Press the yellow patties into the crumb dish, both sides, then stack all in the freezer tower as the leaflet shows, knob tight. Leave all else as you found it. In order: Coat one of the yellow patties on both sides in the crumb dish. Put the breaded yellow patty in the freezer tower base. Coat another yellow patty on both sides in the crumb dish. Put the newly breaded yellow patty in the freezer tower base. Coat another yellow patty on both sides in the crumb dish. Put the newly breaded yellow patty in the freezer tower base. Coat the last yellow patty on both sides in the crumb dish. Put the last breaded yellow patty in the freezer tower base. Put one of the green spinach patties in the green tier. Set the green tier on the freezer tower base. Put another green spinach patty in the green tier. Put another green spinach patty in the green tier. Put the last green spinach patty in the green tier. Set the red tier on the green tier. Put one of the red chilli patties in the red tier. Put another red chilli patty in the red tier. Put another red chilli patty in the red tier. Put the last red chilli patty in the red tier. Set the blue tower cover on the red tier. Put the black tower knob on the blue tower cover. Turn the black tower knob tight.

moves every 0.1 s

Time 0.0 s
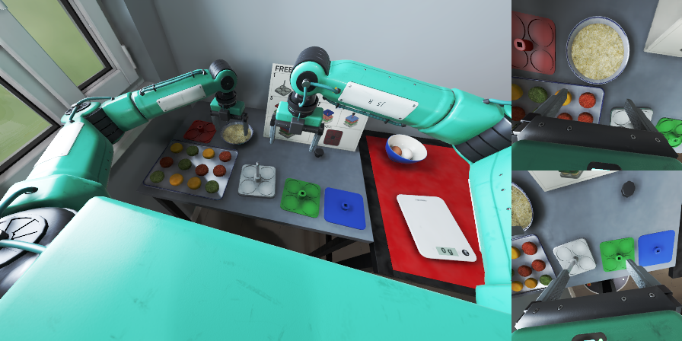C556 R527602340500600500596500474110e612559305 L476624380500600500596500473110e393580338

R501499499 L501499499
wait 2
R500500499e500500500 Le501498500
Re500497500
Re500497500 Le501496500
Re501498499 L500500498e501496499
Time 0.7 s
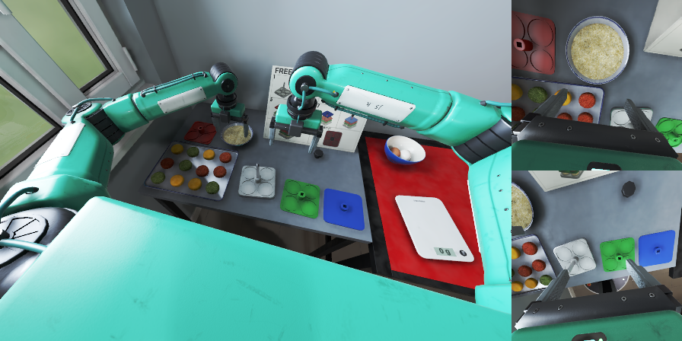C556 R527604341500600500596500474110e612560305 L476627380500600500596500473110e393581338

Re501497499 Le502494499
R501500498e501495499 Le502493499
Re501495499 Le502492500
Re500494499 L501500499e502491499
Re500493499 Le502491499
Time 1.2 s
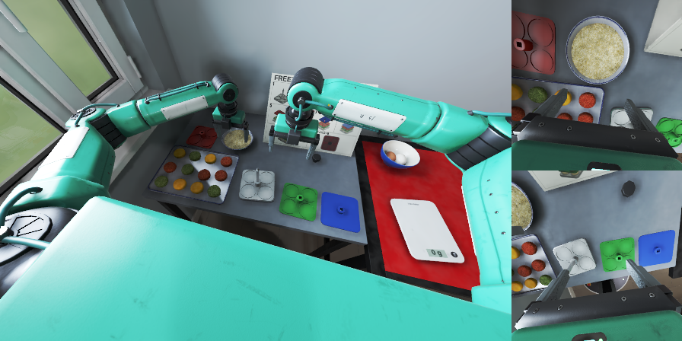C556 R527612340500600500596500474110e612565304 L476635380500600500596500473110e392584337

Re500492499 Le503490499
Re500493499 Le503489499
Re500491499 Le503488499
Re500492499 Le503489499
Re500492499 L500499499e503489499
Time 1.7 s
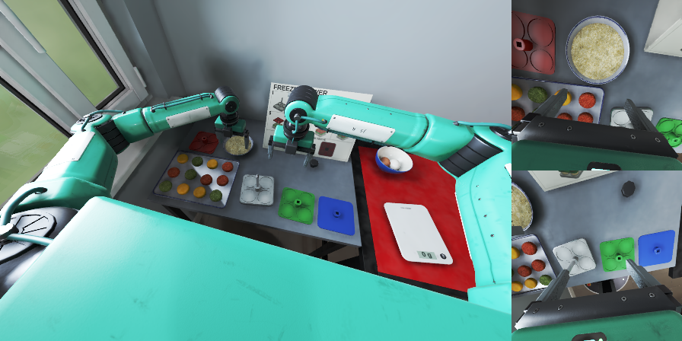C556 R527622340500600500596500474110e612570304 L476645380500600500596500473110e393588336

Re499492499 Le503490499
Re499493499 Le504491499
Re499493499 Le504490499
Re499492499 Le504489499
Re499491499 Le504489499
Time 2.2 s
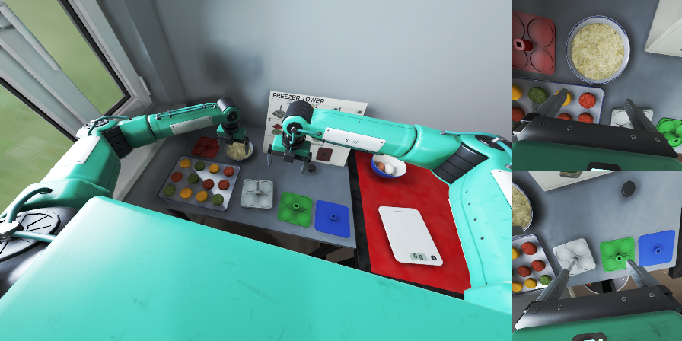C556 R527632340500600500596500474110e612575303 L476655379500600500596500473110e394592334

R500499499e499491498 Le505489499
Re498491498 Le505489499
Re498491498 L500499499e505489499
Re499491498 Le505488499
Re498491498 Le506488499
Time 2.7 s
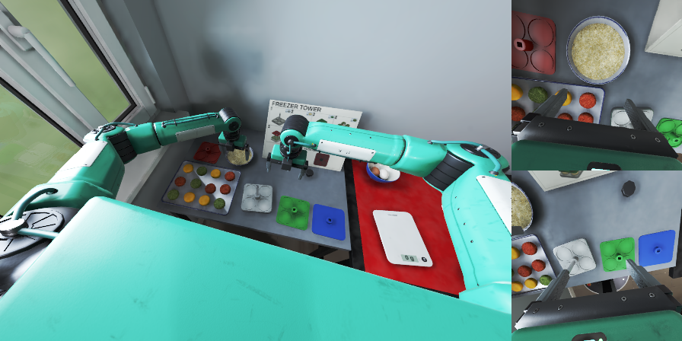C556 R527643340500600500596500474110e611581302 L476666380500600500596500473110e395596333

Re498490498 Le506488499
Re498490498 Le506488499
Re498490498 Le506489499
R500498499e498490498 L500498499e507489499
Re497490498 Le507488499
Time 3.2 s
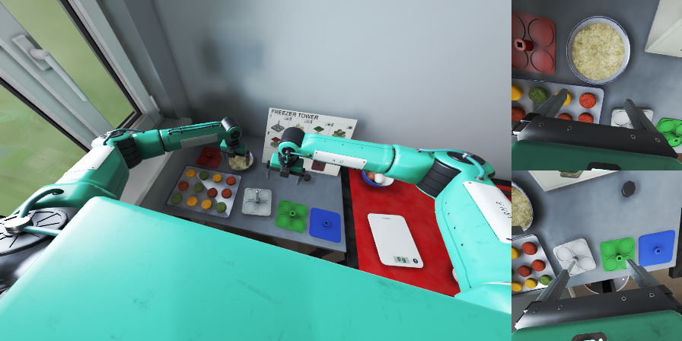C556 R527653340501600500597500474110e610585301 L476676380500600500596500473110e397600332

Re497490498 Le507488499
Re498492498 Le507490499
Re498494498 Le506492500
Re499495499 Le505494500
R501498499e499495499 Le505495500
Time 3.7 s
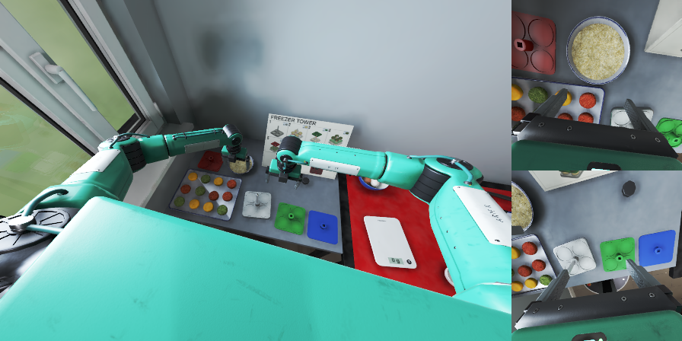C556 R527662340500600500597500474110e609590300 L476685380500600500596500473110e399604331

Re499496499
hold
hold
Re499498500 Le503499501
hold
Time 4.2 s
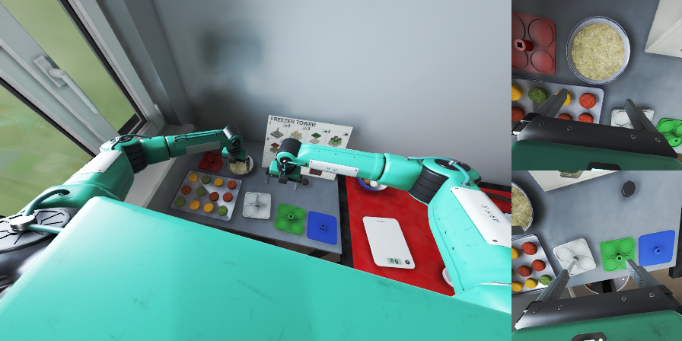C556 R527664340501600500597500474110e609591300 L476687380500600500596500473110e400604331

hold
hold
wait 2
L503497498
L508497496501502500500e506507499
L515496494501504499500e509514495
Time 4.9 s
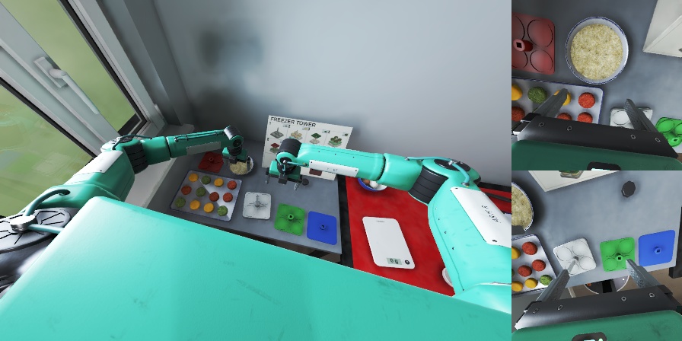C556 R527664340501600500597500474110e609591300 L477687379500600500596500472110e401605331

L520495491501506499500e512521492
L523494489502506499500e515526489
L525493488502506498500e517531485
L523492489502505498500e518534481
L517492489502504499500e519537476
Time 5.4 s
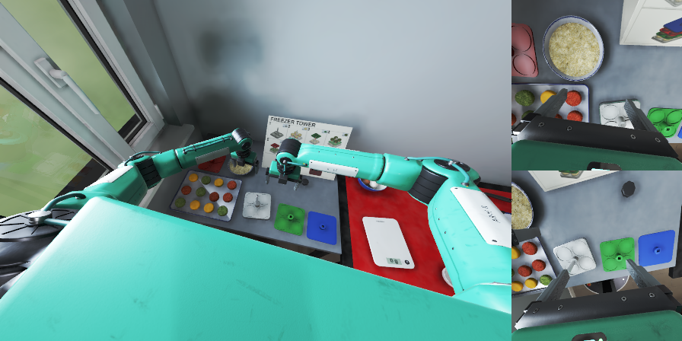C556 R527665340501600500597500474110e608591300 L489684374504600503593497462110e407620324

L510492489502502499500e519538472
L501493489501499500500e518536469
L492496489500497501500e517533467
L486499490500495501500e515529467
R500499499 L480502489499494502500e514526468
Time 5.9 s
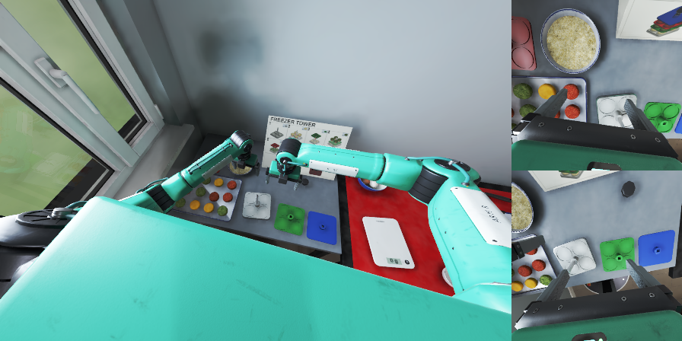C556 R527664340500600500597500474110e608591300 L488682369504600503594497465110e415638306

L479503489498494503500e512520472
L480503490498495503500e510515477
L484502492498496502500e508510484
L490501495499497501500e505506491
L496500497
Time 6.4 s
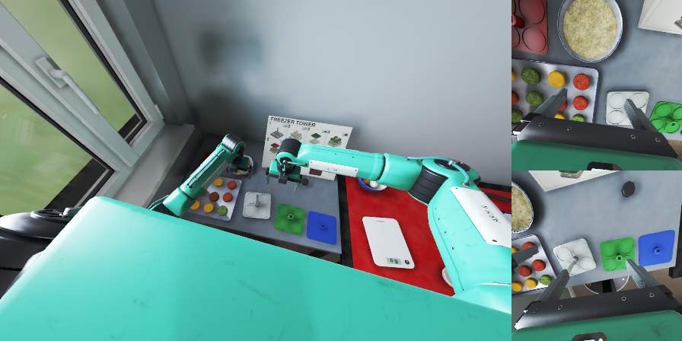C556 R527664340501600500597500474110e608591300 L478683365501600500596499473110e419646294

hold
L500499499500500501500
L501499499
L501499499
B503500507
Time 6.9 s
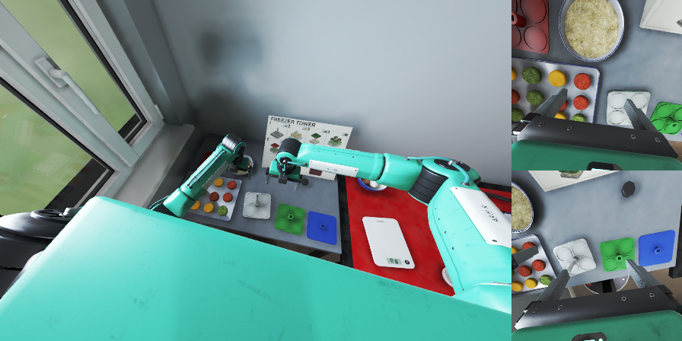C556 R527664340501600500597500474110e608591300 L478684365500600500596500473110e419646294

B508499521
B514498538
B520498551
B524498560
B526497567
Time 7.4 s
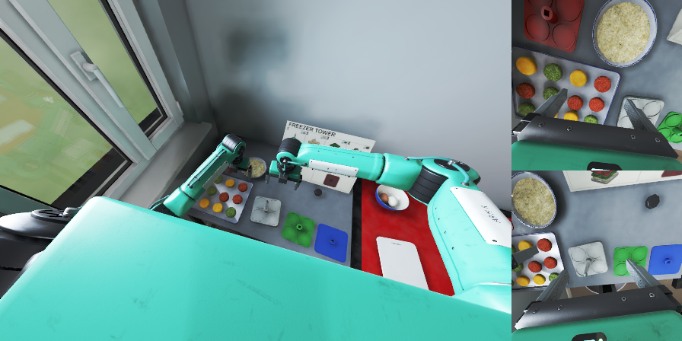C556 R527665341500600500597500474110e608591300 L478684365500600500596500473110e419646295

B527497571
B526498568
B523498561
B519498551
B514499537
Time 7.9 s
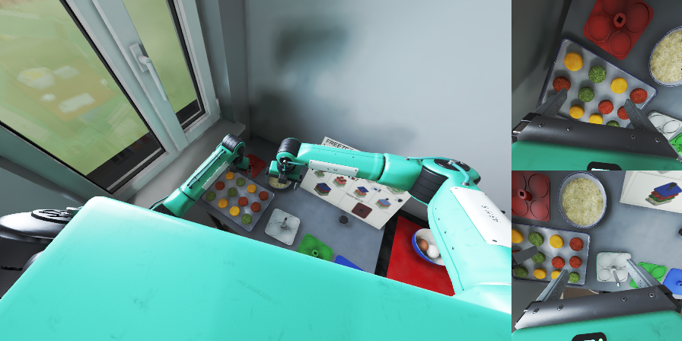C556 R527664340501600500597499474110e608591299 L478684364500600500596500473110e419646294

B508499521
hold
hold
hold
hold
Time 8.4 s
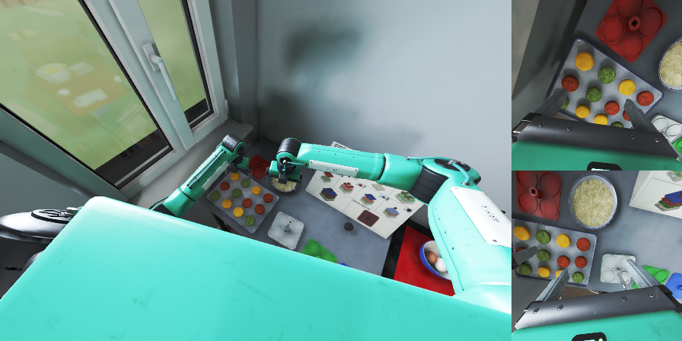C556 R527664340501600500597500474110e608591300 L478683365500600500596500473110e419646295

hold
hold
hold
hold
R500485498
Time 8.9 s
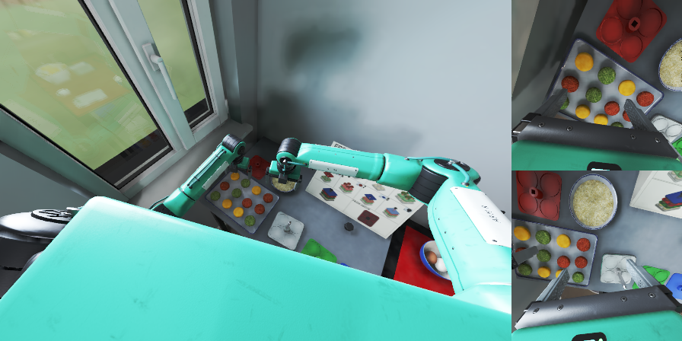C556 R527664340500600500597500474110e608591300 L478684365500600500596500473110e419646294

R501472499
R501469499
R498474498499501501500
R485484492497505508500
R469490486494510518500
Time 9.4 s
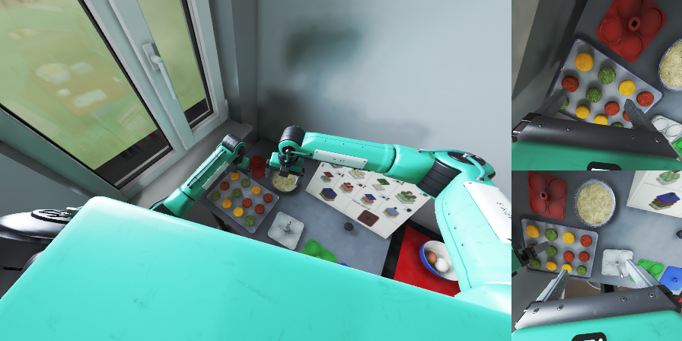C556 R525652339496600499596504471110e610586301 L478684365500600500596500473110e419646294

R453488479489517528500
R444479476484523534500
R443469480481527537500
R448460486479528537500 L503500498500499500460
R457452493477527535500 L514508495500494500460
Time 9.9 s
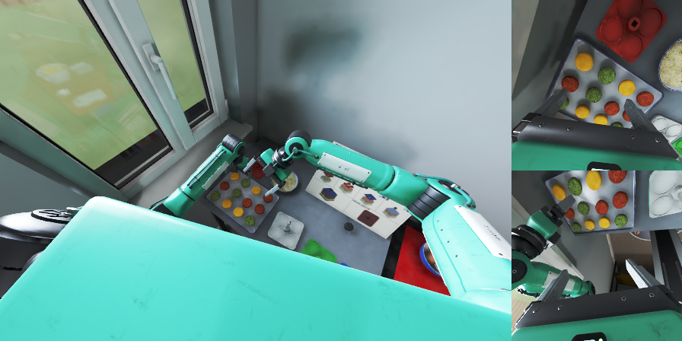C556 R497639330437577488560538430110e612605291 L479684365500600500596500474107e419646294

R466447499475527534500 L527518490500487500460
R477444507473527534500 L541527485500481500481
R488443513471526534500 L548531483501479500500
R499445519470525532500 L540525486501483500500
R507447525469525532500 L527516491501488500500
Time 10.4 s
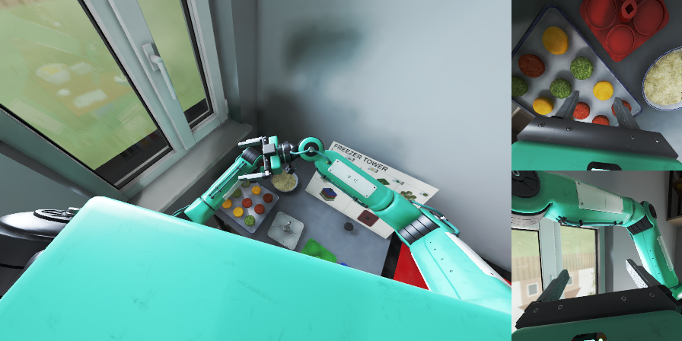C556 R486613334404527500504517401110e610621278 L497696358500600500600500501066e437651288

R516451530468524532500 L513508495500493500500
R525457532468523531500
R535465535468522531500
R543472536467521532500
R550481535467520532500
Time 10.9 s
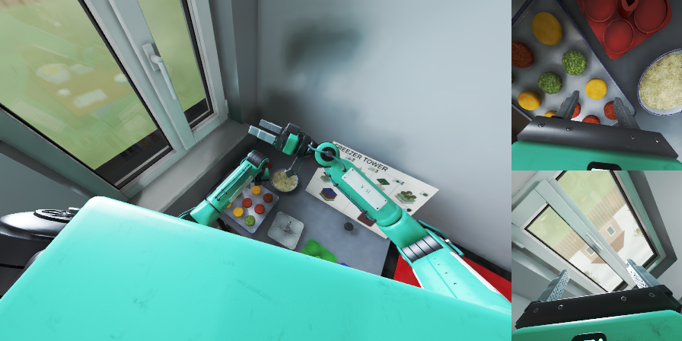C556 R499591351410483540472451417110e614627267 L502699357500600500599500510066e440652287

R556489534467520533500
R560499531467520533500
R562508527468520532500
R563518522468520532500
R564527516468520532500
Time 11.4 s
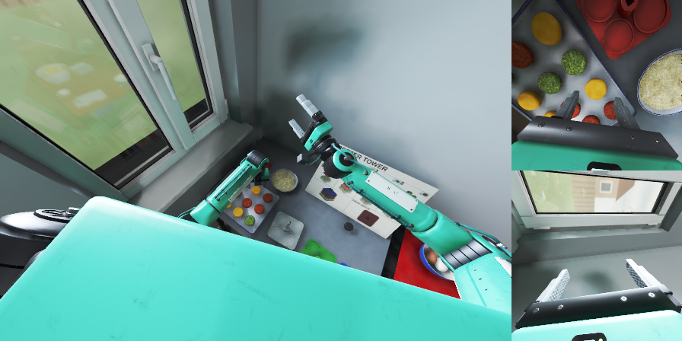C556 R535591369452478585504403477110e629616261 L501699357500600500599500510066e440651287

R564535508469520532500
R564543501468521532500
R560548492469521532500
R557552484469522531500e511499475
R552556474468523531500e512497474
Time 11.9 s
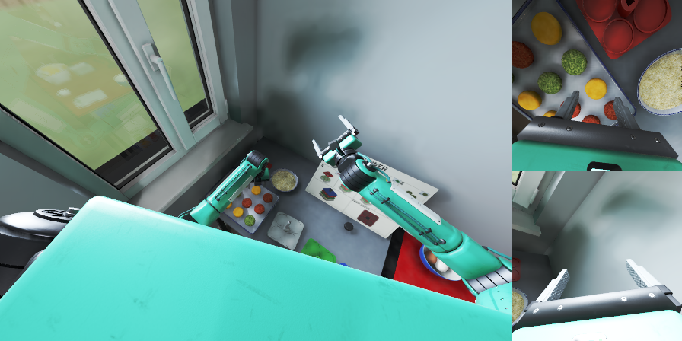C556 R568615368492517598560422519110e636616247 L501699357500600500599500510066e440652287

R546556466469523529500e511497474
R540557456469524528500e510497473
R534554448469524526500
R527549441469524523500
R523545434468524521500
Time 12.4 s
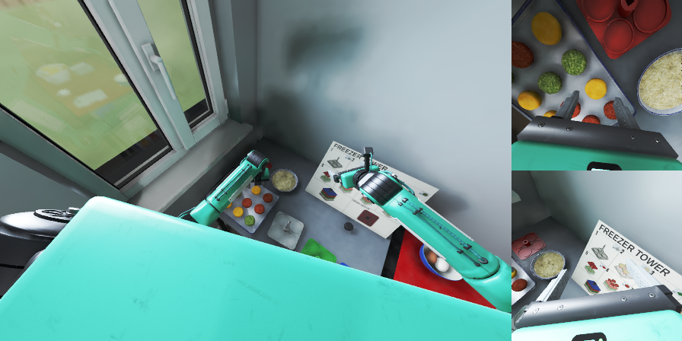C556 R589644343509569572596475512110e642613231 L501699357500600500599500510066e440651287

R517538429468524519500
R513532424468523517500e511485476
R509523421468522514500e512482477
R507515421468521512500e511480478
R504507434473517508500
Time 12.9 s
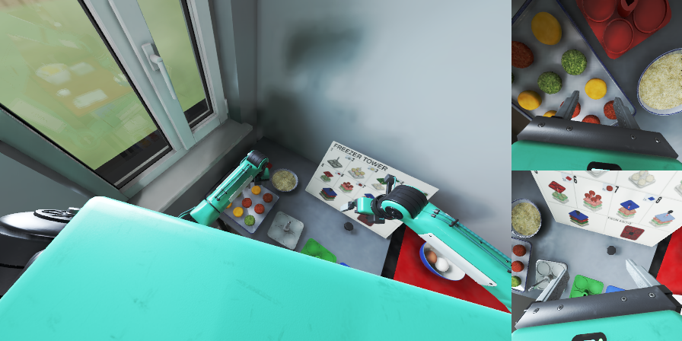C556 R597660303503598518597501475110e648605217 L501699357500600500599500510066e440651287

R502503452481511505500
R500511474489505502500
R499520492
R498523500
R498519501
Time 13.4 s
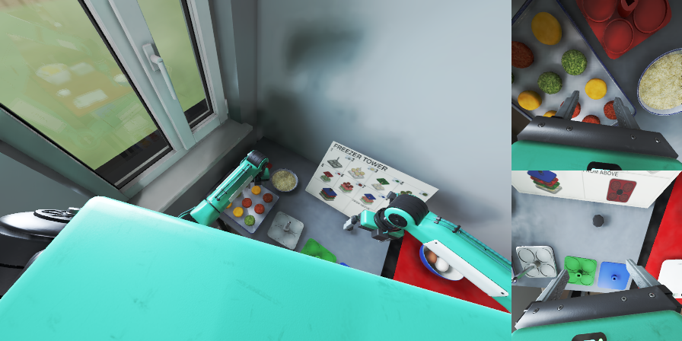C556 R598667290500600499594500465110e648604213 L501699357500600500599501510066e440651288

R498510500
hold
R499499499
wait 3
L498499499
R498498499 L497498499
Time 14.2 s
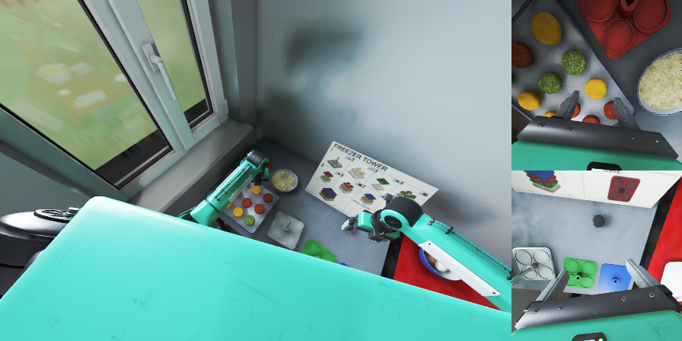C556 R597670291500600500594500465110e647605213 L501699357500600500599501510066e440651287

hold
hold
hold
L499514499
L498527500
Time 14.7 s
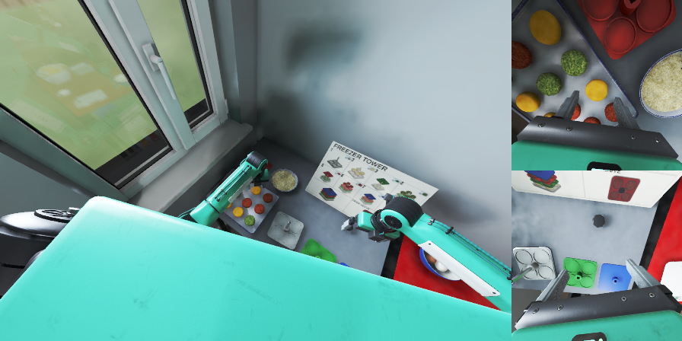C556 R597670291500600500594500465110e647605213 L501701357499600500599501510066e440652287

L498528500
L498521500501500499500
L499511499
L499503499
hold
L499499499500500500484
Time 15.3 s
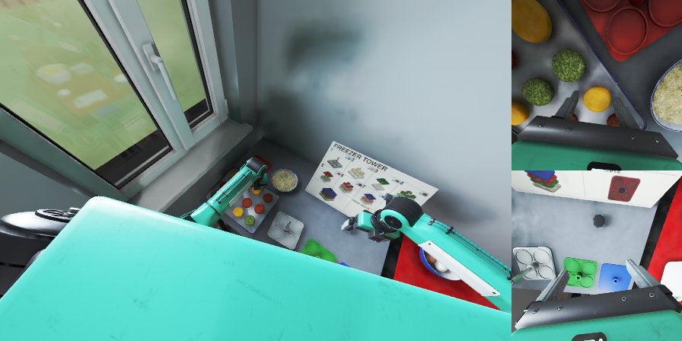C556 R597670291500600500594500465110e647605213 L501711357500600500599500510066e440652286

R499499499
hold
hold
hold
hold
L500486500
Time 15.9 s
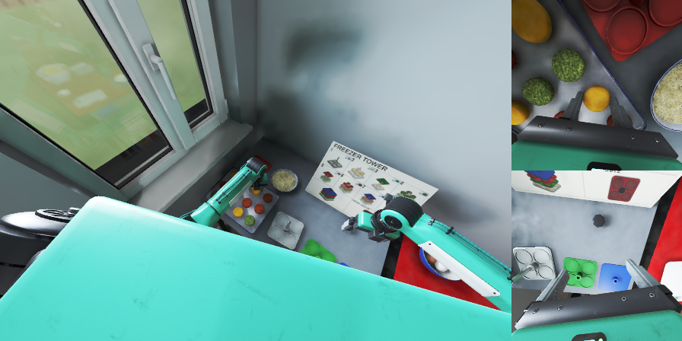C556 R597670290500600500594500465110e648605213 L501710357500600500599500510051e440652286

L504474501500498500500
L521473508500491500500
L540481515500484500500
L552487520500480500500
L554494521500479500500
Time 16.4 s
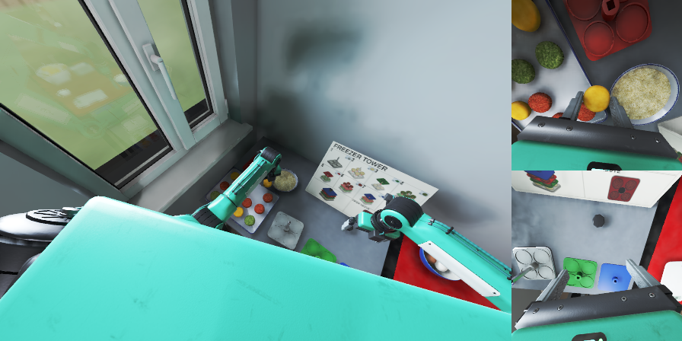C556 R597670290500600500594500465110e647605213 L518700364500600499594501534051e455648292

L552496520501479499500
L546496517501480499500
L535497513501485500500
L522498509501491500500
L510498504500496499500
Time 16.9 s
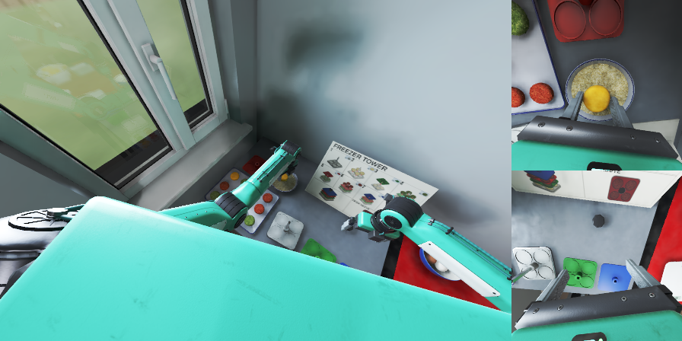C556 R597670290500600500594500465110e647605213 L538699371499600500582500558051e476637301

L502498501500498499500
hold
hold
L498511496
L498522493
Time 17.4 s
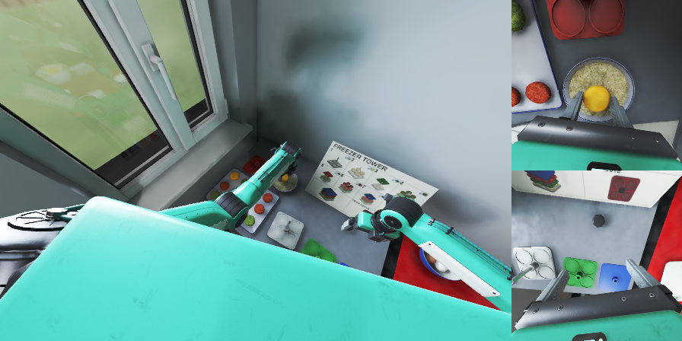C556 R597670290500600500594500465110e647605213 L538702370500600500581500559051e477637301

L498522494
L499513498
L499505499
hold
hold
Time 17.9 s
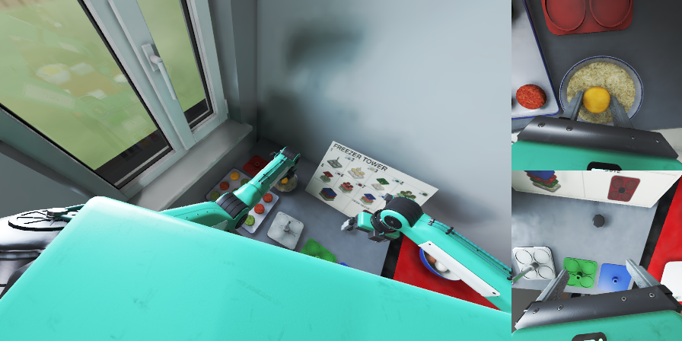C556 R597670290500600500594500465110e647605213 L538707370500600500581500558051e477637300

R489495505504498505460 L498486498500500499500e495502500
R477490512508496511500 L497471495500500496500
R465484518511494517500 L494462487499500486500
R458480522514492521500 L490460478497501476500
R454478524516491523500 L487458474496501471500
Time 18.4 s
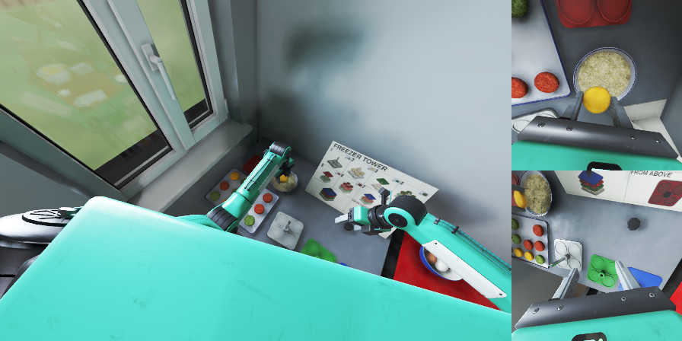C556 R582663299472595516593531478070e647606212 L536691363525597497579481558051e469645291

R454477525516491524500 L488457473496500470500
R455477525516492524500 L488458474496500471500
R456477524516492524500 L488458475497501471500
R455476524516491524500 L487456474497501470500
R455475523516491524500 L486455474496500470500e484509471
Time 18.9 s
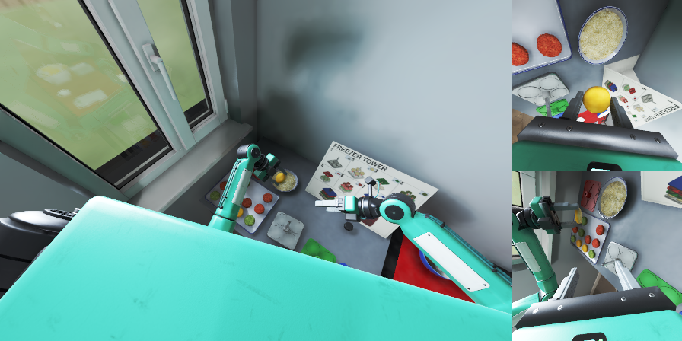C556 R558652313432566532571570507070e642614214 L529668350571570492559447560051e461653271

R456474523516491524500 L485455474496500470500e480508475
R456474523516491524500 L484454474496501470500e486506474
R457474522516492523500 L484454474496501470500e485505474
R459474520516492523500 L484454474496501470500e490504474
R461475518515492522500 L484455475496501471500e498502473
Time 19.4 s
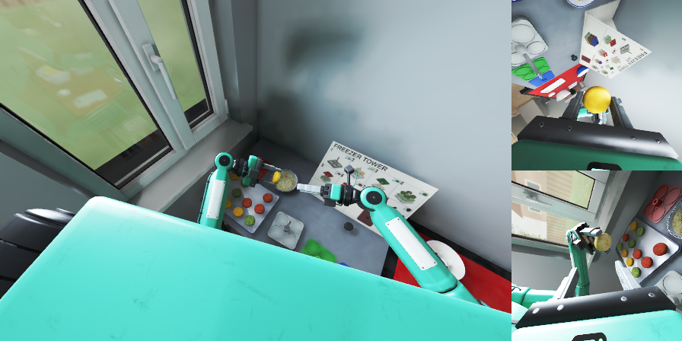C556 R538639324409526532537586536070e625633221 L522647339595529489529429564051e453657257

R463477517514492521500 L484457477497500472500e493501476
R473482513511494516500 L487467482497500478500e492500482
R482488508508497510500 L490479488498501486500
R491494503504499505500 L495489494499500492500
L498496497500500497500
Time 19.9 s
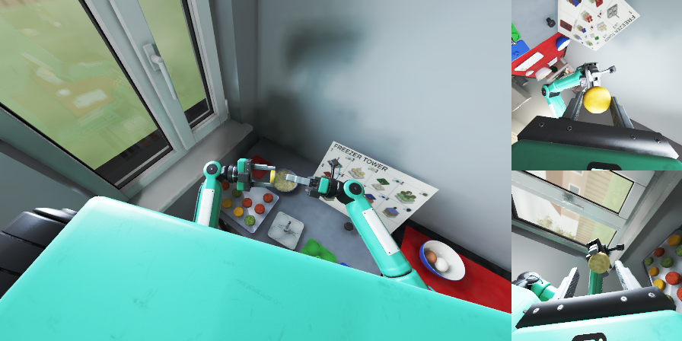C556 R526632330403496525510584553070e608645229 L517633331599495488504426568051e452657248

L500498499
hold
hold
hold
R485502500
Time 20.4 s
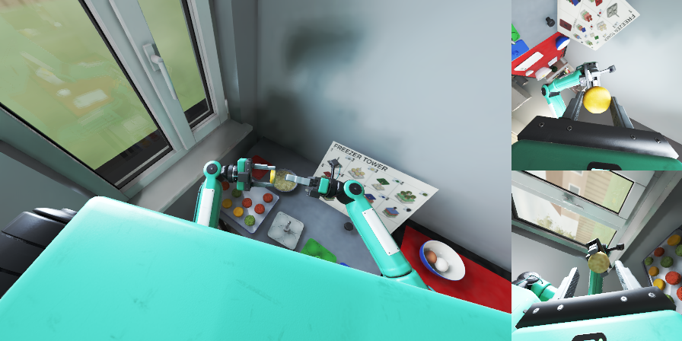C556 R525632330403496525510584553070e608645228 L517632331599495488505426567051e452657248

R472504502
R470502503
R477501502
R487500500
hold
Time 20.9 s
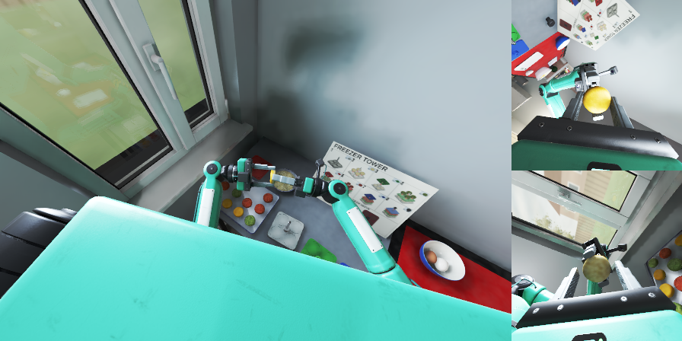C556 R514633331403496525510584553070e602648232 L517632331599495488505426567051e452657248

hold
R500499499500499500480
hold
hold
hold
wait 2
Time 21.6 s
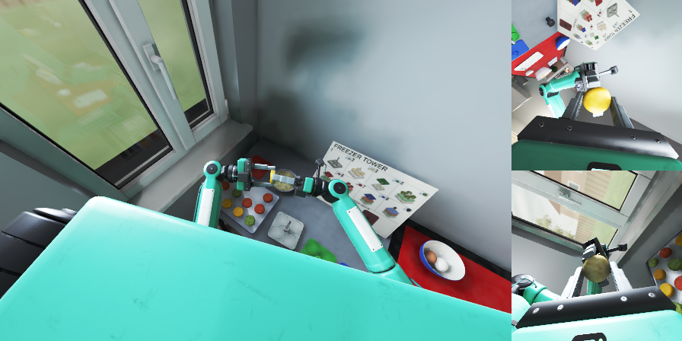C556 R514633331403496524510584553051e602648232 L517632331599495488505426567051e452657248

hold
hold
hold
L499500499500500500515
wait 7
L500499498
hold
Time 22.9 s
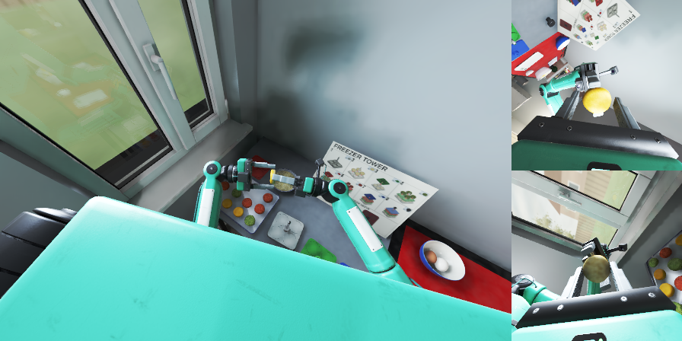C556 R514633331403496524510584553051e602648232 L517633331599495488505426567066e452657248

hold
L500499499
hold
R501500499500501499500 L497499500
R510504499499502497500 L487503503500500502500
R519510502497503494500 L477510507501500506500
R518523513492506487500 L474523516503501515500
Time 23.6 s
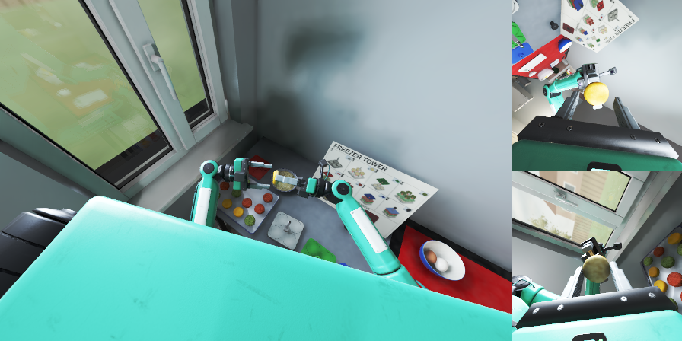C556 R518635332404501527515585551051e605646231 L512634332599499488508426567066e448657250

R512535523488509480500 L475536525505502524500e468501534
R510541529486511476500 L476543530505502528500
R511541529486511475500 L476544530505501529500
R511540527487511476500 L476542529505501529500
R512539526487511476500 L475541528506501529500
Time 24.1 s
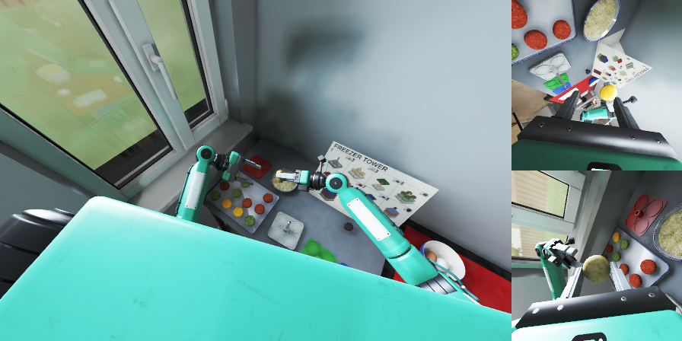C556 R525656346420546538557579524051e615637244 L500656347587547486545434560066e431656267

R513539525486511475500 L474541529506501529500
R514539526486512475500 L473541529506501529500
R514539526486512475500 L473540530505502528500
R514538525486511475500 L473540530505502528500
R514537524487511476500 L473538530506501528500
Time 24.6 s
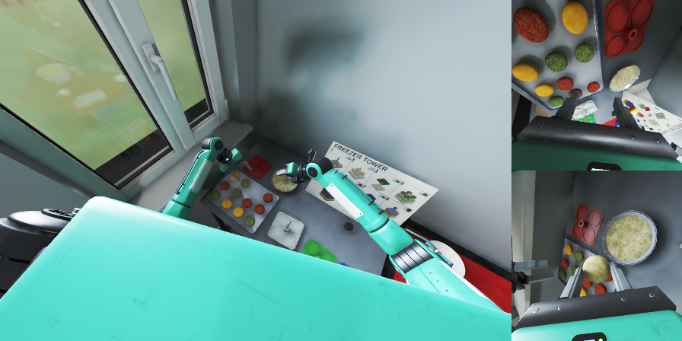C556 R533678360458584534588547492051e607634264 L486679363551586491576461552066e421650285

R514537523487511476500 L472538529506501529500
R513536518487511476500 L473536528506501528500
R511533513488510478500 L476531526505501525500
R508526506491508483500 L481523520504501520500
R505517501494505489500 L488514513503501513500
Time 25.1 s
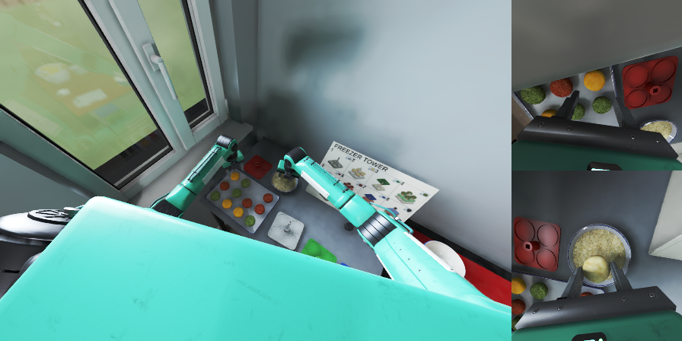C556 R539696369500598517595506468051e589630281 L473698377506600499588496548066e421644298

R503508498497503494500 L495506505502500506500
L499501499501500502500
hold
hold
hold
hold
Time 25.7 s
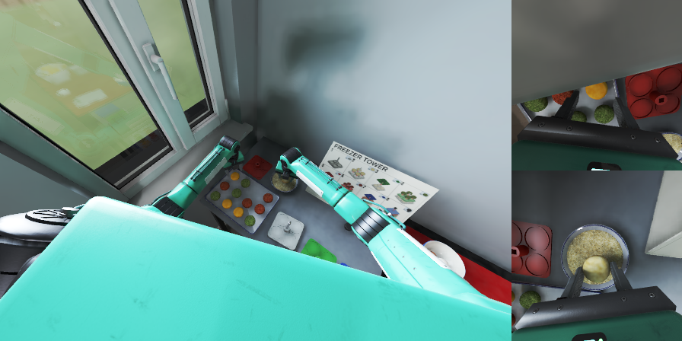C556 R540698369506599515594500466051e586629283 L471700379500600500588500547066e422644299

L501499499
R501500498 L502499499
hold
hold
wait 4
R500510500 L500512500
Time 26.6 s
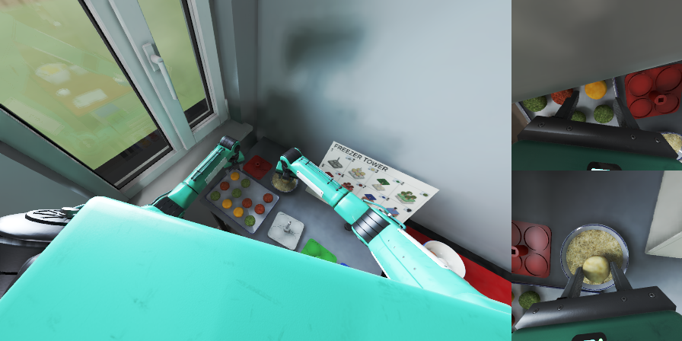C556 R540699369506599515594500466051e586630283 L472700379500600500588500547066e422644300

R501520501 L499525500
R500520500 L499527499
R500512500 L500520499
R500506498 L500510499
L500502499
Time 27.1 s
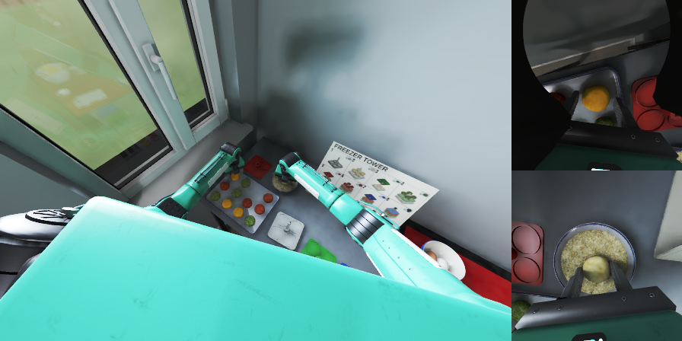C556 R540707370506599515594500466051e583631283 L472711379500600500588500547066e425645299

hold
L501499499500500500484
hold
hold
hold
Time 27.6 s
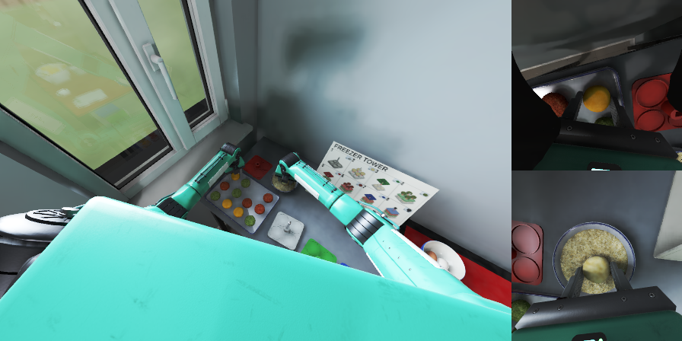C556 R540707370506599515594500466051e583631283 L472711380500600500588500547051e425645299

hold
hold
R500500499
R500501499
R500501499
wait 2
R500485497
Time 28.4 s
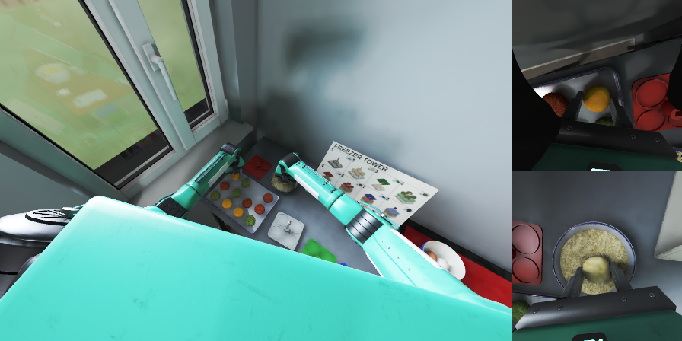C556 R540707370506599515594500466051e583631283 L472711380500600500588500547051e425645299

R498472491500502500500 L500496499
R492472473500506500500 L501485499
R485482451500511500500e515514476 L506475498
R480489439500514500500e512518470 L525474495500498500500
R479494437500515500500 L545481492500497500500
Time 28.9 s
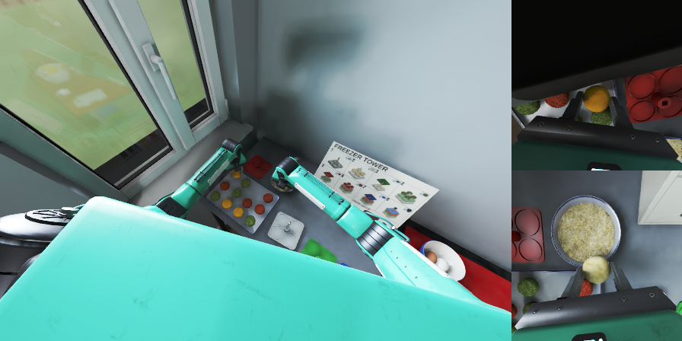C556 R534697352508599514588500453051e590636273 L476703379500600500588500548051e426645300

R480497437499515500500 L557489491500497500500
R480497436499515500500 L561495491500497500500
R480496437500514500500e497518466 L560498490500497500500
R482497436500515500500e497517465 L560498490500497500500
R492499438499515500500e500515462 L560498490500496500500
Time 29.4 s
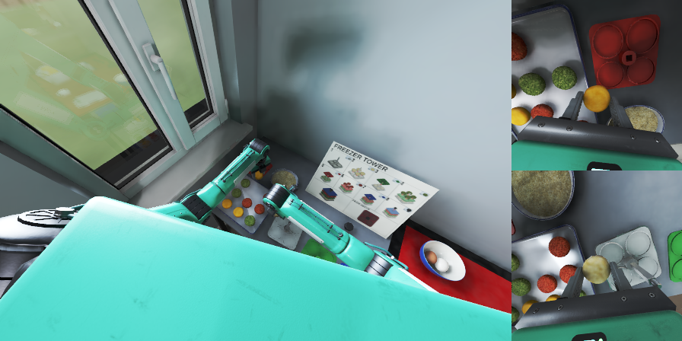C556 R524695322511599512574500433051e589647254 L504700375500600500585500553051e448644302

R501503445499514500500e504512461 L560498491500496500500
R504511464500511500500e503507471 L558498491500497500500
R504518484500508500500e500504484 L552498492501498500500
R502513496 L539498494501498500500
L525498496500498499500
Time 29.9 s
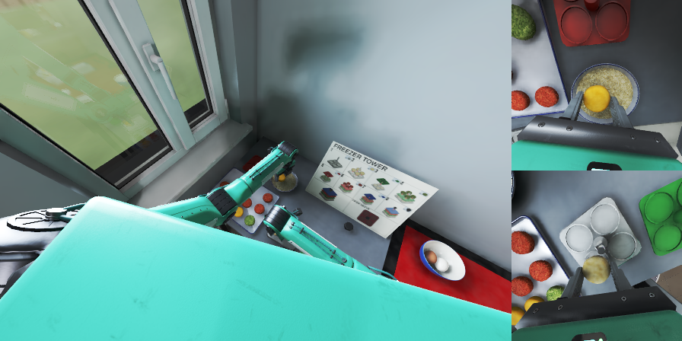C556 R524700302512599509558500419051e590651241 L536699370499600500582500558051e469637305

L511498497
hold
L499499499
R499499499
hold
hold
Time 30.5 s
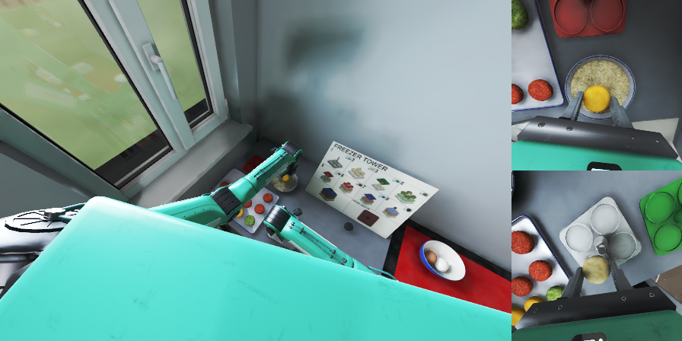C556 R524700302512599509559500419051e590651241 L539699370500600500581500558051e472636305

hold
R498499500500501500500 L498499500
hold
hold
hold
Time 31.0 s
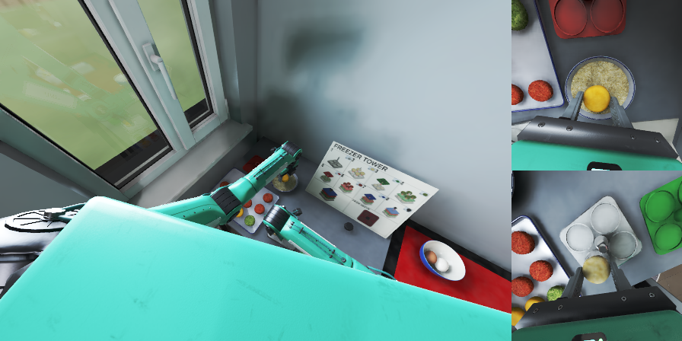C556 R523700303512599509558500418051e590651241 L539699370500600500581500558051e472636305

R498509498 L499510499
R497518498 L498521499
R497518498 L497521498
R499512499500500499510 L499512499
L500505499
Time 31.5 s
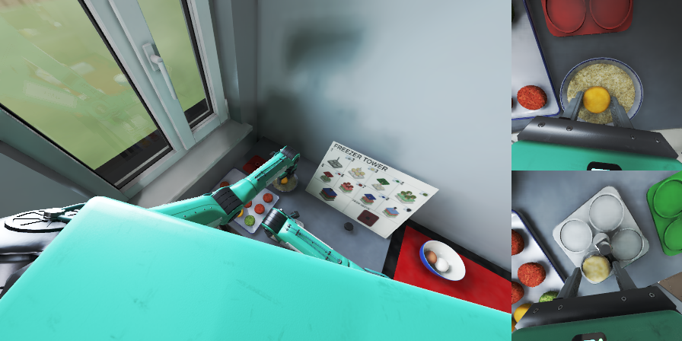C556 R523707302513599509558500418060e588651239 L538707370500600500581500558051e473636305

R500501499
hold
L499500499
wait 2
R498484501500498502500
R497469503500495505509e510495507 L499497499
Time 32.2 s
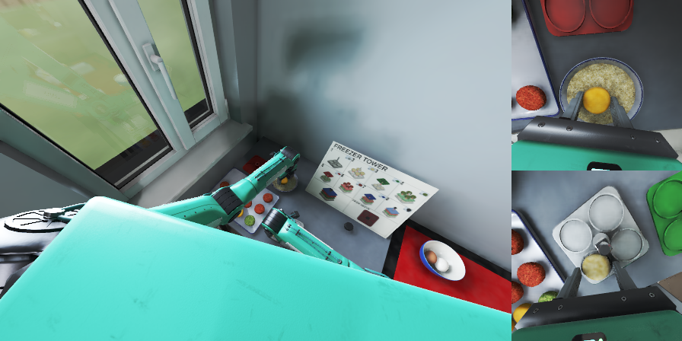C556 R523706302512599509559500419061e588651240 L538707370500600500581500558051e473636305

R494465508499487513500e518491510 L499485498500500499500
R490469513499480520500e523489510 L499471495500500496500
R488468516500477524500e526488510 L495463486499500486500
R488465516502476524500 L491459478497500476500
R490464515504476524500 L488458474497501472500e461526468
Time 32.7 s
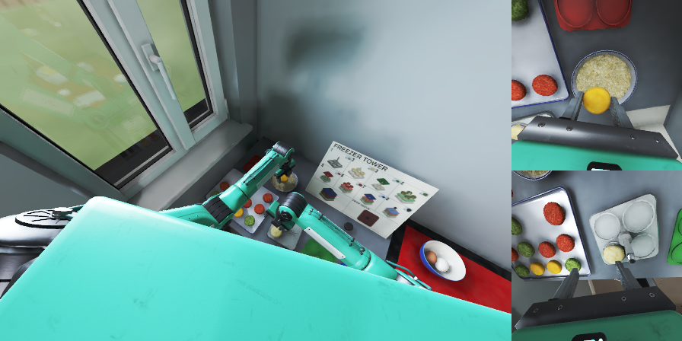C556 R518688309475597507579524443070e600646244 L536693365519598498580486559051e462644297

R493462516507477525500 L488457474497501471500
R499461516509479525500 L488458474496500470500
R503460514512480525500 L488457474496500470500
R505458514515482526500 L488456474497501470500
R506458514517484525500 L488456474497501470500
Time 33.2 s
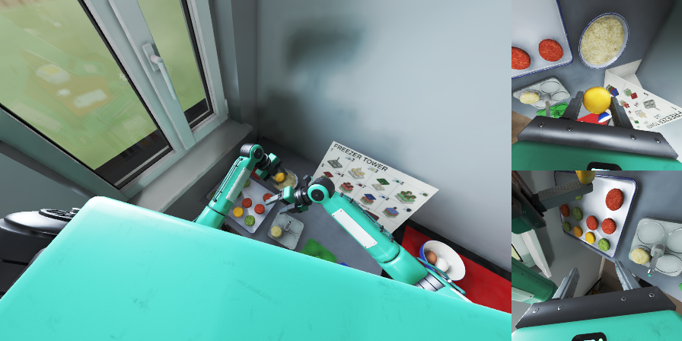C556 R518667318433574505572567484070e613639244 L530671352567574492562450560051e448654277

R506458514519486525500 L487455474496500470500
R506459514521488525500 L486454474496500470500
R506460514522491524500 L486454474496501470500
R507460513523493524500 L485454474496501470500
R506462512524495523500 L485455475497500471500
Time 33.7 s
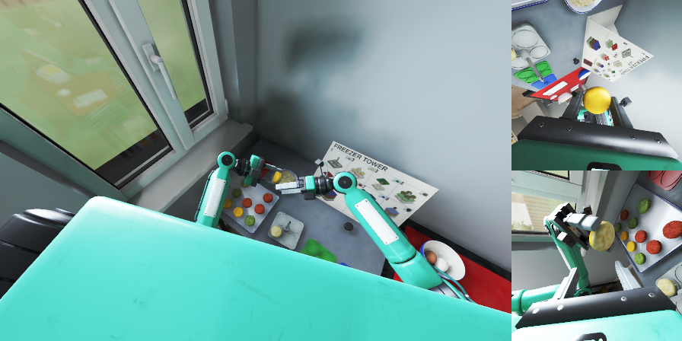C556 R522645326406534509535589528070e614639239 L522647338595528488528429565051e447657258

R506467510522497521500 L485458478497500473500e513500471
R504474507517499517500 L488468483497500479500e514499479
R503483505512500512500 L492478488498501486500e510499487
R501492502 L496489494499501493500
L498496498500500497500
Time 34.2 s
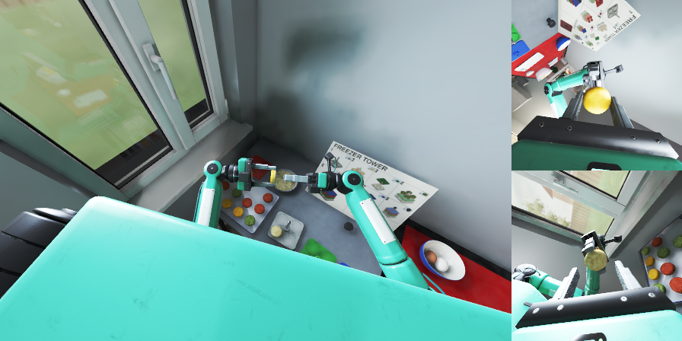C556 R524633330401505512511584553070e607644236 L517632331599496488505426567051e451657248

hold
L499499499
hold
hold
R486499501
R474499502
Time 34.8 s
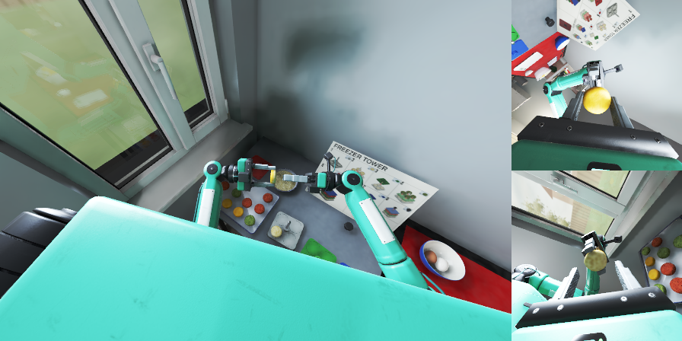C556 R522633331401505512511584553070e606645237 L517632331599495488504426567051e451657248

R472499502
R479500502
R488500500
hold
hold
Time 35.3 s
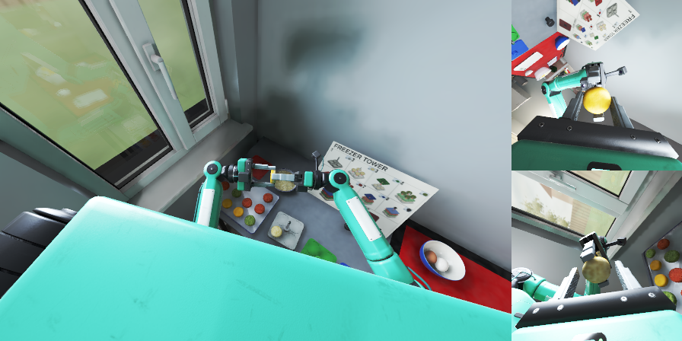C556 R514633331401505512511584553070e601646239 L517632331599495488504426567051e452657248

R500499499501500500480
hold
hold
hold
hold
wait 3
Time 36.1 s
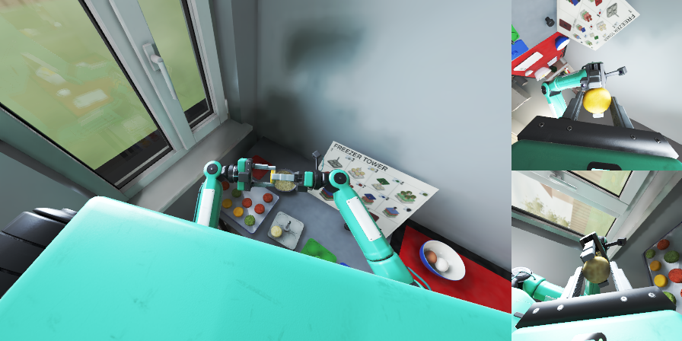C556 R514633331401505512511584553051e601646239 L517632331599495488504426567051e452657248

L499499499500500500515
hold
hold
hold
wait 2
R511503501498500498500 L487504500501501503500
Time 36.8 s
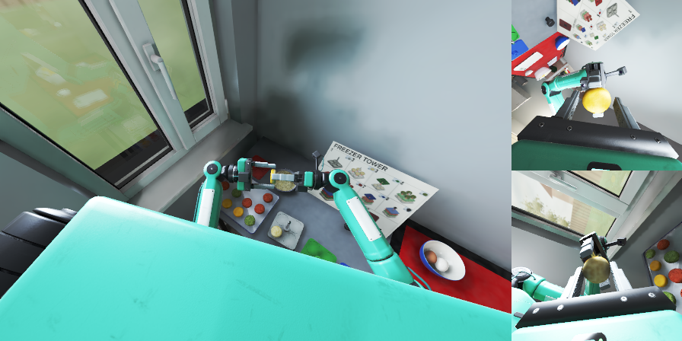C556 R514633331401505512511584554051e601646239 L517632331599495488504426567066e452657248

R521509504496501494500 L476511500503502507500
R520522513491504486500 L474524498506504515500
R512535522487506479500 L479536495509506522500
R510541527485507476500 L480542494510507526500e465499512
R510542528485508475500 L479543495510507527500e467498512
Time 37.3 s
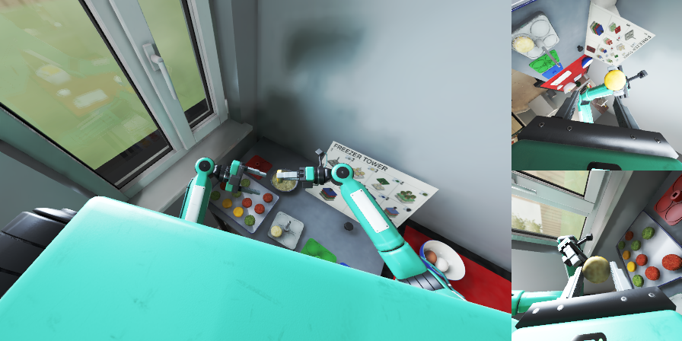C556 R522647340408535516538585536051e610640247 L506647330594528482533424557066e435658253

R512541527486509475500 L478542495511507527500e468497512
R513541526486510475500 L478542495511507527500
R513540526487510475500 L478541495511507527500
R513540526487510474500 L477541495511507527500
R513539526487511474500 L476540496511507527500
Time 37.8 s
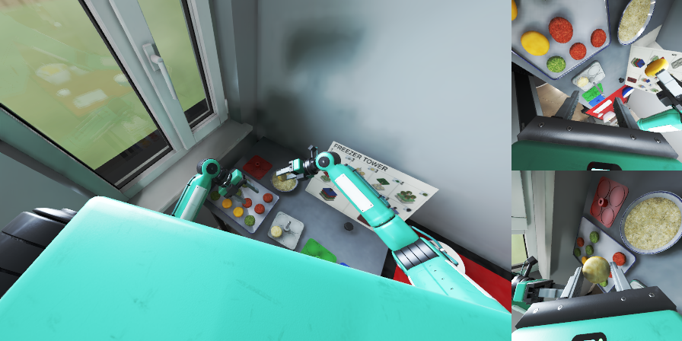C556 R530670355437576515577563505051e609632265 L494670327566573481574442535066e418655257

R514539526488512474500 L475540497510507527500
R514538525489512475500 L476539497510507527500
R514538523489512475500 L476538497511507527500
R513537519490512476500 L479536498511507526500
R511534514492511477500 L483533499510506524500
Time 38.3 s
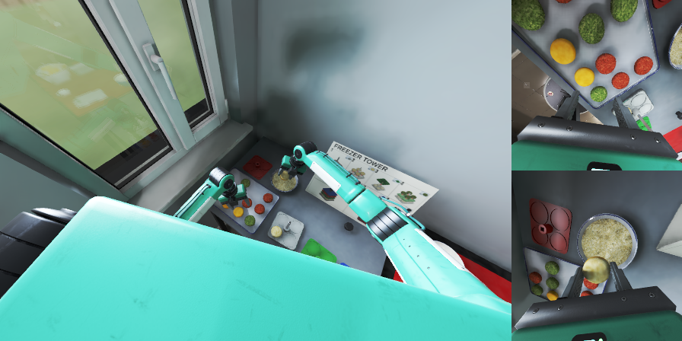C556 R538691368480598505595520476051e594625284 L482691326521598493597481516066e409652262

R507526507494509482500 L489525500507505519500
R504517502496506488500 L495516500505503513500
R502508499 L498507499503501506500
L500502498
hold
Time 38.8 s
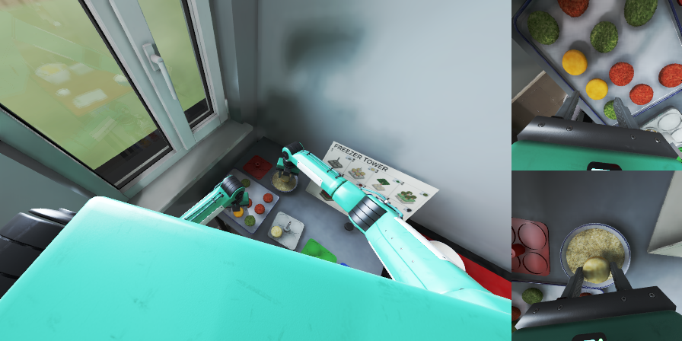C556 R540699370500600500594500466051e584623291 L478700326500600500599500510066e409652264

R500499498500500500500 L501499499
hold
R500499499
hold
L501499499
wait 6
R500511499 L500513500
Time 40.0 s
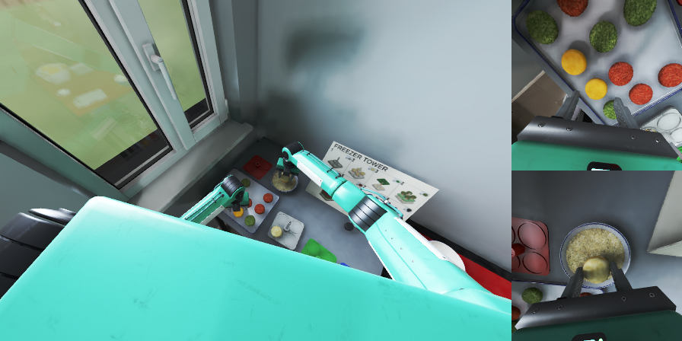C556 R540700370500600500594500466051e583623291 L479700326500600500599500510066e409652264

R500521498 L500526501
R500520498 L500527501
R500512499 L500520500500500500500
R501506499 L500510499
hold
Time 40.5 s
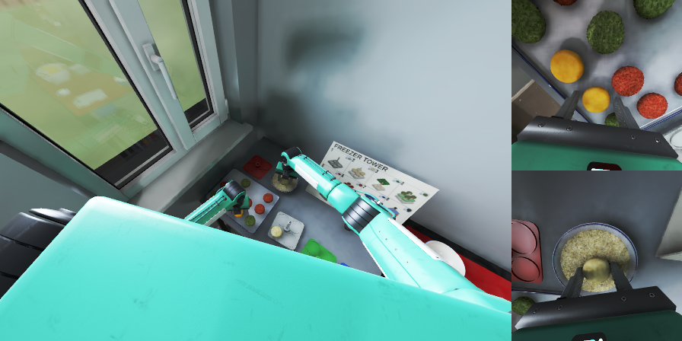C556 R540708370500600500594500466051e579625290 L479711327500600500600500510066e411653263

L500499499
L500499499500500500484
hold
hold
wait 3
R501501498
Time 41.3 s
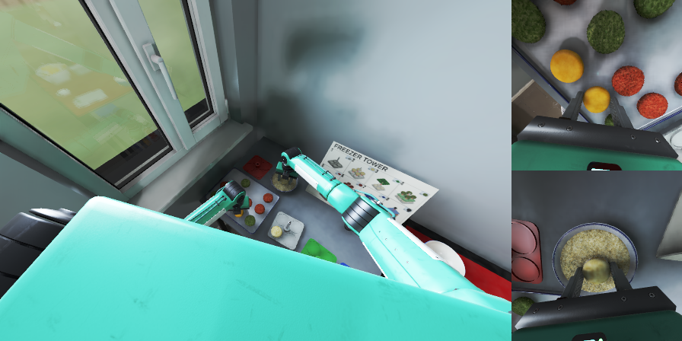C556 R540708371500600500594500466051e579625291 L479711327500600500600500510051e410653263

R501502498
hold
hold
hold
R501485496500501500500
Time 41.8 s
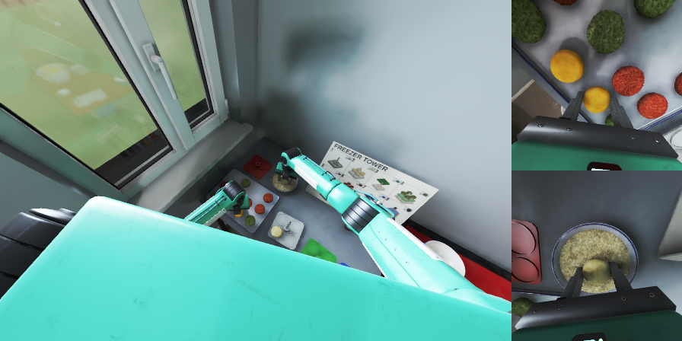C556 R540708370500600500594500466051e579625290 L479711327500600500600500510051e411653263

R501472490500502500500 L501497500
R504474470500507500500e533507481 L502485500
R506487447500512500500e541516466 L507473503500499500500
R509496434500515500500e541520456 L523473515500494500500
R509501432500515500500 L541482528500489500500
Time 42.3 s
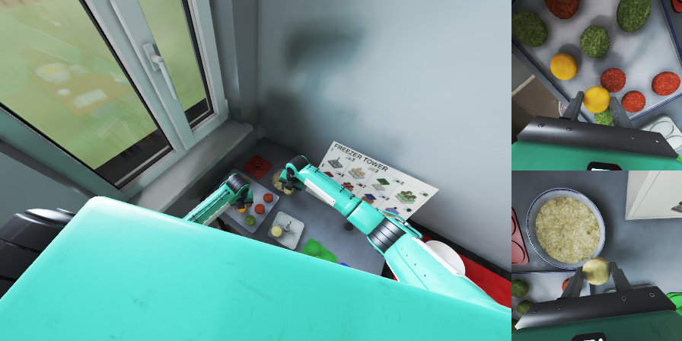C556 R543699348500600501586500450051e597631277 L485702332501600500599500516051e415654267

R508503433499515500500 L550491535500487501500
R507504432499516500500 L553496538500487501500
R507503435499516500500e524511452 L552497538501487500500
R506503440499514500500e521507456 L551497537501487499500
R505502453499510500500 L551497537501487499500
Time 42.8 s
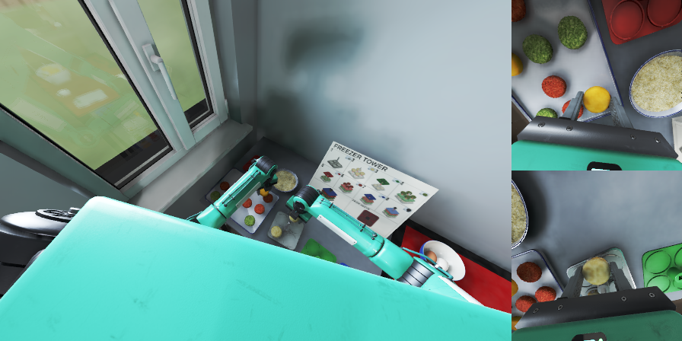C556 R546701315500600500570500428051e610638251 L513700352500600499592500539051e445653284

R503501469499507500500 L551498537501487500500
R501500485 L550498537501487500500
R500500495500501500500 L546498535501488499500
L534498526501491499500
R498499499 L521498516501494499500
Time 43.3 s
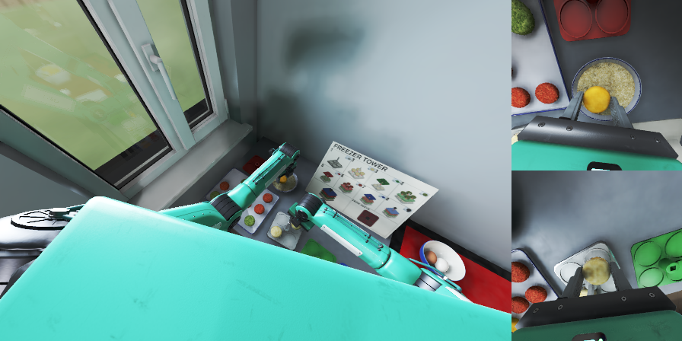C556 R546702309500600500566500425051e612639243 L537699368499600499582501557051e471639300

L509499507
hold
L499500499500500500500
hold
L499499500
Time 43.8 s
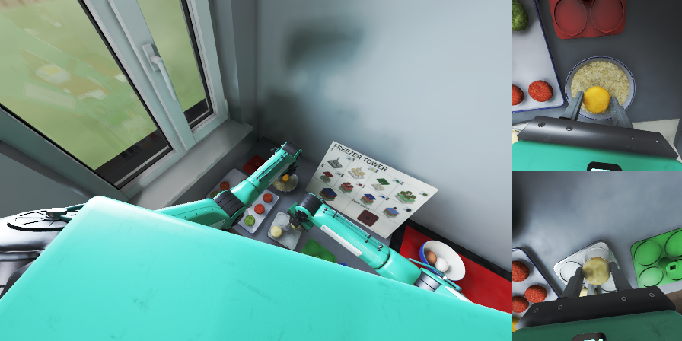C556 R546702309500600500566500425051e612639244 L539700370500600500581500558051e475637302

hold
hold
L498498499
L497498499
L497499499
hold
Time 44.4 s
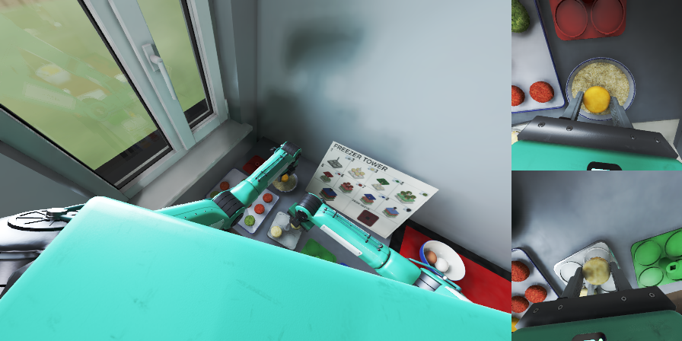C556 R546702309500600500566500425051e612639244 L538699370500600500581500558051e474637302

hold
R500509499 L499511499
R500518498 L499523499
R499518498 L499522499
R499512500500500500510 L499513500
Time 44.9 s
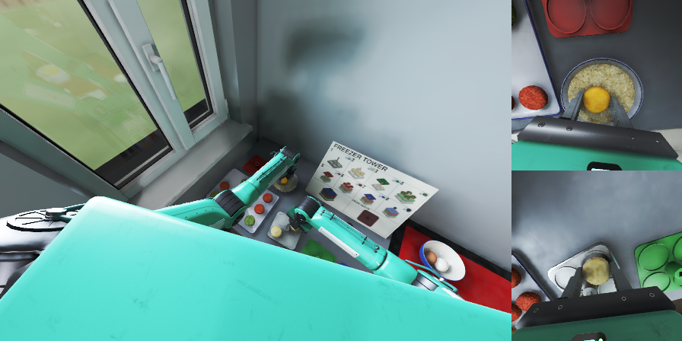C556 R546708309500600500566500425051e611640243 L538707370500600500581500558051e475637302

R499505500 L499506500
L498503499
hold
L498500499
hold
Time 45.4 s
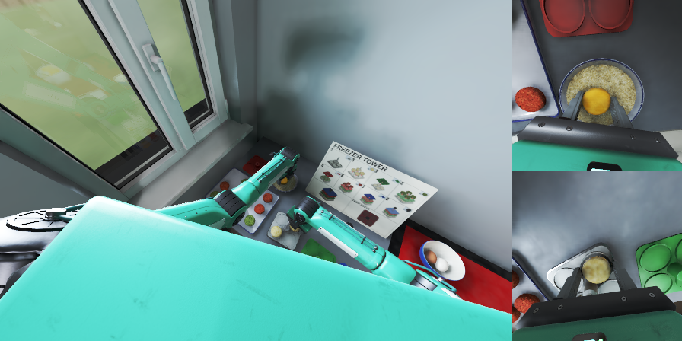C556 R546709309500600500566500425061e610641243 L538708370500600500582500558051e476636302

hold
R499486500501499501500 L498486498500500499500
R497472501502497503509 L497471495500500496500e488509495
R492464505504491511500e518488501 L495461487498500486500e475520483
R487464509507485519500 L492459478497500476500e469527470
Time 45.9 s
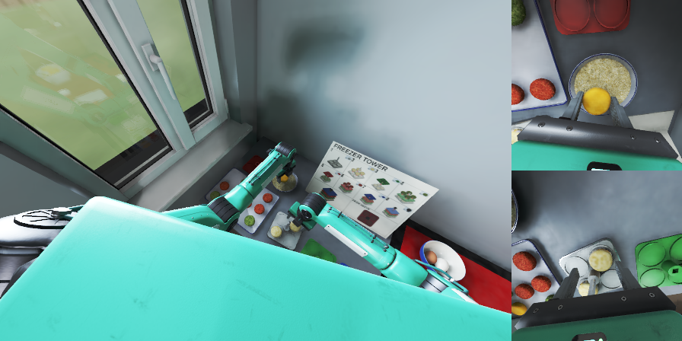C556 R545699310492600503571507430070e614638243 L537698367509600499581493558051e469641298

R485463511510482523500 L489458474497500472500e469526463
R485462511512482524500 L488457473497500471497
R485463512513483524500 L488458474496500471496
R486463512514483523500 L488458474496500470509
R486461513516485522500 L489456474496501470497
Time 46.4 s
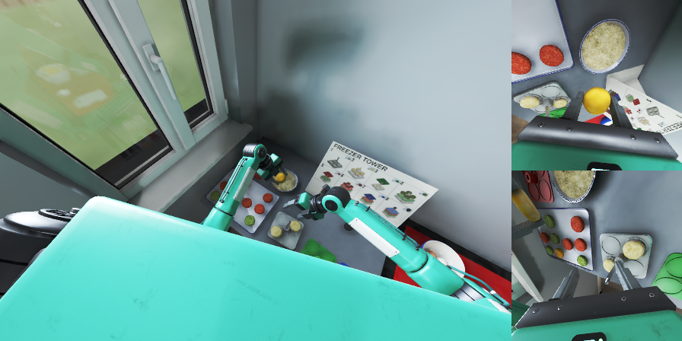C556 R537678317445582514575556465070e625631238 L530674353563578493565453560049e457653278

R486459512517486522500 L488455474496501470496
R486459511519487522500 L487454474497500470509
R486459511520488522500 L487454474497500470500
R487459511521490522500 L486454474496501470497
R488458512522491522500 L485453474496501470509e492504473
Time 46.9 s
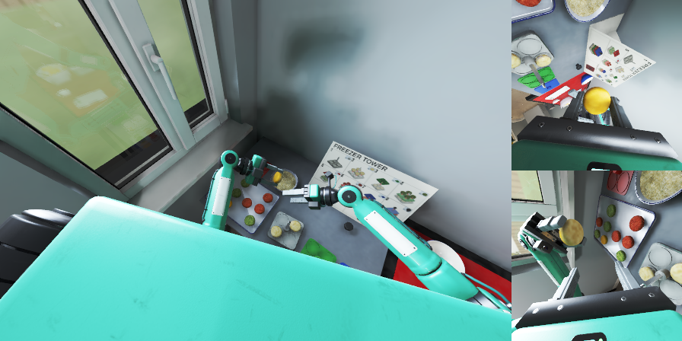C556 R530656324414546523549587507070e628630234 L524650340594534489532430564049e456656260

R488460511523493520500 L485455475497501471500e492503475
R488460511524494520500 L484458477497501473500e493501476
R489461509523496520500 L487467482497500478500e491501483
R491464508521498518500 L491478488498500485500e493501489
R493473506517499514500 L495488494499500492500
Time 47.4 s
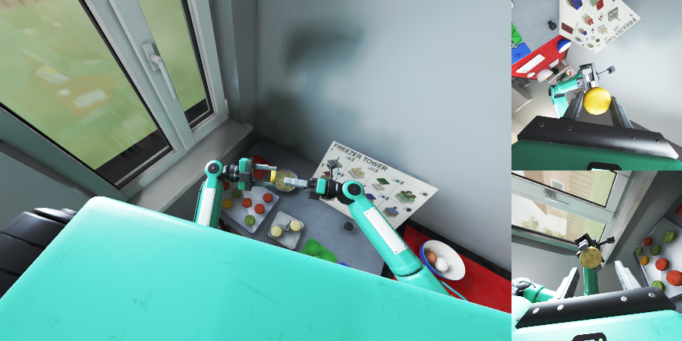C556 R525636330403504525516587547070e616640231 L518633331599496488505426567049e451657249

R496482504512499509500
R498491501506500504500
hold
hold
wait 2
R498500499 L500499499
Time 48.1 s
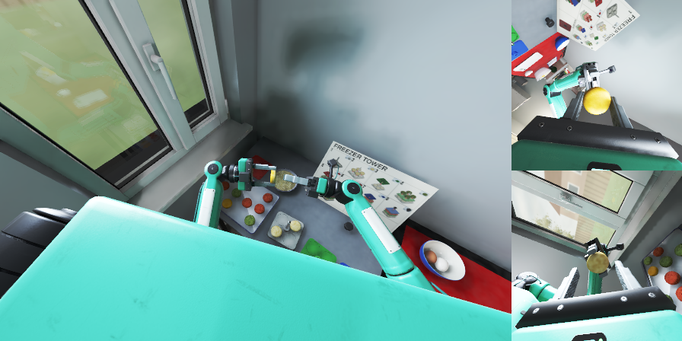C556 R525632330403497525511584553070e611643230 L518633331599495488504426567049e451657248

hold
L500500498
hold
L499499499
hold
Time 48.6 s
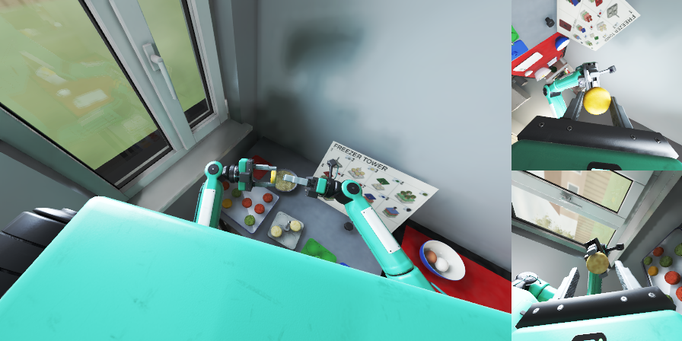C556 R524633330403497525511584553070e611643230 L518633331599495488504426567049e451657248

R492500501
R481500503
R475500504
R476500503500499500500
R483500501
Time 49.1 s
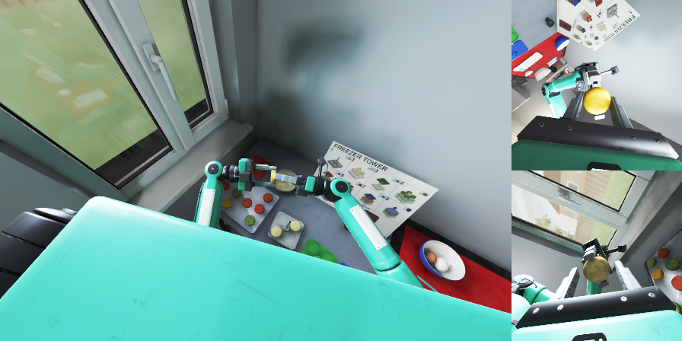C556 R515633332403496524510584553070e606645234 L518633331599495488504426567049e451657248

R493499499500500500500
R498499499
R500499499
R499499499500500500480
hold
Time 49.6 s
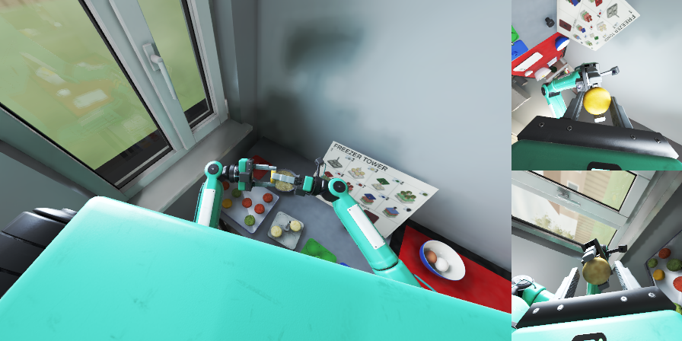C556 R514633332403496525510584553058e605646235 L518633331599495488504426567049e451657248

hold
hold
hold
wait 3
L500499499500500500517
hold
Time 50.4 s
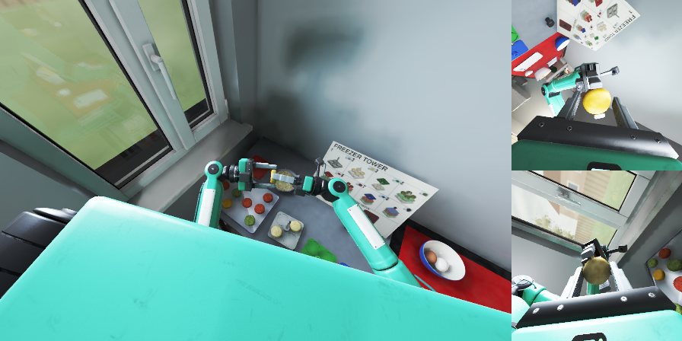C556 R514633332403496525510584553051e605646234 L518633331599495488504426567066e451657248

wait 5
R500499499
hold
R500499499
hold
hold
R510503499500500498500 L486504501501501502500
R520509501499501494500 L473510502502502506500
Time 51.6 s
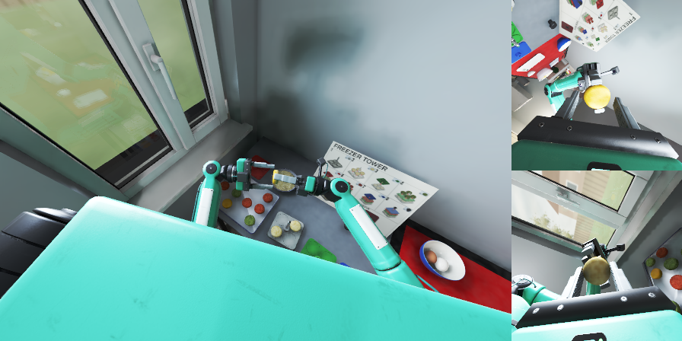C556 R517634332403499525512584553051e606645234 L514634332599498487507426567066e449657249

R519523511496503486500 L468523502505503515500
R512535522493504478500 L469535502508504523500
R510541528492505474500 L469541503509505527500e460499517
R510542529492505473500 L468542503509505528500e463497516
R511541527492505473500 L468542503509505528500
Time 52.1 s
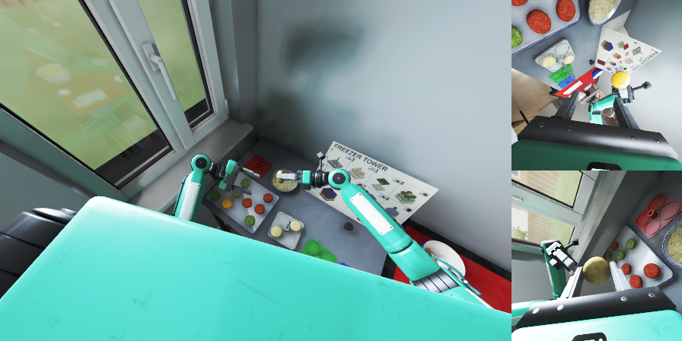C556 R525654345414541530550577540051e617636245 L498654333589543483545429554066e429657255

R512540526493505473500 L467541502509505528500
R513539525493505474500 L466541503509505528500
R513539526492505474500 L466540504509505527500
R514539526492505473500 L466539504509506527500
R514539526492505473500 L465539504509506528500
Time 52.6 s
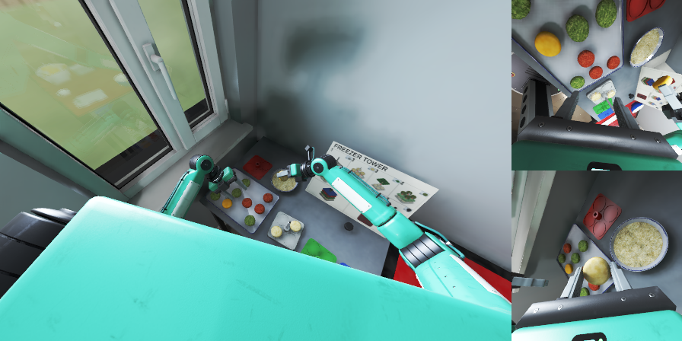C556 R532676359447580527585548524051e614628265 L480676335554583486581454537066e411653262

R515538525493505473500 L465538505509505528500
R515537523493505473500 L466537505509505527500
R513536519493505474500 L470536504509505527500
R511533514493505477500 L475533503508504524500
R508526508495504483500 L484526501506503519500
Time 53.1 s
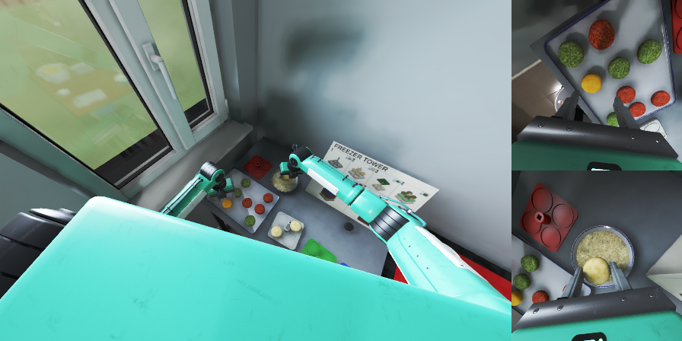C556 R540696370491598518599507512051e598624283 L464696338509600497597492524066e402649266

R505517502497502488500 L492518500504502513500
R502508498 L498508500502501506500
hold
R501500498500500500500
R500499499
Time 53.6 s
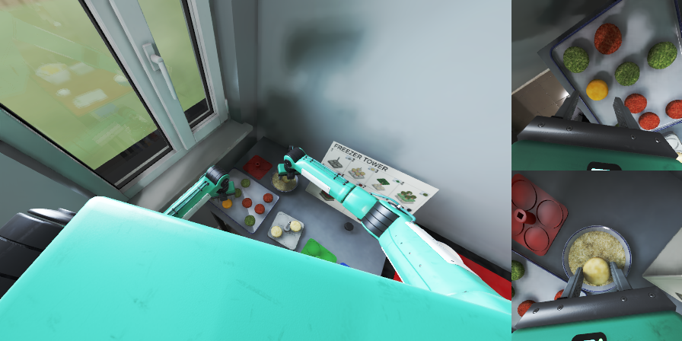C556 R540699371498599516599500510051e592624287 L463700338500600500597500523066e402649267

L501499499
hold
L502499498
L502499498
hold
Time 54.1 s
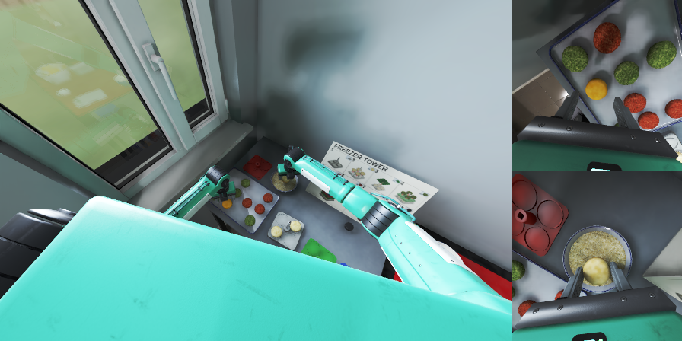C556 R540699371498599516599500510051e592624287 L463700338501600500597500523066e402649267

hold
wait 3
R501511499 L501513499
R501522499 L502525499
R500522499 L501527499
R500512499 L500520499
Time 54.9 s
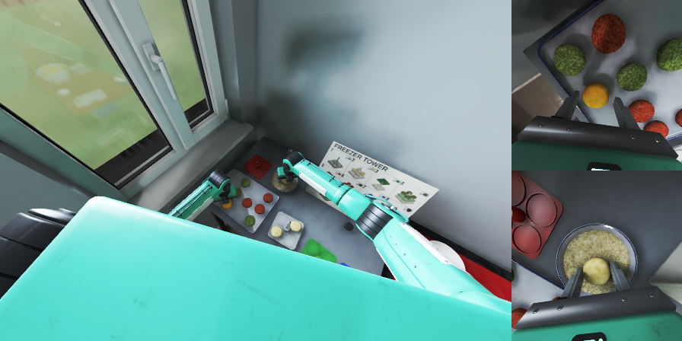C556 R540707371498599515599500511051e589626286 L464709338500600500597500523066e404650266

R500505499 L500511499
hold
L501499499
L501499499501500501483
hold
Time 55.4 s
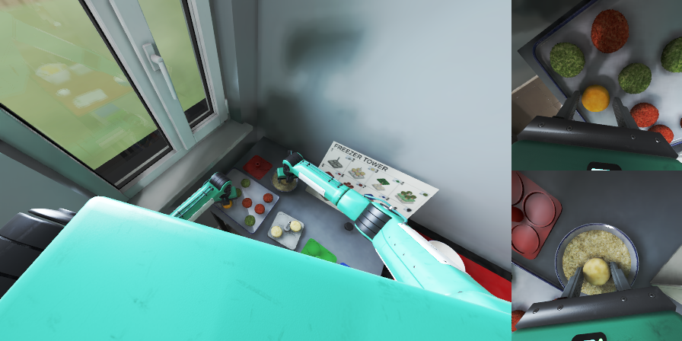C556 R540708371498599516599500511051e588626286 L464711338500600500597500523053e404650266

L500499499500500500500
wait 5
L500499500
hold
hold
hold
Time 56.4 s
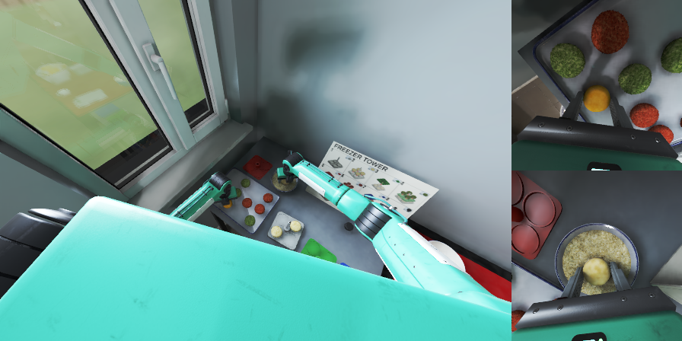C556 R540708371498599516599500511051e588626286 L464711338500600500597500523050e404650266

R501485496e509494502 L501485499
R503471490 L506473501500499500500
R511471471 L523473509500496500500
R517482449 L542481516500494500500
R522491438 L554489521500492500500
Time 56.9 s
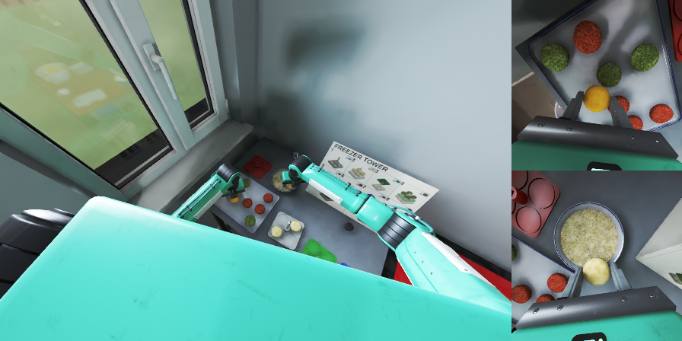C556 R545697356498599516599500510051e603626279 L476701343500600500596500529050e412652271

R522496436e543503459 L556495522500492501500
R521498434 L556498524500492500500
R520497434 L555498524500491500500
R518497434 L555498523501491500500
R514497435 L555498523501492500500
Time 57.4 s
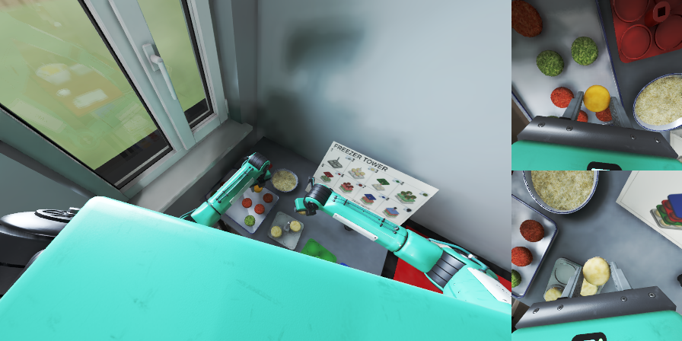C556 R554696325498599516599500511051e623626255 L503700355499600500590501543050e441652286

R500498436e520498465 L555498524501492499500
R484498440e507504474 L555498524501492499500
R465501451e490515486 L552498523501492499500
R456505464e477521497 L547498521500492499500
R465512478 L534498516500494499500
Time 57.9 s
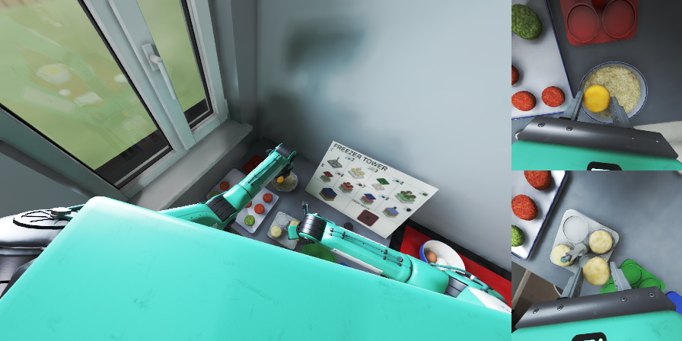C556 R541697296498599516599500511051e624631242 L534700368500600499583501556050e468641300

R480516489 L522498510501496499500
R492511495 L510499504
R497503498
hold
hold
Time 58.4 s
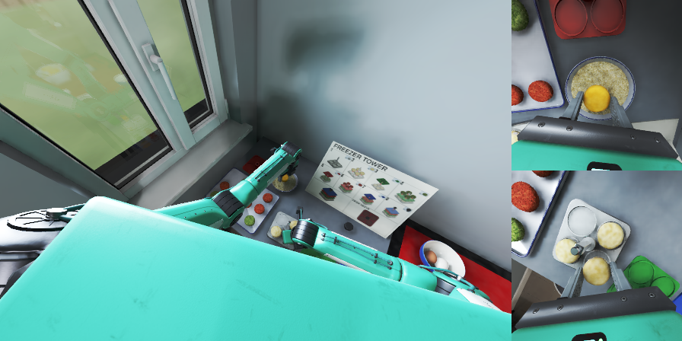C556 R538701294498599516599500511051e620634242 L538699370500600500581500558050e474637302

hold
hold
hold
R499499500 L498500500
hold
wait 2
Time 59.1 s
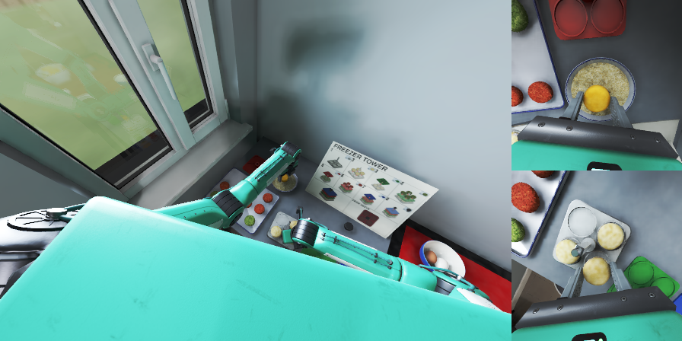C556 R538701294498599516599500511051e620634242 L538700370500600500581500558050e473637302

R499509500 L499510498
R499518500 L499521498
R499518499 L499521498
R500512499500500499511 L499513499500500500500
R500505499 L499505499
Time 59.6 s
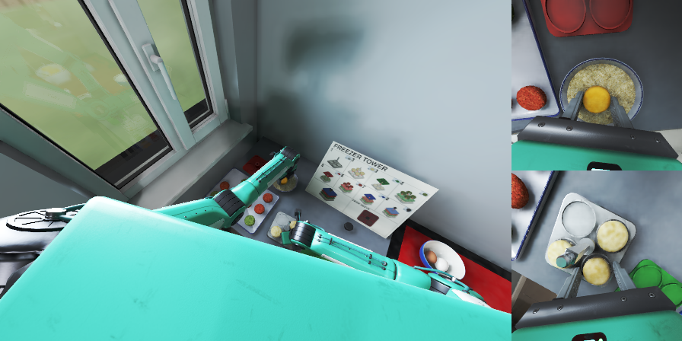C556 R538708295499599516599500511062e618636241 L538708370500600500581500558051e475637303

hold
R499500500
L499501499
hold
hold
L499485498500500499500
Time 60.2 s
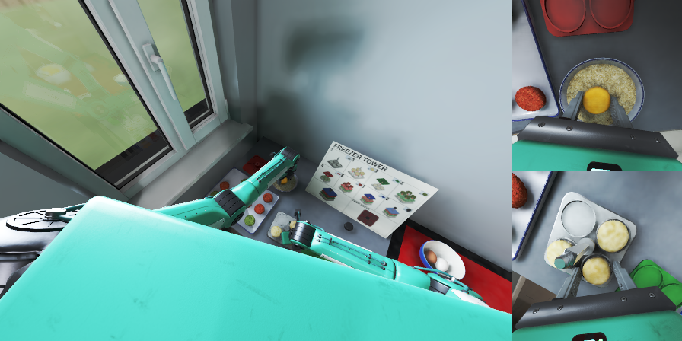C556 R538709295499599516599500511062e618636241 L538708370500600500581500558050e475637303

R499497500 L498471495499500496500
R498483501500500502500 L495462487498500486500
R497468504501499505508e512489504 L491460478497500476500e465528471
R493458513504496514500e522482502 L488457474497500471500
R487454522505493524500e527477498 L488457473497501470500
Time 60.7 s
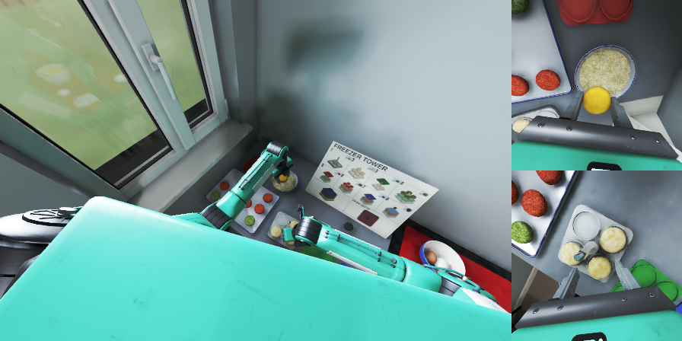C556 R537697297488598518599510513070e623632242 L535689362530595497578478559050e462647291

R487452527506492529500e528474497 L488457473497501471500
R487452527507492530500e526474498 L488457474496500471500
R487451527507492530500 L487456474496500470500
R487450526506492530500 L487456474496501470500
R487449526506492530500 L487455474497501471500
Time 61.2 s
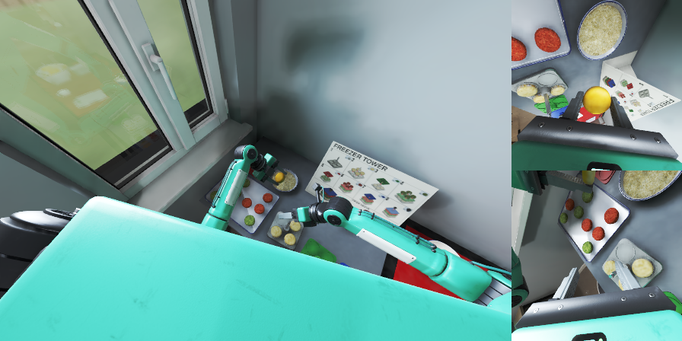C556 R530671312437575521577556531070e636619241 L529666349575566491556444561050e453655271

R489448526507493530500 L486454474497500470500
R490448526507493530500 L485453474496500470500
R490448525507493529500 L485453474496501470500
R490449524506493529500 L485454475497501471500e497501474
R491452522506493527500 L485458476497501473500e495501476
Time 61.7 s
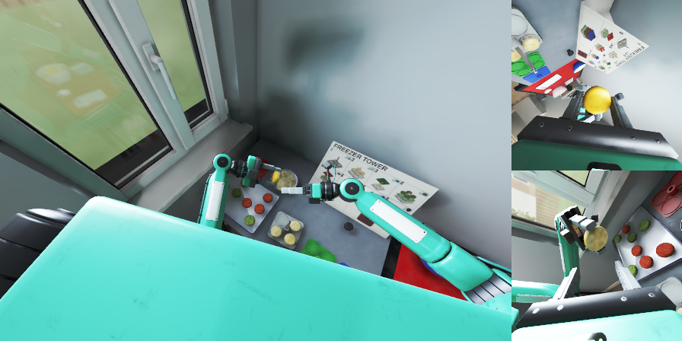C556 R526647325408534518538580546070e633622243 L522644337597523489525428565050e453657254

R493462516505494522500 L486468482497501479500
R495475510503496515500 L491478488498501486500
R498487504502498508500 L495488494499500492500
hold
R499499499500500500500
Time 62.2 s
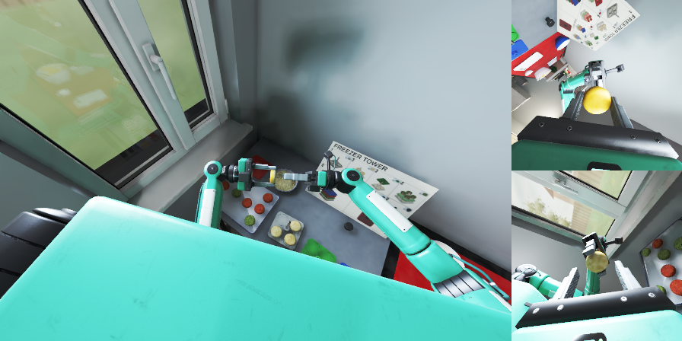C556 R524632331401505512510584554070e625629244 L517632331599495488504426568050e454656247

hold
R496500499 L499499499
R486501499
R476502499
R474502500
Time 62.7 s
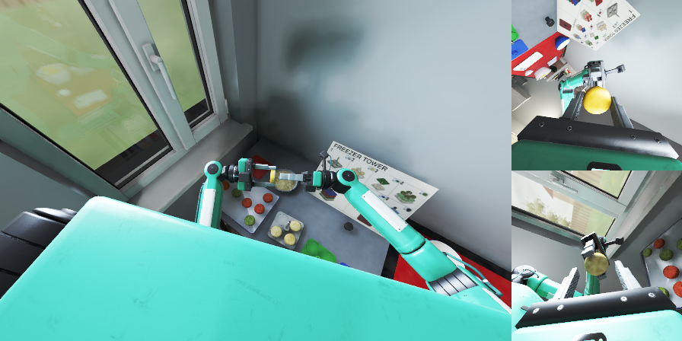C556 R520633331401505512510584553070e622631246 L517632331599495488505426568050e454656248

R479501501
R488500500
hold
hold
R500499499500500500480
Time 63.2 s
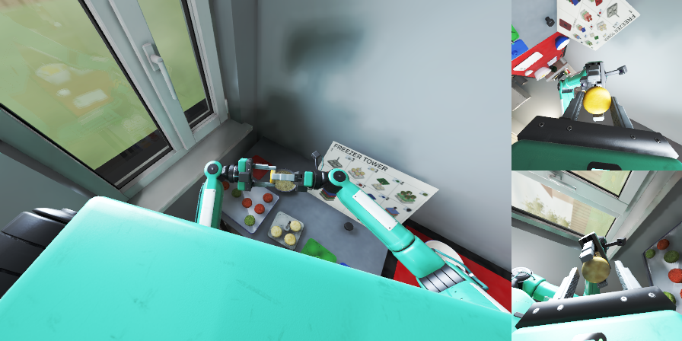C556 R514634332401505512510584553070e620632248 L517632331599495488505426568050e454656247

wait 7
R499500499
hold
hold
hold
hold
L499499499500500500516
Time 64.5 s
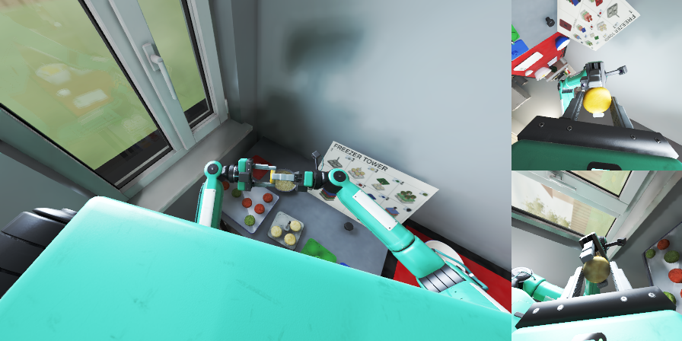C556 R514633332401505512510584553051e620632248 L517632331599495488505426568050e454656247

hold
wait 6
L500499499
hold
hold
hold
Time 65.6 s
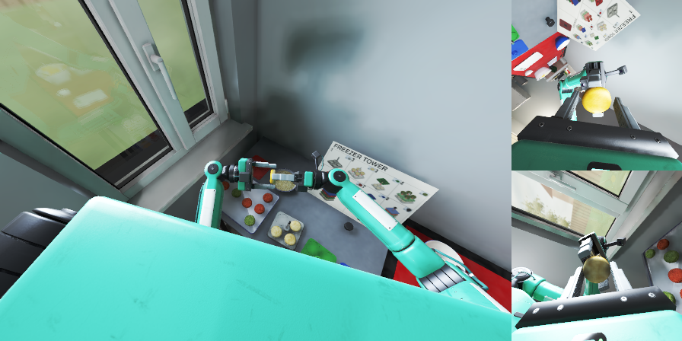C556 R514634332401505512510584553051e620632248 L518632331599495488505427568066e454656247

R511505501499501496500 L488504498501501502500
R521512506497502491500 L478511497503502507500
R521527516495503483500 L479525494506504515500
R513540526493504475500e514470532 L486537490509506523500e470502507
R511547531491505471500 L488542489510506526500
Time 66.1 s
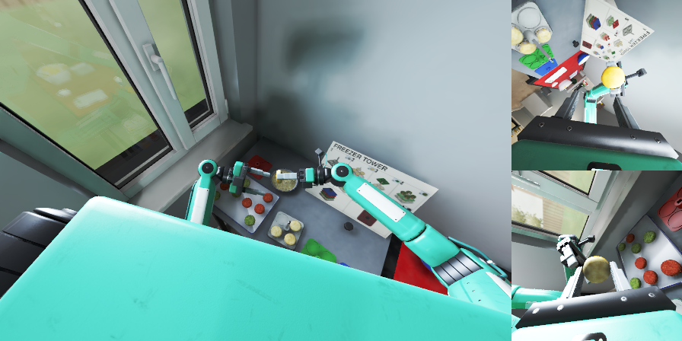C556 R522647340407534515537581545051e626624254 L510645328596522483528424559066e443658249

R513547532491506470500 L488542488510507527500
R514547530491506469500 L487543487511507528500
R514545529491505469500 L487542487511507527500
R514544529491505470500 L486541488510507527500e478498505
R516544530492506470500 L486541489510506527500
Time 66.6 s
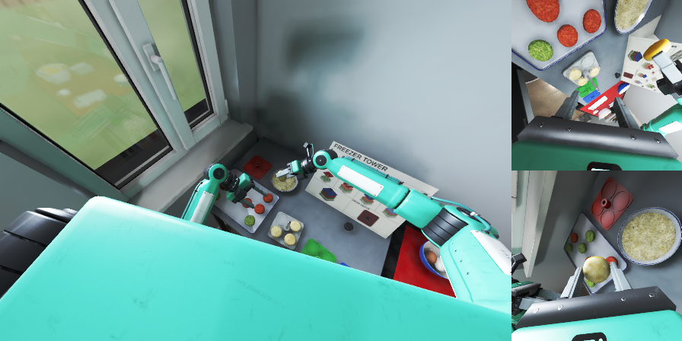C556 R531673357441580513580554526051e622611277 L503668322570569481570440539066e428657251

R517544529492506469500 L486541490510506527500
R516543528491506470500 L485540490510507527500
R515542524491506471500e448492541 L484539490511507527500
R513539518492505473500 L485538491511506527500
R509530510494503478500 L487536492510506526500
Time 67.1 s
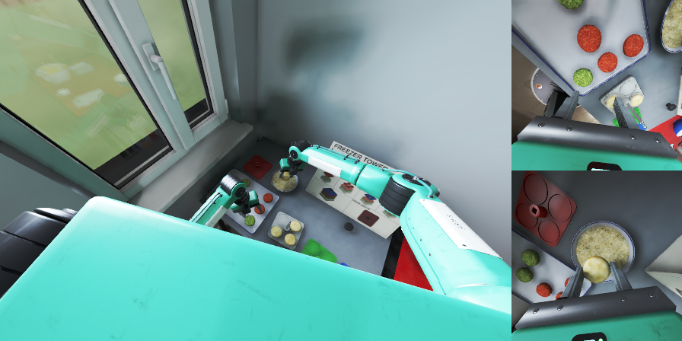C556 R539695370490600502599509512051e599606298 L496690317525596492595477520066e420656254

R504521503496502485500 L489533495509506524500
R502511499498501493500 L492525497507505519500
R500504498500501498500 L496516499505503513500
L498507499503501506500
R500499498 L500502499
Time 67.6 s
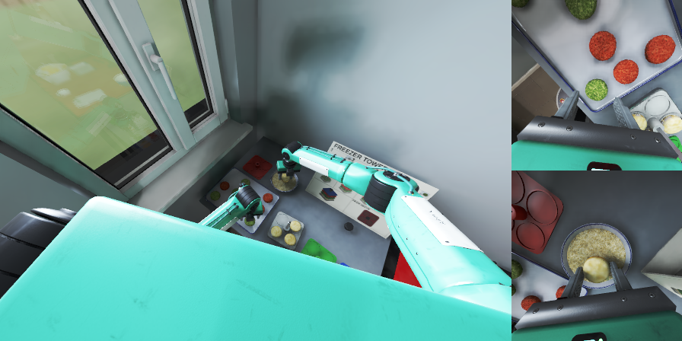C556 R540699371500600500599500510051e589607301 L493700316500600501599500513066e420656258

L500499499500500500500
L500499499
hold
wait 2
R500498498 L501499499
hold
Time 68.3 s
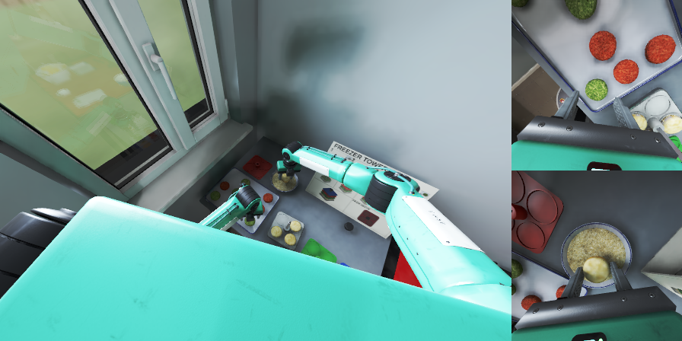C556 R540699371500600500599500510051e590607301 L493700316500600500599500513066e420656258

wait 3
R500499499
hold
hold
R501511498 L500513500
R501521497 L500526500
R501521497 L500527499
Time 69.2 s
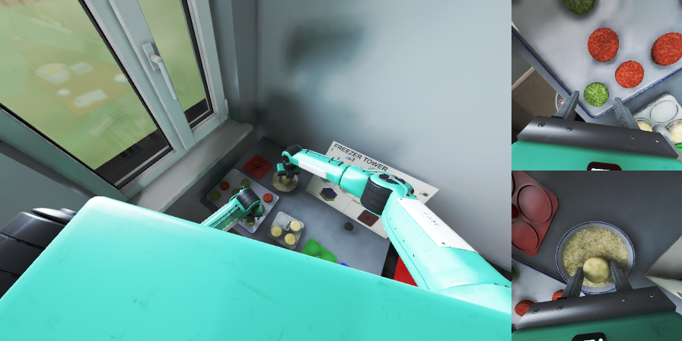C556 R541705370500600500599500510051e587609300 L493707316500600500599500513066e420656258

R500513499 L500520499
R500505499 L500511499
hold
hold
L500499499500500500483
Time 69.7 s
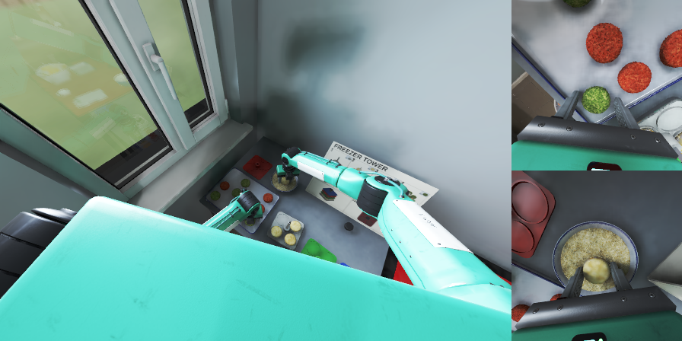C556 R540707370500600500599500510051e586611300 L493711316500600500599500513065e420656257

hold
hold
hold
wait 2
R500487498 L498483500500501500500
R500476493e516487503 L493468502500504500500
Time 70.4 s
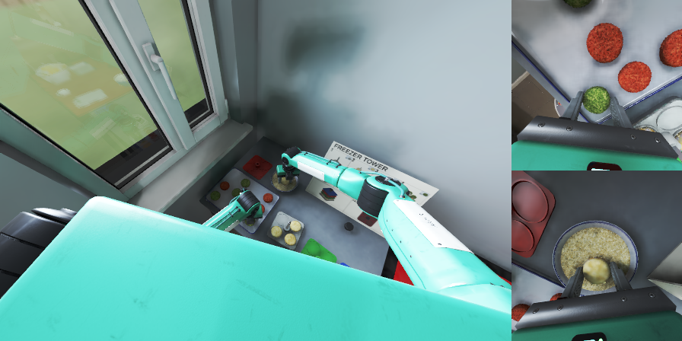C556 R540706370500600500599500510050e587610300 L493709316500600500599500512050e420656257

R497475476 L475464509500515500500
R494483455 L455469516500526501500
R492493443 L444474520500531501500
R491499440e528504483 L445479519499531500500
R491503438e522505484 L457484515499525500500
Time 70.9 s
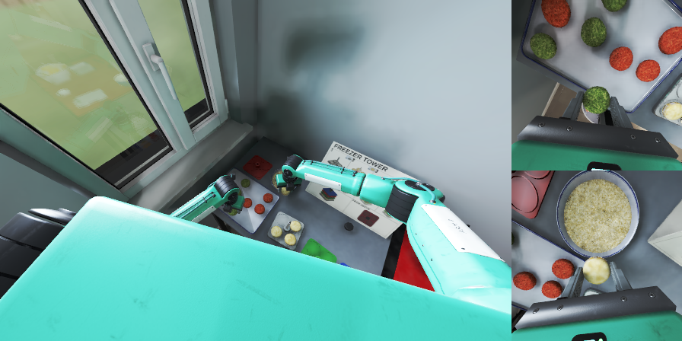C556 R538699351500600501599500510051e604608294 L473694323500600500597500474050e397647268

R492503440499500500500 L472489510500516500500
R493503442 L487494504500508500500
R494503448
R495502460
R497501474e504503495
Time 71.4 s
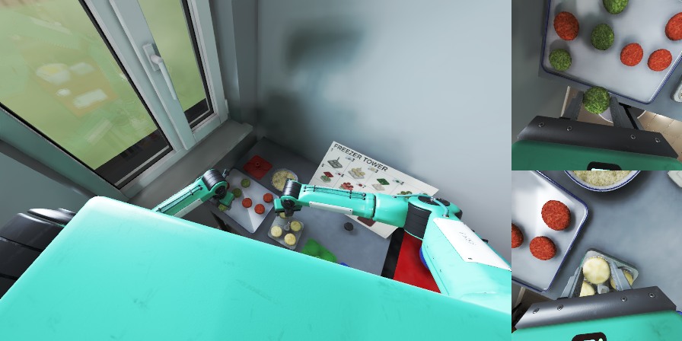C556 R533701320500600500600500510051e612612285 L463691328500600500589500454050e389642271

R498500487
hold
R500499499
hold
R500501499
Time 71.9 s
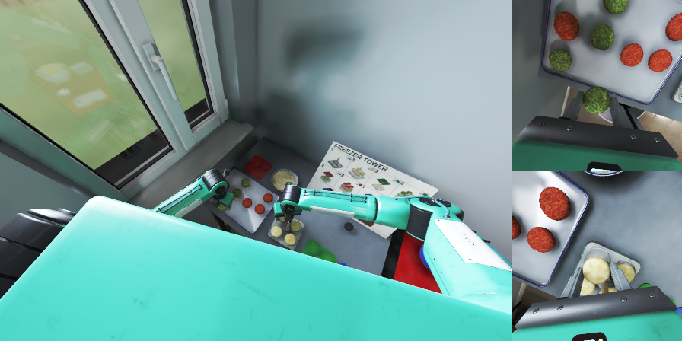C556 R533701317500600500599500510051e613612285 L463691328500600500589500454050e389642271

R500509499
R500517499
R500517499
R500512499500500500511
R501506499
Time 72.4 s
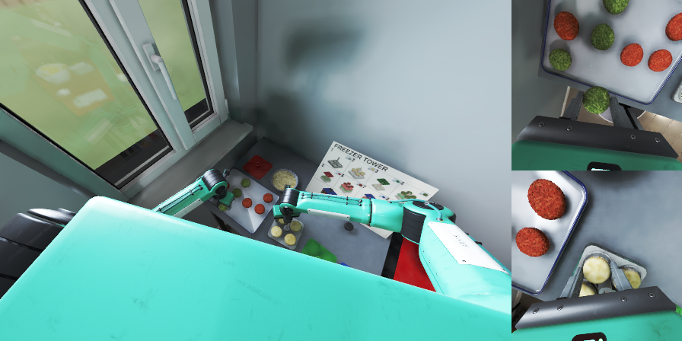C556 R533708317500600500599500510062e610616283 L463691328500600500589500454050e389642271

hold
hold
hold
hold
R502484499
R508471499500503500485
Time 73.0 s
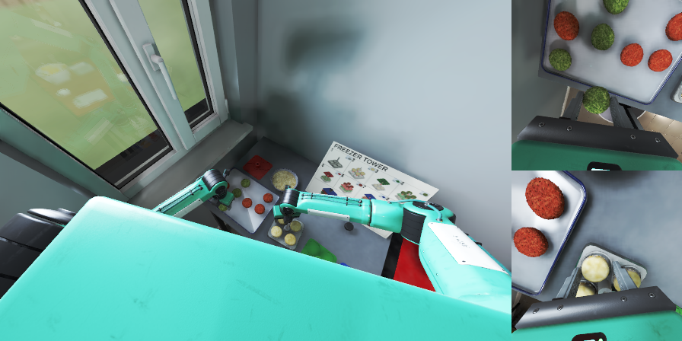C556 R533706317500600500599500510062e611615283 L463691328500600500589500454050e389642271

R528474495500511500500e529484489
R548484487500520500500e541485474
R551493470500525500500e544491461
R542497453500526500500
R532499442500525500500
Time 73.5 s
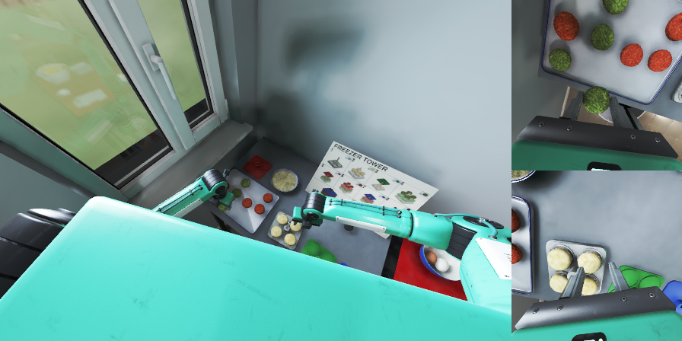C556 R553698305500600500597500475047e630609267 L463691327500600500589500454050e388642271

R525499440500524500500
R521500440500523499500e525498452
R519500444500521499500e520496456
R515500457499517500500e515495465
R511500471499511500500
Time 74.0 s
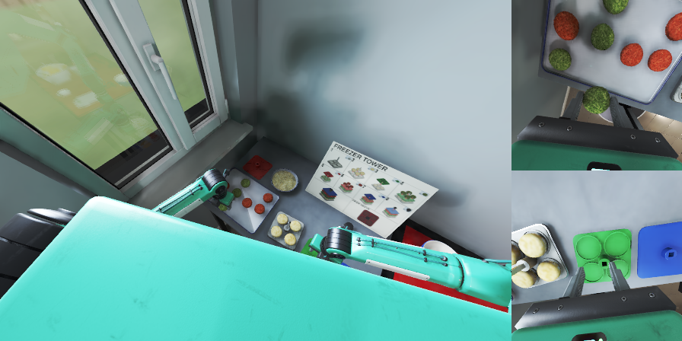C556 R564698276500600500579500439047e643608243 L463691328500600500589500454050e389642272

R505499486500505500500
R501499494500502500500
hold
hold
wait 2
R499500500
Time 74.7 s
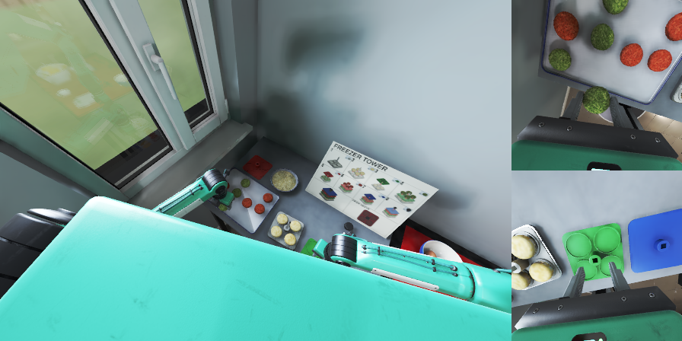C556 R566698273500600500576500435047e644608240 L463691328500600500589500454050e389642272

hold
hold
hold
R500513502
R501526504
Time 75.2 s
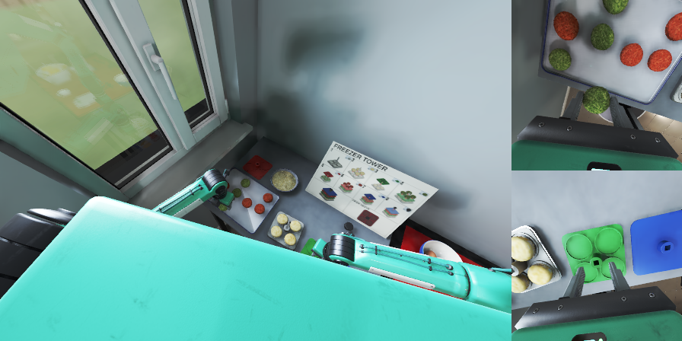C556 R566702274500600500576500435047e644609240 L463691328500600500589500454050e389642272

R501528502
R500521500
R500511500
R500503499
hold
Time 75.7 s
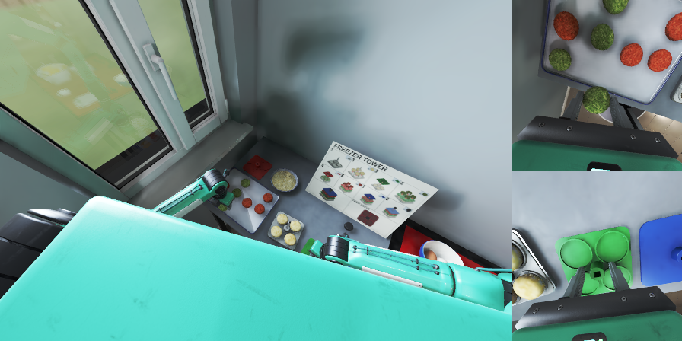C556 R566710274500600500576500435047e641613240 L463691328500600500589500454050e389642272

R499499499500500500469
hold
hold
hold
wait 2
R499483500e505491504
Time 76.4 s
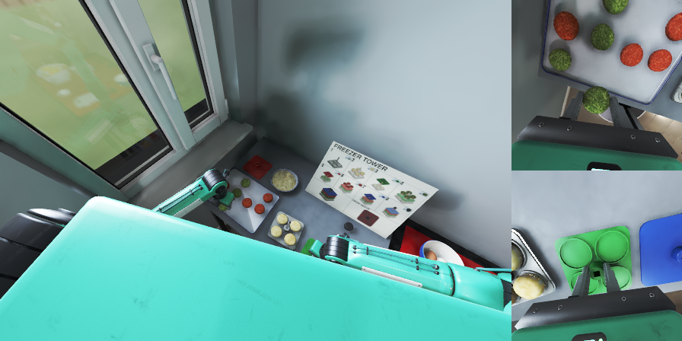C556 R566710274500600500576500435026e641613240 L463691328500600500589500454050e389642272

R498465504500499500500
R494452516500495500500
R488446527500492500500
R484445534500491500500e497485534
R484450535500491500500e495485537
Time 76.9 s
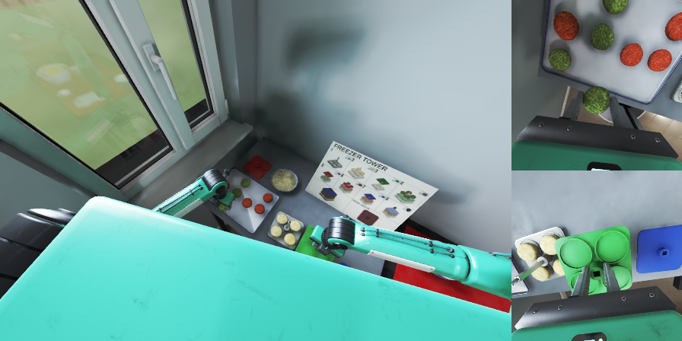C556 R561686285500600500582500443026e643605250 L463691328500600500589500454050e389642272

R487461528500492500500
R492474517500495500500
R496487507
hold
hold
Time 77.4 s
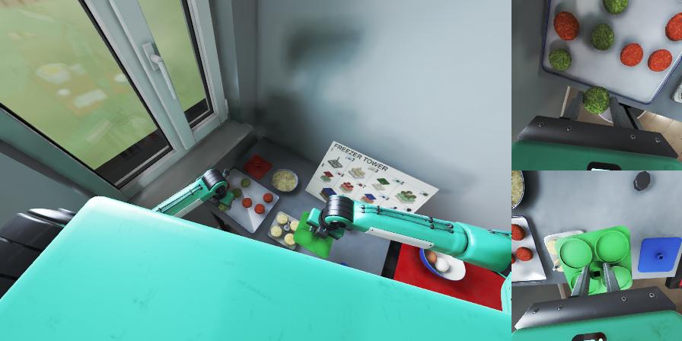C556 R558673293500600500586500450026e641601258 L463691328500600500589500454050e389642271

hold
hold
hold
hold
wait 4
R490499505
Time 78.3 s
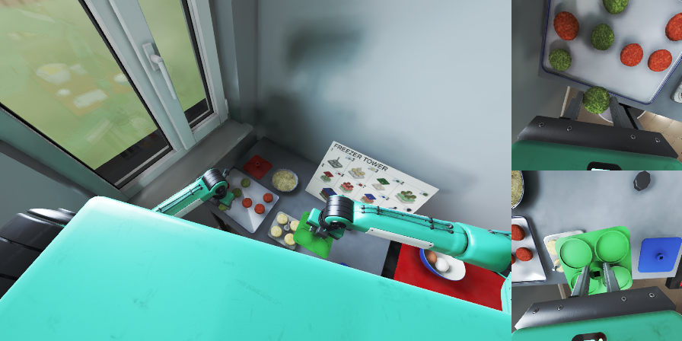C556 R557673294500600500586500449026e641601258 L463691328500600500589500454050e389642271

R479499511
R469500517
R464500520e470512534
R463500519500499500500
R467500517
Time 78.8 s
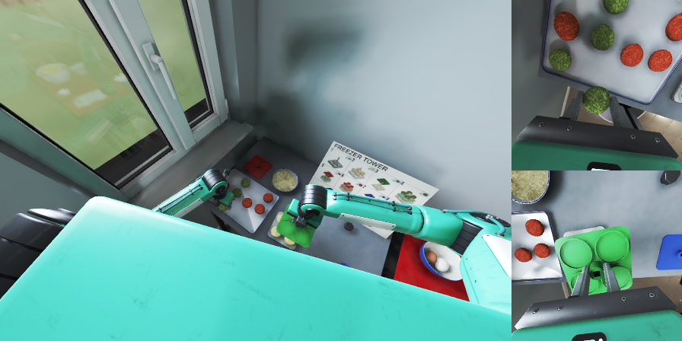C556 R540674303500600499587500450026e629607272 L463691328500600500589500454050e389642271

R478503511
R488505505
R496505501
R499504500
R500506499
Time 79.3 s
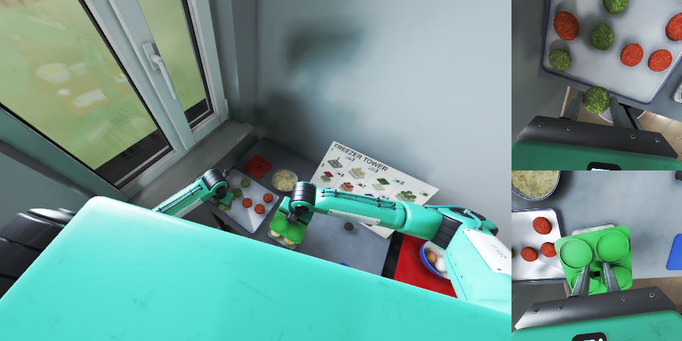C556 R535677306500600500587500450026e623610277 L463691328500600500589500454050e389642271

R500506499
R500504499
hold
hold
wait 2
R500504499
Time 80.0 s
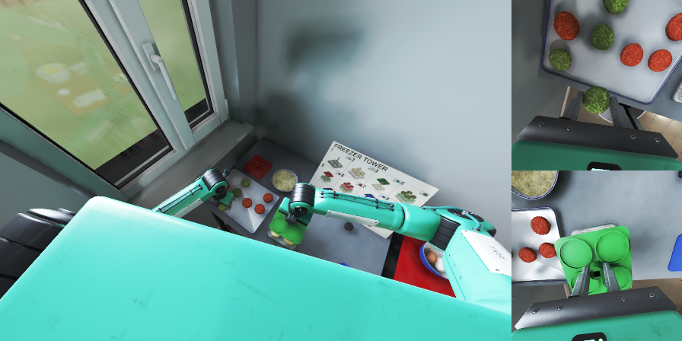C556 R535679306500600500587500450026e622611276 L463691328500600500589500454050e389642271

R500510499
R500517499
R500521499e496506498
R499525499e495507498
R499527499e494509497
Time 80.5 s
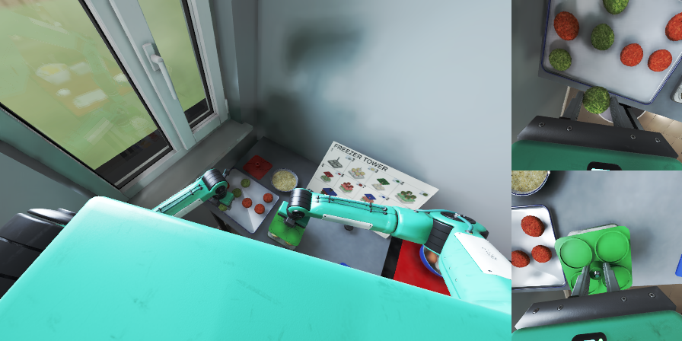C556 R535689306500600500587500450026e620615275 L463691328500600500589500454050e389642271

R499526499e494510496
R499522499e494509497
R499516499e496506498
R499510499500501500516
hold
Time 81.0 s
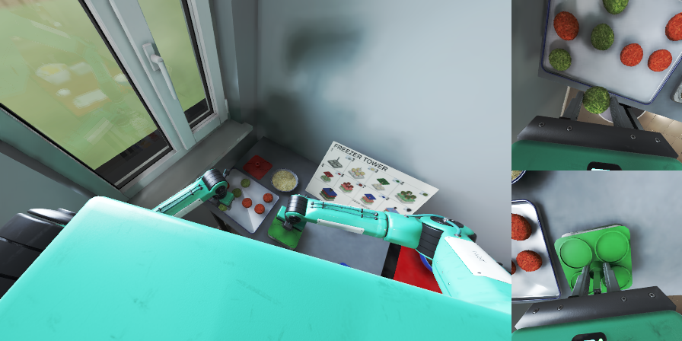C556 R535700306500600500586500450033e618619273 L463691328500600500589500454050e389642271

R500500499
hold
hold
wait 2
R500484499 L514500491
R500467499500500500504 L529501483500499500500
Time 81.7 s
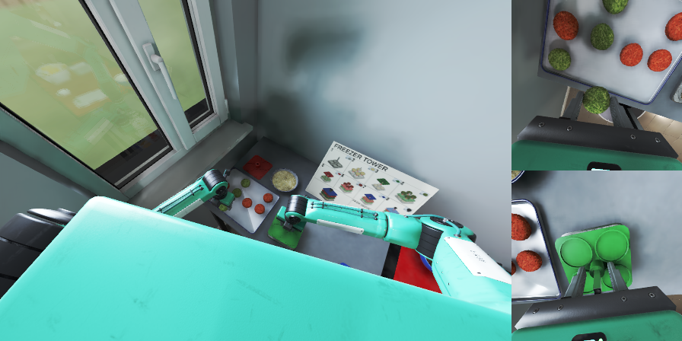C556 R535697306500600500586500449042e619618273 L465691326500600500589500455050e390643271

R502452498e511481508 L544501474
R506446494500501500500e514478506 L554501468501498500500
R520460481500503500500e525481490 L559501466501498500500
R535483465500504500500e535486470 L559502466500498500500
R544503457500504500500e539489456 L559502466500498500500
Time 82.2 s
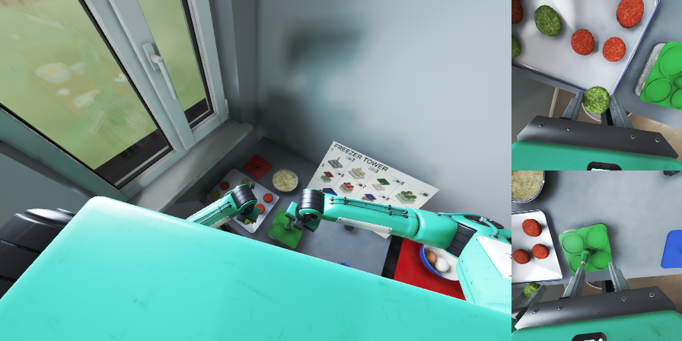C556 R543677299500600500584500446046e630609269 L493692311500600500590500457050e412652267

R545515456500503500500e536490450 L559501466500498500500
R544520457499503500500e532489448 L558502467
R544520457499503500500e529485447 L558502469500498500500
R544520457500503499500e527481448 L559502477
R543520457e523479450 L556501487500498499500
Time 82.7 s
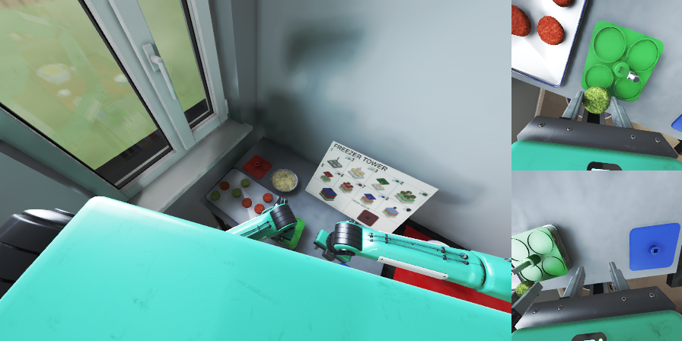C556 R567687276500600500581500442046e647602242 L524693295499600500592501460050e439657263

R543520457500502500500e520476450 L544501497
R543519458500503500500e517474452 L528500503
R541518459500503500500e513473457 L512499504
R537517462500503500500 L502499501
R528513470
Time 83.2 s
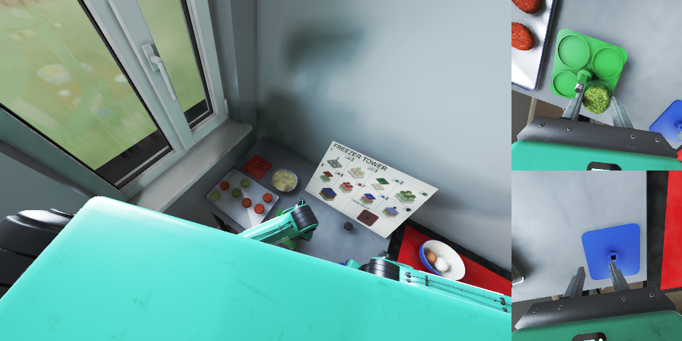C556 R589698254500600500578500438046e654588217 L538694295500600500592500461050e451656265

R519508480500501499500
R509503491
R503501497
hold
hold
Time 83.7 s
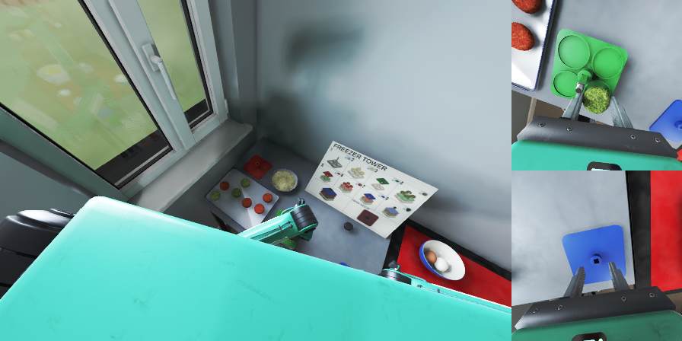C556 R595700249500600500578500437046e655585213 L538694295500600500592500461050e451656265

L499499499
hold
hold
R498499500 L498499500
hold
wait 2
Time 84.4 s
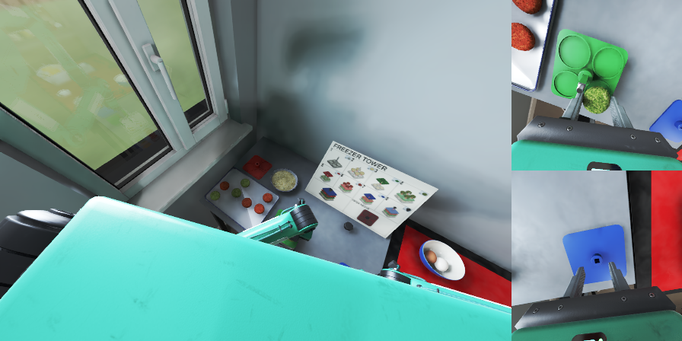C556 R595700249500600500578500437046e655585213 L538694295500600500592500461050e451656265

L499509498
L499518498
L499519498
L499513499500500500511
L499506499
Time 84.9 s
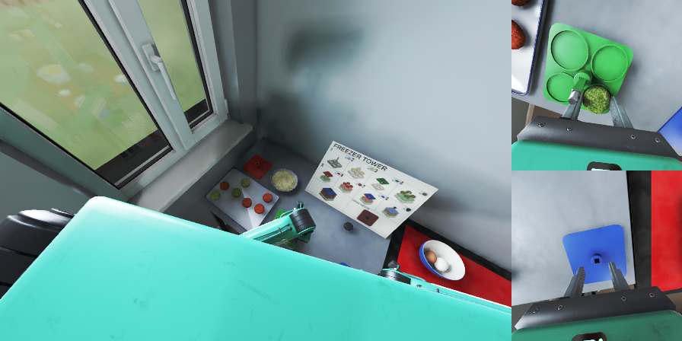C556 R595700249500600500578500437046e655585213 L538701295500600500592500461058e450657264

hold
hold
hold
hold
L496485499
L490472499500500500505e495500505
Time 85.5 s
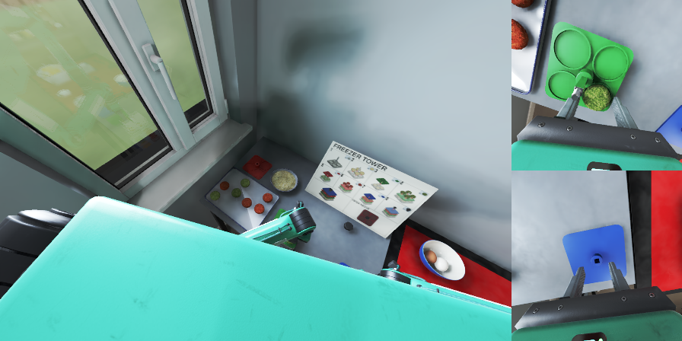C556 R595700249500600500578500437046e655585213 L538699295500600500592501461061e450657264

L469476502
L449489507
L442499522
L446503537
L453505547
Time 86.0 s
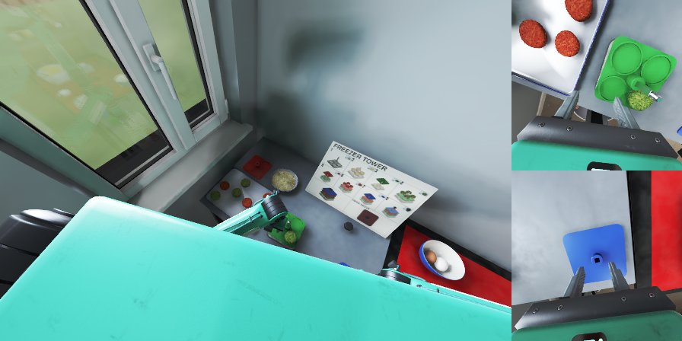C556 R595700249500600500578500437046e656585213 L513694307500600500592500461066e431657267

L456505551
L457505551
L456505552
L456505551
L457505551
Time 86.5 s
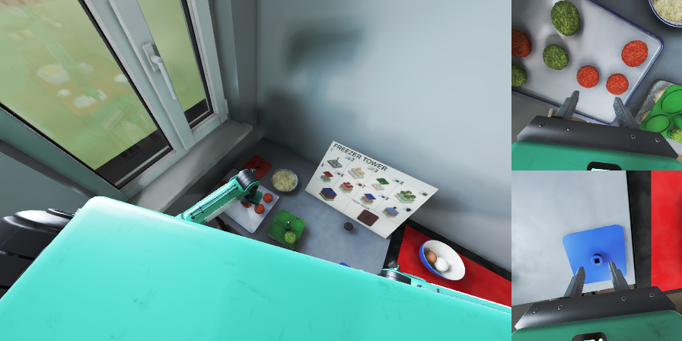C556 R595700249500600500578500437046e656585213 L490697334500600500592500461066e416652278

L459505549
L462504546
L470503536
L479502523e490492513
L489500510
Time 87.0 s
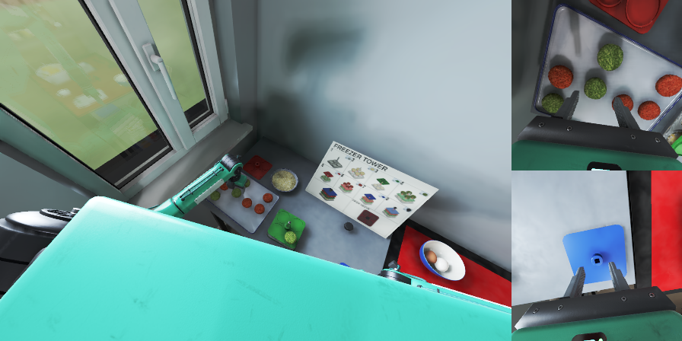C556 R595700249500600500578500437046e656585213 L474699354500600500592500461066e408646287

L496499502
hold
hold
hold
L500514500
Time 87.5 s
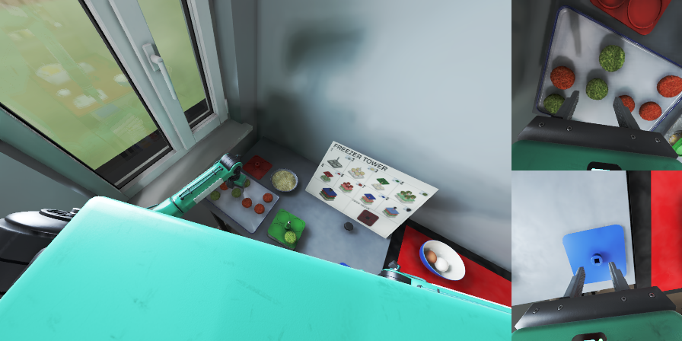C556 R595700249500600500578500437046e656585213 L474700354500600500592500461066e408646288

L500526500
L499527499
L499520499
L499511499
hold
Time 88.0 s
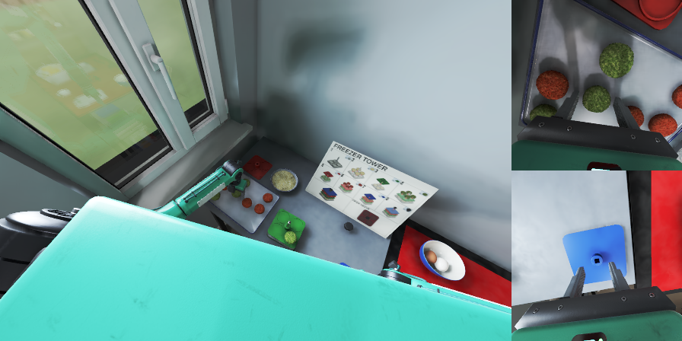C556 R595700249500600500578500437046e656585213 L474711354499600500592501461066e410647287

hold
L500499499500500500483
hold
hold
hold
hold
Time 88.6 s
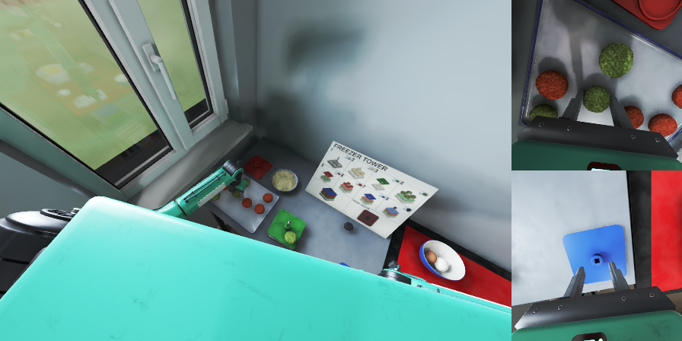C556 R595700249500600500578500437046e656585213 L475711354499600500592501461051e410647287

hold
L500486499
L504473496
L520472486
L537478475
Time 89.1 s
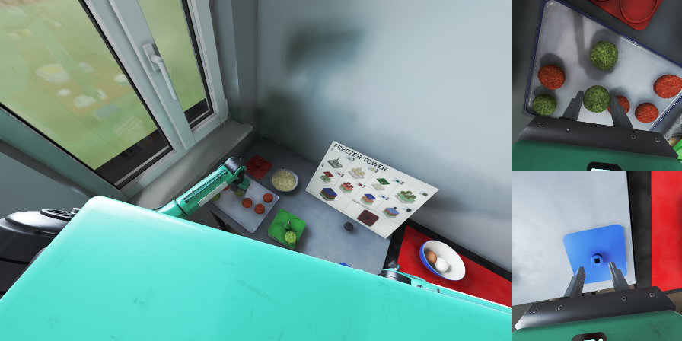C556 R595700249500600500578500437046e656585213 L481702350500600500592500461050e411647287

L547484469
L550489468
L551493467
L551493467
L551493467
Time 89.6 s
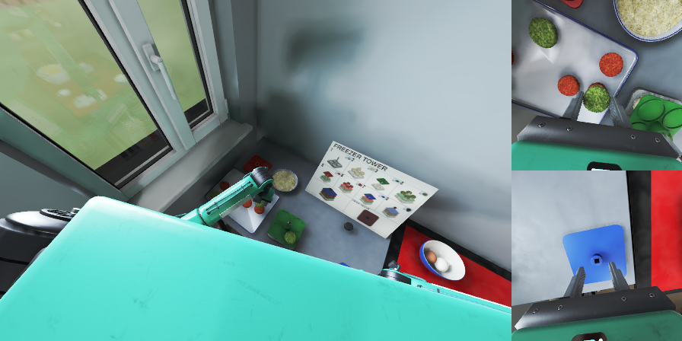C556 R595700249500600500578500437046e656585213 L508696333499600500592501461050e428652283

L550493468
L548493469500500499500
L544493471
L532495478
L521496486
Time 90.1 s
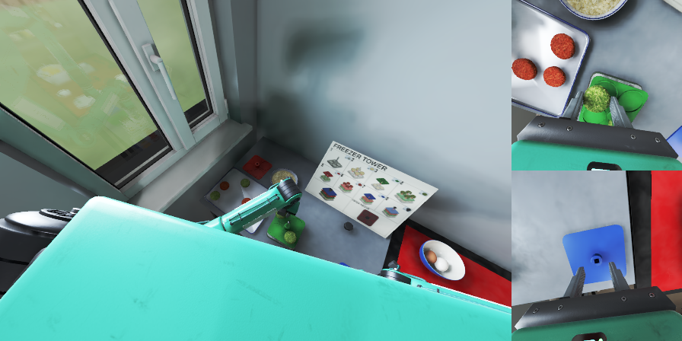C556 R595700249500600500578500437046e655585213 L530693319500600500592501461050e446654279

L510498492
hold
hold
hold
hold
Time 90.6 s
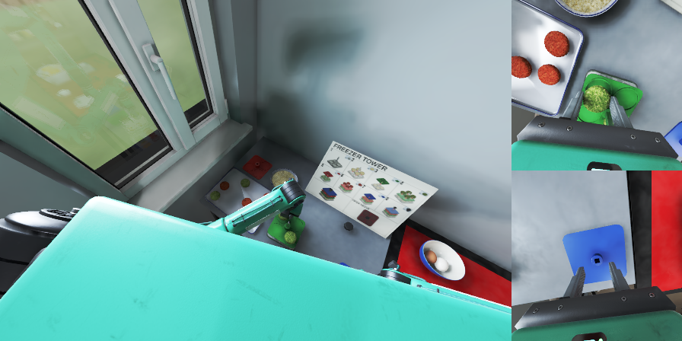C556 R595700249500600500578500437046e655585213 L532693317500600500592500461050e448654278

L499509500500501500500
L500518500500502500500
L500518500
L499513500500501500511
L499506499
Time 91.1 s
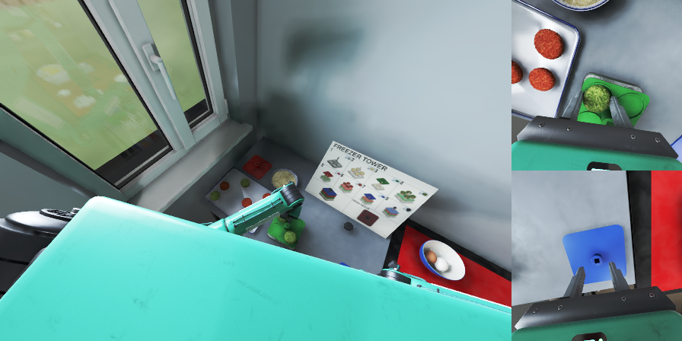C556 R595700249500600500578500437046e655585213 L532701318499600500591501459061e448654278

L499501499
hold
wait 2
L498486501e499498506
L495474504500501499505
L481477519500504499500
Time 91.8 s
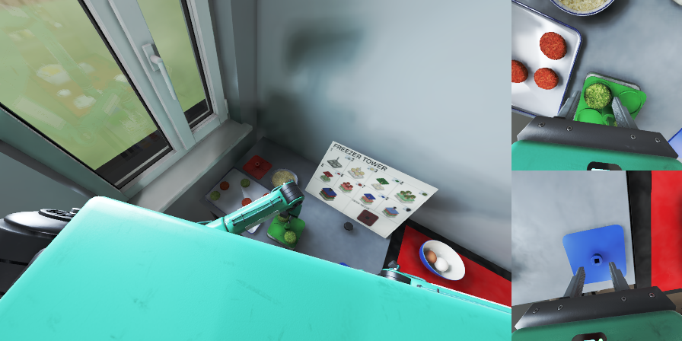C556 R595700249500600500578500437046e655585213 L531695319500600500591500459066e447654279

L467489534500507500500
L459498543500508500500
L458504545500509500500
L457507545500510500500
L458507545500509500500
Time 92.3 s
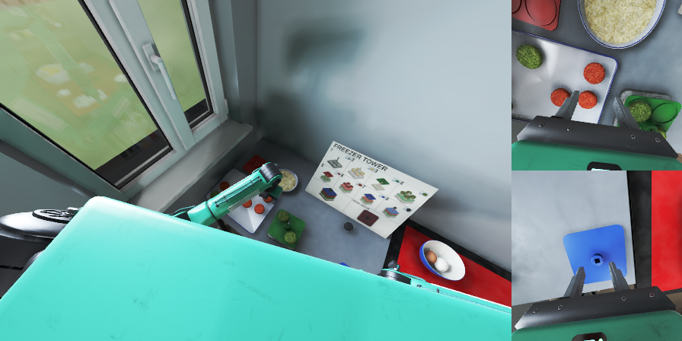C556 R595700249500600500578500437046e656585213 L512695340500600500584500445066e433650291

L458506545500509500500
L458506544500509500500
L459507542500509500500
L463506539500508500500
L471504530501506500500
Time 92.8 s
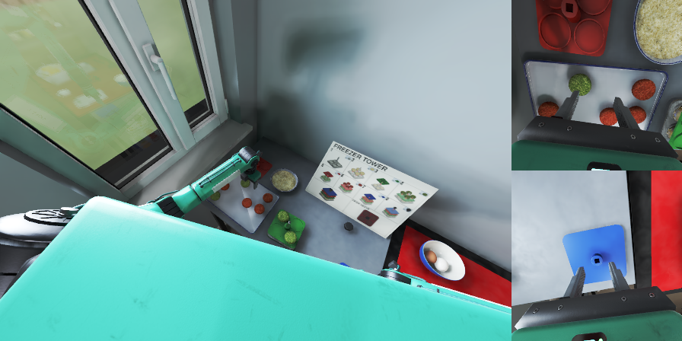C556 R595700249500600500578500437046e656585213 L491699364500600499573499432066e421643302

L481502519501504500500
L490500508
L496499502
hold
hold
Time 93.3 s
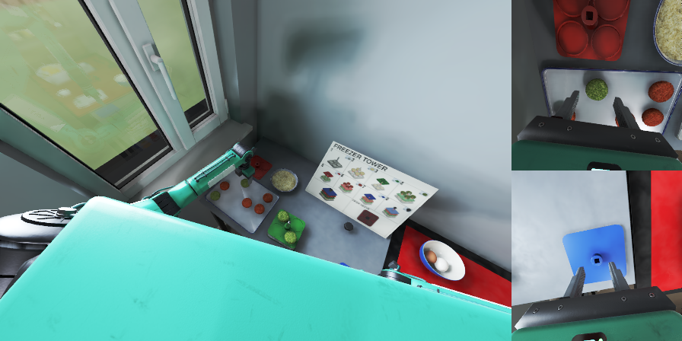C556 R595700248500600500578500437046e656585213 L486700369500600500571500429066e418641304

hold
L499513499
L499526499
L499527499
L499519500
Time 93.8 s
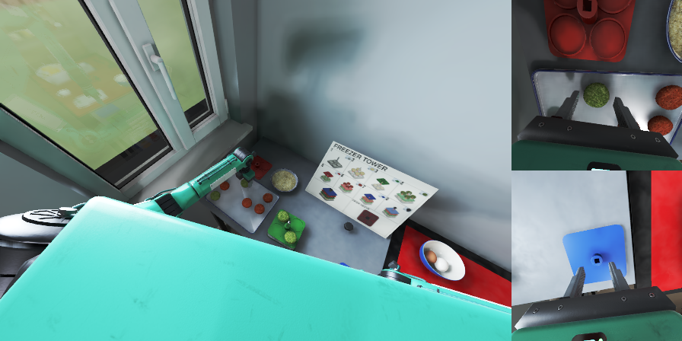C556 R595700248500600500578500437046e656585213 L486708369500600500571500429066e420642303

L500510499
L499503499
hold
L499499500500500500483
hold
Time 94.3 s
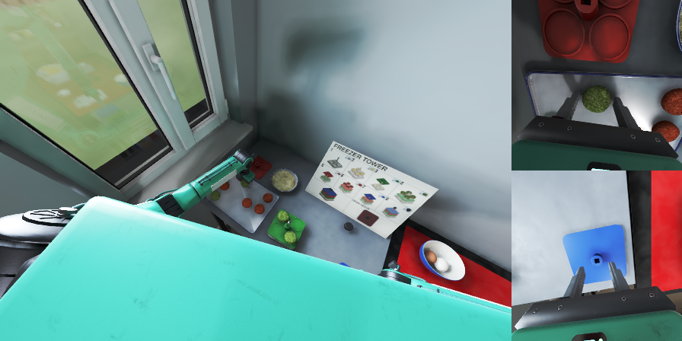C556 R595700249500600500578500437046e656585213 L486711369500600500571500429054e421643302

hold
L499499499
hold
hold
L501484498
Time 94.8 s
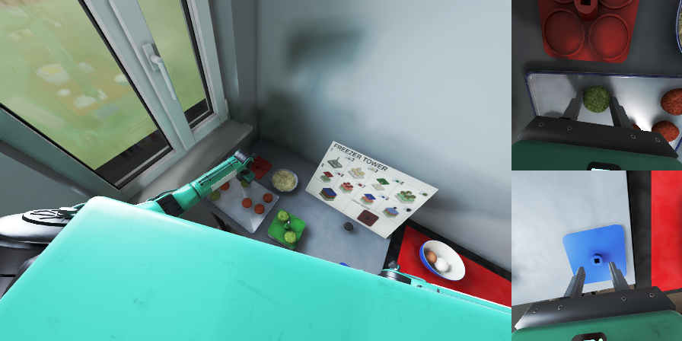C556 R595700248500600500578500437046e656585213 L486711369500600500571500429050e421643302

L506469494500501500500
L523468480500504500500
L540476466500506500500
L549483459500507500500
L551487457500507500500
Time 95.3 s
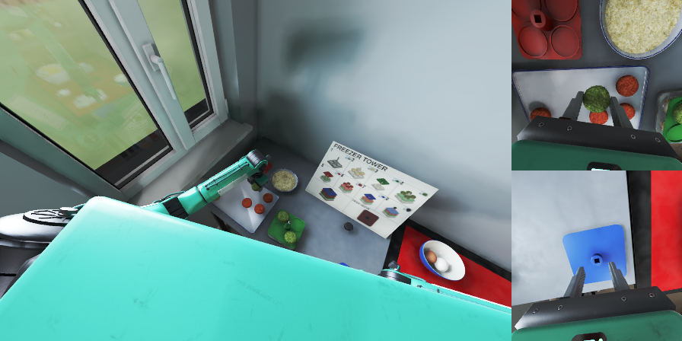C556 R595700249500600500578500437046e656585213 L504697354500600500564500423050e425644301

L551489457500507500500
L552489456499508500500
L551489457499508500500e534503497
L550489458500507500500
L550489457500507500500
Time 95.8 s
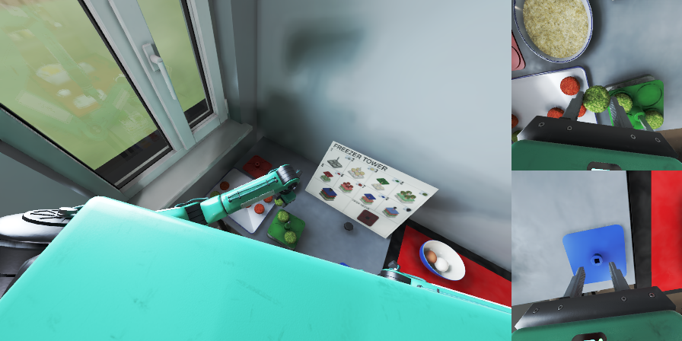C556 R595700249500600500578500437046e655585213 L532691331499600500553501415050e443647297

L548489455500508499500
L539491451499508499500
L526495451499507500500
L512506465500506500500
L502515483500505499500
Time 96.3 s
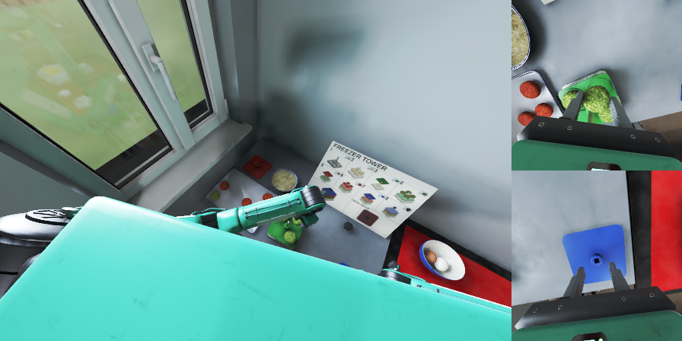C556 R594700249500600500578500437046e655585213 L547690310500600500541500409050e456649291

L498513495
hold
hold
hold
L499509499
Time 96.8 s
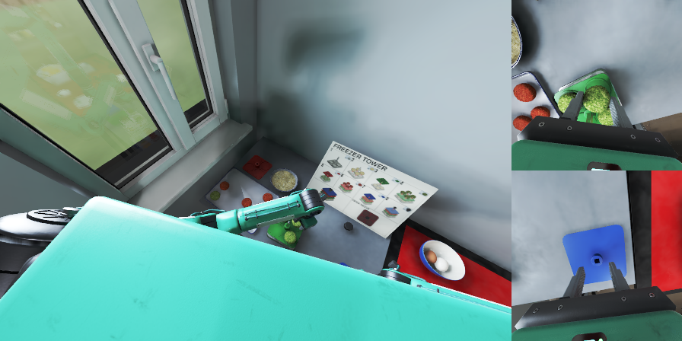C556 R595700249500600500578500437046e655585213 L547693309500600500540500408050e455649289

L499518499
L499518499500501500500
L499512499500501500511
L499506500
hold
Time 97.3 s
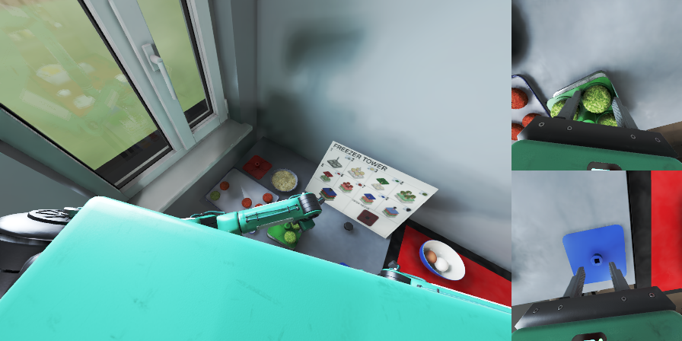C556 R595700249500600500578500437046e655585213 L547701309500600500539500408061e455650288

hold
hold
L499499499
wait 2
L498485501500499500500
L496473506501497500505
L486475523501489500500
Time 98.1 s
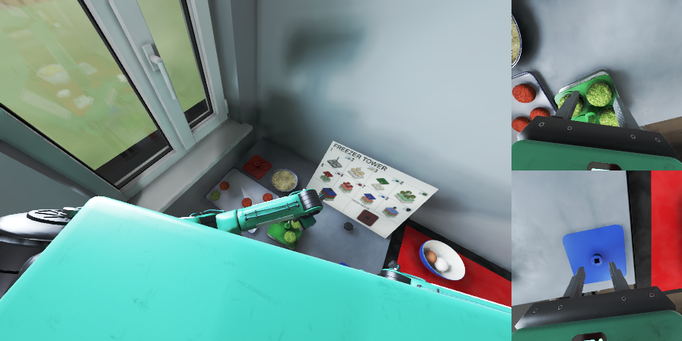C556 R595700249500600500578500437046e655585213 L546694311500600501543500410066e455650289

L473486538501480500500
L458496539502475499500
L447502530502474499500
L441504522502474499500
L439504518502474500500
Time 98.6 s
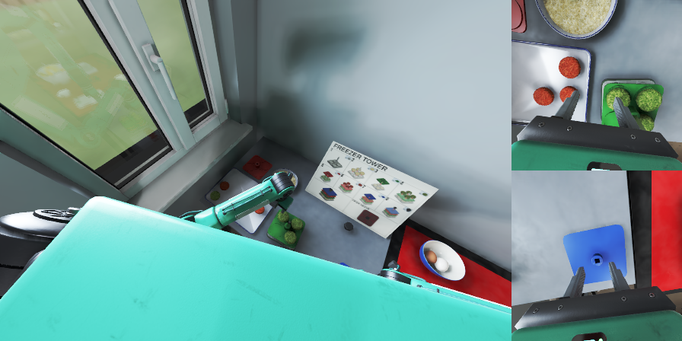C556 R595700249500600500578500437046e655585213 L521693328501600503579501439066e439652287

L439504516502475500500
L439504516502475500500
L438505517502475499500e460499483
L439504517502476499500e463497484
L438504517502475500500e466497483
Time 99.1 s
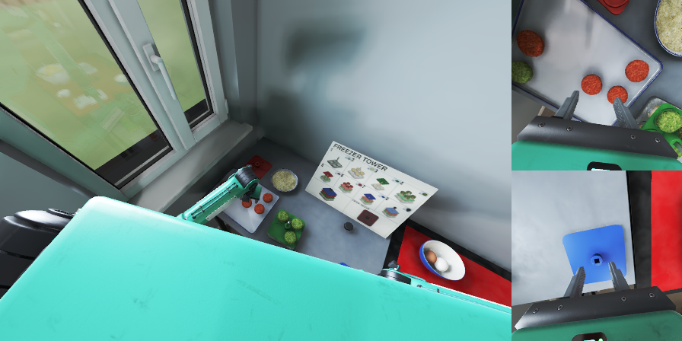C556 R595700249500600500578500437046e656585213 L488696338500600506598501481066e418652278

L439504516502475500500
L439504516502475500500
L440504516502476500500
L440504516502476500500
L446504515502478500500
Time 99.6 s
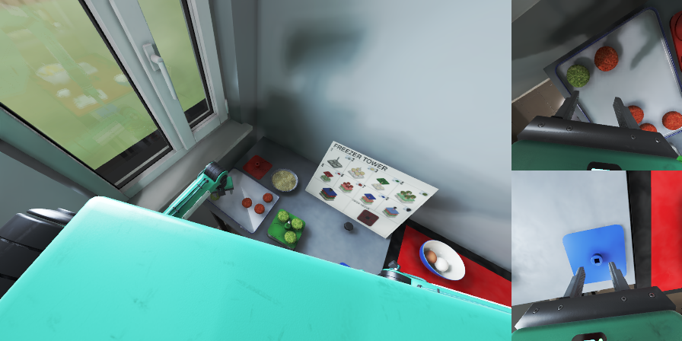C556 R595700249500600500578500437046e656585213 L459698346497600508597501523066e404650268

L459503511502483500500
L473501507502489500500
L486500503501495500500
hold
hold
hold
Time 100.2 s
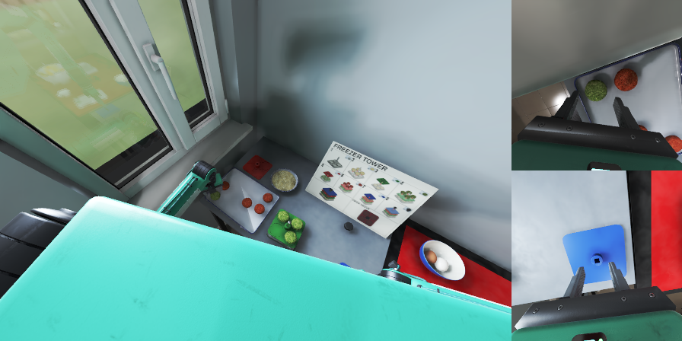C556 R595700249500600500578500437046e656585213 L446699350496599509592500540066e400649265

hold
L499513499
L498526500
L498528500
L499520500
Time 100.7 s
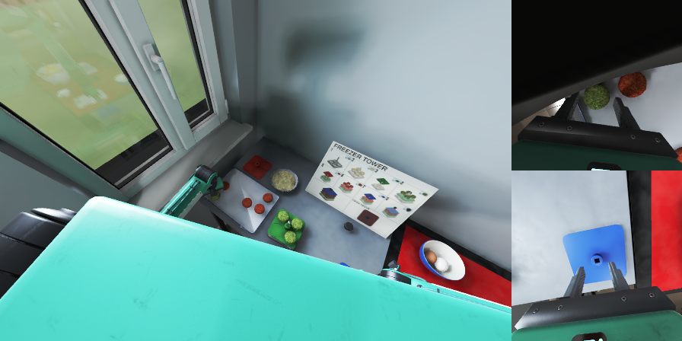C556 R595700249500600500578500437046e656585213 L446709350496600509592500540066e402650265

L499511499
hold
hold
L499500499500499500484
hold
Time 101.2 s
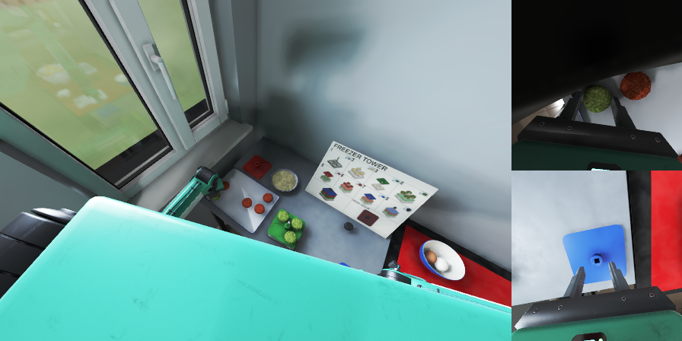C556 R595700249500600500578500437046e656585213 L446711350495599509591501541052e402650264

hold
hold
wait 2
L502485498500501500500
L507471495500504500500
L524471485500515500500e493496504
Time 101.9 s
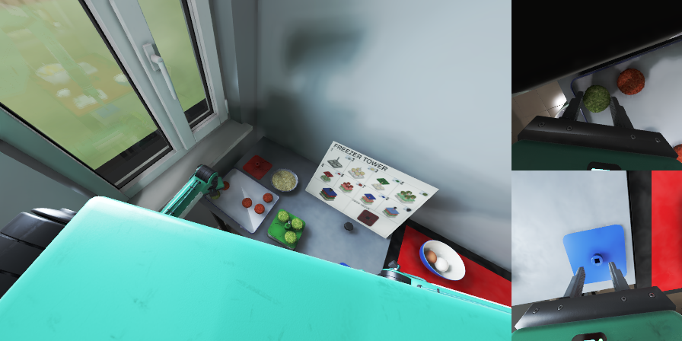C556 R595700249500600500578500437046e656585213 L447705349496599509592500539051e401650264

L543480473500526500500
L553488467500531500500
L557492466499533500500
L557494466499533500500
L557494465499534500500
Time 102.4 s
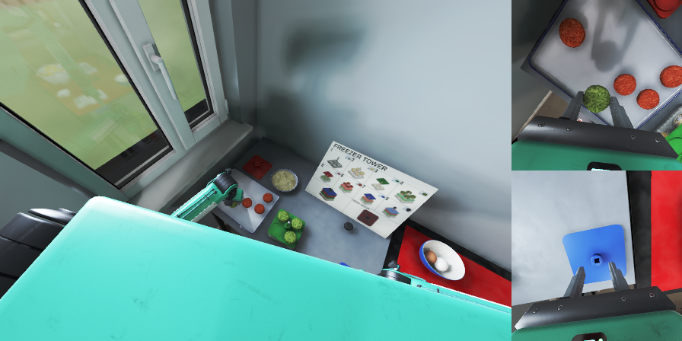C556 R595700249500600500578500437046e656585213 L475698333501599510599501484051e403650267

L556494466499533499500
L556494465499533499500
L557494465500533499500
L556494466500533500500
L554494466499532500500
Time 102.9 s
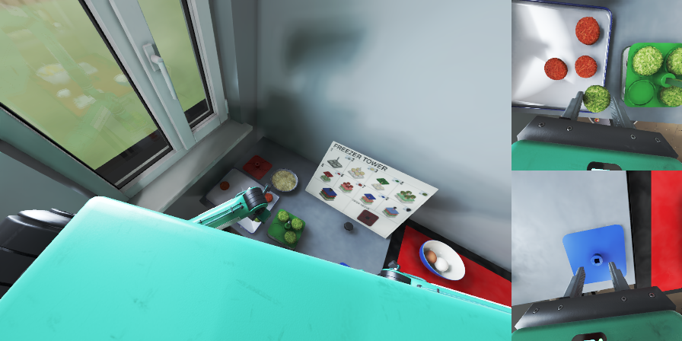C556 R595700249500600500578500437046e656585213 L506695314507599508570501429051e417653275

L549495469499529500500
L538496476499523499500
L525496483500516499500
L511497492500508499500
hold
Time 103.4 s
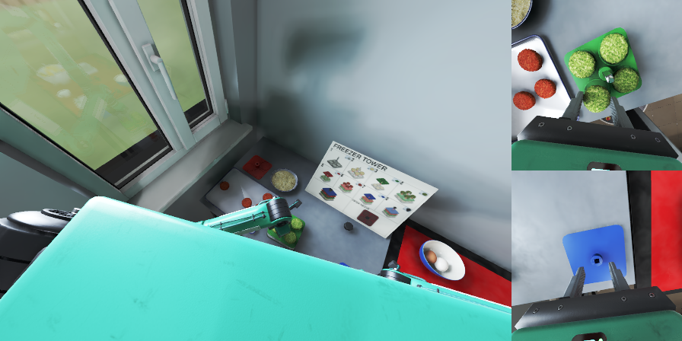C556 R595700249500600500578500437046e655585213 L524693303509600504539500408051e428653280

hold
hold
L499510499
L499519499
L499518499
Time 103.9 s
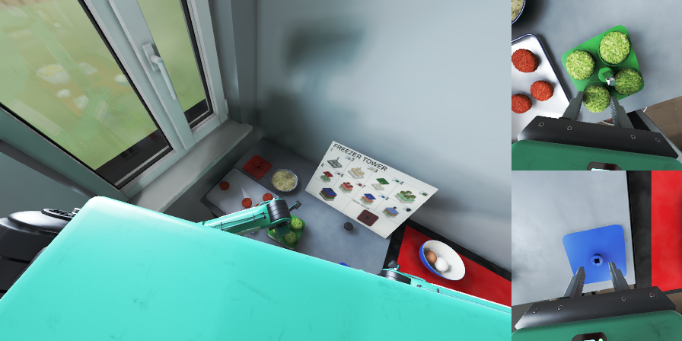C556 R595700249500600500578500437046e655585213 L524696303509600504539500408051e428654280

L499512499500500500510
L499506499
hold
hold
hold
hold
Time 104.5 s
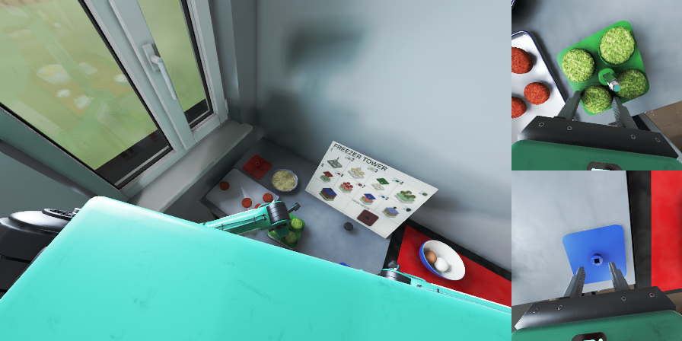C556 R595700249500600500578500437046e655585213 L524700303509600504539500408061e428654279

L499485501
L498472507500499500485
L493476527500496500500
L488488548499493501500
L486497560499491502500
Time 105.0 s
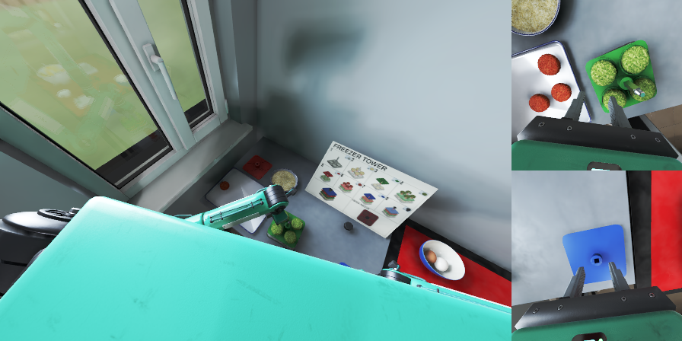C556 R595700249500600500578500437046e655585213 L521692318508600503546500411046e428652285

L486502563499491501500
L486504562499491501500
L485503562499490501500
L485503562500490501500
L485504562500491502500
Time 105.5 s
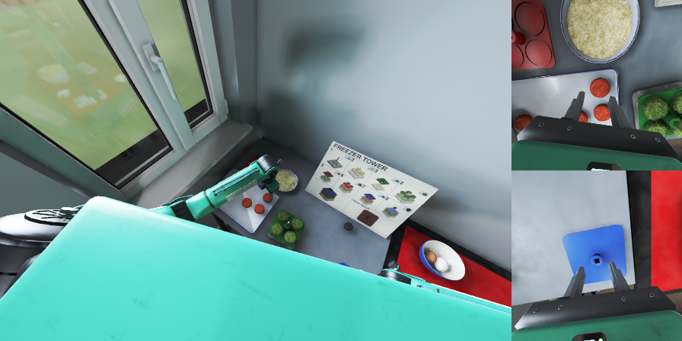C556 R595700249500600500578500437046e655585213 L514695352504600502561499421046e432647298

L486504561499491502500
L486503562499490501500
L486503562500491501500
L485504561500491501500
L486503559500491501500
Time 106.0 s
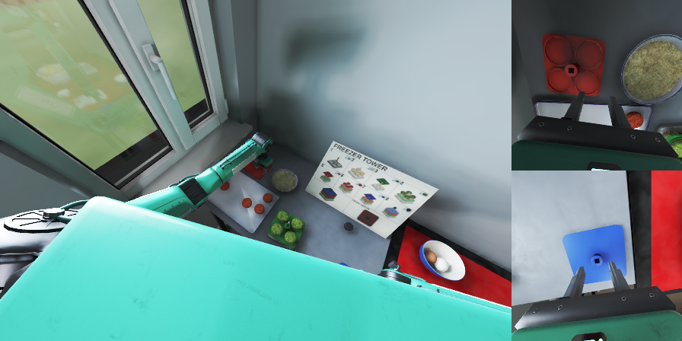C556 R595700248500600500578500437046e655585213 L507697385501600500573499432046e441636314

L487503555500492501500
L490502542500494501500
L492501527501496501500
L496499512501498501500
hold
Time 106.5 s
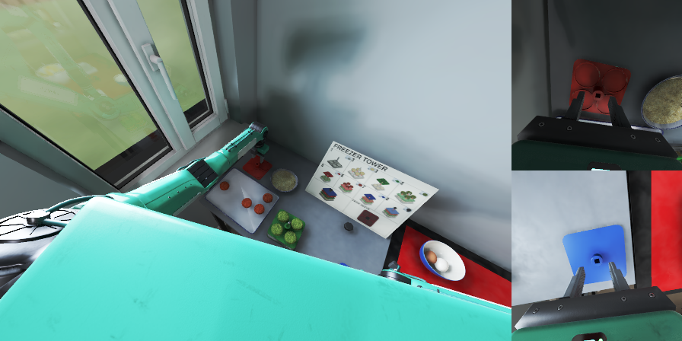C556 R595700248500600500578500437046e655585212 L503698401500600500579500438046e451625325

L499499499
hold
R499499500 L499502498
L498512494
L498524490
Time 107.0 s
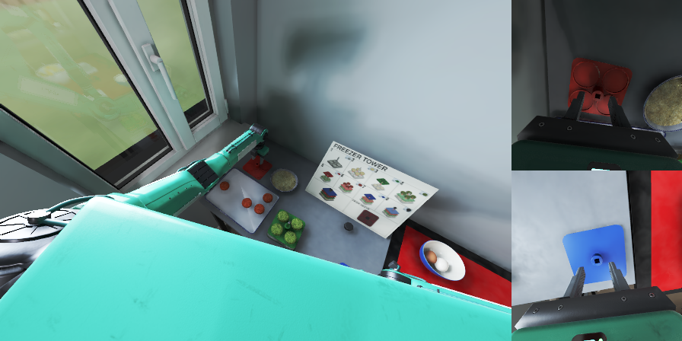C556 R595700248500600500578500437046e655585212 L503702400499600500579500438046e451626325

L498526492
L499520496
L499511499
hold
hold
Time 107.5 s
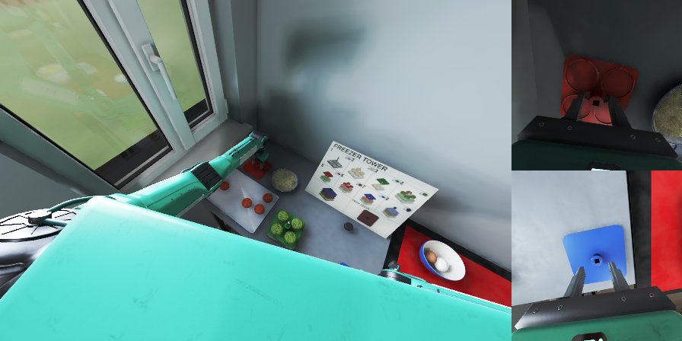C556 R595700248500600500578500437046e655585212 L503710398499600500579500438046e454626324

L498498499500500499470
hold
hold
hold
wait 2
L499485498
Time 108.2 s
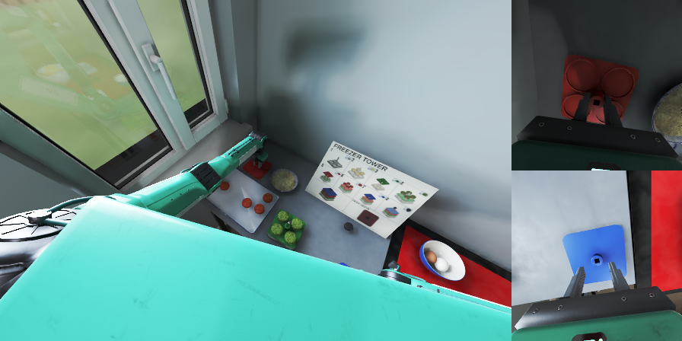C556 R595700248500600500578500437046e655585212 L503710398500600500579500438026e454627324

L500471493500499500500
L502466475500498500500e473515489
L505468455500498500500
L506473443500498500500
L508477439499497500500
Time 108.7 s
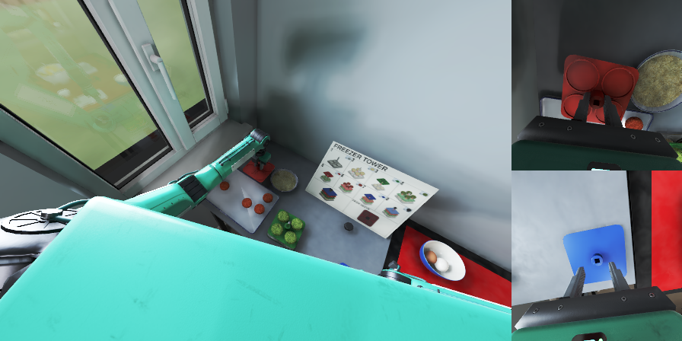C556 R595700248500600500578500437046e656585212 L505694382500600501581500441026e440636315

L508481438499497500500
L508481439499497500500
L507481438499497500500
L507481439499497500500
L508481438499497500500
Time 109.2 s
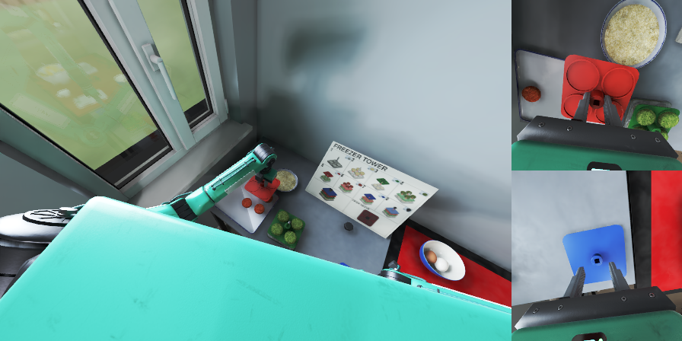C556 R595700249500600500578500437046e655585213 L509684351500600500584500446026e433646298

L508480438500497500500
L507481441500498500500
L507483446499498500500
L505487459499498500500
L503491472
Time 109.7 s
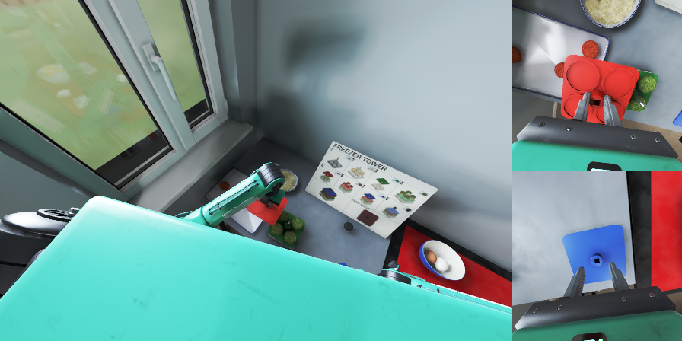C556 R595700249500600500578500437046e655585213 L513674322500600500586500450026e433652285

L501496486
hold
hold
L499499500500499500500
hold
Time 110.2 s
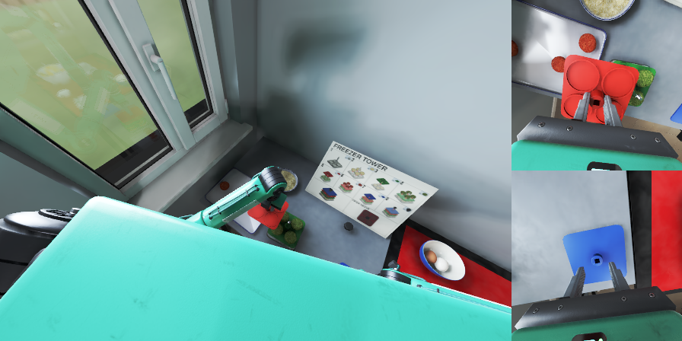C556 R595700249500600500578500437046e655585213 L513674319500600500587500450026e433653283

L499499499500500500500
hold
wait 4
L509499494
L520499487
L530499482
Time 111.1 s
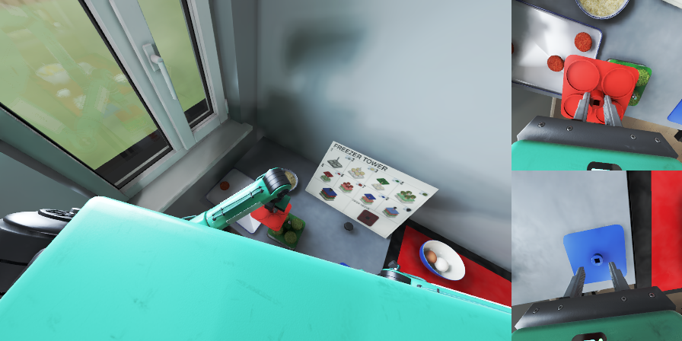C556 R595700249500600500578500437046e656585213 L518674316500600500587500450026e438653282

L535500479
L535500478
L531501481e526499497
L521503487
L511505492
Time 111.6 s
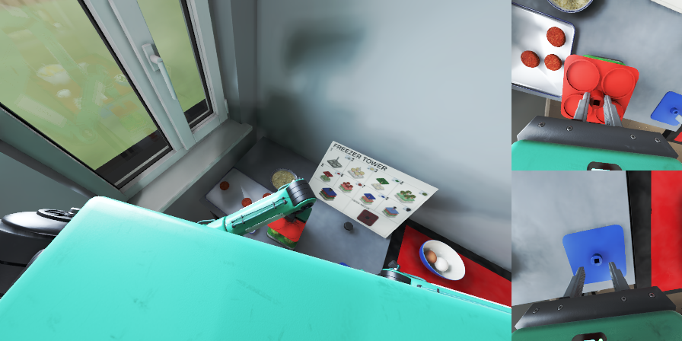C556 R595700249500600500578500437046e655585213 L534674307500600500587500450026e451653280

L504505496
L500504499
L498505499
L498506499
L499504500
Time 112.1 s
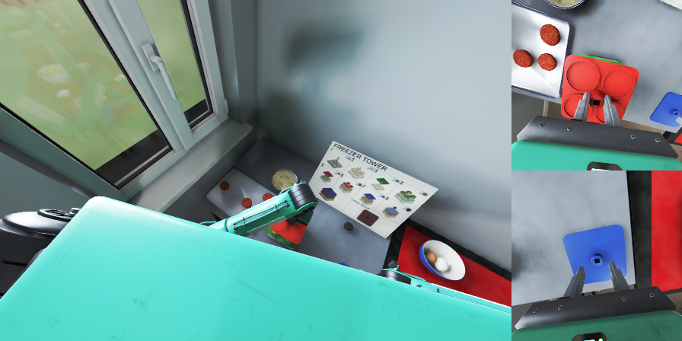C556 R595700249500600500578500437046e655585213 L535678306500600500587500450026e451654279

L499501500
hold
hold
L499504499
L499510499
L499515499
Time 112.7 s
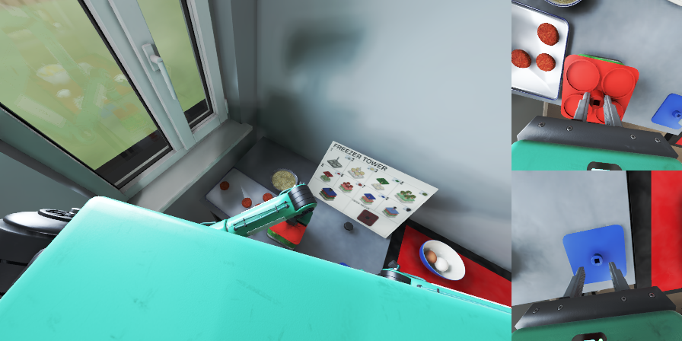C556 R595700249500600500578500437046e655585213 L536680306500600500587500450026e450654278

L499518499
L499521499
L499519499
L499515499
L499509499500500500516
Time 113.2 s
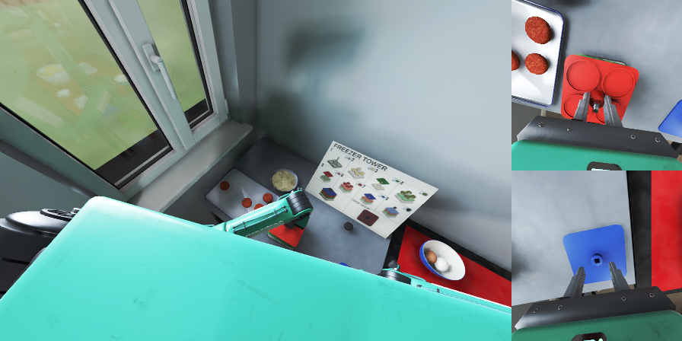C556 R595700249500600500578500437046e655585213 L536691306500600500587500450026e448655277

L499503499
L499500500
hold
hold
hold
L499484499
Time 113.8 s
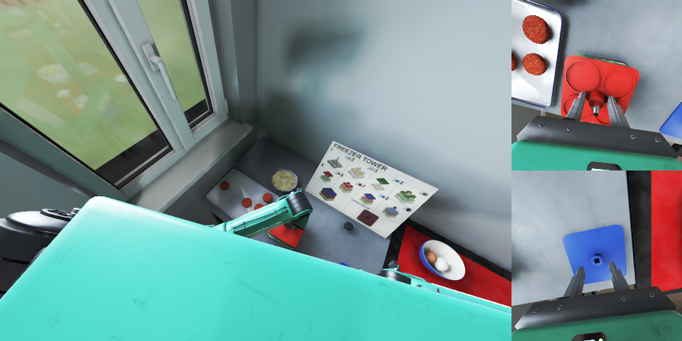C556 R595700249500600500578500437046e655585213 L535691306500600500587500450042e448654276

L498469500500498500524
L493459504500489500500
L485460511500480500500e505499500
L472483522500475500500e491501497
L460513531500473500500e477504493
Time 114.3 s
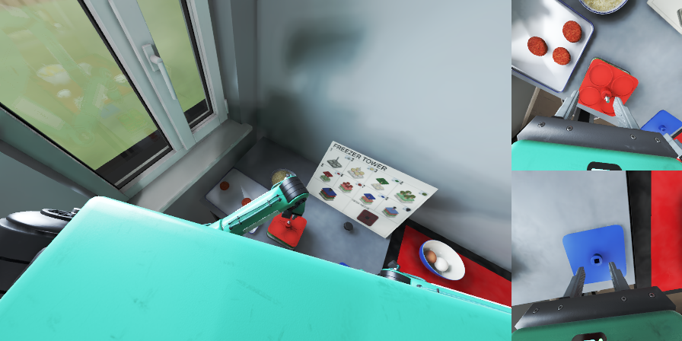C556 R594700249500600500578500437046e655585213 L527678313500600500598500478066e448654277

L453529535500474500500
L454531536501475500500
L458533533501476500500
L465534527501477500500
L477529518501482500500
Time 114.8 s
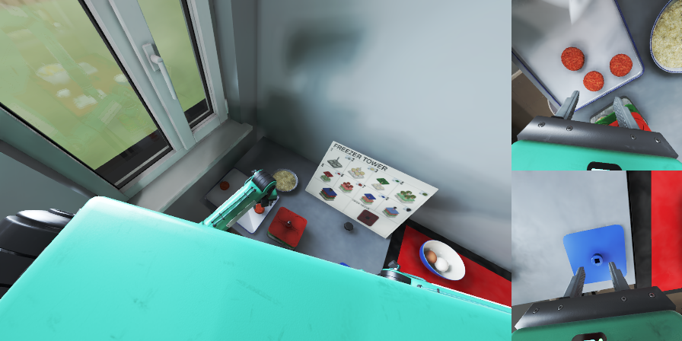C556 R595700249500600500578500437046e656585213 L506695330500600500597500523066e436656271

L488523509500488500500
L496512503
L499503500501499500500
L499500499501500500500
hold
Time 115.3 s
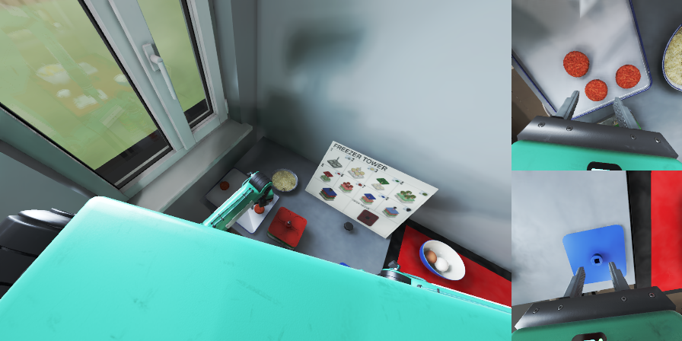C556 R595700249500600500578500437046e655585213 L504700332500600500595500530066e436656269

L499501499
L500512499
L500524499
L499526499
L499520499
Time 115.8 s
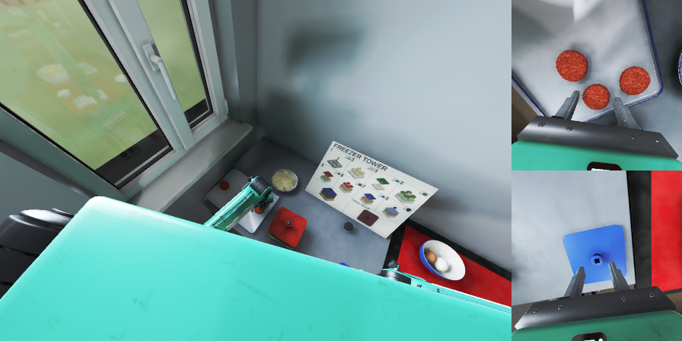C556 R595700249500600500578500437046e655585213 L505709331500600500595500530066e436657268

L499510500
hold
L499499500
L499499499500500500484
hold
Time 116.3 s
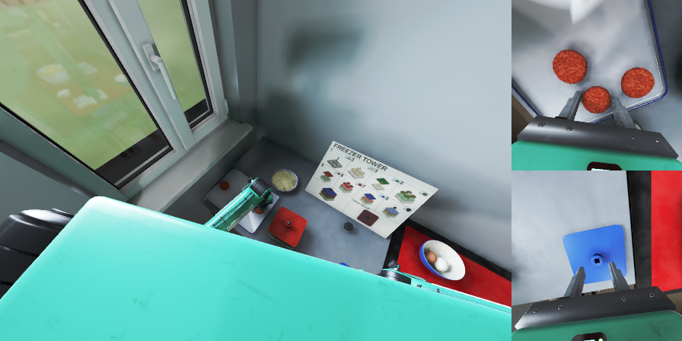C556 R595700249500600500578500437046e655585213 L505711331500600500595500530052e436657268

hold
hold
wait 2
L499485500
L499470499500501500500e498499506
L501455495500506500500e496498509
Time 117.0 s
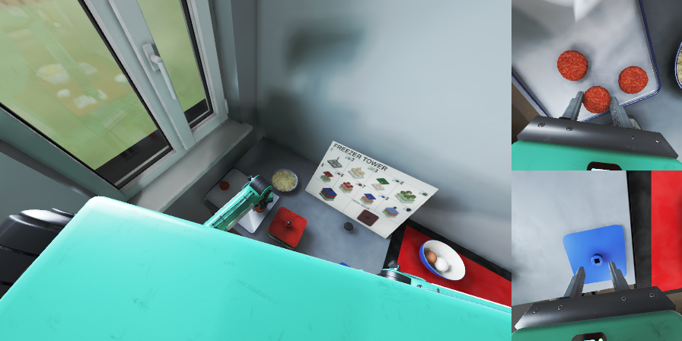C556 R595700249500600500578500437046e655585213 L505705331500600500595500530051e436656268

L505449488500512500500
L513457471500517500500
L520472455500519500500
L524482446499519500500
L527486445499518500500
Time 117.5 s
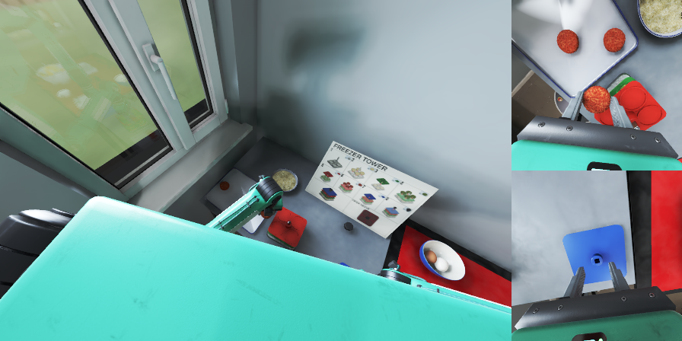C556 R595700249500600500578500437046e656585213 L511687317500600500600500504051e436657267

L531488447500518500500
L536489454500519500500
L543492469499519500500
L546498485499518500500e536495517
L532507495499514500500
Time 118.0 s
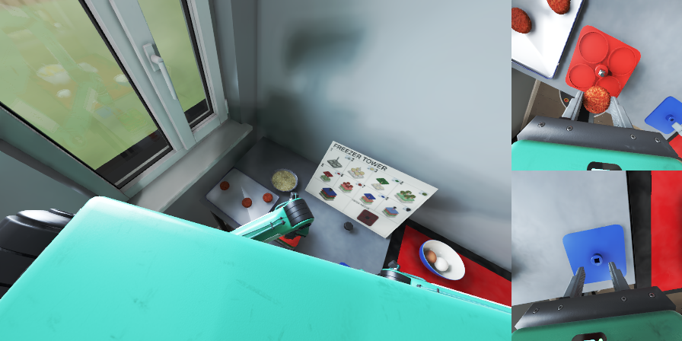C556 R595700249500600500578500437046e656585213 L532681295500600500595500470051e449656268

L514514499500509500500
L503511499500505499500
hold
hold
hold
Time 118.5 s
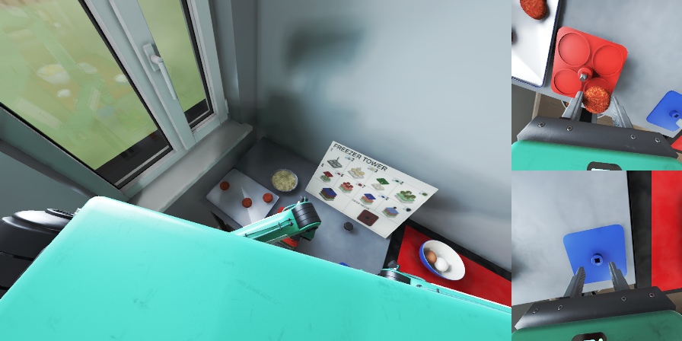C556 R595700249500600500578500437046e655585213 L538686294500600500591500458051e451656269

hold
hold
L499510500
L499519500500499500500
L499520500
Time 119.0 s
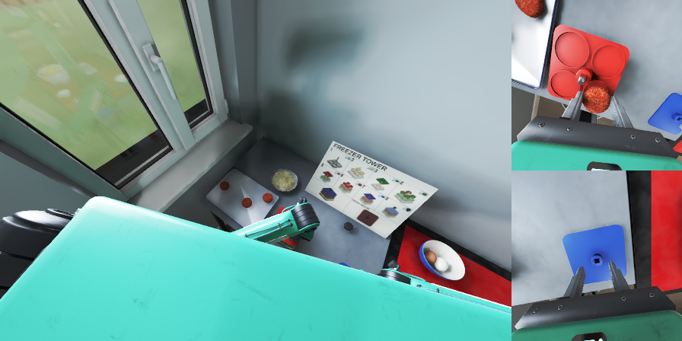C556 R595700249500600500578500437046e655585213 L538690294500600500591500459051e450656269

L499513500500500500510
L499506500
hold
hold
hold
hold
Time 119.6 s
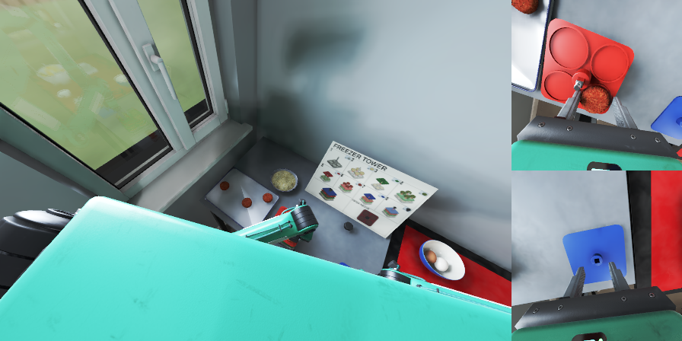C556 R595700249500600500578500437046e655585213 L538693294500600500591500459060e450656268

L498486502500499500500
L495473508500497500506
L488478527500489499500
L479493546500482500500
L473504557500478500500
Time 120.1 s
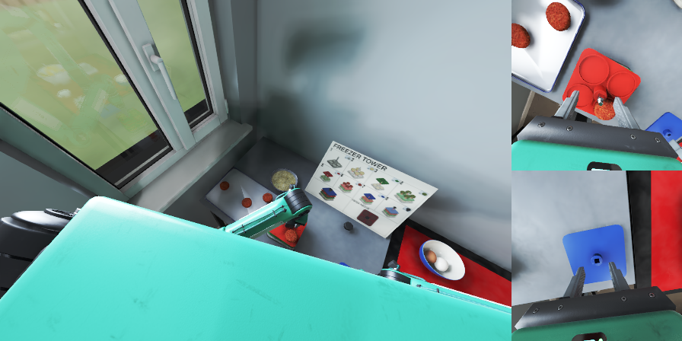C556 R595700249500600500578500437046e655585213 L532687309500600499597500477067e450656272

L473508558501477500500
L473510559501477500500e495497518
L473510558501477500500e497496520
L474513556501476500500e500495518
L477516550501477500500
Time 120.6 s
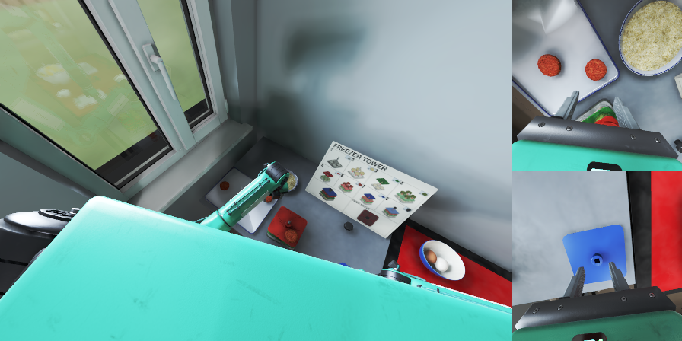C556 R595700249500600500578500437046e655585213 L520692337500600499599500516067e448654280

L484519533501482500500
L491518516501488500500
L496511505501494500500
L499503500
hold
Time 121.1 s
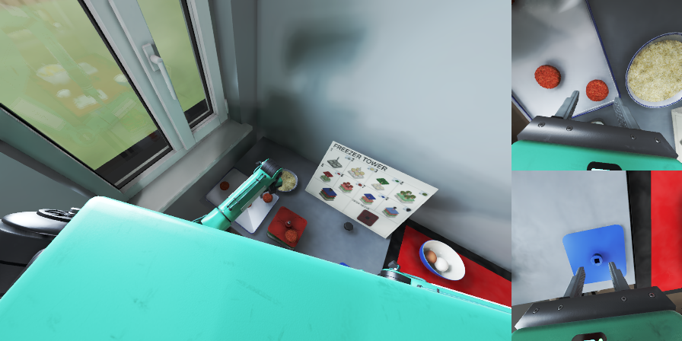C556 R595700249500600500578500437046e655585213 L516700347500600500593500535067e449653282

hold
L500513499
L500526499
L500527498
L499520499
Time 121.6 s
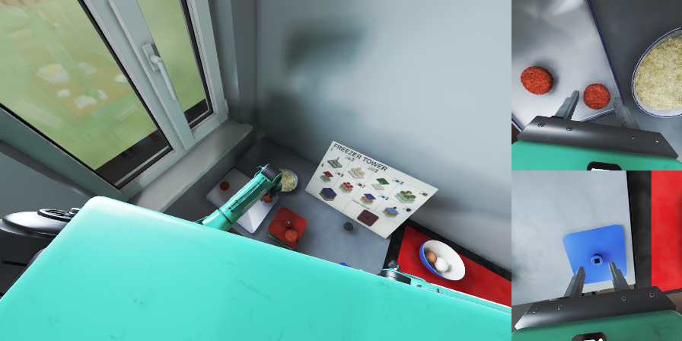C556 R595700249500600500578500437046e655585213 L516709346500600500594500535067e449653281

L499511499
hold
hold
L499499500500500500483
hold
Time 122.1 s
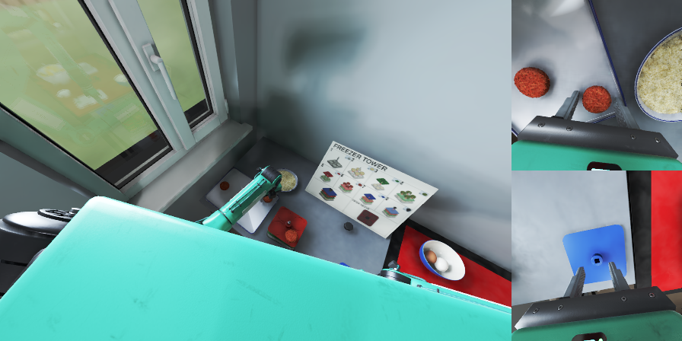C556 R595700249500600500578500437046e655585213 L516711346500600500594500535055e450653280

hold
hold
hold
hold
L499484499
L499468498500503499500
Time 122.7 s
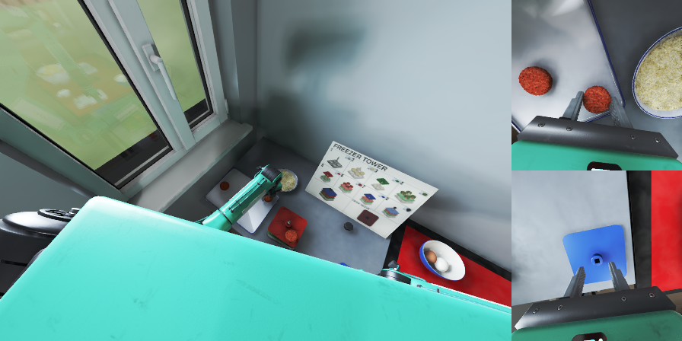C556 R595700249500600500578500437046e655585213 L516707346500600500594500535050e449653280

L502454495500513499500
L506450487500523500500e493497514
L516459471500530501500
L525476455500533501500
L530487448499533500500
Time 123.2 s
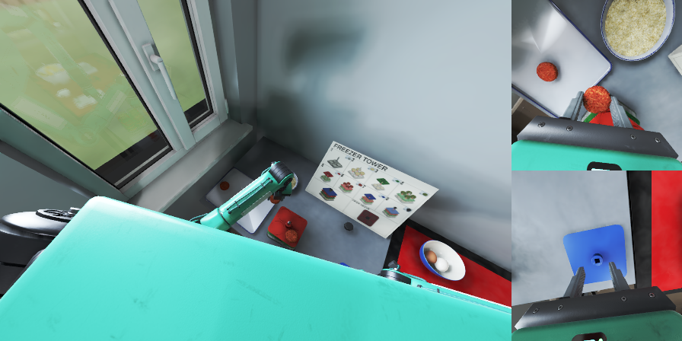C556 R595700249500600500578500437046e656585213 L524688332500600501599500488050e447653283

L528491450499530500500
L521494462499522500500
L513496475500515500500
L505498488500507500500
hold
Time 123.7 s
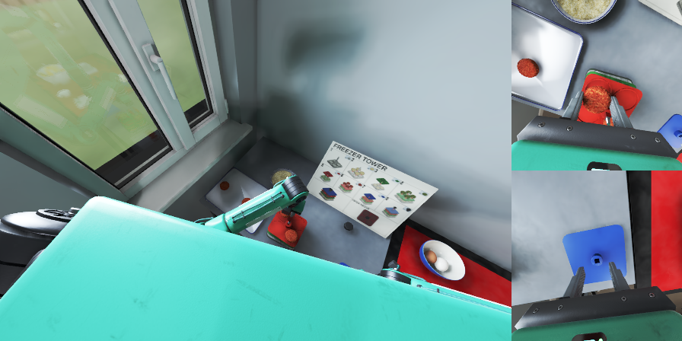C556 R595700249500600500578500437046e655585213 L533685318500600501591501459050e449653281

L499500499499500499500
hold
hold
L499509499500501500500
L499519499500502500500
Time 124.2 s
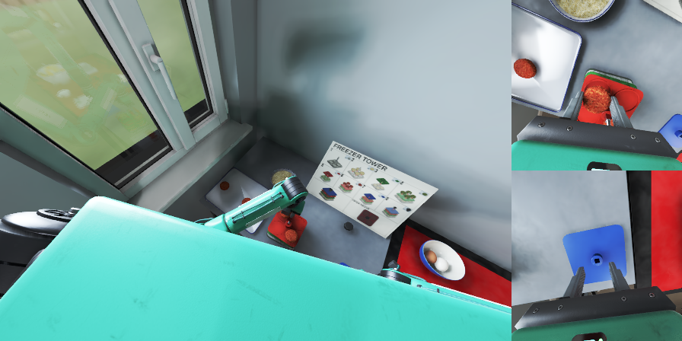C556 R595700249500600500578500437046e655585213 L533689317500600500591500458050e449653281

L499520499
L499514500500501500511
hold
L499501499
hold
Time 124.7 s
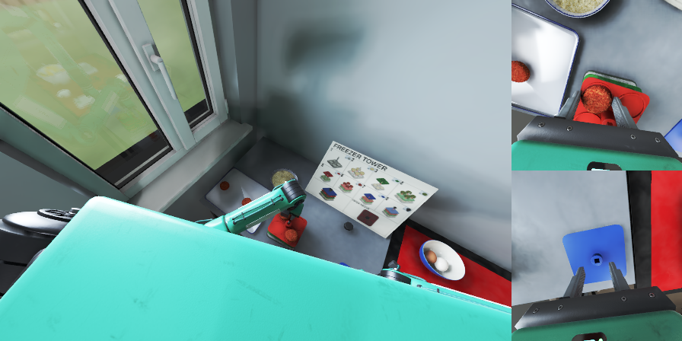C556 R595700249500600500578500437046e655585213 L533693318500600500590500456061e448654280

hold
hold
L498488500
L495478502501501500505
L479482509501505500500
L461494517500509500500
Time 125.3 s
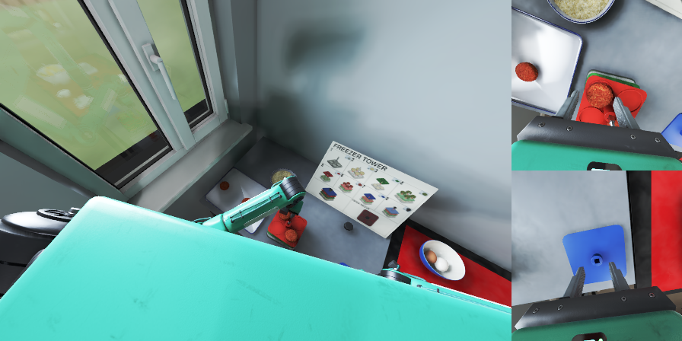C556 R594700249500600500578500437046e655585213 L529688319500600500589500454066e445653282

L451506523500511500500e456495515
L450513524500511500500
L450516523500511500500
L451516522500511500500
L452516522500511500500
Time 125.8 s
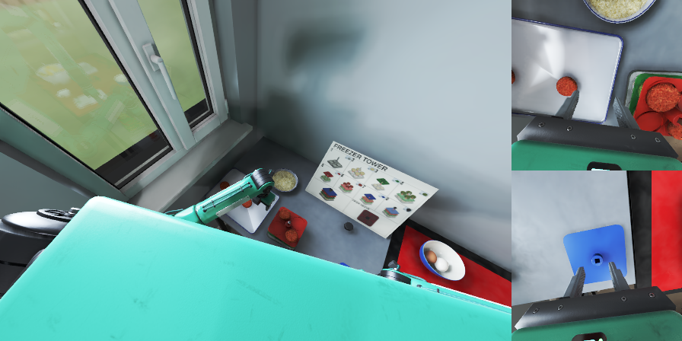C556 R595700249500600500578500437046e656585213 L503694332500600500577500436066e421650288

L457514520500510500500
L467511515500508500500
L479507509500505500500
L489503504
hold
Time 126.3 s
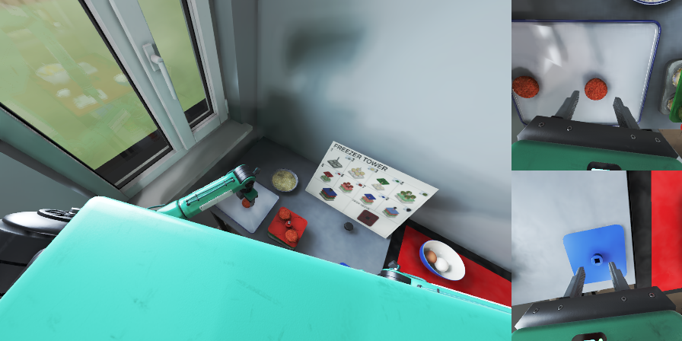C556 R595700249500600500578500437046e656585213 L489700339500600500569500427066e409646289

hold
hold
L499513500
L499526501
L499526500
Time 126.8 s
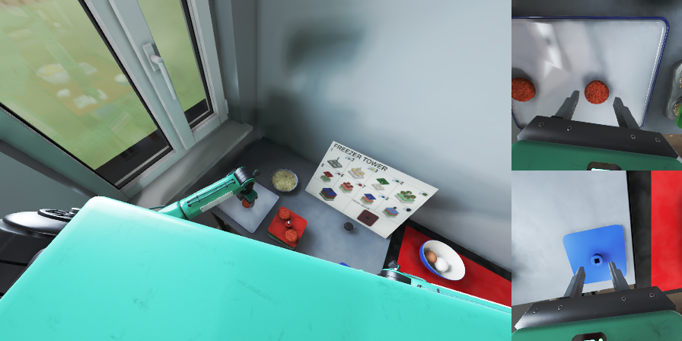C556 R595700249500600500578500437046e656585213 L489706340500600500569500427066e410646289

L499519500
L499511499
hold
hold
L499499500500500500484
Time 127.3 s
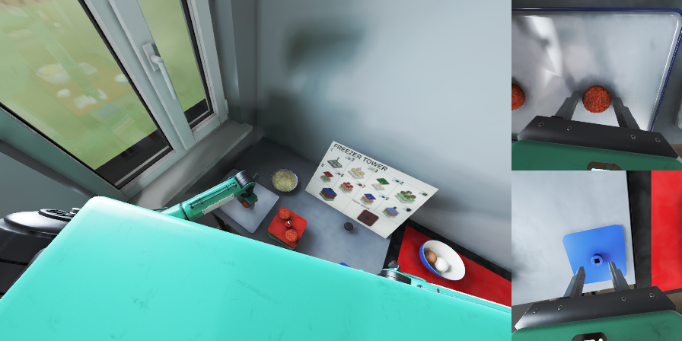C556 R595700249500600500578500437046e656585213 L489711339500600500569500427066e411647288

hold
hold
hold
hold
hold
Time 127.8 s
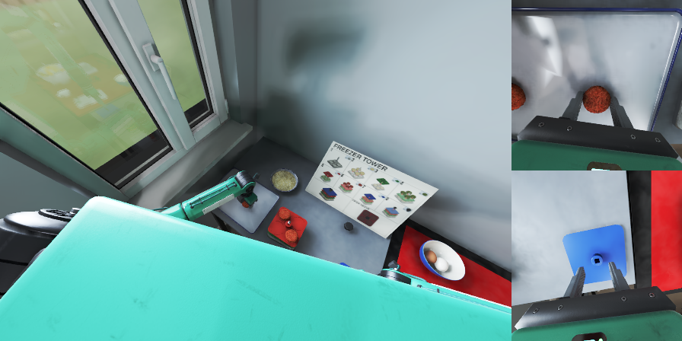C556 R595700249500600500578500437046e656585213 L489711340500600500569500427051e411647288

L501485499
L505471497500501500497
L521464493500503500496
L538466487500506500509
L550469483500507500497
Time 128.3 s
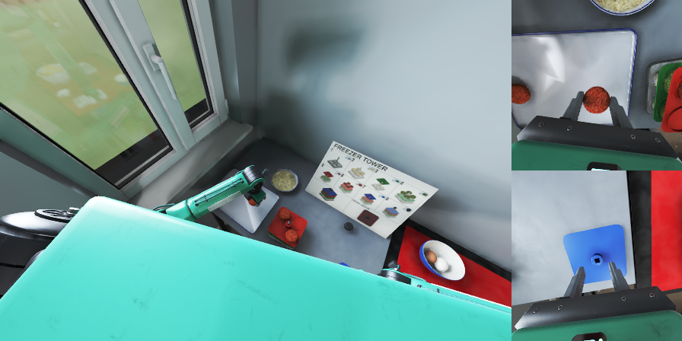C556 R595700249500600500578500437046e656585213 L500696336500600500564500423050e416647291

L553474481500507500496
L555476481500507500500
L547479483500507500500
L525488491
hold
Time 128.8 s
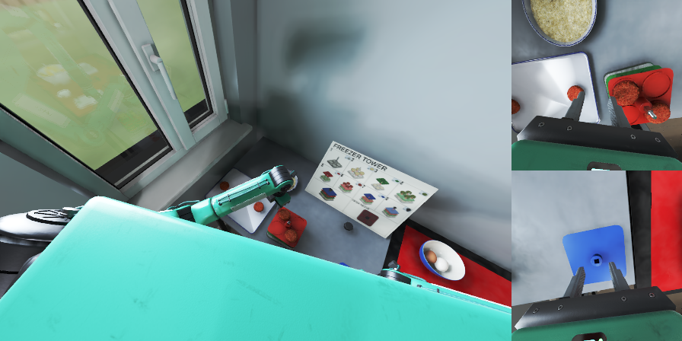C556 R595700249500600500578500437046e655585213 L522686329500600500556500417045e435648295

L497500499
L496500500500502500521
L488504504500511500500
L476511507500521500500
R499499499 L467519510500531500500
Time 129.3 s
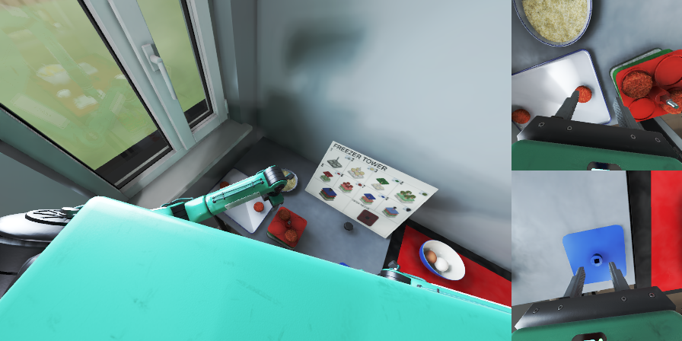C556 R595700249500600500578500437046e655585213 L515690331500600500537500407066e430647298

L464524511500536500500
L474524508500531499500
L488519503499521500500
L497510500500511500500
hold
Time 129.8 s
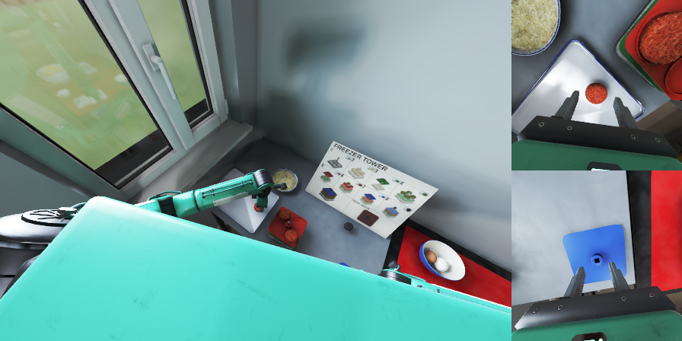C556 R595700248500600500578500437046e656585213 L507700334500600500496500400066e418642302

hold
hold
hold
hold
hold
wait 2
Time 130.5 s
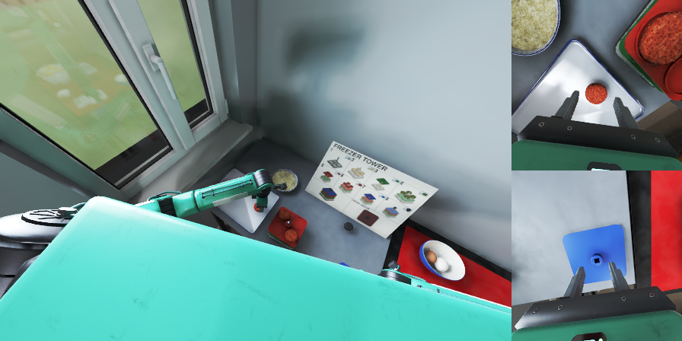C556 R595700249500600500578500437046e656585213 L507700334500600500497500400066e418642302

L494513500
L490525500
L492527499
L496521499
L499512499
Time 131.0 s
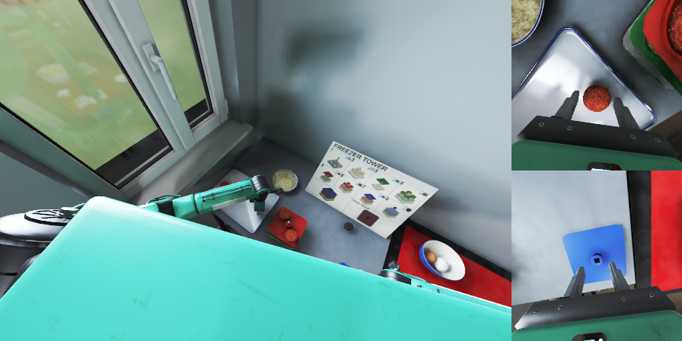C556 R595700249500600500578500437046e656585213 L504711334500600500497500400066e417643300

hold
hold
L499498500500500500484
hold
hold
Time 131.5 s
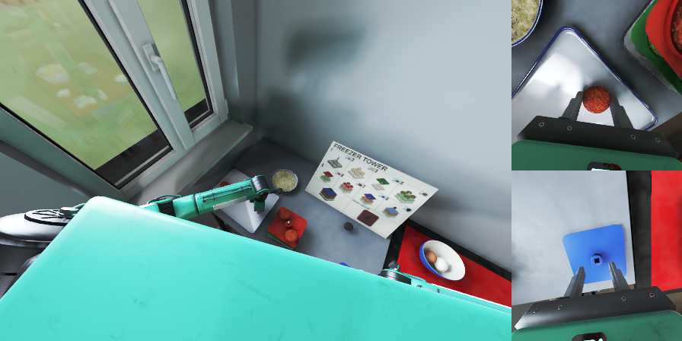C556 R595700249500600500578500437046e656585213 L504711334500600500497500400051e418643300

hold
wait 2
L499486499
L500470499500499500497
L503456498500496500496
L509449496500493500509
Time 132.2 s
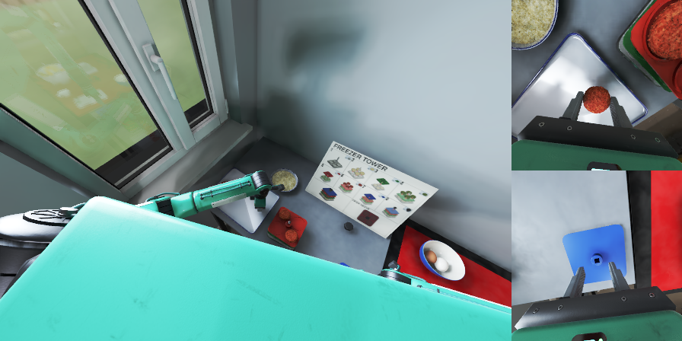C556 R595700249500600500578500437046e656585213 L505700333500600500499500400050e417642302

L527458491500491500497
L545471485500490500496
L555481481500489500509
L557485480500489500500
L556487478500490500497
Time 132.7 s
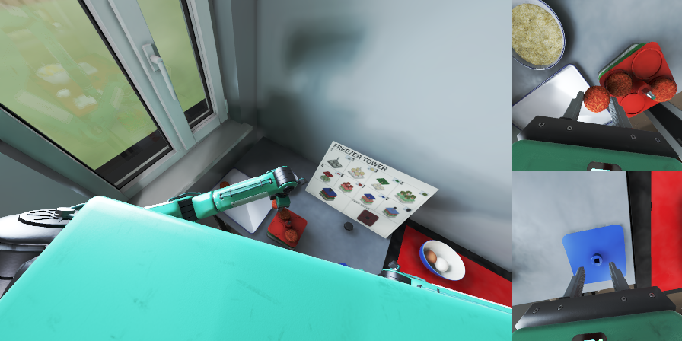C556 R595700249500600500578500437046e655585213 L528684326500600500518500402049e438645302

L551488474500490499509
L539491465500490499500
L525497460500490499500
L512507470500492500500
L503514485500495500500
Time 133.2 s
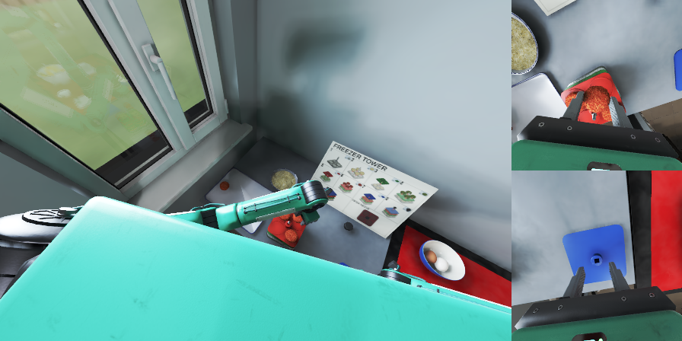C556 R594700249500600500578500437046e655585213 L546682310500600500535500406049e456648293

L499511496500497500500
hold
hold
hold
L500509498
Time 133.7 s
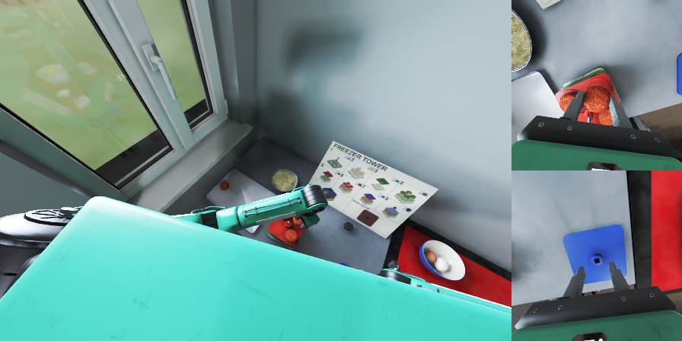C556 R595700249500600500578500437046e655585213 L547685309500600500538500407049e456648292

L500518498500501499500
L500517499
L499512500500500500512
L499506500
hold
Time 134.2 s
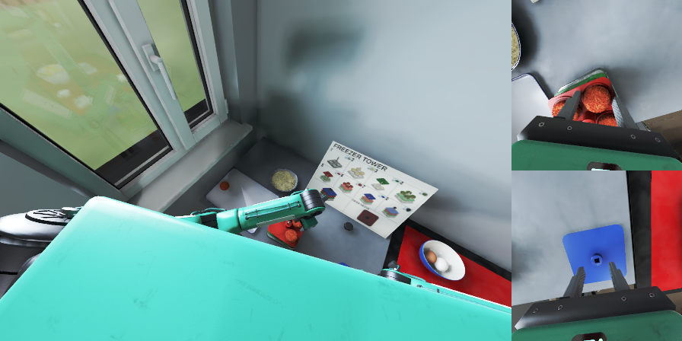C556 R595700249500600500578500437046e655585213 L547693308500600500537500407061e456649290

hold
hold
hold
L499485499
L497471501500498500505
L486468508501489499500
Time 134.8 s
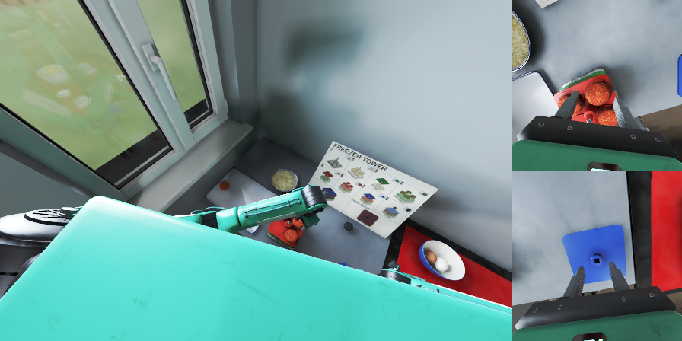C556 R594700249500600500578500437046e655585213 L546685309500600500540500408066e456649291

L472474516502479499500
L458489524502474499500
L449504529502473500500
L445512533502472500500
L446512533502473499500
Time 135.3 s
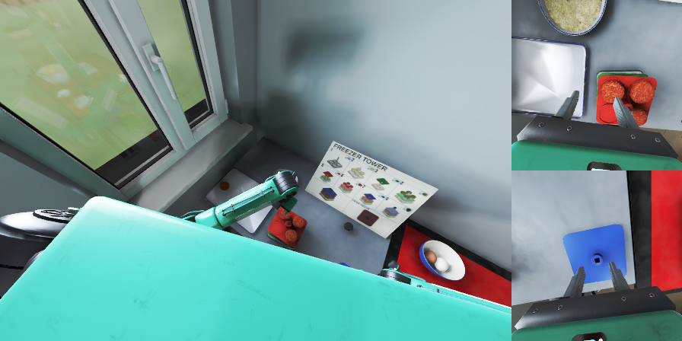C556 R595700249500600500578500437046e656585213 L523684324501600503578502438066e441652287

L446512532502472499500
L446512532502472500500
L447512532502473500500e471499492
L445512533502473500500
L445512533502472500500
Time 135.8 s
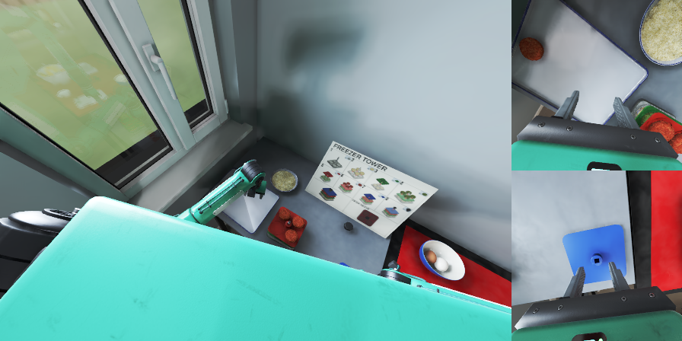C556 R595700249500600500578500437046e656585213 L494691342499600506599502485066e424652282

L446512532502472499500
L446512531503473499500
L446512532503473500500
L449511531502474500500
L452510529502476500500
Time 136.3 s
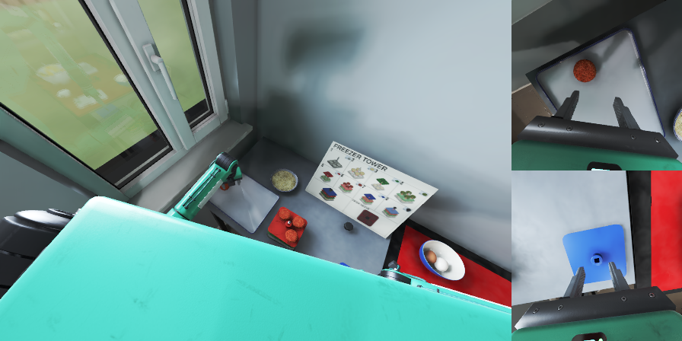C556 R595700249500600500578500437046e656585213 L469697358497600508595501531066e416652278

L463507521502482500500
L476504514501488500500
L488502506501494500500
hold
hold
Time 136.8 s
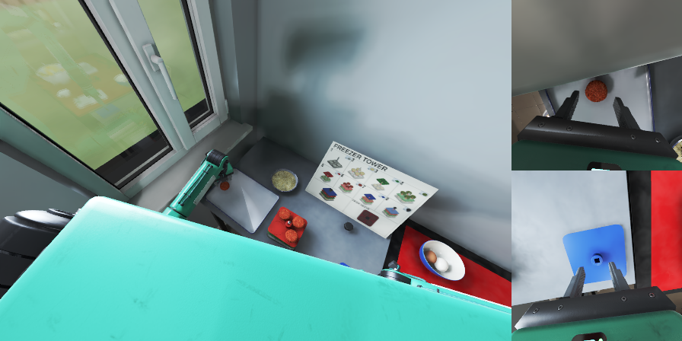C556 R595700249500600500578500437046e656585213 L457700365495599509587500549066e415651278

hold
L499513499
L498526499
L499527499
L499520499
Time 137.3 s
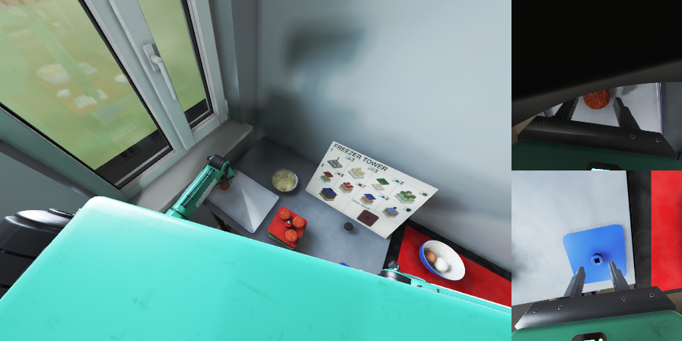C556 R595700249500600500578500437046e656585213 L457709365495599509587500549066e416652278

L499511499
hold
hold
L499499499500500500483
hold
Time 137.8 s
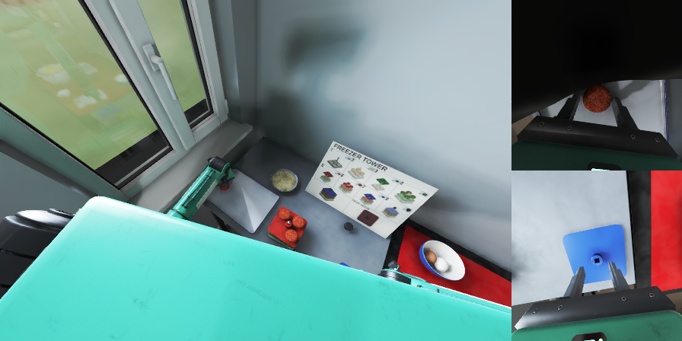C556 R595700249500600500578500437046e656585213 L457711365495599509587500549052e416652277

hold
hold
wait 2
L501484498500501500500e495498504
L505469494500504500500
L521468481500515499500
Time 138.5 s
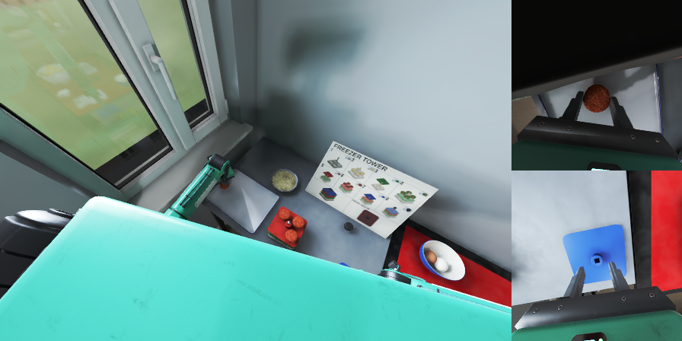C556 R595700248500600500578500437046e656585213 L458705364495599509588500547050e414651278

L537477465499527499500
L546483457500534500500
L548486456500536500500
L549489455499536500500
L549489455499536500500
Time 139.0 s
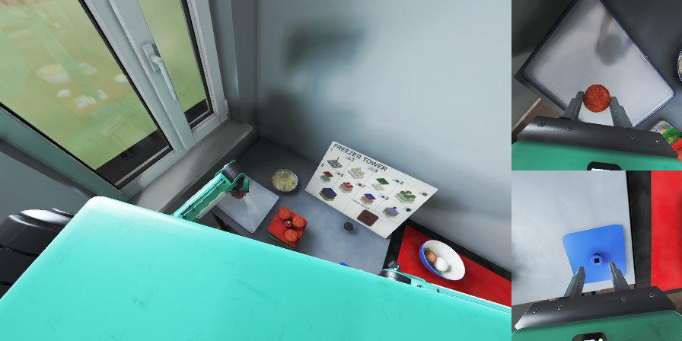C556 R595700249500600500578500437046e656585213 L481695343501599510599500490050e412652275

L550489454500537500500
L548489454500536500500
L548488454499536500500
L548488455499536500500
L548489456499535499500
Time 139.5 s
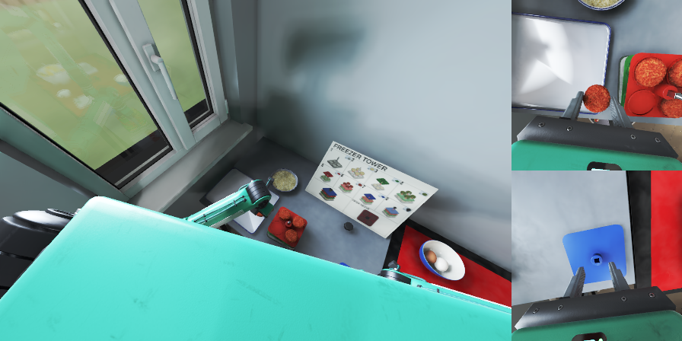C556 R595700249500600500578500437046e656585213 L508689318506600507570501429050e420652279

L543490459499532499500e525500516
L533491468500525500500
L521494479500516500500
L510497490499508499500
L502499497
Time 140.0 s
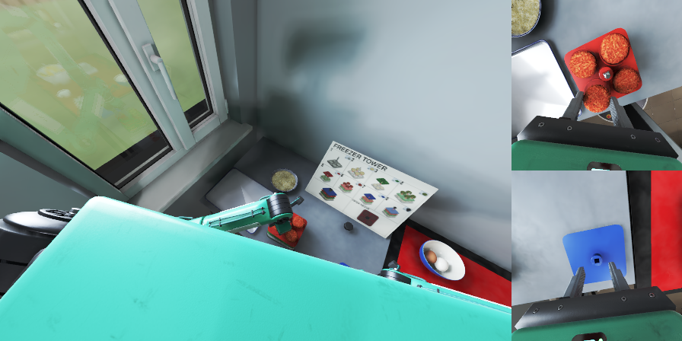C556 R595700249500600500578500437046e655585213 L523685304509600504538500407050e429652284

hold
hold
R500513500 L499509500500500500500
R500526500 L499518499
R500527500 L498518499
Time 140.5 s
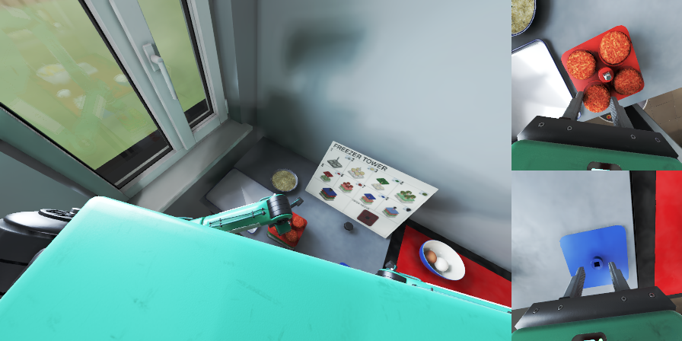C556 R595706249500600500578500437046e654589215 L524689303509600503537500407050e428653283

R500519500 L498512500
R499510500 L498506500
hold
hold
R499499499500500500470 L499500499500501500511
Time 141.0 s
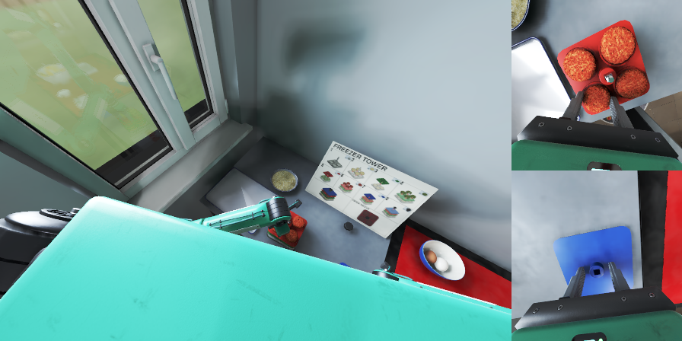C556 R595711249500600500578500437046e653592216 L524693303509599503537500407050e428653282

hold
hold
hold
hold
hold
R497483501 L498486501
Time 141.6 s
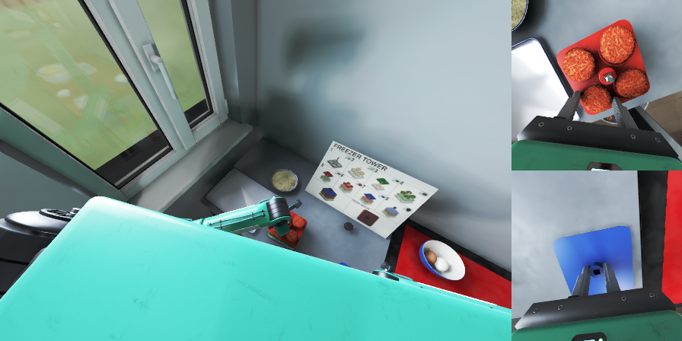C556 R595711249500600500578500437026e653592216 L523693303509600503536500407061e428653282

R493467506 L495475504
R481461520500499500500 L484477518500500501500
R467463534500498500500e498506525 L470487532
R459466543500497500500e493516539 L462496542499500502500
R457469546500497500500e489520545 L460503545499499502500
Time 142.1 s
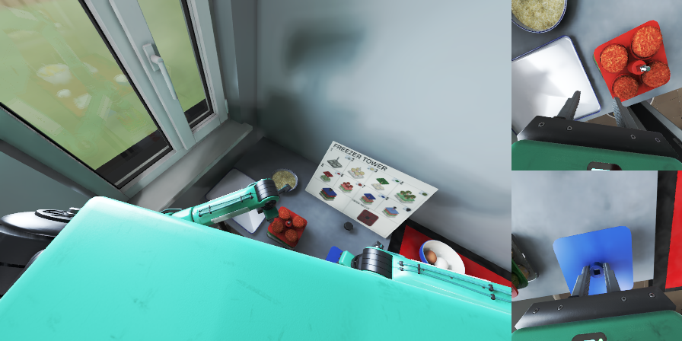C556 R581692265500600500580500440026e654592224 L511685318507600503536500407061e420649289

R457471546500497500500e485522549 L460505545499499503500
R458472544500497500500e482520551 L461505543499500503500
R459472542500497500500e479516553 L462505543
R461474541500498500500e477513552 L461506544500500502500
R469480532500498500500e480508541 L462505542499500502500
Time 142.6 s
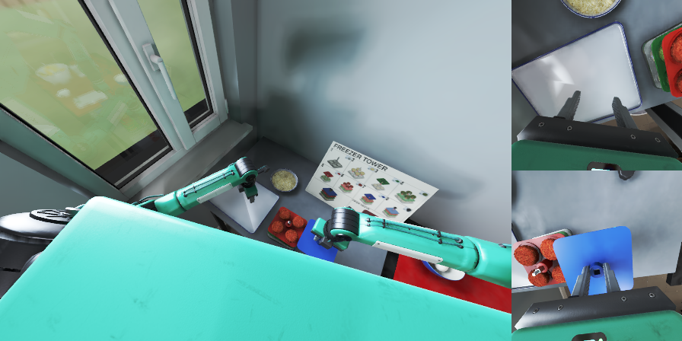C556 R560677288500600500582500443026e644601251 L491689342502600501537500407061e408642297

R479486521 L465504538499500502500
R490492510 L474503528500500502500
R497497501501500500500 L484501517
L492500507
hold
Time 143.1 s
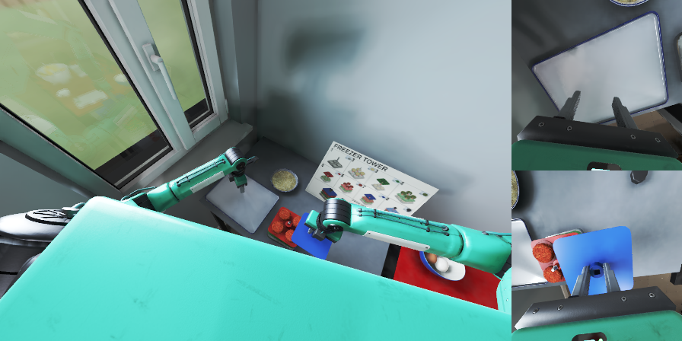C556 R556675292500600500583500444026e640603258 L481690353501600500536500407061e402637301

hold
hold
hold
R500500499
R501500499 L501499499
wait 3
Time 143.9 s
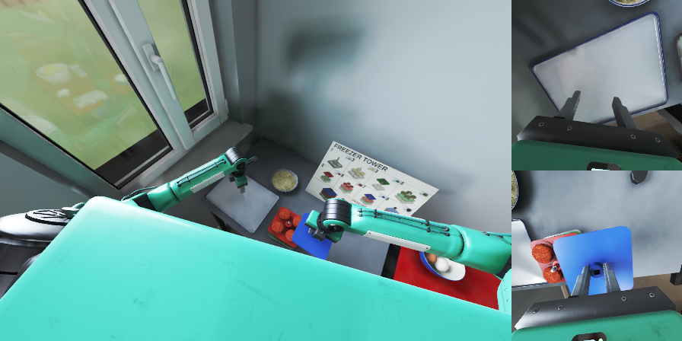C556 R557675292500600500583500444026e641603257 L481690353500600500536500407061e403637301

R490499505
R480500511
R471500518
R466500522
R464500522e470510533
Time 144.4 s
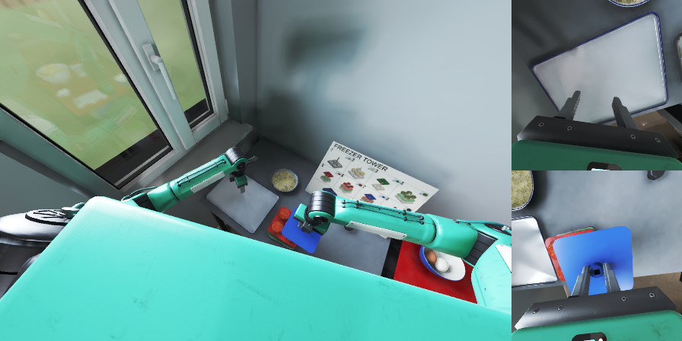C556 R546676299500600500583500444026e631608268 L481690353500600500536500407061e403637301

R468501519
R479503513
R488505506
R496505501
R500504500
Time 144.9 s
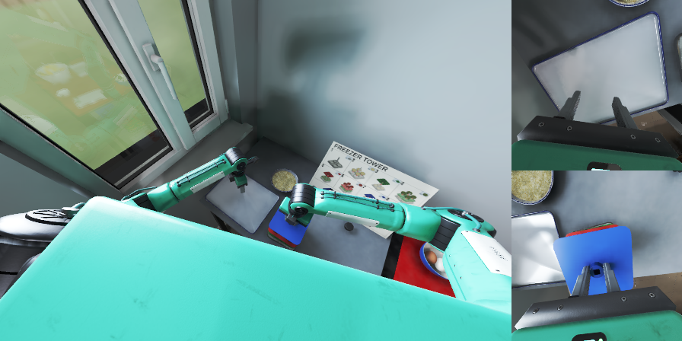C556 R535678306500600500583500444026e622612276 L481690353500600500536500407061e403637301

R501505500
R500506499
hold
R500501498
hold
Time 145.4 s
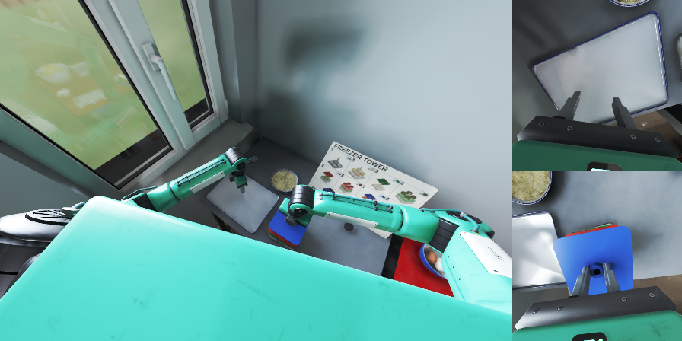C556 R536680306500600500583500444026e622612275 L481690353500600500536500407061e403637301

R500499499
hold
hold
R500506499
R499513498
R499514498
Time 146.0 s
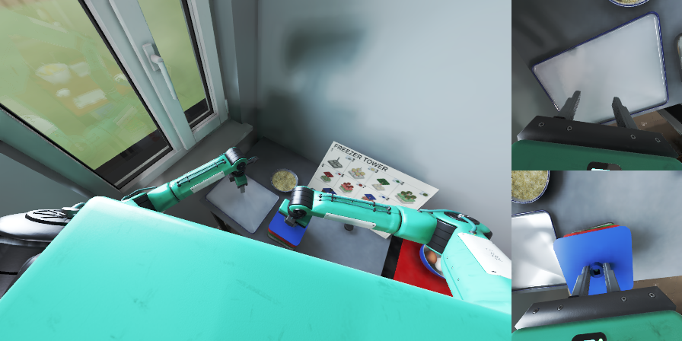C556 R536683306501600500583500444026e621614275 L481690353500600500536500407061e403637301

R499511498500500500516
R499507498
hold
hold
hold
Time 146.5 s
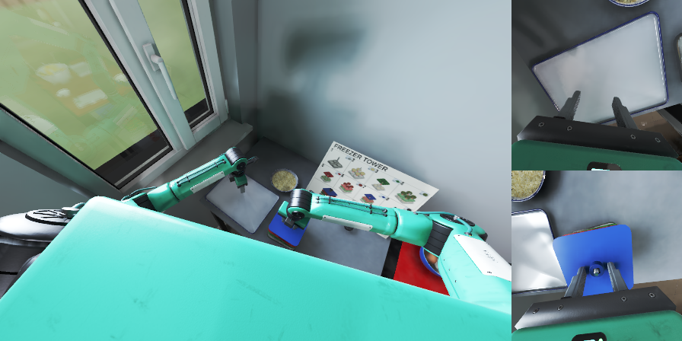C556 R535687306501600500583500444042e621615274 L481690353500600500536500407061e403637301

hold
R502483499500498500500e505490504
R506470499500494500514e510482506
R522479500500480500500e521475500
R539498500500465500500e530472491
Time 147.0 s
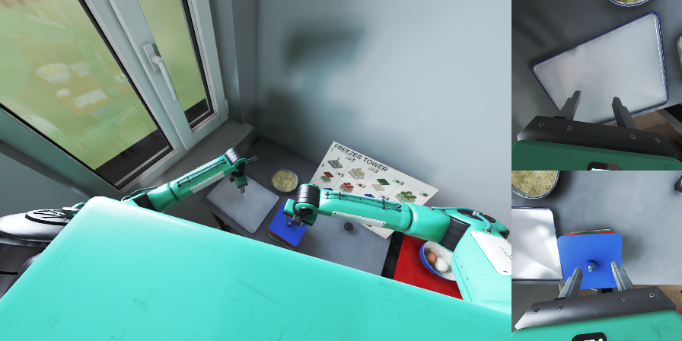C556 R542679306501600500593499463056e626609275 L481691353501600500536500407061e403637301

R547508501500458501500e532471486
R548511501500456500500e528472485
R548512501500455500500e525473485
R547513501500455500500e522475485
R546513501500456500500e519477485
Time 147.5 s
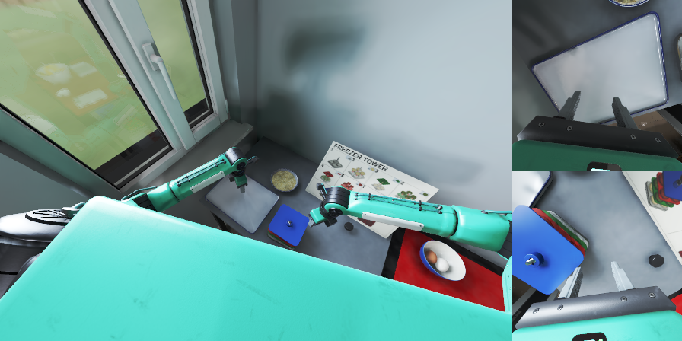C556 R567685307500600500590500543056e640594266 L481690353500600500536500407061e403637301

R547512501500456500500e517478485
R547512501500456500500e515479486
R546512501501457500500e512482488
R538510501501464500500
R528507500500472500500
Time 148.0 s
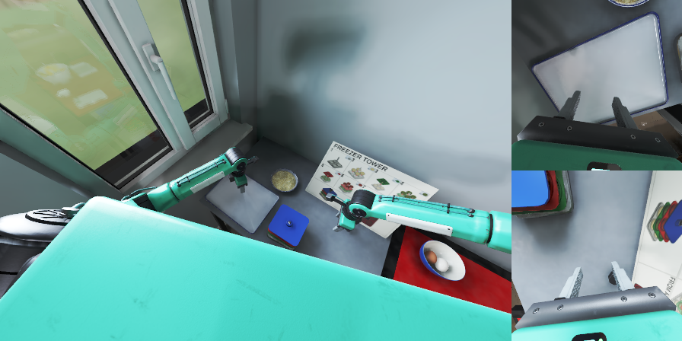C556 R590692307500600500538500592056e648584259 L481690353500600500536500407061e402637301

R523505500500477499500
R524506501500477499500
R532508501500470500500
R538510501501464500500e504490496
R532508501501470500500
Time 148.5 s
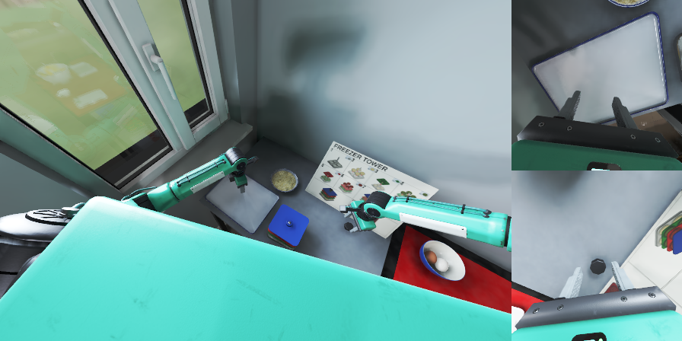C556 R607697308500600500486500599056e650579256 L481690353500600500536500407061e403637301

R522505500500479500500
R510502499500489500500
hold
R499499499
hold
R499501500
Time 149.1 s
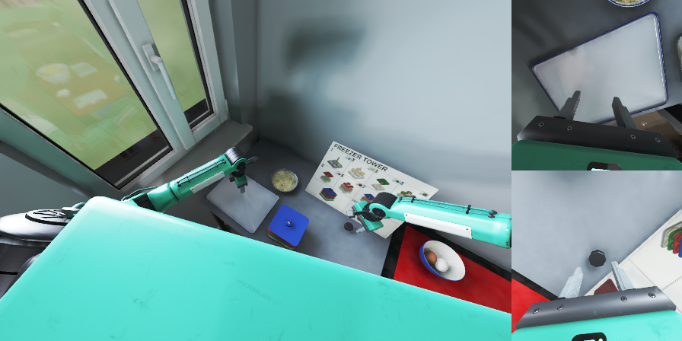C556 R611698308500600500472500596056e651578255 L481691353500600500536500407061e403637301

R496513500
R493524499
R495526499
R497521500
R499511499
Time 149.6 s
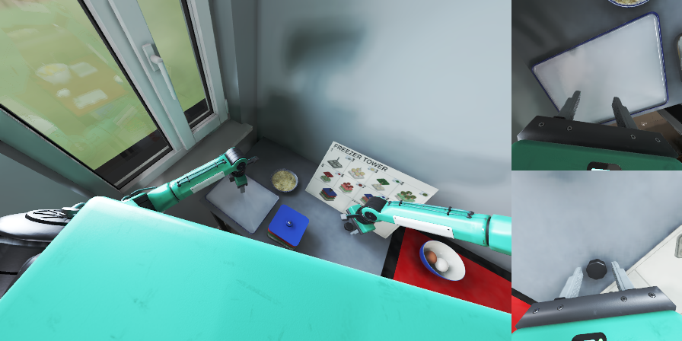C556 R610708308500600500472500596056e648585258 L481691353500600500536500407061e403637301

hold
hold
R499499499500499500470
hold
hold
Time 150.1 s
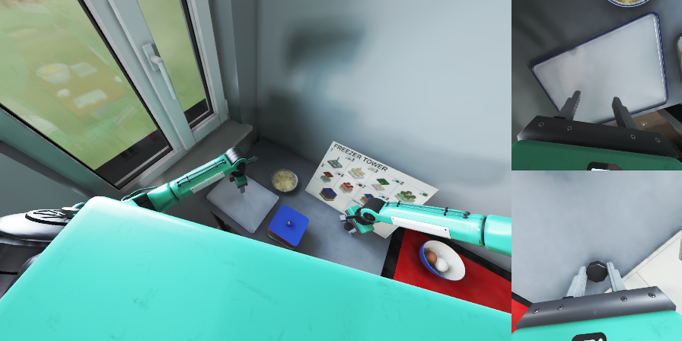C556 R609710308500600500471500596037e647585259 L481691353500600500536500407061e403637301

hold
hold
hold
R499483499
R495468499500496499500e507481497
R479464498500481500500
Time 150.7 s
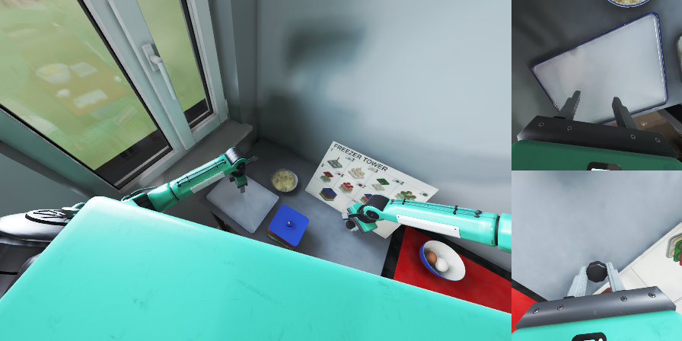C556 R608701308500600500466500594036e649581257 L481690353500600500536500407061e402637301

R462468496500466500500e500490506
R453472496500459500500e495497512
R452477496500457500500e491496521
R452479496500456500500e487492529
R451479495500456500500e484490533
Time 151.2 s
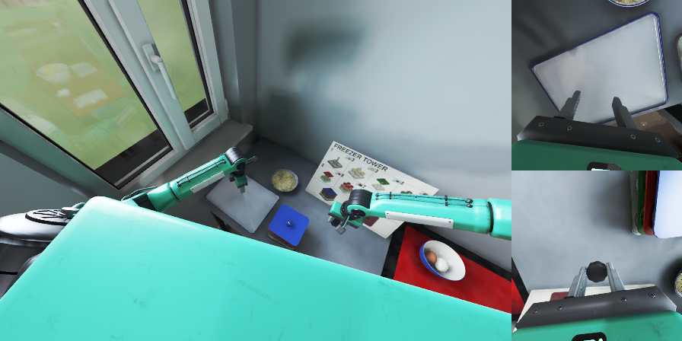C556 R583688306501600500410500543036e646577266 L481690353500600500536500407061e403637301

R452478495500457500500e483498528
R452478495500457500500e482501527
R452478495500457501500
R452479495500457501500
R452479496499457500500
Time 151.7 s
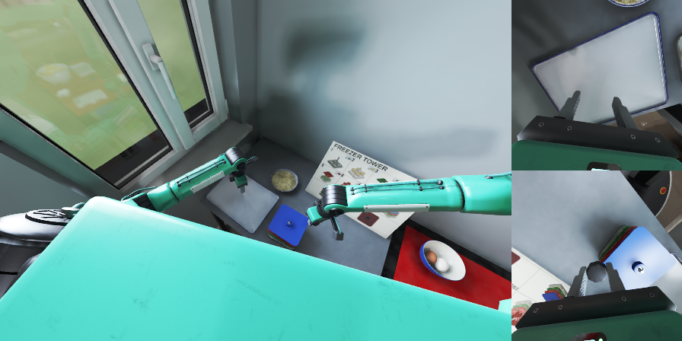C556 R560677305500600500404500472036e635574283 L481690353500600500536500407061e403637301

R453480496500457500500
R459486496500457500500
R466495496500460500500
R480504497500470500500
R492510498500480501500
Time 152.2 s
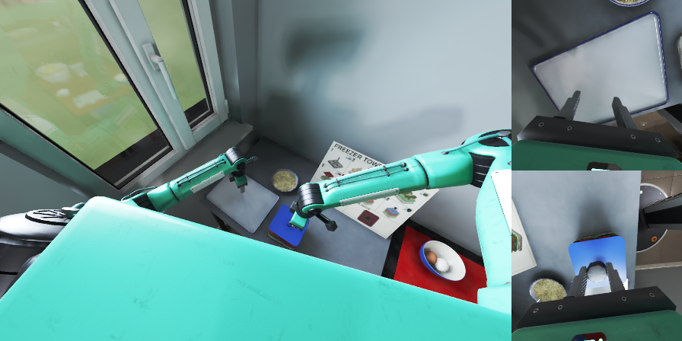C556 R541673303501600500450501413036e619569299 L481690353501600500536500407061e403637301

R498508499500490501500
hold
hold
R500499498500500500500
hold
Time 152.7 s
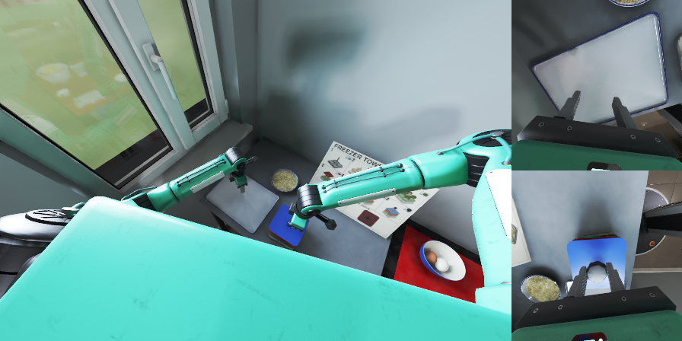C556 R540675303500600500455500411036e617569300 L481690353501600500536500407061e403637301

hold
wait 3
R494499503
R488500507
R488501506
R492502503
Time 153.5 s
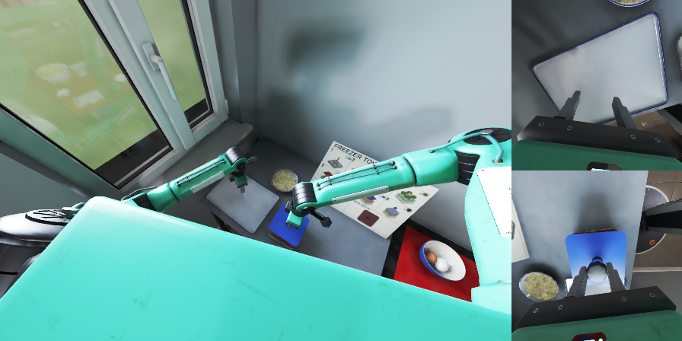C556 R537675306500600500455500411036e614570302 L481690353500600500536500407061e403637301

R497503501
R500504499
R501504499
R500504499
hold
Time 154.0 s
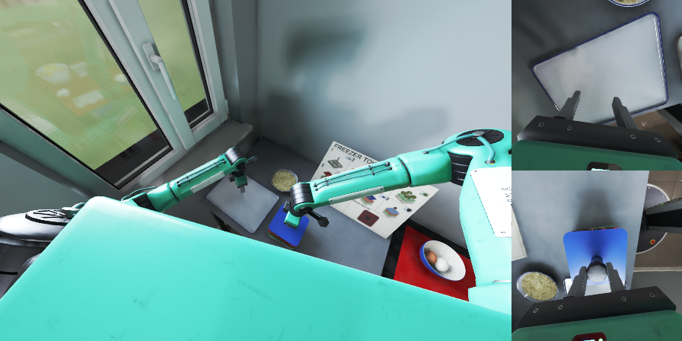C556 R536677306500600500455500411036e613572303 L481690353500600500536500407061e403637301

hold
R499502499
R498502500
hold
R498502499
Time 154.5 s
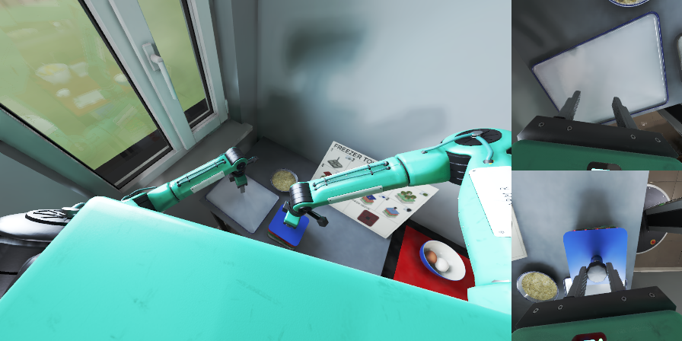C556 R535677306501600500455500411036e612572303 L481690353500600500536500407061e403637301

hold
hold
R500501499
R500501500
hold
hold
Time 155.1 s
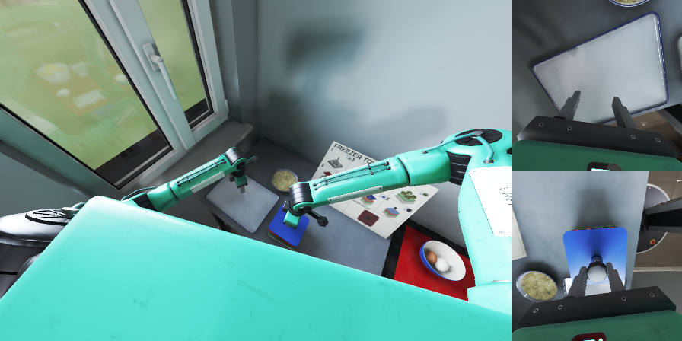C556 R535677306500600500455500411036e612572303 L481690353501600500536500407061e403637301

R501501500
R502501500
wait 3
R502501499
R502501498
hold
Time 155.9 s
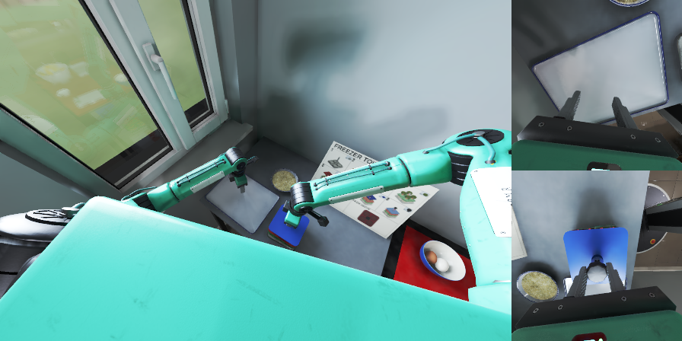C556 R536677307500600500455500411036e613572303 L481690353501600500536500407061e403637301

hold
R502501497
hold
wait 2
R501501497
hold
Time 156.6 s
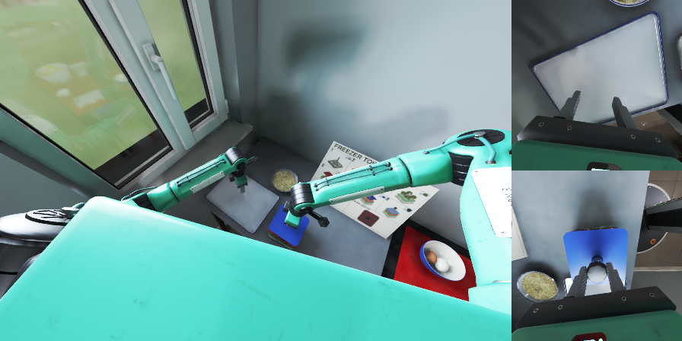C556 R536677306500600500455500411036e613572303 L481690353501600500536500407061e403637301

hold
R500500498
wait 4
R500499498
hold
hold
R500502498
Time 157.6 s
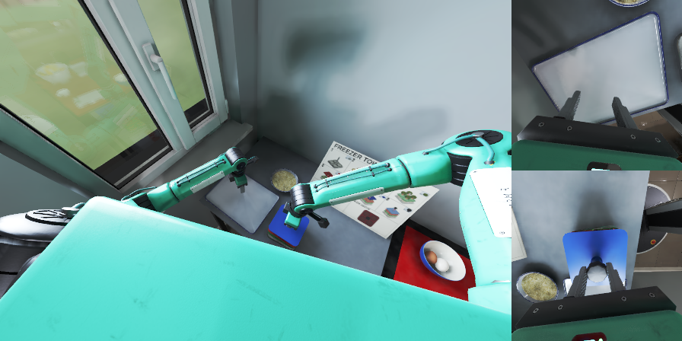C556 R536678306500600500455501411036e613572302 L481690353500600500536500407061e403637301

R499505498500502500500
R499504498499514500500
R499501498499529500500
R499500498500542500500
R499500498500550501500
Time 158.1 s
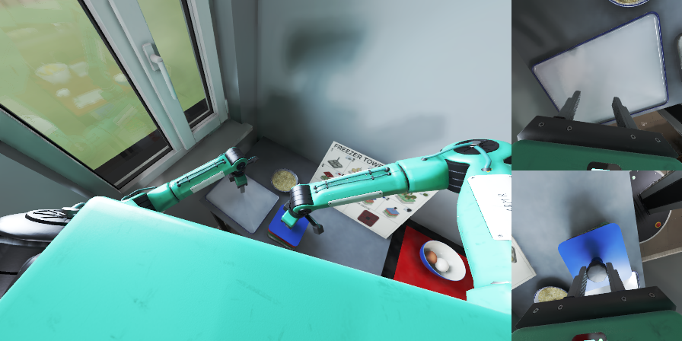C556 R536679305501600500425501434036e615578300 L481690353500600500536500407061e403637301

R499500498500554501500
R499500498500554500500
R500500499500555500500
R500500499500554500500
R500500499500554500500
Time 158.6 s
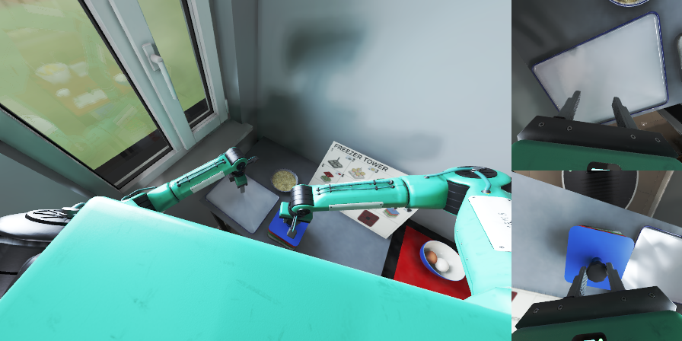C556 R535679305500600500404500528036e620590292 L481690353501600500536500407061e403637301

R501500499500554500500e505519486
R501500499500554500500
R501500499500554500500
R502500498500554500500
R502500498499554500500
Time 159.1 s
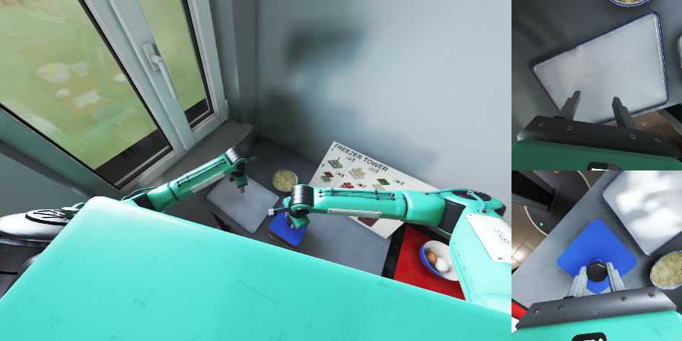C556 R535679306500600500462500592036e623602283 L481690353501600500536500407061e403637301

R502500498499554500500
R502500497499555499500
R502500497499555499500e498520484
R502499497499554500500
R502499496499554500500
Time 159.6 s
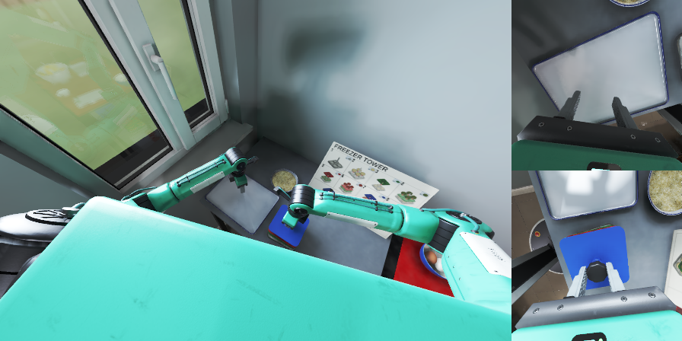C556 R535680306500600501558499582036e622614274 L481691353501600500536500407061e403637300

R502499496499554500500
R501499496499555500500e494521483
R501499496499554500500e493520484
R501499496499554500500e492521482
R500499496498555500500e490522480
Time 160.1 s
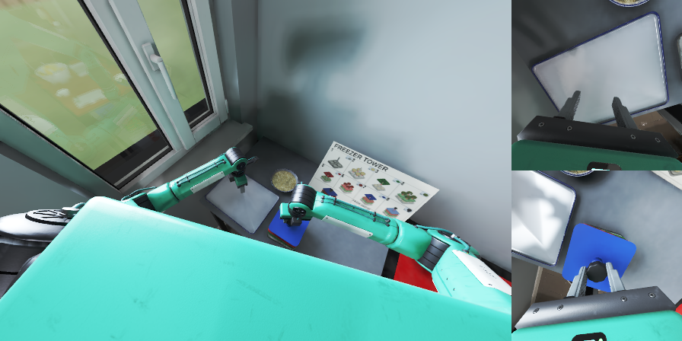C556 R536679306501600501599499485036e619625264 L481690353501600500536500407061e403637300

R500499496499554501500e488522480
R499499496499554501500e487521479
R499499496499554501500e485522479
R499499496499554501500e483522478
R499499497499554500500e480522478
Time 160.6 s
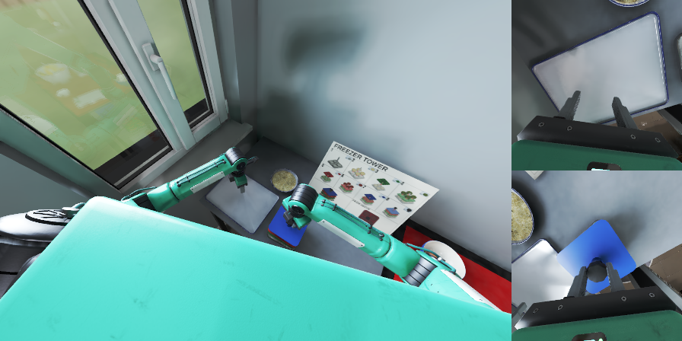C556 R536679306501600500540500408036e611636253 L481690353500600500536500407061e403637301

R498499497499553500500
R498499498500546501500 L500499499
R498499498500537501500e483514486
R498499498499521501500
hold
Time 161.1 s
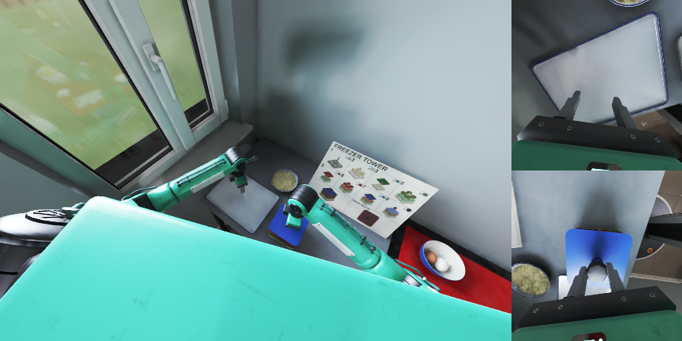C556 R536679306501600500468500405036e602645244 L481690353500600500536500407061e403637301

hold
hold
R499499498500499501510
hold
hold
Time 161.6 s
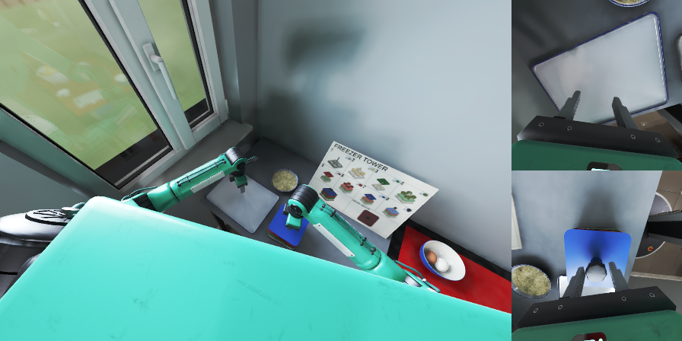C556 R536679305500600500467500405046e602645244 L481690353500600500536500407061e403637301

hold
hold
hold
R500499499500492500500
R500499499500478500500
R500499499500464500500
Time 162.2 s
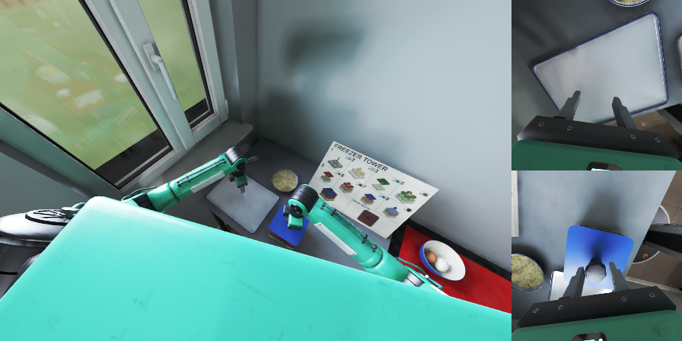C556 R536679306500600500489500401046e604643246 L481690353501600500536500407061e403637301

R500499499500454500500e520481522
R500499499500448500500
R501499499500446500500
R500499499500446501500e518477523
R500499499500446501500
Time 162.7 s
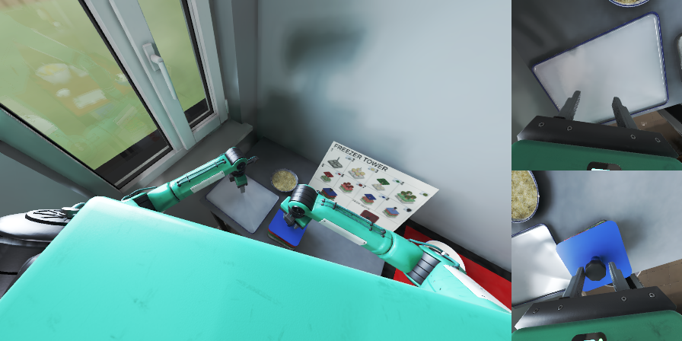C556 R536679305500600500576500435046e614633257 L481690353500600500536500407061e403637301

R500499499500446500500
R500499499500446500500
R500499499500445501500e511476521
R500499499500445501500
R500499499500446500500
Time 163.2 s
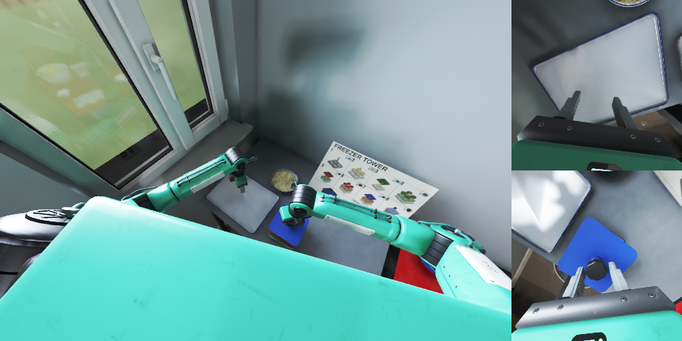C556 R536679305500600500595500531046e620621268 L481690353500600500536500407061e403637301

R500499498500447500500
R500499499500446500500e505477519
R500499499500446500500
R500499500500445501500
R500500499500446501500e502477518
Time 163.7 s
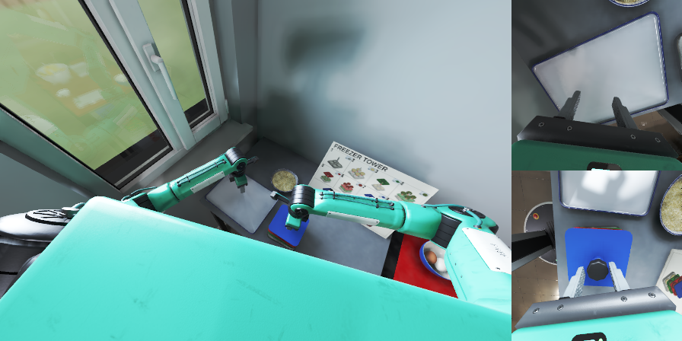C556 R536680305500600500525500597046e623610277 L481691353500600500536500407061e403637301

R500499499500446500500
R500499498500446500500
R500499499500446500500
R500499499500445500500
R500499499500446501500e496476517
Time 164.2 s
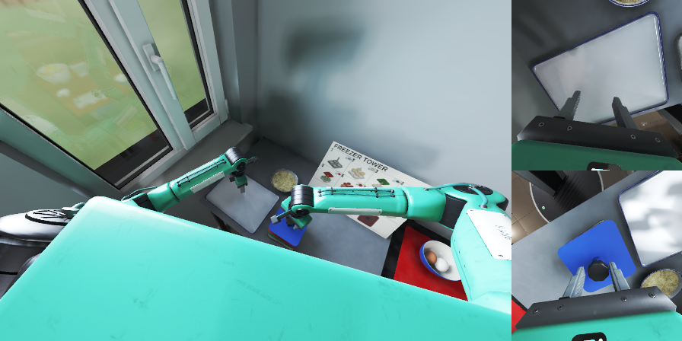C556 R536680305501600500431500572046e622598287 L481690353500600500536500407061e403637301

R500499499500445501500
R500499499500450500500
R500499498500457500500
R500499499500471500500
R500499499500486500500
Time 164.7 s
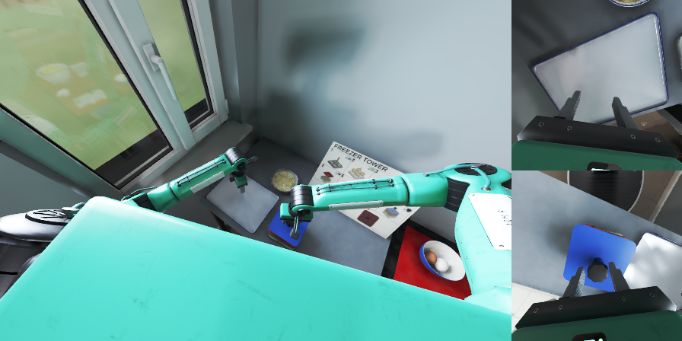C556 R536679305501600500400501506046e620588294 L481691353500600500536500407061e403637301

hold
hold
R501499499500501500480
hold
hold
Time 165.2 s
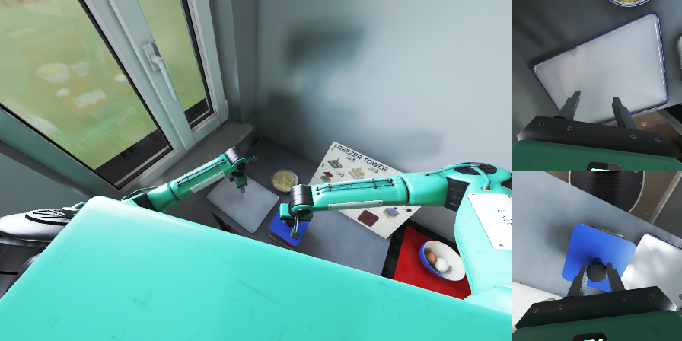C556 R536679305501600500400501506036e620587294 L481691353501600500536500407061e403637301

hold
R501500499500508500500
R501500499500522500500
R501500499500536500500
R501499499500547500500
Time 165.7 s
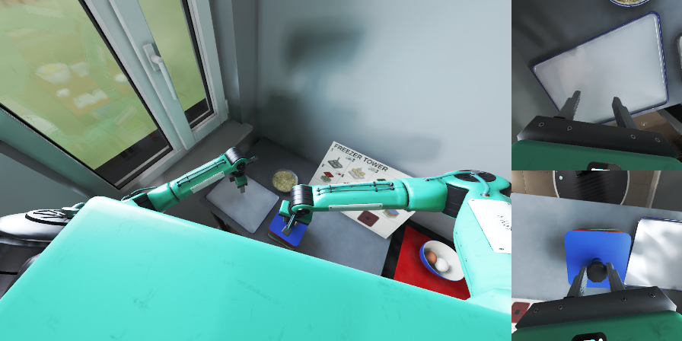C556 R536679305500600500410500543036e621591291 L481691353501600500536500407061e403637301

R502499499500552500500
R502499499500554499500e505520485
R503499498500555499500
R503499498500555499500
R503499498500555499500
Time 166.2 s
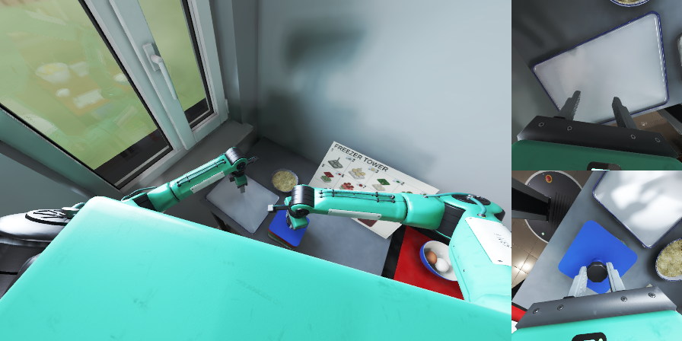C556 R535679305499600500487500599036e623603282 L481690353501600500536500407061e403637300

R503499497499555499500e500520485
R503499497499554499500
R503499497499555499500
R502499496499555499500
R502499496499554499500
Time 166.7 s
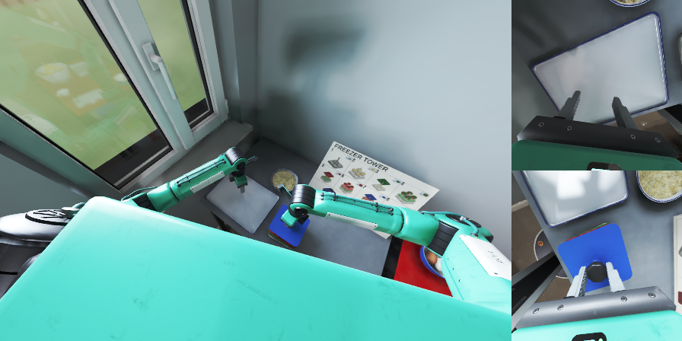C556 R536679306500600501577499564036e622614273 L481690353501600500536500407061e403637300

R502499495499555500500e495520483
R501499495499554500500e495519483
R500499494499554500500e492521482
R499499494499555500500e491522480
R499499495499555501500e489522480
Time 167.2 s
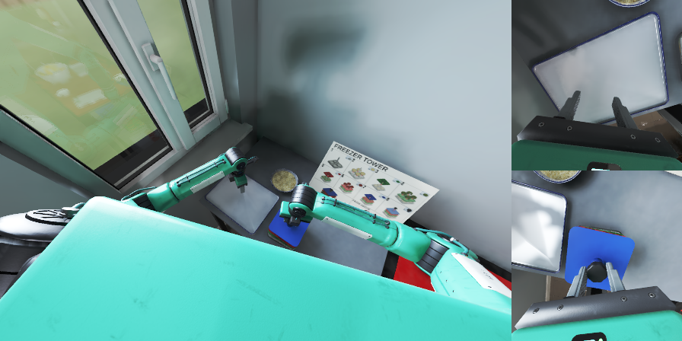C556 R536679306501600502598499479036e618625263 L481690353501600500536500407061e403637300

R499499495498554501500e488522480
R498499495498554501500e486523479
R497499495499554501500e484522479
R497499495499554501500
R497499496499555501500
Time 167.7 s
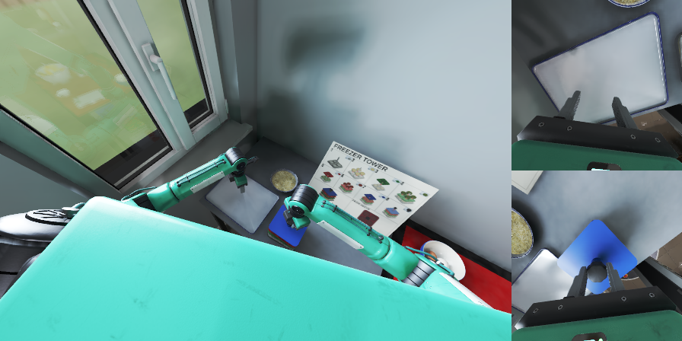C556 R536680306501600501525500403036e611637252 L481690353500600500536500407061e402637300

R497498496499550501500
R496498497499542501500e481516484
R496498497499529501500
R496498497500514501500
R496498498500504501500
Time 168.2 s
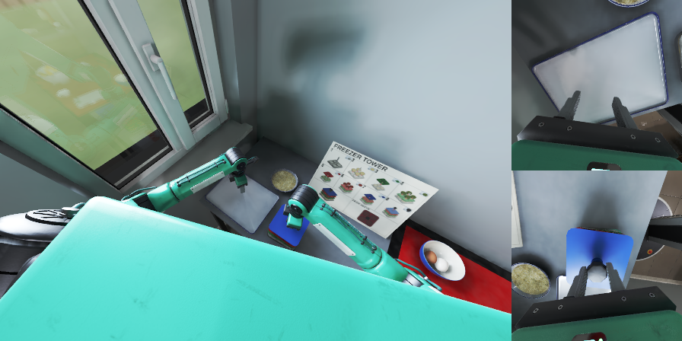C556 R536680306501600500471501404036e603644245 L481690353500600500536500407061e403637301

hold
hold
R496498498500500501510
hold
hold
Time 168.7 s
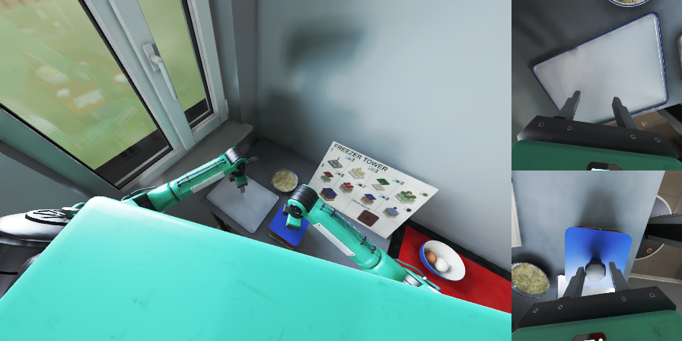C556 R536679305501600500470500405046e603644245 L481690353501600500536500407061e403637301

hold
hold
hold
R501499499500492500500
R500499499500478500500
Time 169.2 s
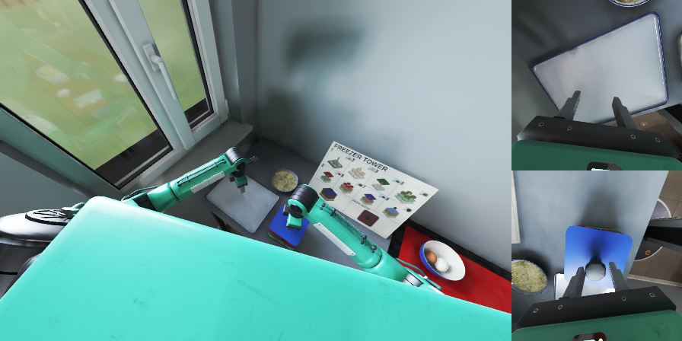C556 R536679306500600500479500402046e604644245 L481690353501600500536500407061e403637301

R500499499500464500500
R500500499500454500500e520481522
R500500499500449500500
R500499499500447501500
R500499498500447501500e517477522
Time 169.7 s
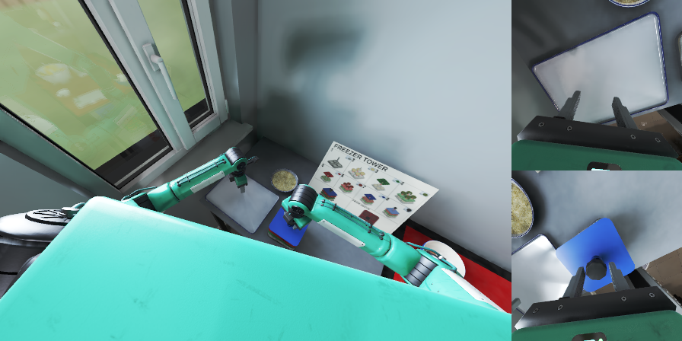C556 R536680305500600500563500422046e613635255 L481690353500600500536500407061e403637301

R500499498500446500500
R500499499500446500500
R500499499500447501500
R500499499500446500500e510477521
R500499499500447500500
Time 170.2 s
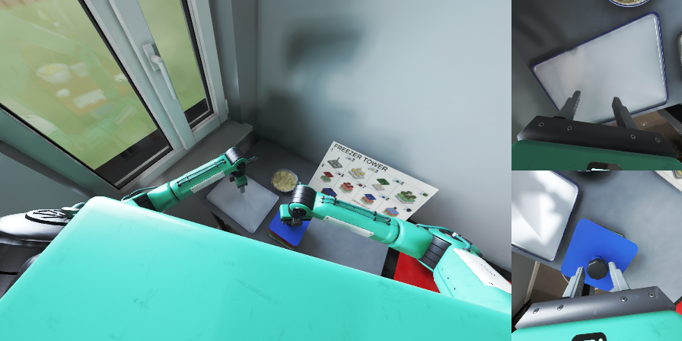C556 R536680305501600500599499512046e619623266 L481690353500600500536500407061e403637301

R500499499500447500500
R500499499500447500500
R500499499500447500500e505477519
R500499499500447500500
R501499499500447500500
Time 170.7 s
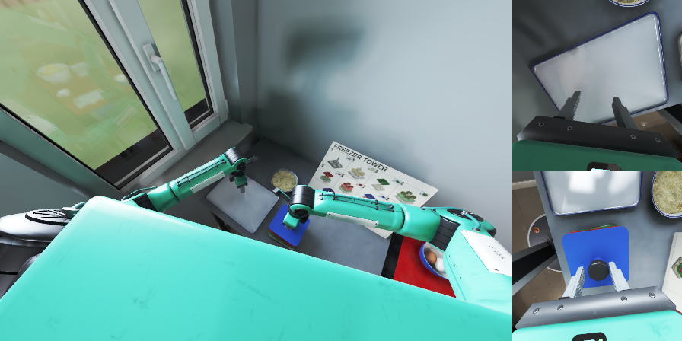C556 R536680305501600500553499585046e622611276 L481691353500600500536500407061e403637301

R500499499500446500500
R500499499500447501500
R500499499500446500500e499476519
R500499499500446500500
R499499499500446500500
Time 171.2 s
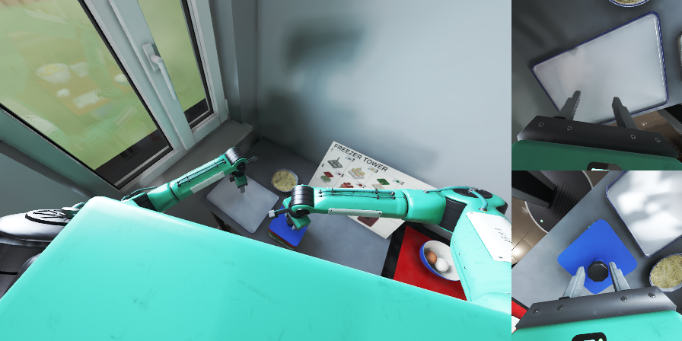C556 R536679305500600500458500591046e622599285 L481690353500600500536500407061e403637301

R500499499500446500500
R500499498500447500500
R500499499500450500500
R500499499500458500500e495481513
R501499499500471500500
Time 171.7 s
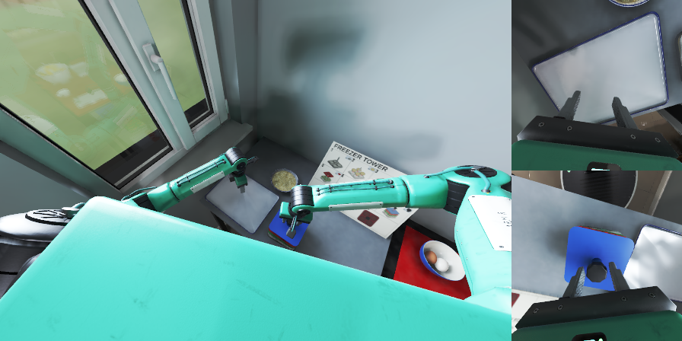C556 R536679305501600500401501515046e620589293 L481690353500600500536500407061e403637301

R500499499500487500500
R500500499
R500500499500500500500
R501499499500500500480
hold
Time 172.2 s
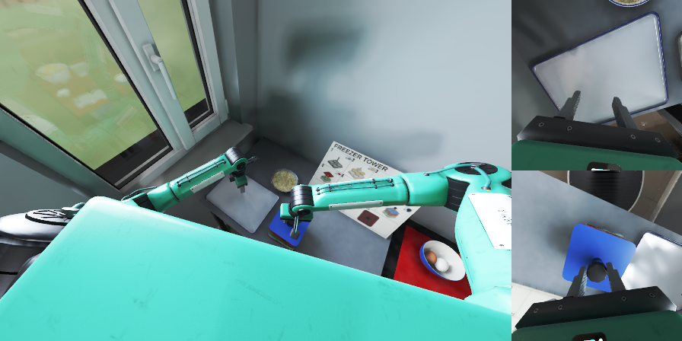C556 R536679305501600500400501508037e619587294 L481690353500600500536500407061e403637301

hold
hold
R499499499500508501500
R499499499500522501500
R499499499500536500500
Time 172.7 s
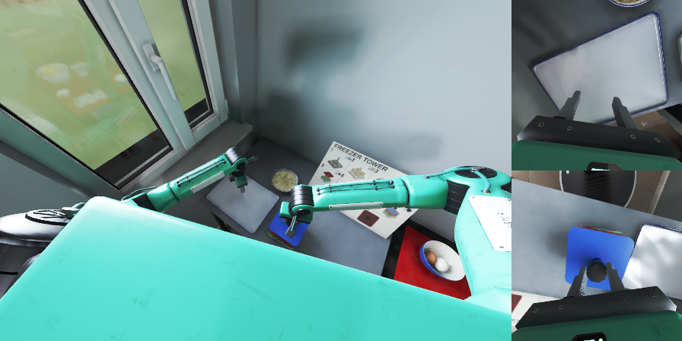C556 R536679305501600500405501530036e620589293 L481690353500600500536500407061e403637301

R500499499500546500500
R500499499500551500500
R501499499500554500500
R501499498500554500500e504519485
R501499498500554500500
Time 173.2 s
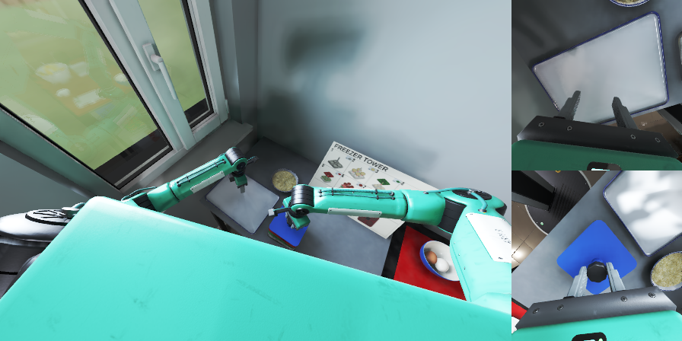C556 R536679305500600500470500596036e623600284 L481690353501600500536500407061e403637301

R501499497500554500500
R502499497500554499500
R502499496500554499500
R501499496499554500500e499519484
R501499495499554500500
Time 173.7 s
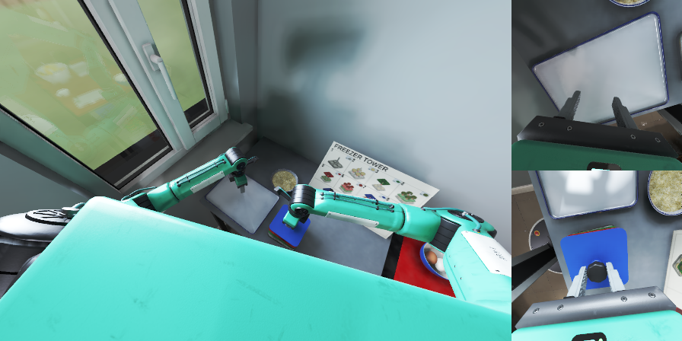C556 R536680306500600501565500576036e622612275 L481690353501600500536500407061e403637300

R500499495499554500500
R500498494499554500500
R499498494499554500500
R499499494498553500500e492521483
R499499495498554501500e491520482
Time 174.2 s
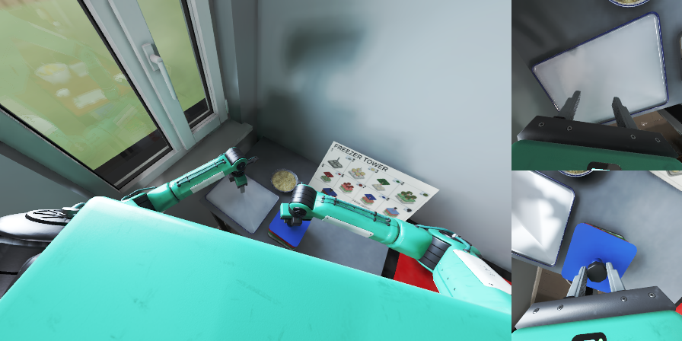C556 R536679306501600501599499485036e619623265 L481690353500600500536500407061e403637300

R498499495499553501500e490521481
R497499495499553501500e487522481
R497499495499554501500e485522480
R496499495499554501500e483522480
R496498496499553501500
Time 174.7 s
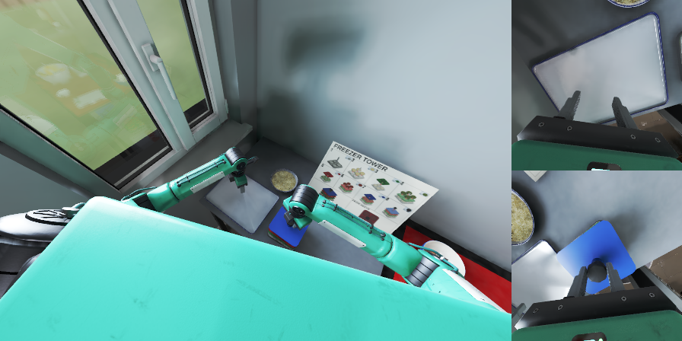C556 R537680306501600501540501409036e613634254 L481690353500600500536500407061e402637301

R495498496499553501500
R495498497499549501500
R494498498500542502500e480516484
R494498499500529502500e486510490
R494498499500513502500
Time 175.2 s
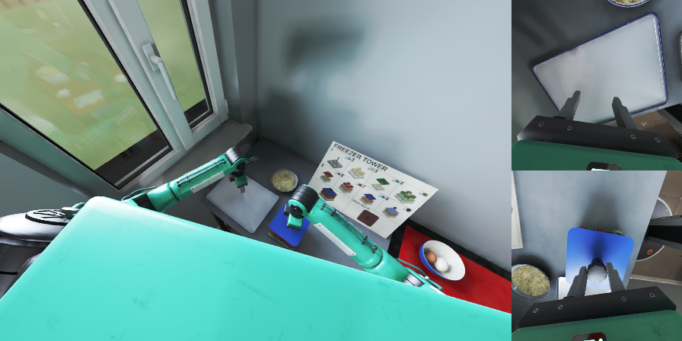C556 R537680306502600500469501405036e604644245 L481690353500600500536500407061e403637301

hold
hold
hold
R494498499500499502510
hold
hold
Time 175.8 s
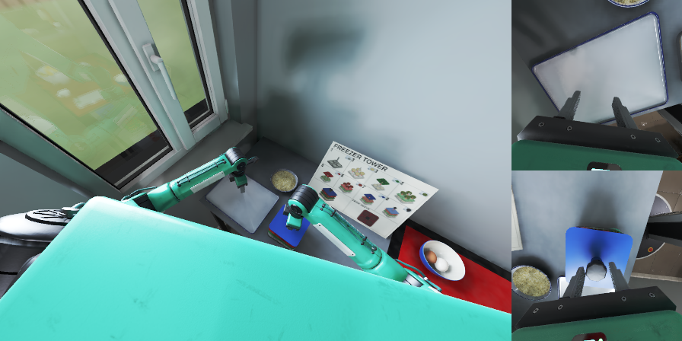C556 R536680305501600500468500405046e603644245 L481690353500600500536500407061e403637301

hold
hold
R501499499500500500500
R501499499500492500500
R500499499500479500500
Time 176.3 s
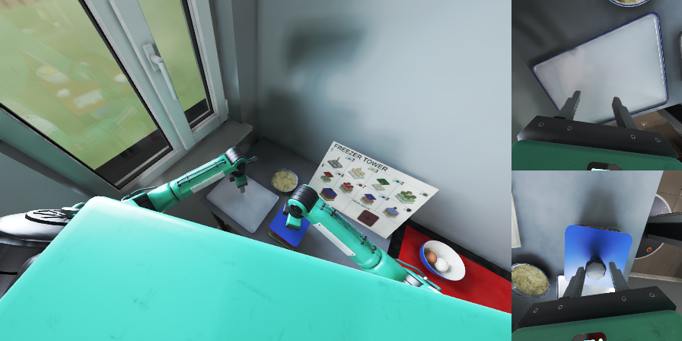C556 R536680305500600500472500404046e604644245 L481691353500600500536500407061e403637301

R500499500500466500500
R499499499500455500500e519482522
R500499499500450500500
R501499499500449500500
R500499499500448501500e517478521
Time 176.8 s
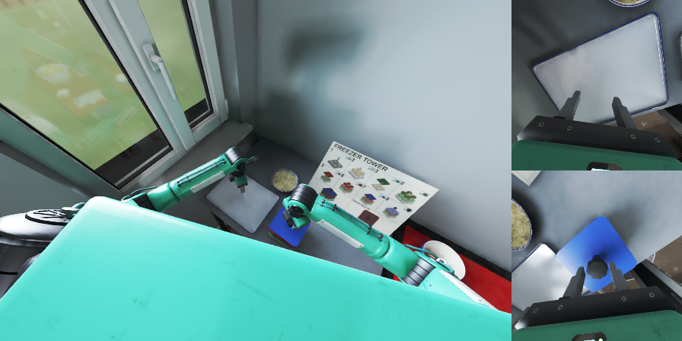C556 R536679306501600500541500409046e612635255 L481690353500600500536500407061e403637301

R500499498500448501500
R500500498500449500500
R500500499500448500500e512478521
R500499500500449501500
R500499499500448501500
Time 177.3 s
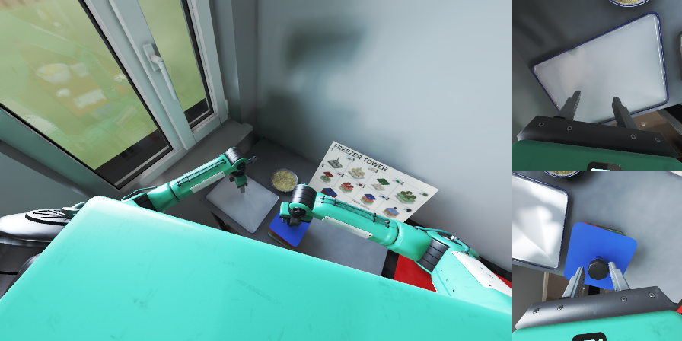C556 R536680306500600500600500492046e619623266 L481690353500600500536500407061e403637301

R500499498500449500500
R500499499500449500500e506478520
R500499499500448500500
R500499499500448500500
R500499499500448500500
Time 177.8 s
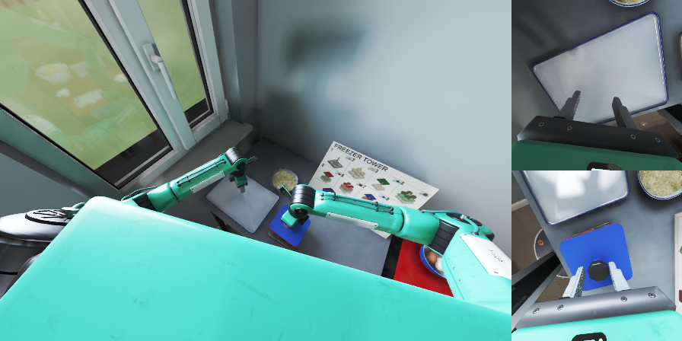C556 R536679305500600500563500577046e622612275 L481690353500600500536500407061e403637301

R500499499500448500500e502478517
R500499499500449500500
R500499499500448501500
R500499499500448501500
R500499499500449500500e498477518
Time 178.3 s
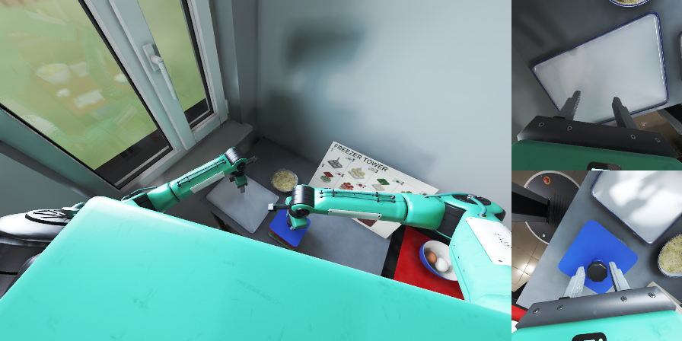C556 R536680305500600500472500596046e623602283 L481691353500600500536500407061e403637301

R500499499500449500500
R500499499500448500500
R500499498500452500500
R500499498500459500500
R500499499500472501500
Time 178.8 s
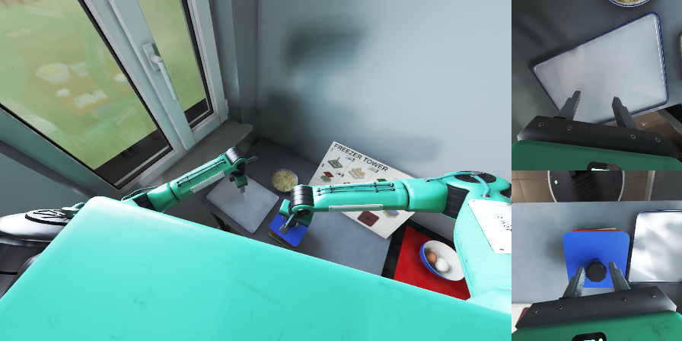C556 R536679305501600500408501539046e621591291 L481690353500600500536500407061e403637301

hold
R500500499500497500500
hold
R500499499500500500480
hold
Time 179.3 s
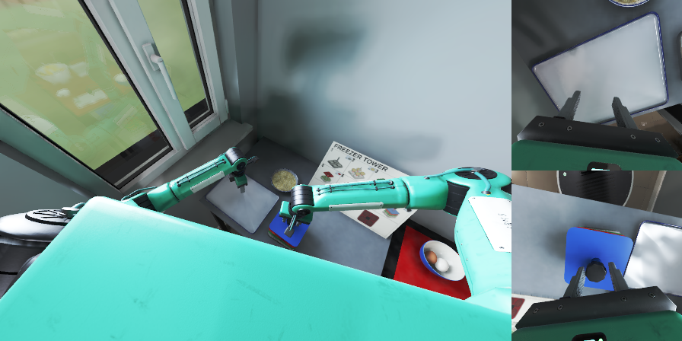C556 R536679305501600500404501528037e620589292 L481690353500600500536500407061e403637301

hold
hold
R498500500
R498503500
R498504500501508500500
R498504500501521500500
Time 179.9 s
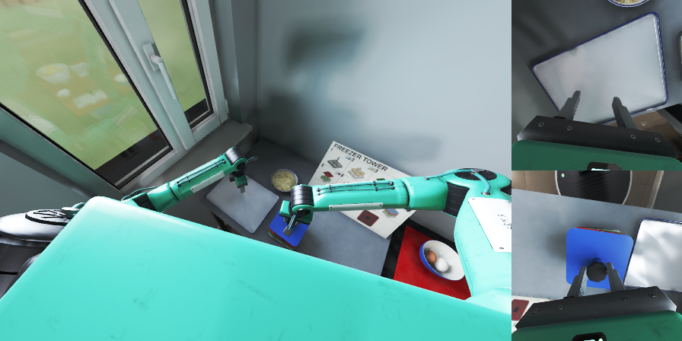C556 R536680306501600500407501536036e620590292 L481690354500600500536500407061e403637301

R498504500500533501500e502514491
R498504500500543501500
R499504499500549500500
R499504499500551500500
R499504499500551500500
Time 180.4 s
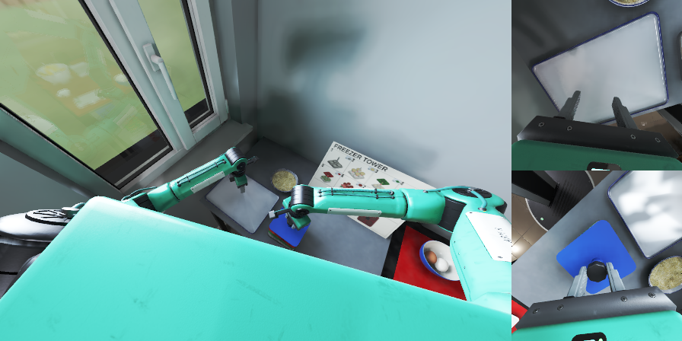C556 R536680306501600500463500593036e622599286 L481691353500600500536500407061e403637301

R499504499500551500500
R499504498500551500500
R499504498500550501500e500520484
R499504497500551501500
R499504497500552500500
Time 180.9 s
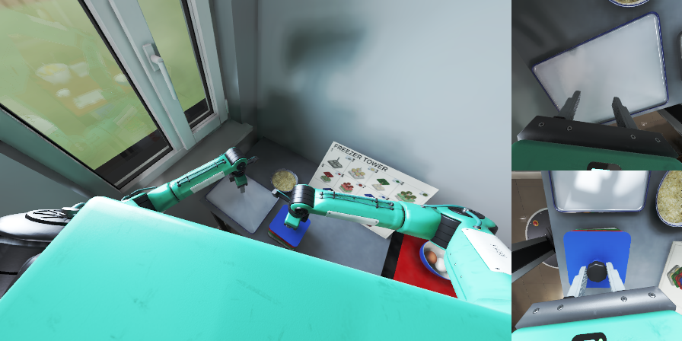C556 R536680306500600500553500585036e622610277 L481691353500600500536500407061e403637301

R499504497500552500500
R499503496500551500500
R499503496500550500500e495521483
R498503496499551500500e494520483
R498503496499552500500e492521482
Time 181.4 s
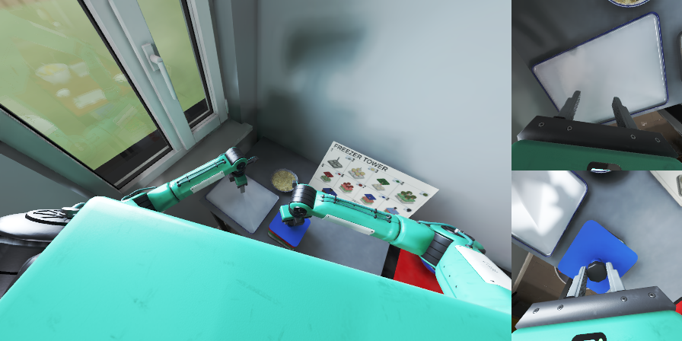C556 R536680306501600500599499517036e620621268 L481690353500600500536500407061e403637301

R497503496499551500500e491522481
R497503496500551501500e490522480
R497503496500552501500
R496503496499548501500
R496503497499541501500
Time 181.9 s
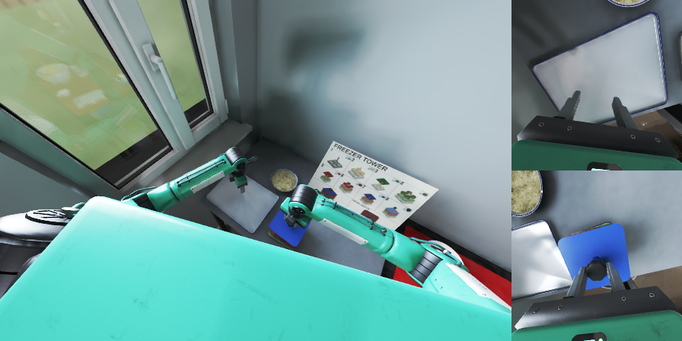C556 R536680306501600500570499429037e615631258 L481690353500600500536500407061e403637301

R497502499500530501500
R498502499500516500500
R499502500
hold
hold
R499502500500511501500
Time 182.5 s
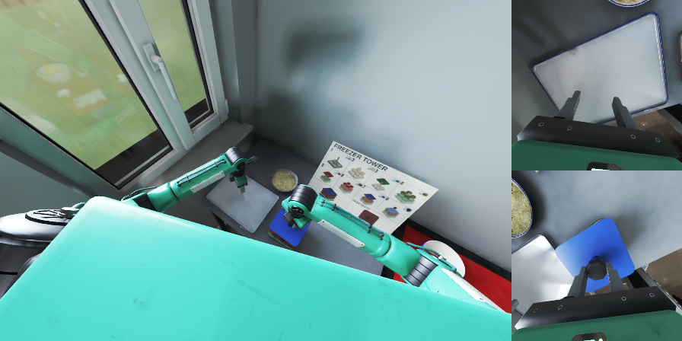C556 R536680306501600500556499417036e613635255 L481690354500600500536500407061e403637301

R499502500500521501500e495507493
R499502499500530500500
R499501499501534500500
R499501499501532500500
R500501499500527500500
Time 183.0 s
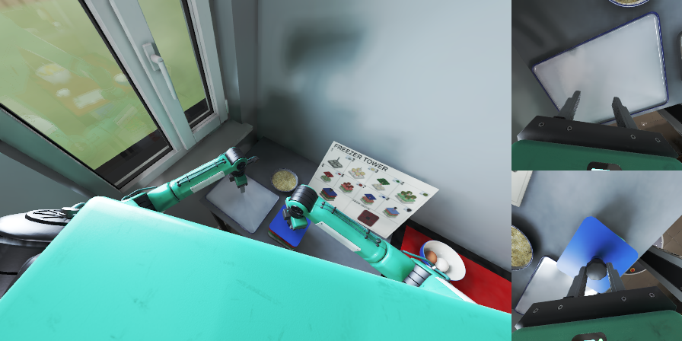C556 R536680305500600500512500401037e608640249 L481690353500600500536500407061e403637301

R500501499500517500500
hold
hold
R501500499500502500510
hold
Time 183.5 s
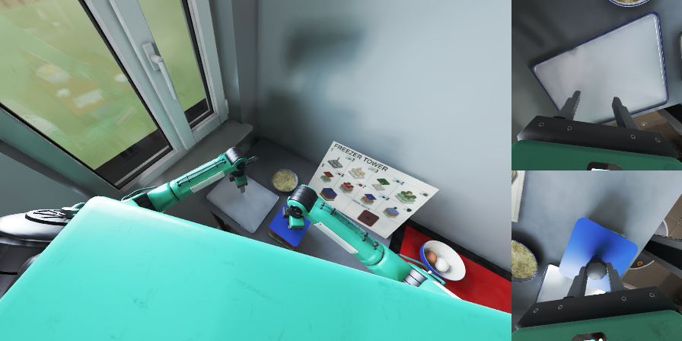C556 R536680306500600500499500400039e606642248 L481690353500600500536500407061e403637301

hold
R501499498500499500500
R500499498500487500500e507492508
R500499499500474500500
R501499500500463500500
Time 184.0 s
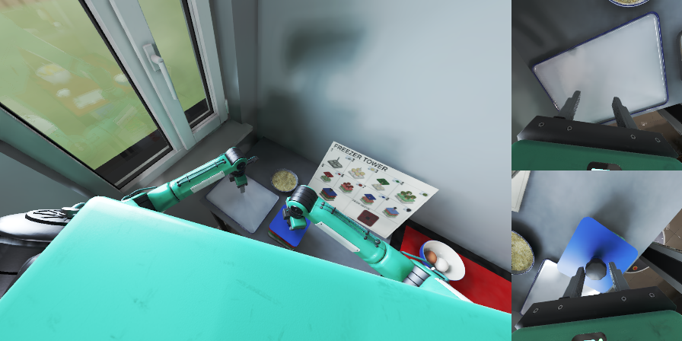C556 R536681306500600500517500401046e609639250 L481690354501600500536500407061e403637301

R500499499500455500500
R500499498500452500500e516480522
R500500498500453501500
R500499499500459501500
R500499499500467500500
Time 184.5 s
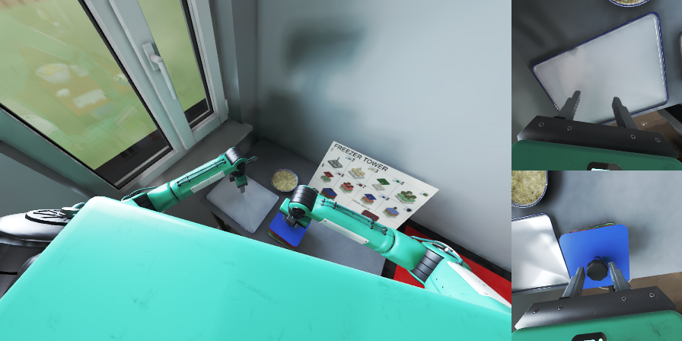C556 R536680305500600500584500446046e616630260 L481690353500600500536500407061e403637301

R500499499500481500500
hold
hold
R500500499500500500480
hold
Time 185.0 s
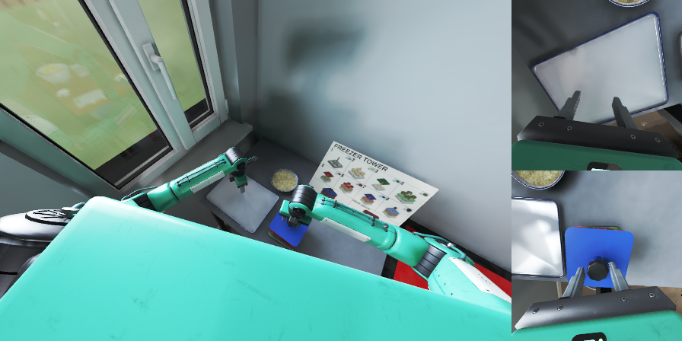C556 R536680305500600500592500462041e617628261 L481690353500600500536500407061e403637301

R499499499
hold
hold
R498502500
R498504500500502500500
R498504500500510500500e498503498
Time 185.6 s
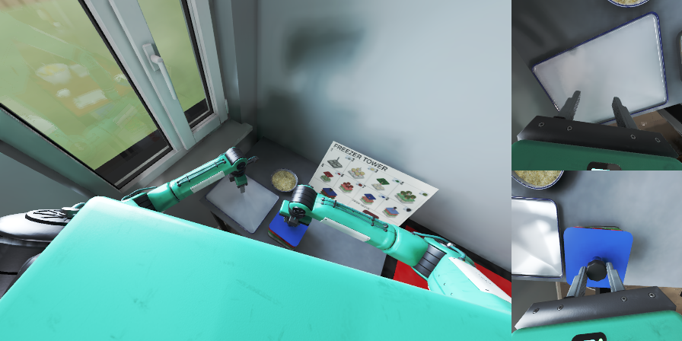C556 R536681306501600500592499462036e617628262 L481690354500600500536500407061e403637301

R498504500500520501500e496507494
R498504499500529501500e494512488
R497504499501534501500e491515485
R497503499501532500500
R497502499500526501500
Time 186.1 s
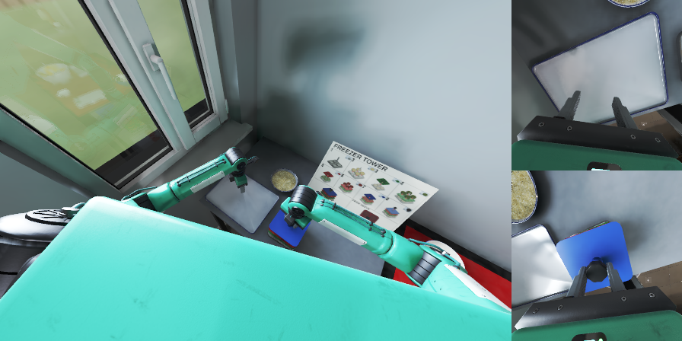C556 R536681306501600500565499424037e614633257 L481690354500600500536500407061e403637301

R498502499500516501500
hold
hold
hold
R499502500500502500520
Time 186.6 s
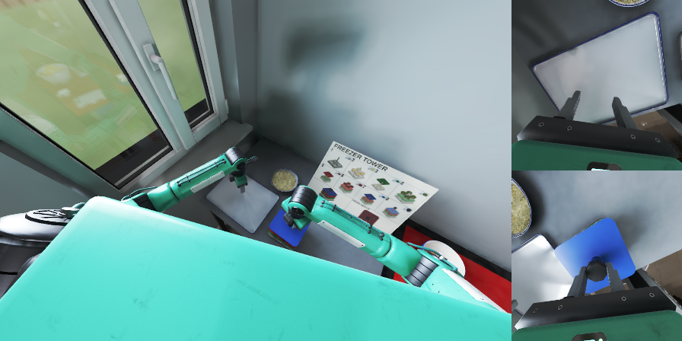C556 R536681305500600500556500417036e613635255 L481690354500600500536500407061e403637301

hold
hold
hold
hold
hold
R500488499
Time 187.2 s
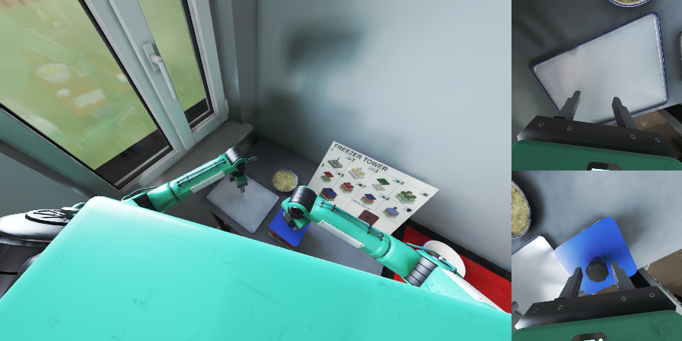C556 R536682306500600500554500416056e613635255 L481690353500600500536500407061e403637301

R502475498
R509466497
R519464494e518486502
R534470490e530481491
R546480486e538478478
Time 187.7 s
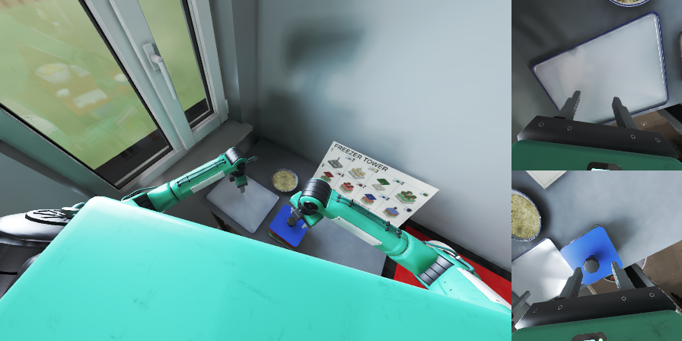C556 R544666303500600500554500416056e621629254 L481690353501600500536500407061e403637301

R549486485e539476471
R544488487
R533491490
R521494493
R510497497
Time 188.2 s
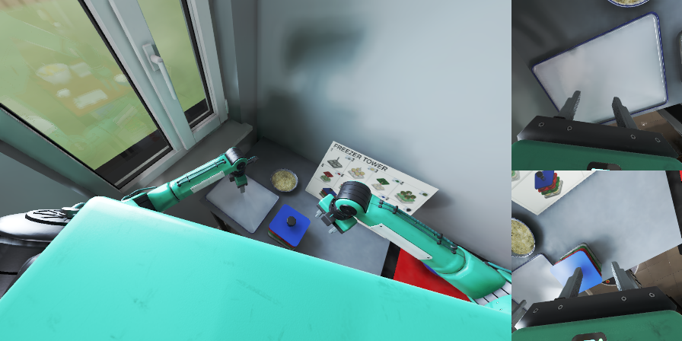C556 R564661298500600500554500416056e636619241 L481690354500600500536500407061e403637301

hold
hold
hold
hold
hold
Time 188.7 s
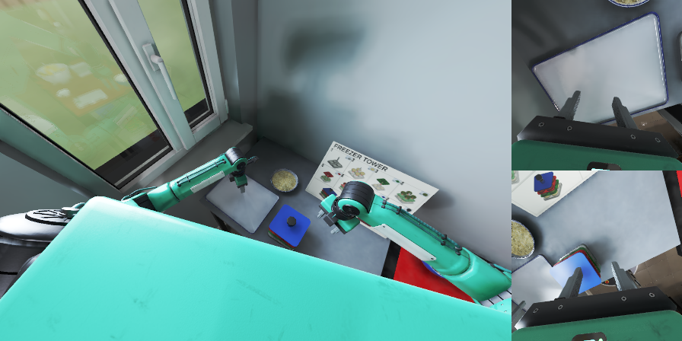C556 R565661298500600500554500416056e637618241 L481690353500600500536500407061e403637301

hold
hold
hold
hold
hold
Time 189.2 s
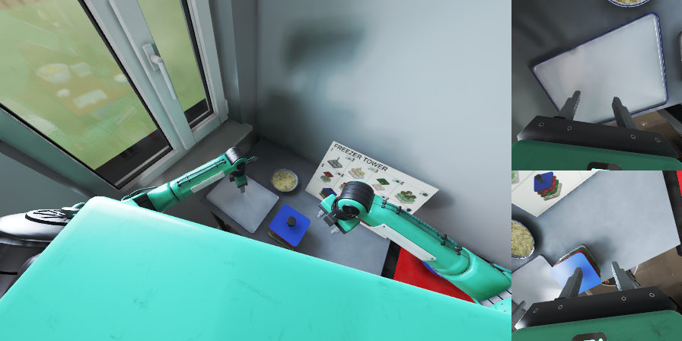C556 R565661298500600500554500416056e637618241 L481690353500600500536500407061e403637301

done
